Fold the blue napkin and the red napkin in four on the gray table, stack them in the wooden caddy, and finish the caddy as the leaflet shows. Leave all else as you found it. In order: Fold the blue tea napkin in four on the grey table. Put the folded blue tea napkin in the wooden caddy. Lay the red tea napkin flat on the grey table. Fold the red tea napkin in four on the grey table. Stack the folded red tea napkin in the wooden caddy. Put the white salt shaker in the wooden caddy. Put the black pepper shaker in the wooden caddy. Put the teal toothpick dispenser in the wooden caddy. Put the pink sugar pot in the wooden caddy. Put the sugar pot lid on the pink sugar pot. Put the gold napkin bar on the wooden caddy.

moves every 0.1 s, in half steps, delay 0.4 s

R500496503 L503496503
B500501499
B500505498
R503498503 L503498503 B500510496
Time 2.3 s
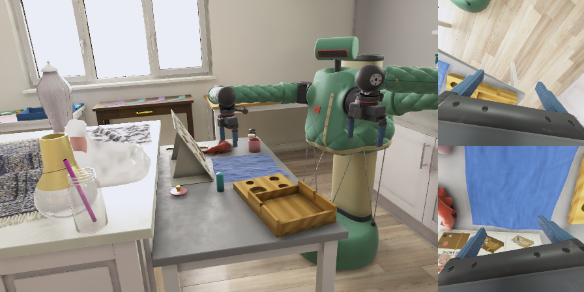C518 R508611603500600500545500411110e501573728 L625588519500600500546500411110e750548533

B500516495
B500521493
B501527490
B501531488
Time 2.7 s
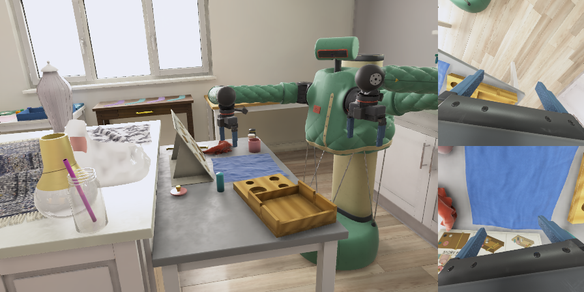C518 R507611603500600500545500411110e501573728 L624588518500600500545500411110e749549532

B501535487
B500539486
B501543485
B501547484
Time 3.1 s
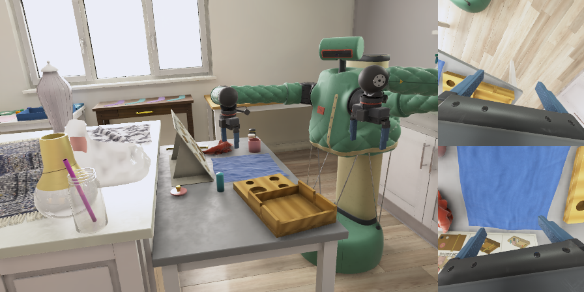C518 R509611598500600500543500410110e505573724 L624588510500600500543500410110e749549523

B501550482
B501552481
B501553481
B501555480
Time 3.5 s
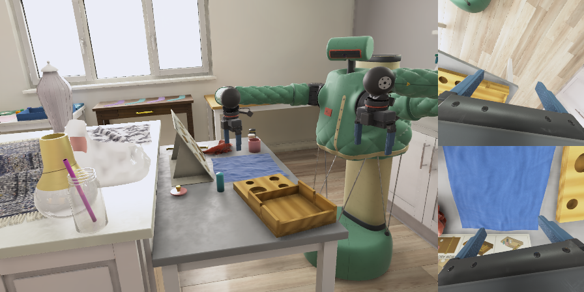C518 R512611590500600500539500408110e513573717 L623588498500600500539500408110e749549506

B501557479
B502556480
B502557479
B501555480
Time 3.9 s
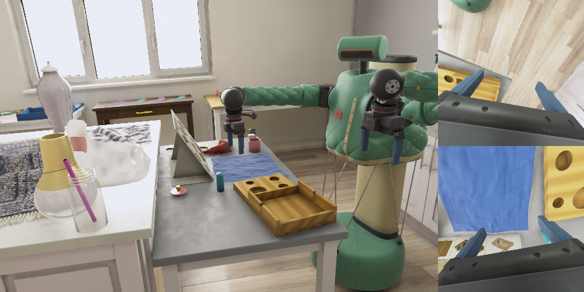C518 R514611581500600500535500406110e522573706 L621588483500600500535500406110e746549484

B501554480
B501553481
B501551481
B501548483
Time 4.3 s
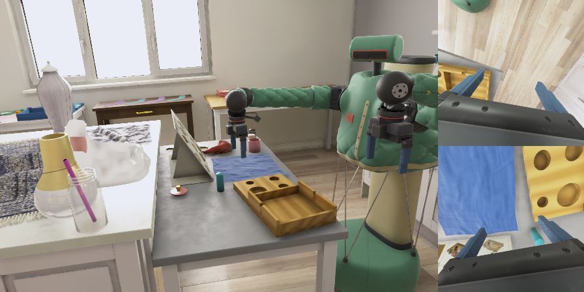C518 R517611568500600500528500404110e532573694 L617588464500600500528500404110e742549458

B501545484
B501542485
B501536486
B501532488
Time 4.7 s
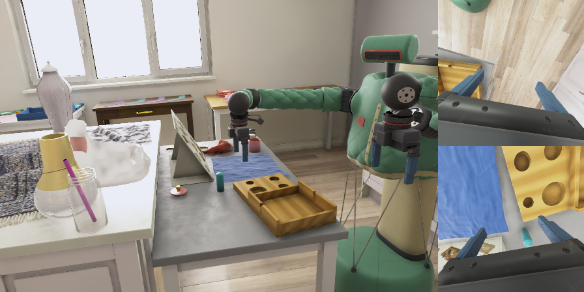C518 R519611558500600500523500403110e541573683 L612588448500600500523500403110e738549435

B501527490
B500523492
B500518494
B500513495
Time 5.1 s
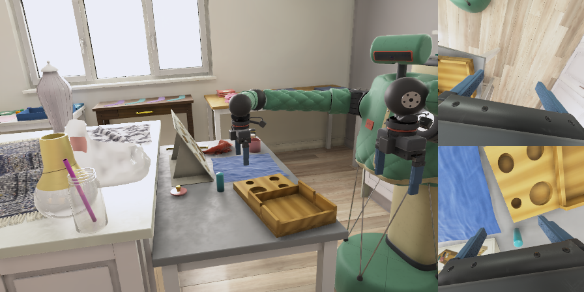C518 R519611549500600500519500402110e547574673 L608588436500600500519500402110e733548417

B500507497
hold
hold
hold
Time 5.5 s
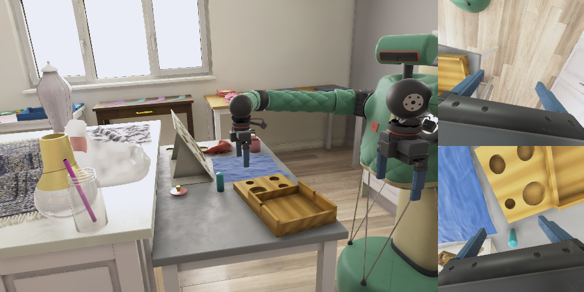C518 R520611545500600500517500401110e550574667 L606588429500600500517500401110e730548407

hold
hold
R503498506500498500495 L510506505
R502498514500494500490 L519514512
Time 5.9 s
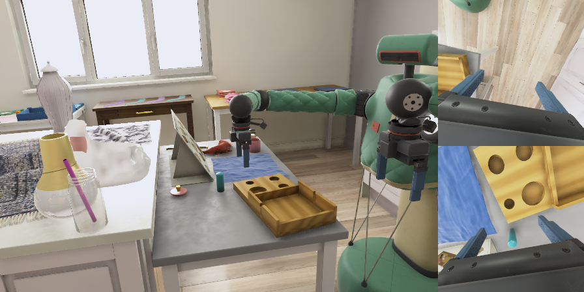C518 R520611545500600500516500401110e551574666 L606588429500600500516500401110e729548405

R501500528500484500500 L539534522e532464517
R502502541499476501492 L559554530e554442530
R504504553499470501500 L575568538e562448533
R501504558499468501496 L581578542500500500495
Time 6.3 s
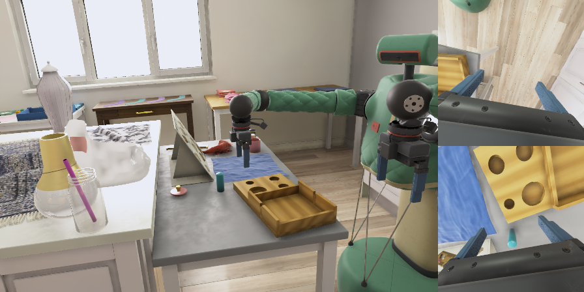C518 R520611545500600500517500401110e551573666 L607589429500600500516500401110e730549405

R502506555500466500500 L576580542500502500500
R500506554500468500495 L566574546500504500489
R502506555501466501500 L537562558500512500500
R500506557500468500496e509506543 L501540569500522500495
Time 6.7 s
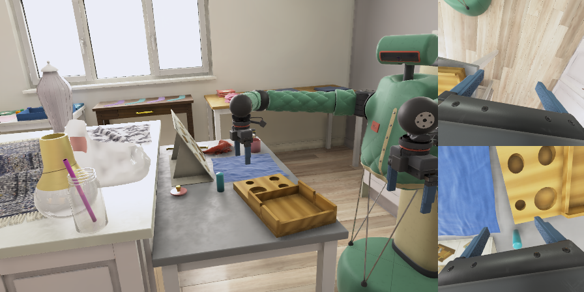C518 R520612554499600500535500406092e552575674 L619602435500600500516500401110e741539411

R500506554500470500500 L468522578500530500500
R502506550500472500500 L449510578500532500500
R504504540499476501496 L450504567501528501494
R501500528500484500500 L467500546501520501500
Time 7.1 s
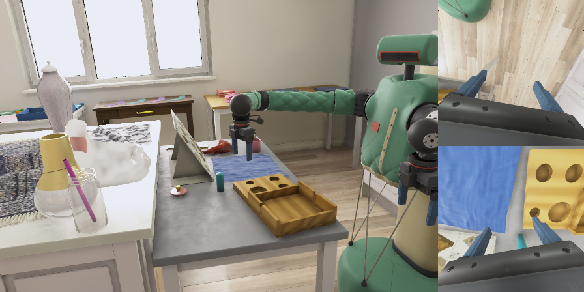C518 R520614565499600500556500417083e554577684 L629617446500600500510500401094e750534416

R503496519500490500500 L479496533500514500500
R505496517500490500500 L482496530500512500500
R502500517500492500500 L480498529500512500500
R501500516500492500500 L482500527500512500500
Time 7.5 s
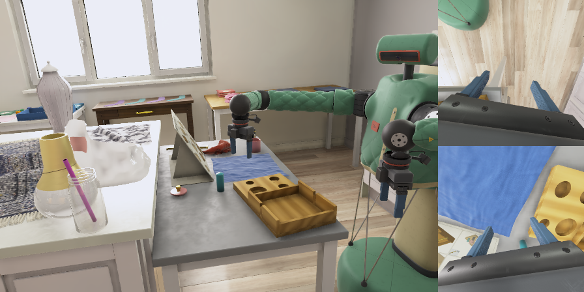C518 R520616574499600499571500429079e556578694 L620619460499600500490500401088e735550406

R501500516500492500500 L482500525500512500500
R503500519499490501495 L480500529500512500495e417662494
R503500524499488501500 L474500537500514500500e405648502
R501500528500484500500 L468498545499518501500e393628510
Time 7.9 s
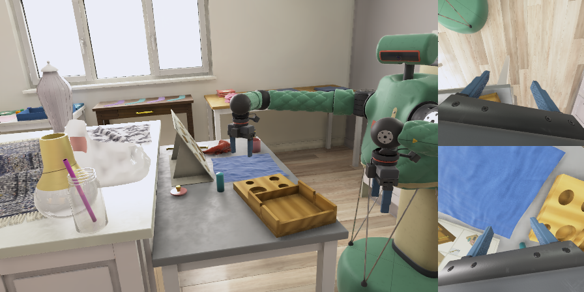C518 R520616577499600499575500434079e557579697 L615619466499600500481500402088e724568400

R500500527500484500500 L465498548499520501500e392608517
R503502527500484500500 L464500549500522500494e396596522
R502502536499480501500 L455500560501526501500
R502502544499476501496 L445500574501532501500e369568537
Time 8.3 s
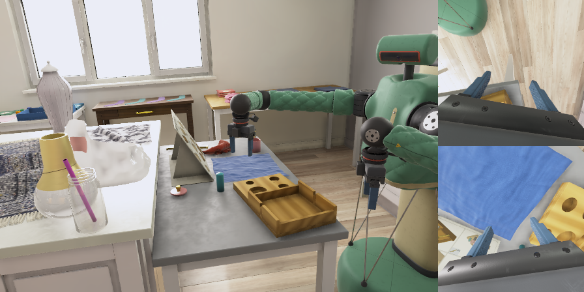C518 R521616581498600498580500440079e559580701 L610620472499600501471500404083e709596399

R503504551500472500491 L433502587500538500495e359542538
R502504555500468500500 L426500594499540501500e359520541
R503506557499466499496 L423502600500542503494e362512547
R503506557497466500500 L423502600501544501500e367510553
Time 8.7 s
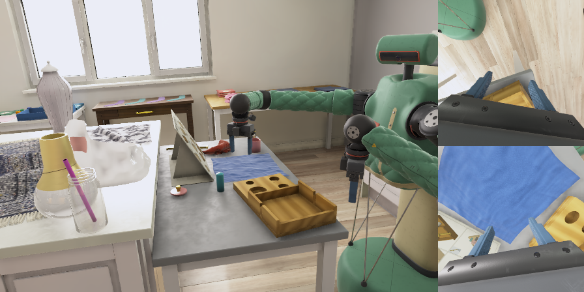C518 R521617587498600498587500451070e561580706 L601620484498600501455500411077e688615403

R502504555499466501496 L424502598501544501495e375510556
R503504557499466501500 L424502598501544501500e378514568
R503504557500468500495 L424502598501542501494e388490561
R502504555500470500500 L426500597503540503500e403444545
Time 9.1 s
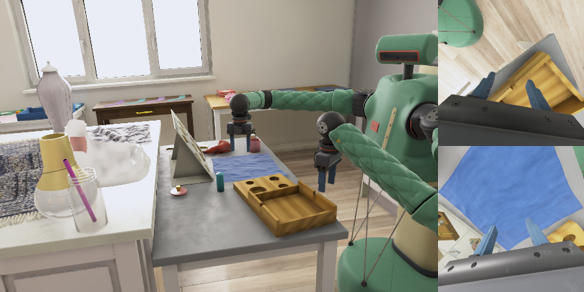C518 R521619598499600497596500473061e565582715 L586621503499600501431500427066e659621412

R503506554500472500496 L427500596503540503495e410410538
R504506555500476500500 L427500593501540501500e414396540
R503504557500480500496 L423500597503538500494e416386544
R503506557499486499500 L422502595504530502500e416410560
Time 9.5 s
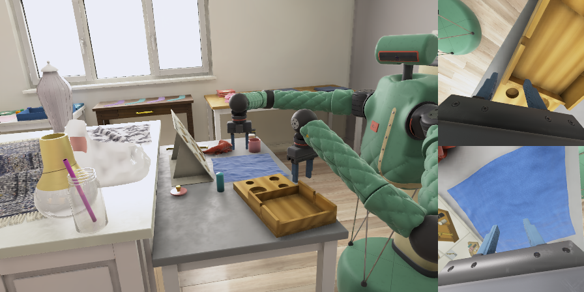C518 R521620610500600496600500496052e571583725 L570622524499600502412500452055e634621425

R502506555499492499496 L422502595503518503496e416460577
R502504555 L423502597503510503500e415494591
R502504552 L427502593
R503504545499500501500 L434502582503500500500
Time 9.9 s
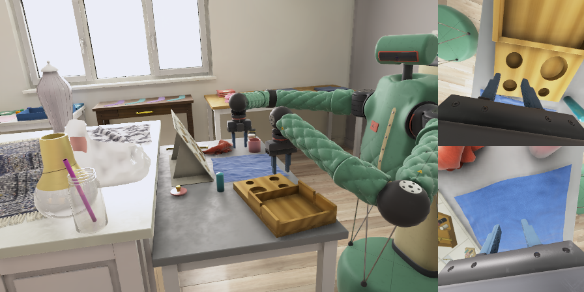C518 R521622621500600496599500513044e577584734 L554623544500600503402501478044e616599433

R502500536 L446500565
R503500524e511502512 L465498542
R504498510e501496501 L485498519
Re497498497
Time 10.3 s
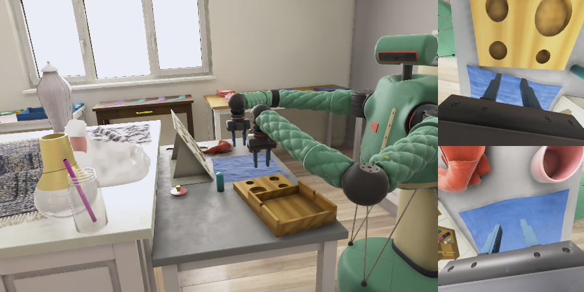C518 R521624633501600495599500515040e583586742 L538624564500600504401500485040e599593450

L501498499
hold
hold
hold
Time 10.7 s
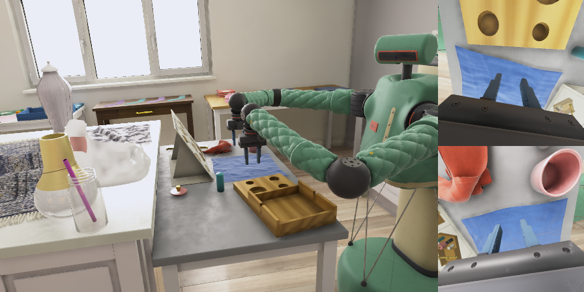C518 R521625637501600494599500515040e587585746 L532625572500600505401501485040e592593461

hold
R503494497 L504496496
R504492496 L504494496
hold
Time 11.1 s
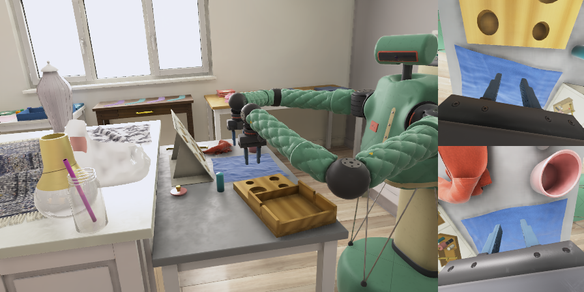C518 R521625638501600495599500515040e588585747 L532624572500600505401500485040e592593461

hold
hold
R501506499 L503506500
R504518499 L503518500
R504538499503500500500 L503538500499500501500
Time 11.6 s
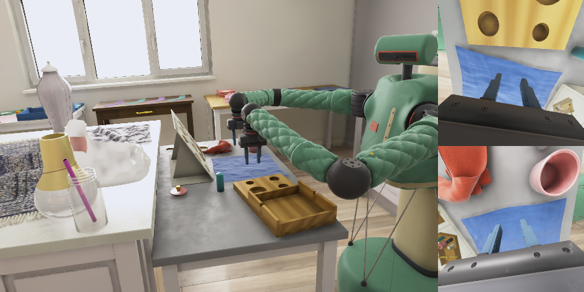C518 R522624637501600495599500515040e587585747 L532624572500600505401500485040e592593460

R506552500 L503554500497500500500
R504558499503500500500 L504558502
R503552500 L503554500
R504542499 L503542500
R504530499 L503530500
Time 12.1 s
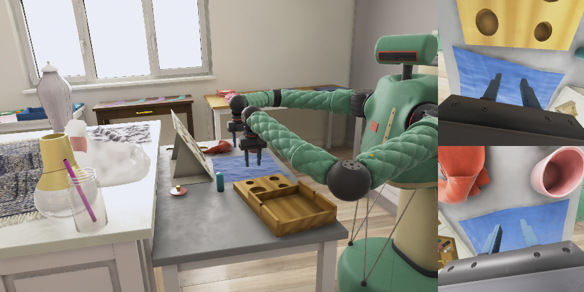C518 R522628637501600495599500515040e587587747 L532628572499600505401500485040e592595460

R503516497 L501516499
R501510499 L501510499
R501510499500500500490 L501510499500502500490
hold
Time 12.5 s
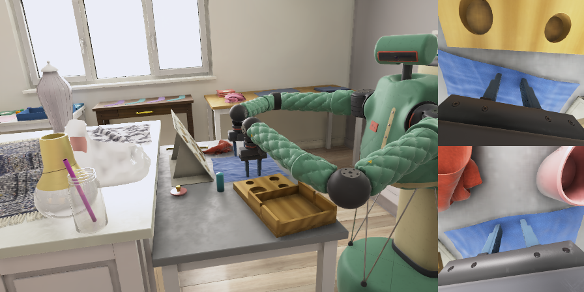C518 R522640638501600496599500515040e588591747 L532640572500600504401501485040e593602461

L501510499500500500500
hold
hold
hold
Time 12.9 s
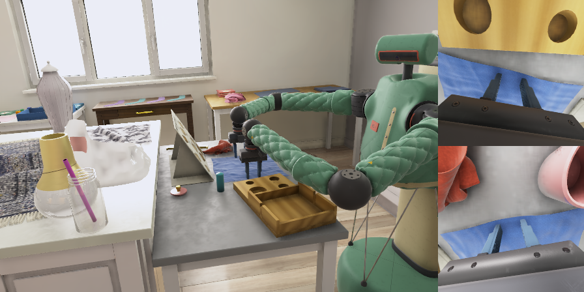C518 R522641637500600497599500515040e588592747 L532641572499600504401500485040e593602461

R501510499500500500490 L501510499500500500490
hold
L501510499500500500497
hold
hold
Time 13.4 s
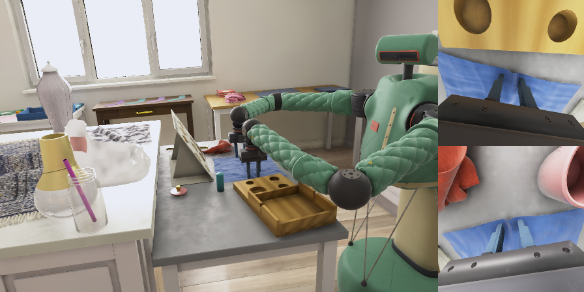C518 R522641637500600497599500515030e588592747 L532641572499600503401500485031e593602461

hold
R501510499500500500490 L501510499503500500491
hold
hold
L503510497500500500500
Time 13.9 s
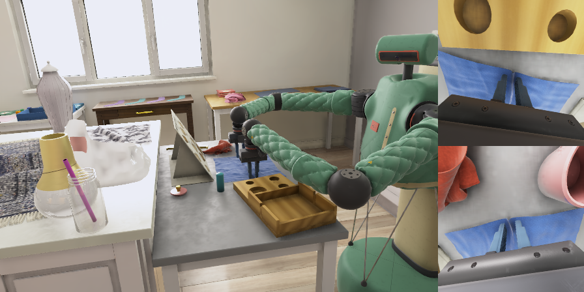C518 R522641637500600497599500515020e588592747 L532641572500600503401500485018e592602461

R501510499499500499495 L503510497500500500495
R501510499499500499495
hold
L501510499
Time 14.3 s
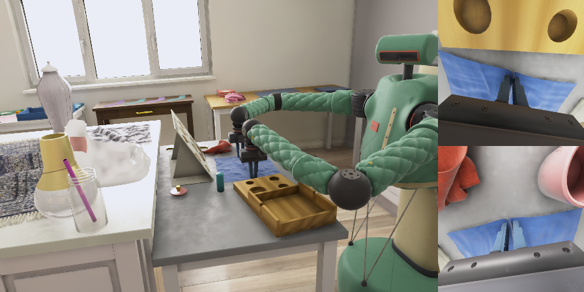C518 R522641637500600497599500515011e588592746 L532641572499600504401500485009e593603461

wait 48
R501502499 L501504499e500502500
R501492499 L500492497e497492503
R499468499 L500468497
R499440499e493476495 L500440497
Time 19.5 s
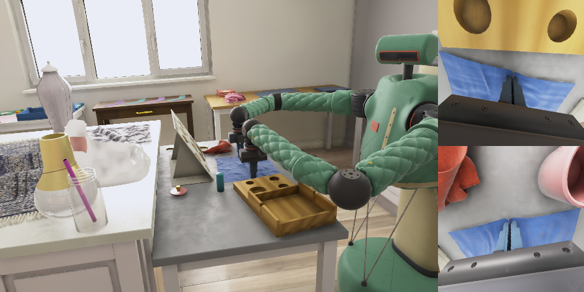C518 R522641637501600497599500515003e588592746 L532641572499600503401500485002e593603461

R497416497499500501495 L497418497
R494408497 L494410497501500501500
R487410495 L487410495
R482414495499500499500 L482414495503500500500
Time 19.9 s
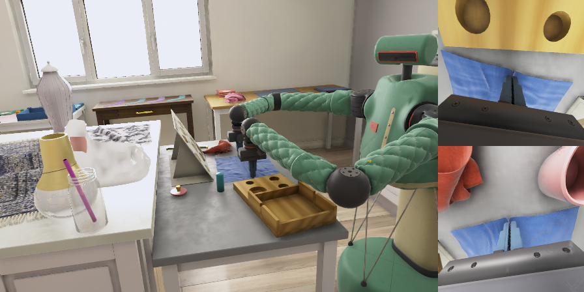C518 R521638637501600497599499515002e587592746 L531638572500600503401500485002e592600461

R475414493497500500500 L475416493
R472416493e484490482 L474418492503500500500e489454515
R475422493499500501500e479470473 L475422493e492428512
R481434493499500499500e480468475 L479432495501500501500e497432508
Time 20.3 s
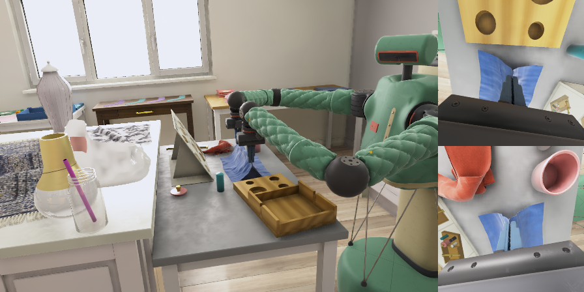C518 R520620637501600496599500515002e586585745 L529620572499600504401500485002e591592462

R485450495 L485450495e497458508
R492472497 L493472495503500500500
R496486498 L496488498
hold
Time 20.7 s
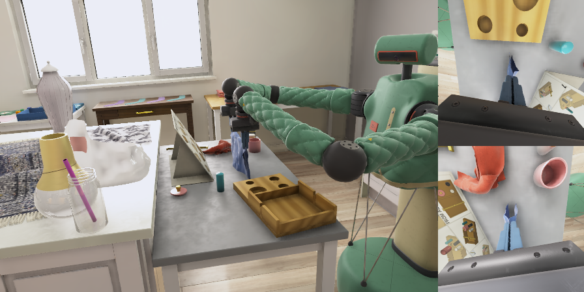C518 R514604636501600494599500515002e583579741 L524604571500600506401500485002e590581464

hold
hold
hold
hold
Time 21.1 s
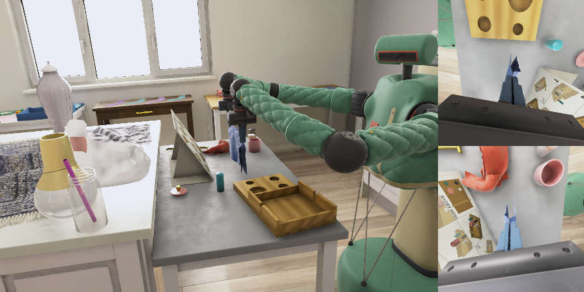C518 R512599636502600493599499515002e581575739 L522599570499600507401500485002e590575464

hold
hold
hold
L503496497
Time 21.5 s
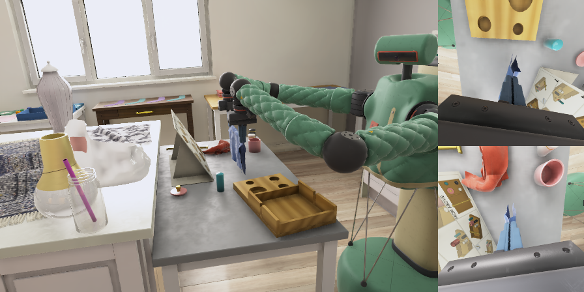C518 R512599636501600493599500515002e581575739 L522599570499600507401500485002e590575464

hold
hold
R492498500501500504500 L493500498496500504500
R479500500504500510500 L482502501491500508500
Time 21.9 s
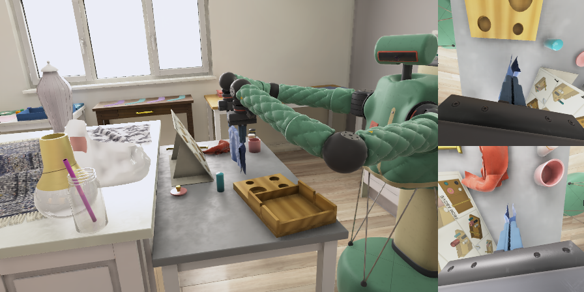C518 R512599636501600493599500515002e581575739 L522599570499600507401500485002e589575464

R463506501506500519500 L467506503488498516500
R456514502506500527500 L462514502486496523500
R476524503503498533500 L481524503489496529500
R505532506498498534500 L510532505493498531500
R536536507496500531500 L536538507496500531500
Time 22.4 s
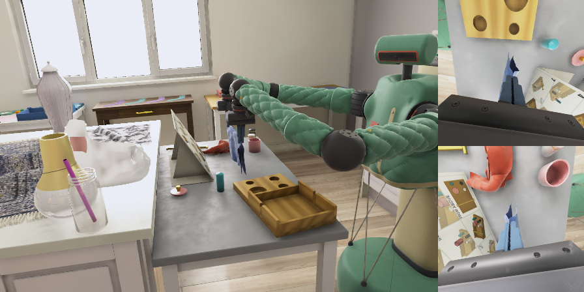C518 R509600636497600495599504515002e581575739 L519600571496600503401496485002e589574465

R552540507496500528500 L551542508494500529500
R556546508494500527500 L556546508494500527500
R556548508496500525500e546524548 L558548507496500525500e511524482
R558548510495500524500 L559548509497500524500e509522486
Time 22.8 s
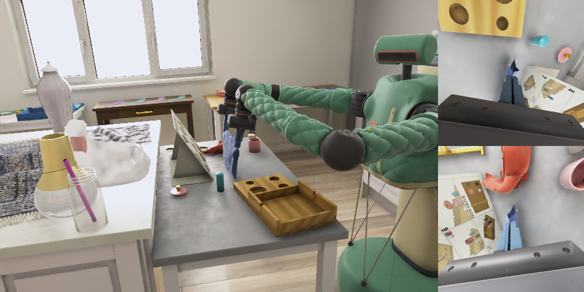C518 R505606637475597496595525516002e584578742 L516606572476597496404475484002e589573465

R559544509496500522500 L559546509496500522500
R559546509498500518500 L559546509496500517500
R558542507498500513500 L558544507498500513500
R559542509498500507500 L559542509498500507500
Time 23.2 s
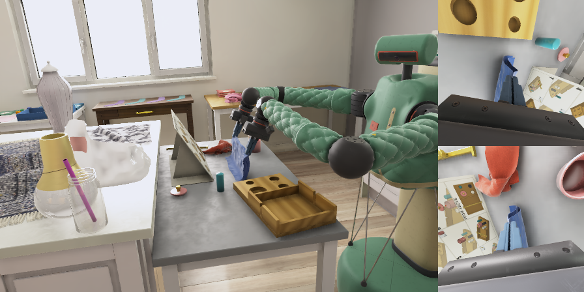C518 R517616639457590493589543515002e594583753 L528616574457590493411457485002e592577460

R560540510 L560540510
R559538509 L559538509
R556538508 L556538508
R546530507 L548532505e497520508
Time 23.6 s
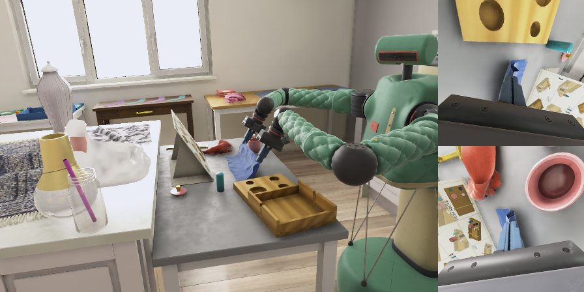C518 R529625641447584491583554513002e604587761 L540626576447584491417446486002e594582457

R538524506e516504512 L539524505
R527514503 L527514503
R517504501 L515506502
hold
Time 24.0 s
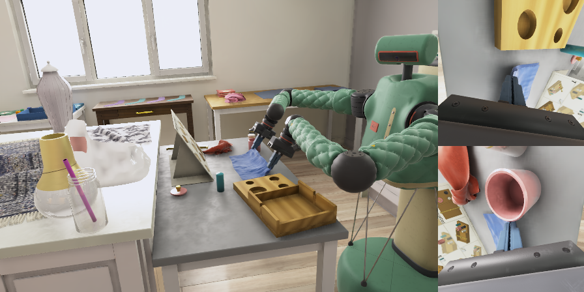C518 R540634643446584491583554513002e610590766 L551634578446584491417446486002e593587458

hold
hold
hold
R501496499501500501511 L503498497501500501511
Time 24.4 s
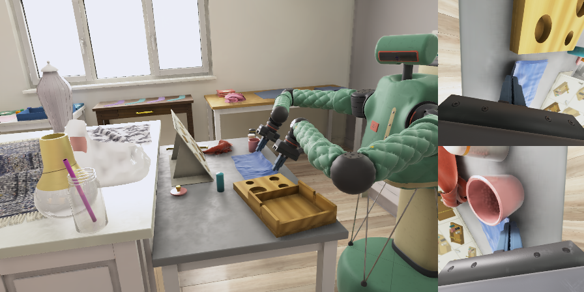C518 R545637644447584491583554513002e613591768 L556637579447584491417446486002e593589458

L503496497
hold
hold
R501496499500500500509 L503496500500500500509
R501494499
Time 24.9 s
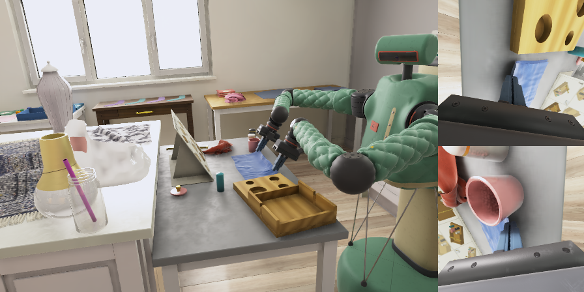C518 R545637644446584491583554514008e613591768 L556637579446584491417446486006e593589458

R501492499 L501494499
L501494499
hold
hold
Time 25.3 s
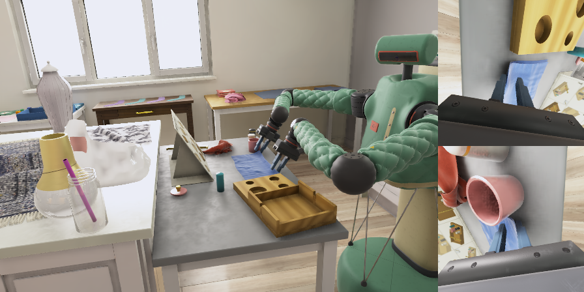C518 R545637644446584492583554514022e613591768 L556637578446584491417446486022e593589458

hold
R504492499 L504494499
R507486499 L507486499
R513472499499500499500 L511472501499500499500
R517456501500500494500 L515458502500500494500
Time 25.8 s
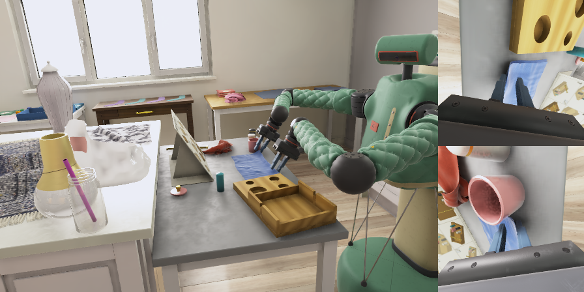C518 R545636644446584491583554514022e613591768 L556636578446584491417446486022e593588458

R518440499502502487500 L518442502502502487500
R519434494504506480506 L514434501504506480505
R517442474503520473500 L502442496504520475500
R514456453500538473500e409480432 L489456494503534473500
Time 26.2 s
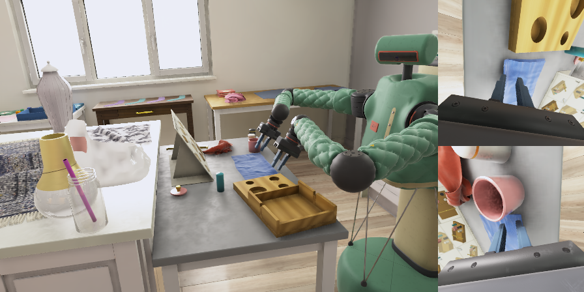C518 R546633644447584491583554513022e614590768 L557633579447584491417446486022e593587458

R509476430498556477500e387486405 L474478489501550477500
R510492413497570481505e380494388 L464492490501564483505
R510500404495576483500 L460502488501570486500
R510500404492578485500e400500383 L460500488498572486500
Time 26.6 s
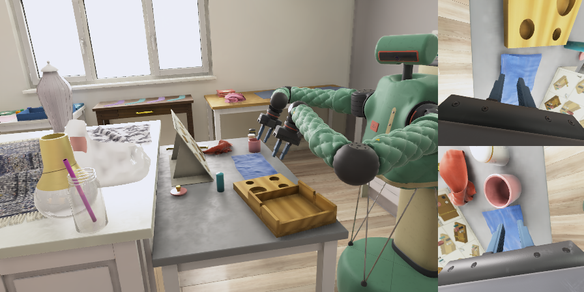C518 R550621641460591496591540506028e608585764 L559621579460591497409459494027e594582457

R512502406491578487500e419478395 L461500490495572486500e502514496
R510502404488580489507e431466400 L459500491494574487506
R510500404486580491500e442476409 L458500489493572490500
R510502404485576492500e449500411 L460502488491572490504
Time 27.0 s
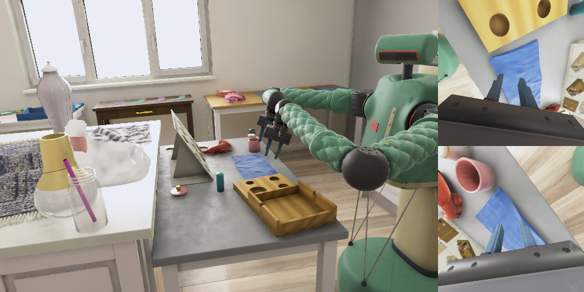C518 R551620623475596510587527460033e585583744 L551620577474596512411472535032e598582451

R511500401485568495500e455510417 L455500486488570492500
R511502399483560496500 L451502488485568492500
R512504403482540498500 L450504486485554492500
R510502413483522499503 L450500486483540494500
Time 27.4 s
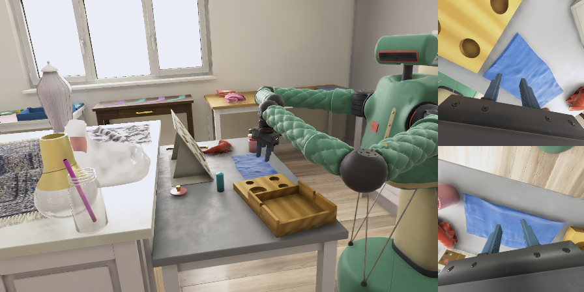C518 R553621604489599512553516417040e570578724 L542621575491598516438482576042e598584452

R509500435489510499500 L461500490486524496500
R505496461493504501500 L476498495490510498500
R504496483 L490498495
hold
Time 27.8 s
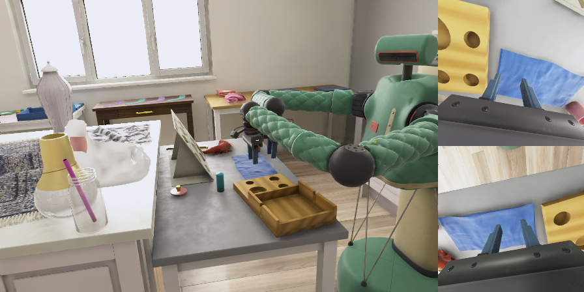C518 R554622583495600503519504402040e561579707 L531622572503600507476494597042e593582459

hold
hold
hold
hold
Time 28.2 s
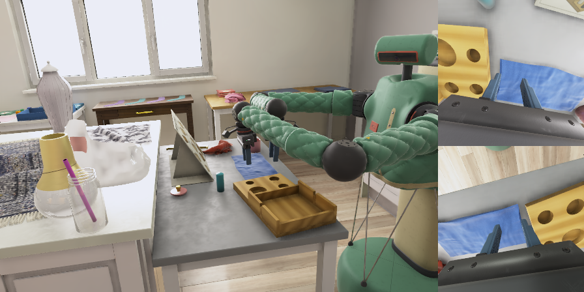C518 R555622576494600499516500401043e559581700 L526622571505600501484500599042e589580464

hold
hold
R503498500 L501498501
R501498501
L501498501
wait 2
R504506496499496499494 L503506494500498500495
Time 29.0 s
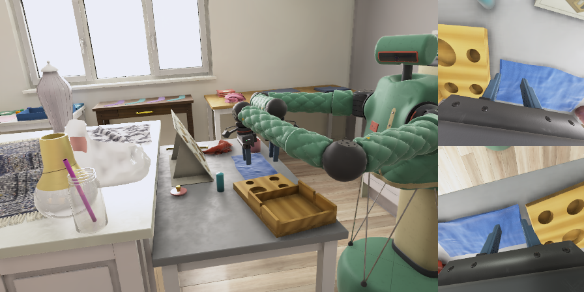C518 R555622576494600499516500401043e559581701 L526622571505600501483500599042e589580464

R507518493500494497500 L503518489500494500500
R512538492501490499500 L504536480500490503500e508520485
R513552491501486499500 L506552473500486503500
R512562492501488499500e498534491 L505560476500488503500
R507558493500492500500 L504558486499492501500
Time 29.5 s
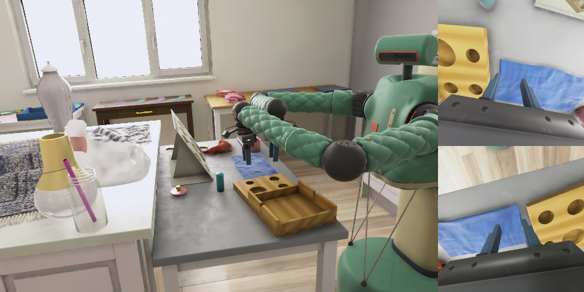C518 R555623576495600499517500401043e559582701 L526623571505600501483500599041e589581464

R503548497 L502548493
R503534500 L501534499e498518504
R503522500 L501520501501500501500
R503510500 L503510500
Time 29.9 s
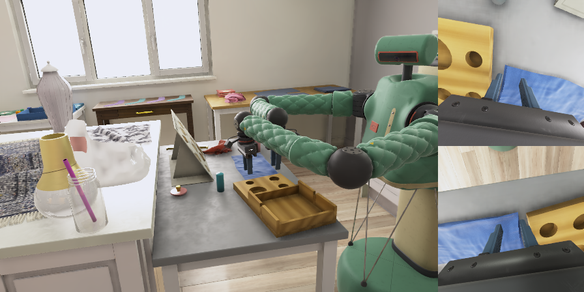C518 R557633574496600499525500403037e558587700 L527633566504600501475500597037e592585460

R503508500
R500508500
R500508500499500499490 L500506500499500499490
hold
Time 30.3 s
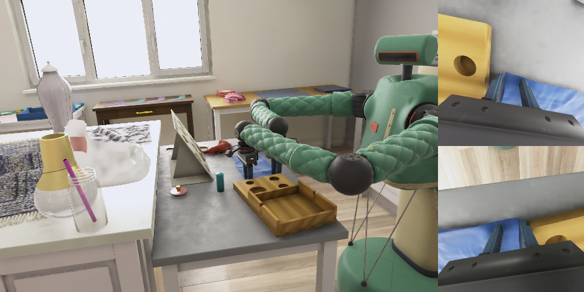C518 R557641574496600499527500404037e559591700 L526641566503600501473500596037e593589459

L501506499
hold
hold
hold
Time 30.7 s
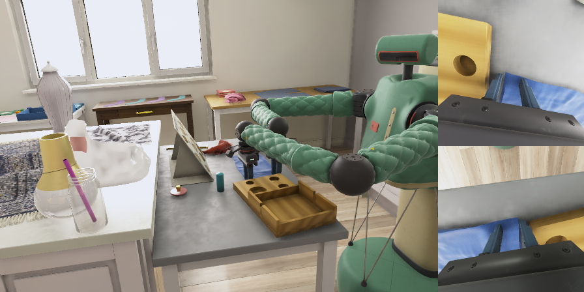C518 R557641574496600500527501404037e558591699 L527641566503600501473499596037e593589459

R501508499499500499491 L501506499499500499491
hold
hold
R503508497499500501500
R503508497499500501491 L503506497500500500491
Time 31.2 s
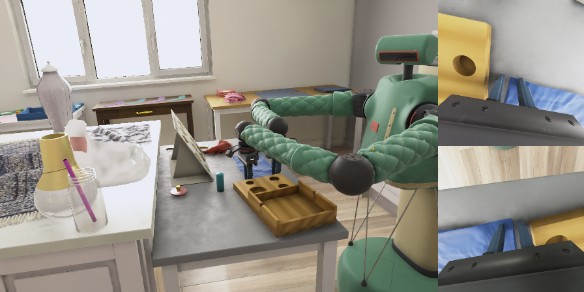C518 R557641574496600500527501404027e558591699 L527641566503600502473499596027e593589459

hold
L503506497497500500500
hold
R501508501500500500495 L501506499499500499495
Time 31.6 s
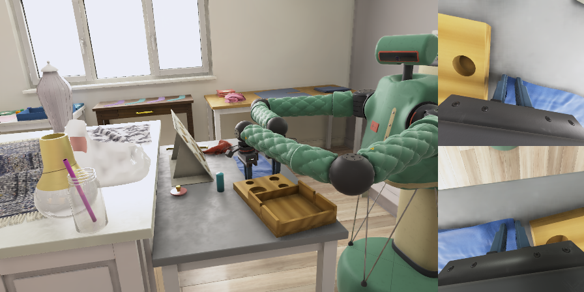C518 R557641574497600500527500404019e558591699 L526641566503600502473499596018e593589459

R501508501500500500495
hold
hold
hold
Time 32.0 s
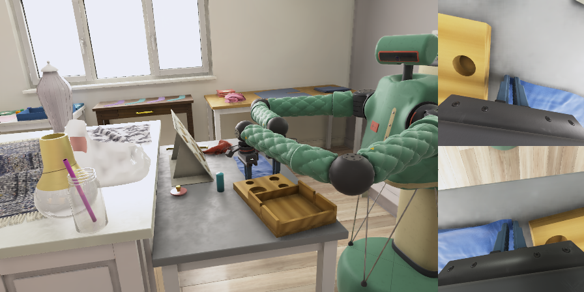C518 R557641574497600499527500404011e558591699 L526641566503600501473500596009e593589459

R501510501500500500490
hold
hold
hold
R500514500
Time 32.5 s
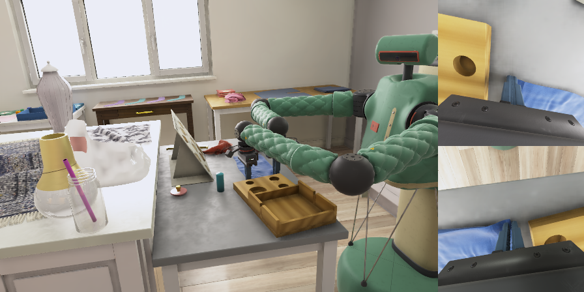C518 R557641574496600499527500404006e558591699 L526641566503600502473499596000e593590459

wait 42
L503502497500500500528
L503494500500500500540
L503476506499500501540
L502458511499500501522
L503450519
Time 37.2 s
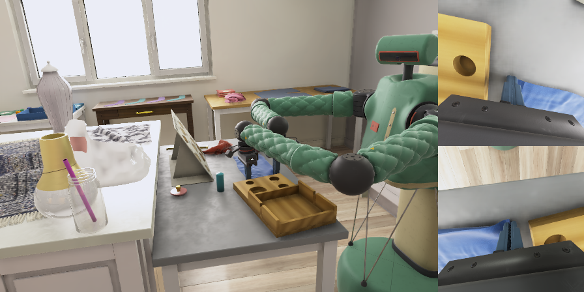C518 R557640574497600499527500404003e558591699 L526641566503600501473500596000e593590459

L502452523
L502466520
L502478511
hold
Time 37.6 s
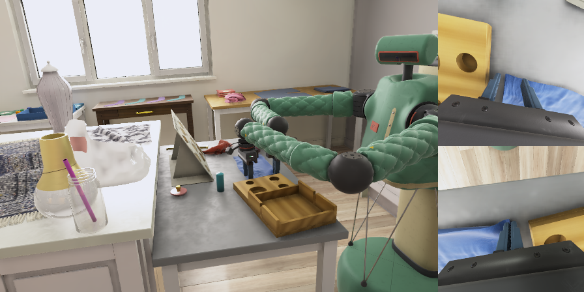C518 R557640574497600499527500404003e558591699 L527637567503600501473500596044e592588460

L501496501
hold
hold
L507504493500500497500
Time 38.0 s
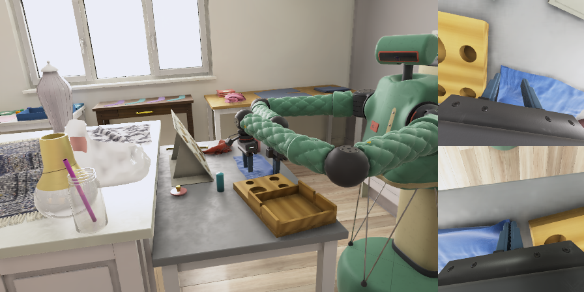C518 R557640574497600499527500404003e558591699 L527630571503600501473500596044e590584462

L512512486502500496500
L515530481502500496500e509520486
L515544481502500496500e511524485
L511546488
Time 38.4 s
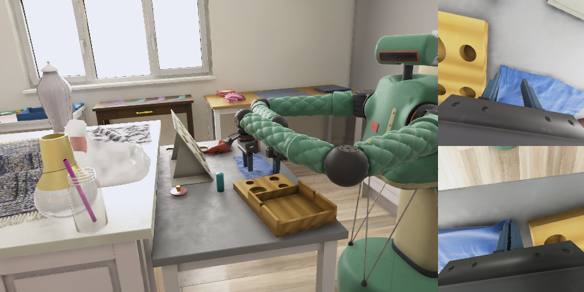C518 R557640574497600499527500404003e558591699 L527630571503600501473500596044e590584463

L506540495
L501528499
L500516500
hold
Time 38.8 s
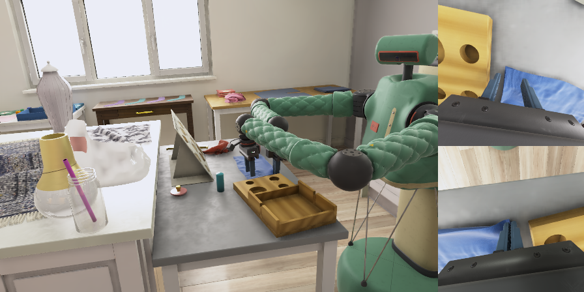C518 R557640574497600499527500404003e558590699 L529636568506600502473500596044e592587460

L501510499499500499492
hold
hold
hold
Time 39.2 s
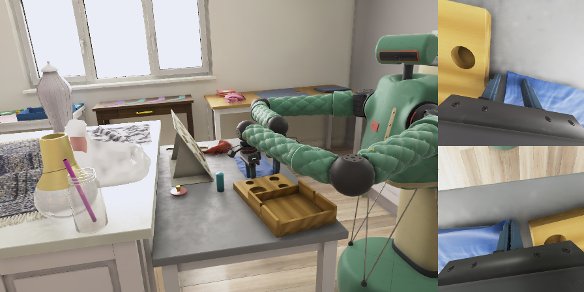C518 R557640574496600499527500404003e558590699 L530641567506600502473499596044e593590459

L501510499499500499491
hold
hold
hold
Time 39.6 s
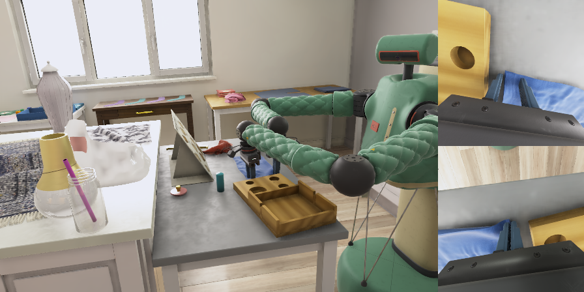C518 R557640574497600499527500404003e558590699 L530641567506600503473499596036e593590459

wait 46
L503510497499500499490
hold
hold
hold
L503510497496500498492
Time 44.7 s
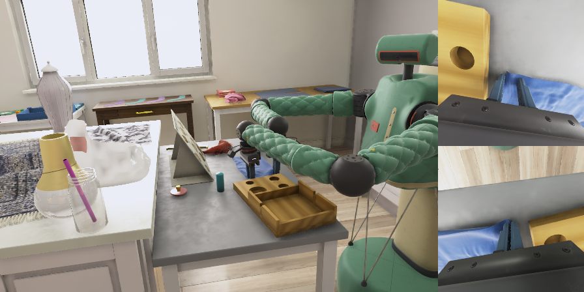C518 R557640574497600499527500404003e558591699 L530641567506600503474499596027e593590459

hold
hold
hold
L503510497499498499495
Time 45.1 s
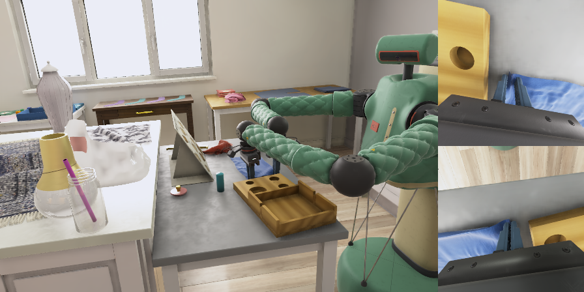C518 R557640574497600499527500404003e558591699 L530641567506600503474498596009e593591459

hold
hold
hold
hold
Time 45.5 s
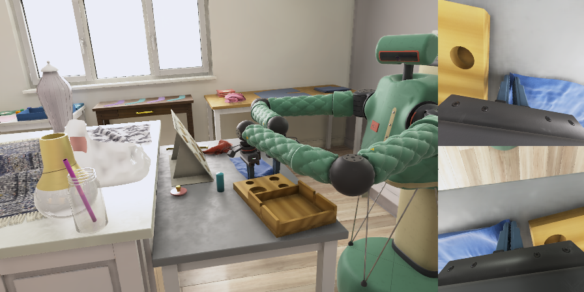C518 R557640574497600499527500404003e558591699 L530641567506600502474500596004e593590459

hold
R500510503 L501506499501500499500
R498502504501500501500 L501498501
R498486510505500506500 L500480508506500497500
R499470514507500507500 L499460517509500498500
R500450524504502507500 L499442525
R500436535500502506500 L500434535
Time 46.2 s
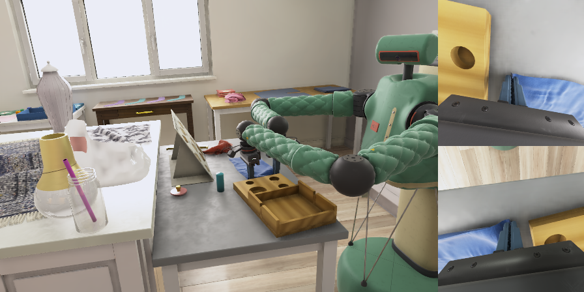C518 R557640574497600499527500404002e558590700 L530641567506600503473499596004e593590459

R498434545491500502500 L496434547492500500500e466462552
R496438552486498499500 L495438554485502498500
R491440559480498496500 L491440559480502496500
R491446562479498498500 L491446562479502498500e456448591
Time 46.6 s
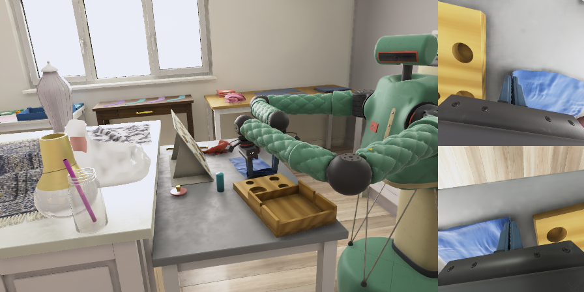C518 R556633578492600503526505404002e559586701 L529633571508599507473495596003e592589460

R490454566478498496500 L490452566478502496500e460418601
R491460568480498496500 L491458568478502496500e468398605
R492468566480498496500 L491466565479500498500e477406602
R493472558482498498500 L493472558483500499500e481424598
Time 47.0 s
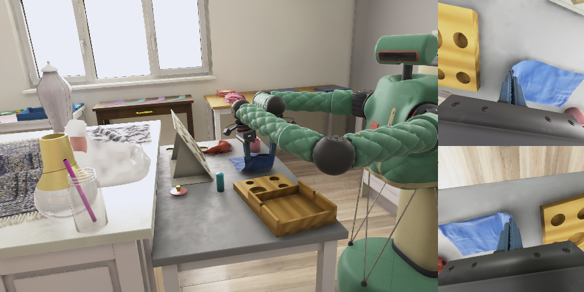C518 R555621589493599491527494404002e565583715 L527621582510599497474506596003e585579472

R495482539487498498500 L494482538489502499500e489450572
R498488518 L496488520494502500500e495468548
R501494504499500499500 L500494506497500500500
R501496499
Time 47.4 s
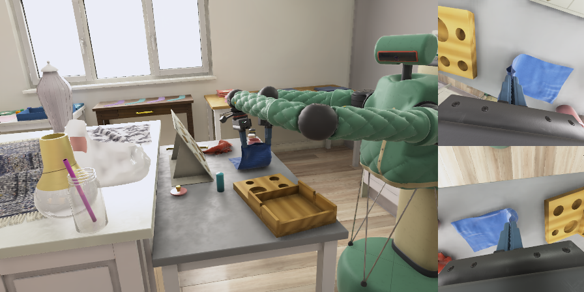C518 R552613603495597476528479406002e577584734 L525613596512597481475522594003e579559492

hold
hold
hold
hold
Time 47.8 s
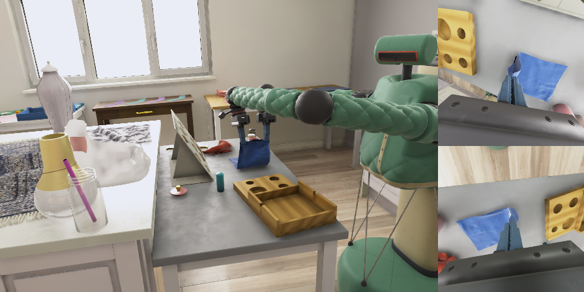C518 R552611607496596472529475408002e582585741 L524611601512596477476526593003e578550502

R498500504 L499502501
R495504513500498500500 L495504510500498500500
R486512529499496499500 L486512526
R477518546499496499500 L478518541500496497500
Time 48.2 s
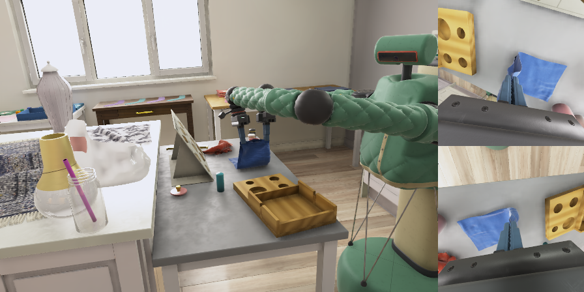C518 R552611608496596472529475408002e583585742 L524611601512596477476526593003e578550502

R469526558499496499500e535514539 L472526552499494499500e478530574
R472530558499494499500 L470530554497494500500e480528580
R477536556497494497500 L476536551497496500500e482532581
R482542554494496497500 L483542550494498500500e483540583
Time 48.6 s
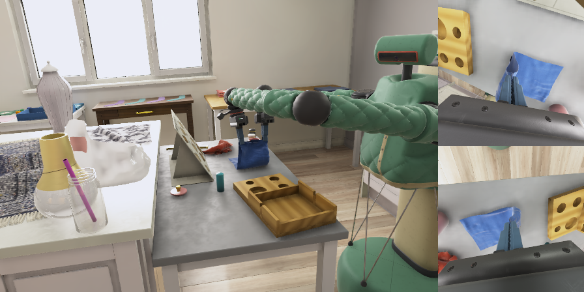C518 R549613612497596472530474408002e585586744 L522613605513596477475526593003e577551505

R486544550493498498500 L486542547492500500500e487538582
R488544546492498500500 L488542546492500500500e490536582
R489542545494498500500 L489542542494500500500e490538579
R491538538496498498500 L491538538497500500500e494538568
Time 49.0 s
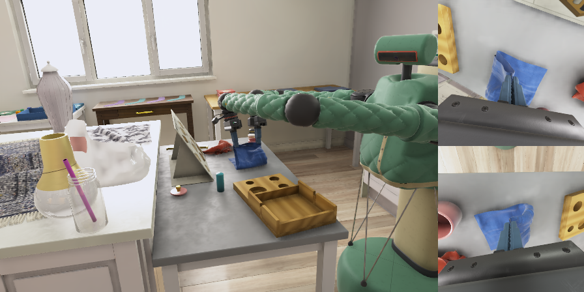C518 R543621624500595470533472410002e593588752 L516621616516596476471528592003e574556519

R493532531 L493532528497498500500e496538558
R495528524 L495528524e497536551
R498514515 L498516515e500526535
R500506508 L500508508e500520527
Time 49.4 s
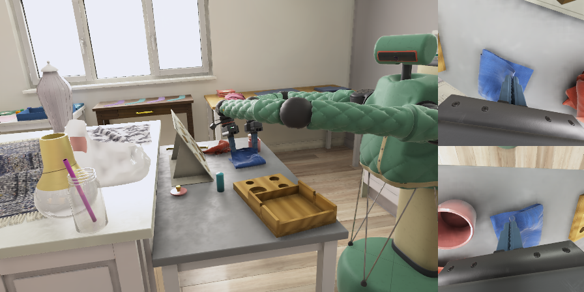C518 R540630634501594465534467412002e603592760 L513630626516594471472533590003e572561533

Le499514523
R501498499
hold
hold
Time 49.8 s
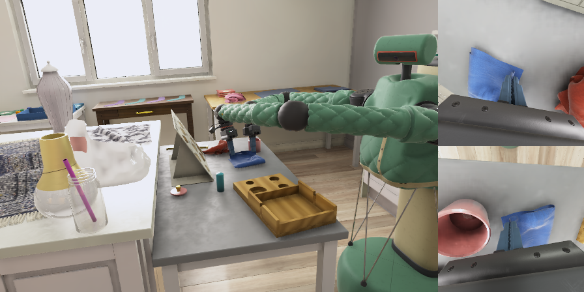C518 R539636639502594465534466412002e607594763 L512636630517594470471534589003e571566540

hold
hold
hold
R503496497 L502496496
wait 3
R506496492500500500512 L504496499500500500510
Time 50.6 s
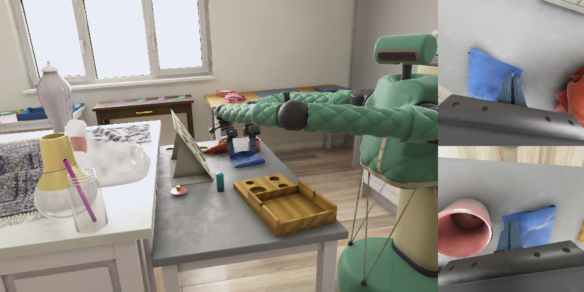C518 R539636640502594465534466412002e607594763 L512636631517594470471534589003e571566541

R509496483500500500520 L504494499500500500519
R508494485 L501494499
R505492490 L501492499
hold
hold
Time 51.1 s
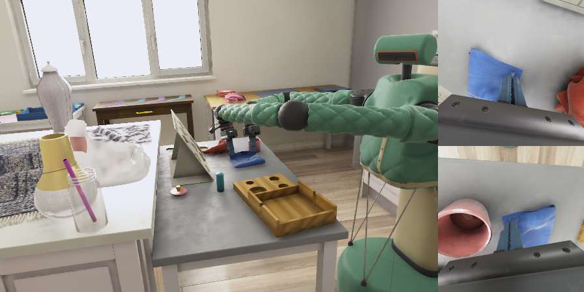C518 R539636639502594465534466412002e607594763 L512636631517594470471534589006e571566541

R503496497
hold
hold
hold
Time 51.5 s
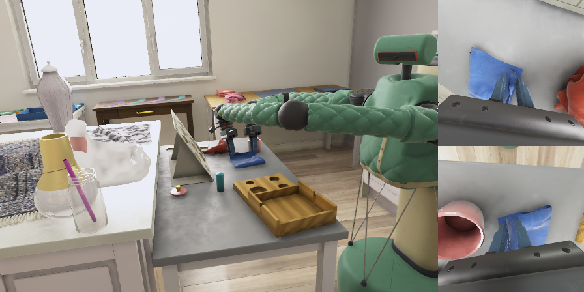C518 R540635637502594465534466412022e606594762 L512635631517594470471534589022e571565541

R503492500 L501492499
R501486501 L500486500
R501474504501500501500 L500474503
R501460507503500503505 L500460506503500500505
R502444509506500503500 L498444507507500502500e504484513
R504436504511500503514 L499436501513500505509e503476497
R508440490515502505500 L505440487515500508500
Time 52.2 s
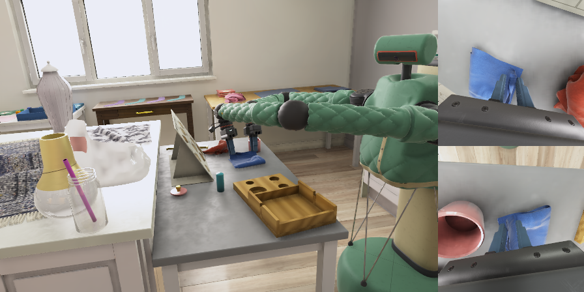C518 R540634637502594465534466412022e606593762 L512634631517594470471534589022e571565541

R511454471518504505508 L510454467518498508509
R518480446520504504500 L520482442519500507500
R526502425521504502506e427492434 L527502419519502507506
R530516411521504502500 L533518405518502505500
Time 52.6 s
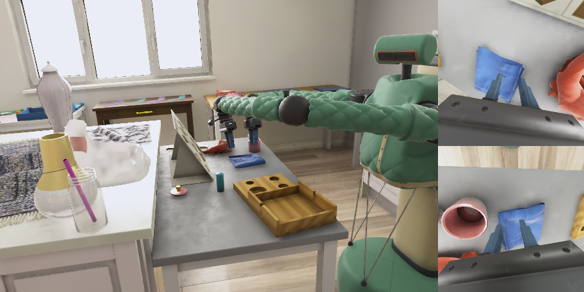C518 R540624639500595468535470411036e605590762 L511624632516595474471530591035e572560540

R530518411521504502500 L534518407518500505500e517526379
R531520415520502501500 L534520410517500506500e523528382
R528514426517502501500 L529514419515500505500e525524399
R519510450511502501500 L521510446511500503500
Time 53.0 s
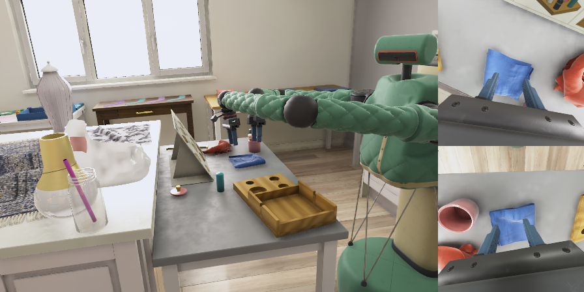C518 R543620629496598482533484407050e593587752 L514620621510599487469516594050e573558518

R511506471 L513506469
R506500489 L508502488
R503498497500500500500 L503498497500500500500
hold
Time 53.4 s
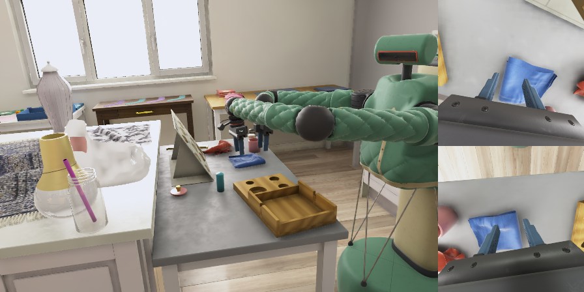C518 R549624612495600496531497405050e578586736 L520624603506600499470503595050e578561493

hold
R500506500 L500504500
R497516503 L498516504
R491534508501502499500 L494534511500502503500
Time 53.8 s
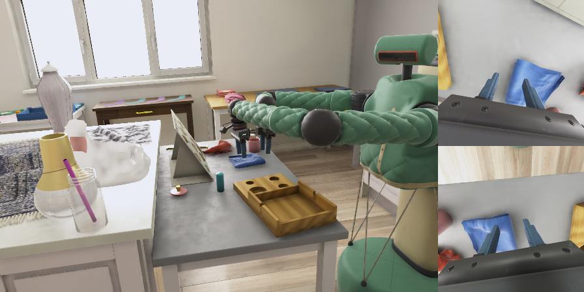C518 R550625608495600498530500405050e575586731 L522625599505600501469500595050e580562487

R487548509 L491548514
R491554508500502497500e504526504 L494554511500502503500e488536519
R497548503 L498550504e492530512
R500538500 L501536499
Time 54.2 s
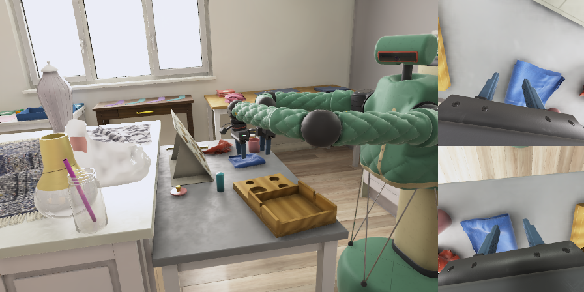C518 R549627608495600498530500405050e575587732 L521627599505600501469500595050e579564488

R503530497 L503528497
R501516499 L503516497
R503508500 L503510500
R501508499
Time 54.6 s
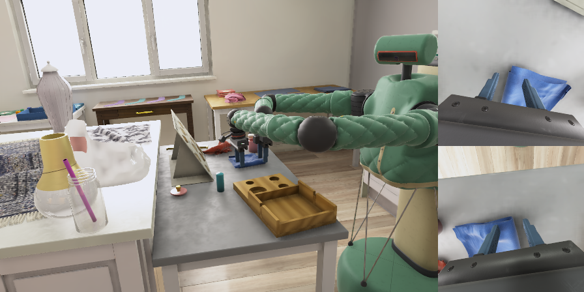C518 R547637610497600499529499404050e576591733 L520637602504600501471500596050e578569490

R501508499500500500488 L503508500499500499487
hold
hold
hold
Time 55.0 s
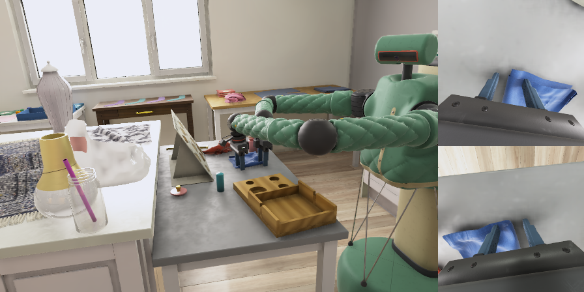C518 R547641610496600499529500404050e576593733 L520641602503600501471499596050e578571490

R503508497499500499487 L503508497499500499488
hold
hold
hold
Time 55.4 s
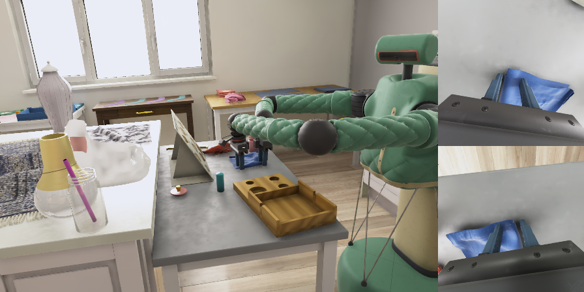C518 R547641610496600500529501404038e576593733 L520641602503600502470499596037e578571490

R504508496499500499490 L502508496499500499490
R504508496499500499490 L502508496499500499490
R504508496497498500497 L503508494499500499496
hold
R503508497499500499500
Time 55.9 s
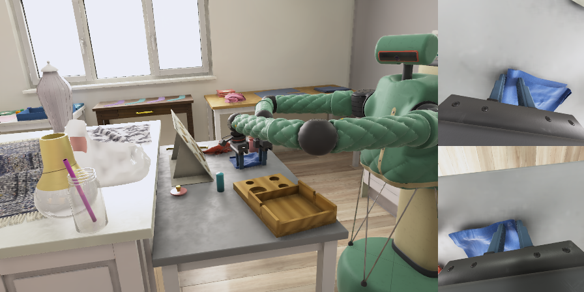C518 R547641610496600500529501404025e576593733 L520641602503600502471499596026e578571490

L503508497
R503508497499500499493 L503508497497500500494
R504508499499500499493 L503508497497500500494
L503508497499500499495
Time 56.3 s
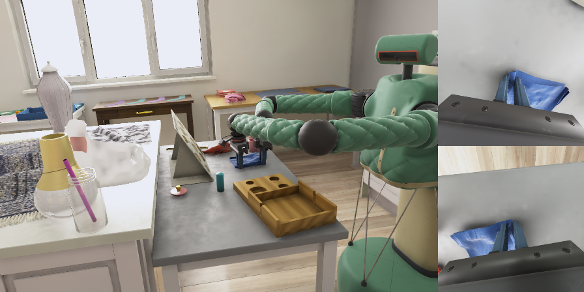C518 R547641610496600499530501405013e576593733 L520641602503600502471499596013e578571490

L503508497499500499495
hold
R504508499500500500500
hold
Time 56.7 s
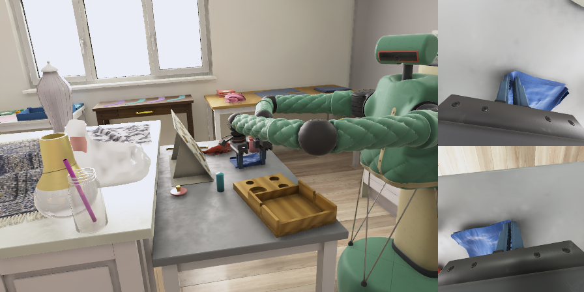C518 R547641610497600499529500404004e576593733 L520641602503600502471499596010e578571490

hold
hold
hold
hold
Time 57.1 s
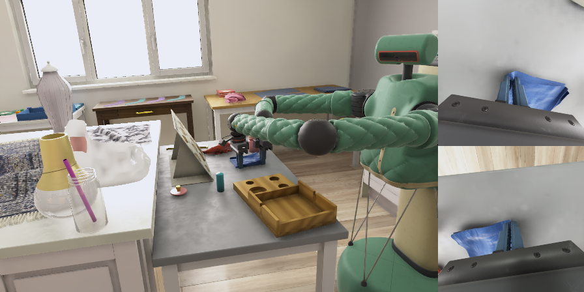C518 R547641610496600499529500404004e576593733 L520641602503600502471499596009e578571490

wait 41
R504500499 L503502497
R503490497 L503490494
R505464493 L503466492
R506438489 L505438487e504474496
R506418483 L506418483e506464495
R507412478500500503500 L505410479501500499500e507462493
R506412468 L506414471
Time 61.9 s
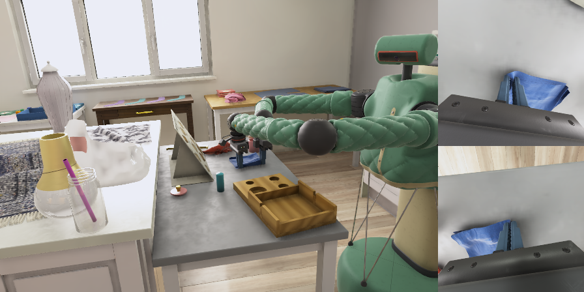C518 R547640610497600499529500404003e576593733 L520640601503600501471500596008e578571490

R505418461 L506418459
R507424451499500501500e471464453 L507424451500500497500e505494485
R508426449 L507424448e517478471
R510432451500500503500 L510434451500500497500e518474473
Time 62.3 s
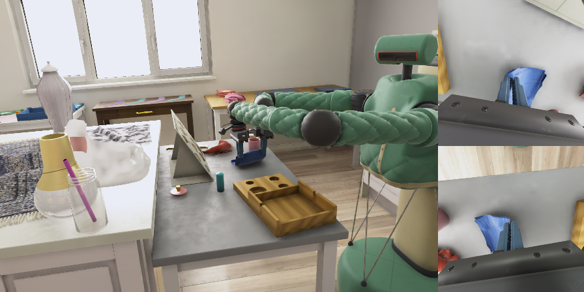C518 R548624606495600499529500404003e574587730 L520624598504600501471500596008e580563487

R509438457500500503500 L508438455501500499500e517476477
R506458471 L506458471
R502474482 L502474482
R503490492 L502490493
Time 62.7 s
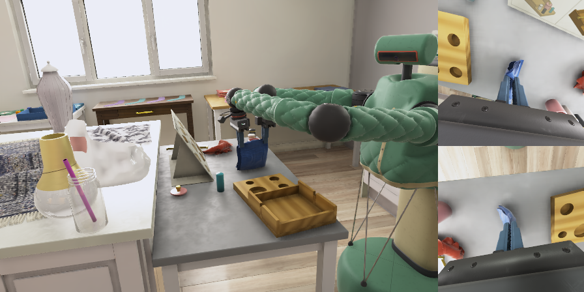C518 R548609597495600498529500404003e568578721 L521609588505600502471500596008e584557481

hold
L504496499
L504496499500500500500
hold
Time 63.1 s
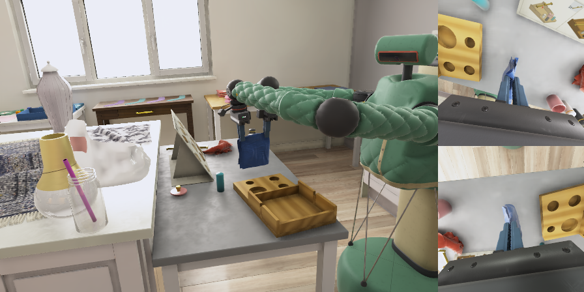C518 R549601591494600498529500404003e565573714 L522601583506600502471500596008e587552476

hold
R501498499 L501500499
hold
hold
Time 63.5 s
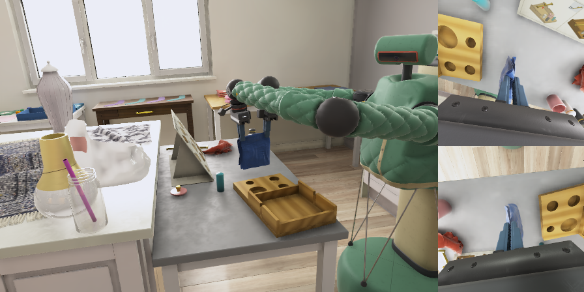C518 R549601591494600498529500404003e565573714 L522601583506600502471500596008e587552475

hold
hold
hold
hold
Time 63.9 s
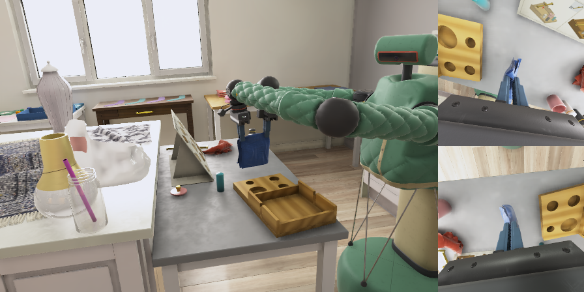C518 R549601591494600498529500404003e565573714 L522601583507600502471500596008e587552476

hold
hold
hold
hold
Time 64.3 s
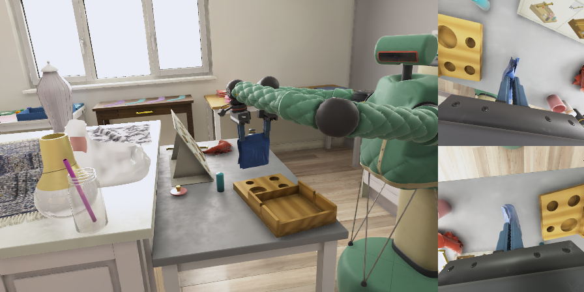C518 R549601591494600498529500404003e565573714 L522601583507600502471500596008e587552476

hold
hold
hold
hold
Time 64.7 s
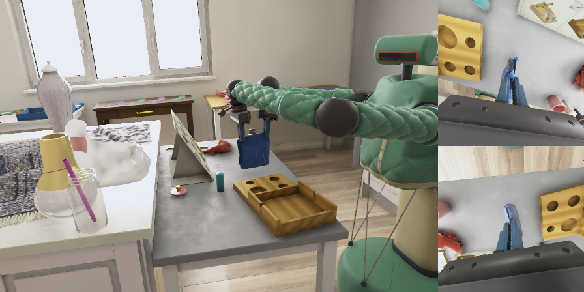C518 R549601591494600498529500404003e565573714 L522601583507600502471500596008e587552476

hold
hold
hold
R505494490 L503494489
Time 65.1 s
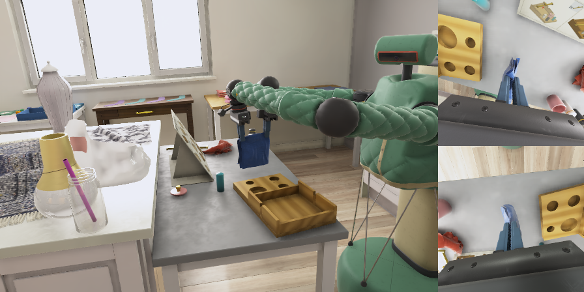C518 R549601591494600498529500404003e565573714 L522601583507600502471500596008e587552476

R507490475501500501500 L507490475
R511482447503500503500 L511480447503500500500
R517474420504500504500e471458424 L515474419506498500500e533508438
R519470399504498504500e471434405 L518470398507498499500e545506424
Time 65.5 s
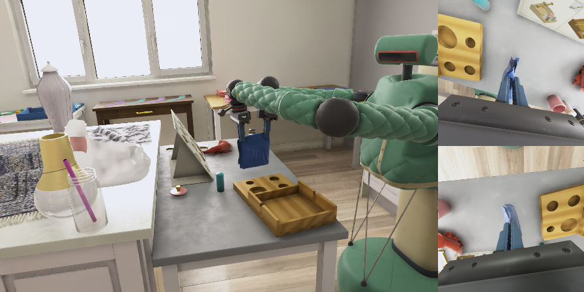C518 R549601591494600498529500404003e565573714 L522601583507600502471500596008e587552476

R521470392504498504500e473444395 L522472391507498499500e549508423
R521478389506498503500e472470382 L523478388506498500500e554516419
R521486386506500503500e472482374 L521486386506498500500e559522419
R523494382506500503500e478486369 L520494379504496502500e564526418
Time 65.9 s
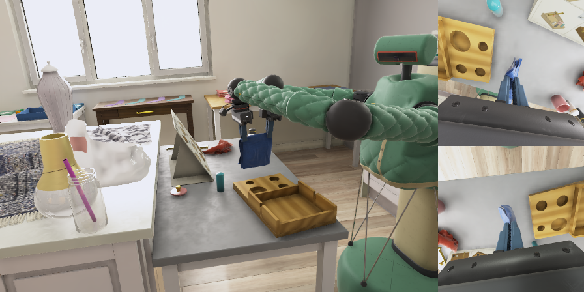C518 R551598579492600500529502404003e561569704 L524598570507600504470498595008e592552466

R523500385504498502500e489472378 L523502382504498502500e563528424
R524508389504498502500e499454382 L523508388507498502500e564534428
R524514392507500505500e503464378 L524514392508498503500e567536431
R522524408510500505500e503490384 L522524408511498503500e564540439
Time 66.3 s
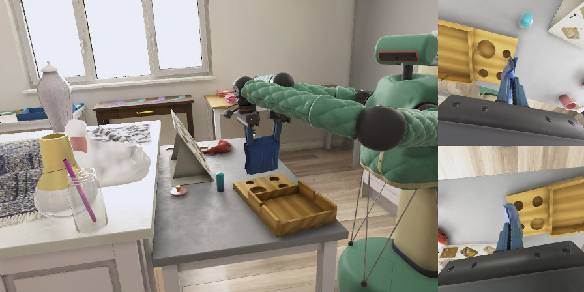C518 R555594555490599504530507405003e555558680 L528594546506599509469493595008e605553448

R521532425514500506500e504504391 L519530423514498506500
R519538440517500506500e511494399 L517538439517498506500
R521544449519502507500e522470399 L520542447519498507500
R521544451519502507500e525474399 L521546451519498507500
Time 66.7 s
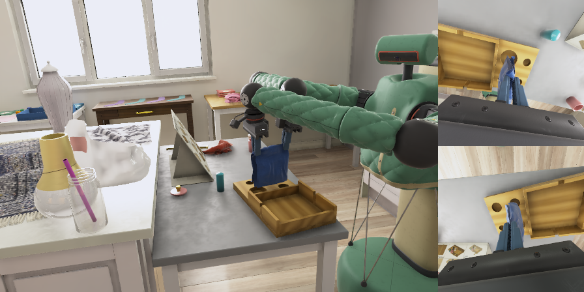C518 R559597532488599509530513406003e554549655 L532597523504599515467487594008e620558432

R521544451518502508500e523490403 L519544450519498507500
R519548453518502508500e529488398 L518548451519498507500
R518550451518502508500e536484397 L518550451518498508500
R519546450514500506500e530508402 L519546450514498506500
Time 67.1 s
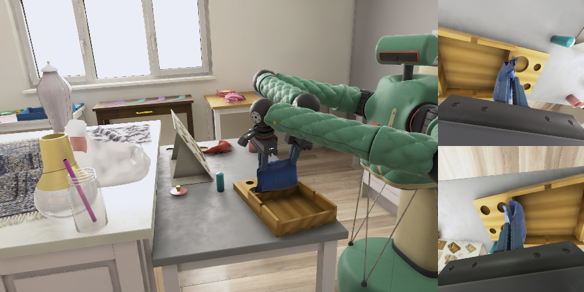C518 R563606519484596523529526408003e557545634 L536606509500596528467474591008e634567420

R521544451510500505500e523530415 L521544451511498503500
R519542453507500502500e519540423 L519542453507498502500
R519540450e519542429 L518540451
R519538450e519540434 L519538450
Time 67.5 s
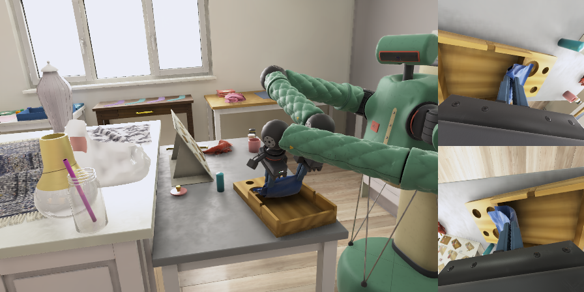C518 R566617508479591535526540412003e563540614 L539617498495591540467460586008e648576411

R521538451 L519536450
R519532458 L518530457
R516524467 L514524465
R510514478 L508514479
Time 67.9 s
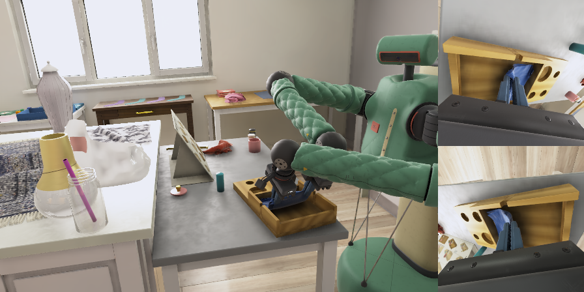C518 R570626497479589540526544414003e568545599 L543626488493589544467456584008e658581407

R505506490 L505506490
R503500497 L503500497
hold
hold
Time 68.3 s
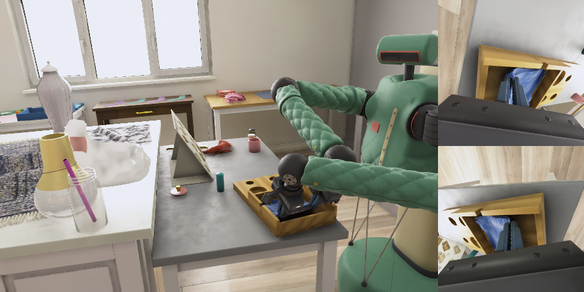C518 R573633488479589539526544414003e571550589 L546633479493589544467456584008e665584404

hold
hold
hold
R500496506 L500496506
L500494506
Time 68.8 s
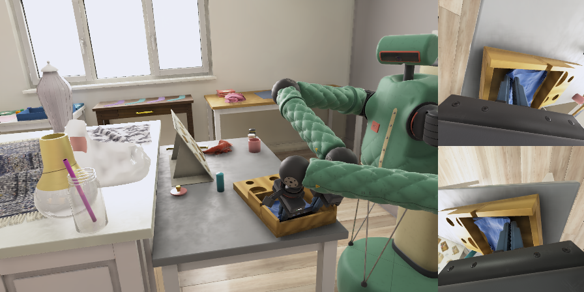C518 R574633487478589539526544414003e571551588 L547633478493590544467456584008e666584404

R500496506
hold
R503496503
R503496503500500500510 L501496501500500500510
L501496501500500500505
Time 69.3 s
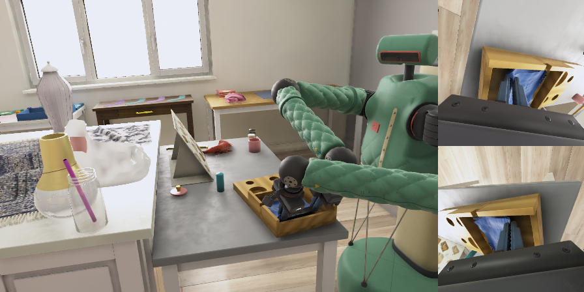C518 R573633487478589539526544414003e571551588 L546633478493590544467456584008e666584404

R501496501
hold
hold
hold
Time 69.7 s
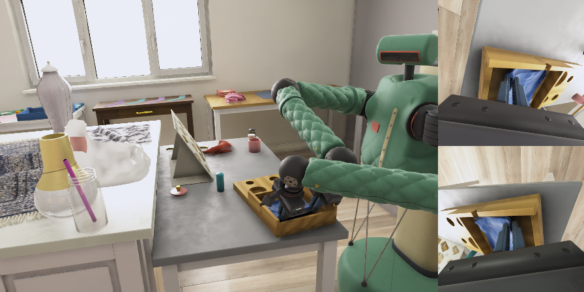C518 R573633488478589539526544414013e571551588 L546633478493590544467456584014e666584404

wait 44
R503496503499500501505 L501496501500500500505
R503494503 L501494501
R501492501500500500500 L503492503
hold
hold
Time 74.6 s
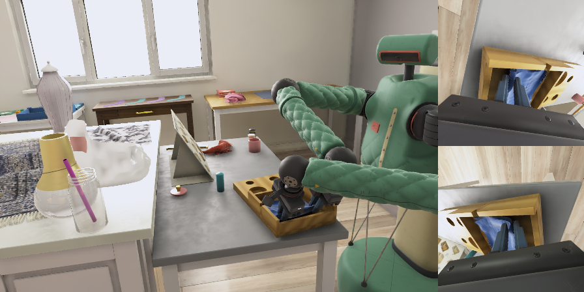C518 R573633487478589539526544414013e571551588 L546633478493590544467456584013e666584404

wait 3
R501492501 L501492501
R503484500 L501484499
R507470496497500500500 L502470493499500501500
R507456493496500498500 L503456492496502498504
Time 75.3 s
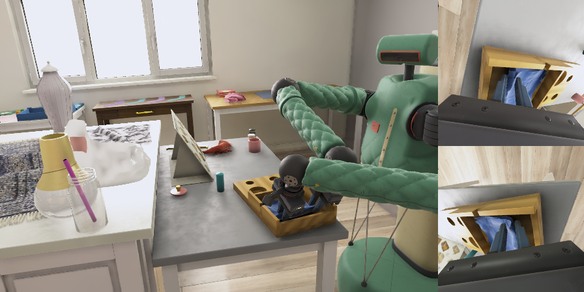C518 R573633487478589539526544414018e571551588 L546633478493589544467456584018e666584404

R507440493492500497500e503486503 L505440490490502495500
R503434500485500495500e495480521 L503430494486500494510
R492438524482500495500e481482547 L501430507483496491500
R476454551483500494504e468492569 L500442527487490485505e454472515
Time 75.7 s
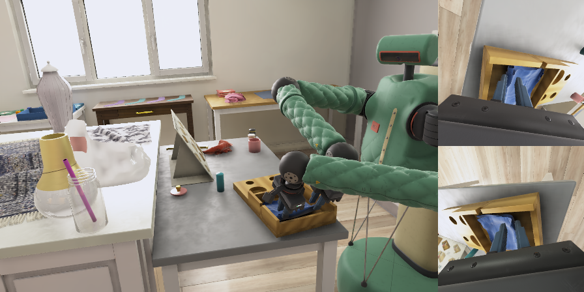C518 R574629486478590538526543413018e572550588 L546629477493590544467457584018e666583404

R461472579489500494500e460500587 L496458544492484483500e451476517
R448484601493502495500e457504604 L497468554499480482505
R446494611494502497500e459510607 L497476559502478482500
R445496615494502497500e465508613 L498476561504476480505
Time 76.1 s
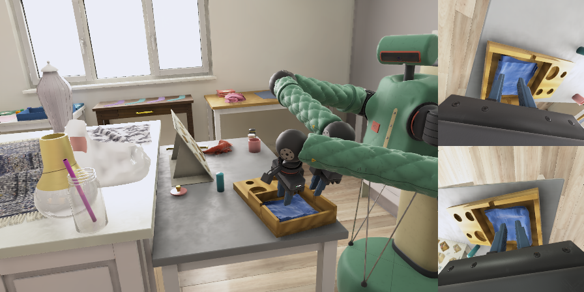C518 R573617489481594529527533410018e570544595 L547616477498594535464467587033e663579405

R446496613496502496500e470512613 L498476561505476482500
R443494619496504496504e474514615 L498476564507476481506
R443496616496504496500e480516612 L497476562508478482500
R445496615494502497500e486518613 L497476562508478482505
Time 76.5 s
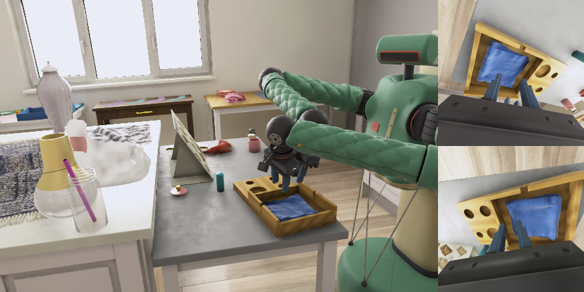C518 R563614509484596523527527408022e561542618 L546610487505594534447473581043e654574409

R443496616496502498500e492518613 L497476562509476483500
R443496616496504498500e497518610 L495476563509478483505
R443494616496504496500e502520609 L497476562511478485500
R443494616496502496504e506522608 L497476562511478485505
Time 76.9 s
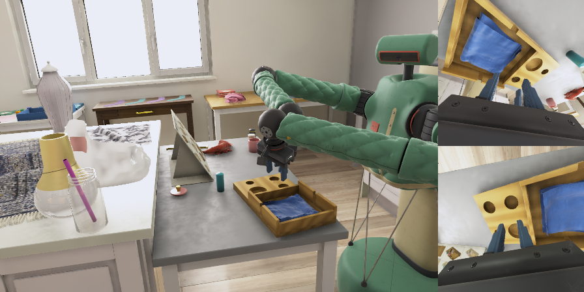C518 R551614533488597520526523406026e557542644 L545606500512591540431478569054e646572412

R445496615494502497500e510524604 L497476562513478485500
R443496613496502498500e515524600 L497476559513478485506
R443496613496502498500e518524592 L497476559513478485500
R443494616496504498500e522524593 L497474562515478487505
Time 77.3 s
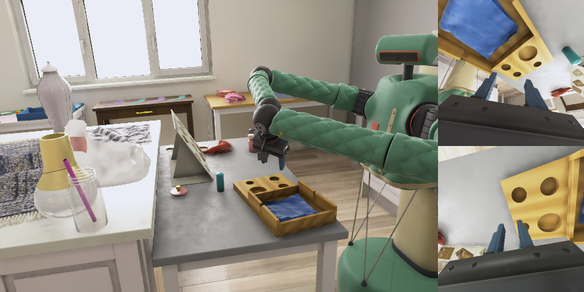C518 R539614557490598517525519405026e557545670 L544602513515586548419483555064e640570416

R445496615494504497500e524526586 L497476562515480489500
R445496615494502497504e527526583 L497476562515480489505
R443496616494502497500e529526579 L497478562515478489500
R445496615496504498500e529524571 L497476562516478491506
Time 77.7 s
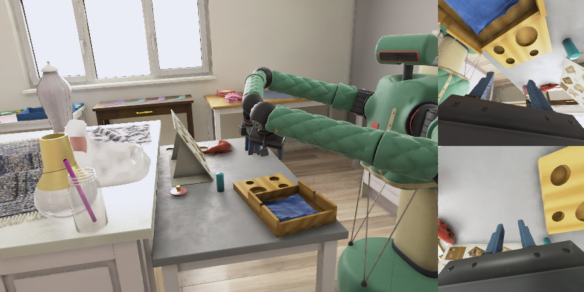C518 R527614581492599514524515404030e561548693 L543597525515580558409488540075e636570418

R442496617496504498500e531526569 L497476562519478491500
R445496615496502498500e528524558 L497478562519480491505
R443494613496502498500e527524554 L497478559517480492500
R443496613496504498505e525522545 L498478561517480495505
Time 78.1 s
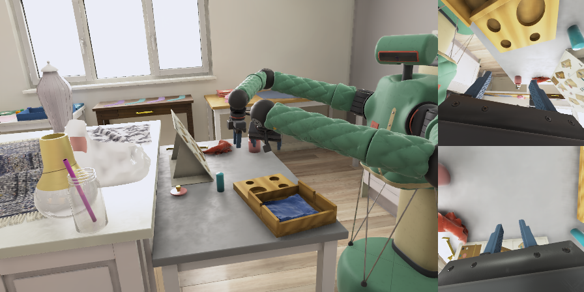C518 R515613604495599510522510403034e568552713 L542593538512572568403492525086e633570420

R445496612494504497500e523522541 L498476561519480497500
R445496615494502497506e522520537 L497476562520480495504
R443494613496502498500 L496474561519480497500
R446496611496502498500 L496476558518480499500
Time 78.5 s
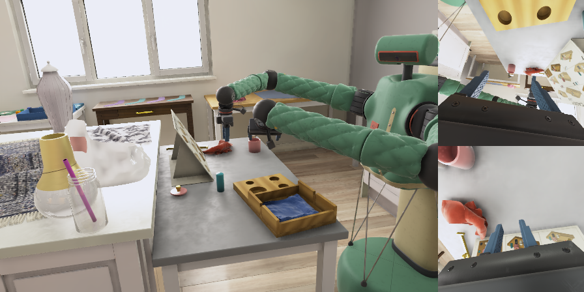C518 R503613628496600506520507402034e576556728 L541589550505562578401496509096e630571422

R449498605496504498500 L497478554518482499500
R456496591e505512509 L499480547516484499500e482504510
R469494564497502500500e500504500 L500486533511488501500e484500509
R484494533 L502490517507492502500e491504505
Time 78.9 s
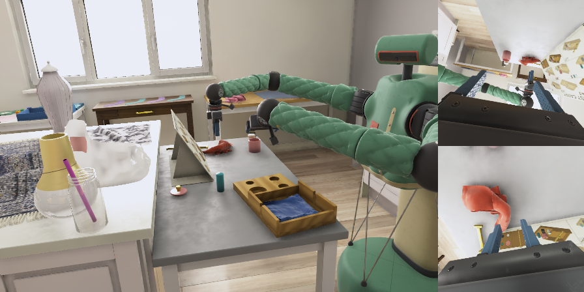C518 R491613652499600502518503402040e583559738 L540584563495552585400498495100e628571423

R494496514 L503494506e491508505
Le491508505
hold
hold
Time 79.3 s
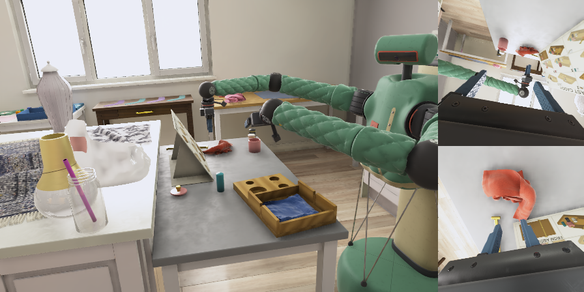C518 R483613669500600499516499401040e586561743 L539581572486543589401500484100e626571425

hold
hold
R504494496 L504498496
R505494493 L505498493
hold
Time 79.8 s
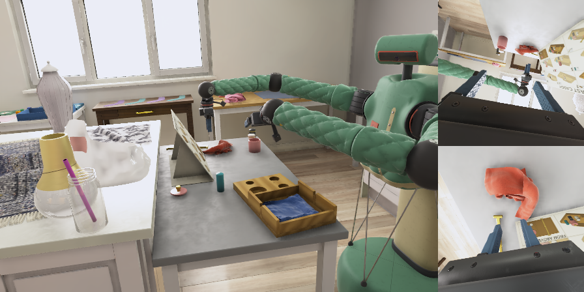C518 R483613670500600500516500401040e587562743 L539581573485542589401500483100e626570425

hold
L503498500
hold
R500500497
R497508494500494500500
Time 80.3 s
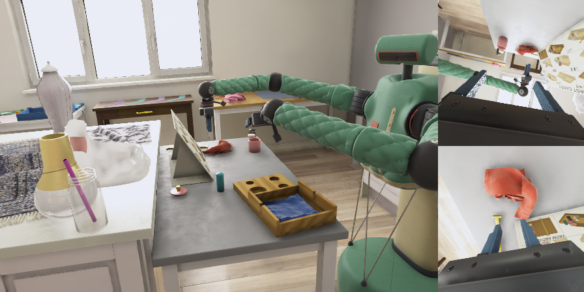C518 R483612669500600500516500401040e587561743 L540581572485542589401500483100e626571424

R493524490500488500496
R485548484500478500500
R480566478501472501500
R480576478501472501500e465530464
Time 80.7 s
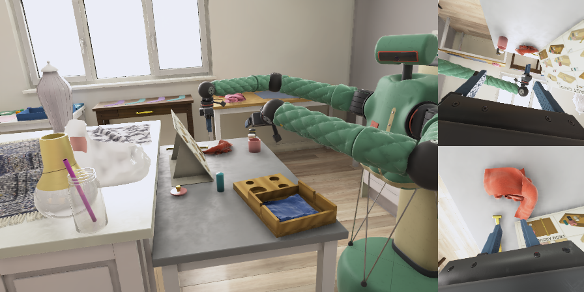C518 R483613669500600500517500401040e587562743 L540581572485542589401500483100e626571424

R488572484500478500500e474526472
R495564491500488500500
R499554496
R501544499
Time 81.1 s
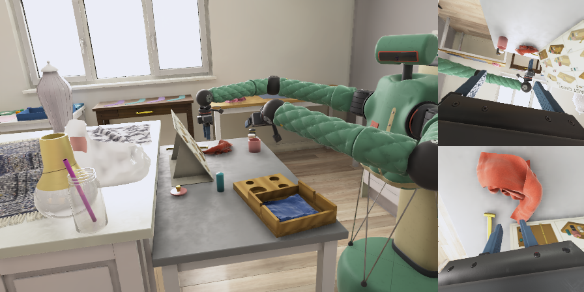C518 R479624666500600500533500405036e583566740 L540581572485542589401500483100e626571424

R503534500
R503520500
R501508499
R501508499500500500491
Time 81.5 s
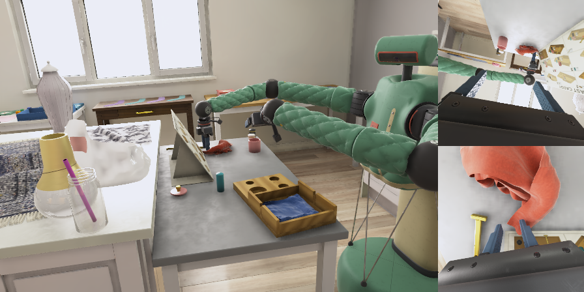C518 R477638664500600500540500408036e581570738 L540581572485542589401499483100e626571425

hold
hold
R503508500503500500500
hold
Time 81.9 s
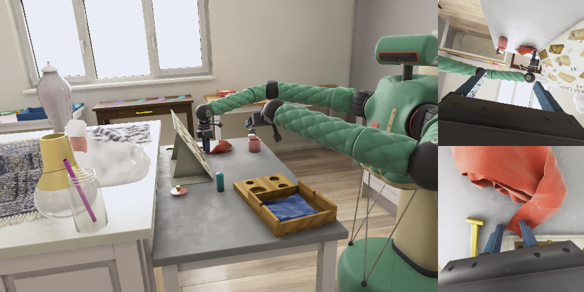C518 R477641664500600499540499408036e581573738 L540581572485542589401499483100e626571424

hold
hold
hold
hold
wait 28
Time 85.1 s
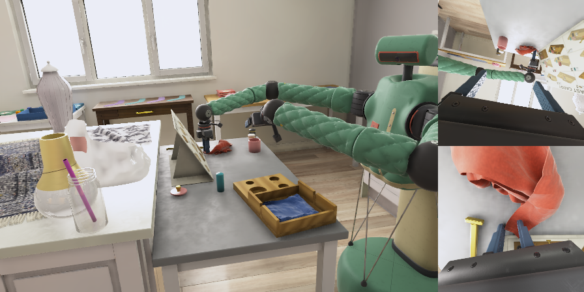C518 R477641664500600499540499408027e580573738 L540581572485542589401500483100e626571425

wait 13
R501508501503500500490
hold
hold
hold
hold
hold
R503508503501500501491
hold
R503508503
hold
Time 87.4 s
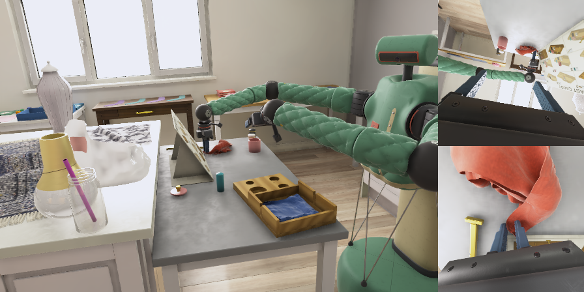C518 R477641664500600499540499408018e580573738 L540581572485542589401500483100e626571425

R503508503503500500495
hold
hold
hold
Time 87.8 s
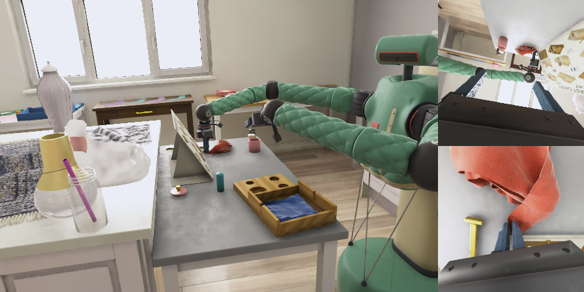C518 R477641664500600499540499408007e581573738 L540581572485542589401500483100e626571425

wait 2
R503498503
R503486503
R501458501e491484487
R503426500e489474485
R503402497e492468485
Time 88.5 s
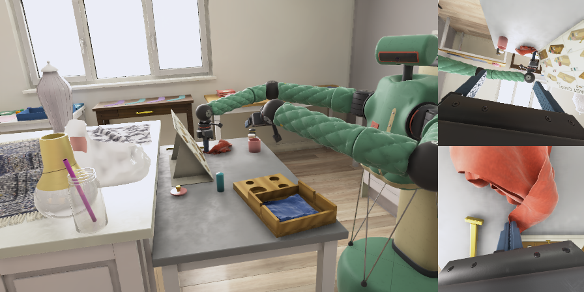C518 R477641664499600499540500408002e581573738 L540581572485542589401500483100e626571425

R506398497e490470482
R503392497e491466481
R503394497500502500500e490466480
R504390496500504500500e491462478
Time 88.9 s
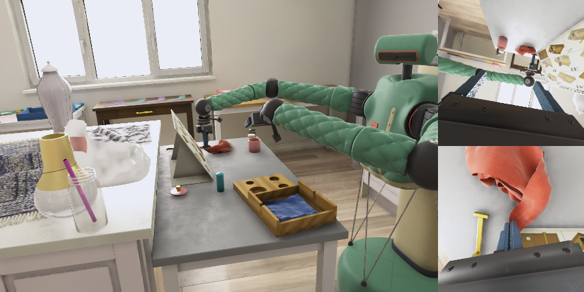C518 R477632665500600500540500408002e581569738 L540581572485542589401500483100e626571425

R507388493500506500500e490462477
R513382491500510500500e491458475
R513378488500512500500
R516376485501514499500
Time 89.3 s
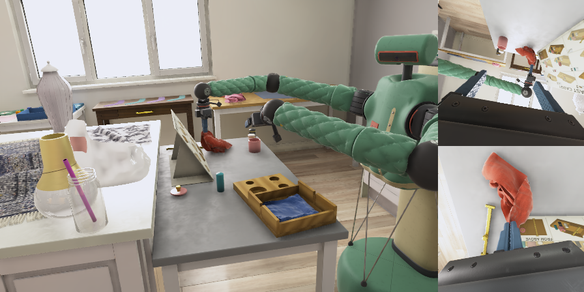C518 R478610664500600500539500408002e582561738 L540581572485542589401500483100e626571424

R516382485501514499500e488456465
R516378485500514500500e489452464
R518378484500516500500e493448463
R527384476500524500500
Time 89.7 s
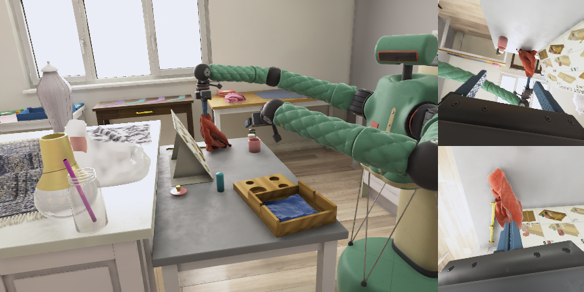C518 R480586662500600500533500406002e583552736 L540581572485542589401500483100e626571424

R537394466500534500500
R550406454500548500500e499452469
R561412445500558500500e513430469
R568418438500566500500e516428470
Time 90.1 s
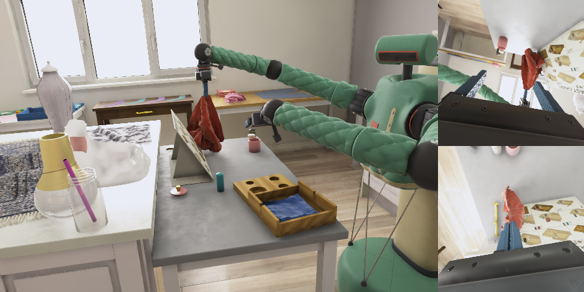C518 R483562659500600500522500402002e583541731 L540581572485542589401500483100e626571424

R571428436500568500500e513440469
R574450433500572500500
R577468430500576500500
R577484430499576499500
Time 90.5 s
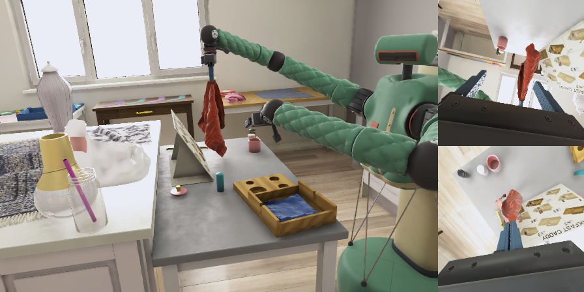C518 R493543650500600500486500401002e585529727 L540581572485542589401500483100e626571424

R577492430499576499500e508468479
R573496434499572499500e510466478
R567496442500564500500e507470478
R547498457500546500500e499482482
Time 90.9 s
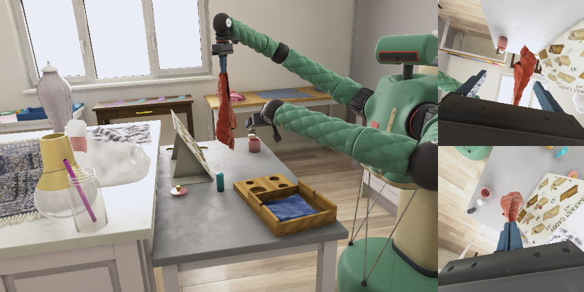C518 R508534635499600501438500421002e590518724 L540581572485542589401500483100e626571424

R527498476500526500500e495492486
R512498492499512499500
R506498500
hold
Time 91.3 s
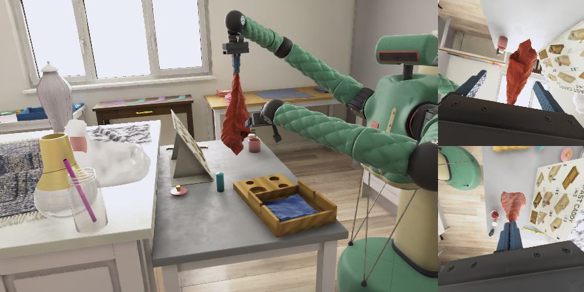C518 R522533622500600501409500459002e594511722 L540581572485542589401500483100e626571425

hold
hold
hold
R501498501
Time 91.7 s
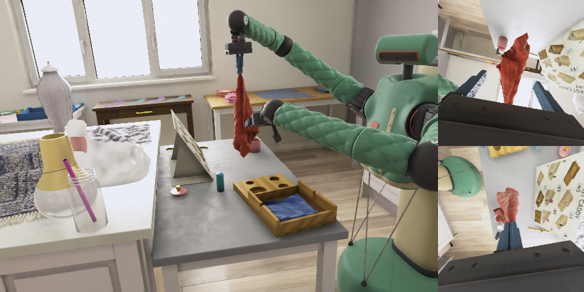C518 R524534620501600500406501466002e594509721 L540581572485542589401500483100e626571425

hold
R503498503
hold
hold
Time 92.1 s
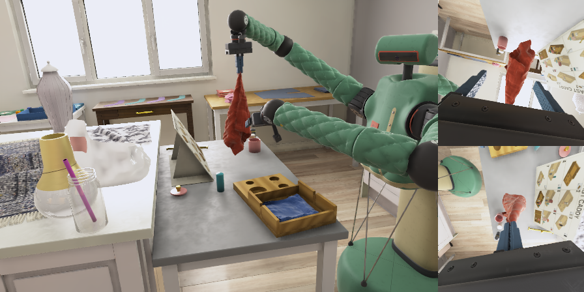C518 R524534620500600500406500466002e594509721 L540581572485542589401500483100e626571424

hold
hold
hold
hold
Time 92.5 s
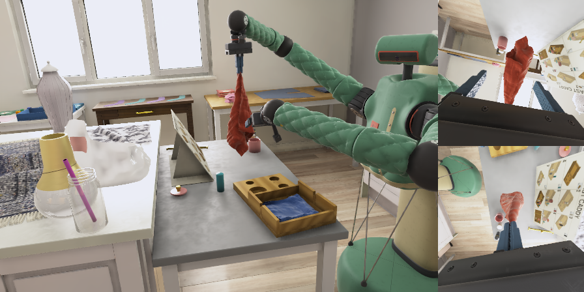C518 R524534621500600500406500466002e594510721 L540581572485542589401500483100e626571424

hold
hold
hold
hold
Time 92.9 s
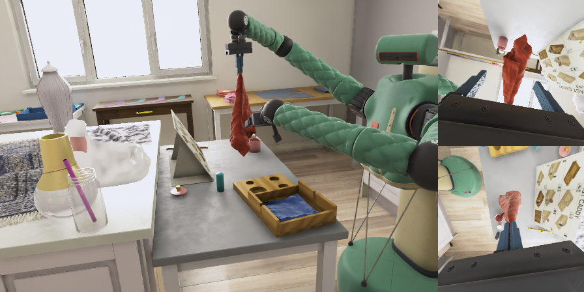C518 R524534621500600500406500466002e594510721 L540581572485542589401500483100e626571424

hold
R503498500499494501500 L501500504499500499481
R503498500499486501500 L502504511496500498466
R501498501500466500500 L503512524493500498500
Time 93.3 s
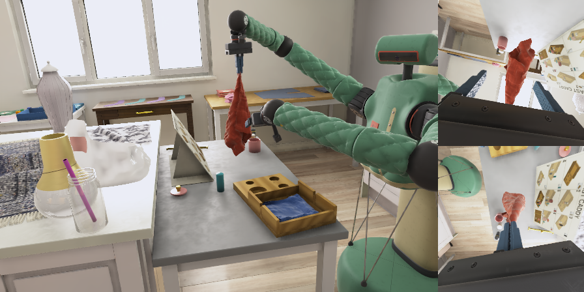C518 R524534621500600500406500466002e594510721 L540581572485542589401500483100e626571425

R501496501500446500500 L504518534487500498460e469478525
R501498501500432500500 L503524545485500498472e461464535
R504496502500426500500e478522490 L505526550482500498480e457460542
R504498502500422500500 L505530550482500498500e455462546
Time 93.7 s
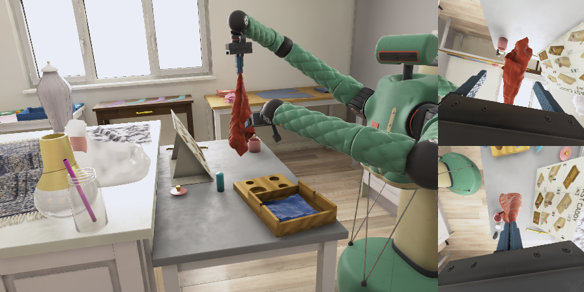C518 R524534620500600500409500459002e594510722 L540582573485544589401500483090e625570425

R503496500500422500500 L502528550482500498500
R501498499500426500500 L503524554483500496500
R503500500500438500500e479520489 L502520555486500496500
R503498500500458500500 L499514558490500498500e453474556
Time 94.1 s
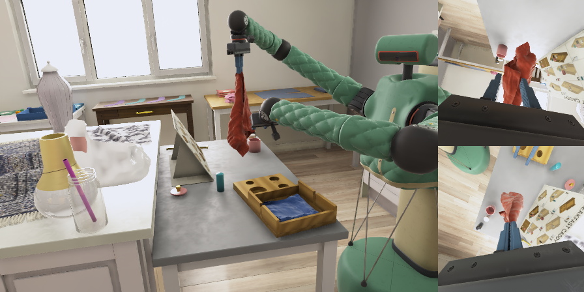C518 R524534621500600500438500421002e591514722 L540588583486554583401500484040e619562431

R504496499500474500500 L494506562494500500500e453478559
L493500561
R503496497501496501500 L493498552
L497498535
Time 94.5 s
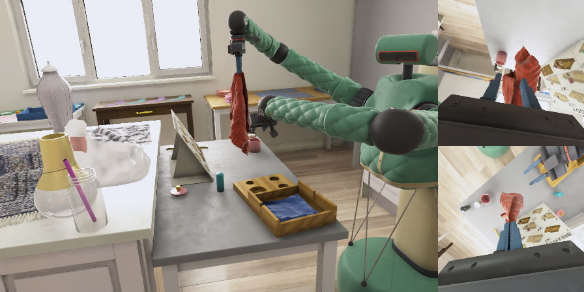C518 R524534621500600500483500401002e588518722 L540594594488563577401501484040e611554441

L499496520
L501496507
hold
hold
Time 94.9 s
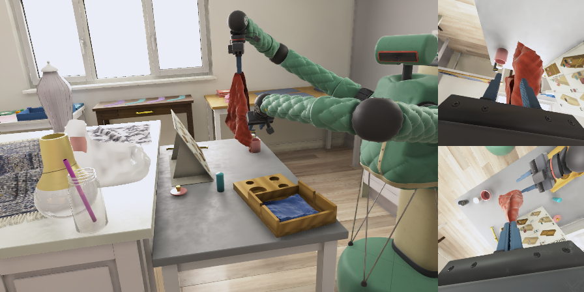C518 R524534621500600500490500400002e588519722 L538594606488564576401500484040e603549451

hold
hold
hold
hold
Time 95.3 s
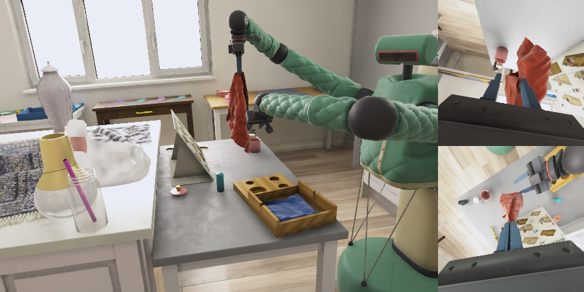C518 R524534621500600500490500400002e588519722 L538594608488564576401500484040e602548454

hold
hold
hold
hold
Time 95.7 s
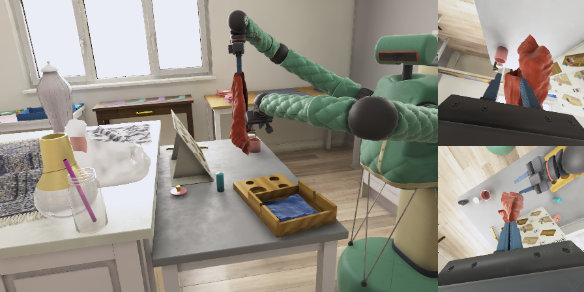C518 R524534621500600500490500400002e588519722 L538594608488564576401500484040e602548454

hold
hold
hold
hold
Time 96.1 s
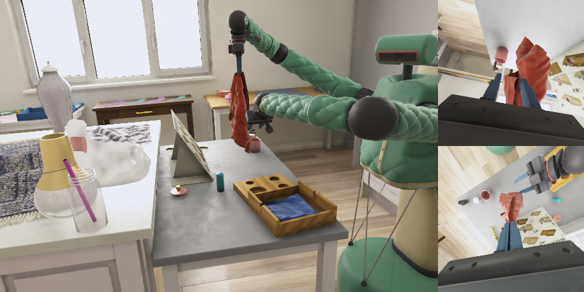C518 R524534621500600500490500400002e588519722 L538594608488564576401500484040e602549454

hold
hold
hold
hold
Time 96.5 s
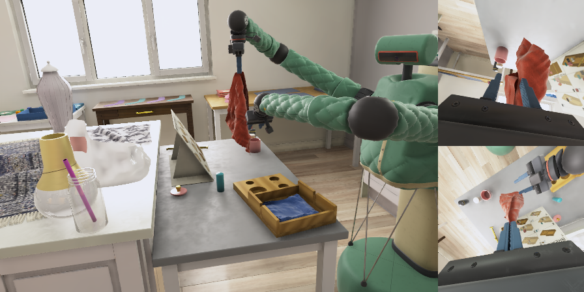C518 R524534621500600500490500400002e588519722 L538594608488564576401500484040e602549454

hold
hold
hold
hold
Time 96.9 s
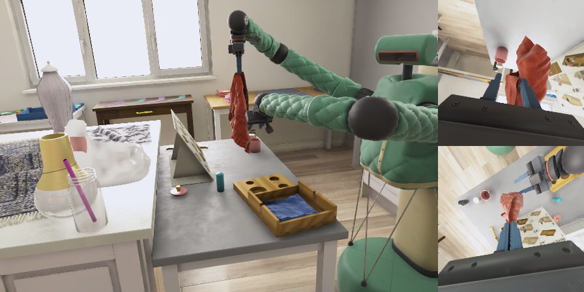C518 R524534621500600500490500400002e588519722 L538594608488564576401500484040e602549454

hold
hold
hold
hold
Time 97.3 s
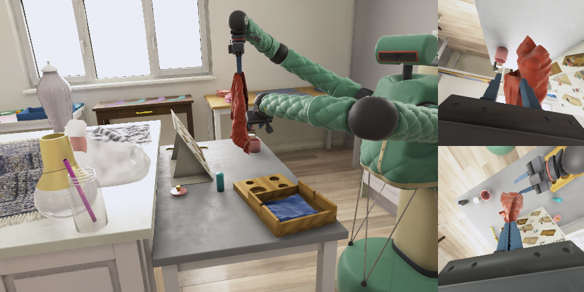C518 R524534621500600500490500400002e588519722 L538594608488564576401500484040e602549454

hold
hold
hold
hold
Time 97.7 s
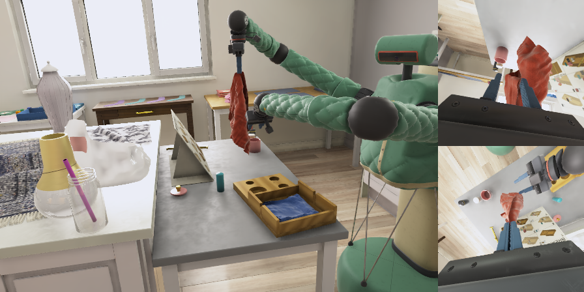C518 R524534621500600500490500400002e588519722 L538594608488564576401500484040e602549454

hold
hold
L500496506499500501493
L499496514
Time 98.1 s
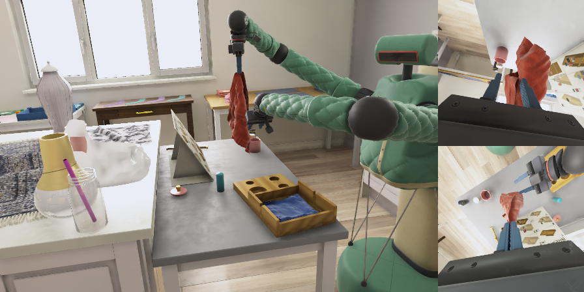C518 R524534621500600500490500400002e588519722 L538594608488564576401500484040e602549454

L499498525500500500500e479502527
L498500531
L500502533
L500504533
L500504527
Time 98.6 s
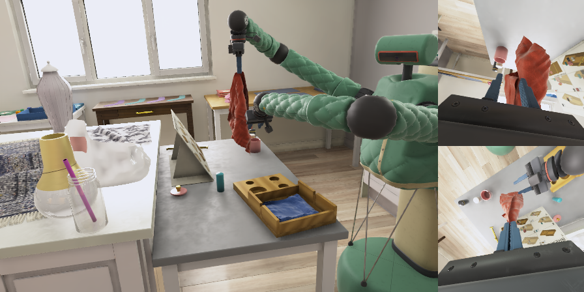C518 R524534621500600500490500400002e588519722 L538594609487565575401500484033e601548455

L501500518
L502498509
hold
hold
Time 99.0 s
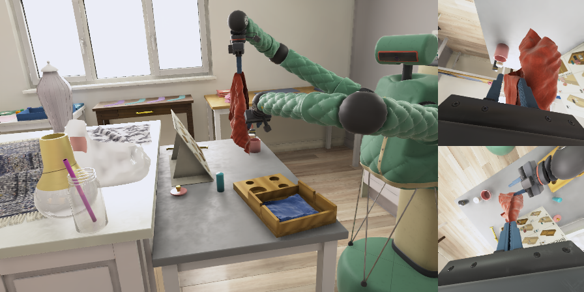C518 R524534621500600500490500400002e588519722 L537595616488564575401500484033e597546461

L503496500500500500483
hold
hold
L503498497
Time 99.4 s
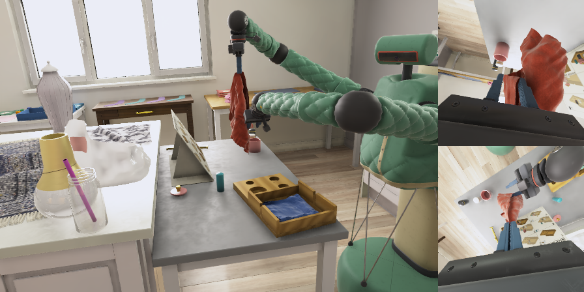C518 R524534621500600500490500400002e588518722 L537596619488564575401500484033e596546463

L503498497501500501484
hold
hold
hold
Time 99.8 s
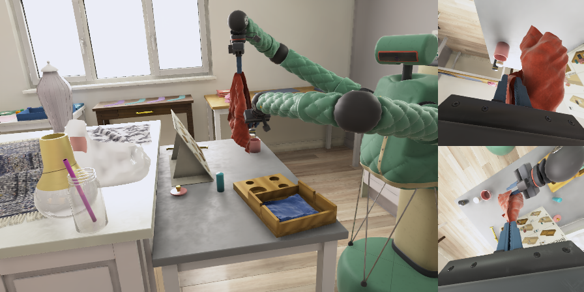C518 R524534621500600500490500400002e588518722 L537596619488565575401500484016e596546463

hold
hold
hold
hold
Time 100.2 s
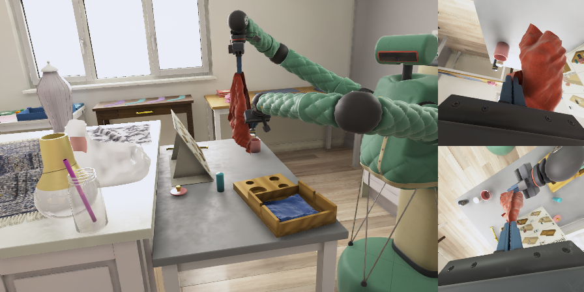C518 R524534621500600500490500400002e588518722 L537596619487564576401500484002e596546463

hold
R500498503500506500500 L501492489494500500500e499500501
R495502507500516500500 L497488476490500498500e503488503
R486510518500534500500 L490478453478500496500e510472499
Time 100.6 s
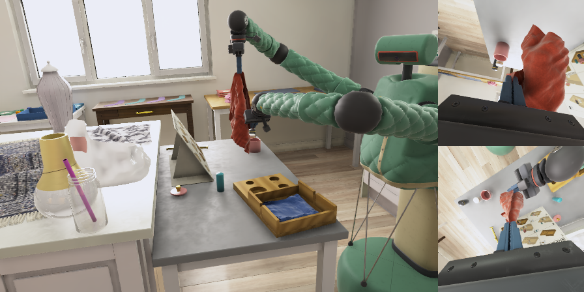C518 R524534621500600500490500400002e588518722 L537596619487564576401500484002e596546463

R477520529500550500500 L485470430465500494500e514458504
R471530537500562500500 L479454411458500492500e518444508
R471538540500566500500 L476448405455500492500e519440512
R471548540500570500500 L472436401452500492500e517432525
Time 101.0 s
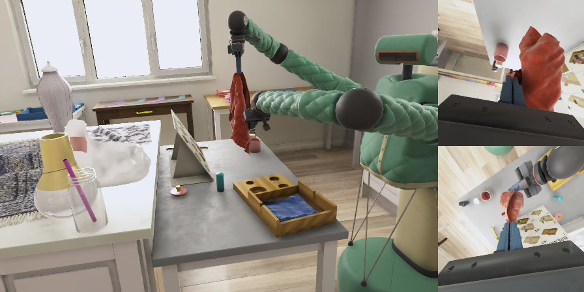C518 R523534622500600500485500401002e588519722 L536595617488567574401500484002e597544463

R474554534500570503500 L472430407452500492500e512432537
R477560526501570501500 L469426415452500492500e506434551
R479564519500570500500 L466418420452500492500e500434562
R481560509500568500500 L466424433454500493500e494440573
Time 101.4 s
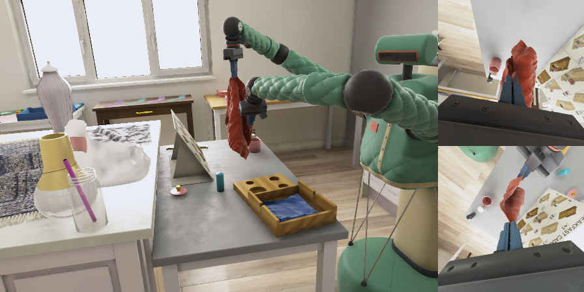C518 R517541629501600500447500415002e590520726 L532587600491584553401500484002e602532463

R483552502500560500500 L467434446459500494500e489452572
R489536497501542501500 L478454463469500496500
R494518497501526501500 L487470477482500498500
R502504496 L498486489492500500500
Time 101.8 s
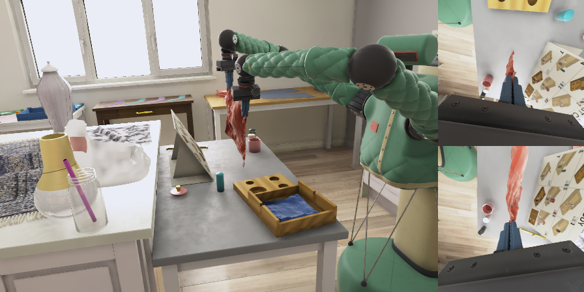C518 R512554635500600500413500451002e592523730 L525573583497597523401500484002e606516471

R503498497500504500500
hold
R503496500
hold
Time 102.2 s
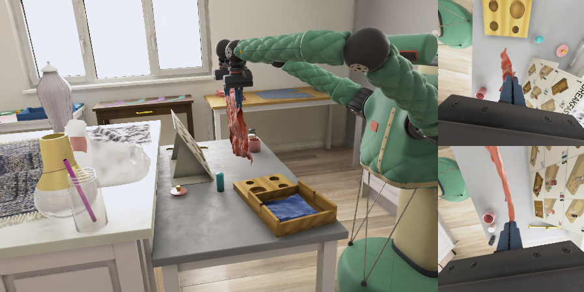C518 R509562635500600500402500482002e591524730 L519563575500600501401500484002e606508480

hold
hold
hold
hold
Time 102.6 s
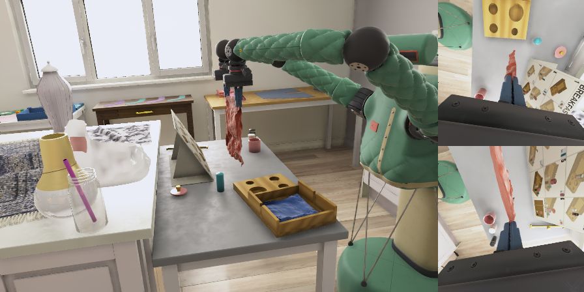C518 R509563635500600500401500484002e591524730 L519562574500600500401500484002e606507481

hold
hold
hold
hold
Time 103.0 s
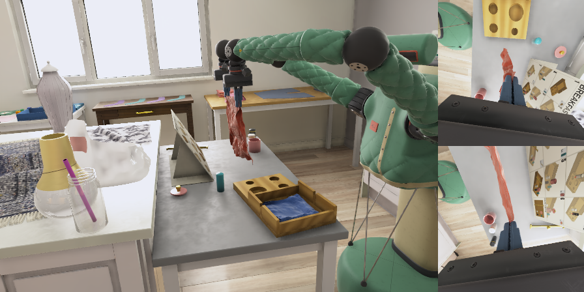C518 R509563635500600500401500484002e591524731 L519562574500600500401500484002e606507481

hold
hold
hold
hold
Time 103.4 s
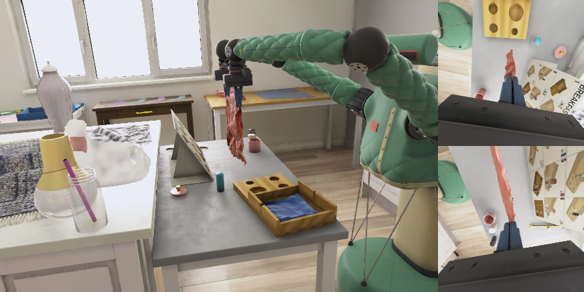C518 R509563635500600500401500484002e591524731 L519562574500600500401500484002e606507481

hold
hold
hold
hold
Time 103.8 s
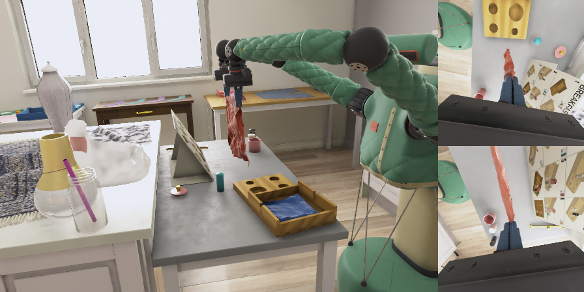C518 R509563635500600500401500484002e591524730 L519562574500600500401500484002e606507481

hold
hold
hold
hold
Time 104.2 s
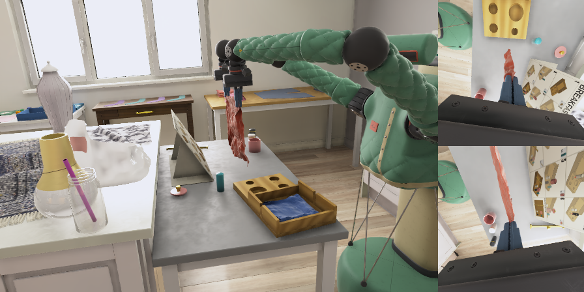C518 R509563635500600500401500484002e591524730 L519562574500600500401500484002e606507481

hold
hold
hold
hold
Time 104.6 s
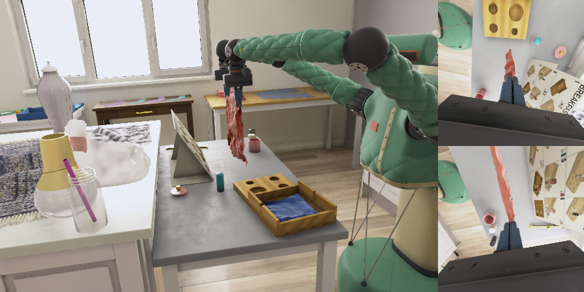C518 R509563635500600500401500484002e591524730 L519562574500600500401500484002e606507481

R494500497500500503500 L493500495500500503500
R481504493500500506500 L479506492500500506500
R453514486498500510500 L453516486498500510500e475522520
R427524482498500515500 L429526481498500515500e469526525
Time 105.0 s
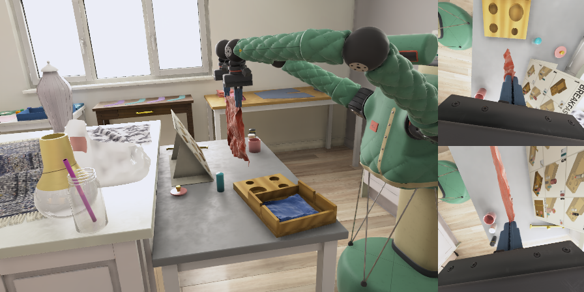C518 R509563635500600500401500484002e591524730 L519562574500600500401500484002e606507481

R415534480498500521500 L416532479496500520500e468530524
R422536479496500525500 L422536479496500525500e471528518
R455536486496500528500 L455536486494500529500e489516502
R493536495494500532500 L495534494494500532500e503504489
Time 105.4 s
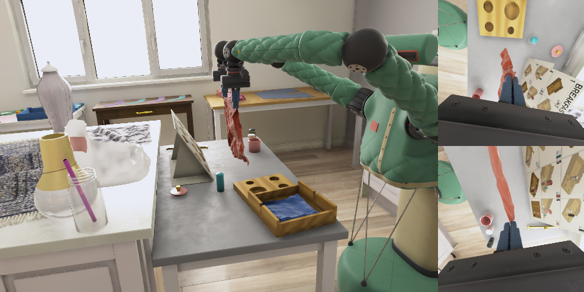C518 R504564634497600499401497483002e589525729 L514564573497600499401497484002e605508482

R530534503494500532500 L530532503496500531500e514494479
R546538507494500529500 L548538508497500530500e518490478
R551546508495500524500 L552546507496500525500
R549552507496500520500 L549552504498500521500
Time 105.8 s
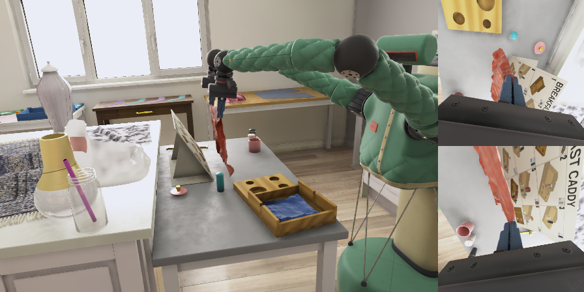C518 R488573631481598497403481483002e585528726 L499573570481598497403481484002e602511484

R549554507498500518500e521528538 L548554505498500518500
R551554505498500518500e521526535 L551552508496500517500
R555552507496500517500e519534536 L555552507496500517500
R553552508496500517500e518536535 L555552507496500517500
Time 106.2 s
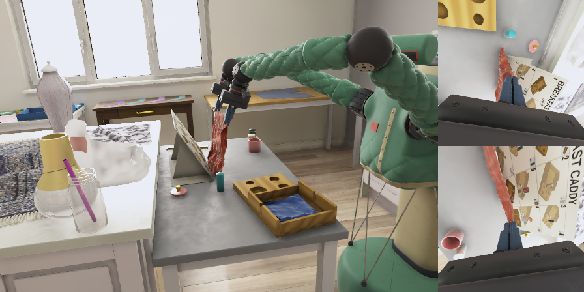C518 R496581632461592493409461485002e592533738 L506581571461592493409461485002e608507478

R551550508496500517500 L552550507496500517500
R549552507496500517500 L549552507496500517500e488504514
R551552508498500515500 L549552507498500515500e485508513
R551550508498500513500 L551552508498500513500e482512513
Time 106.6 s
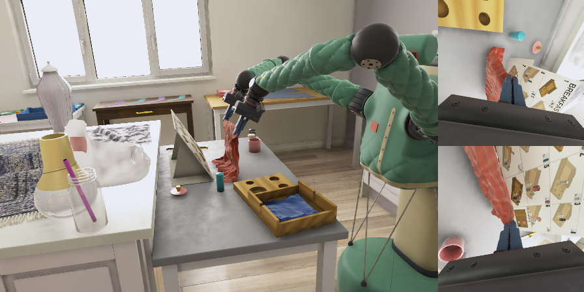C518 R506593633450586491415449485002e598539747 L516593573450586491415449486002e610505477

R552550507500500508500 L552552507500500508500e480516513
R552550507 L552550507500500506500e477518513
R549548507 L549546507e477520513
R549548507e502552517 L549548507e474524513
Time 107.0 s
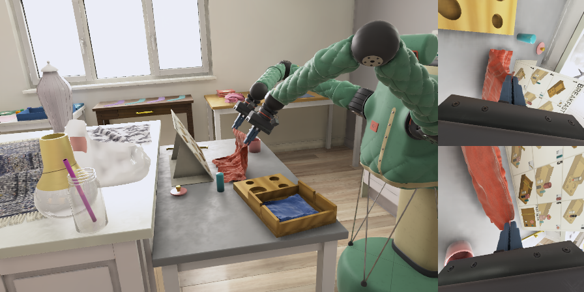C518 R516604635440579489422439487002e603546754 L526604574440579490422439487002e610504478

R548546505e503556516 L549548507e474526513
R548548508499502501500e505542514 L549548507e472526514
R548546508 L549548507e472526517
R552548507e507542510 L551548505
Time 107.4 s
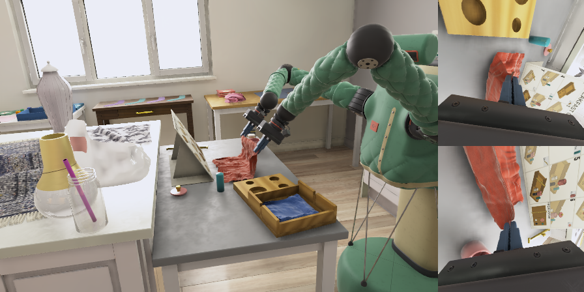C518 R526615637437577489424436487002e606552759 L537615576436576489425436487002e607506480

R549546507e508552515 L549546507
R546544507e508544512 L546542507
R541534506e508528509 L541536506
R534526505e507522507 L535528503
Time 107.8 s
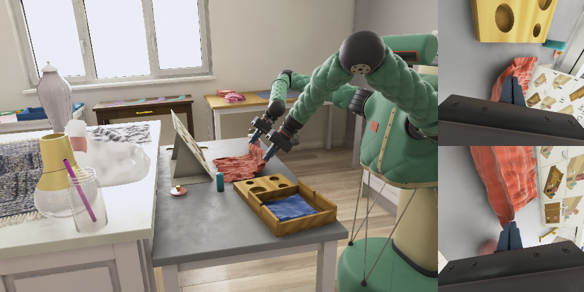C518 R536625639437576489424436488002e609561763 L546625578437577489425436487002e603510483

R524514503e504520504 L523514501
R514506501e500516500 L514506501
Re499508501
hold
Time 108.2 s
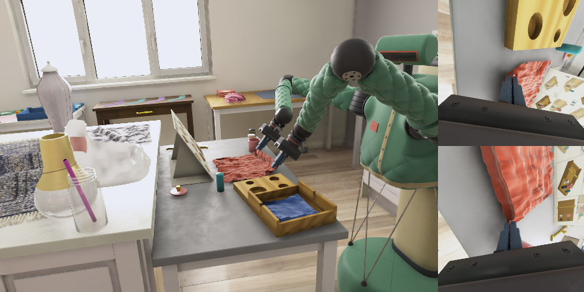C518 R545635640436576489424436488002e611569766 L556635579437577489424436487002e599515486

L501498499
hold
hold
hold
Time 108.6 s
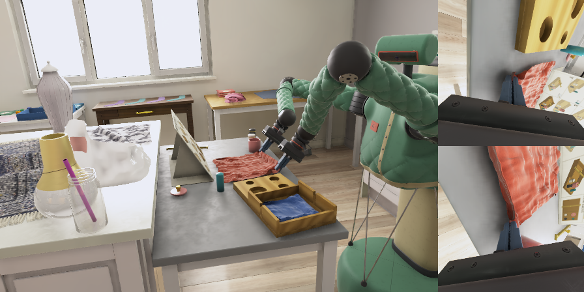C518 R549637641437577489424436488002e612572767 L559637580437577489424436487002e597516487

hold
R500496497
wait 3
R504496499501500501512 L503496497500500500511
R504496499500500500520 L503496497500500500520
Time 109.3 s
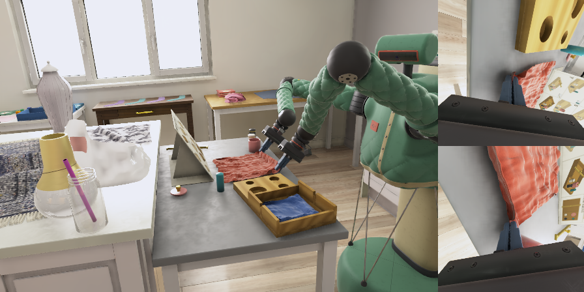C518 R548637641437577489424436488002e612572766 L559637580437577489424436487002e597516487

R501494499500500500500 L501494499
L501494499
R501494499 L501494499
hold
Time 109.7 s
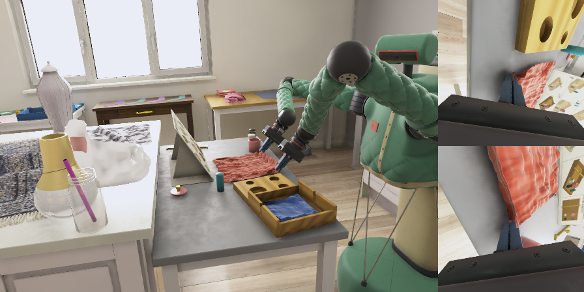C518 R549637640436576489425436488006e612572766 L559637580437577489424436487002e597516487

hold
hold
hold
hold
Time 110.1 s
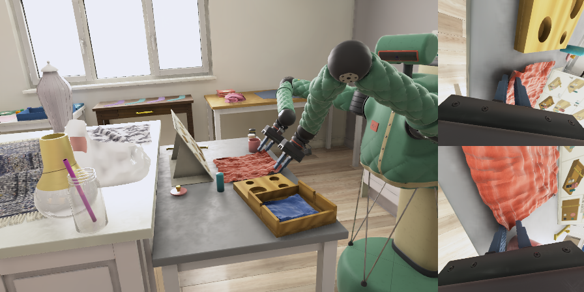C518 R548637641437577489424436488022e612572766 L559637580437577489424436487022e597516487

R504492499 L504494499
R507486499 L508486500
R514472501500500497500 L514472501501500499500
R518458502502500493500 L518460502502500493500
R520444501505498485500 L521444502502500485500
R518436499505492476500 L518436502504500475500
R510442496506478473500 L507444499506500473500e536478468
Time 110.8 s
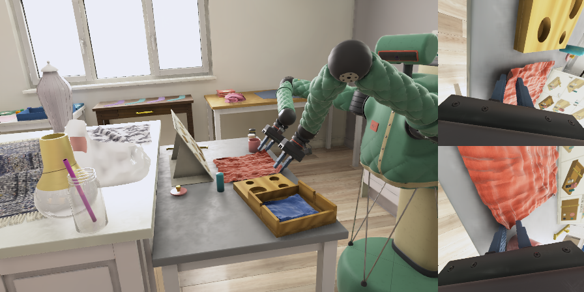C518 R549636641437577489424436488022e612572767 L559636580437577489424436487022e598515487

R500456497507462475504e513480502 L497458497506500473505
R490478495508446482500e511490503 L486478496505500479500
R482490492508432488500e507502505 L476490495505500485500
R479500492508424490500e500508503 L475500493505500487500
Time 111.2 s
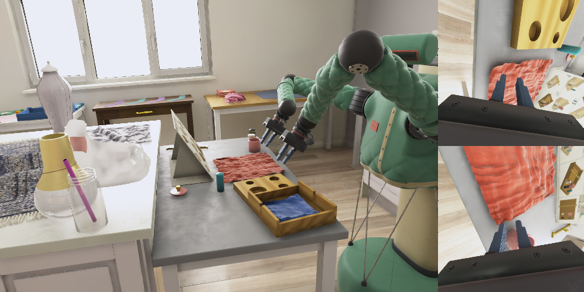C518 R552626641445583490419444484022e614567767 L563626580445583490418444486022e604509482

R478500493507420493500e490502492 L475500493503500489503
R479500492507422496500 L475500493503500489500
R481498491509422498504 L475500493503500489500
R479500489511420498500 L472500493503500489500
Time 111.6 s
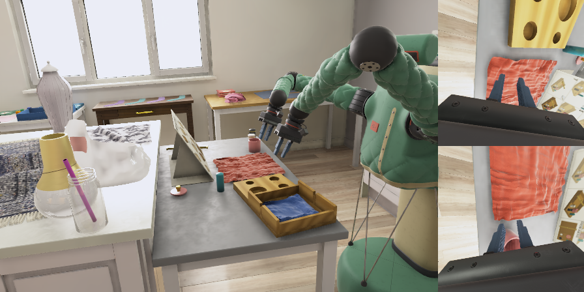C518 R551620640463590478423457453026e617565769 L560620580459591494411458485027e608508476

R479500489510420499500e452490465 L472502493503500489503
R478500490510422499500 L474502492503500489500
R479498492510424502500 L475500493503500492500
R481498491510422505500 L475500493503500492500e484524501
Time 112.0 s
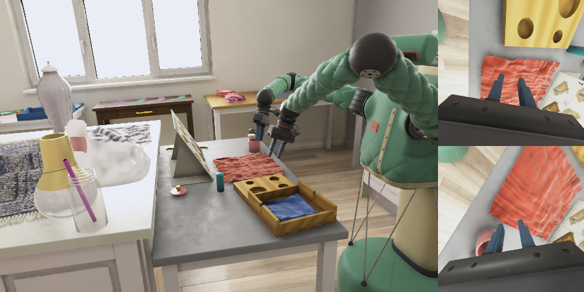C518 R546621639483593468459464416030e615565767 L554621579467594496407466484030e607512473

R481500491510420505504 L475500493503502489503e483524502
R478500490508422506500 L473500494503502489500
R478500490508422506500e449492452 L473500494503500489500
R479500492507422507500e454492455 L475500493503500489500
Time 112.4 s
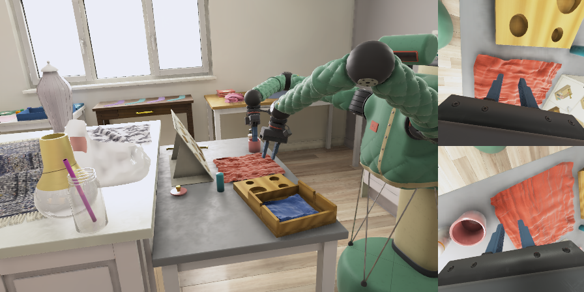C518 R541621637501595470511470405030e606563761 L548622578474597498405474483033e605517471

R481498491507422510503 L475500493503500489503
R481498491505424512500 L475500493505500490500
R478500490504424510503 L475500493505500490500
R474500489502424511500e465498461 L475500493503500489500
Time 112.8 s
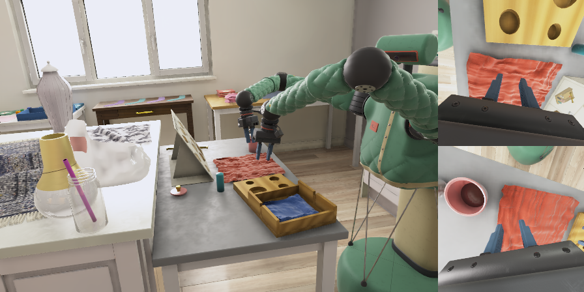C518 R536622636512597480561477424034e597562753 L542623577482598500403483483036e603520471

R471502489502426514500 L473502494502500490500
R464500487499438517500 L476500495502500490500
R461500487498454518500 L480500496503500492500
R468500489498474515500 L486498496503500494500e484520509
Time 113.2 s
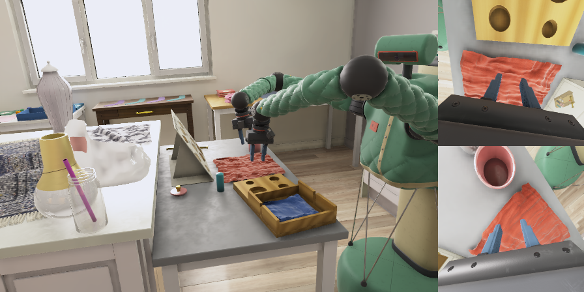C518 R531622634514599491593484468040e590562746 L536623575490599503402491483039e601526470

R479500489498490510500 L492498497
R490496492498498507500
L503498497500500500500
hold
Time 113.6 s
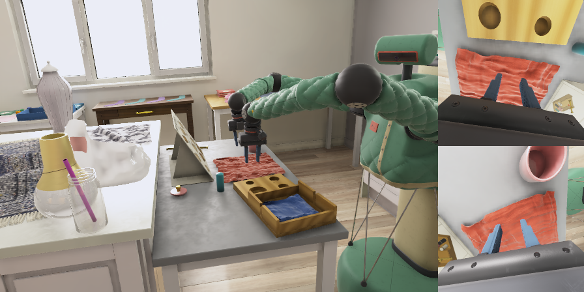C518 R523623632506600496599495512040e586562742 L531624575498600505401499483039e598530470

hold
R504506502 L506506497
R507518505501500499500 L510516493
R512536508503498500500 L518536490497500500500
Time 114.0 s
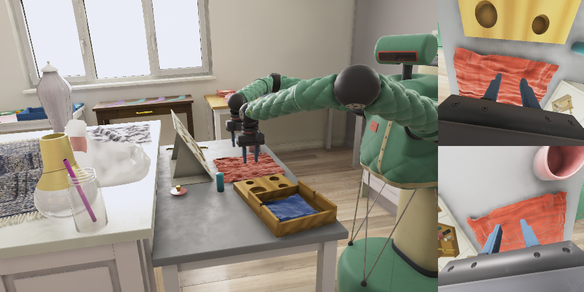C518 R520624630501600495599500517040e585562742 L530624574499600505401500483039e598530471

R517550509e497520500 L520550487e486526505
R514556509e496520498 L517556492497498500500e483528508
R508552506 L512552495e481532509
R504542502 L506542497e481532509
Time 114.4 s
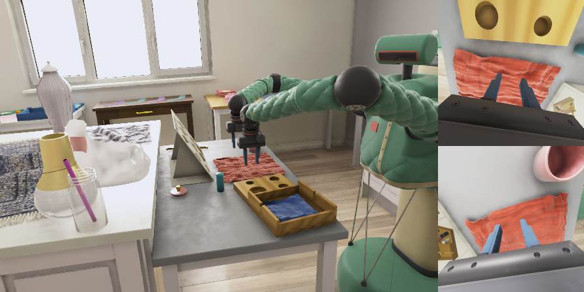C518 R521626631501600495599500517040e585563742 L531626574499600505401500483039e598531470

R501532499 L503532497e484528506
R503518497 L501518499e485522508
R504510499 L501510499e488518508
Le490516507
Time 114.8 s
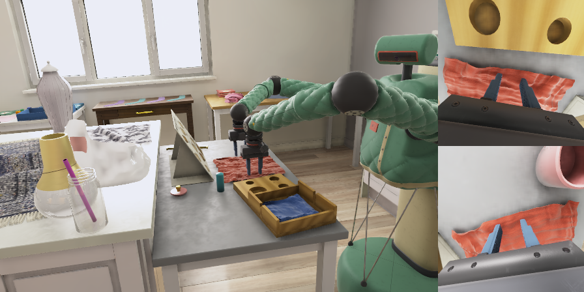C518 R523638633501600496598500517040e586566743 L534638572499600503402500482039e596535470

R501508499501500499500
R501508499501500499490 L501506499500500500490
hold
hold
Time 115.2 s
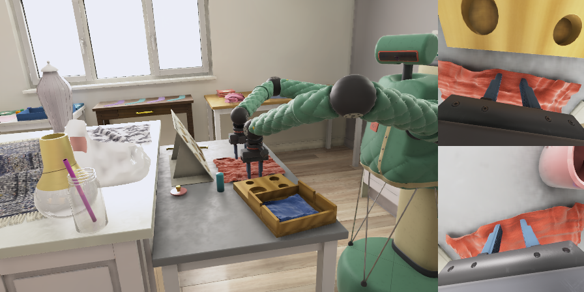C518 R523641633500600496598500517040e585568743 L534641572499600503402500482039e595537470

hold
R501508499500500500490 L501506499500500500490
hold
hold
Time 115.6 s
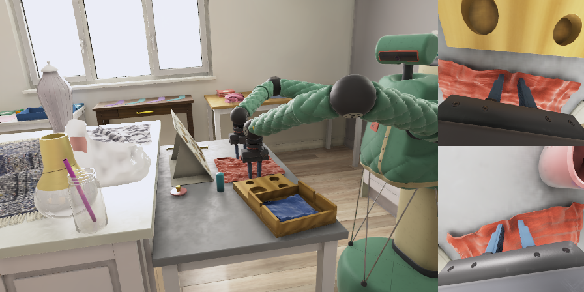C518 R523641633501600497598500517030e585568743 L534641572499600503402500482029e595537471

hold
R501508499500500500490 L503506497503500500490
hold
hold
hold
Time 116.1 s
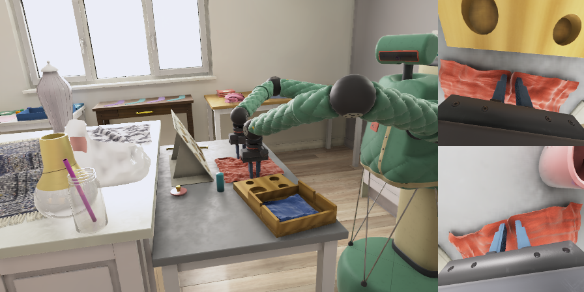C518 R523641633500600497598500517020e585568743 L534641572499600503402500482019e594537471

R503508500499500499495 L501506499500500500495
R501508499499500499495
hold
hold
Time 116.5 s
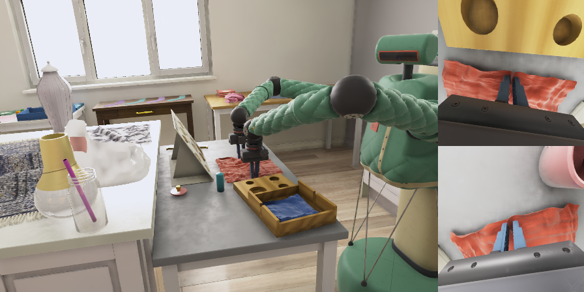C518 R523641633500600497598500517011e585567743 L534641572499600504402500482009e595537470

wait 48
R503500500 L501500499
R500490500 L500490497
R500466500 L500466497
R497438500499500501500 L499438496e509482498
R497418500 L499420496e511474501
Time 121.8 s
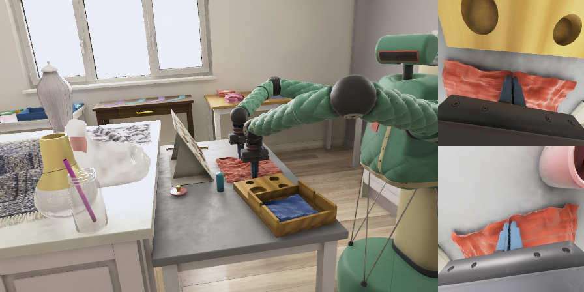C518 R523641633501600497598500517002e585568743 L534641572499600503402500482002e595537470

R494414503 L496414496e510476502
R486414499 L487416495503502500500e508482500
R477418499499500499500 L479418495e506484503
R472418499497500500500 L472418493503500500500e503488506
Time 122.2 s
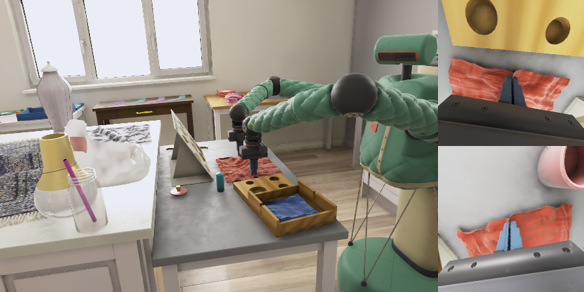C518 R522635633501600496598500517002e586566743 L533635572499600503402500482002e596535469

R472420501497500500500 L471422494e500490508
R473424500497500500500 L473426494503500500500e498492510
R477436499 L478434496e497494511
R483454499 L485454495501500501500e495500510
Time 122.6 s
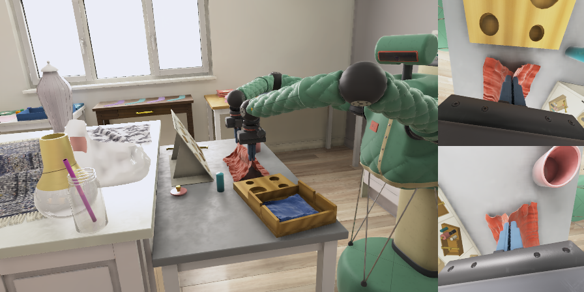C518 R519618633501600496598500517002e586560742 L530618571499600505401500483002e600528468

R490470498 L490472498501500501500e492504510
L499488499
R501494499
hold
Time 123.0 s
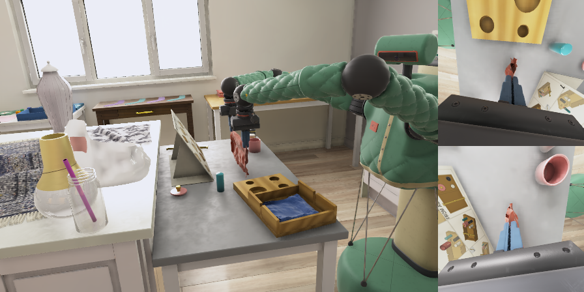C518 R513603634501600493598500518002e586555740 L524603570499600506401500483002e602524469

hold
hold
hold
hold
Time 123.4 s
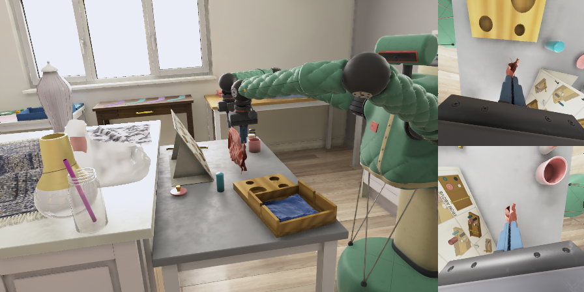C518 R511600634501600493598500517002e585553739 L523600570499600507401500483002e603523469

hold
hold
hold
hold
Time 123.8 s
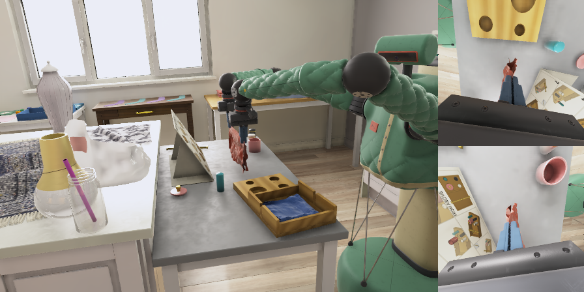C518 R511600634501600493598500517002e585553739 L523600570499600507401500483002e603523469

hold
hold
hold
hold
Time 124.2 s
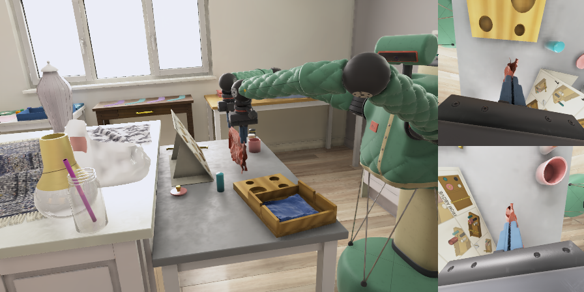C518 R511600634501600493598500517002e585553739 L523600570499600507401500483002e603523469

hold
R492500500501502504500 L492500500497500503500
R480504502504502510500 L480504502493500507500
R464514505505500517500 L464514505489500515500
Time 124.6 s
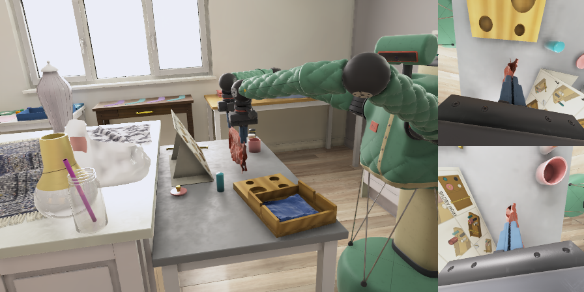C518 R511600634501600493598500517002e585553739 L523600570499600507401500483002e603523469

R456522508506500524500e490506492 L456522508486500523500e475498544
R473530509503500530500e502512509 L474530507487500528500e486492535
R502532509498500531500e517520528 L504534510491500529500e496488520
R533538510496500531500 L532538509494500529500e504488504
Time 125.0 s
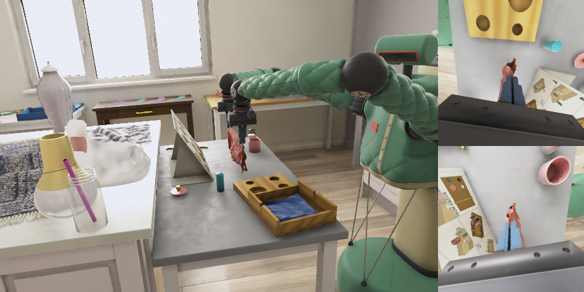C518 R509601634498600495599503517002e585553739 L520601571497600504402498483002e602523471

R548538508496500528500 L548538508496500528500e506486503
R555542507494500527500 L556542506496500528500
R558542507494500527500 L558544507497500527500
R559544509496500525500 L558546510496500525500
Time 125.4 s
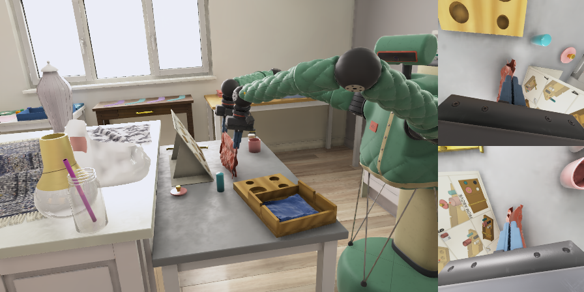C518 R504607636479598496596521517002e587555742 L515607573479598496404479484002e601519476

R559544509496500522500 L558544510496498522500e492494524
R558542507496500520500 L559542509496500520500
R558538510496500514500 L558540507496500514500
R558538507498500507500e523522522 L558538507498500507500
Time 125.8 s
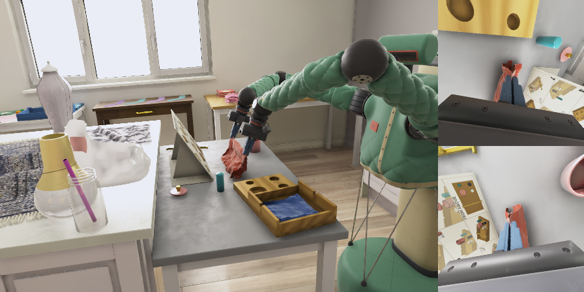C518 R514616638460591493590541516002e596561753 L525616574460591494410460485002e604515476

R558536507500500503500e520516519 L558538507500500503500
R559536509e518518514 L559536509
R556534508e516518512 L556534508
R551528508 L551528508
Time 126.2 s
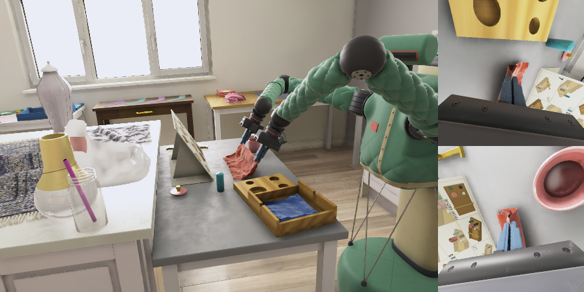C518 R526625640447585491583553514002e604568760 L537625577447585491417447486002e603513479

R538520506 L539520505
R524514503 L527514503
R514506501 L514508501
R507500499
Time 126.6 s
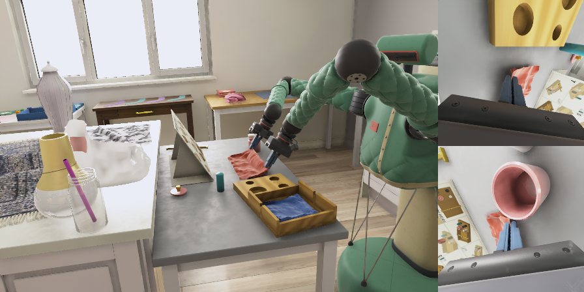C518 R538634642446584491583554514002e609572764 L549634578446584491417446486002e600515481

hold
hold
hold
R501496499500500500511 L501496499500500500511
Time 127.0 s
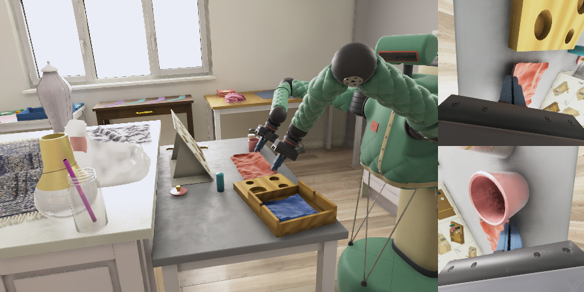C518 R543637643446584491583554514002e611573766 L554637579446584491417446486002e599517483

hold
hold
hold
R501494499501500501509 L503494497501500501509e497500508
Le498498507
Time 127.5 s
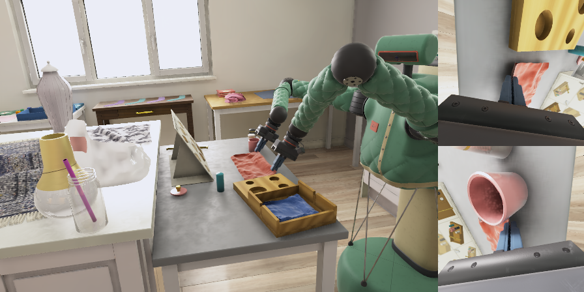C518 R543637643447584491583554514002e611573766 L554637579447584491417446486002e599517483

R503494500500500500500 L503494500
L503496500
R501494499
hold
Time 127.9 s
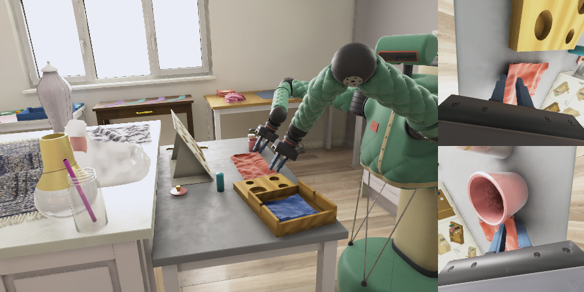C518 R543637643446584491583554515022e611573766 L554637579446584491417446486022e599516483

hold
hold
R504492499 L504494499
R507486499 L506486500
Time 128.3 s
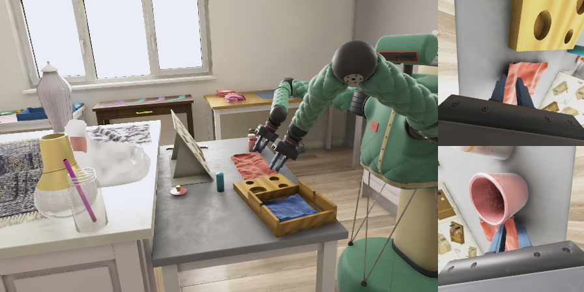C518 R543637643446584491583554514022e611573766 L555636579446584492417446486022e599516483

R511472501501500499500 L511472501499500499500
R517456501500500494500 L517456501500500494500
R520440498502502487500 L517442501502502487500
R520434493502508479505 L514434501505506479505
R516440472504522475500e447452456 L503440497504520475500
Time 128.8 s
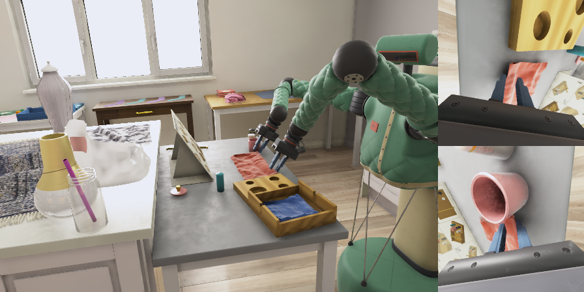C518 R544636643446584491583554514022e612573766 L555636579446584492417446485022e600515483

R512458454501538475500 L489460491503534476500
R510478431498554477500 L474480489501550480500
R510492416495570480506 L464492490499564482505e498552448
R510500410495576483500 L461500490499570484500e489560456
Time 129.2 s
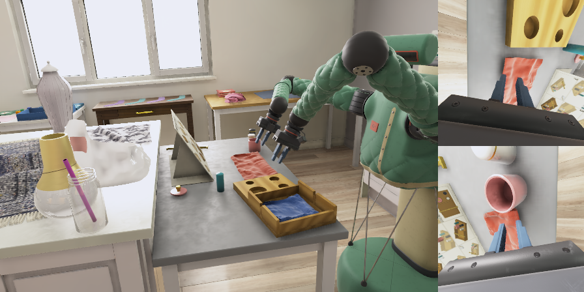C518 R547625643454588493587547513027e611569766 L558625580454588494413453487027e606510478

R512500409494576487500 L461500490498572486500e484566461
R513502404489578488500 L461502490496574487500e477570469
R513502407488578489506e433492402 L462502488494572487506e471568486
R512502409486578491500e441496408 L461500487491572490500e468564497
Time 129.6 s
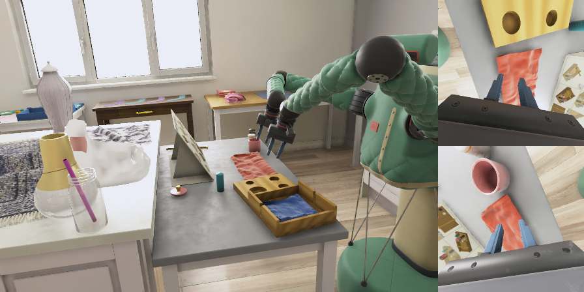C518 R549620630469595506592531479033e593559749 L553620578468595507407468517032e609515467

R512500406485578492503e446500411 L460500488491574490504e464560508
R511502401483570494500e453508418 L457502488489572491500e459552521
R511502401483560496500e457510423 L453504486486568491500e457544533
R512502403483542496500e462514429 L450502486483556494500e457532542
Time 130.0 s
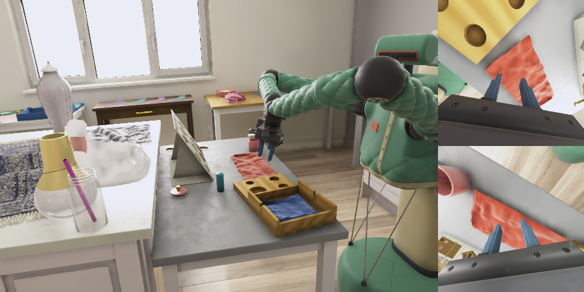C518 R551621611484598513569521431039e576555728 L544621576485598516425478562038e606527460

R511502411483524499500e469516439 L450502486483542494500e459524548
R507500437487510501500 L464500490486524496500e470514541
R506498459 L476498492490510498500e479510530
R505496482497500500500 L490496495
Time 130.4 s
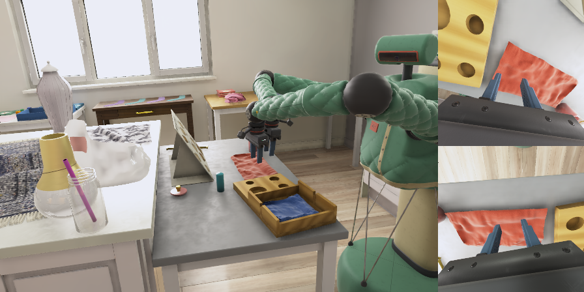C518 R552622591494600508527509404042e567554711 L535622574500599512464489593042e600536463

hold
hold
hold
hold
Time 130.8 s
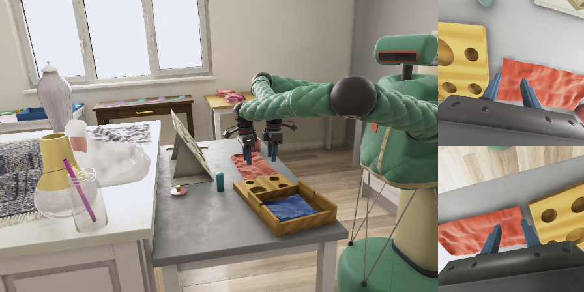C518 R553622577495600500516501401042e562555702 L526623571505600502484499599042e595537470

hold
R501498501 L501498501
hold
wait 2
R503508497500498500500 L503506497
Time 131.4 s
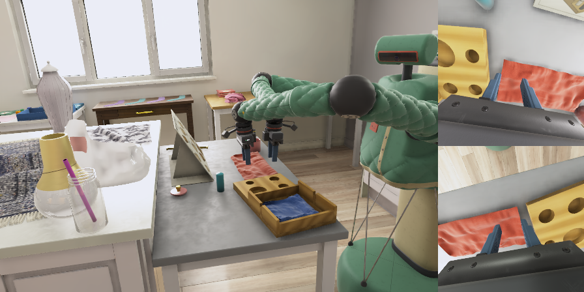C518 R554622576495600500516500401042e562555701 L526622571505600501483500599042e595537471

R504520496 L505518493499498501500
R506540492499496499500 L505540487499496501500
R506554489500494497500 L505556485500496503500e490532495
R505562490 L505564487500496503500e487536498
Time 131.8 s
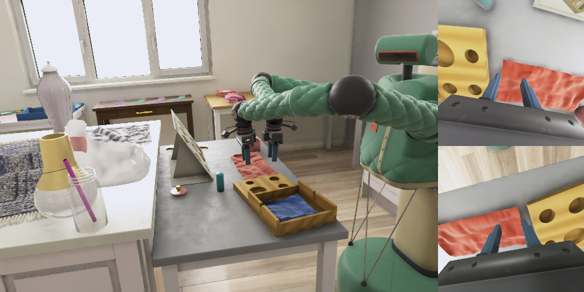C518 R553623576495600500516500401042e562555702 L525623571505600501483500599042e595537471

R503556494 L505554493e486534502
R503546497 L506544497e486534505
R503532500 L503532500e487528506
R503518500 L503520500
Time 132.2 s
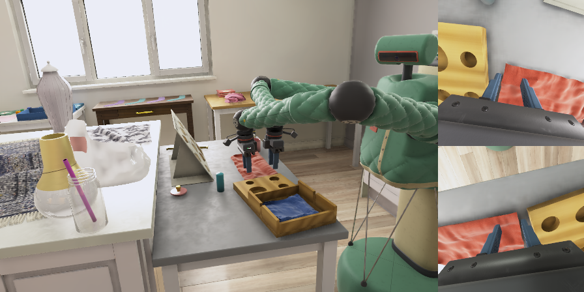C518 R554632575497600499520500402042e561560700 L526632569504600501481500598042e594540469

R503510500 L501510499
hold
R501508499500500500491 L501508499500500500491
hold
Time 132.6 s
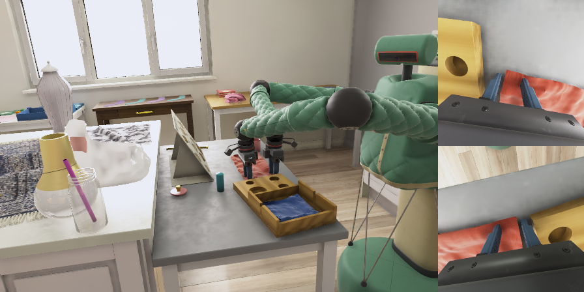C518 R554641574497600500520500402042e559565699 L526641569503600501480500598042e593545469

hold
hold
R501508499499500499489 L503508497497500497489
hold
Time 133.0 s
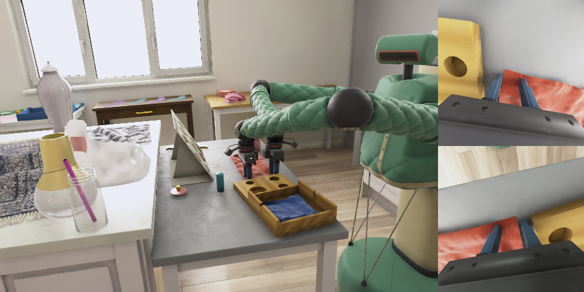C518 R554641574496600500520501402041e559566698 L526641569502600502480499598033e593545469

R501508499497500500488 L503508497499498499489
hold
R503508500497500500494 L503508497499500499494
R503508500500500500494 L503508497499500499494
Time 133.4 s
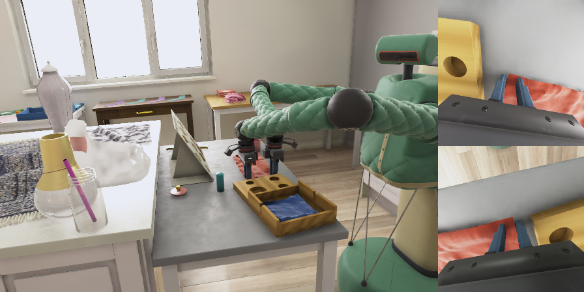C518 R554641575497600500520501402023e559566698 L526641569503600501480499598022e592546469

R501510501
hold
hold
L506508500497500500490
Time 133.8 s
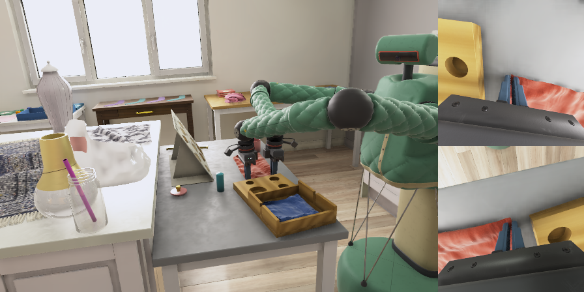C518 R554641574496600499520500402006e559566699 L526641568503600502480499598006e592546469

hold
hold
hold
hold
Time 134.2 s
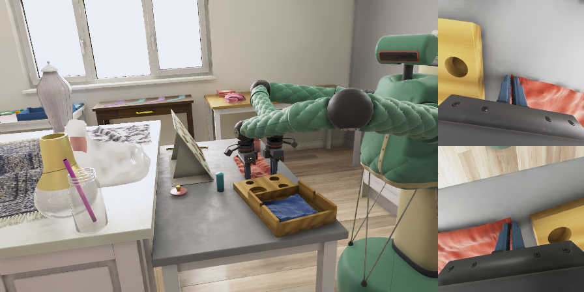C518 R554641574496600499520500402006e559566698 L526641568503600501480499598000e592546469

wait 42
L503502500500502500528
L503494500500502500540
L506478503500500500540
L507462505e500490506
L508454509e501484507
R501510501500500500490 L509456510e500486508
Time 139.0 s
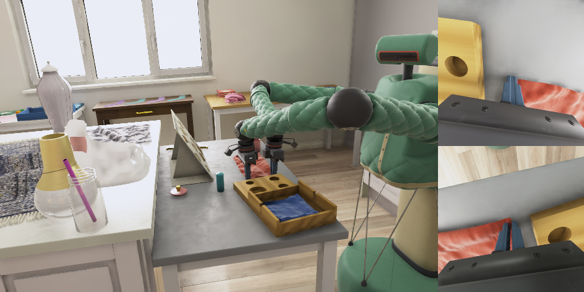C518 R554641574496600499520500402006e559566698 L526641569503600501480500598006e592545469

L508470509e497498508
L504482504e495504507
L501492501e494508505
Le494506505
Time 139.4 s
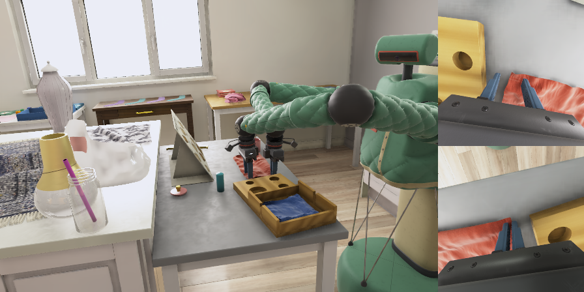C518 R554641574497600499520500402006e559566699 L527635569503600501480500598046e594542469

hold
hold
hold
hold
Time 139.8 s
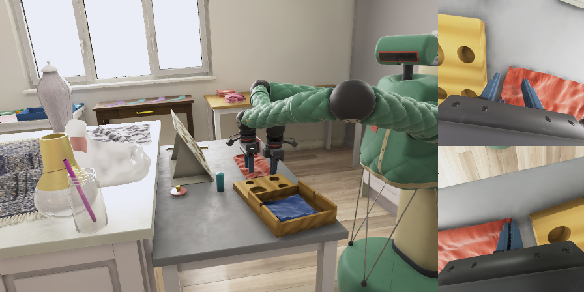C518 R554640574496600499520500402003e559566699 L528631571503600501480500598046e594540470

L503506503500500497504
L503516506502500496500
L501530507502500496500
L500540506
L501542504
L501534501e487524509
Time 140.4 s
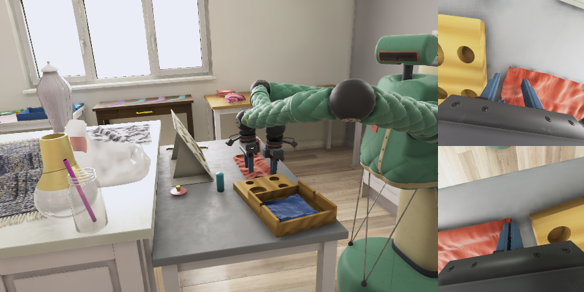C518 R554640574497600499520500402003e559566699 L528632571504600501480500598046e594540470

L503520500500500500500
L503510500
L503512500499500499490
hold
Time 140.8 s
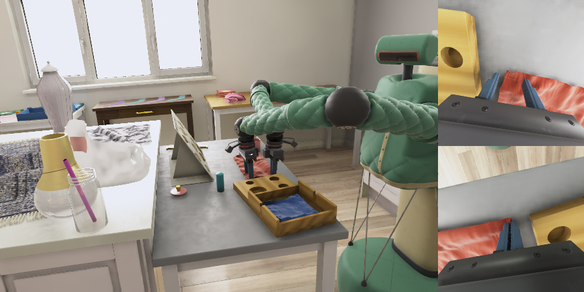C518 R554641574497600499520500402003e559566698 L528639572506600501480500598050e591545471

hold
hold
hold
hold
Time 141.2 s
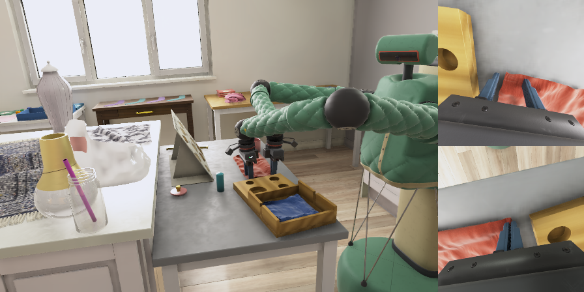C518 R554640574496600499520500402003e559566698 L528641572505600502480499598050e591546471

L503510497499500499490
hold
L504510496
hold
L504510496496500498490
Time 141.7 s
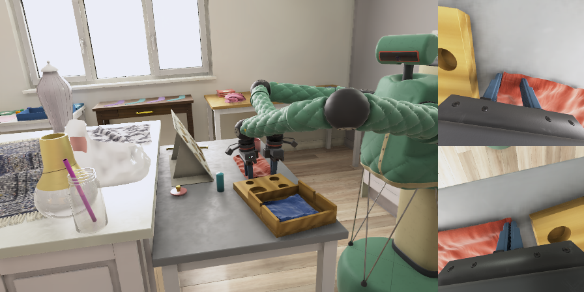C518 R554640574496600499520500402003e559566698 L528641573505600502480499598031e591546471

hold
L504510496497500497497
L504510496499500499490
hold
L504512496497500497509
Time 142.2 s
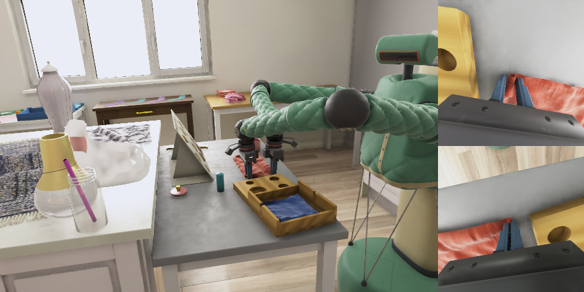C518 R554640574497600499520500402003e559566698 L528641573505600502480499598021e591546471

L503512497497500497500
hold
hold
hold
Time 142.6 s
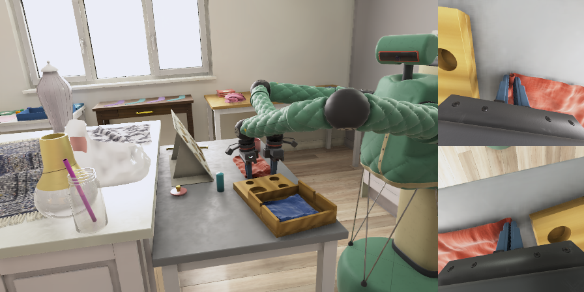C518 R554640574497600499520500402003e559566698 L528641573505600502480499598011e591546471

L504512499499500499490
hold
hold
hold
L504512499499500499495
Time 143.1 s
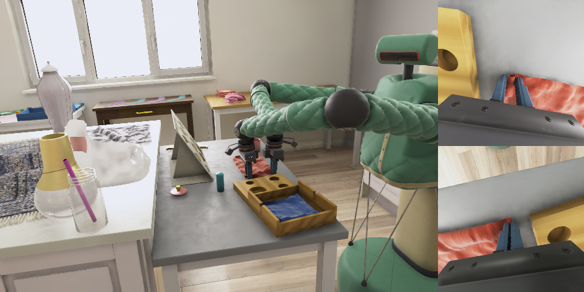C518 R554640574496600499520500402003e559566698 L528641572505600502480499598020e591546471

L504512499499500499495
hold
hold
hold
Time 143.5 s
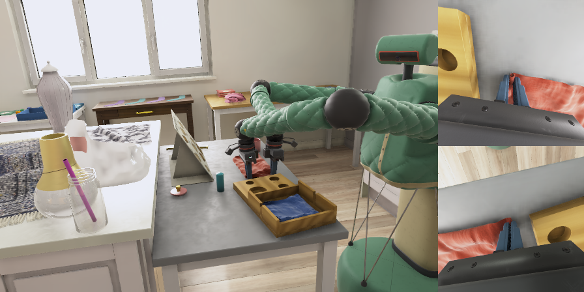C518 R554640574497600499520500402003e559566698 L528641572505600502480499598011e591546471

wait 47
R503508503 L503506500
R503502506503500503500 L503498503501500499500
R499486511505500506500 L501482510506500497500
R499468517507500507500e504472499 L502460517509498498500e500502500
R499450525504500507500 L500442524507498499500e497490511
R500436535500500506500 L498432534501500499500e489482529
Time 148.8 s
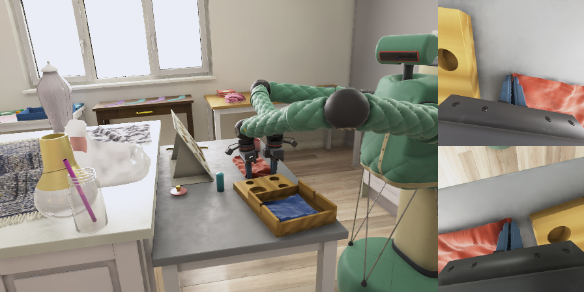C518 R554640574496600499520500402003e559566699 L528641572505600502480499598003e591546471

R496434544493500501500 L495434545492502497500e477478556
R493438552486498499500 L492438553485502495500e472470579
R489442559482498498500 L490444560482502495500e470470592
R488446562480498496500 L488444562480502496500e471470599
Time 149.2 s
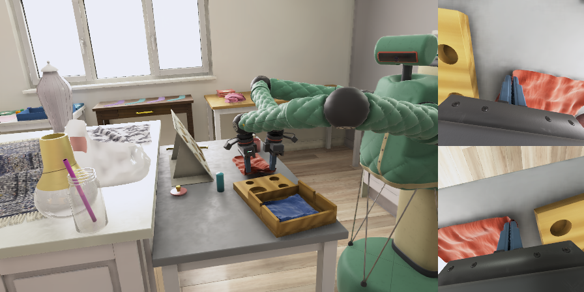C518 R553633578492600503520504402001e561560700 L527633576507600506479495598003e592544471

R490454563479498495500 L490454563479502498500e469478606
R490462566479498495500 L491460565479502498500e470486610
R488466565480500496500 L491466565479502498500e472494612
R490474558483500496500 L490472558482500498500e477500602
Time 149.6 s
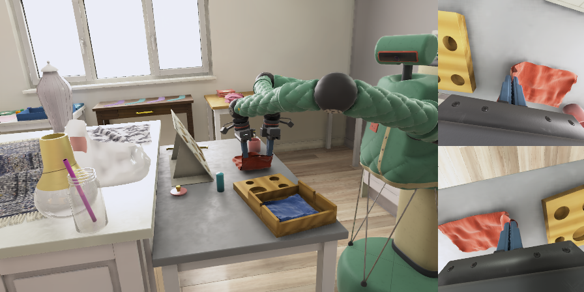C518 R551621590492599492521494402001e568557716 L525621588510599496481506598003e588536485

R494480538487498498500 L494480541487500498500e482504576
R498488521493498498500 L498488521493500498500e486510547
R501494504497500500500 Le490512525
L501498499
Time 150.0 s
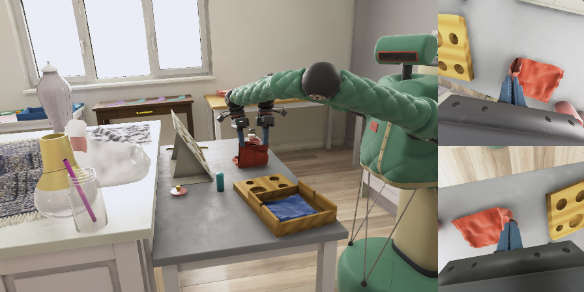C518 R549613603495597478521479404002e580561735 L523613601512597481482521596003e584530505

hold
hold
hold
hold
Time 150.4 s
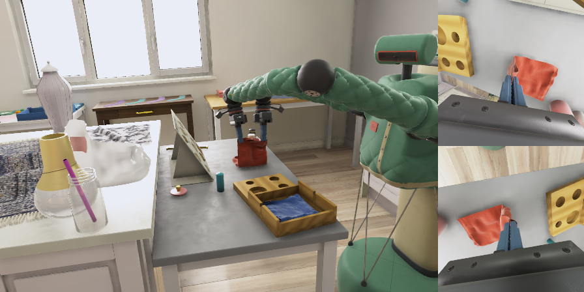C518 R548612608496596473522474406002e586563743 L522611606513596476482526595003e583529515

R501500504500498500500 L501502501
R499506511500496500500 L501506507500496503500
R497514530499492501500 L499514520500490503500
R495524545498486504500 L496522531498486504500
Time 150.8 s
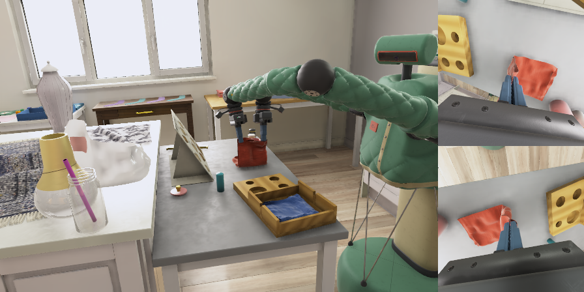C518 R548611608496596473521474406002e586563743 L522611606513596476483526595003e583529515

R493532555498484504500 L494532541498486504500e480532553
R493536558496484504500 L495536545498486504500e481532560
R493538555494488503500 L496538544494488503500e481536566
R495540551494490503500 L496540544493492501500e481542571
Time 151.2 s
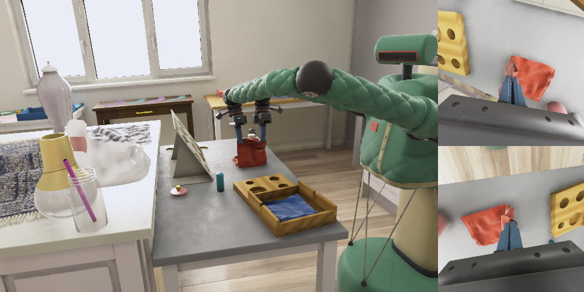C518 R547614612497596472526474407002e588565746 L521614609513596477478526594003e582530517

R493540546493492501500 L494540544493494501500e481544574
R492542545492494500500 L494540541493496501500e484546571
R492538542 L495540539493496501500e485548570
R495534537496496501500 L495534534e487546560
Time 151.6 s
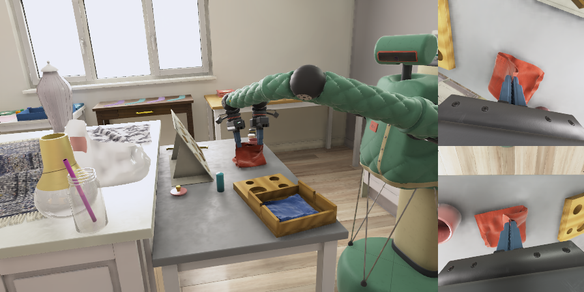C518 R546622624497595469536472411002e597571755 L520622618513596475469528591003e579534527

R497528530 L497528527499498501500
R497524524 L499524520499498501500
R499514514500498500500 L501514513
R500506508 L501506507
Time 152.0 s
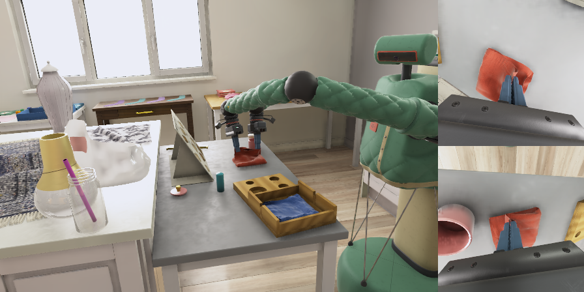C518 R544631634499593465539468414002e605577762 L518631627514594470466533588003e577540539

L500500503
hold
hold
hold
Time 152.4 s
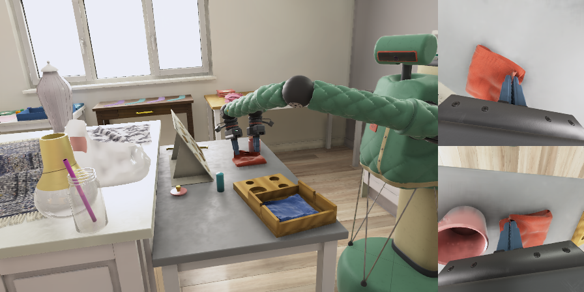C518 R543636638499593463541467415002e609579765 L518635631514594469465533587003e576544545

hold
hold
R502496496 L503496497
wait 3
R506496492500500500512 L503496497500498500510
R511494485500500500521 L503496497500498500519
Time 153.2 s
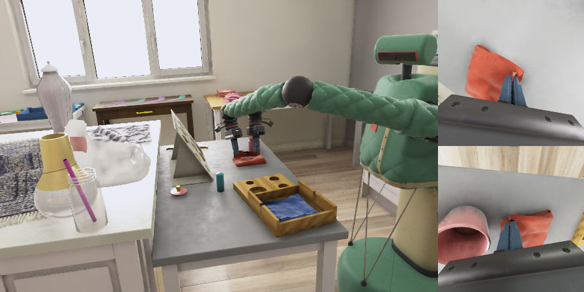C518 R543636639499593463541467415002e610579766 L517636632514594470465533587003e576545546

R509494483 L501494499
R506494489 L501492499
hold
hold
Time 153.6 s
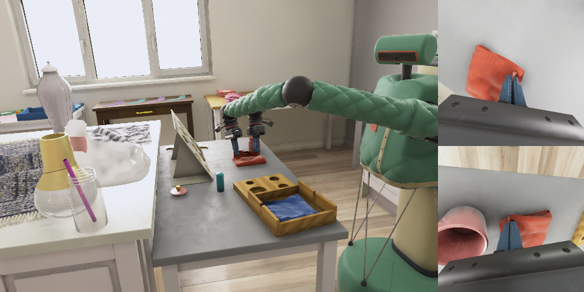C518 R543636638499593464541467415010e609579765 L517636631514594470464533587007e576545546

hold
R503490500 L503492500
R501484501 L501484501
R503468506501500501500 L500468503501500501500e502498517
R504454507504500502510 L498452504504500502510e504492513
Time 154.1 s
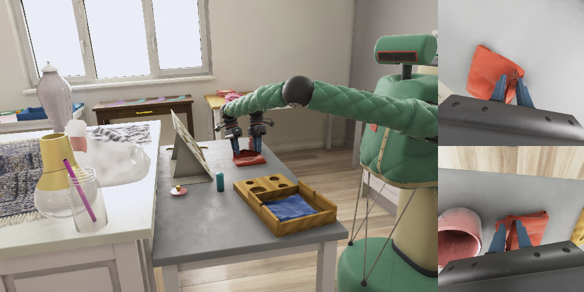C518 R544635636499593463541467415023e608579765 L517635631514594470464533587022e576545546

R505438506508502503500 L500436503510502505500e503484497
R506434497515504505518 L502434496514502506520e504482475
R507444472521508505500 L507446469519506507500e503482438
R514470444524512503508 L513470440521508505508e505490404
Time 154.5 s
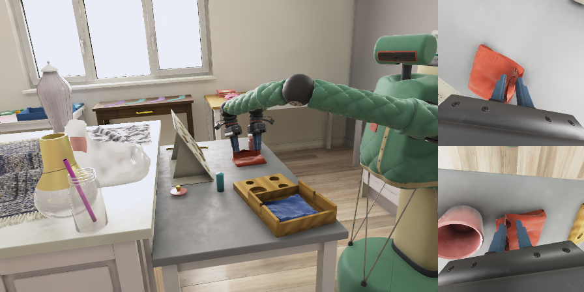C518 R544631637498593464541468415023e609579765 L517631632514594470464533587022e577543546

R518498416526516498500e411466419 L519496410525512504500e503504373
R520514403526518498500e400468402 L525516396525514504500e507516362
R523522403524516497500e403476396 L525522396522512504500e512524365
R521520416520512498500e416484401 L524520411518508502500e514528387
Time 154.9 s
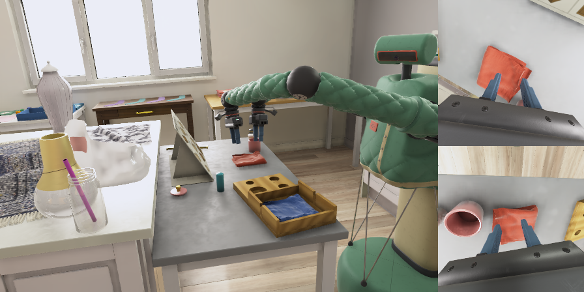C518 R545620634494597475538479410050e605573762 L518620629509598480466522591050e579536538

R517512444514506498500 L519512440513504499500e509526427
R511506468508502500500 L513506464508502500500
R506502486503500500500 L508502485
hold
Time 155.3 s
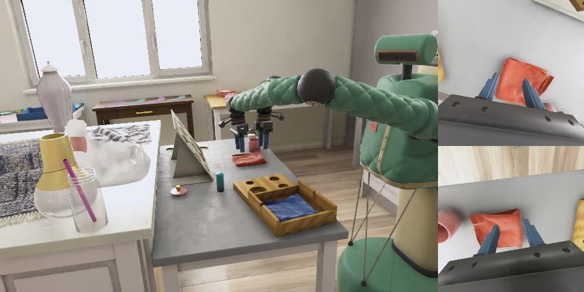C518 R549623615494600493527495404050e586565743 L522623608505600496473505596050e581535508

hold
L501496499
hold
R500504500500502500500 L499504501500502500500
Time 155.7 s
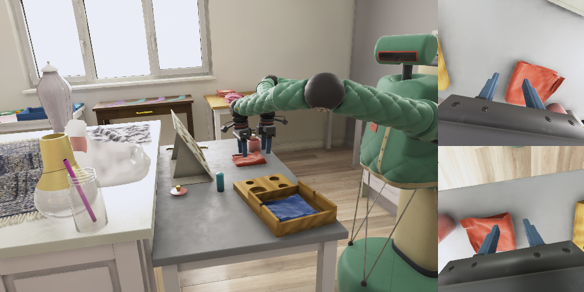C518 R551625609495600498525500403050e578563733 L524625602505600502475500597050e584537496

R497514503501504499500 L495514507500504500500
R490532507501508499500 L491532514499508501500
R487546506500510497500 L489546518500510503500e477538531
R491552505 L491552514500508503500
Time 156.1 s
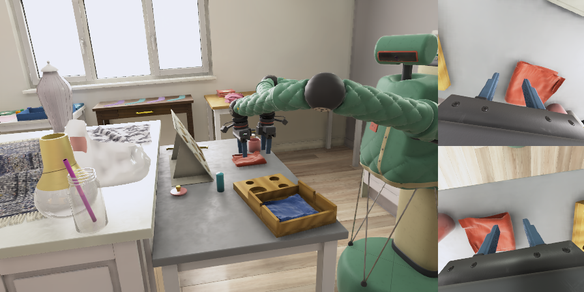C518 R551625609495600498525500403050e578563733 L523625601505600501475500597050e584537495

R497548503500504500500 L497548506
R501538499 L501540499
R503530497e493516493 L503530497
R503518497 L501518499
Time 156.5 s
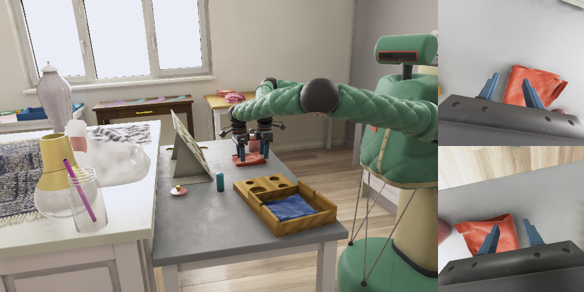C518 R548633610497600499520500402050e577567733 L521633605504600501480500598050e581541499

R501508499 L503508500
R501508499
R501508499499500499487 L501508499499500499488
hold
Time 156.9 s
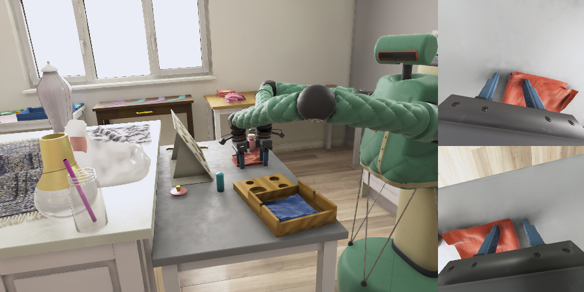C518 R548641610496600499519500402050e577571733 L521641605504600501481500598050e579546500

hold
L503508497
R503508497499500499488 L503508497499500499487
hold
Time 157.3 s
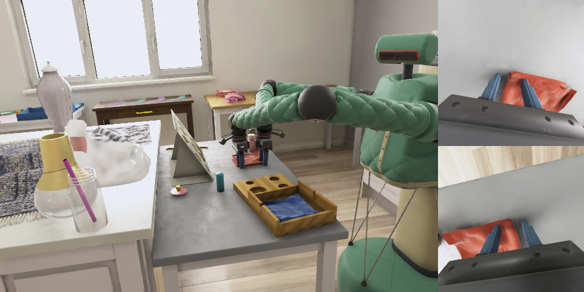C518 R548641611496600500519501402037e576571732 L521641605503600501481499598038e579547500

R502508496497500500490 L502508496497500500490
R502508496497500500490 L502508496497500500490
R503508497497500500496 L503508497499500499496
hold
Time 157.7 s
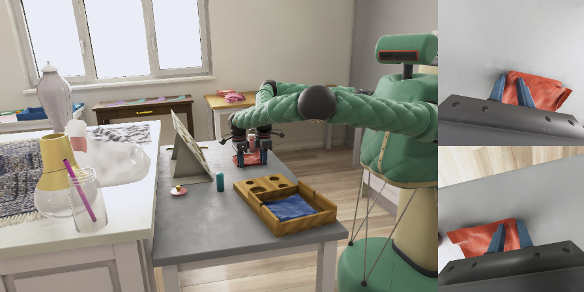C518 R548641611497600500519501402026e576571732 L521641606503600502481499598025e579547500

hold
hold
R503508497500500500493 L503508497499500499494
R503508497500500500493 L503508497499500499494
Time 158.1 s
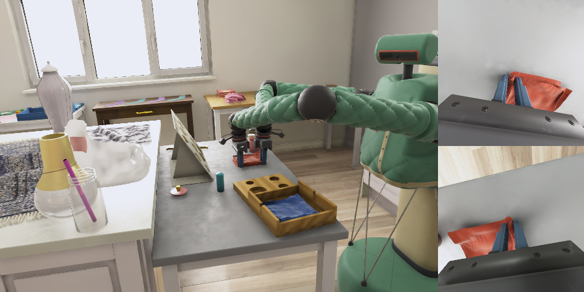C518 R548641611497600500518500402014e576571732 L521641605503600501481499598016e579547500

hold
hold
hold
hold
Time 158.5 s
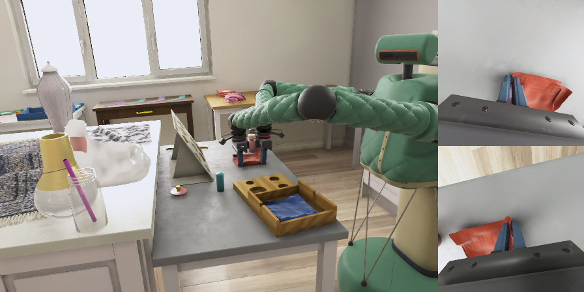C518 R548641610496600500518501402009e576571732 L521641605503600501481499598006e579547500

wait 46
R504500499 L503502497
R504490496 L503490494e498502507
R505466493 L503466492e504488502
R505438487 L503438489500500500495e507480496
R506416483 L506416483e512472489
R508414476499500501495 L508414476e513472485
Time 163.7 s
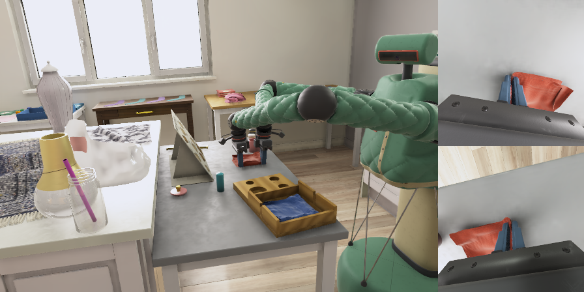C518 R548641610497600500518500402006e576571732 L521641605504600501481500598005e579547500

R507414466500500503500 L506414468e515474478
R505422458 L505422461500500497500e517478474
R505424449500500503500 L505424449e520480468
R507426448 L507426445500500497500e520484466
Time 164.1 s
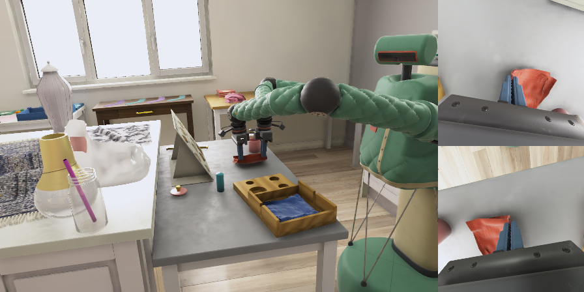C518 R548631609497600499518500402004e576566731 L521631603504600501481500598003e582541498

R508432449500500503500 L508430449500502497500e519486467
R508440455 L506440456e512490478
R504460469499500501500 L504458469e508498485
R502474482 L504476483501500499500e502504493
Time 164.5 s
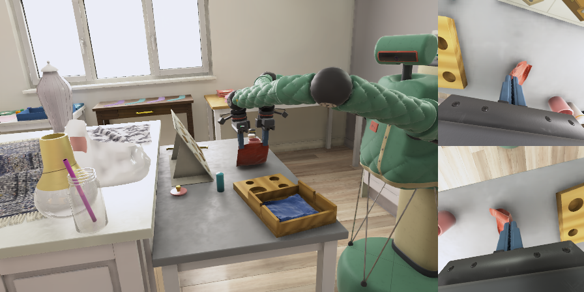C518 R549612599494600499518500402002e573557725 L522612594505600501481500598003e587533491

R503488492 L503490492e496508501
Le493510504
hold
hold
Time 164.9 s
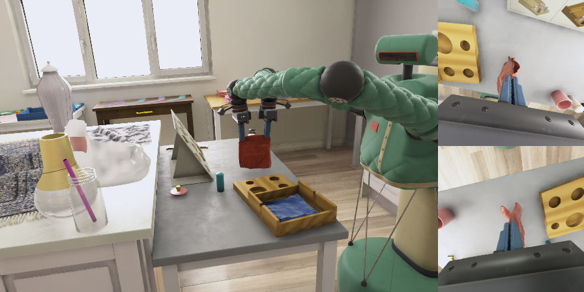C518 R550602591493600499518500402002e570550717 L523602586506600501482500598003e592528484

hold
hold
R503500500
hold
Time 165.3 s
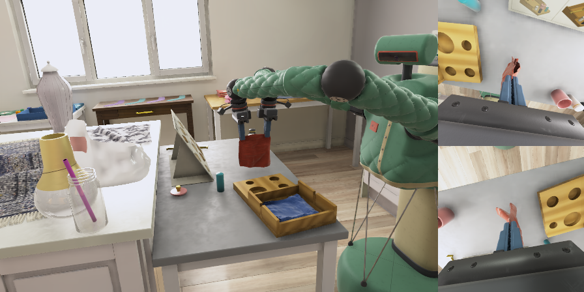C518 R550601591493600498518500402002e570550716 L523601586507600501482500598003e593528483

hold
hold
hold
hold
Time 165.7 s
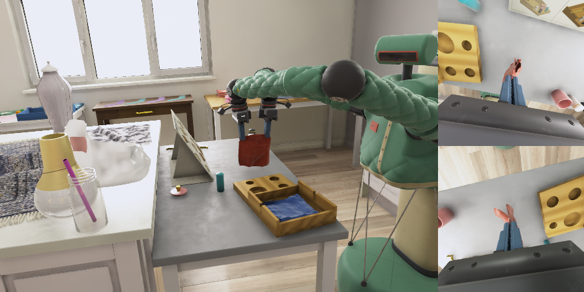C518 R550601591493600498518500402002e570550716 L523601586507600501482500598003e593528483

hold
hold
hold
hold
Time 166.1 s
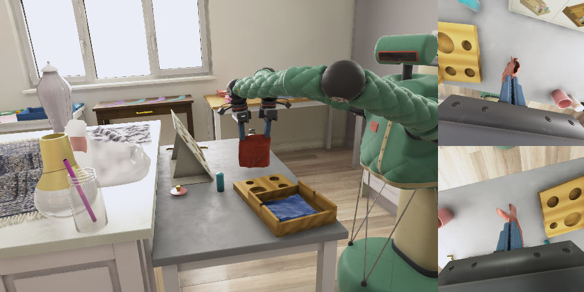C518 R550601591493600498518500402002e570550716 L523601586507600501482500598003e593528483

hold
hold
hold
hold
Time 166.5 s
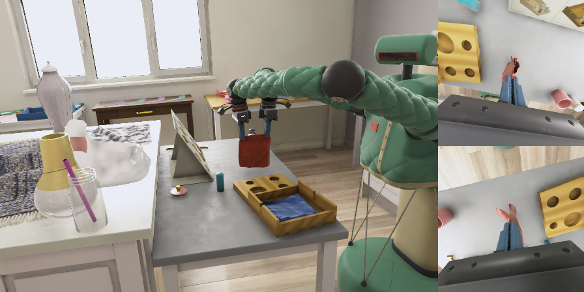C518 R550601591493600498518500402002e570550716 L523601586507600501482500598003e593528483

hold
hold
R506494489501500501500 L503494489
R507488475 L506490473500498500500
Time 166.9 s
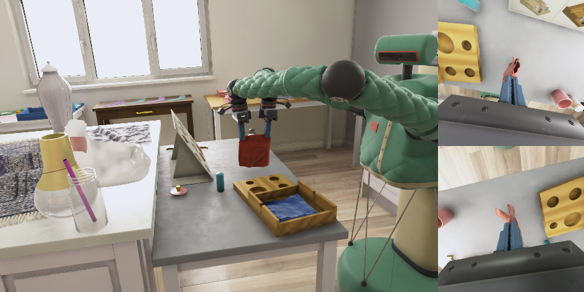C518 R550601591493600498518500402002e570550716 L523601586507600501482500598003e593528483

R511480447503496503500e477484445 L510480445503496500500
R515472421504494502500e470474419 L515470419506494500500
R518468400506494503500e467472398 L519466393506492500500e544508417
R520466391506494503500e467474387 L521468384506492500500e550510415
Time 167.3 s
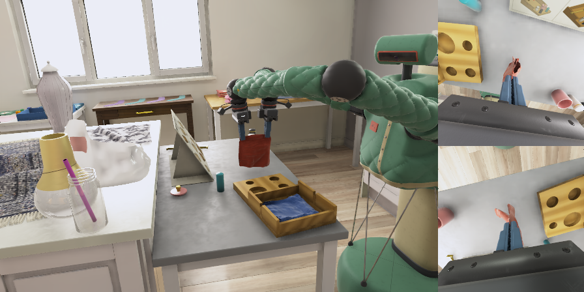C518 R550601590493600499518500402002e570550715 L523601584507600501482500598003e593528482

R520472388506492503500e470478381 L521472381506492500500e554514413
R520478388506492503500e474482376 L520476379506492500500e557520414
R520486388506494503500e478488374 L520484379506492500500e559526417
R520490385506494503500e484492372 L522490378506492500500e562528417
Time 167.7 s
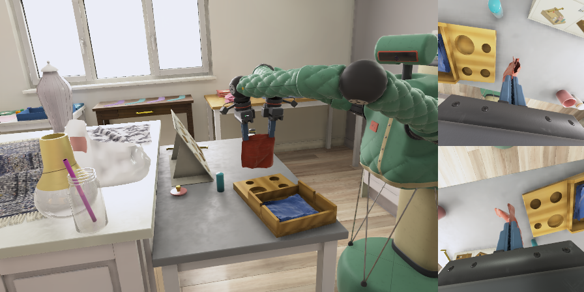C518 R552596573491600501522503402002e565544700 L526596567507600505477497597003e600527468

R521498389506492503500e488498376 L523500382507492502500e560532424
R521506395507492502500e492500375 L521506386507492502500e560538427
R520518409511496503500e497504381 L520516403511494503500e556546433
R519528423514498506500e504506388 L521526422515496505500e553552439
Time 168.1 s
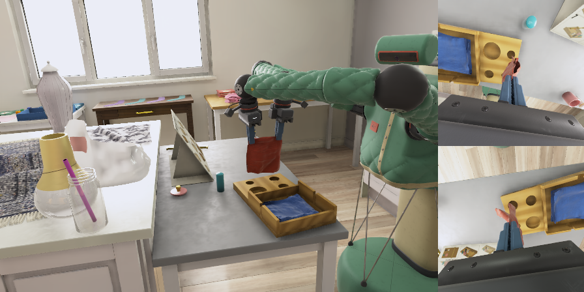C518 R556592549490599505526508404002e560538675 L529592541506599510472492596003e614529449

R520536439517500506500e508506393 L519536437517496506500
R520542447519502507500 L520542444519496507500
R519546450521502508500 L519546450521498508500
R519552450521502508500 L519552450521498508500
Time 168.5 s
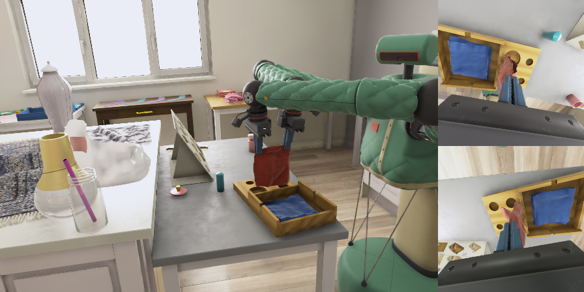C518 R560595528487598512530515406002e559535650 L533595519503598517468485593003e629536432

R521552449518502508500 L520552447519498507500
R519552453517502506500 L519550450518498505500e550552463
R519550453514500506500 L519548450515498505500
R521548451513500505500 L519546450511498506500
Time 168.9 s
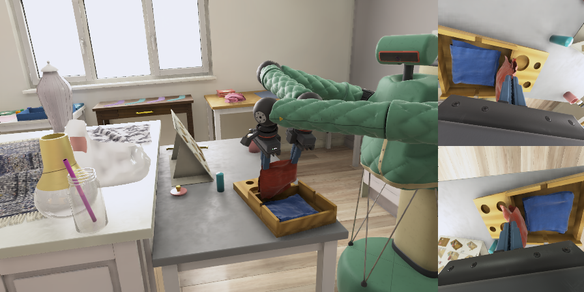C518 R563604515483595526528530409002e561535629 L537604507498595531467470590003e641547420

R521544449e521536419 L521546449
R521544449 L521542449504500502500
R519540450 L519540450
R519540450500500500500 L518538451500500500500
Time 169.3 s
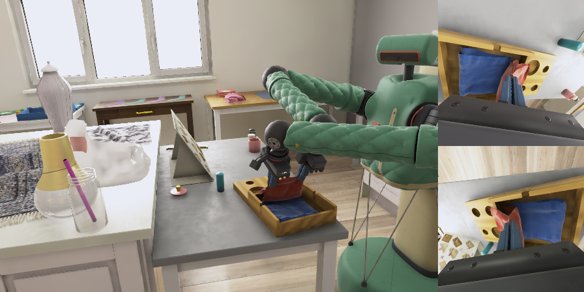C518 R567616504479591537526541413002e565540610 L541615495494591542467459585003e653557411

R516532458 L516532458e517516492
R516526467 L514524465
R509514481 L510512478
R508506490 L506506489
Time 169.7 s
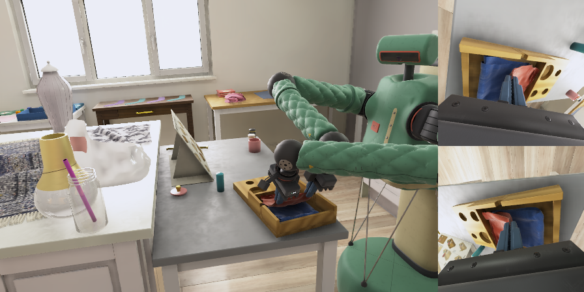C518 R571625493479590539526543414002e569546596 L545625484493589545468456584003e662565407

hold
R501498501
hold
hold
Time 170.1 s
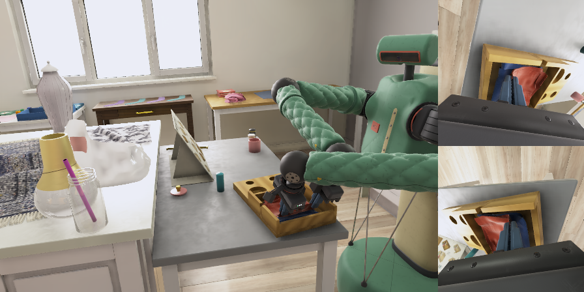C518 R573630487479590539526544414002e571551588 L547630478493589544468456584003e667567405

hold
L501496501
L500496503
R503496506 L500496506
hold
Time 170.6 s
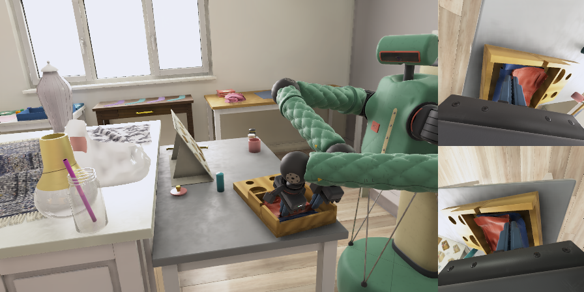C518 R573630486479590539526544414002e571551588 L547630477493590544468456584003e667568405

R501496504
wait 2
R503496503500500500511 L501496501500500500510
hold
R503494503 L501494501
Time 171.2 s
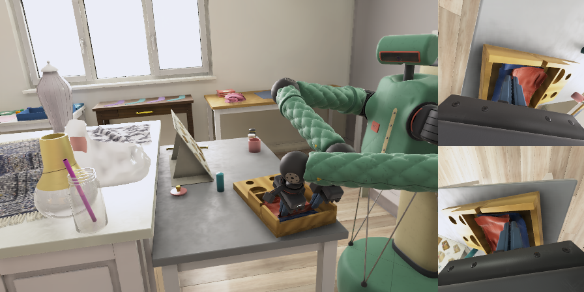C518 R573630487479590539526543414002e571551588 L547630478493590544468456584003e667568405

hold
R500494503500500500505 L503494503500500500505
L503494503
R501494501
L501494501
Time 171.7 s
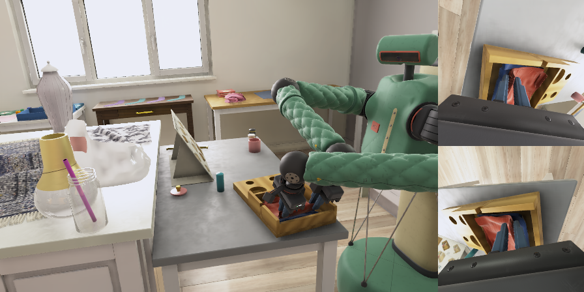C518 R573630487479590539526544414013e571551588 L547630478493590544468456584013e667568405

hold
hold
hold
R501492501 L501492501
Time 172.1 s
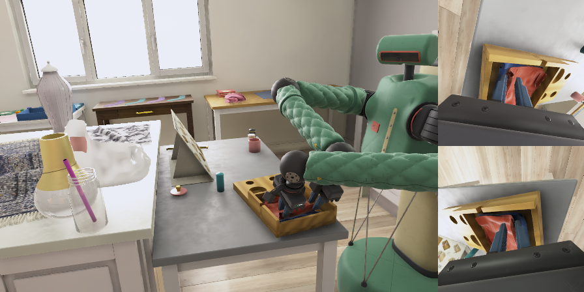C518 R573630487479590539526544414018e571551588 L547630478494589544468456584018e667568405

R503486500e508500488 L501486499
R506470495499500501500 L503470494497500500500
R509456492494500500500 L505454490496500498500
R509440495489498497500 L506438489490500498500e490476507
R506432503485496495506 L505430487485502495500
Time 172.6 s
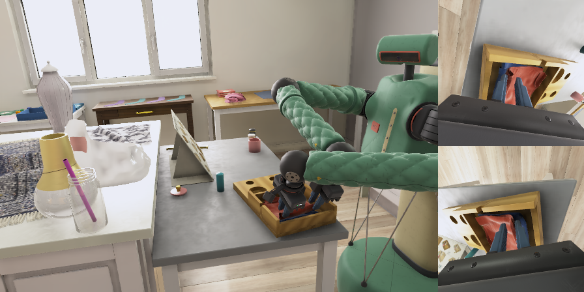C518 R573629487479590539526544414018e571550588 L547629477494589544467456584018e667567405

R498438531483492494500 L509434486482502495500
R493454561485486492509e465488578 L516450482483502494500
R484474593489480494500e457492604 L525468477486500496500
R482490614493476495503e455502617 L530480476490500498500
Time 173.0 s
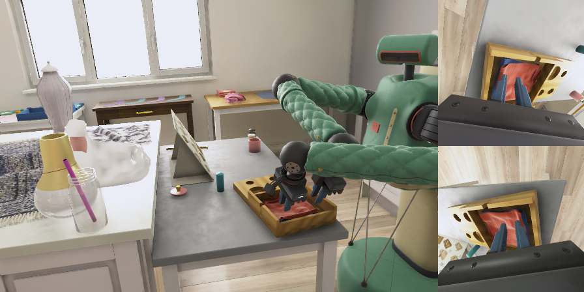C518 R574621485479591535527540412018e572546590 L547621475494591541467459585018e667565405

R480500626496474496500e457508628 L531486472494500500500
R478500628496474496504e464510630 L530488473494502500500
R476500632497474494500e469512636 L531490472494500500500
R478500631497474494503e475518636 L531488475493500498500
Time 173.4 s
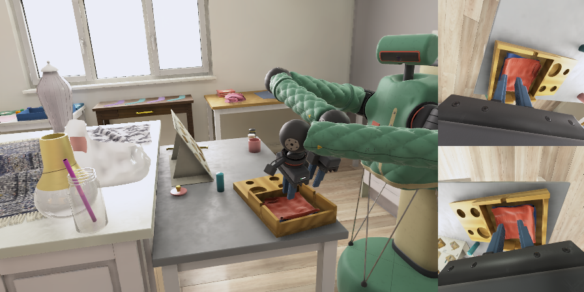C518 R573612496481595524536529412027e565541607 L550611471498595530467471590018e668560406

R478500631497474494500e482522638 L532488473493500498500
R479500629497474494503e490526638 L531488475494502500500
R478500628497474494500e499526639 L531490472494502500500
R478500631497474494504e507528642 L531488472493500501500
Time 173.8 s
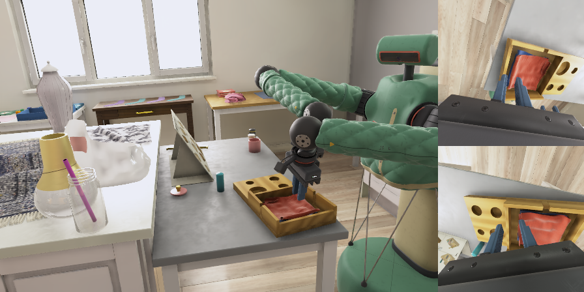C518 R568612522480596517553525419034e558541636 L556609465498596526467474591018e675561404

R478500631499474493500e516528640 L531488475492500500500
R476500632499474493503e524530640 L531488475493500498500
R477500626500474494500e530532635 L530488473493500498500
R477500629499474496503e540534636 L531490472494500500500
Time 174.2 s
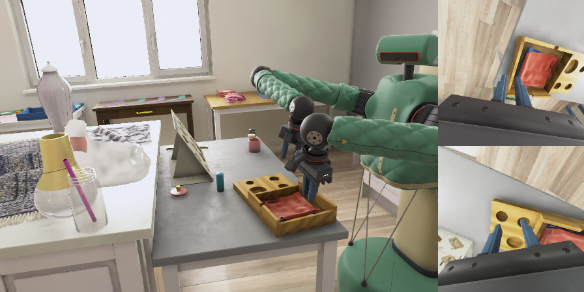C518 R564613549481598510569521430040e557544667 L562607459498597522467478592018e681562402

R478502631499474493500e550532636 L532490473494500500500
R478500631499474493503 L531488475494500500500
R477500629500474494500 L530488473493500498500
R478500628500474494504 L530488473493500498500
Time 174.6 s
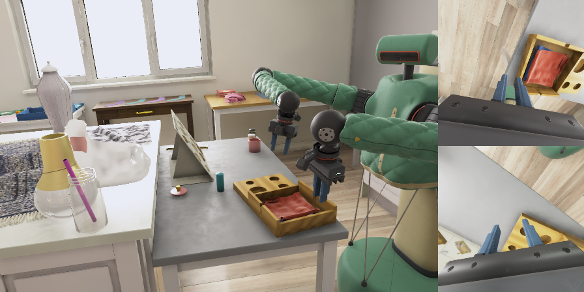C518 R559613575483598505582517445047e562549698 L568605453499598517467483593018e687564401

R477502629500474494500e574530608 L530488473493502498500
R478502631500474494503 L531488472494502500500
R478500631502474493500 L532488473493500501500
R478500631502472493503 L532488473493500501500
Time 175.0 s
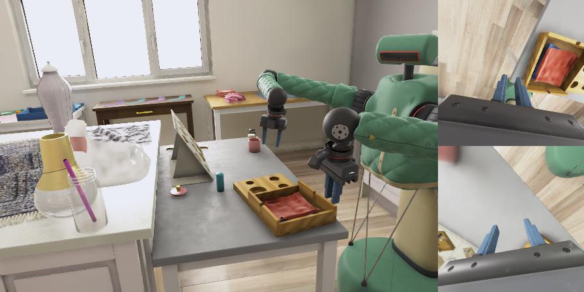C518 R554614602487599501591512461053e575556727 L575604447499599513467487594018e694567400

R475500630502472493500e578528575 L530488473493500498500
R477502629502474496503e578520565 L530490473493500498500
R476502632502474496500 L530490473493500498500
R479500632503474494500 L532488473493500498500
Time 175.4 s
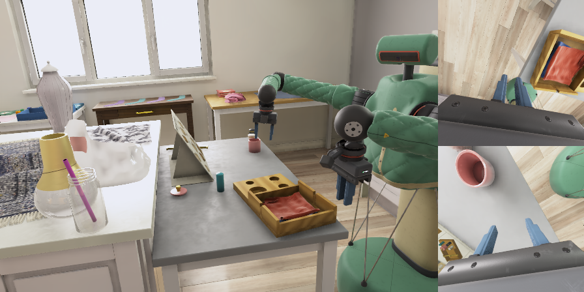C518 R550615629492600499597508479060e593563750 L581602441499600509468491594018e700570399

R480500624503476494500 L528488477494500500500
R481500604502478496500 L524490479494500500500
R487500572503484497500 L516492485
R494500544 L512494492
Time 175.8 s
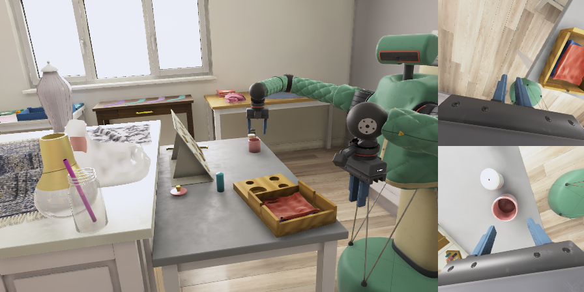C518 R545615656496600498600504499066e611568765 L587600435500600504468496595018e706572399

R498498518501498499500
hold
hold
hold
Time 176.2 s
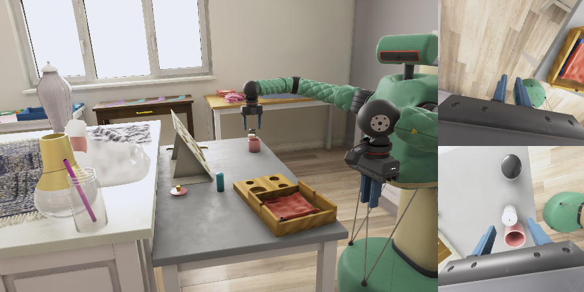C518 R541616677500600499599500514066e623573773 L591599431500600500468500595018e710575399

hold
hold
hold
R501498499
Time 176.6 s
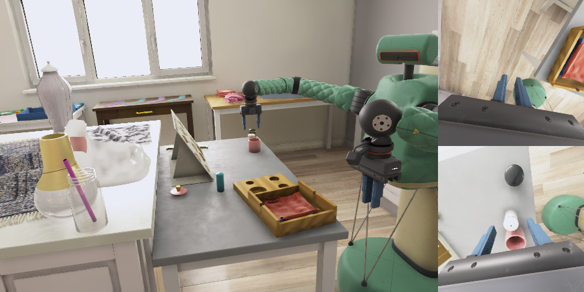C518 R541616680500600500599500515066e624574774 L592599430500600500468500595018e710575399

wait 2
R501498501
hold
R501502499
R502510493e489494494
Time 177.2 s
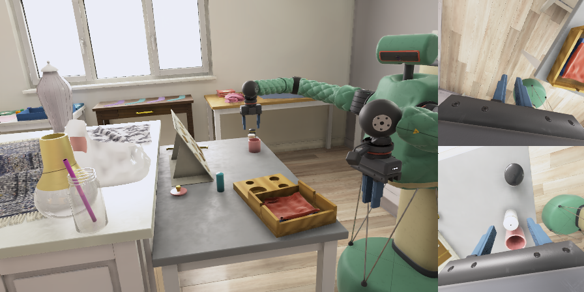C518 R541616679500600500599500515066e624573774 L592599430500600500468500595018e710575399

R502524487
R502538485
R502552487
R500554494
R500546500
R501532501
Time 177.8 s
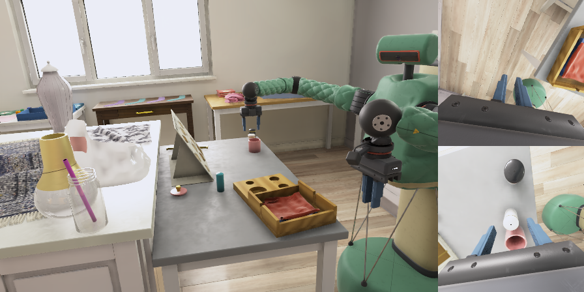C518 R541618678500600500599500515066e623573773 L592599430500600500468500595018e710575399

R503516503
hold
hold
R500496500500500500496
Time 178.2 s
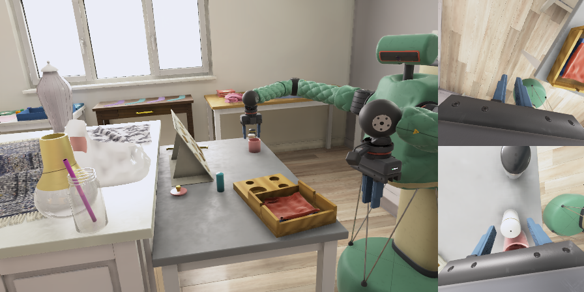C518 R540629676501600500599499515066e622576773 L592599430500600500468500595018e710575399

hold
hold
R501498501499500501496
hold
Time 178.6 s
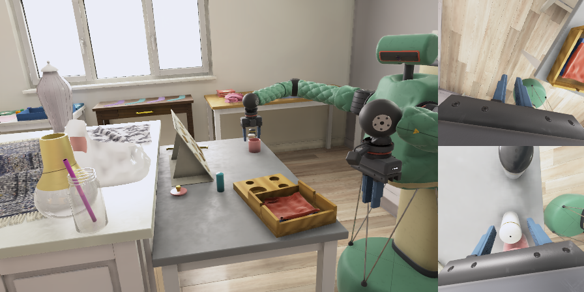C518 R541632676500600500599500515066e622576773 L592599430500600500468500595018e710575399

R503498503500500500496
hold
R501498501500500500496
hold
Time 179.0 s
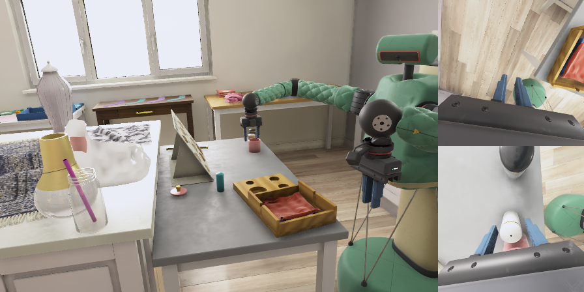C518 R540632676500600500599500515058e622576773 L592599430500600500468500595018e710575399

R503498500500500500496
hold
R501498501500500500496
hold
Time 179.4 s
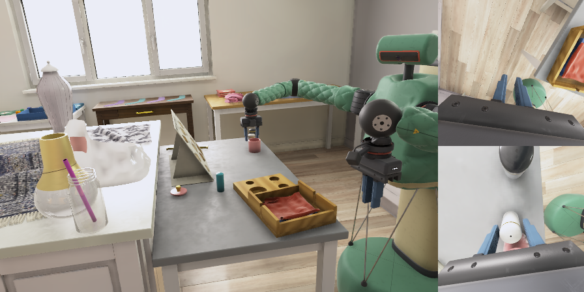C518 R540632676500600500599500515050e622576773 L592599430500600500468500595018e710575399

R501498501500500500496
hold
R501498501500500500496
hold
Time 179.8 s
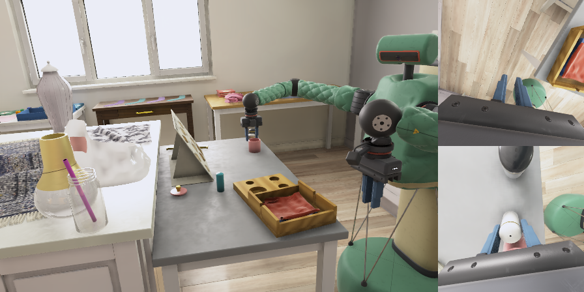C518 R541632676500600500599500515042e622576773 L592599430500600500468500595018e710575399

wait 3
R501490501
R501476499
R503450492
R505426482e481474488
R506408465e468466480
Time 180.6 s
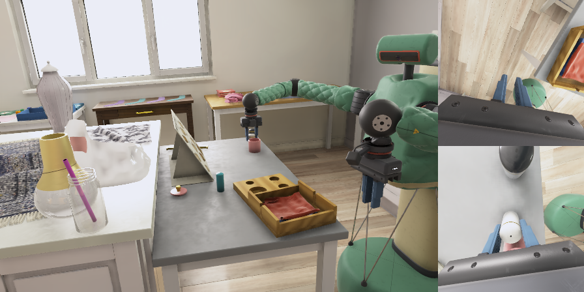C518 R541632676501600500599499515039e622576773 L592599430500600500468500595018e710575399

R508396444e453462469
R512406421e438456456
R515420406
R515436389
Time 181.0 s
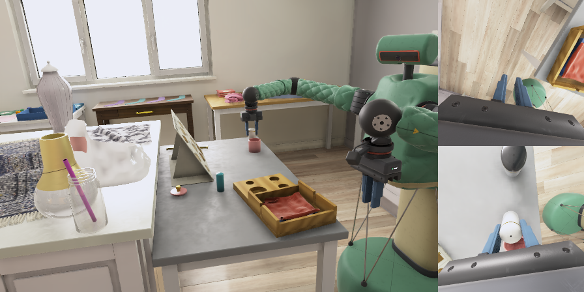C518 R541620673500600500599500515039e621574772 L592599430500600500468500595018e710575399

R517452382
R519468378e418458421
R521476371499498501500e416460414
R521486371e417466405
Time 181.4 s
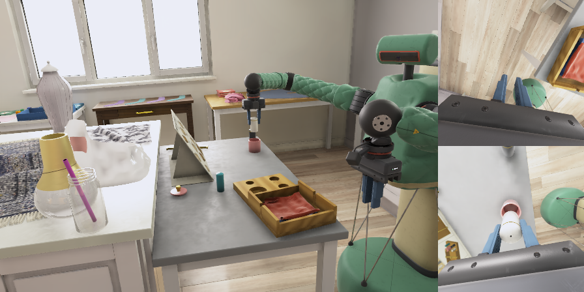C518 R543602656500600500599500515039e610565764 L592599430500600500468500595018e710575399

R519494372e419474401
R518500373e423476397
R518506371e423480389
R520512374e429486386
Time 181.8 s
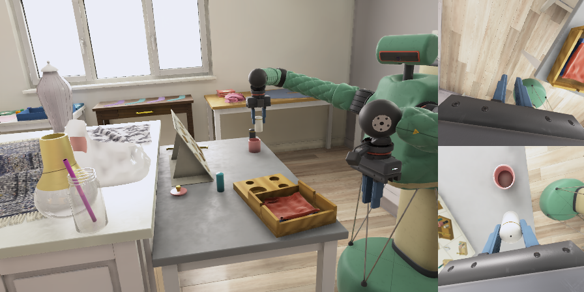C518 R546596629500600500599500516039e593556749 L592599430500600500468500595018e710575399

R520514374e435488384
R519516375e439494379
R519520375e444500375
R519524372e448500371
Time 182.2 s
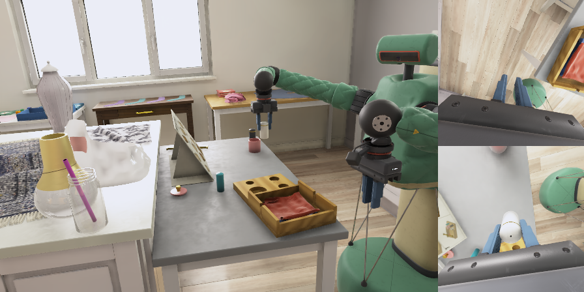C518 R549597602500600501599500516039e577550728 L592599430500600500468500595018e710575399

R517526376e457504372
R519528375e461508368
R517532379e468512370
R517536385e474516373
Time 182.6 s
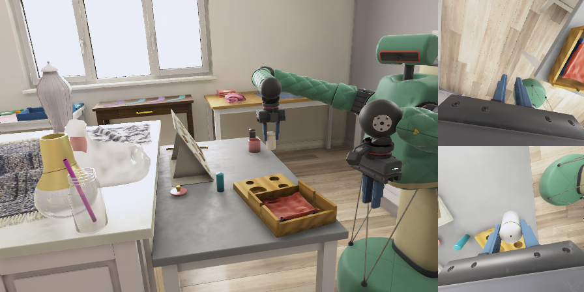C518 R553602575500600501599500516039e565548704 L592599430500600500468500595018e710575399

R515542395e479524381
R511544420
R508542447
R504528478
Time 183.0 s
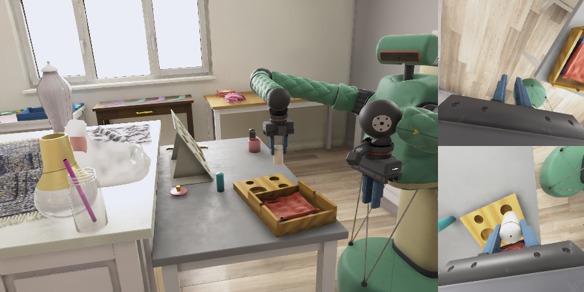C518 R556609549500600501599500516039e557548678 L592599430500600500468500595018e710575399

R503516494
hold
hold
hold
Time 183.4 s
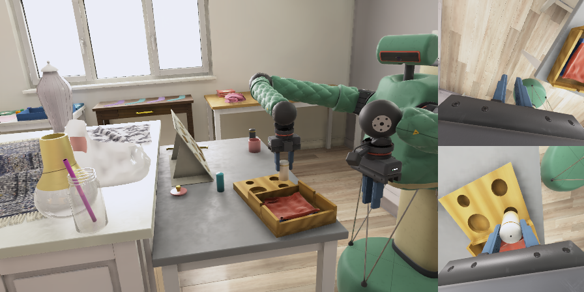C518 R558618533500600500599500516039e554552660 L592599430500600501468500595018e710575399

R501498501
hold
R501498504
hold
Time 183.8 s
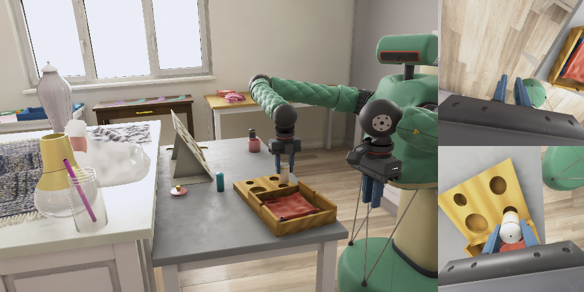C518 R558619533500600500599500516039e554554659 L592599430500600500468500595018e710575399

hold
hold
R501504507
R501512510
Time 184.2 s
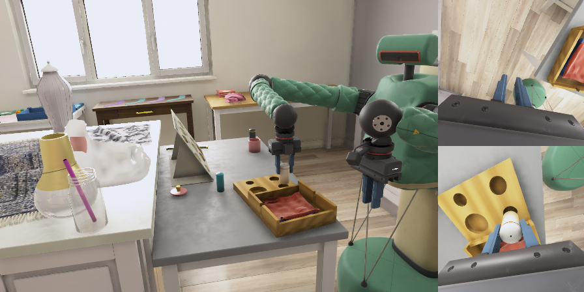C518 R558620533500600500599500516039e553554659 L592599430500600501468500595018e710575399

R501516510
R501514504
R501510501
R501508501
R501508501
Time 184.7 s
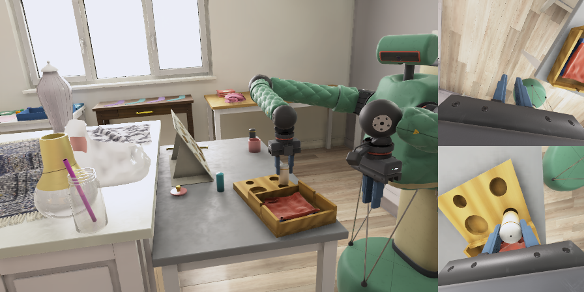C518 R558621534500600500599500516039e553555660 L592599430500600501468500595018e710575399

R501510501
R501512501e498510489
R503512503e498510489
R503508503e498510489
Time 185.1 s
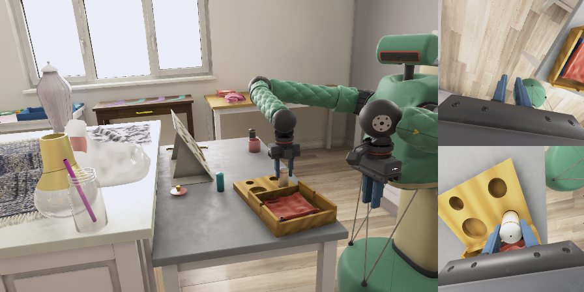C518 R558625534500600500599500516039e553556660 L592599430500600501468500595018e710575399

R501506501
hold
hold
R503498503500502500515
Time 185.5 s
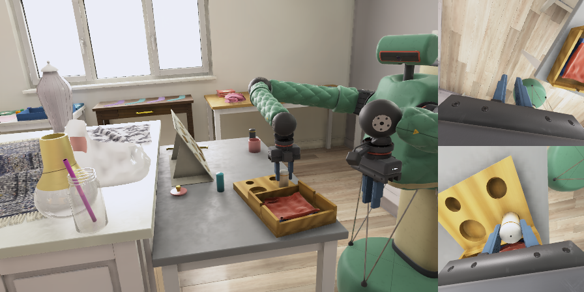C518 R558628534500600500599500516039e553557660 L592599430500600500468500595018e710575399

hold
R501498501500500500500
L501496501
R501498501
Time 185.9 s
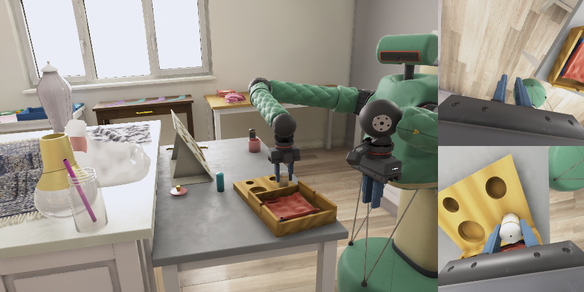C518 R558629534500600500599500516039e553558660 L592599430500600500468500595018e710575399

hold
hold
hold
hold
hold
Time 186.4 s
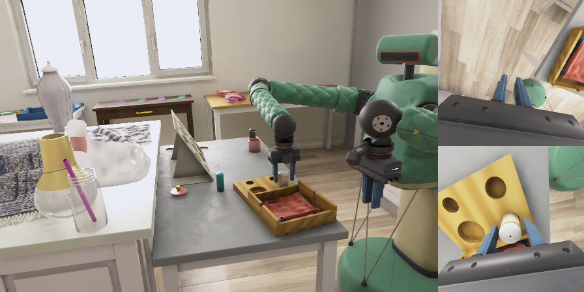C518 R558629534500600500599500515054e553558659 L592599430500600500468500595018e710575399

R503496503
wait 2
R501496501
hold
R501496501
R501490501
R500478503
R501458507
R501442516
R499438541e508472533
R495448569e510478559
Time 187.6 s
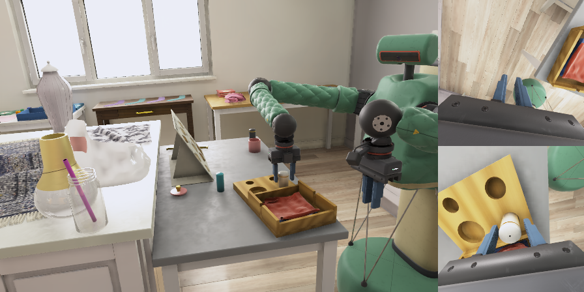C518 R558628534500600500599500515054e553558659 L592599430500600500468500595018e710575399

R491462603e512490591
R490478620500500500504e516502607
R491486630e523506617
R491488633e528512618
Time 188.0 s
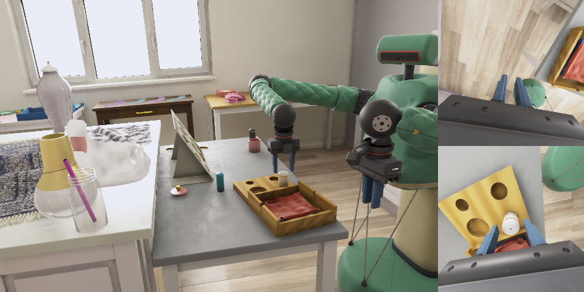C518 R558620536500600500599500515054e554553664 L592599430500600501468500595018e710575399

R491488630e534512615
R488490632e541514620
R489492628e545516613
R491492633500500500503e554518616
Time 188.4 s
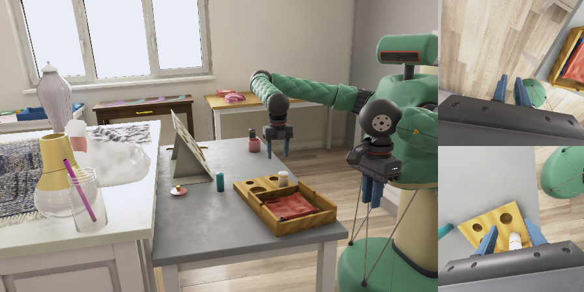C518 R556613561500600500599500515058e558551687 L592599430500600500468500595018e710575399

R491494633e558520609
R489494634e564522607
R488498630501500499500e566524600
R488498632e572526597
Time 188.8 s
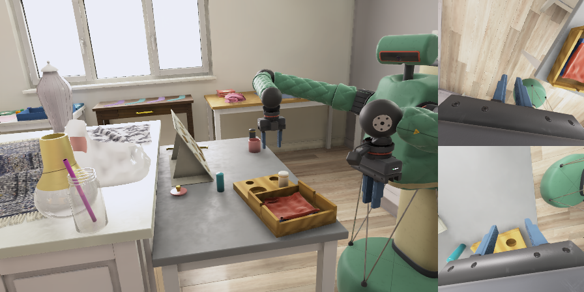C518 R554611587500600500599500515058e568553713 L592599430500600501468500595018e710575399

R491498630e575528591
R489498631500500500503e581532589
R489500634e585532585
R488502632e584530575
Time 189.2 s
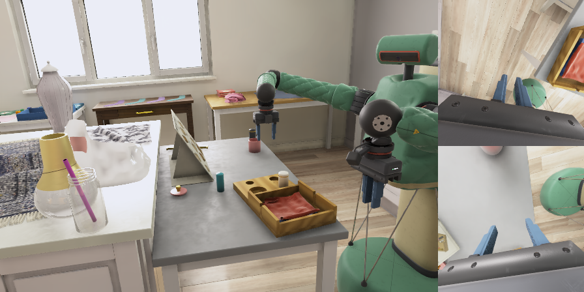C518 R551611615500600499599500515061e583557738 L592599430500600501468500595018e710575399

R489502631e584530569
R491504633e585530561
R489506628e581528554
R488508632501500501503e583532549
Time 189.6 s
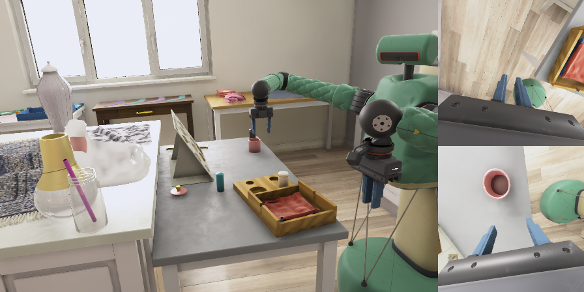C518 R549611642500600499599500516064e601563757 L592599430500600501468500595018e710575399

R488506632e576530542
R491510627e573528536
R491510621e564522529
R493510603
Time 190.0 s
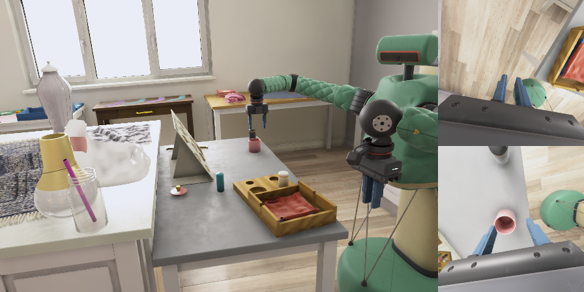C518 R547613669500600499599500516064e620570771 L592599430500600501468500595018e710575399

R495504575
R497504541
R498500515
hold
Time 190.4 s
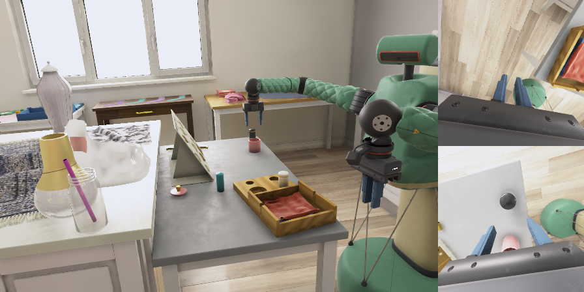C518 R545615695500600499599500516067e637576780 L592599430500600500468500595018e710575399

hold
R503496500
hold
hold
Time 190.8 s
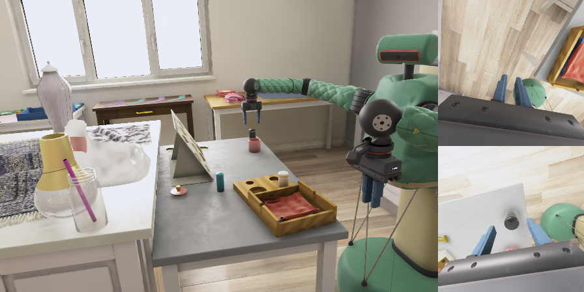C518 R544616706500600500599500516067e643578782 L592599430500600500468500595018e710575399

R501498499
hold
R501498499
hold
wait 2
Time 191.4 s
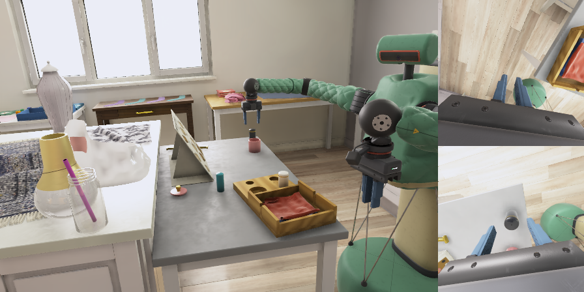C518 R544616706500600500599500516067e644578782 L592599430500600500468500595018e710575399

R503504494
R503516489
R504532486
R504546486
R503552492
R503554497
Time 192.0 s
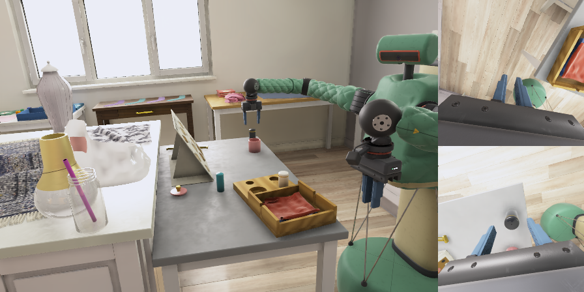C518 R544616705500600500599500516067e643578782 L592599430500600500468500595018e710575399

R503540500
R501524501
hold
hold
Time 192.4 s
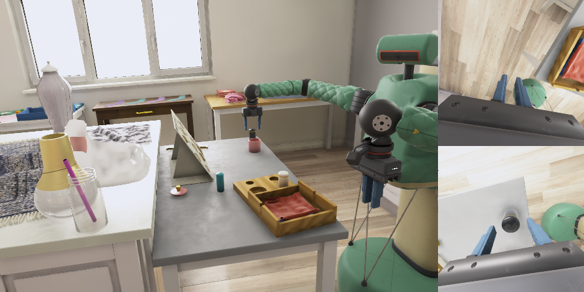C518 R544625703500600500599500516067e642579782 L592599430500600500468500595018e710575399

hold
R503498500500500500496
hold
hold
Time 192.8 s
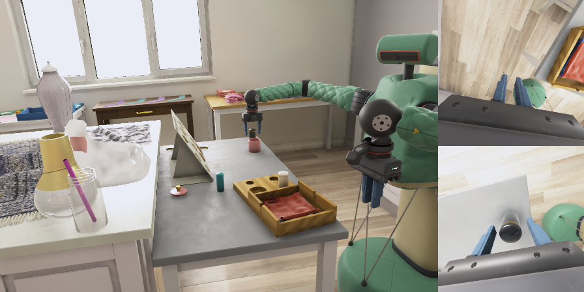C518 R544632703500600500599500516067e643580782 L592599430500600500468500595018e710575399

R501498501500500500496
hold
R501498499500500500496
hold
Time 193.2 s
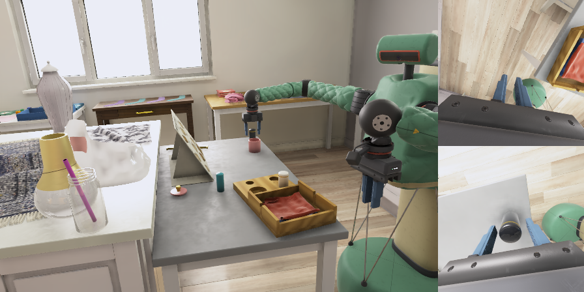C518 R544632703500600500599500516063e643580782 L592599430500600500468500595018e710575399

R501496501500500500496
R501496501
R501498501500500500496
hold
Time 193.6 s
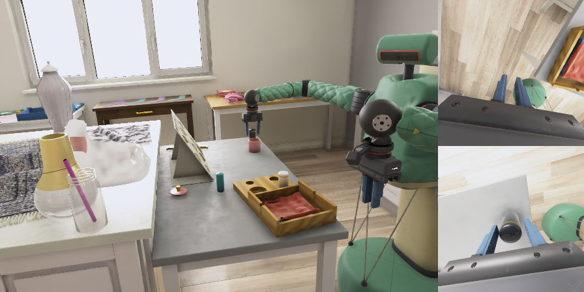C518 R544632702500600500599500516055e643580782 L592599430500600500468500595018e710575399

R503498500500500500496
hold
R501496501500500500496
hold
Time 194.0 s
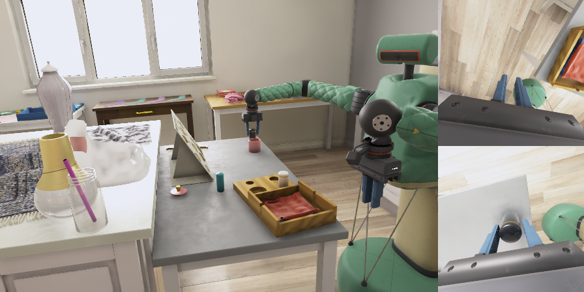C518 R544632703500600500599500516047e643580782 L592599430500600500468500595018e710575399

R500498500500500500496
R501498499
hold
hold
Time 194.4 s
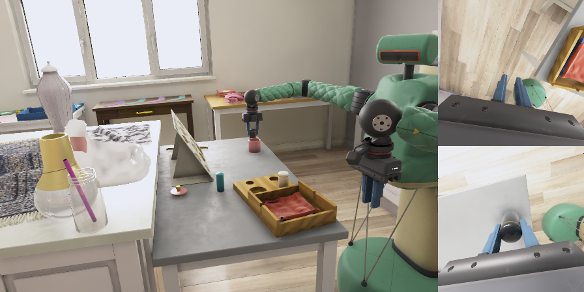C518 R544631703500600500599500516039e643580782 L592599430500600500468500595018e710575399

hold
R501490501
R501478499
R503452489
R504430475
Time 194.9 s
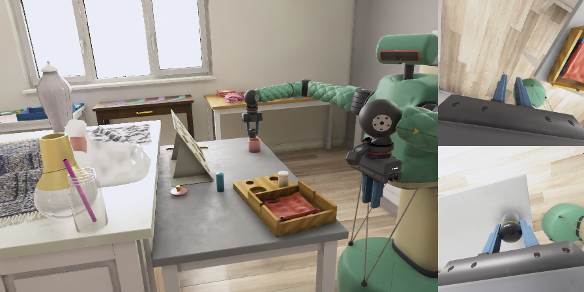C518 R544632702500600500599500516039e642580782 L592599430500600500468500595018e710575399

R505414449e457474482
R505414425e438464473
R506424400e427458467
R509442384 Le493492501
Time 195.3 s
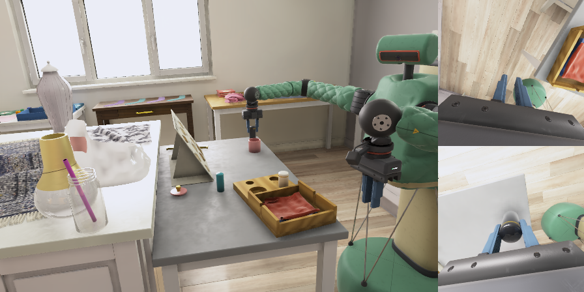C518 R544625701500600500599500516039e642579782 L592599430500600500468500595018e710575399

R509458376
R511468372
R511480372
R509484370
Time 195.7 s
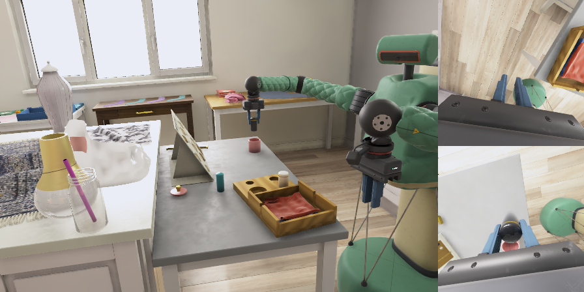C518 R545610684500600500599500516039e632573777 L592599430500600500468500595018e710575399

R509490367
R511494369e405468416
R511498369e407464406
R511500369e410470404
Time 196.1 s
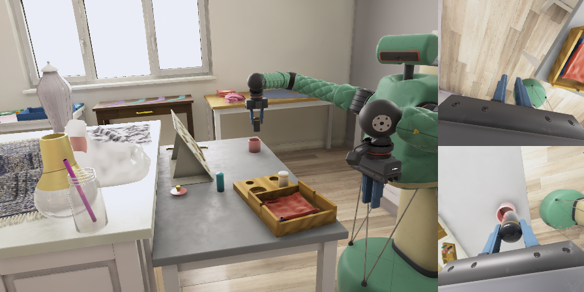C518 R546604657500600501599500516039e613565766 L592599430500600500468500595018e710574399

R511504372e413480398
R509508373e418482391
R509510370e421484386
R509510370e425490382
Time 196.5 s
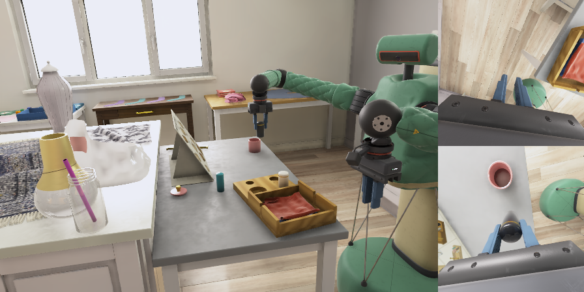C518 R548603629500600501599500516039e594558749 L592599430500600500468500595018e710574399

R509512370e430492375
R509514373e438494375
R509516370e443498368
R509518370e450500370
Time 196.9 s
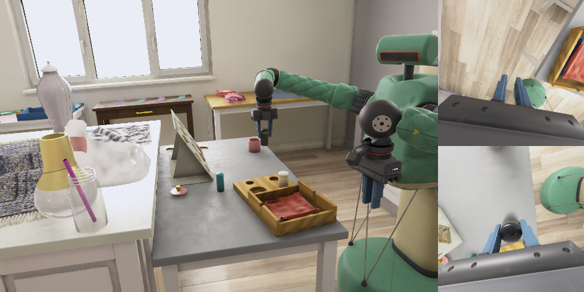C518 R549606601500600501599499516039e577553728 L592599430500600500468500595018e710575399

R510524377e457510375
R510526389e465512384
R506532417
R504534445
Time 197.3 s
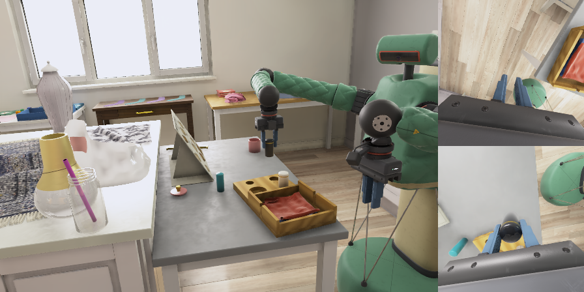C518 R551609574501600501599499516039e564550703 L592599430500600500468500595018e711574399

R503528476
R502516493
hold
hold
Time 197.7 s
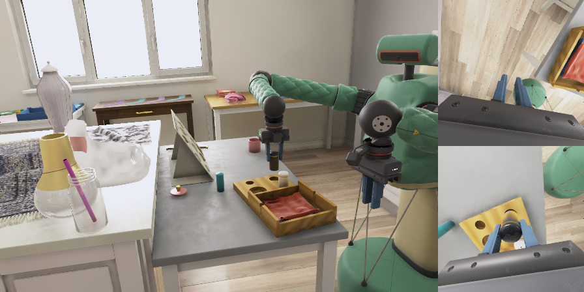C518 R552616552500600501599499516039e557551680 L592599430500600501468500595018e710574399

hold
hold
hold
hold
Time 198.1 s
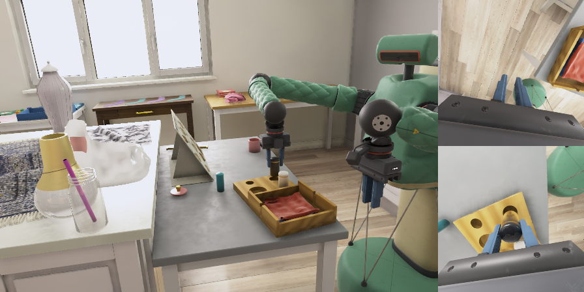C518 R552620550500600500599500516039e555554676 L592599430500600500468500595018e710574399

R501496504
R503496506
hold
hold
hold
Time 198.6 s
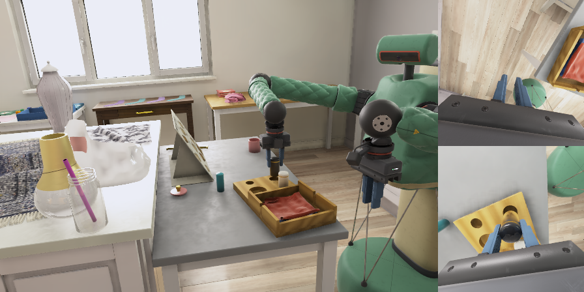C518 R552619550500600500599500516039e555554676 L592599430500600500468500595018e710574399

R500506506
R498514510
R500518508
R501514504
R503512503
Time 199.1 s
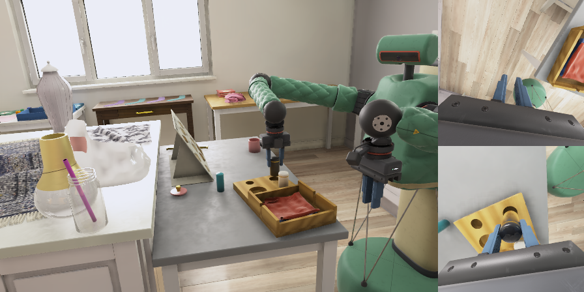C518 R552619551500600500599500516039e555554677 L592599430500600500468500595018e710574399

R501510501
R501510501
R501512501
R503512503e498506491
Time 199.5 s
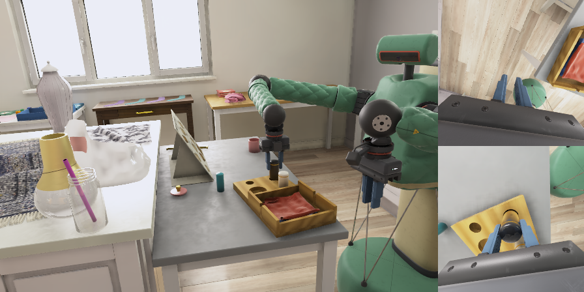C518 R552623552500600500599500516039e555556678 L592599430500600500468500595018e710574399

R503512503
R501508501
R501506501
hold
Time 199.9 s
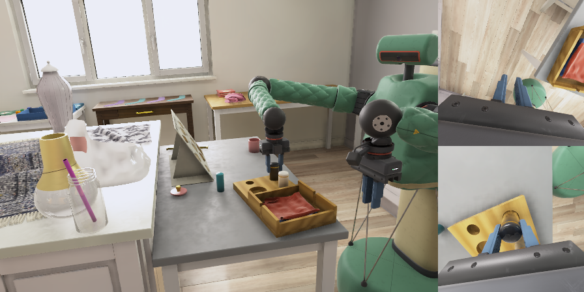C518 R552626552500600500599500516039e555558677 L592599430500600500468500595018e710574399

hold
R501500501500500500515
hold
hold
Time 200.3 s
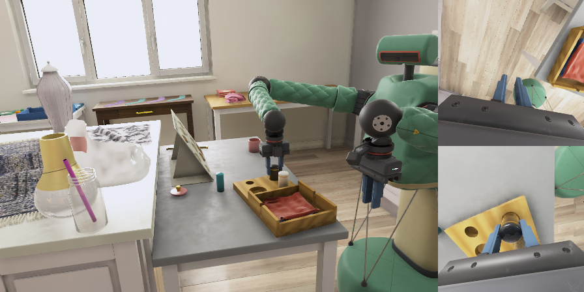C518 R552628552500600500599500516039e555558677 L592599430500600500468500595018e710574399

hold
hold
hold
hold
R500488503 L494496511499500501505
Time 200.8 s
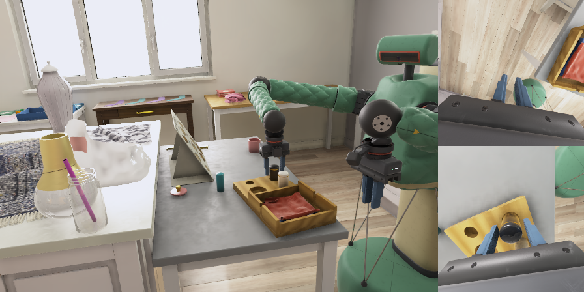C518 R552629552500600500599500516054e555559677 L592599430500600500468500595018e710574399

R501478504500500500504 L483496523499498501509
R501456507 L462494548
R501442513500500500506 L444494569500498500504
R497438535 L426494591500496500500
R497452559500500500504e515480549 L419498598500496500503e390440516
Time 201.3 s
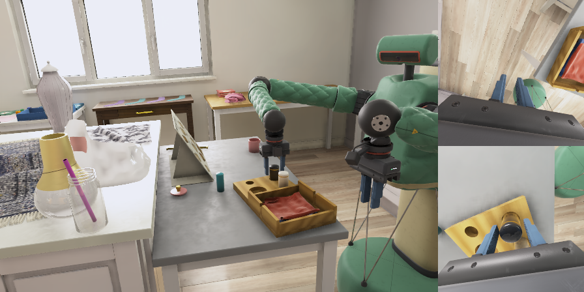C518 R552628552500600500599500516054e555558677 L591599431500600500468500595027e710574399

R494464586e520488573 L416500603500496500500e384440521
R494478600500500500505e524500586 L417500602500496500504e384446527
R490486609e529510595 L417502602501494501500e378454532
R490488611500500500504e533512597 L414504602501494501504e375456541
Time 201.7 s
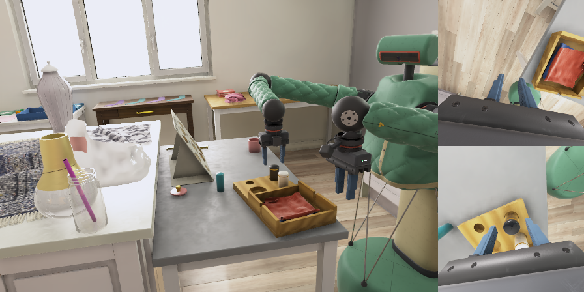C518 R551617556500600500599500516065e556554681 L578599446500600500465500594034e697567400

R492490610e536514594 L416506601e377462546
R493492612500500500504e541516593 L416508601500496500504e377466552
R492496610e544518590 L417508599e380472558
R493498612500500500504e547520590 L416510601500496503503e381474565
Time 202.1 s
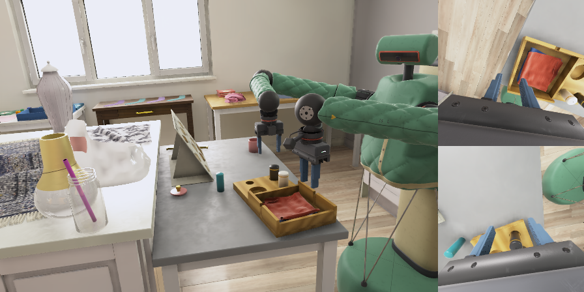C518 R549613577500600500599500516074e562552700 L561600467500600500462500593042e674555405

R492500613e551524586 L414512602500496503500
R492500610500500500504e553524582 L416512601500494500504
R490504609e556524579 L417516599
R492506610500500500504 L416516601500496503504
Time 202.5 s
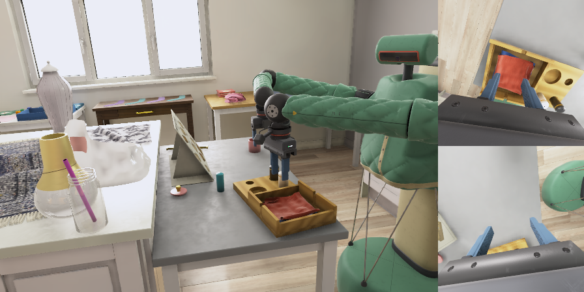C518 R548612599500600500599500516082e572554721 L543602488501600500460500592049e651547415

R492508610 L419518598500496503500
R493508609503500500503 L419518598501496501500e396508594
R492510607e562524563 L419520598501496501500
R492512602e561520555 L420520594500496503500
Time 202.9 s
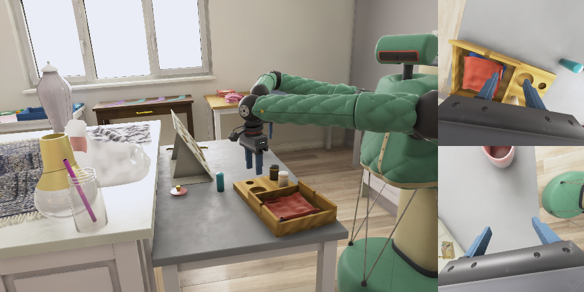C518 R546614622500600499599500516090e585558740 L525606509501600500457501590057e628542430

R492512596 L425522587499496501500
R494510583 L434522576500496500503
R497506559 L455514552
R500504533 L476506524e468514539
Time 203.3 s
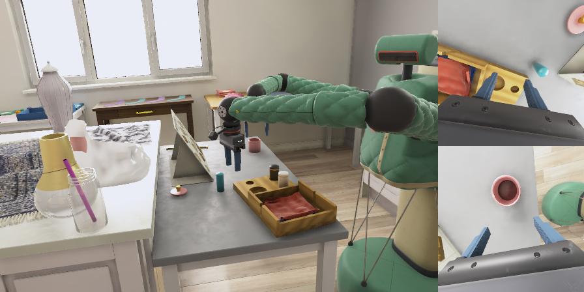C518 R544616645500600500599500516093e599564756 L508610530500600500454500589057e609543448

R501498510 L493500507
hold
L501498499
hold
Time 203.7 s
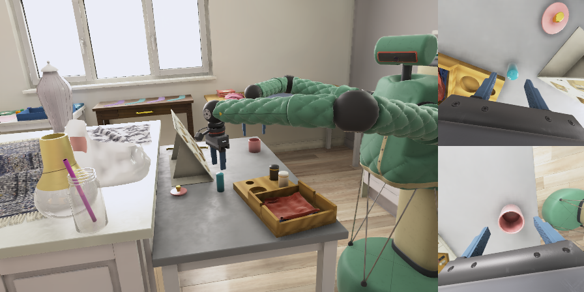C518 R542619661500600500599500516093e611569766 L496615544501600500452501588060e595546464

hold
hold
hold
hold
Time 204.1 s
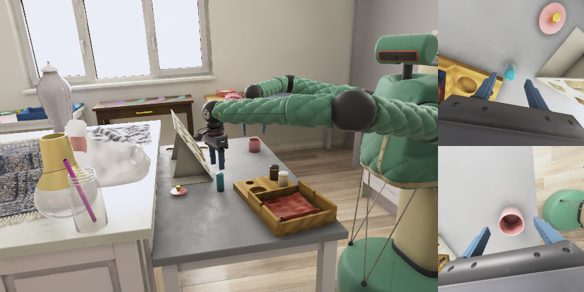C518 R542619662500600500599500516093e613569767 L495615545501600500452500588060e594546466

hold
R503496494 L504498496
L505498493
R503496494
hold
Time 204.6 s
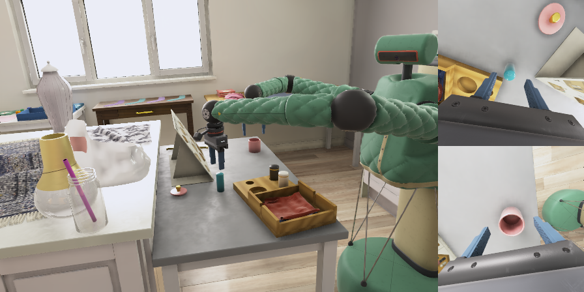C518 R542619662500600500599500516093e613569767 L495615545500600500452500588060e594546466

hold
hold
L504504502
L508516503
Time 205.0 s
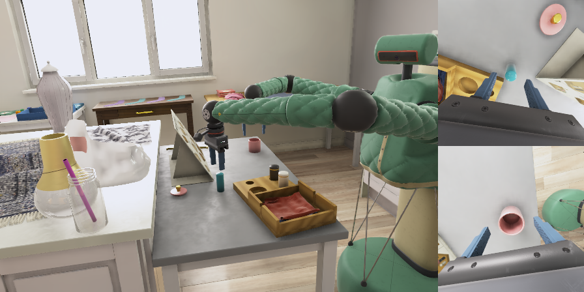C518 R542619661500600500599500516093e612568766 L495615544500600500452500588060e594546465

L511534506
L511546506e488526508
L510552505e487528509
L506550500e485530511
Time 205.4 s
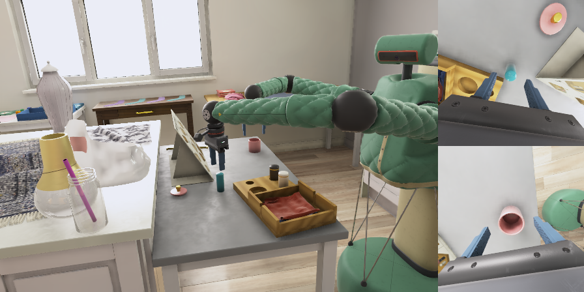C518 R542619661500600500599500516093e612568766 L495616544500600500452500588060e594546465

L504538499
L501522499
L501508499
hold
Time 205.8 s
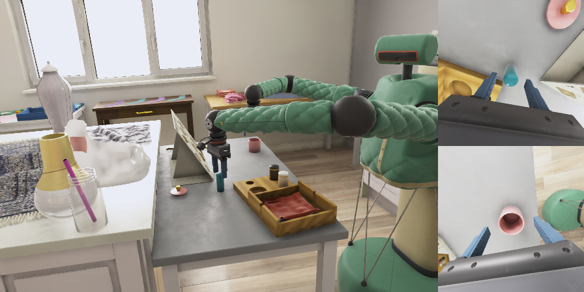C518 R542619661500600500599500516093e612569766 L497626546500600500452500588060e594550465

hold
L503496500501498501496
hold
L503498497500500500500
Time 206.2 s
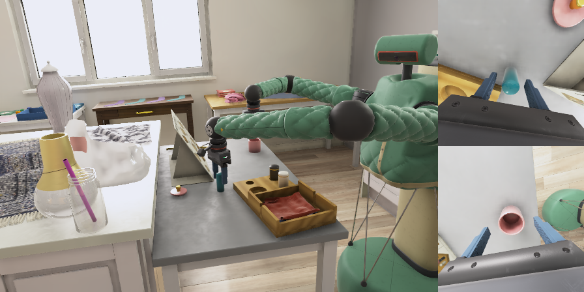C518 R542619661500600500599500516093e612569766 L497631545500600500452500588060e593553465

hold
L501498499500500500496
hold
L503496500500500500496
hold
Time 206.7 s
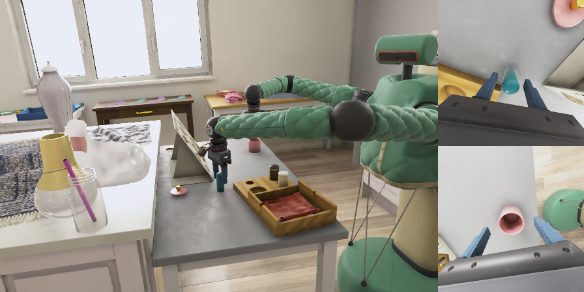C518 R542619661500600500599500516093e612569766 L497631546500600500452500587056e593553464

L503496497500500500496
hold
L501498499500500500496
hold
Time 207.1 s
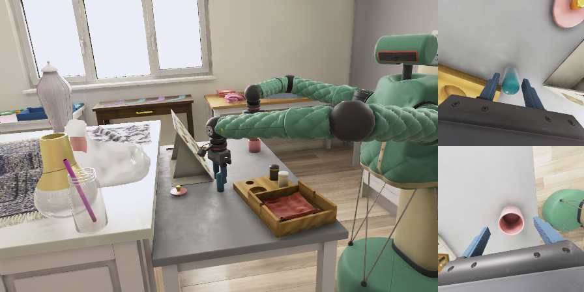C518 R542619661500600500599500516093e612569766 L497631546500600500452500587048e593553465

L503496500500500500496
hold
L503496497501500501496
hold
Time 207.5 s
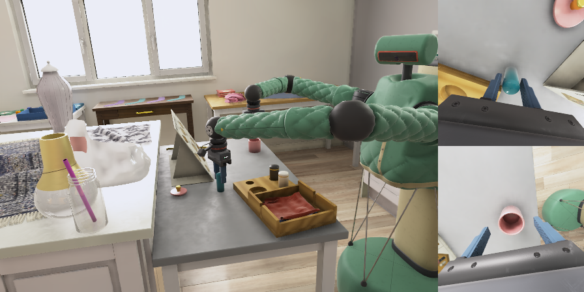C518 R542619661500600500599500516093e612569766 L497631545500600500452500587040e593553465

L501498499500500500496
hold
L503498500500500500496
hold
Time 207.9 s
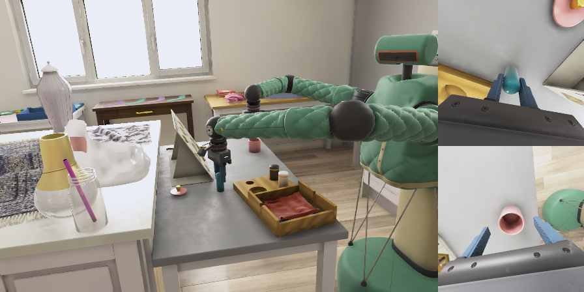C518 R542619661500600500599500516093e612569766 L497630546501600500452500587032e593553464

hold
hold
hold
L501498499
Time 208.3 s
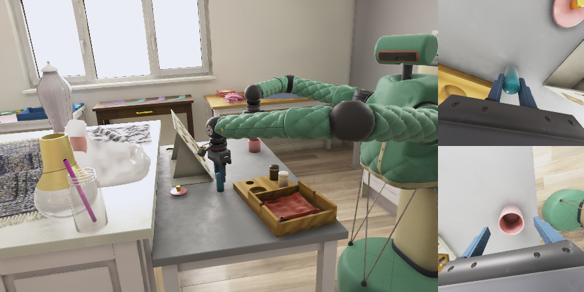C518 R542619661500600500599500516093e612569766 L497630546500600500452500587030e593553465

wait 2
L503490500
L506480500
L516456499
L531436499e510472496
L561426502e524462481
L588436502e533468468
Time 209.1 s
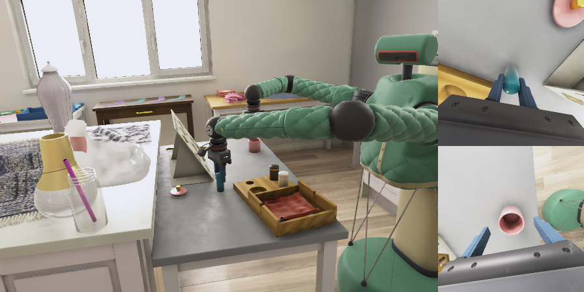C518 R542619661500600500599500516093e612569766 L497630546500600500452500587030e593553465

L609458501500500500500e540474458
L612480501e539486457
L591506502e524500470
L562518500
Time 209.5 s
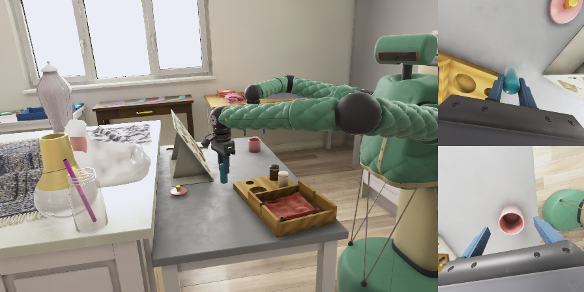C518 R542619661500600500599500516093e612568766 L503620546500600500452500587030e597546461

L535524500
L513516499
hold
hold
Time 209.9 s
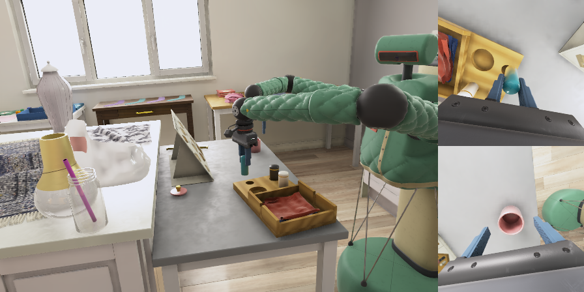C518 R543619661500600500599500516093e612569766 L524615547499600500452500588030e606541451

hold
hold
L499506496
L495514494
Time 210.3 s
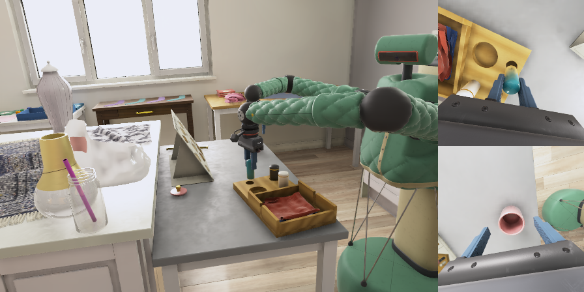C518 R542619661500600500599500516093e612569766 L528619547500600500452500587030e607543450

L496518496
L499514499
L503510500
L504508499
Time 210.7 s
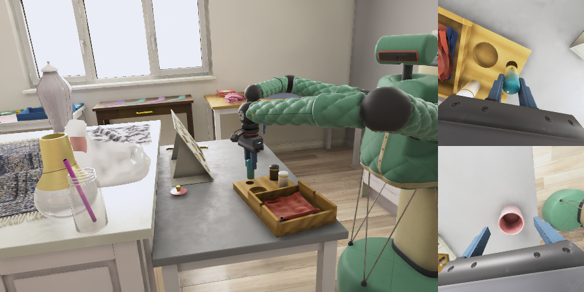C518 R543619661500600500599500516093e612569766 L528619546500600500452500588030e607543449

L503510497
L501514499
L501514499e488508511
L501512499
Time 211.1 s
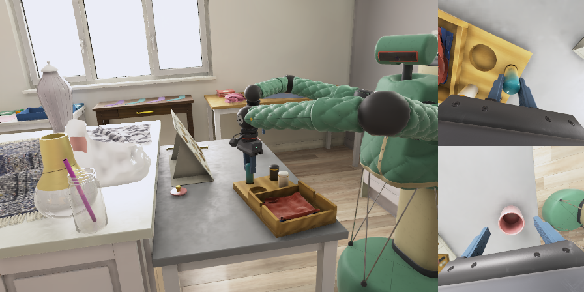C518 R542619661500600500599500516093e612569766 L527623546500600500452500588030e606545449

L501508499
L504506499
hold
L501500499
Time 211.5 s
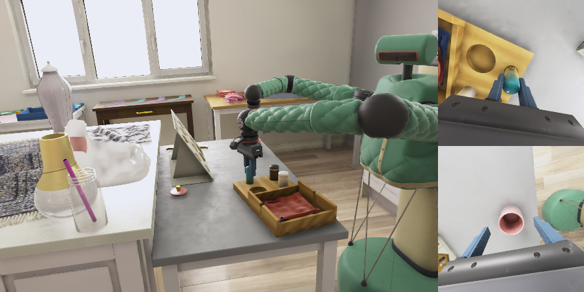C518 R542619661500600500599500516093e612569766 L527626546500600500452500587030e606546450

hold
hold
L501500499500500500515
hold
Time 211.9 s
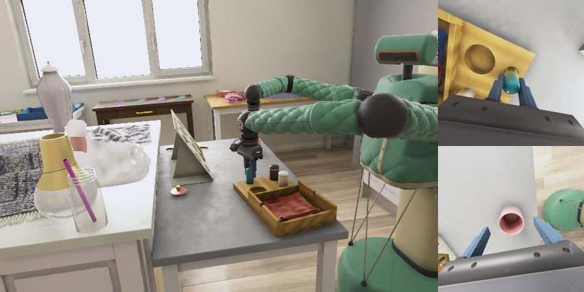C518 R542619661500600500599500516093e612569766 L527627546500600500452500587030e606547450

hold
hold
hold
hold
hold
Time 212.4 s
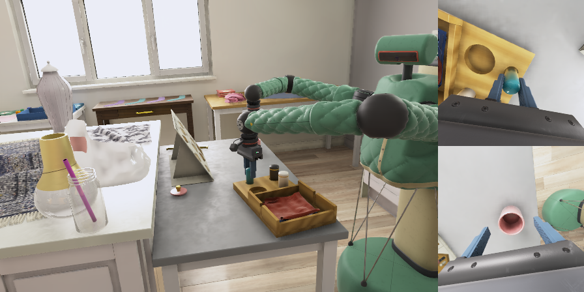C518 R542619661500600500599500516093e612569766 L527628546500600500452500588038e605547450

hold
R503504494 L501492499
R502514490 L501484499
R504528486 L503470497
R504540486 L503456497
R503546489 L504450499e500482508
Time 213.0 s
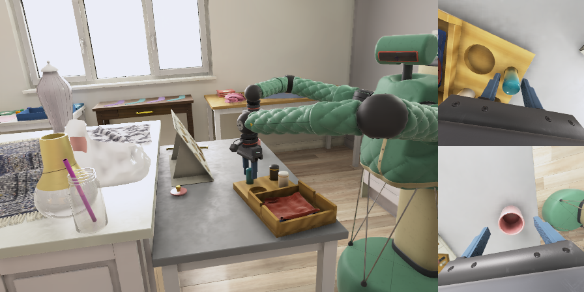C518 R542619661500600500599500516093e612569766 L527628546500600500452500588045e605547450

R503546494 L503452500
R503534497 L501462499
R501520499 L501476499
hold
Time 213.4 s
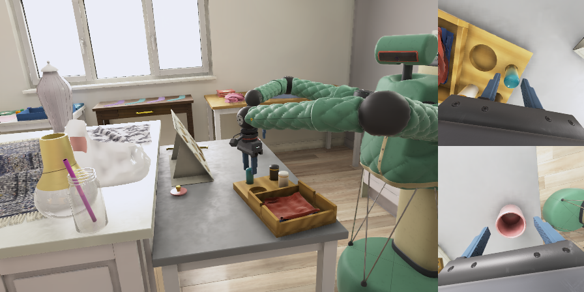C518 R543626659500600500599500516093e610570765 L527621546500600500452500588045e606545449

hold
R501496499500500500496
hold
hold
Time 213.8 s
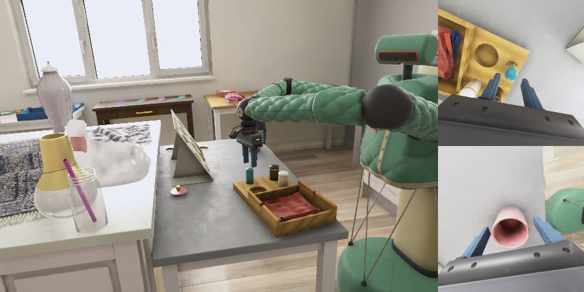C518 R543633658500600500599500516093e610573765 L527615546500600500452500588045e608541450

R504496499500500500496
hold
R501496499500500500496
hold
R501496499500500500496
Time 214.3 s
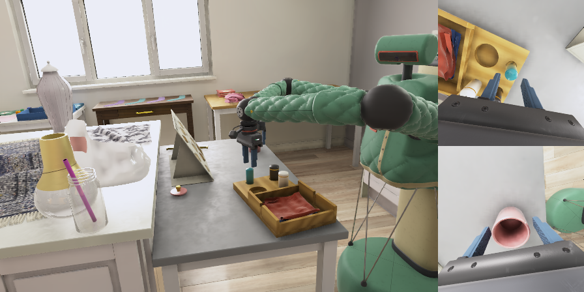C518 R543633658500600500599500516089e610573765 L527615546500600500452500588045e608541450

hold
R503496497499500501496
hold
R503498500500500500496
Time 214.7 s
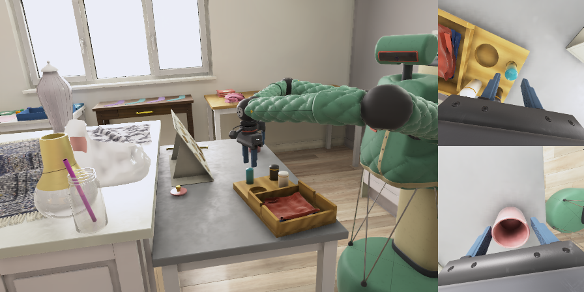C518 R543633658500600500599500516081e610573765 L527615546500600500452500588045e608541450

hold
R501498499500500500496
R501496499
R501496499501500501496
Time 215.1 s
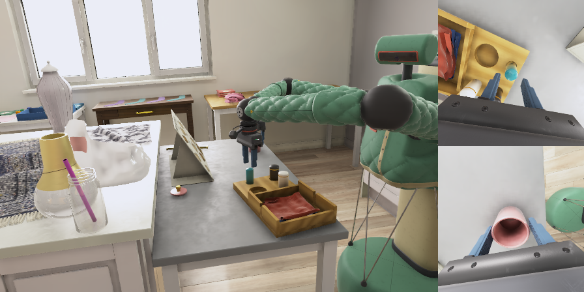C518 R543633658500600499599500516073e610573765 L527615546500600500452500588045e608541450

hold
hold
hold
R501496499500500500496
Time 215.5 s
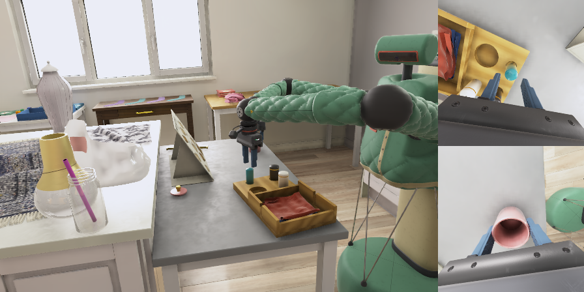C518 R543633658500600499599500516065e610573765 L527615546500600500452500588045e608541450

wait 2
R504496499
L503496497
R501488499e492492494 L500494494
R500478494 L499492487
R501460480 L496488474
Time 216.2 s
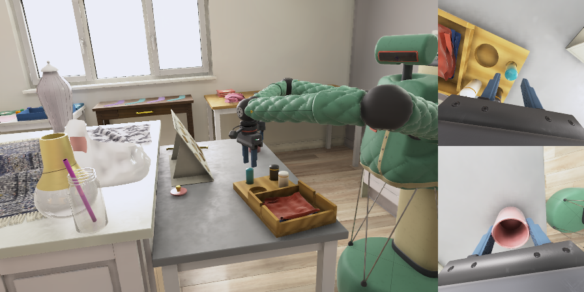C518 R542633658500600500599500516064e610573765 L527615546500600500452500588045e608541450

R502448460 L492484461
R498438429 L488480451
R495436405e424462434 L487480447e512504486
R493434388e415456418 L486480443e511502488
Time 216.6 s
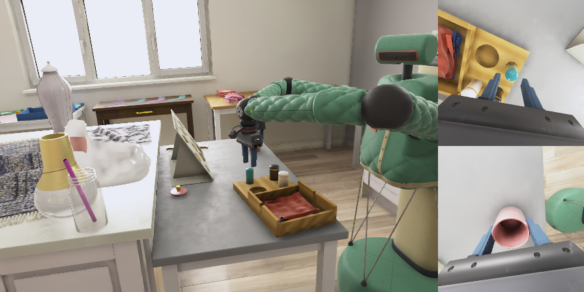C518 R542631658500600500599500516064e610572765 L527615545500600500452500587045e608541449

R494432386e418456412 L486480443e511504488
R496430385e420458408 L486478445e509506489
R496428388e427458404 L486480445e508510488
R496426388e431456400 L487482444e506508489
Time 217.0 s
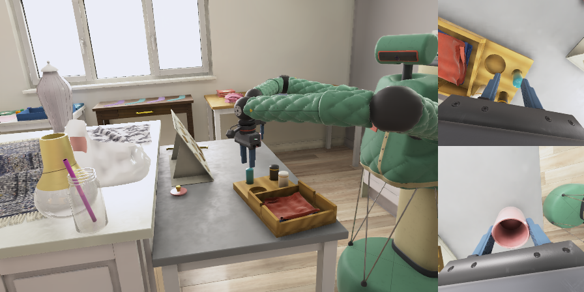C518 R542620645500600500599500516064e600566757 L524611536500600500452500587045e612542445

R496426388e437456398 L487486444e506510489
R494426384e440456392 L485484441e506510489
R494428384e446460390 L486486443e505512490
R496434382e450464386 L486486443e503512492
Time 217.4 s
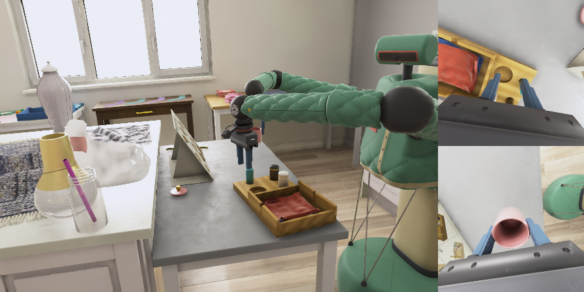C518 R540607622500600500599500516064e585556739 L520608525500600500452500588045e616542441

R496442385e455466384 L487488444e502512493
R495454378e457472377 L484490444e500512494
R495468375e459480375 L484490444e499512496
R495490372e461494371 L484492444e497514497
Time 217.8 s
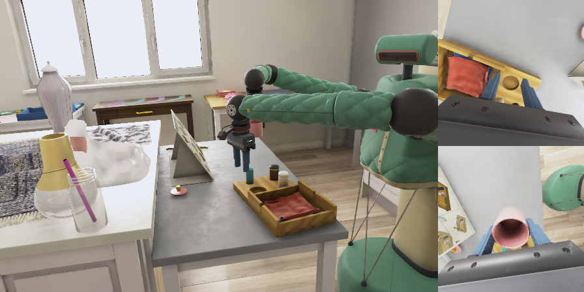C518 R538592598500600500599500516064e573546719 L517605513500600500452500588045e619542438

R492510375e467504374 L484492444e497512497
R493536382e468520378 L486492445
R494554389e470532387 L486492445
R495572402e473544395 L486494448
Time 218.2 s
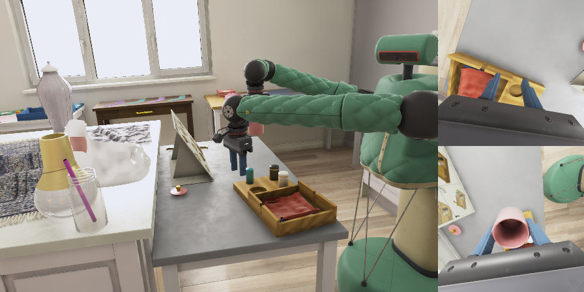C518 R536583572500600500599500516064e565538695 L513604501500600500452500588045e622543435

R496586412e476552405 L486496448
R495600423e479560414 L484498447
R496602433e481564425 L484498444
R498590456e484558444 L487500450
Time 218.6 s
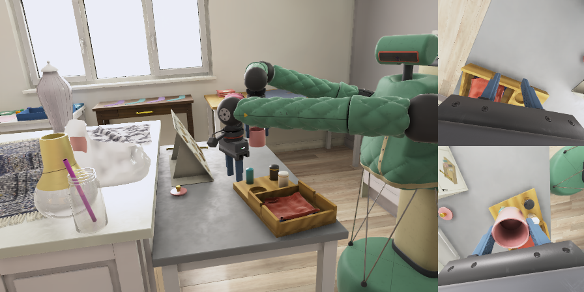C518 R534589547500600501599500516064e559539671 L510603488500600500452500587045e624544433

R498576474e488552460 L489500456
R501546489 L493498471
R501524499 L497496484
L500496494
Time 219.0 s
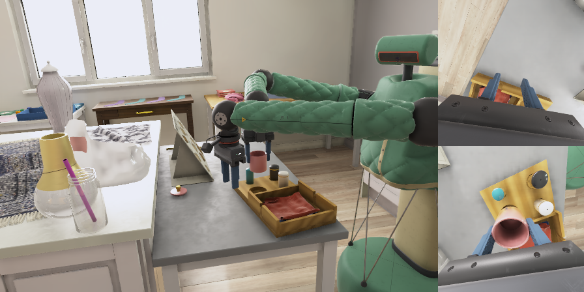C518 R533608529500600500599500516064e555548654 L506603477500600500452500588045e625546431

hold
hold
hold
hold
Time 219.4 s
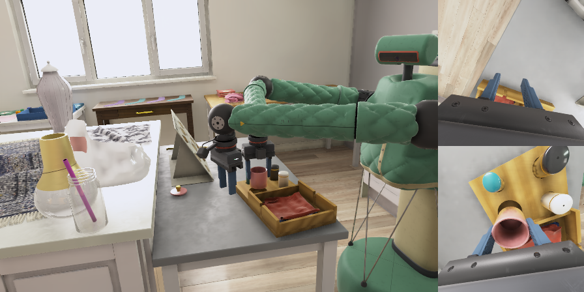C518 R533620525500600500599500516064e553554650 L504604470500600500452500588045e625547431

L501496504
R501498507 L501496507
L501494507
hold
hold
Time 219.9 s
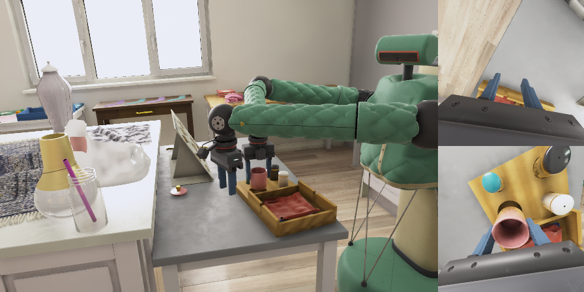C518 R533620525500600500599500516064e553554650 L504604469500600500452500587045e625547431

hold
R501506507
R499514511
R499518511
R501514504
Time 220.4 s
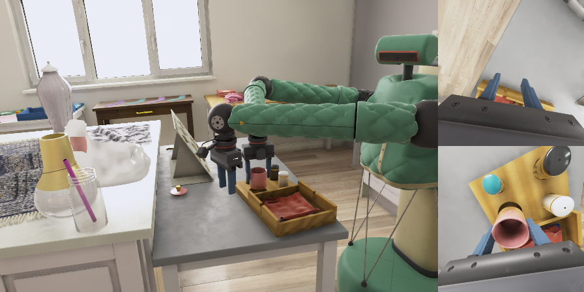C518 R533621526500600500599500516064e553554651 L503604470500600500452500588045e625547431

R501510501
R503508500
R503508503
R503510503
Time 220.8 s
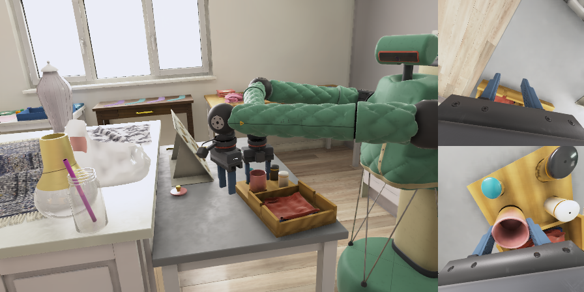C518 R532624527500600500599500516064e553556652 L503604470500600500452500588045e625547431

R501512501e498514489
R501512501
R501508501
R503506503
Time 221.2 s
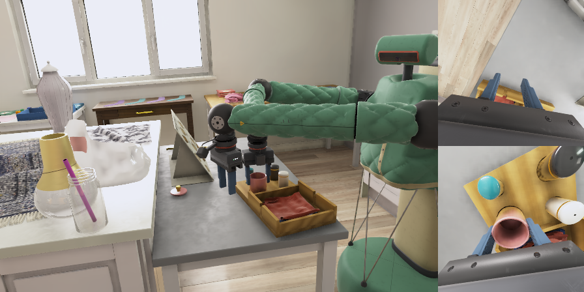C518 R532627527500600500599500516064e553558652 L504604470500600500452500588045e625547431

hold
R501498501
hold
hold
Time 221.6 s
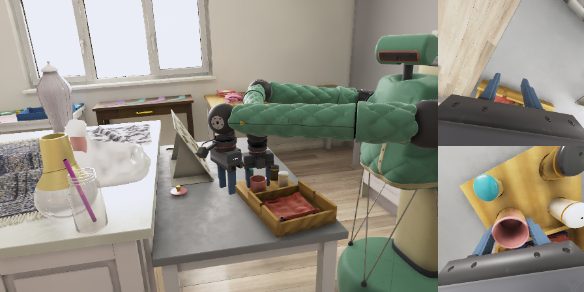C518 R532630527500600500599500516064e552559652 L503604470500600500452500588045e625547431

R500498503500500500515
hold
hold
hold
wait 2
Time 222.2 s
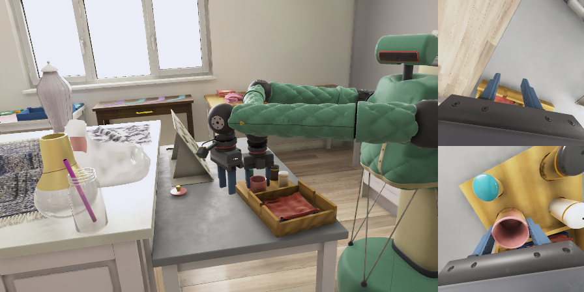C518 R532630527500600500599500516066e552559652 L504604470500600500452500588045e625547431

R504488502 L500498506500498500500
R503478503 L497498511500496500500
R498458510 L490502522501490499500
R495444521499502499496 L484504530502482496500
R485442546497502500500e504482534 L478508539503478494500
R477450572497504500500e505484563 L474508543503476494500
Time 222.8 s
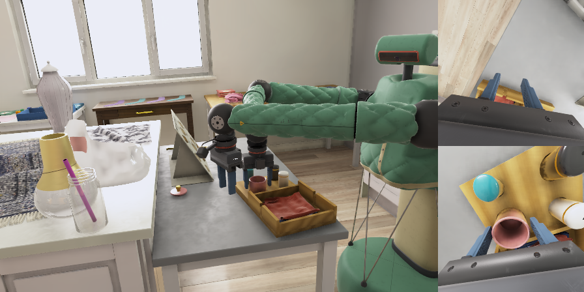C518 R532630527500600500599500516079e552559652 L503604470500600500451500587045e625547431

R471456596494504500500e506494584 L474508543504474496500
R470460610496504498496e508506598 L474508545504474496500
R472464615496504498500e512506597 L475510541504474496500
R473460613496504498500e516504596 L474510543504474496500
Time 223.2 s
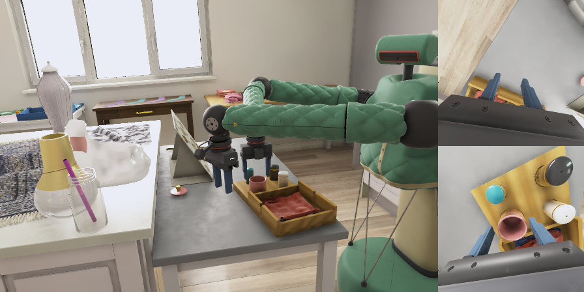C518 R531621532500600499599500515075e553555657 L500606476503600502442500581045e620548435

R474456615494504500500e522502599 L474508543504474496500
R476456614496504501496e525502593 L475508544504476496500
R476454616497504500500e528504591 L475510544507476496500
R477452612496504498500e530504584 L475508541506474497500
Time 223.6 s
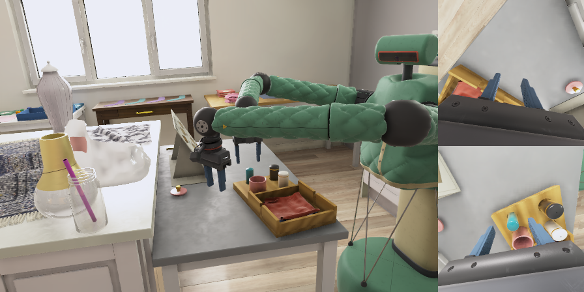C518 R525613553501600496599500512071e556552678 L494608484506600506428500569045e613549441

R479454614496504498500e533506584 L475510541506474497500
R477454615496504498496e536508581 L474508543506474497500
R476454614496504498500e535512574 L474508543506474497500
R476454614496504501500e536510570 L474510543506474497500
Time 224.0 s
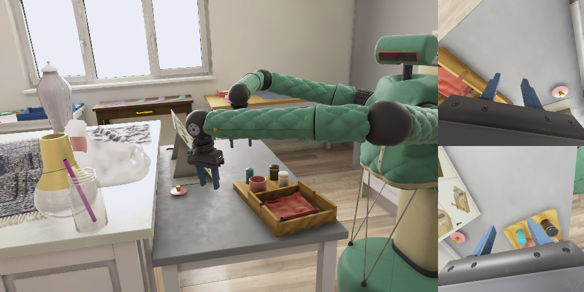C518 R519604576500600493600500509067e562551700 L489611493507599511417500555045e606550447

R473460613496504501500e536510564 L475510541507476499500
R472462615497504500496e537512561 L475510541507476499500
R467468613496504498500e534518555 L475510538507474499500
R462472613494504500497e530518548 L474510543507474499500
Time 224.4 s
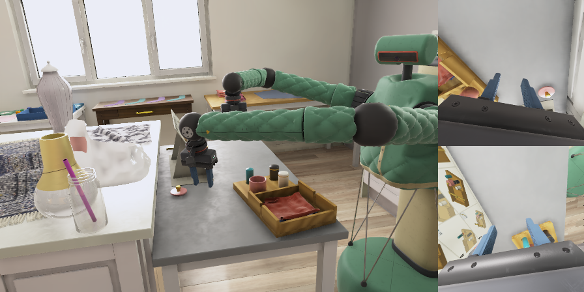C518 R515595600501599489600500506063e571551719 L483613502507598516408500538045e601552454

R456484610494504500500e526522541 L474512540507474499500
R452490605496504501496e518520529 L475510538506476500500
R445502603497504500500e516520523 L475510538507474502500
R441512599497504500500e508522515 L475508538507474502503
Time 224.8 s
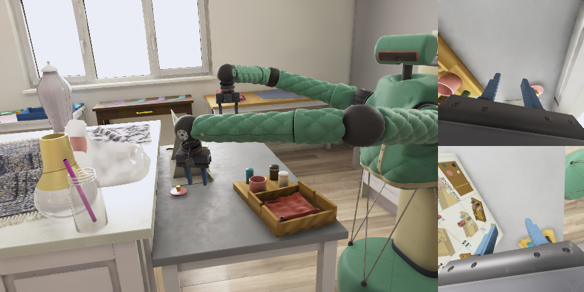C518 R508587624501599485600500503059e581552734 L477616510505597522402500521045e596554459

R433524593496504501500e496528504 L475510538508474500500
R428536587496504501496e490530498 L475510541507474502500
R425548576496504501500e479530486 L475510538507476502500
R422556568496504501500e476528479 L474510540507474502500
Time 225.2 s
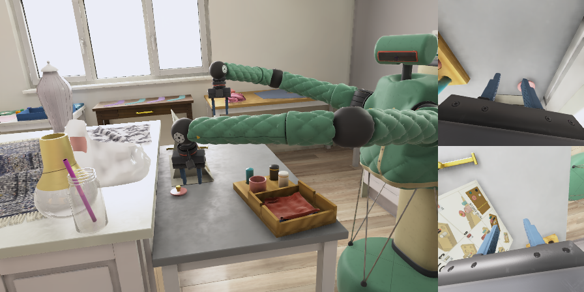C518 R498586647500598482600500501052e588556743 L471619519501596527400500503045e592557464

R422564560499504501500 L475510538507474502500
R419568554499504501500 L475508541507474502500e475516544
R421574544497504503500 L477508540507476502500
R422576539 L477508540506476503500
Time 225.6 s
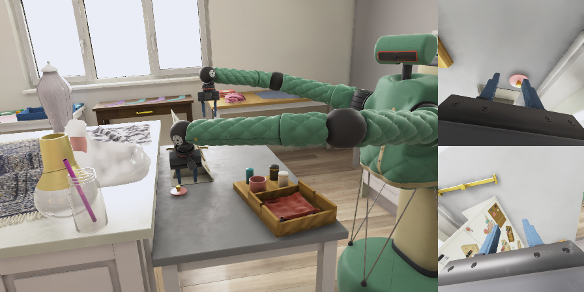C518 R483594666500598478600499498048e589561746 L466621528495595532401500484048e589559468

R426576529499502501500 L478508536506476503500
R437566520499502501500 L480506529506480503500
R458548511e457526447 L488504522506486503500
R477526505 L495500513503492503500
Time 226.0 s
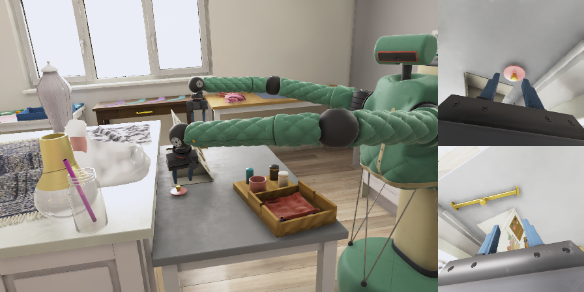C518 R466608678499597475600499495048e584567741 L460624536488593535406501466048e586559473

R492504500
L503494500
hold
hold
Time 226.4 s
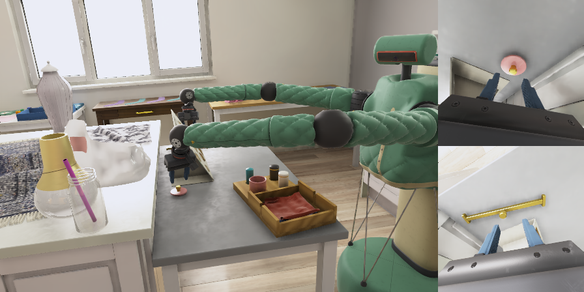C518 R453623683499597474600499494048e577573733 L455626543482592536412501453048e585561477

hold
hold
R504494496 L504496496
R505492493 L505496493
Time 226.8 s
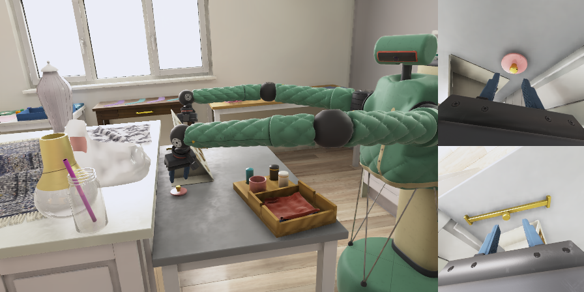C518 R452624684498597474600500494048e576573732 L455626544481591536412500452048e584561477

hold
L503498497
hold
hold
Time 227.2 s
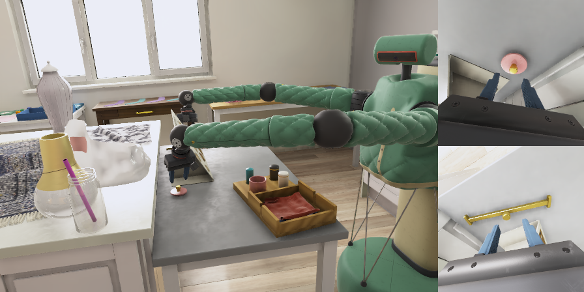C518 R452624683498597474600500494048e576573732 L455626544481591536412500452048e584561477

L501502501
L498508504
L494522508
L491530511500498500500e474536543
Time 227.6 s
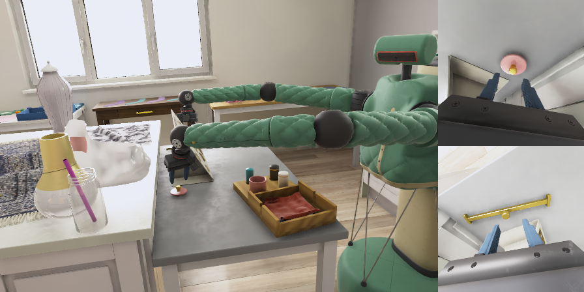C518 R452624683498597474600500494048e576573732 L455626543481591536412500452048e585561476

L494536508e480534537
L498532504
L503526500
L504516499
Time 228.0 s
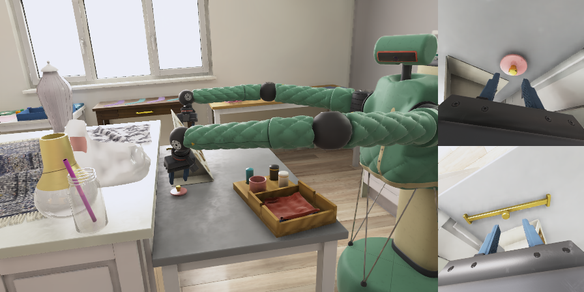C518 R452624683498597474600500494048e576573732 L454629544481591536412500452048e584563478

L503504497
hold
L503498500500500500496
hold
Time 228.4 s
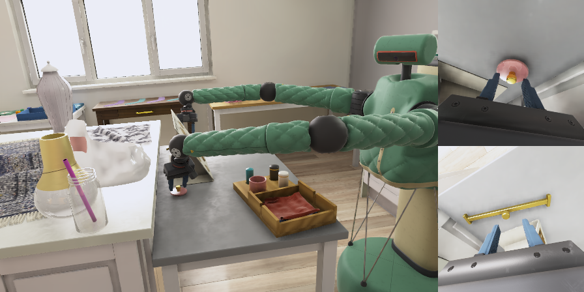C518 R452624683498597474600500494048e576573732 L453636545481591536413500452048e582566480

hold
R503496497 L503498497500500500496
hold
L503498497500500500496
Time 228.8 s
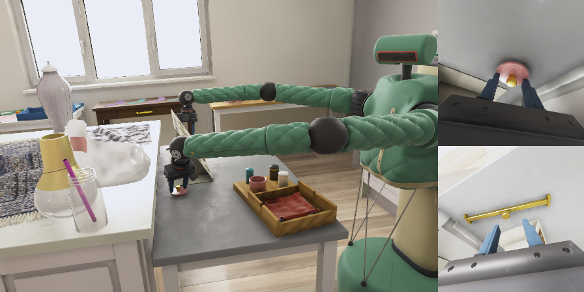C518 R452624683498597474600500494048e576573732 L453637546480591536413500452048e582567480

hold
L503498500500500500496
hold
L503498500500500500496
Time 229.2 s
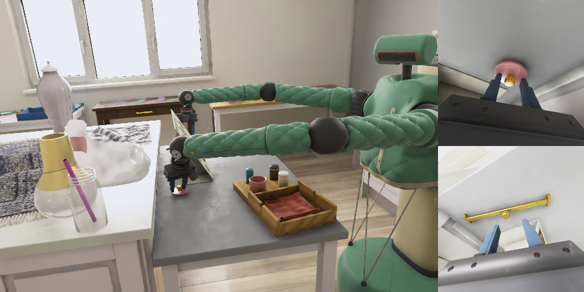C518 R452624683498597474600500494048e576573732 L453637545480591536413500452035e582567480

hold
L501498499500500500496
hold
L503498497501500501496
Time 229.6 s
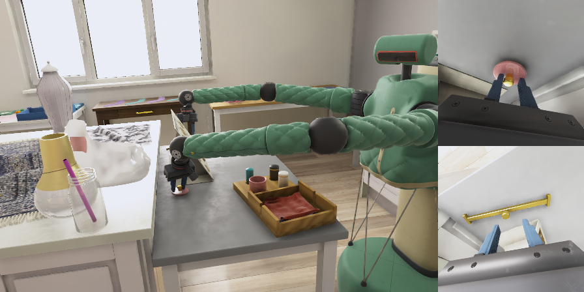C518 R452624683498597474600500494048e576573732 L453637546481591535412500452028e582567480

hold
L503498497500500500496
L503498500
hold
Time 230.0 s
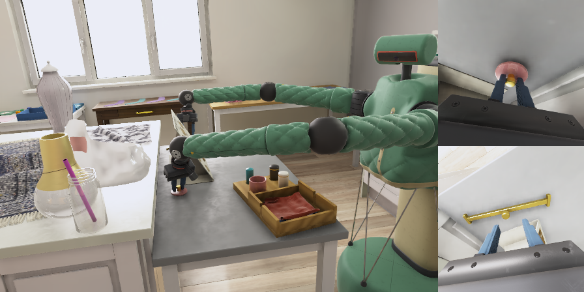C518 R452624683498597474600500494048e576573732 L453637546481591535412500452020e582567480

hold
hold
L503490500
L506480500
L519462497
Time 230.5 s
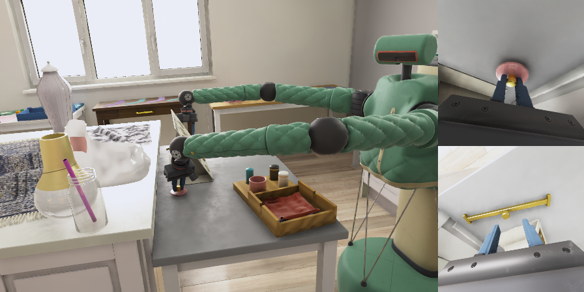C518 R452624683498597474600500494048e576573732 L453637545480591536412500452019e582567480

L536446492e508478488
L564440485e529462458
L590444480e541460438
L607450476e553464425
L616450476e559462425
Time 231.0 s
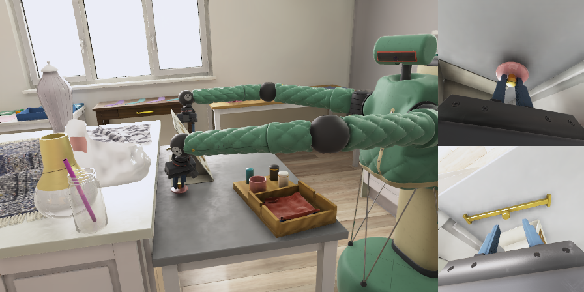C518 R452624683499597474600500494048e576573732 L455633545480591535413500452019e583565478

L617452475e562466428
L617454475e563472432
L620454475e566478432
L620458475e567476440
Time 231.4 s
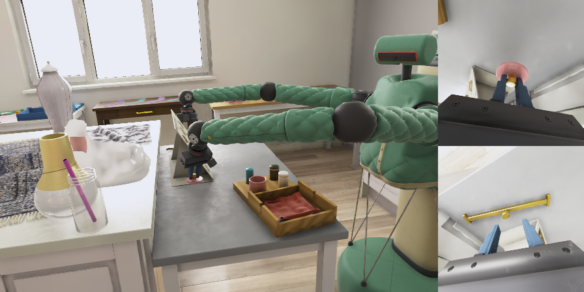C518 R452624683498597474600500494048e576573732 L474622541480591535413499451019e594553463

L622464473e570482440
L623470475e571490441
L619482476e566500445
L609496477e562504452
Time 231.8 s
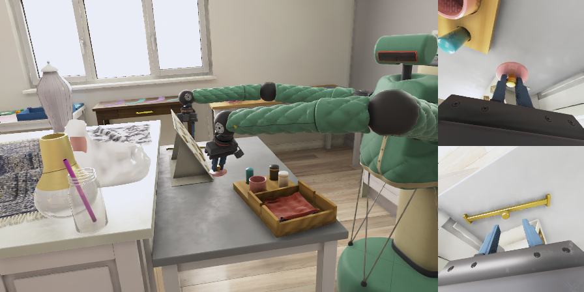C518 R452624683498597474600500494048e576573732 L498613536480591535413499451019e610544446

L586512482e544508465
L556522487
L529522493
L510516496
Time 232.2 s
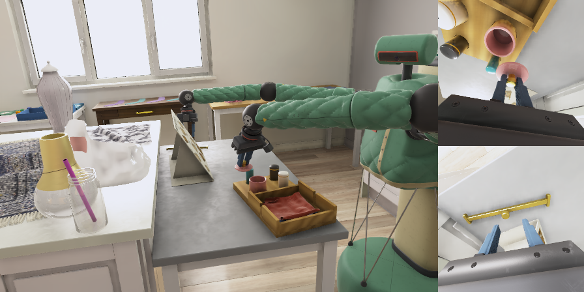C518 R452624683498597474600500494048e576573732 L522609531480591536413499451019e627539432

hold
hold
hold
hold
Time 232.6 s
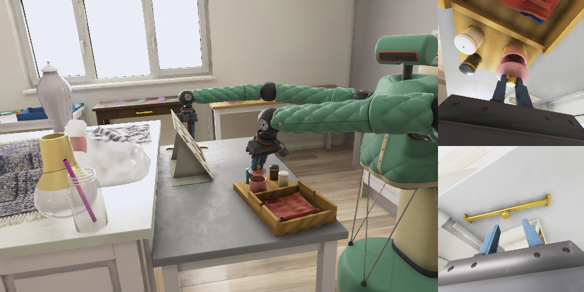C518 R452624683498597474600500494048e576573732 L532613529480591536412500452019e636540426

L502506496
L503514494
L503516494
L503512497
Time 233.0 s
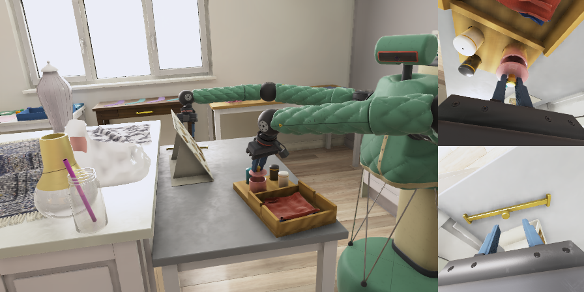C518 R452624683498597474600500494048e576573732 L532614529480591536412500452019e636541426

L503510500
L503508500
L501506499
L503506497
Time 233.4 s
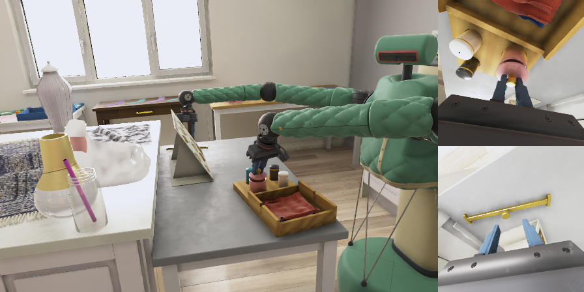C518 R452624683498597474600500494048e576573732 L532617528480591536412500452019e636542425

L503508497
L501506499
L501504499
hold
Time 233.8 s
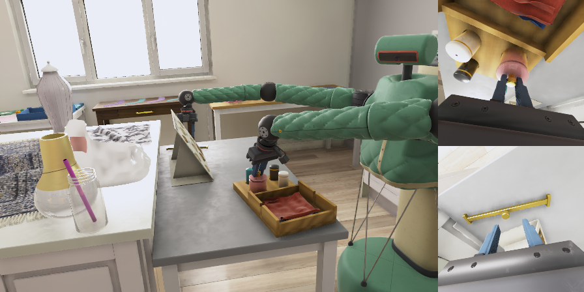C518 R452624683498597474600500494048e576573732 L532619529480591536412500452019e635543425

hold
L501500499500500500515
Le487498509
hold
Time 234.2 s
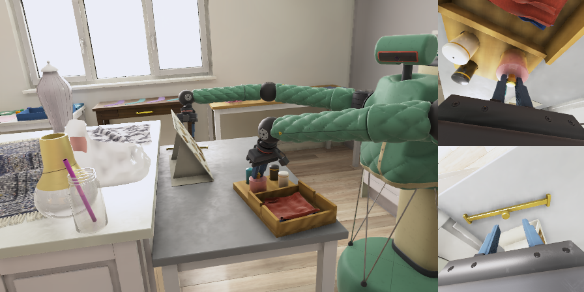C518 R452624683498597474600500494048e576573732 L532620529480591536412500452019e635544425

hold
hold
hold
R499502499 L504494499
R496510498 L504484499
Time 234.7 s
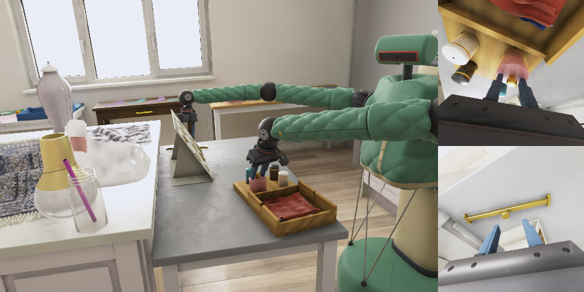C518 R452624683498597474600500494048e575573732 L532620529480591536412500452034e635543425

R493526498 L501468499
R490536498 L501458499
R493542498 L501464499
R499538499 L503476500
R501528499e487518480 L503486500
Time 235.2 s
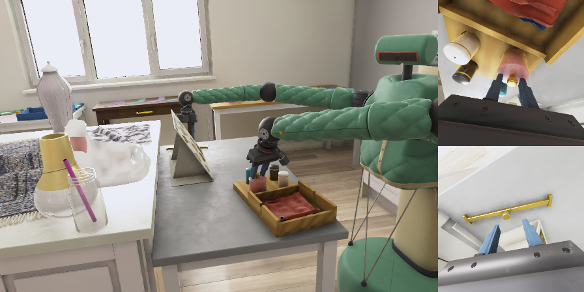C518 R451625683499597474600500494048e575574731 L532620528480591536412500452034e635543425

R501516499e486512478
Re486506478
R504498499
hold
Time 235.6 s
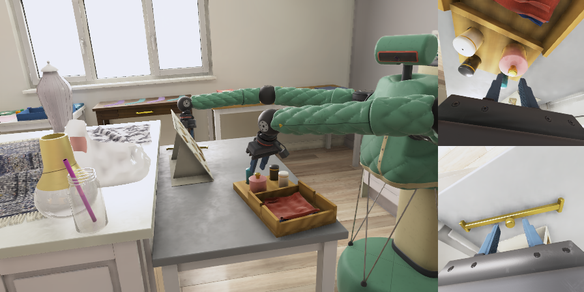C518 R449634683499597474600500494048e574578729 L532613529480591536412500452034e636541425

R503496500500498500493
hold
R503496497500500500500
R503496497500502500493
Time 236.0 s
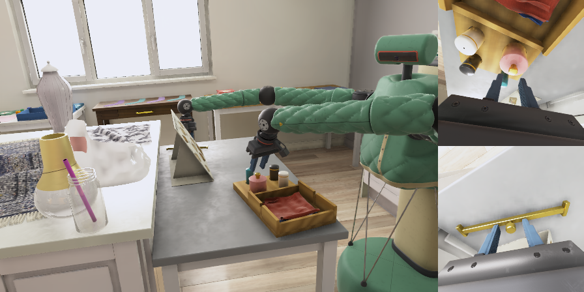C518 R449637682498597474600500494048e574578729 L532612529480591536412500452034e636541425

hold
R503494500500500500493
hold
R501496499500500500493
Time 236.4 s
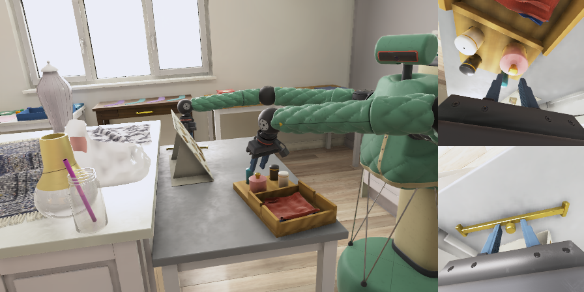C518 R449637682499597474600500495041e573578729 L532612529480591536412500452034e636541425

hold
R503496497500500500493
hold
R501496499501500501493
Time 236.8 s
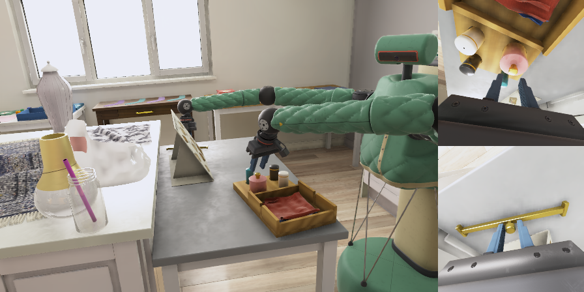C518 R449637683499597474600500495027e573579729 L532612529480591536412500452034e636541425

R503496500501500501504
hold
hold
hold
hold
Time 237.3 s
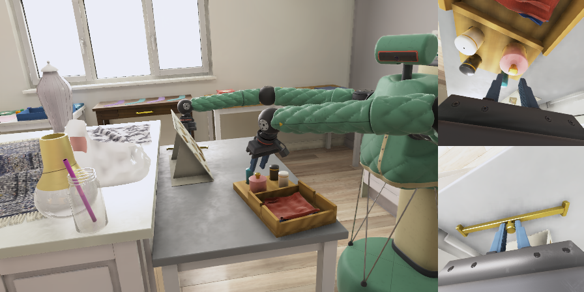C518 R449637682499597474600500494019e573579729 L532612529480591536412500452034e636541425

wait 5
R501488499 L503496494
R504476499 L505494487
R517452501 L508490474497500500500
R535428503 L513486461496500498500e509500495
R559410506499498499500e525470531 L517484453496500498500e515500492
R579404507e537468544 L517484450494500497500e515506489
R592406503500498500500e544472552 L517484447494500497500e515508489
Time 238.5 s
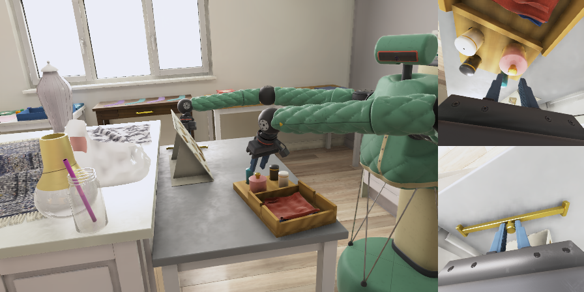C518 R449635683499597474600500494019e574578729 L532612528480591536412500452034e637541425

R599406494500496500500e548474553 L515482446494500497500e518506490
R602414475e540478542 L515484446494500497500e518504490
R605418458499494499500e537480534 L517484444494500497500e518504490
R605428440499494499500 L517482444494500497500e518504490
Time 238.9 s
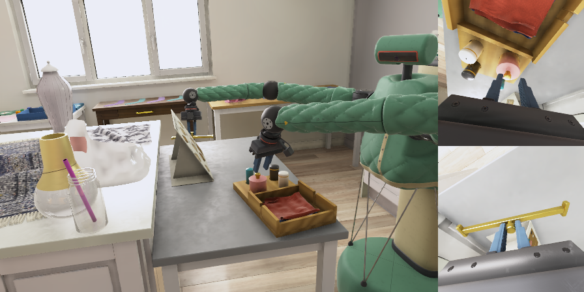C518 R458622684499597474600500495019e581571739 L534610520481592533412500452034e642541421

R603436429500494497500 L515482446494500497500e516506491
R598444417500494497500 L515484446494500497500e515506492
R592454408499492499500 L514484447494500497500e515504492
R589460395500492500500 L515482446494500497500e516504491
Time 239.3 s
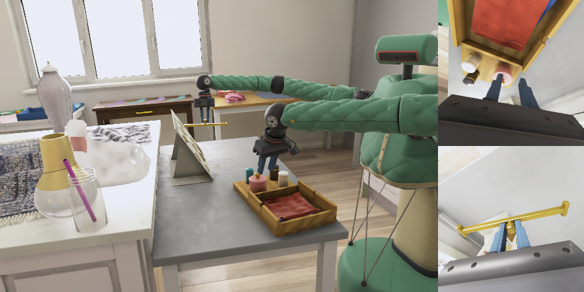C518 R480602680498597474600501498019e593566751 L537607508484594529412500452034e649541418

R585468391500492500500 L518482446494500497500e515506492
R579474385499492499500 L517484447494500497500e517502492
R574480382499494499500 L515484446e516502494
R568486379499494499500 L517482447494500497500
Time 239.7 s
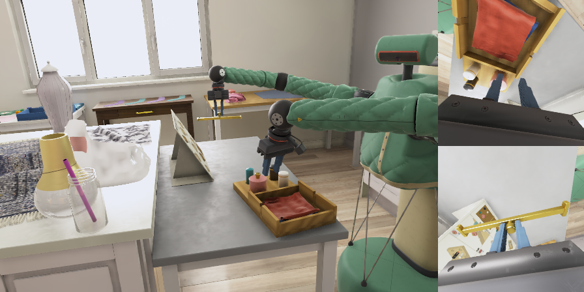C518 R500591664500597474600500502019e598562755 L540603497486596526412500452034e655542415

R566492376499492499500e449486444 L517482447494500497500
R560498376500492500500e445480434 L515482448494500497500
R556502374500492500500e443480428 L515482448494500497500
R553504374500492500500e440486422 L515482448494500497500
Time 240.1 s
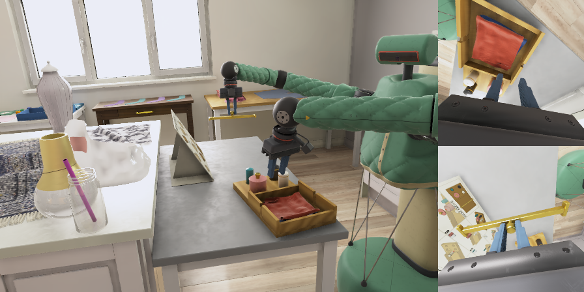C518 R516586641501597474600500507019e594558750 L543600486487597522412500452034e661543412

R552506372499494499500e439486415 L517482447494500497500
R547510376499494499500e441486408 L517482450494500497500
R546512375499492501500e442488404 L517480450494500497500
R543516375499492501500e443492395 L517480450494500497500
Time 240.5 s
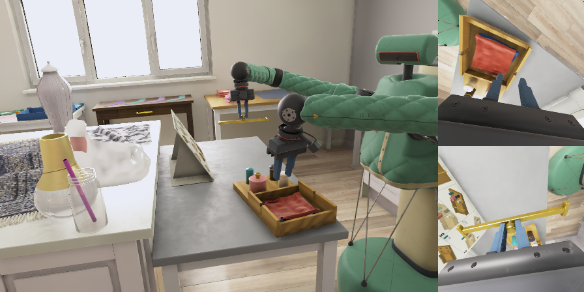C518 R528586615503597475599500512019e585554739 L546597475490598519412500452034e666544410

R540516375499494499500e446496393 L515482451493500498500
R539518373499494499500e448498386 L515482451493500498500
R536520373499494501500e451500377 L517482450494500497500
R533520376499494501500e458502379 L517480450494500497500
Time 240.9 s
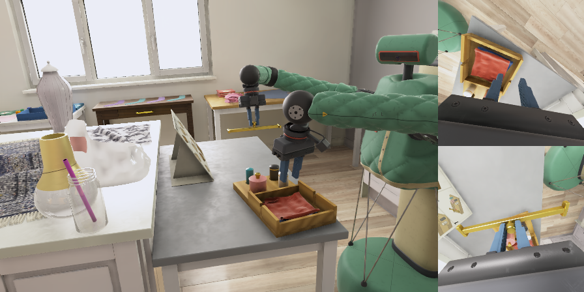C518 R537588588504597475599500517019e573550721 L549594463492598516412500452034e671545408

R533522376499494501500e462506375 L515480451494500497500
R530524375499494501500e467510371 L515480451494500497500
R530526373499492501500e471512367 L517480450494500497500
R527528375500494500500e478516369 L517482450494500497500
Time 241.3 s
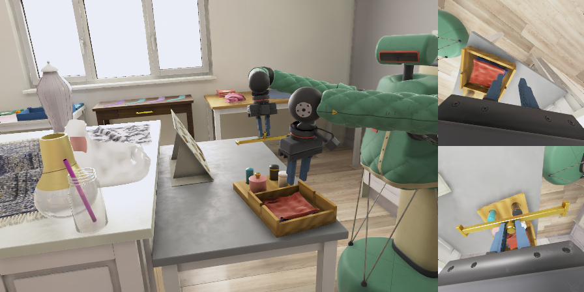C518 R545593561506597475598500521019e563548699 L551591452494599512412500452034e676546407

R525530375499494499500e483524365 L517480453493500498500
R522534372497494500500e488528365 L515480451493500498500
R517536379499494501500e495528367 L515480451494500497500
R514540396e500530384 L517482453494500497500
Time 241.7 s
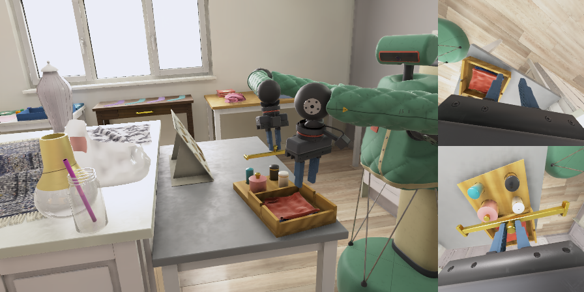C518 R551599534507597475596500526019e556548674 L554588441496600508412500452034e679547406

R509544414499496501500e501538400 L517480450494500497500
R503544446e500536435 L515482454494500497500
R500540476 L513482461
R497528497 L510488475496500498500
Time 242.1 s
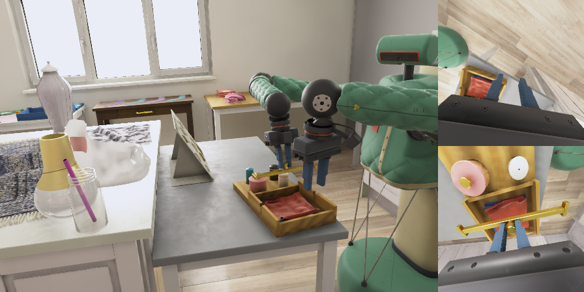C518 R555606507508597476595499530019e554551648 L557585430498600504412500452034e682547405

R500514503 L506490486
hold
R501498501
hold
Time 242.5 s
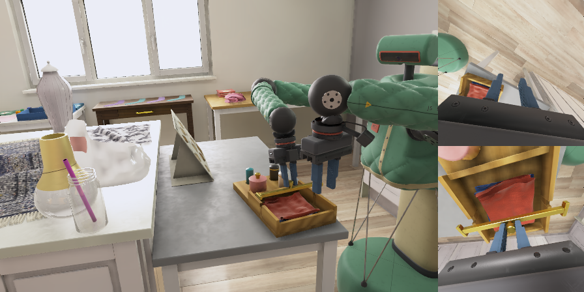C518 R556616494508597476595500532019e554556635 L560582420500600502412500452034e684548405

hold
hold
L503496503
R503496506 L503496506
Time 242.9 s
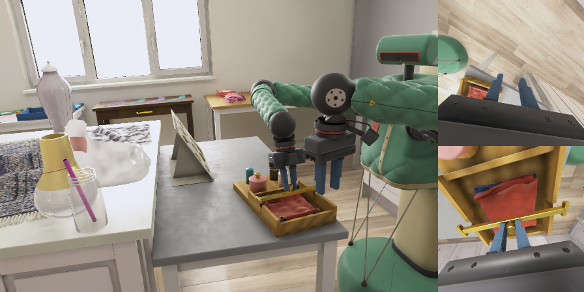C518 R556618494508597475595500532019e554557634 L560581418500600500412500452034e685548404

R501496507 L501496507
hold
hold
L503496503
hold
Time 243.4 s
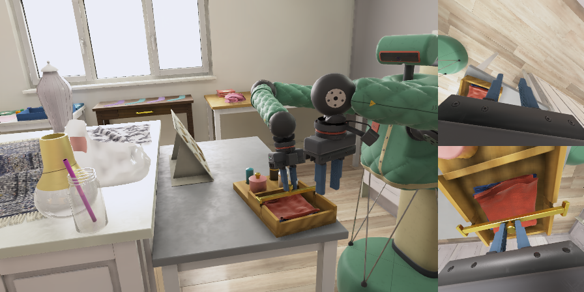C518 R556618494508597475595500532019e554557634 L560581418500600500412500452034e685548404

hold
R500500500
R501506499500502500500
R501510499
R501510501
R501510501
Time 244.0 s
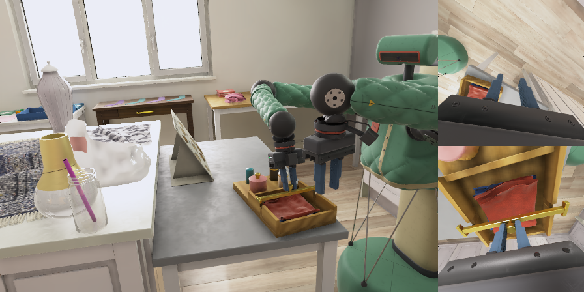C518 R556618494508597475595500532019e554557635 L560581419500600500412500452034e685548405

R503510503
R503510503
R500508503
R501506501
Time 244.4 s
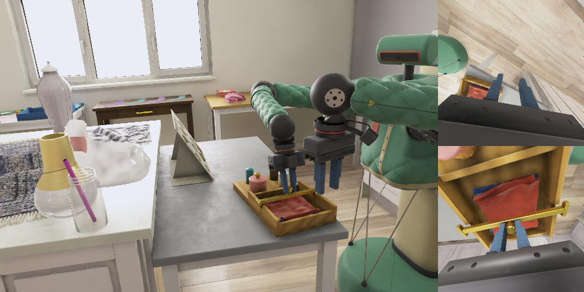C518 R555621494508597476595500531019e554559634 L560581419500600500412500452034e685548405

R501502501
R501500501
hold
hold
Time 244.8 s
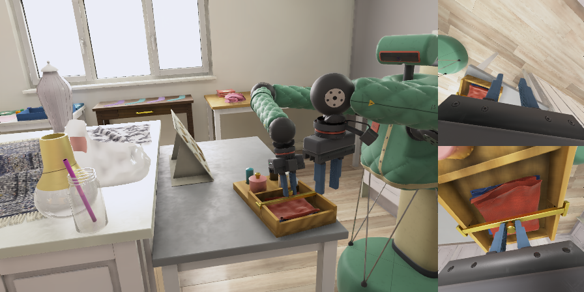C518 R556624494508597476595500531019e553560634 L560581419500600500412500452034e685548405

R501500501500500500521
hold
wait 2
R503496503
hold
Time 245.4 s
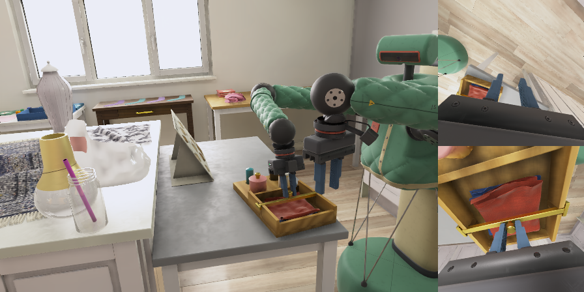C518 R556624494508597475595500531019e553561634 L560581419500600500412500452034e685548405

hold
hold
R501490501
R503478503
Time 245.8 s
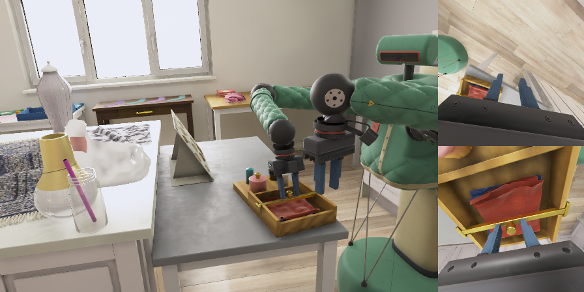C518 R556625494508597476595500531040e553561634 L560581419500600500412500452034e685548405

R505458506e503486492
R511442512500500500505e504476499
R527428524e505466509
R544426536e505466523
R557424548e504466534
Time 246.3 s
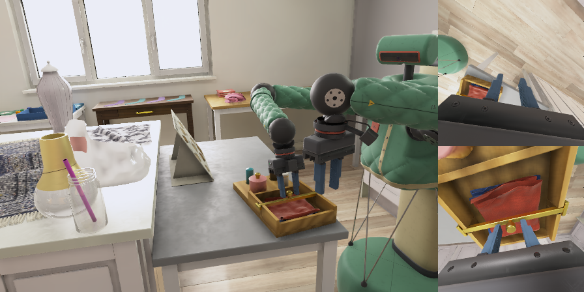C518 R556623494508597476595500531040e553560634 L560581419500600500412500452034e685548405

R564428556500500500505e505466538
R566430559e507464540
R565430557e508464539
R562434554e508468533
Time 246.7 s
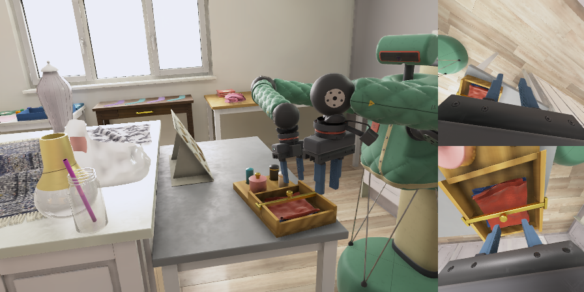C518 R561610498508597476595500531045e555552639 L560581419500600500412500452034e685548404

R556442547e507474529
R538460533
R524476521
R512490511
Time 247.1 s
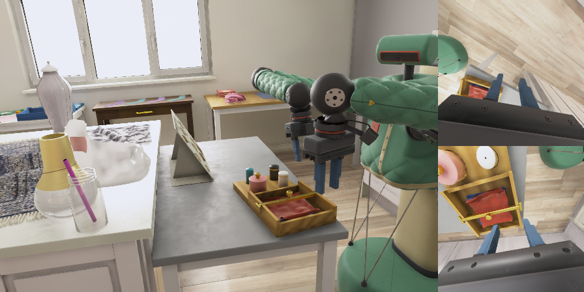C518 R574596509508597475595500531050e556542649 L560581419500600500412500452034e685548404

R504494504
hold
hold
hold
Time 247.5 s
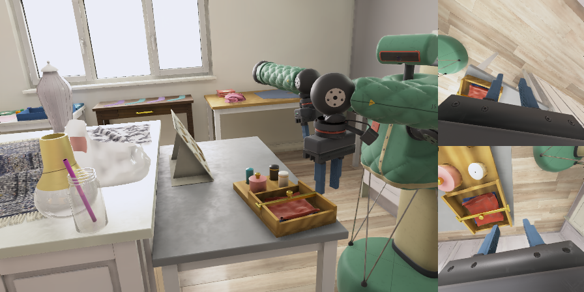C518 R582588516508597475595500531050e558537654 L560581419500600500412500452034e685548404

hold
hold
hold
hold
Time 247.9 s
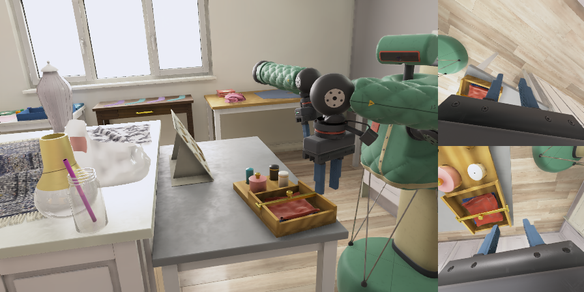C518 R582587516508597476595500531050e558537655 L560581419500600500412500452034e685548404

hold
hold
hold
hold
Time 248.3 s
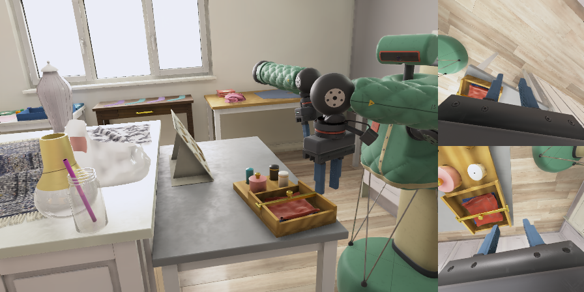C518 R582587516508597476595500531050e558537655 L560581419500600500412500452034e685548404

hold
hold
hold
hold
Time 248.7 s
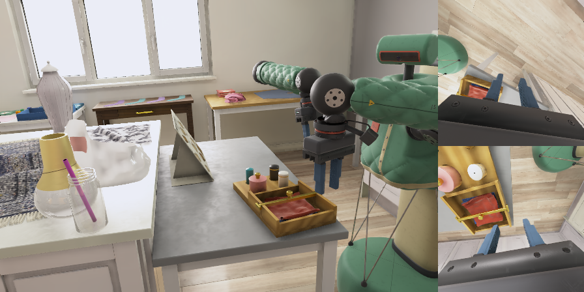C518 R582587516508597476595500531050e558537655 L560581419500600500412500452034e685548404

done
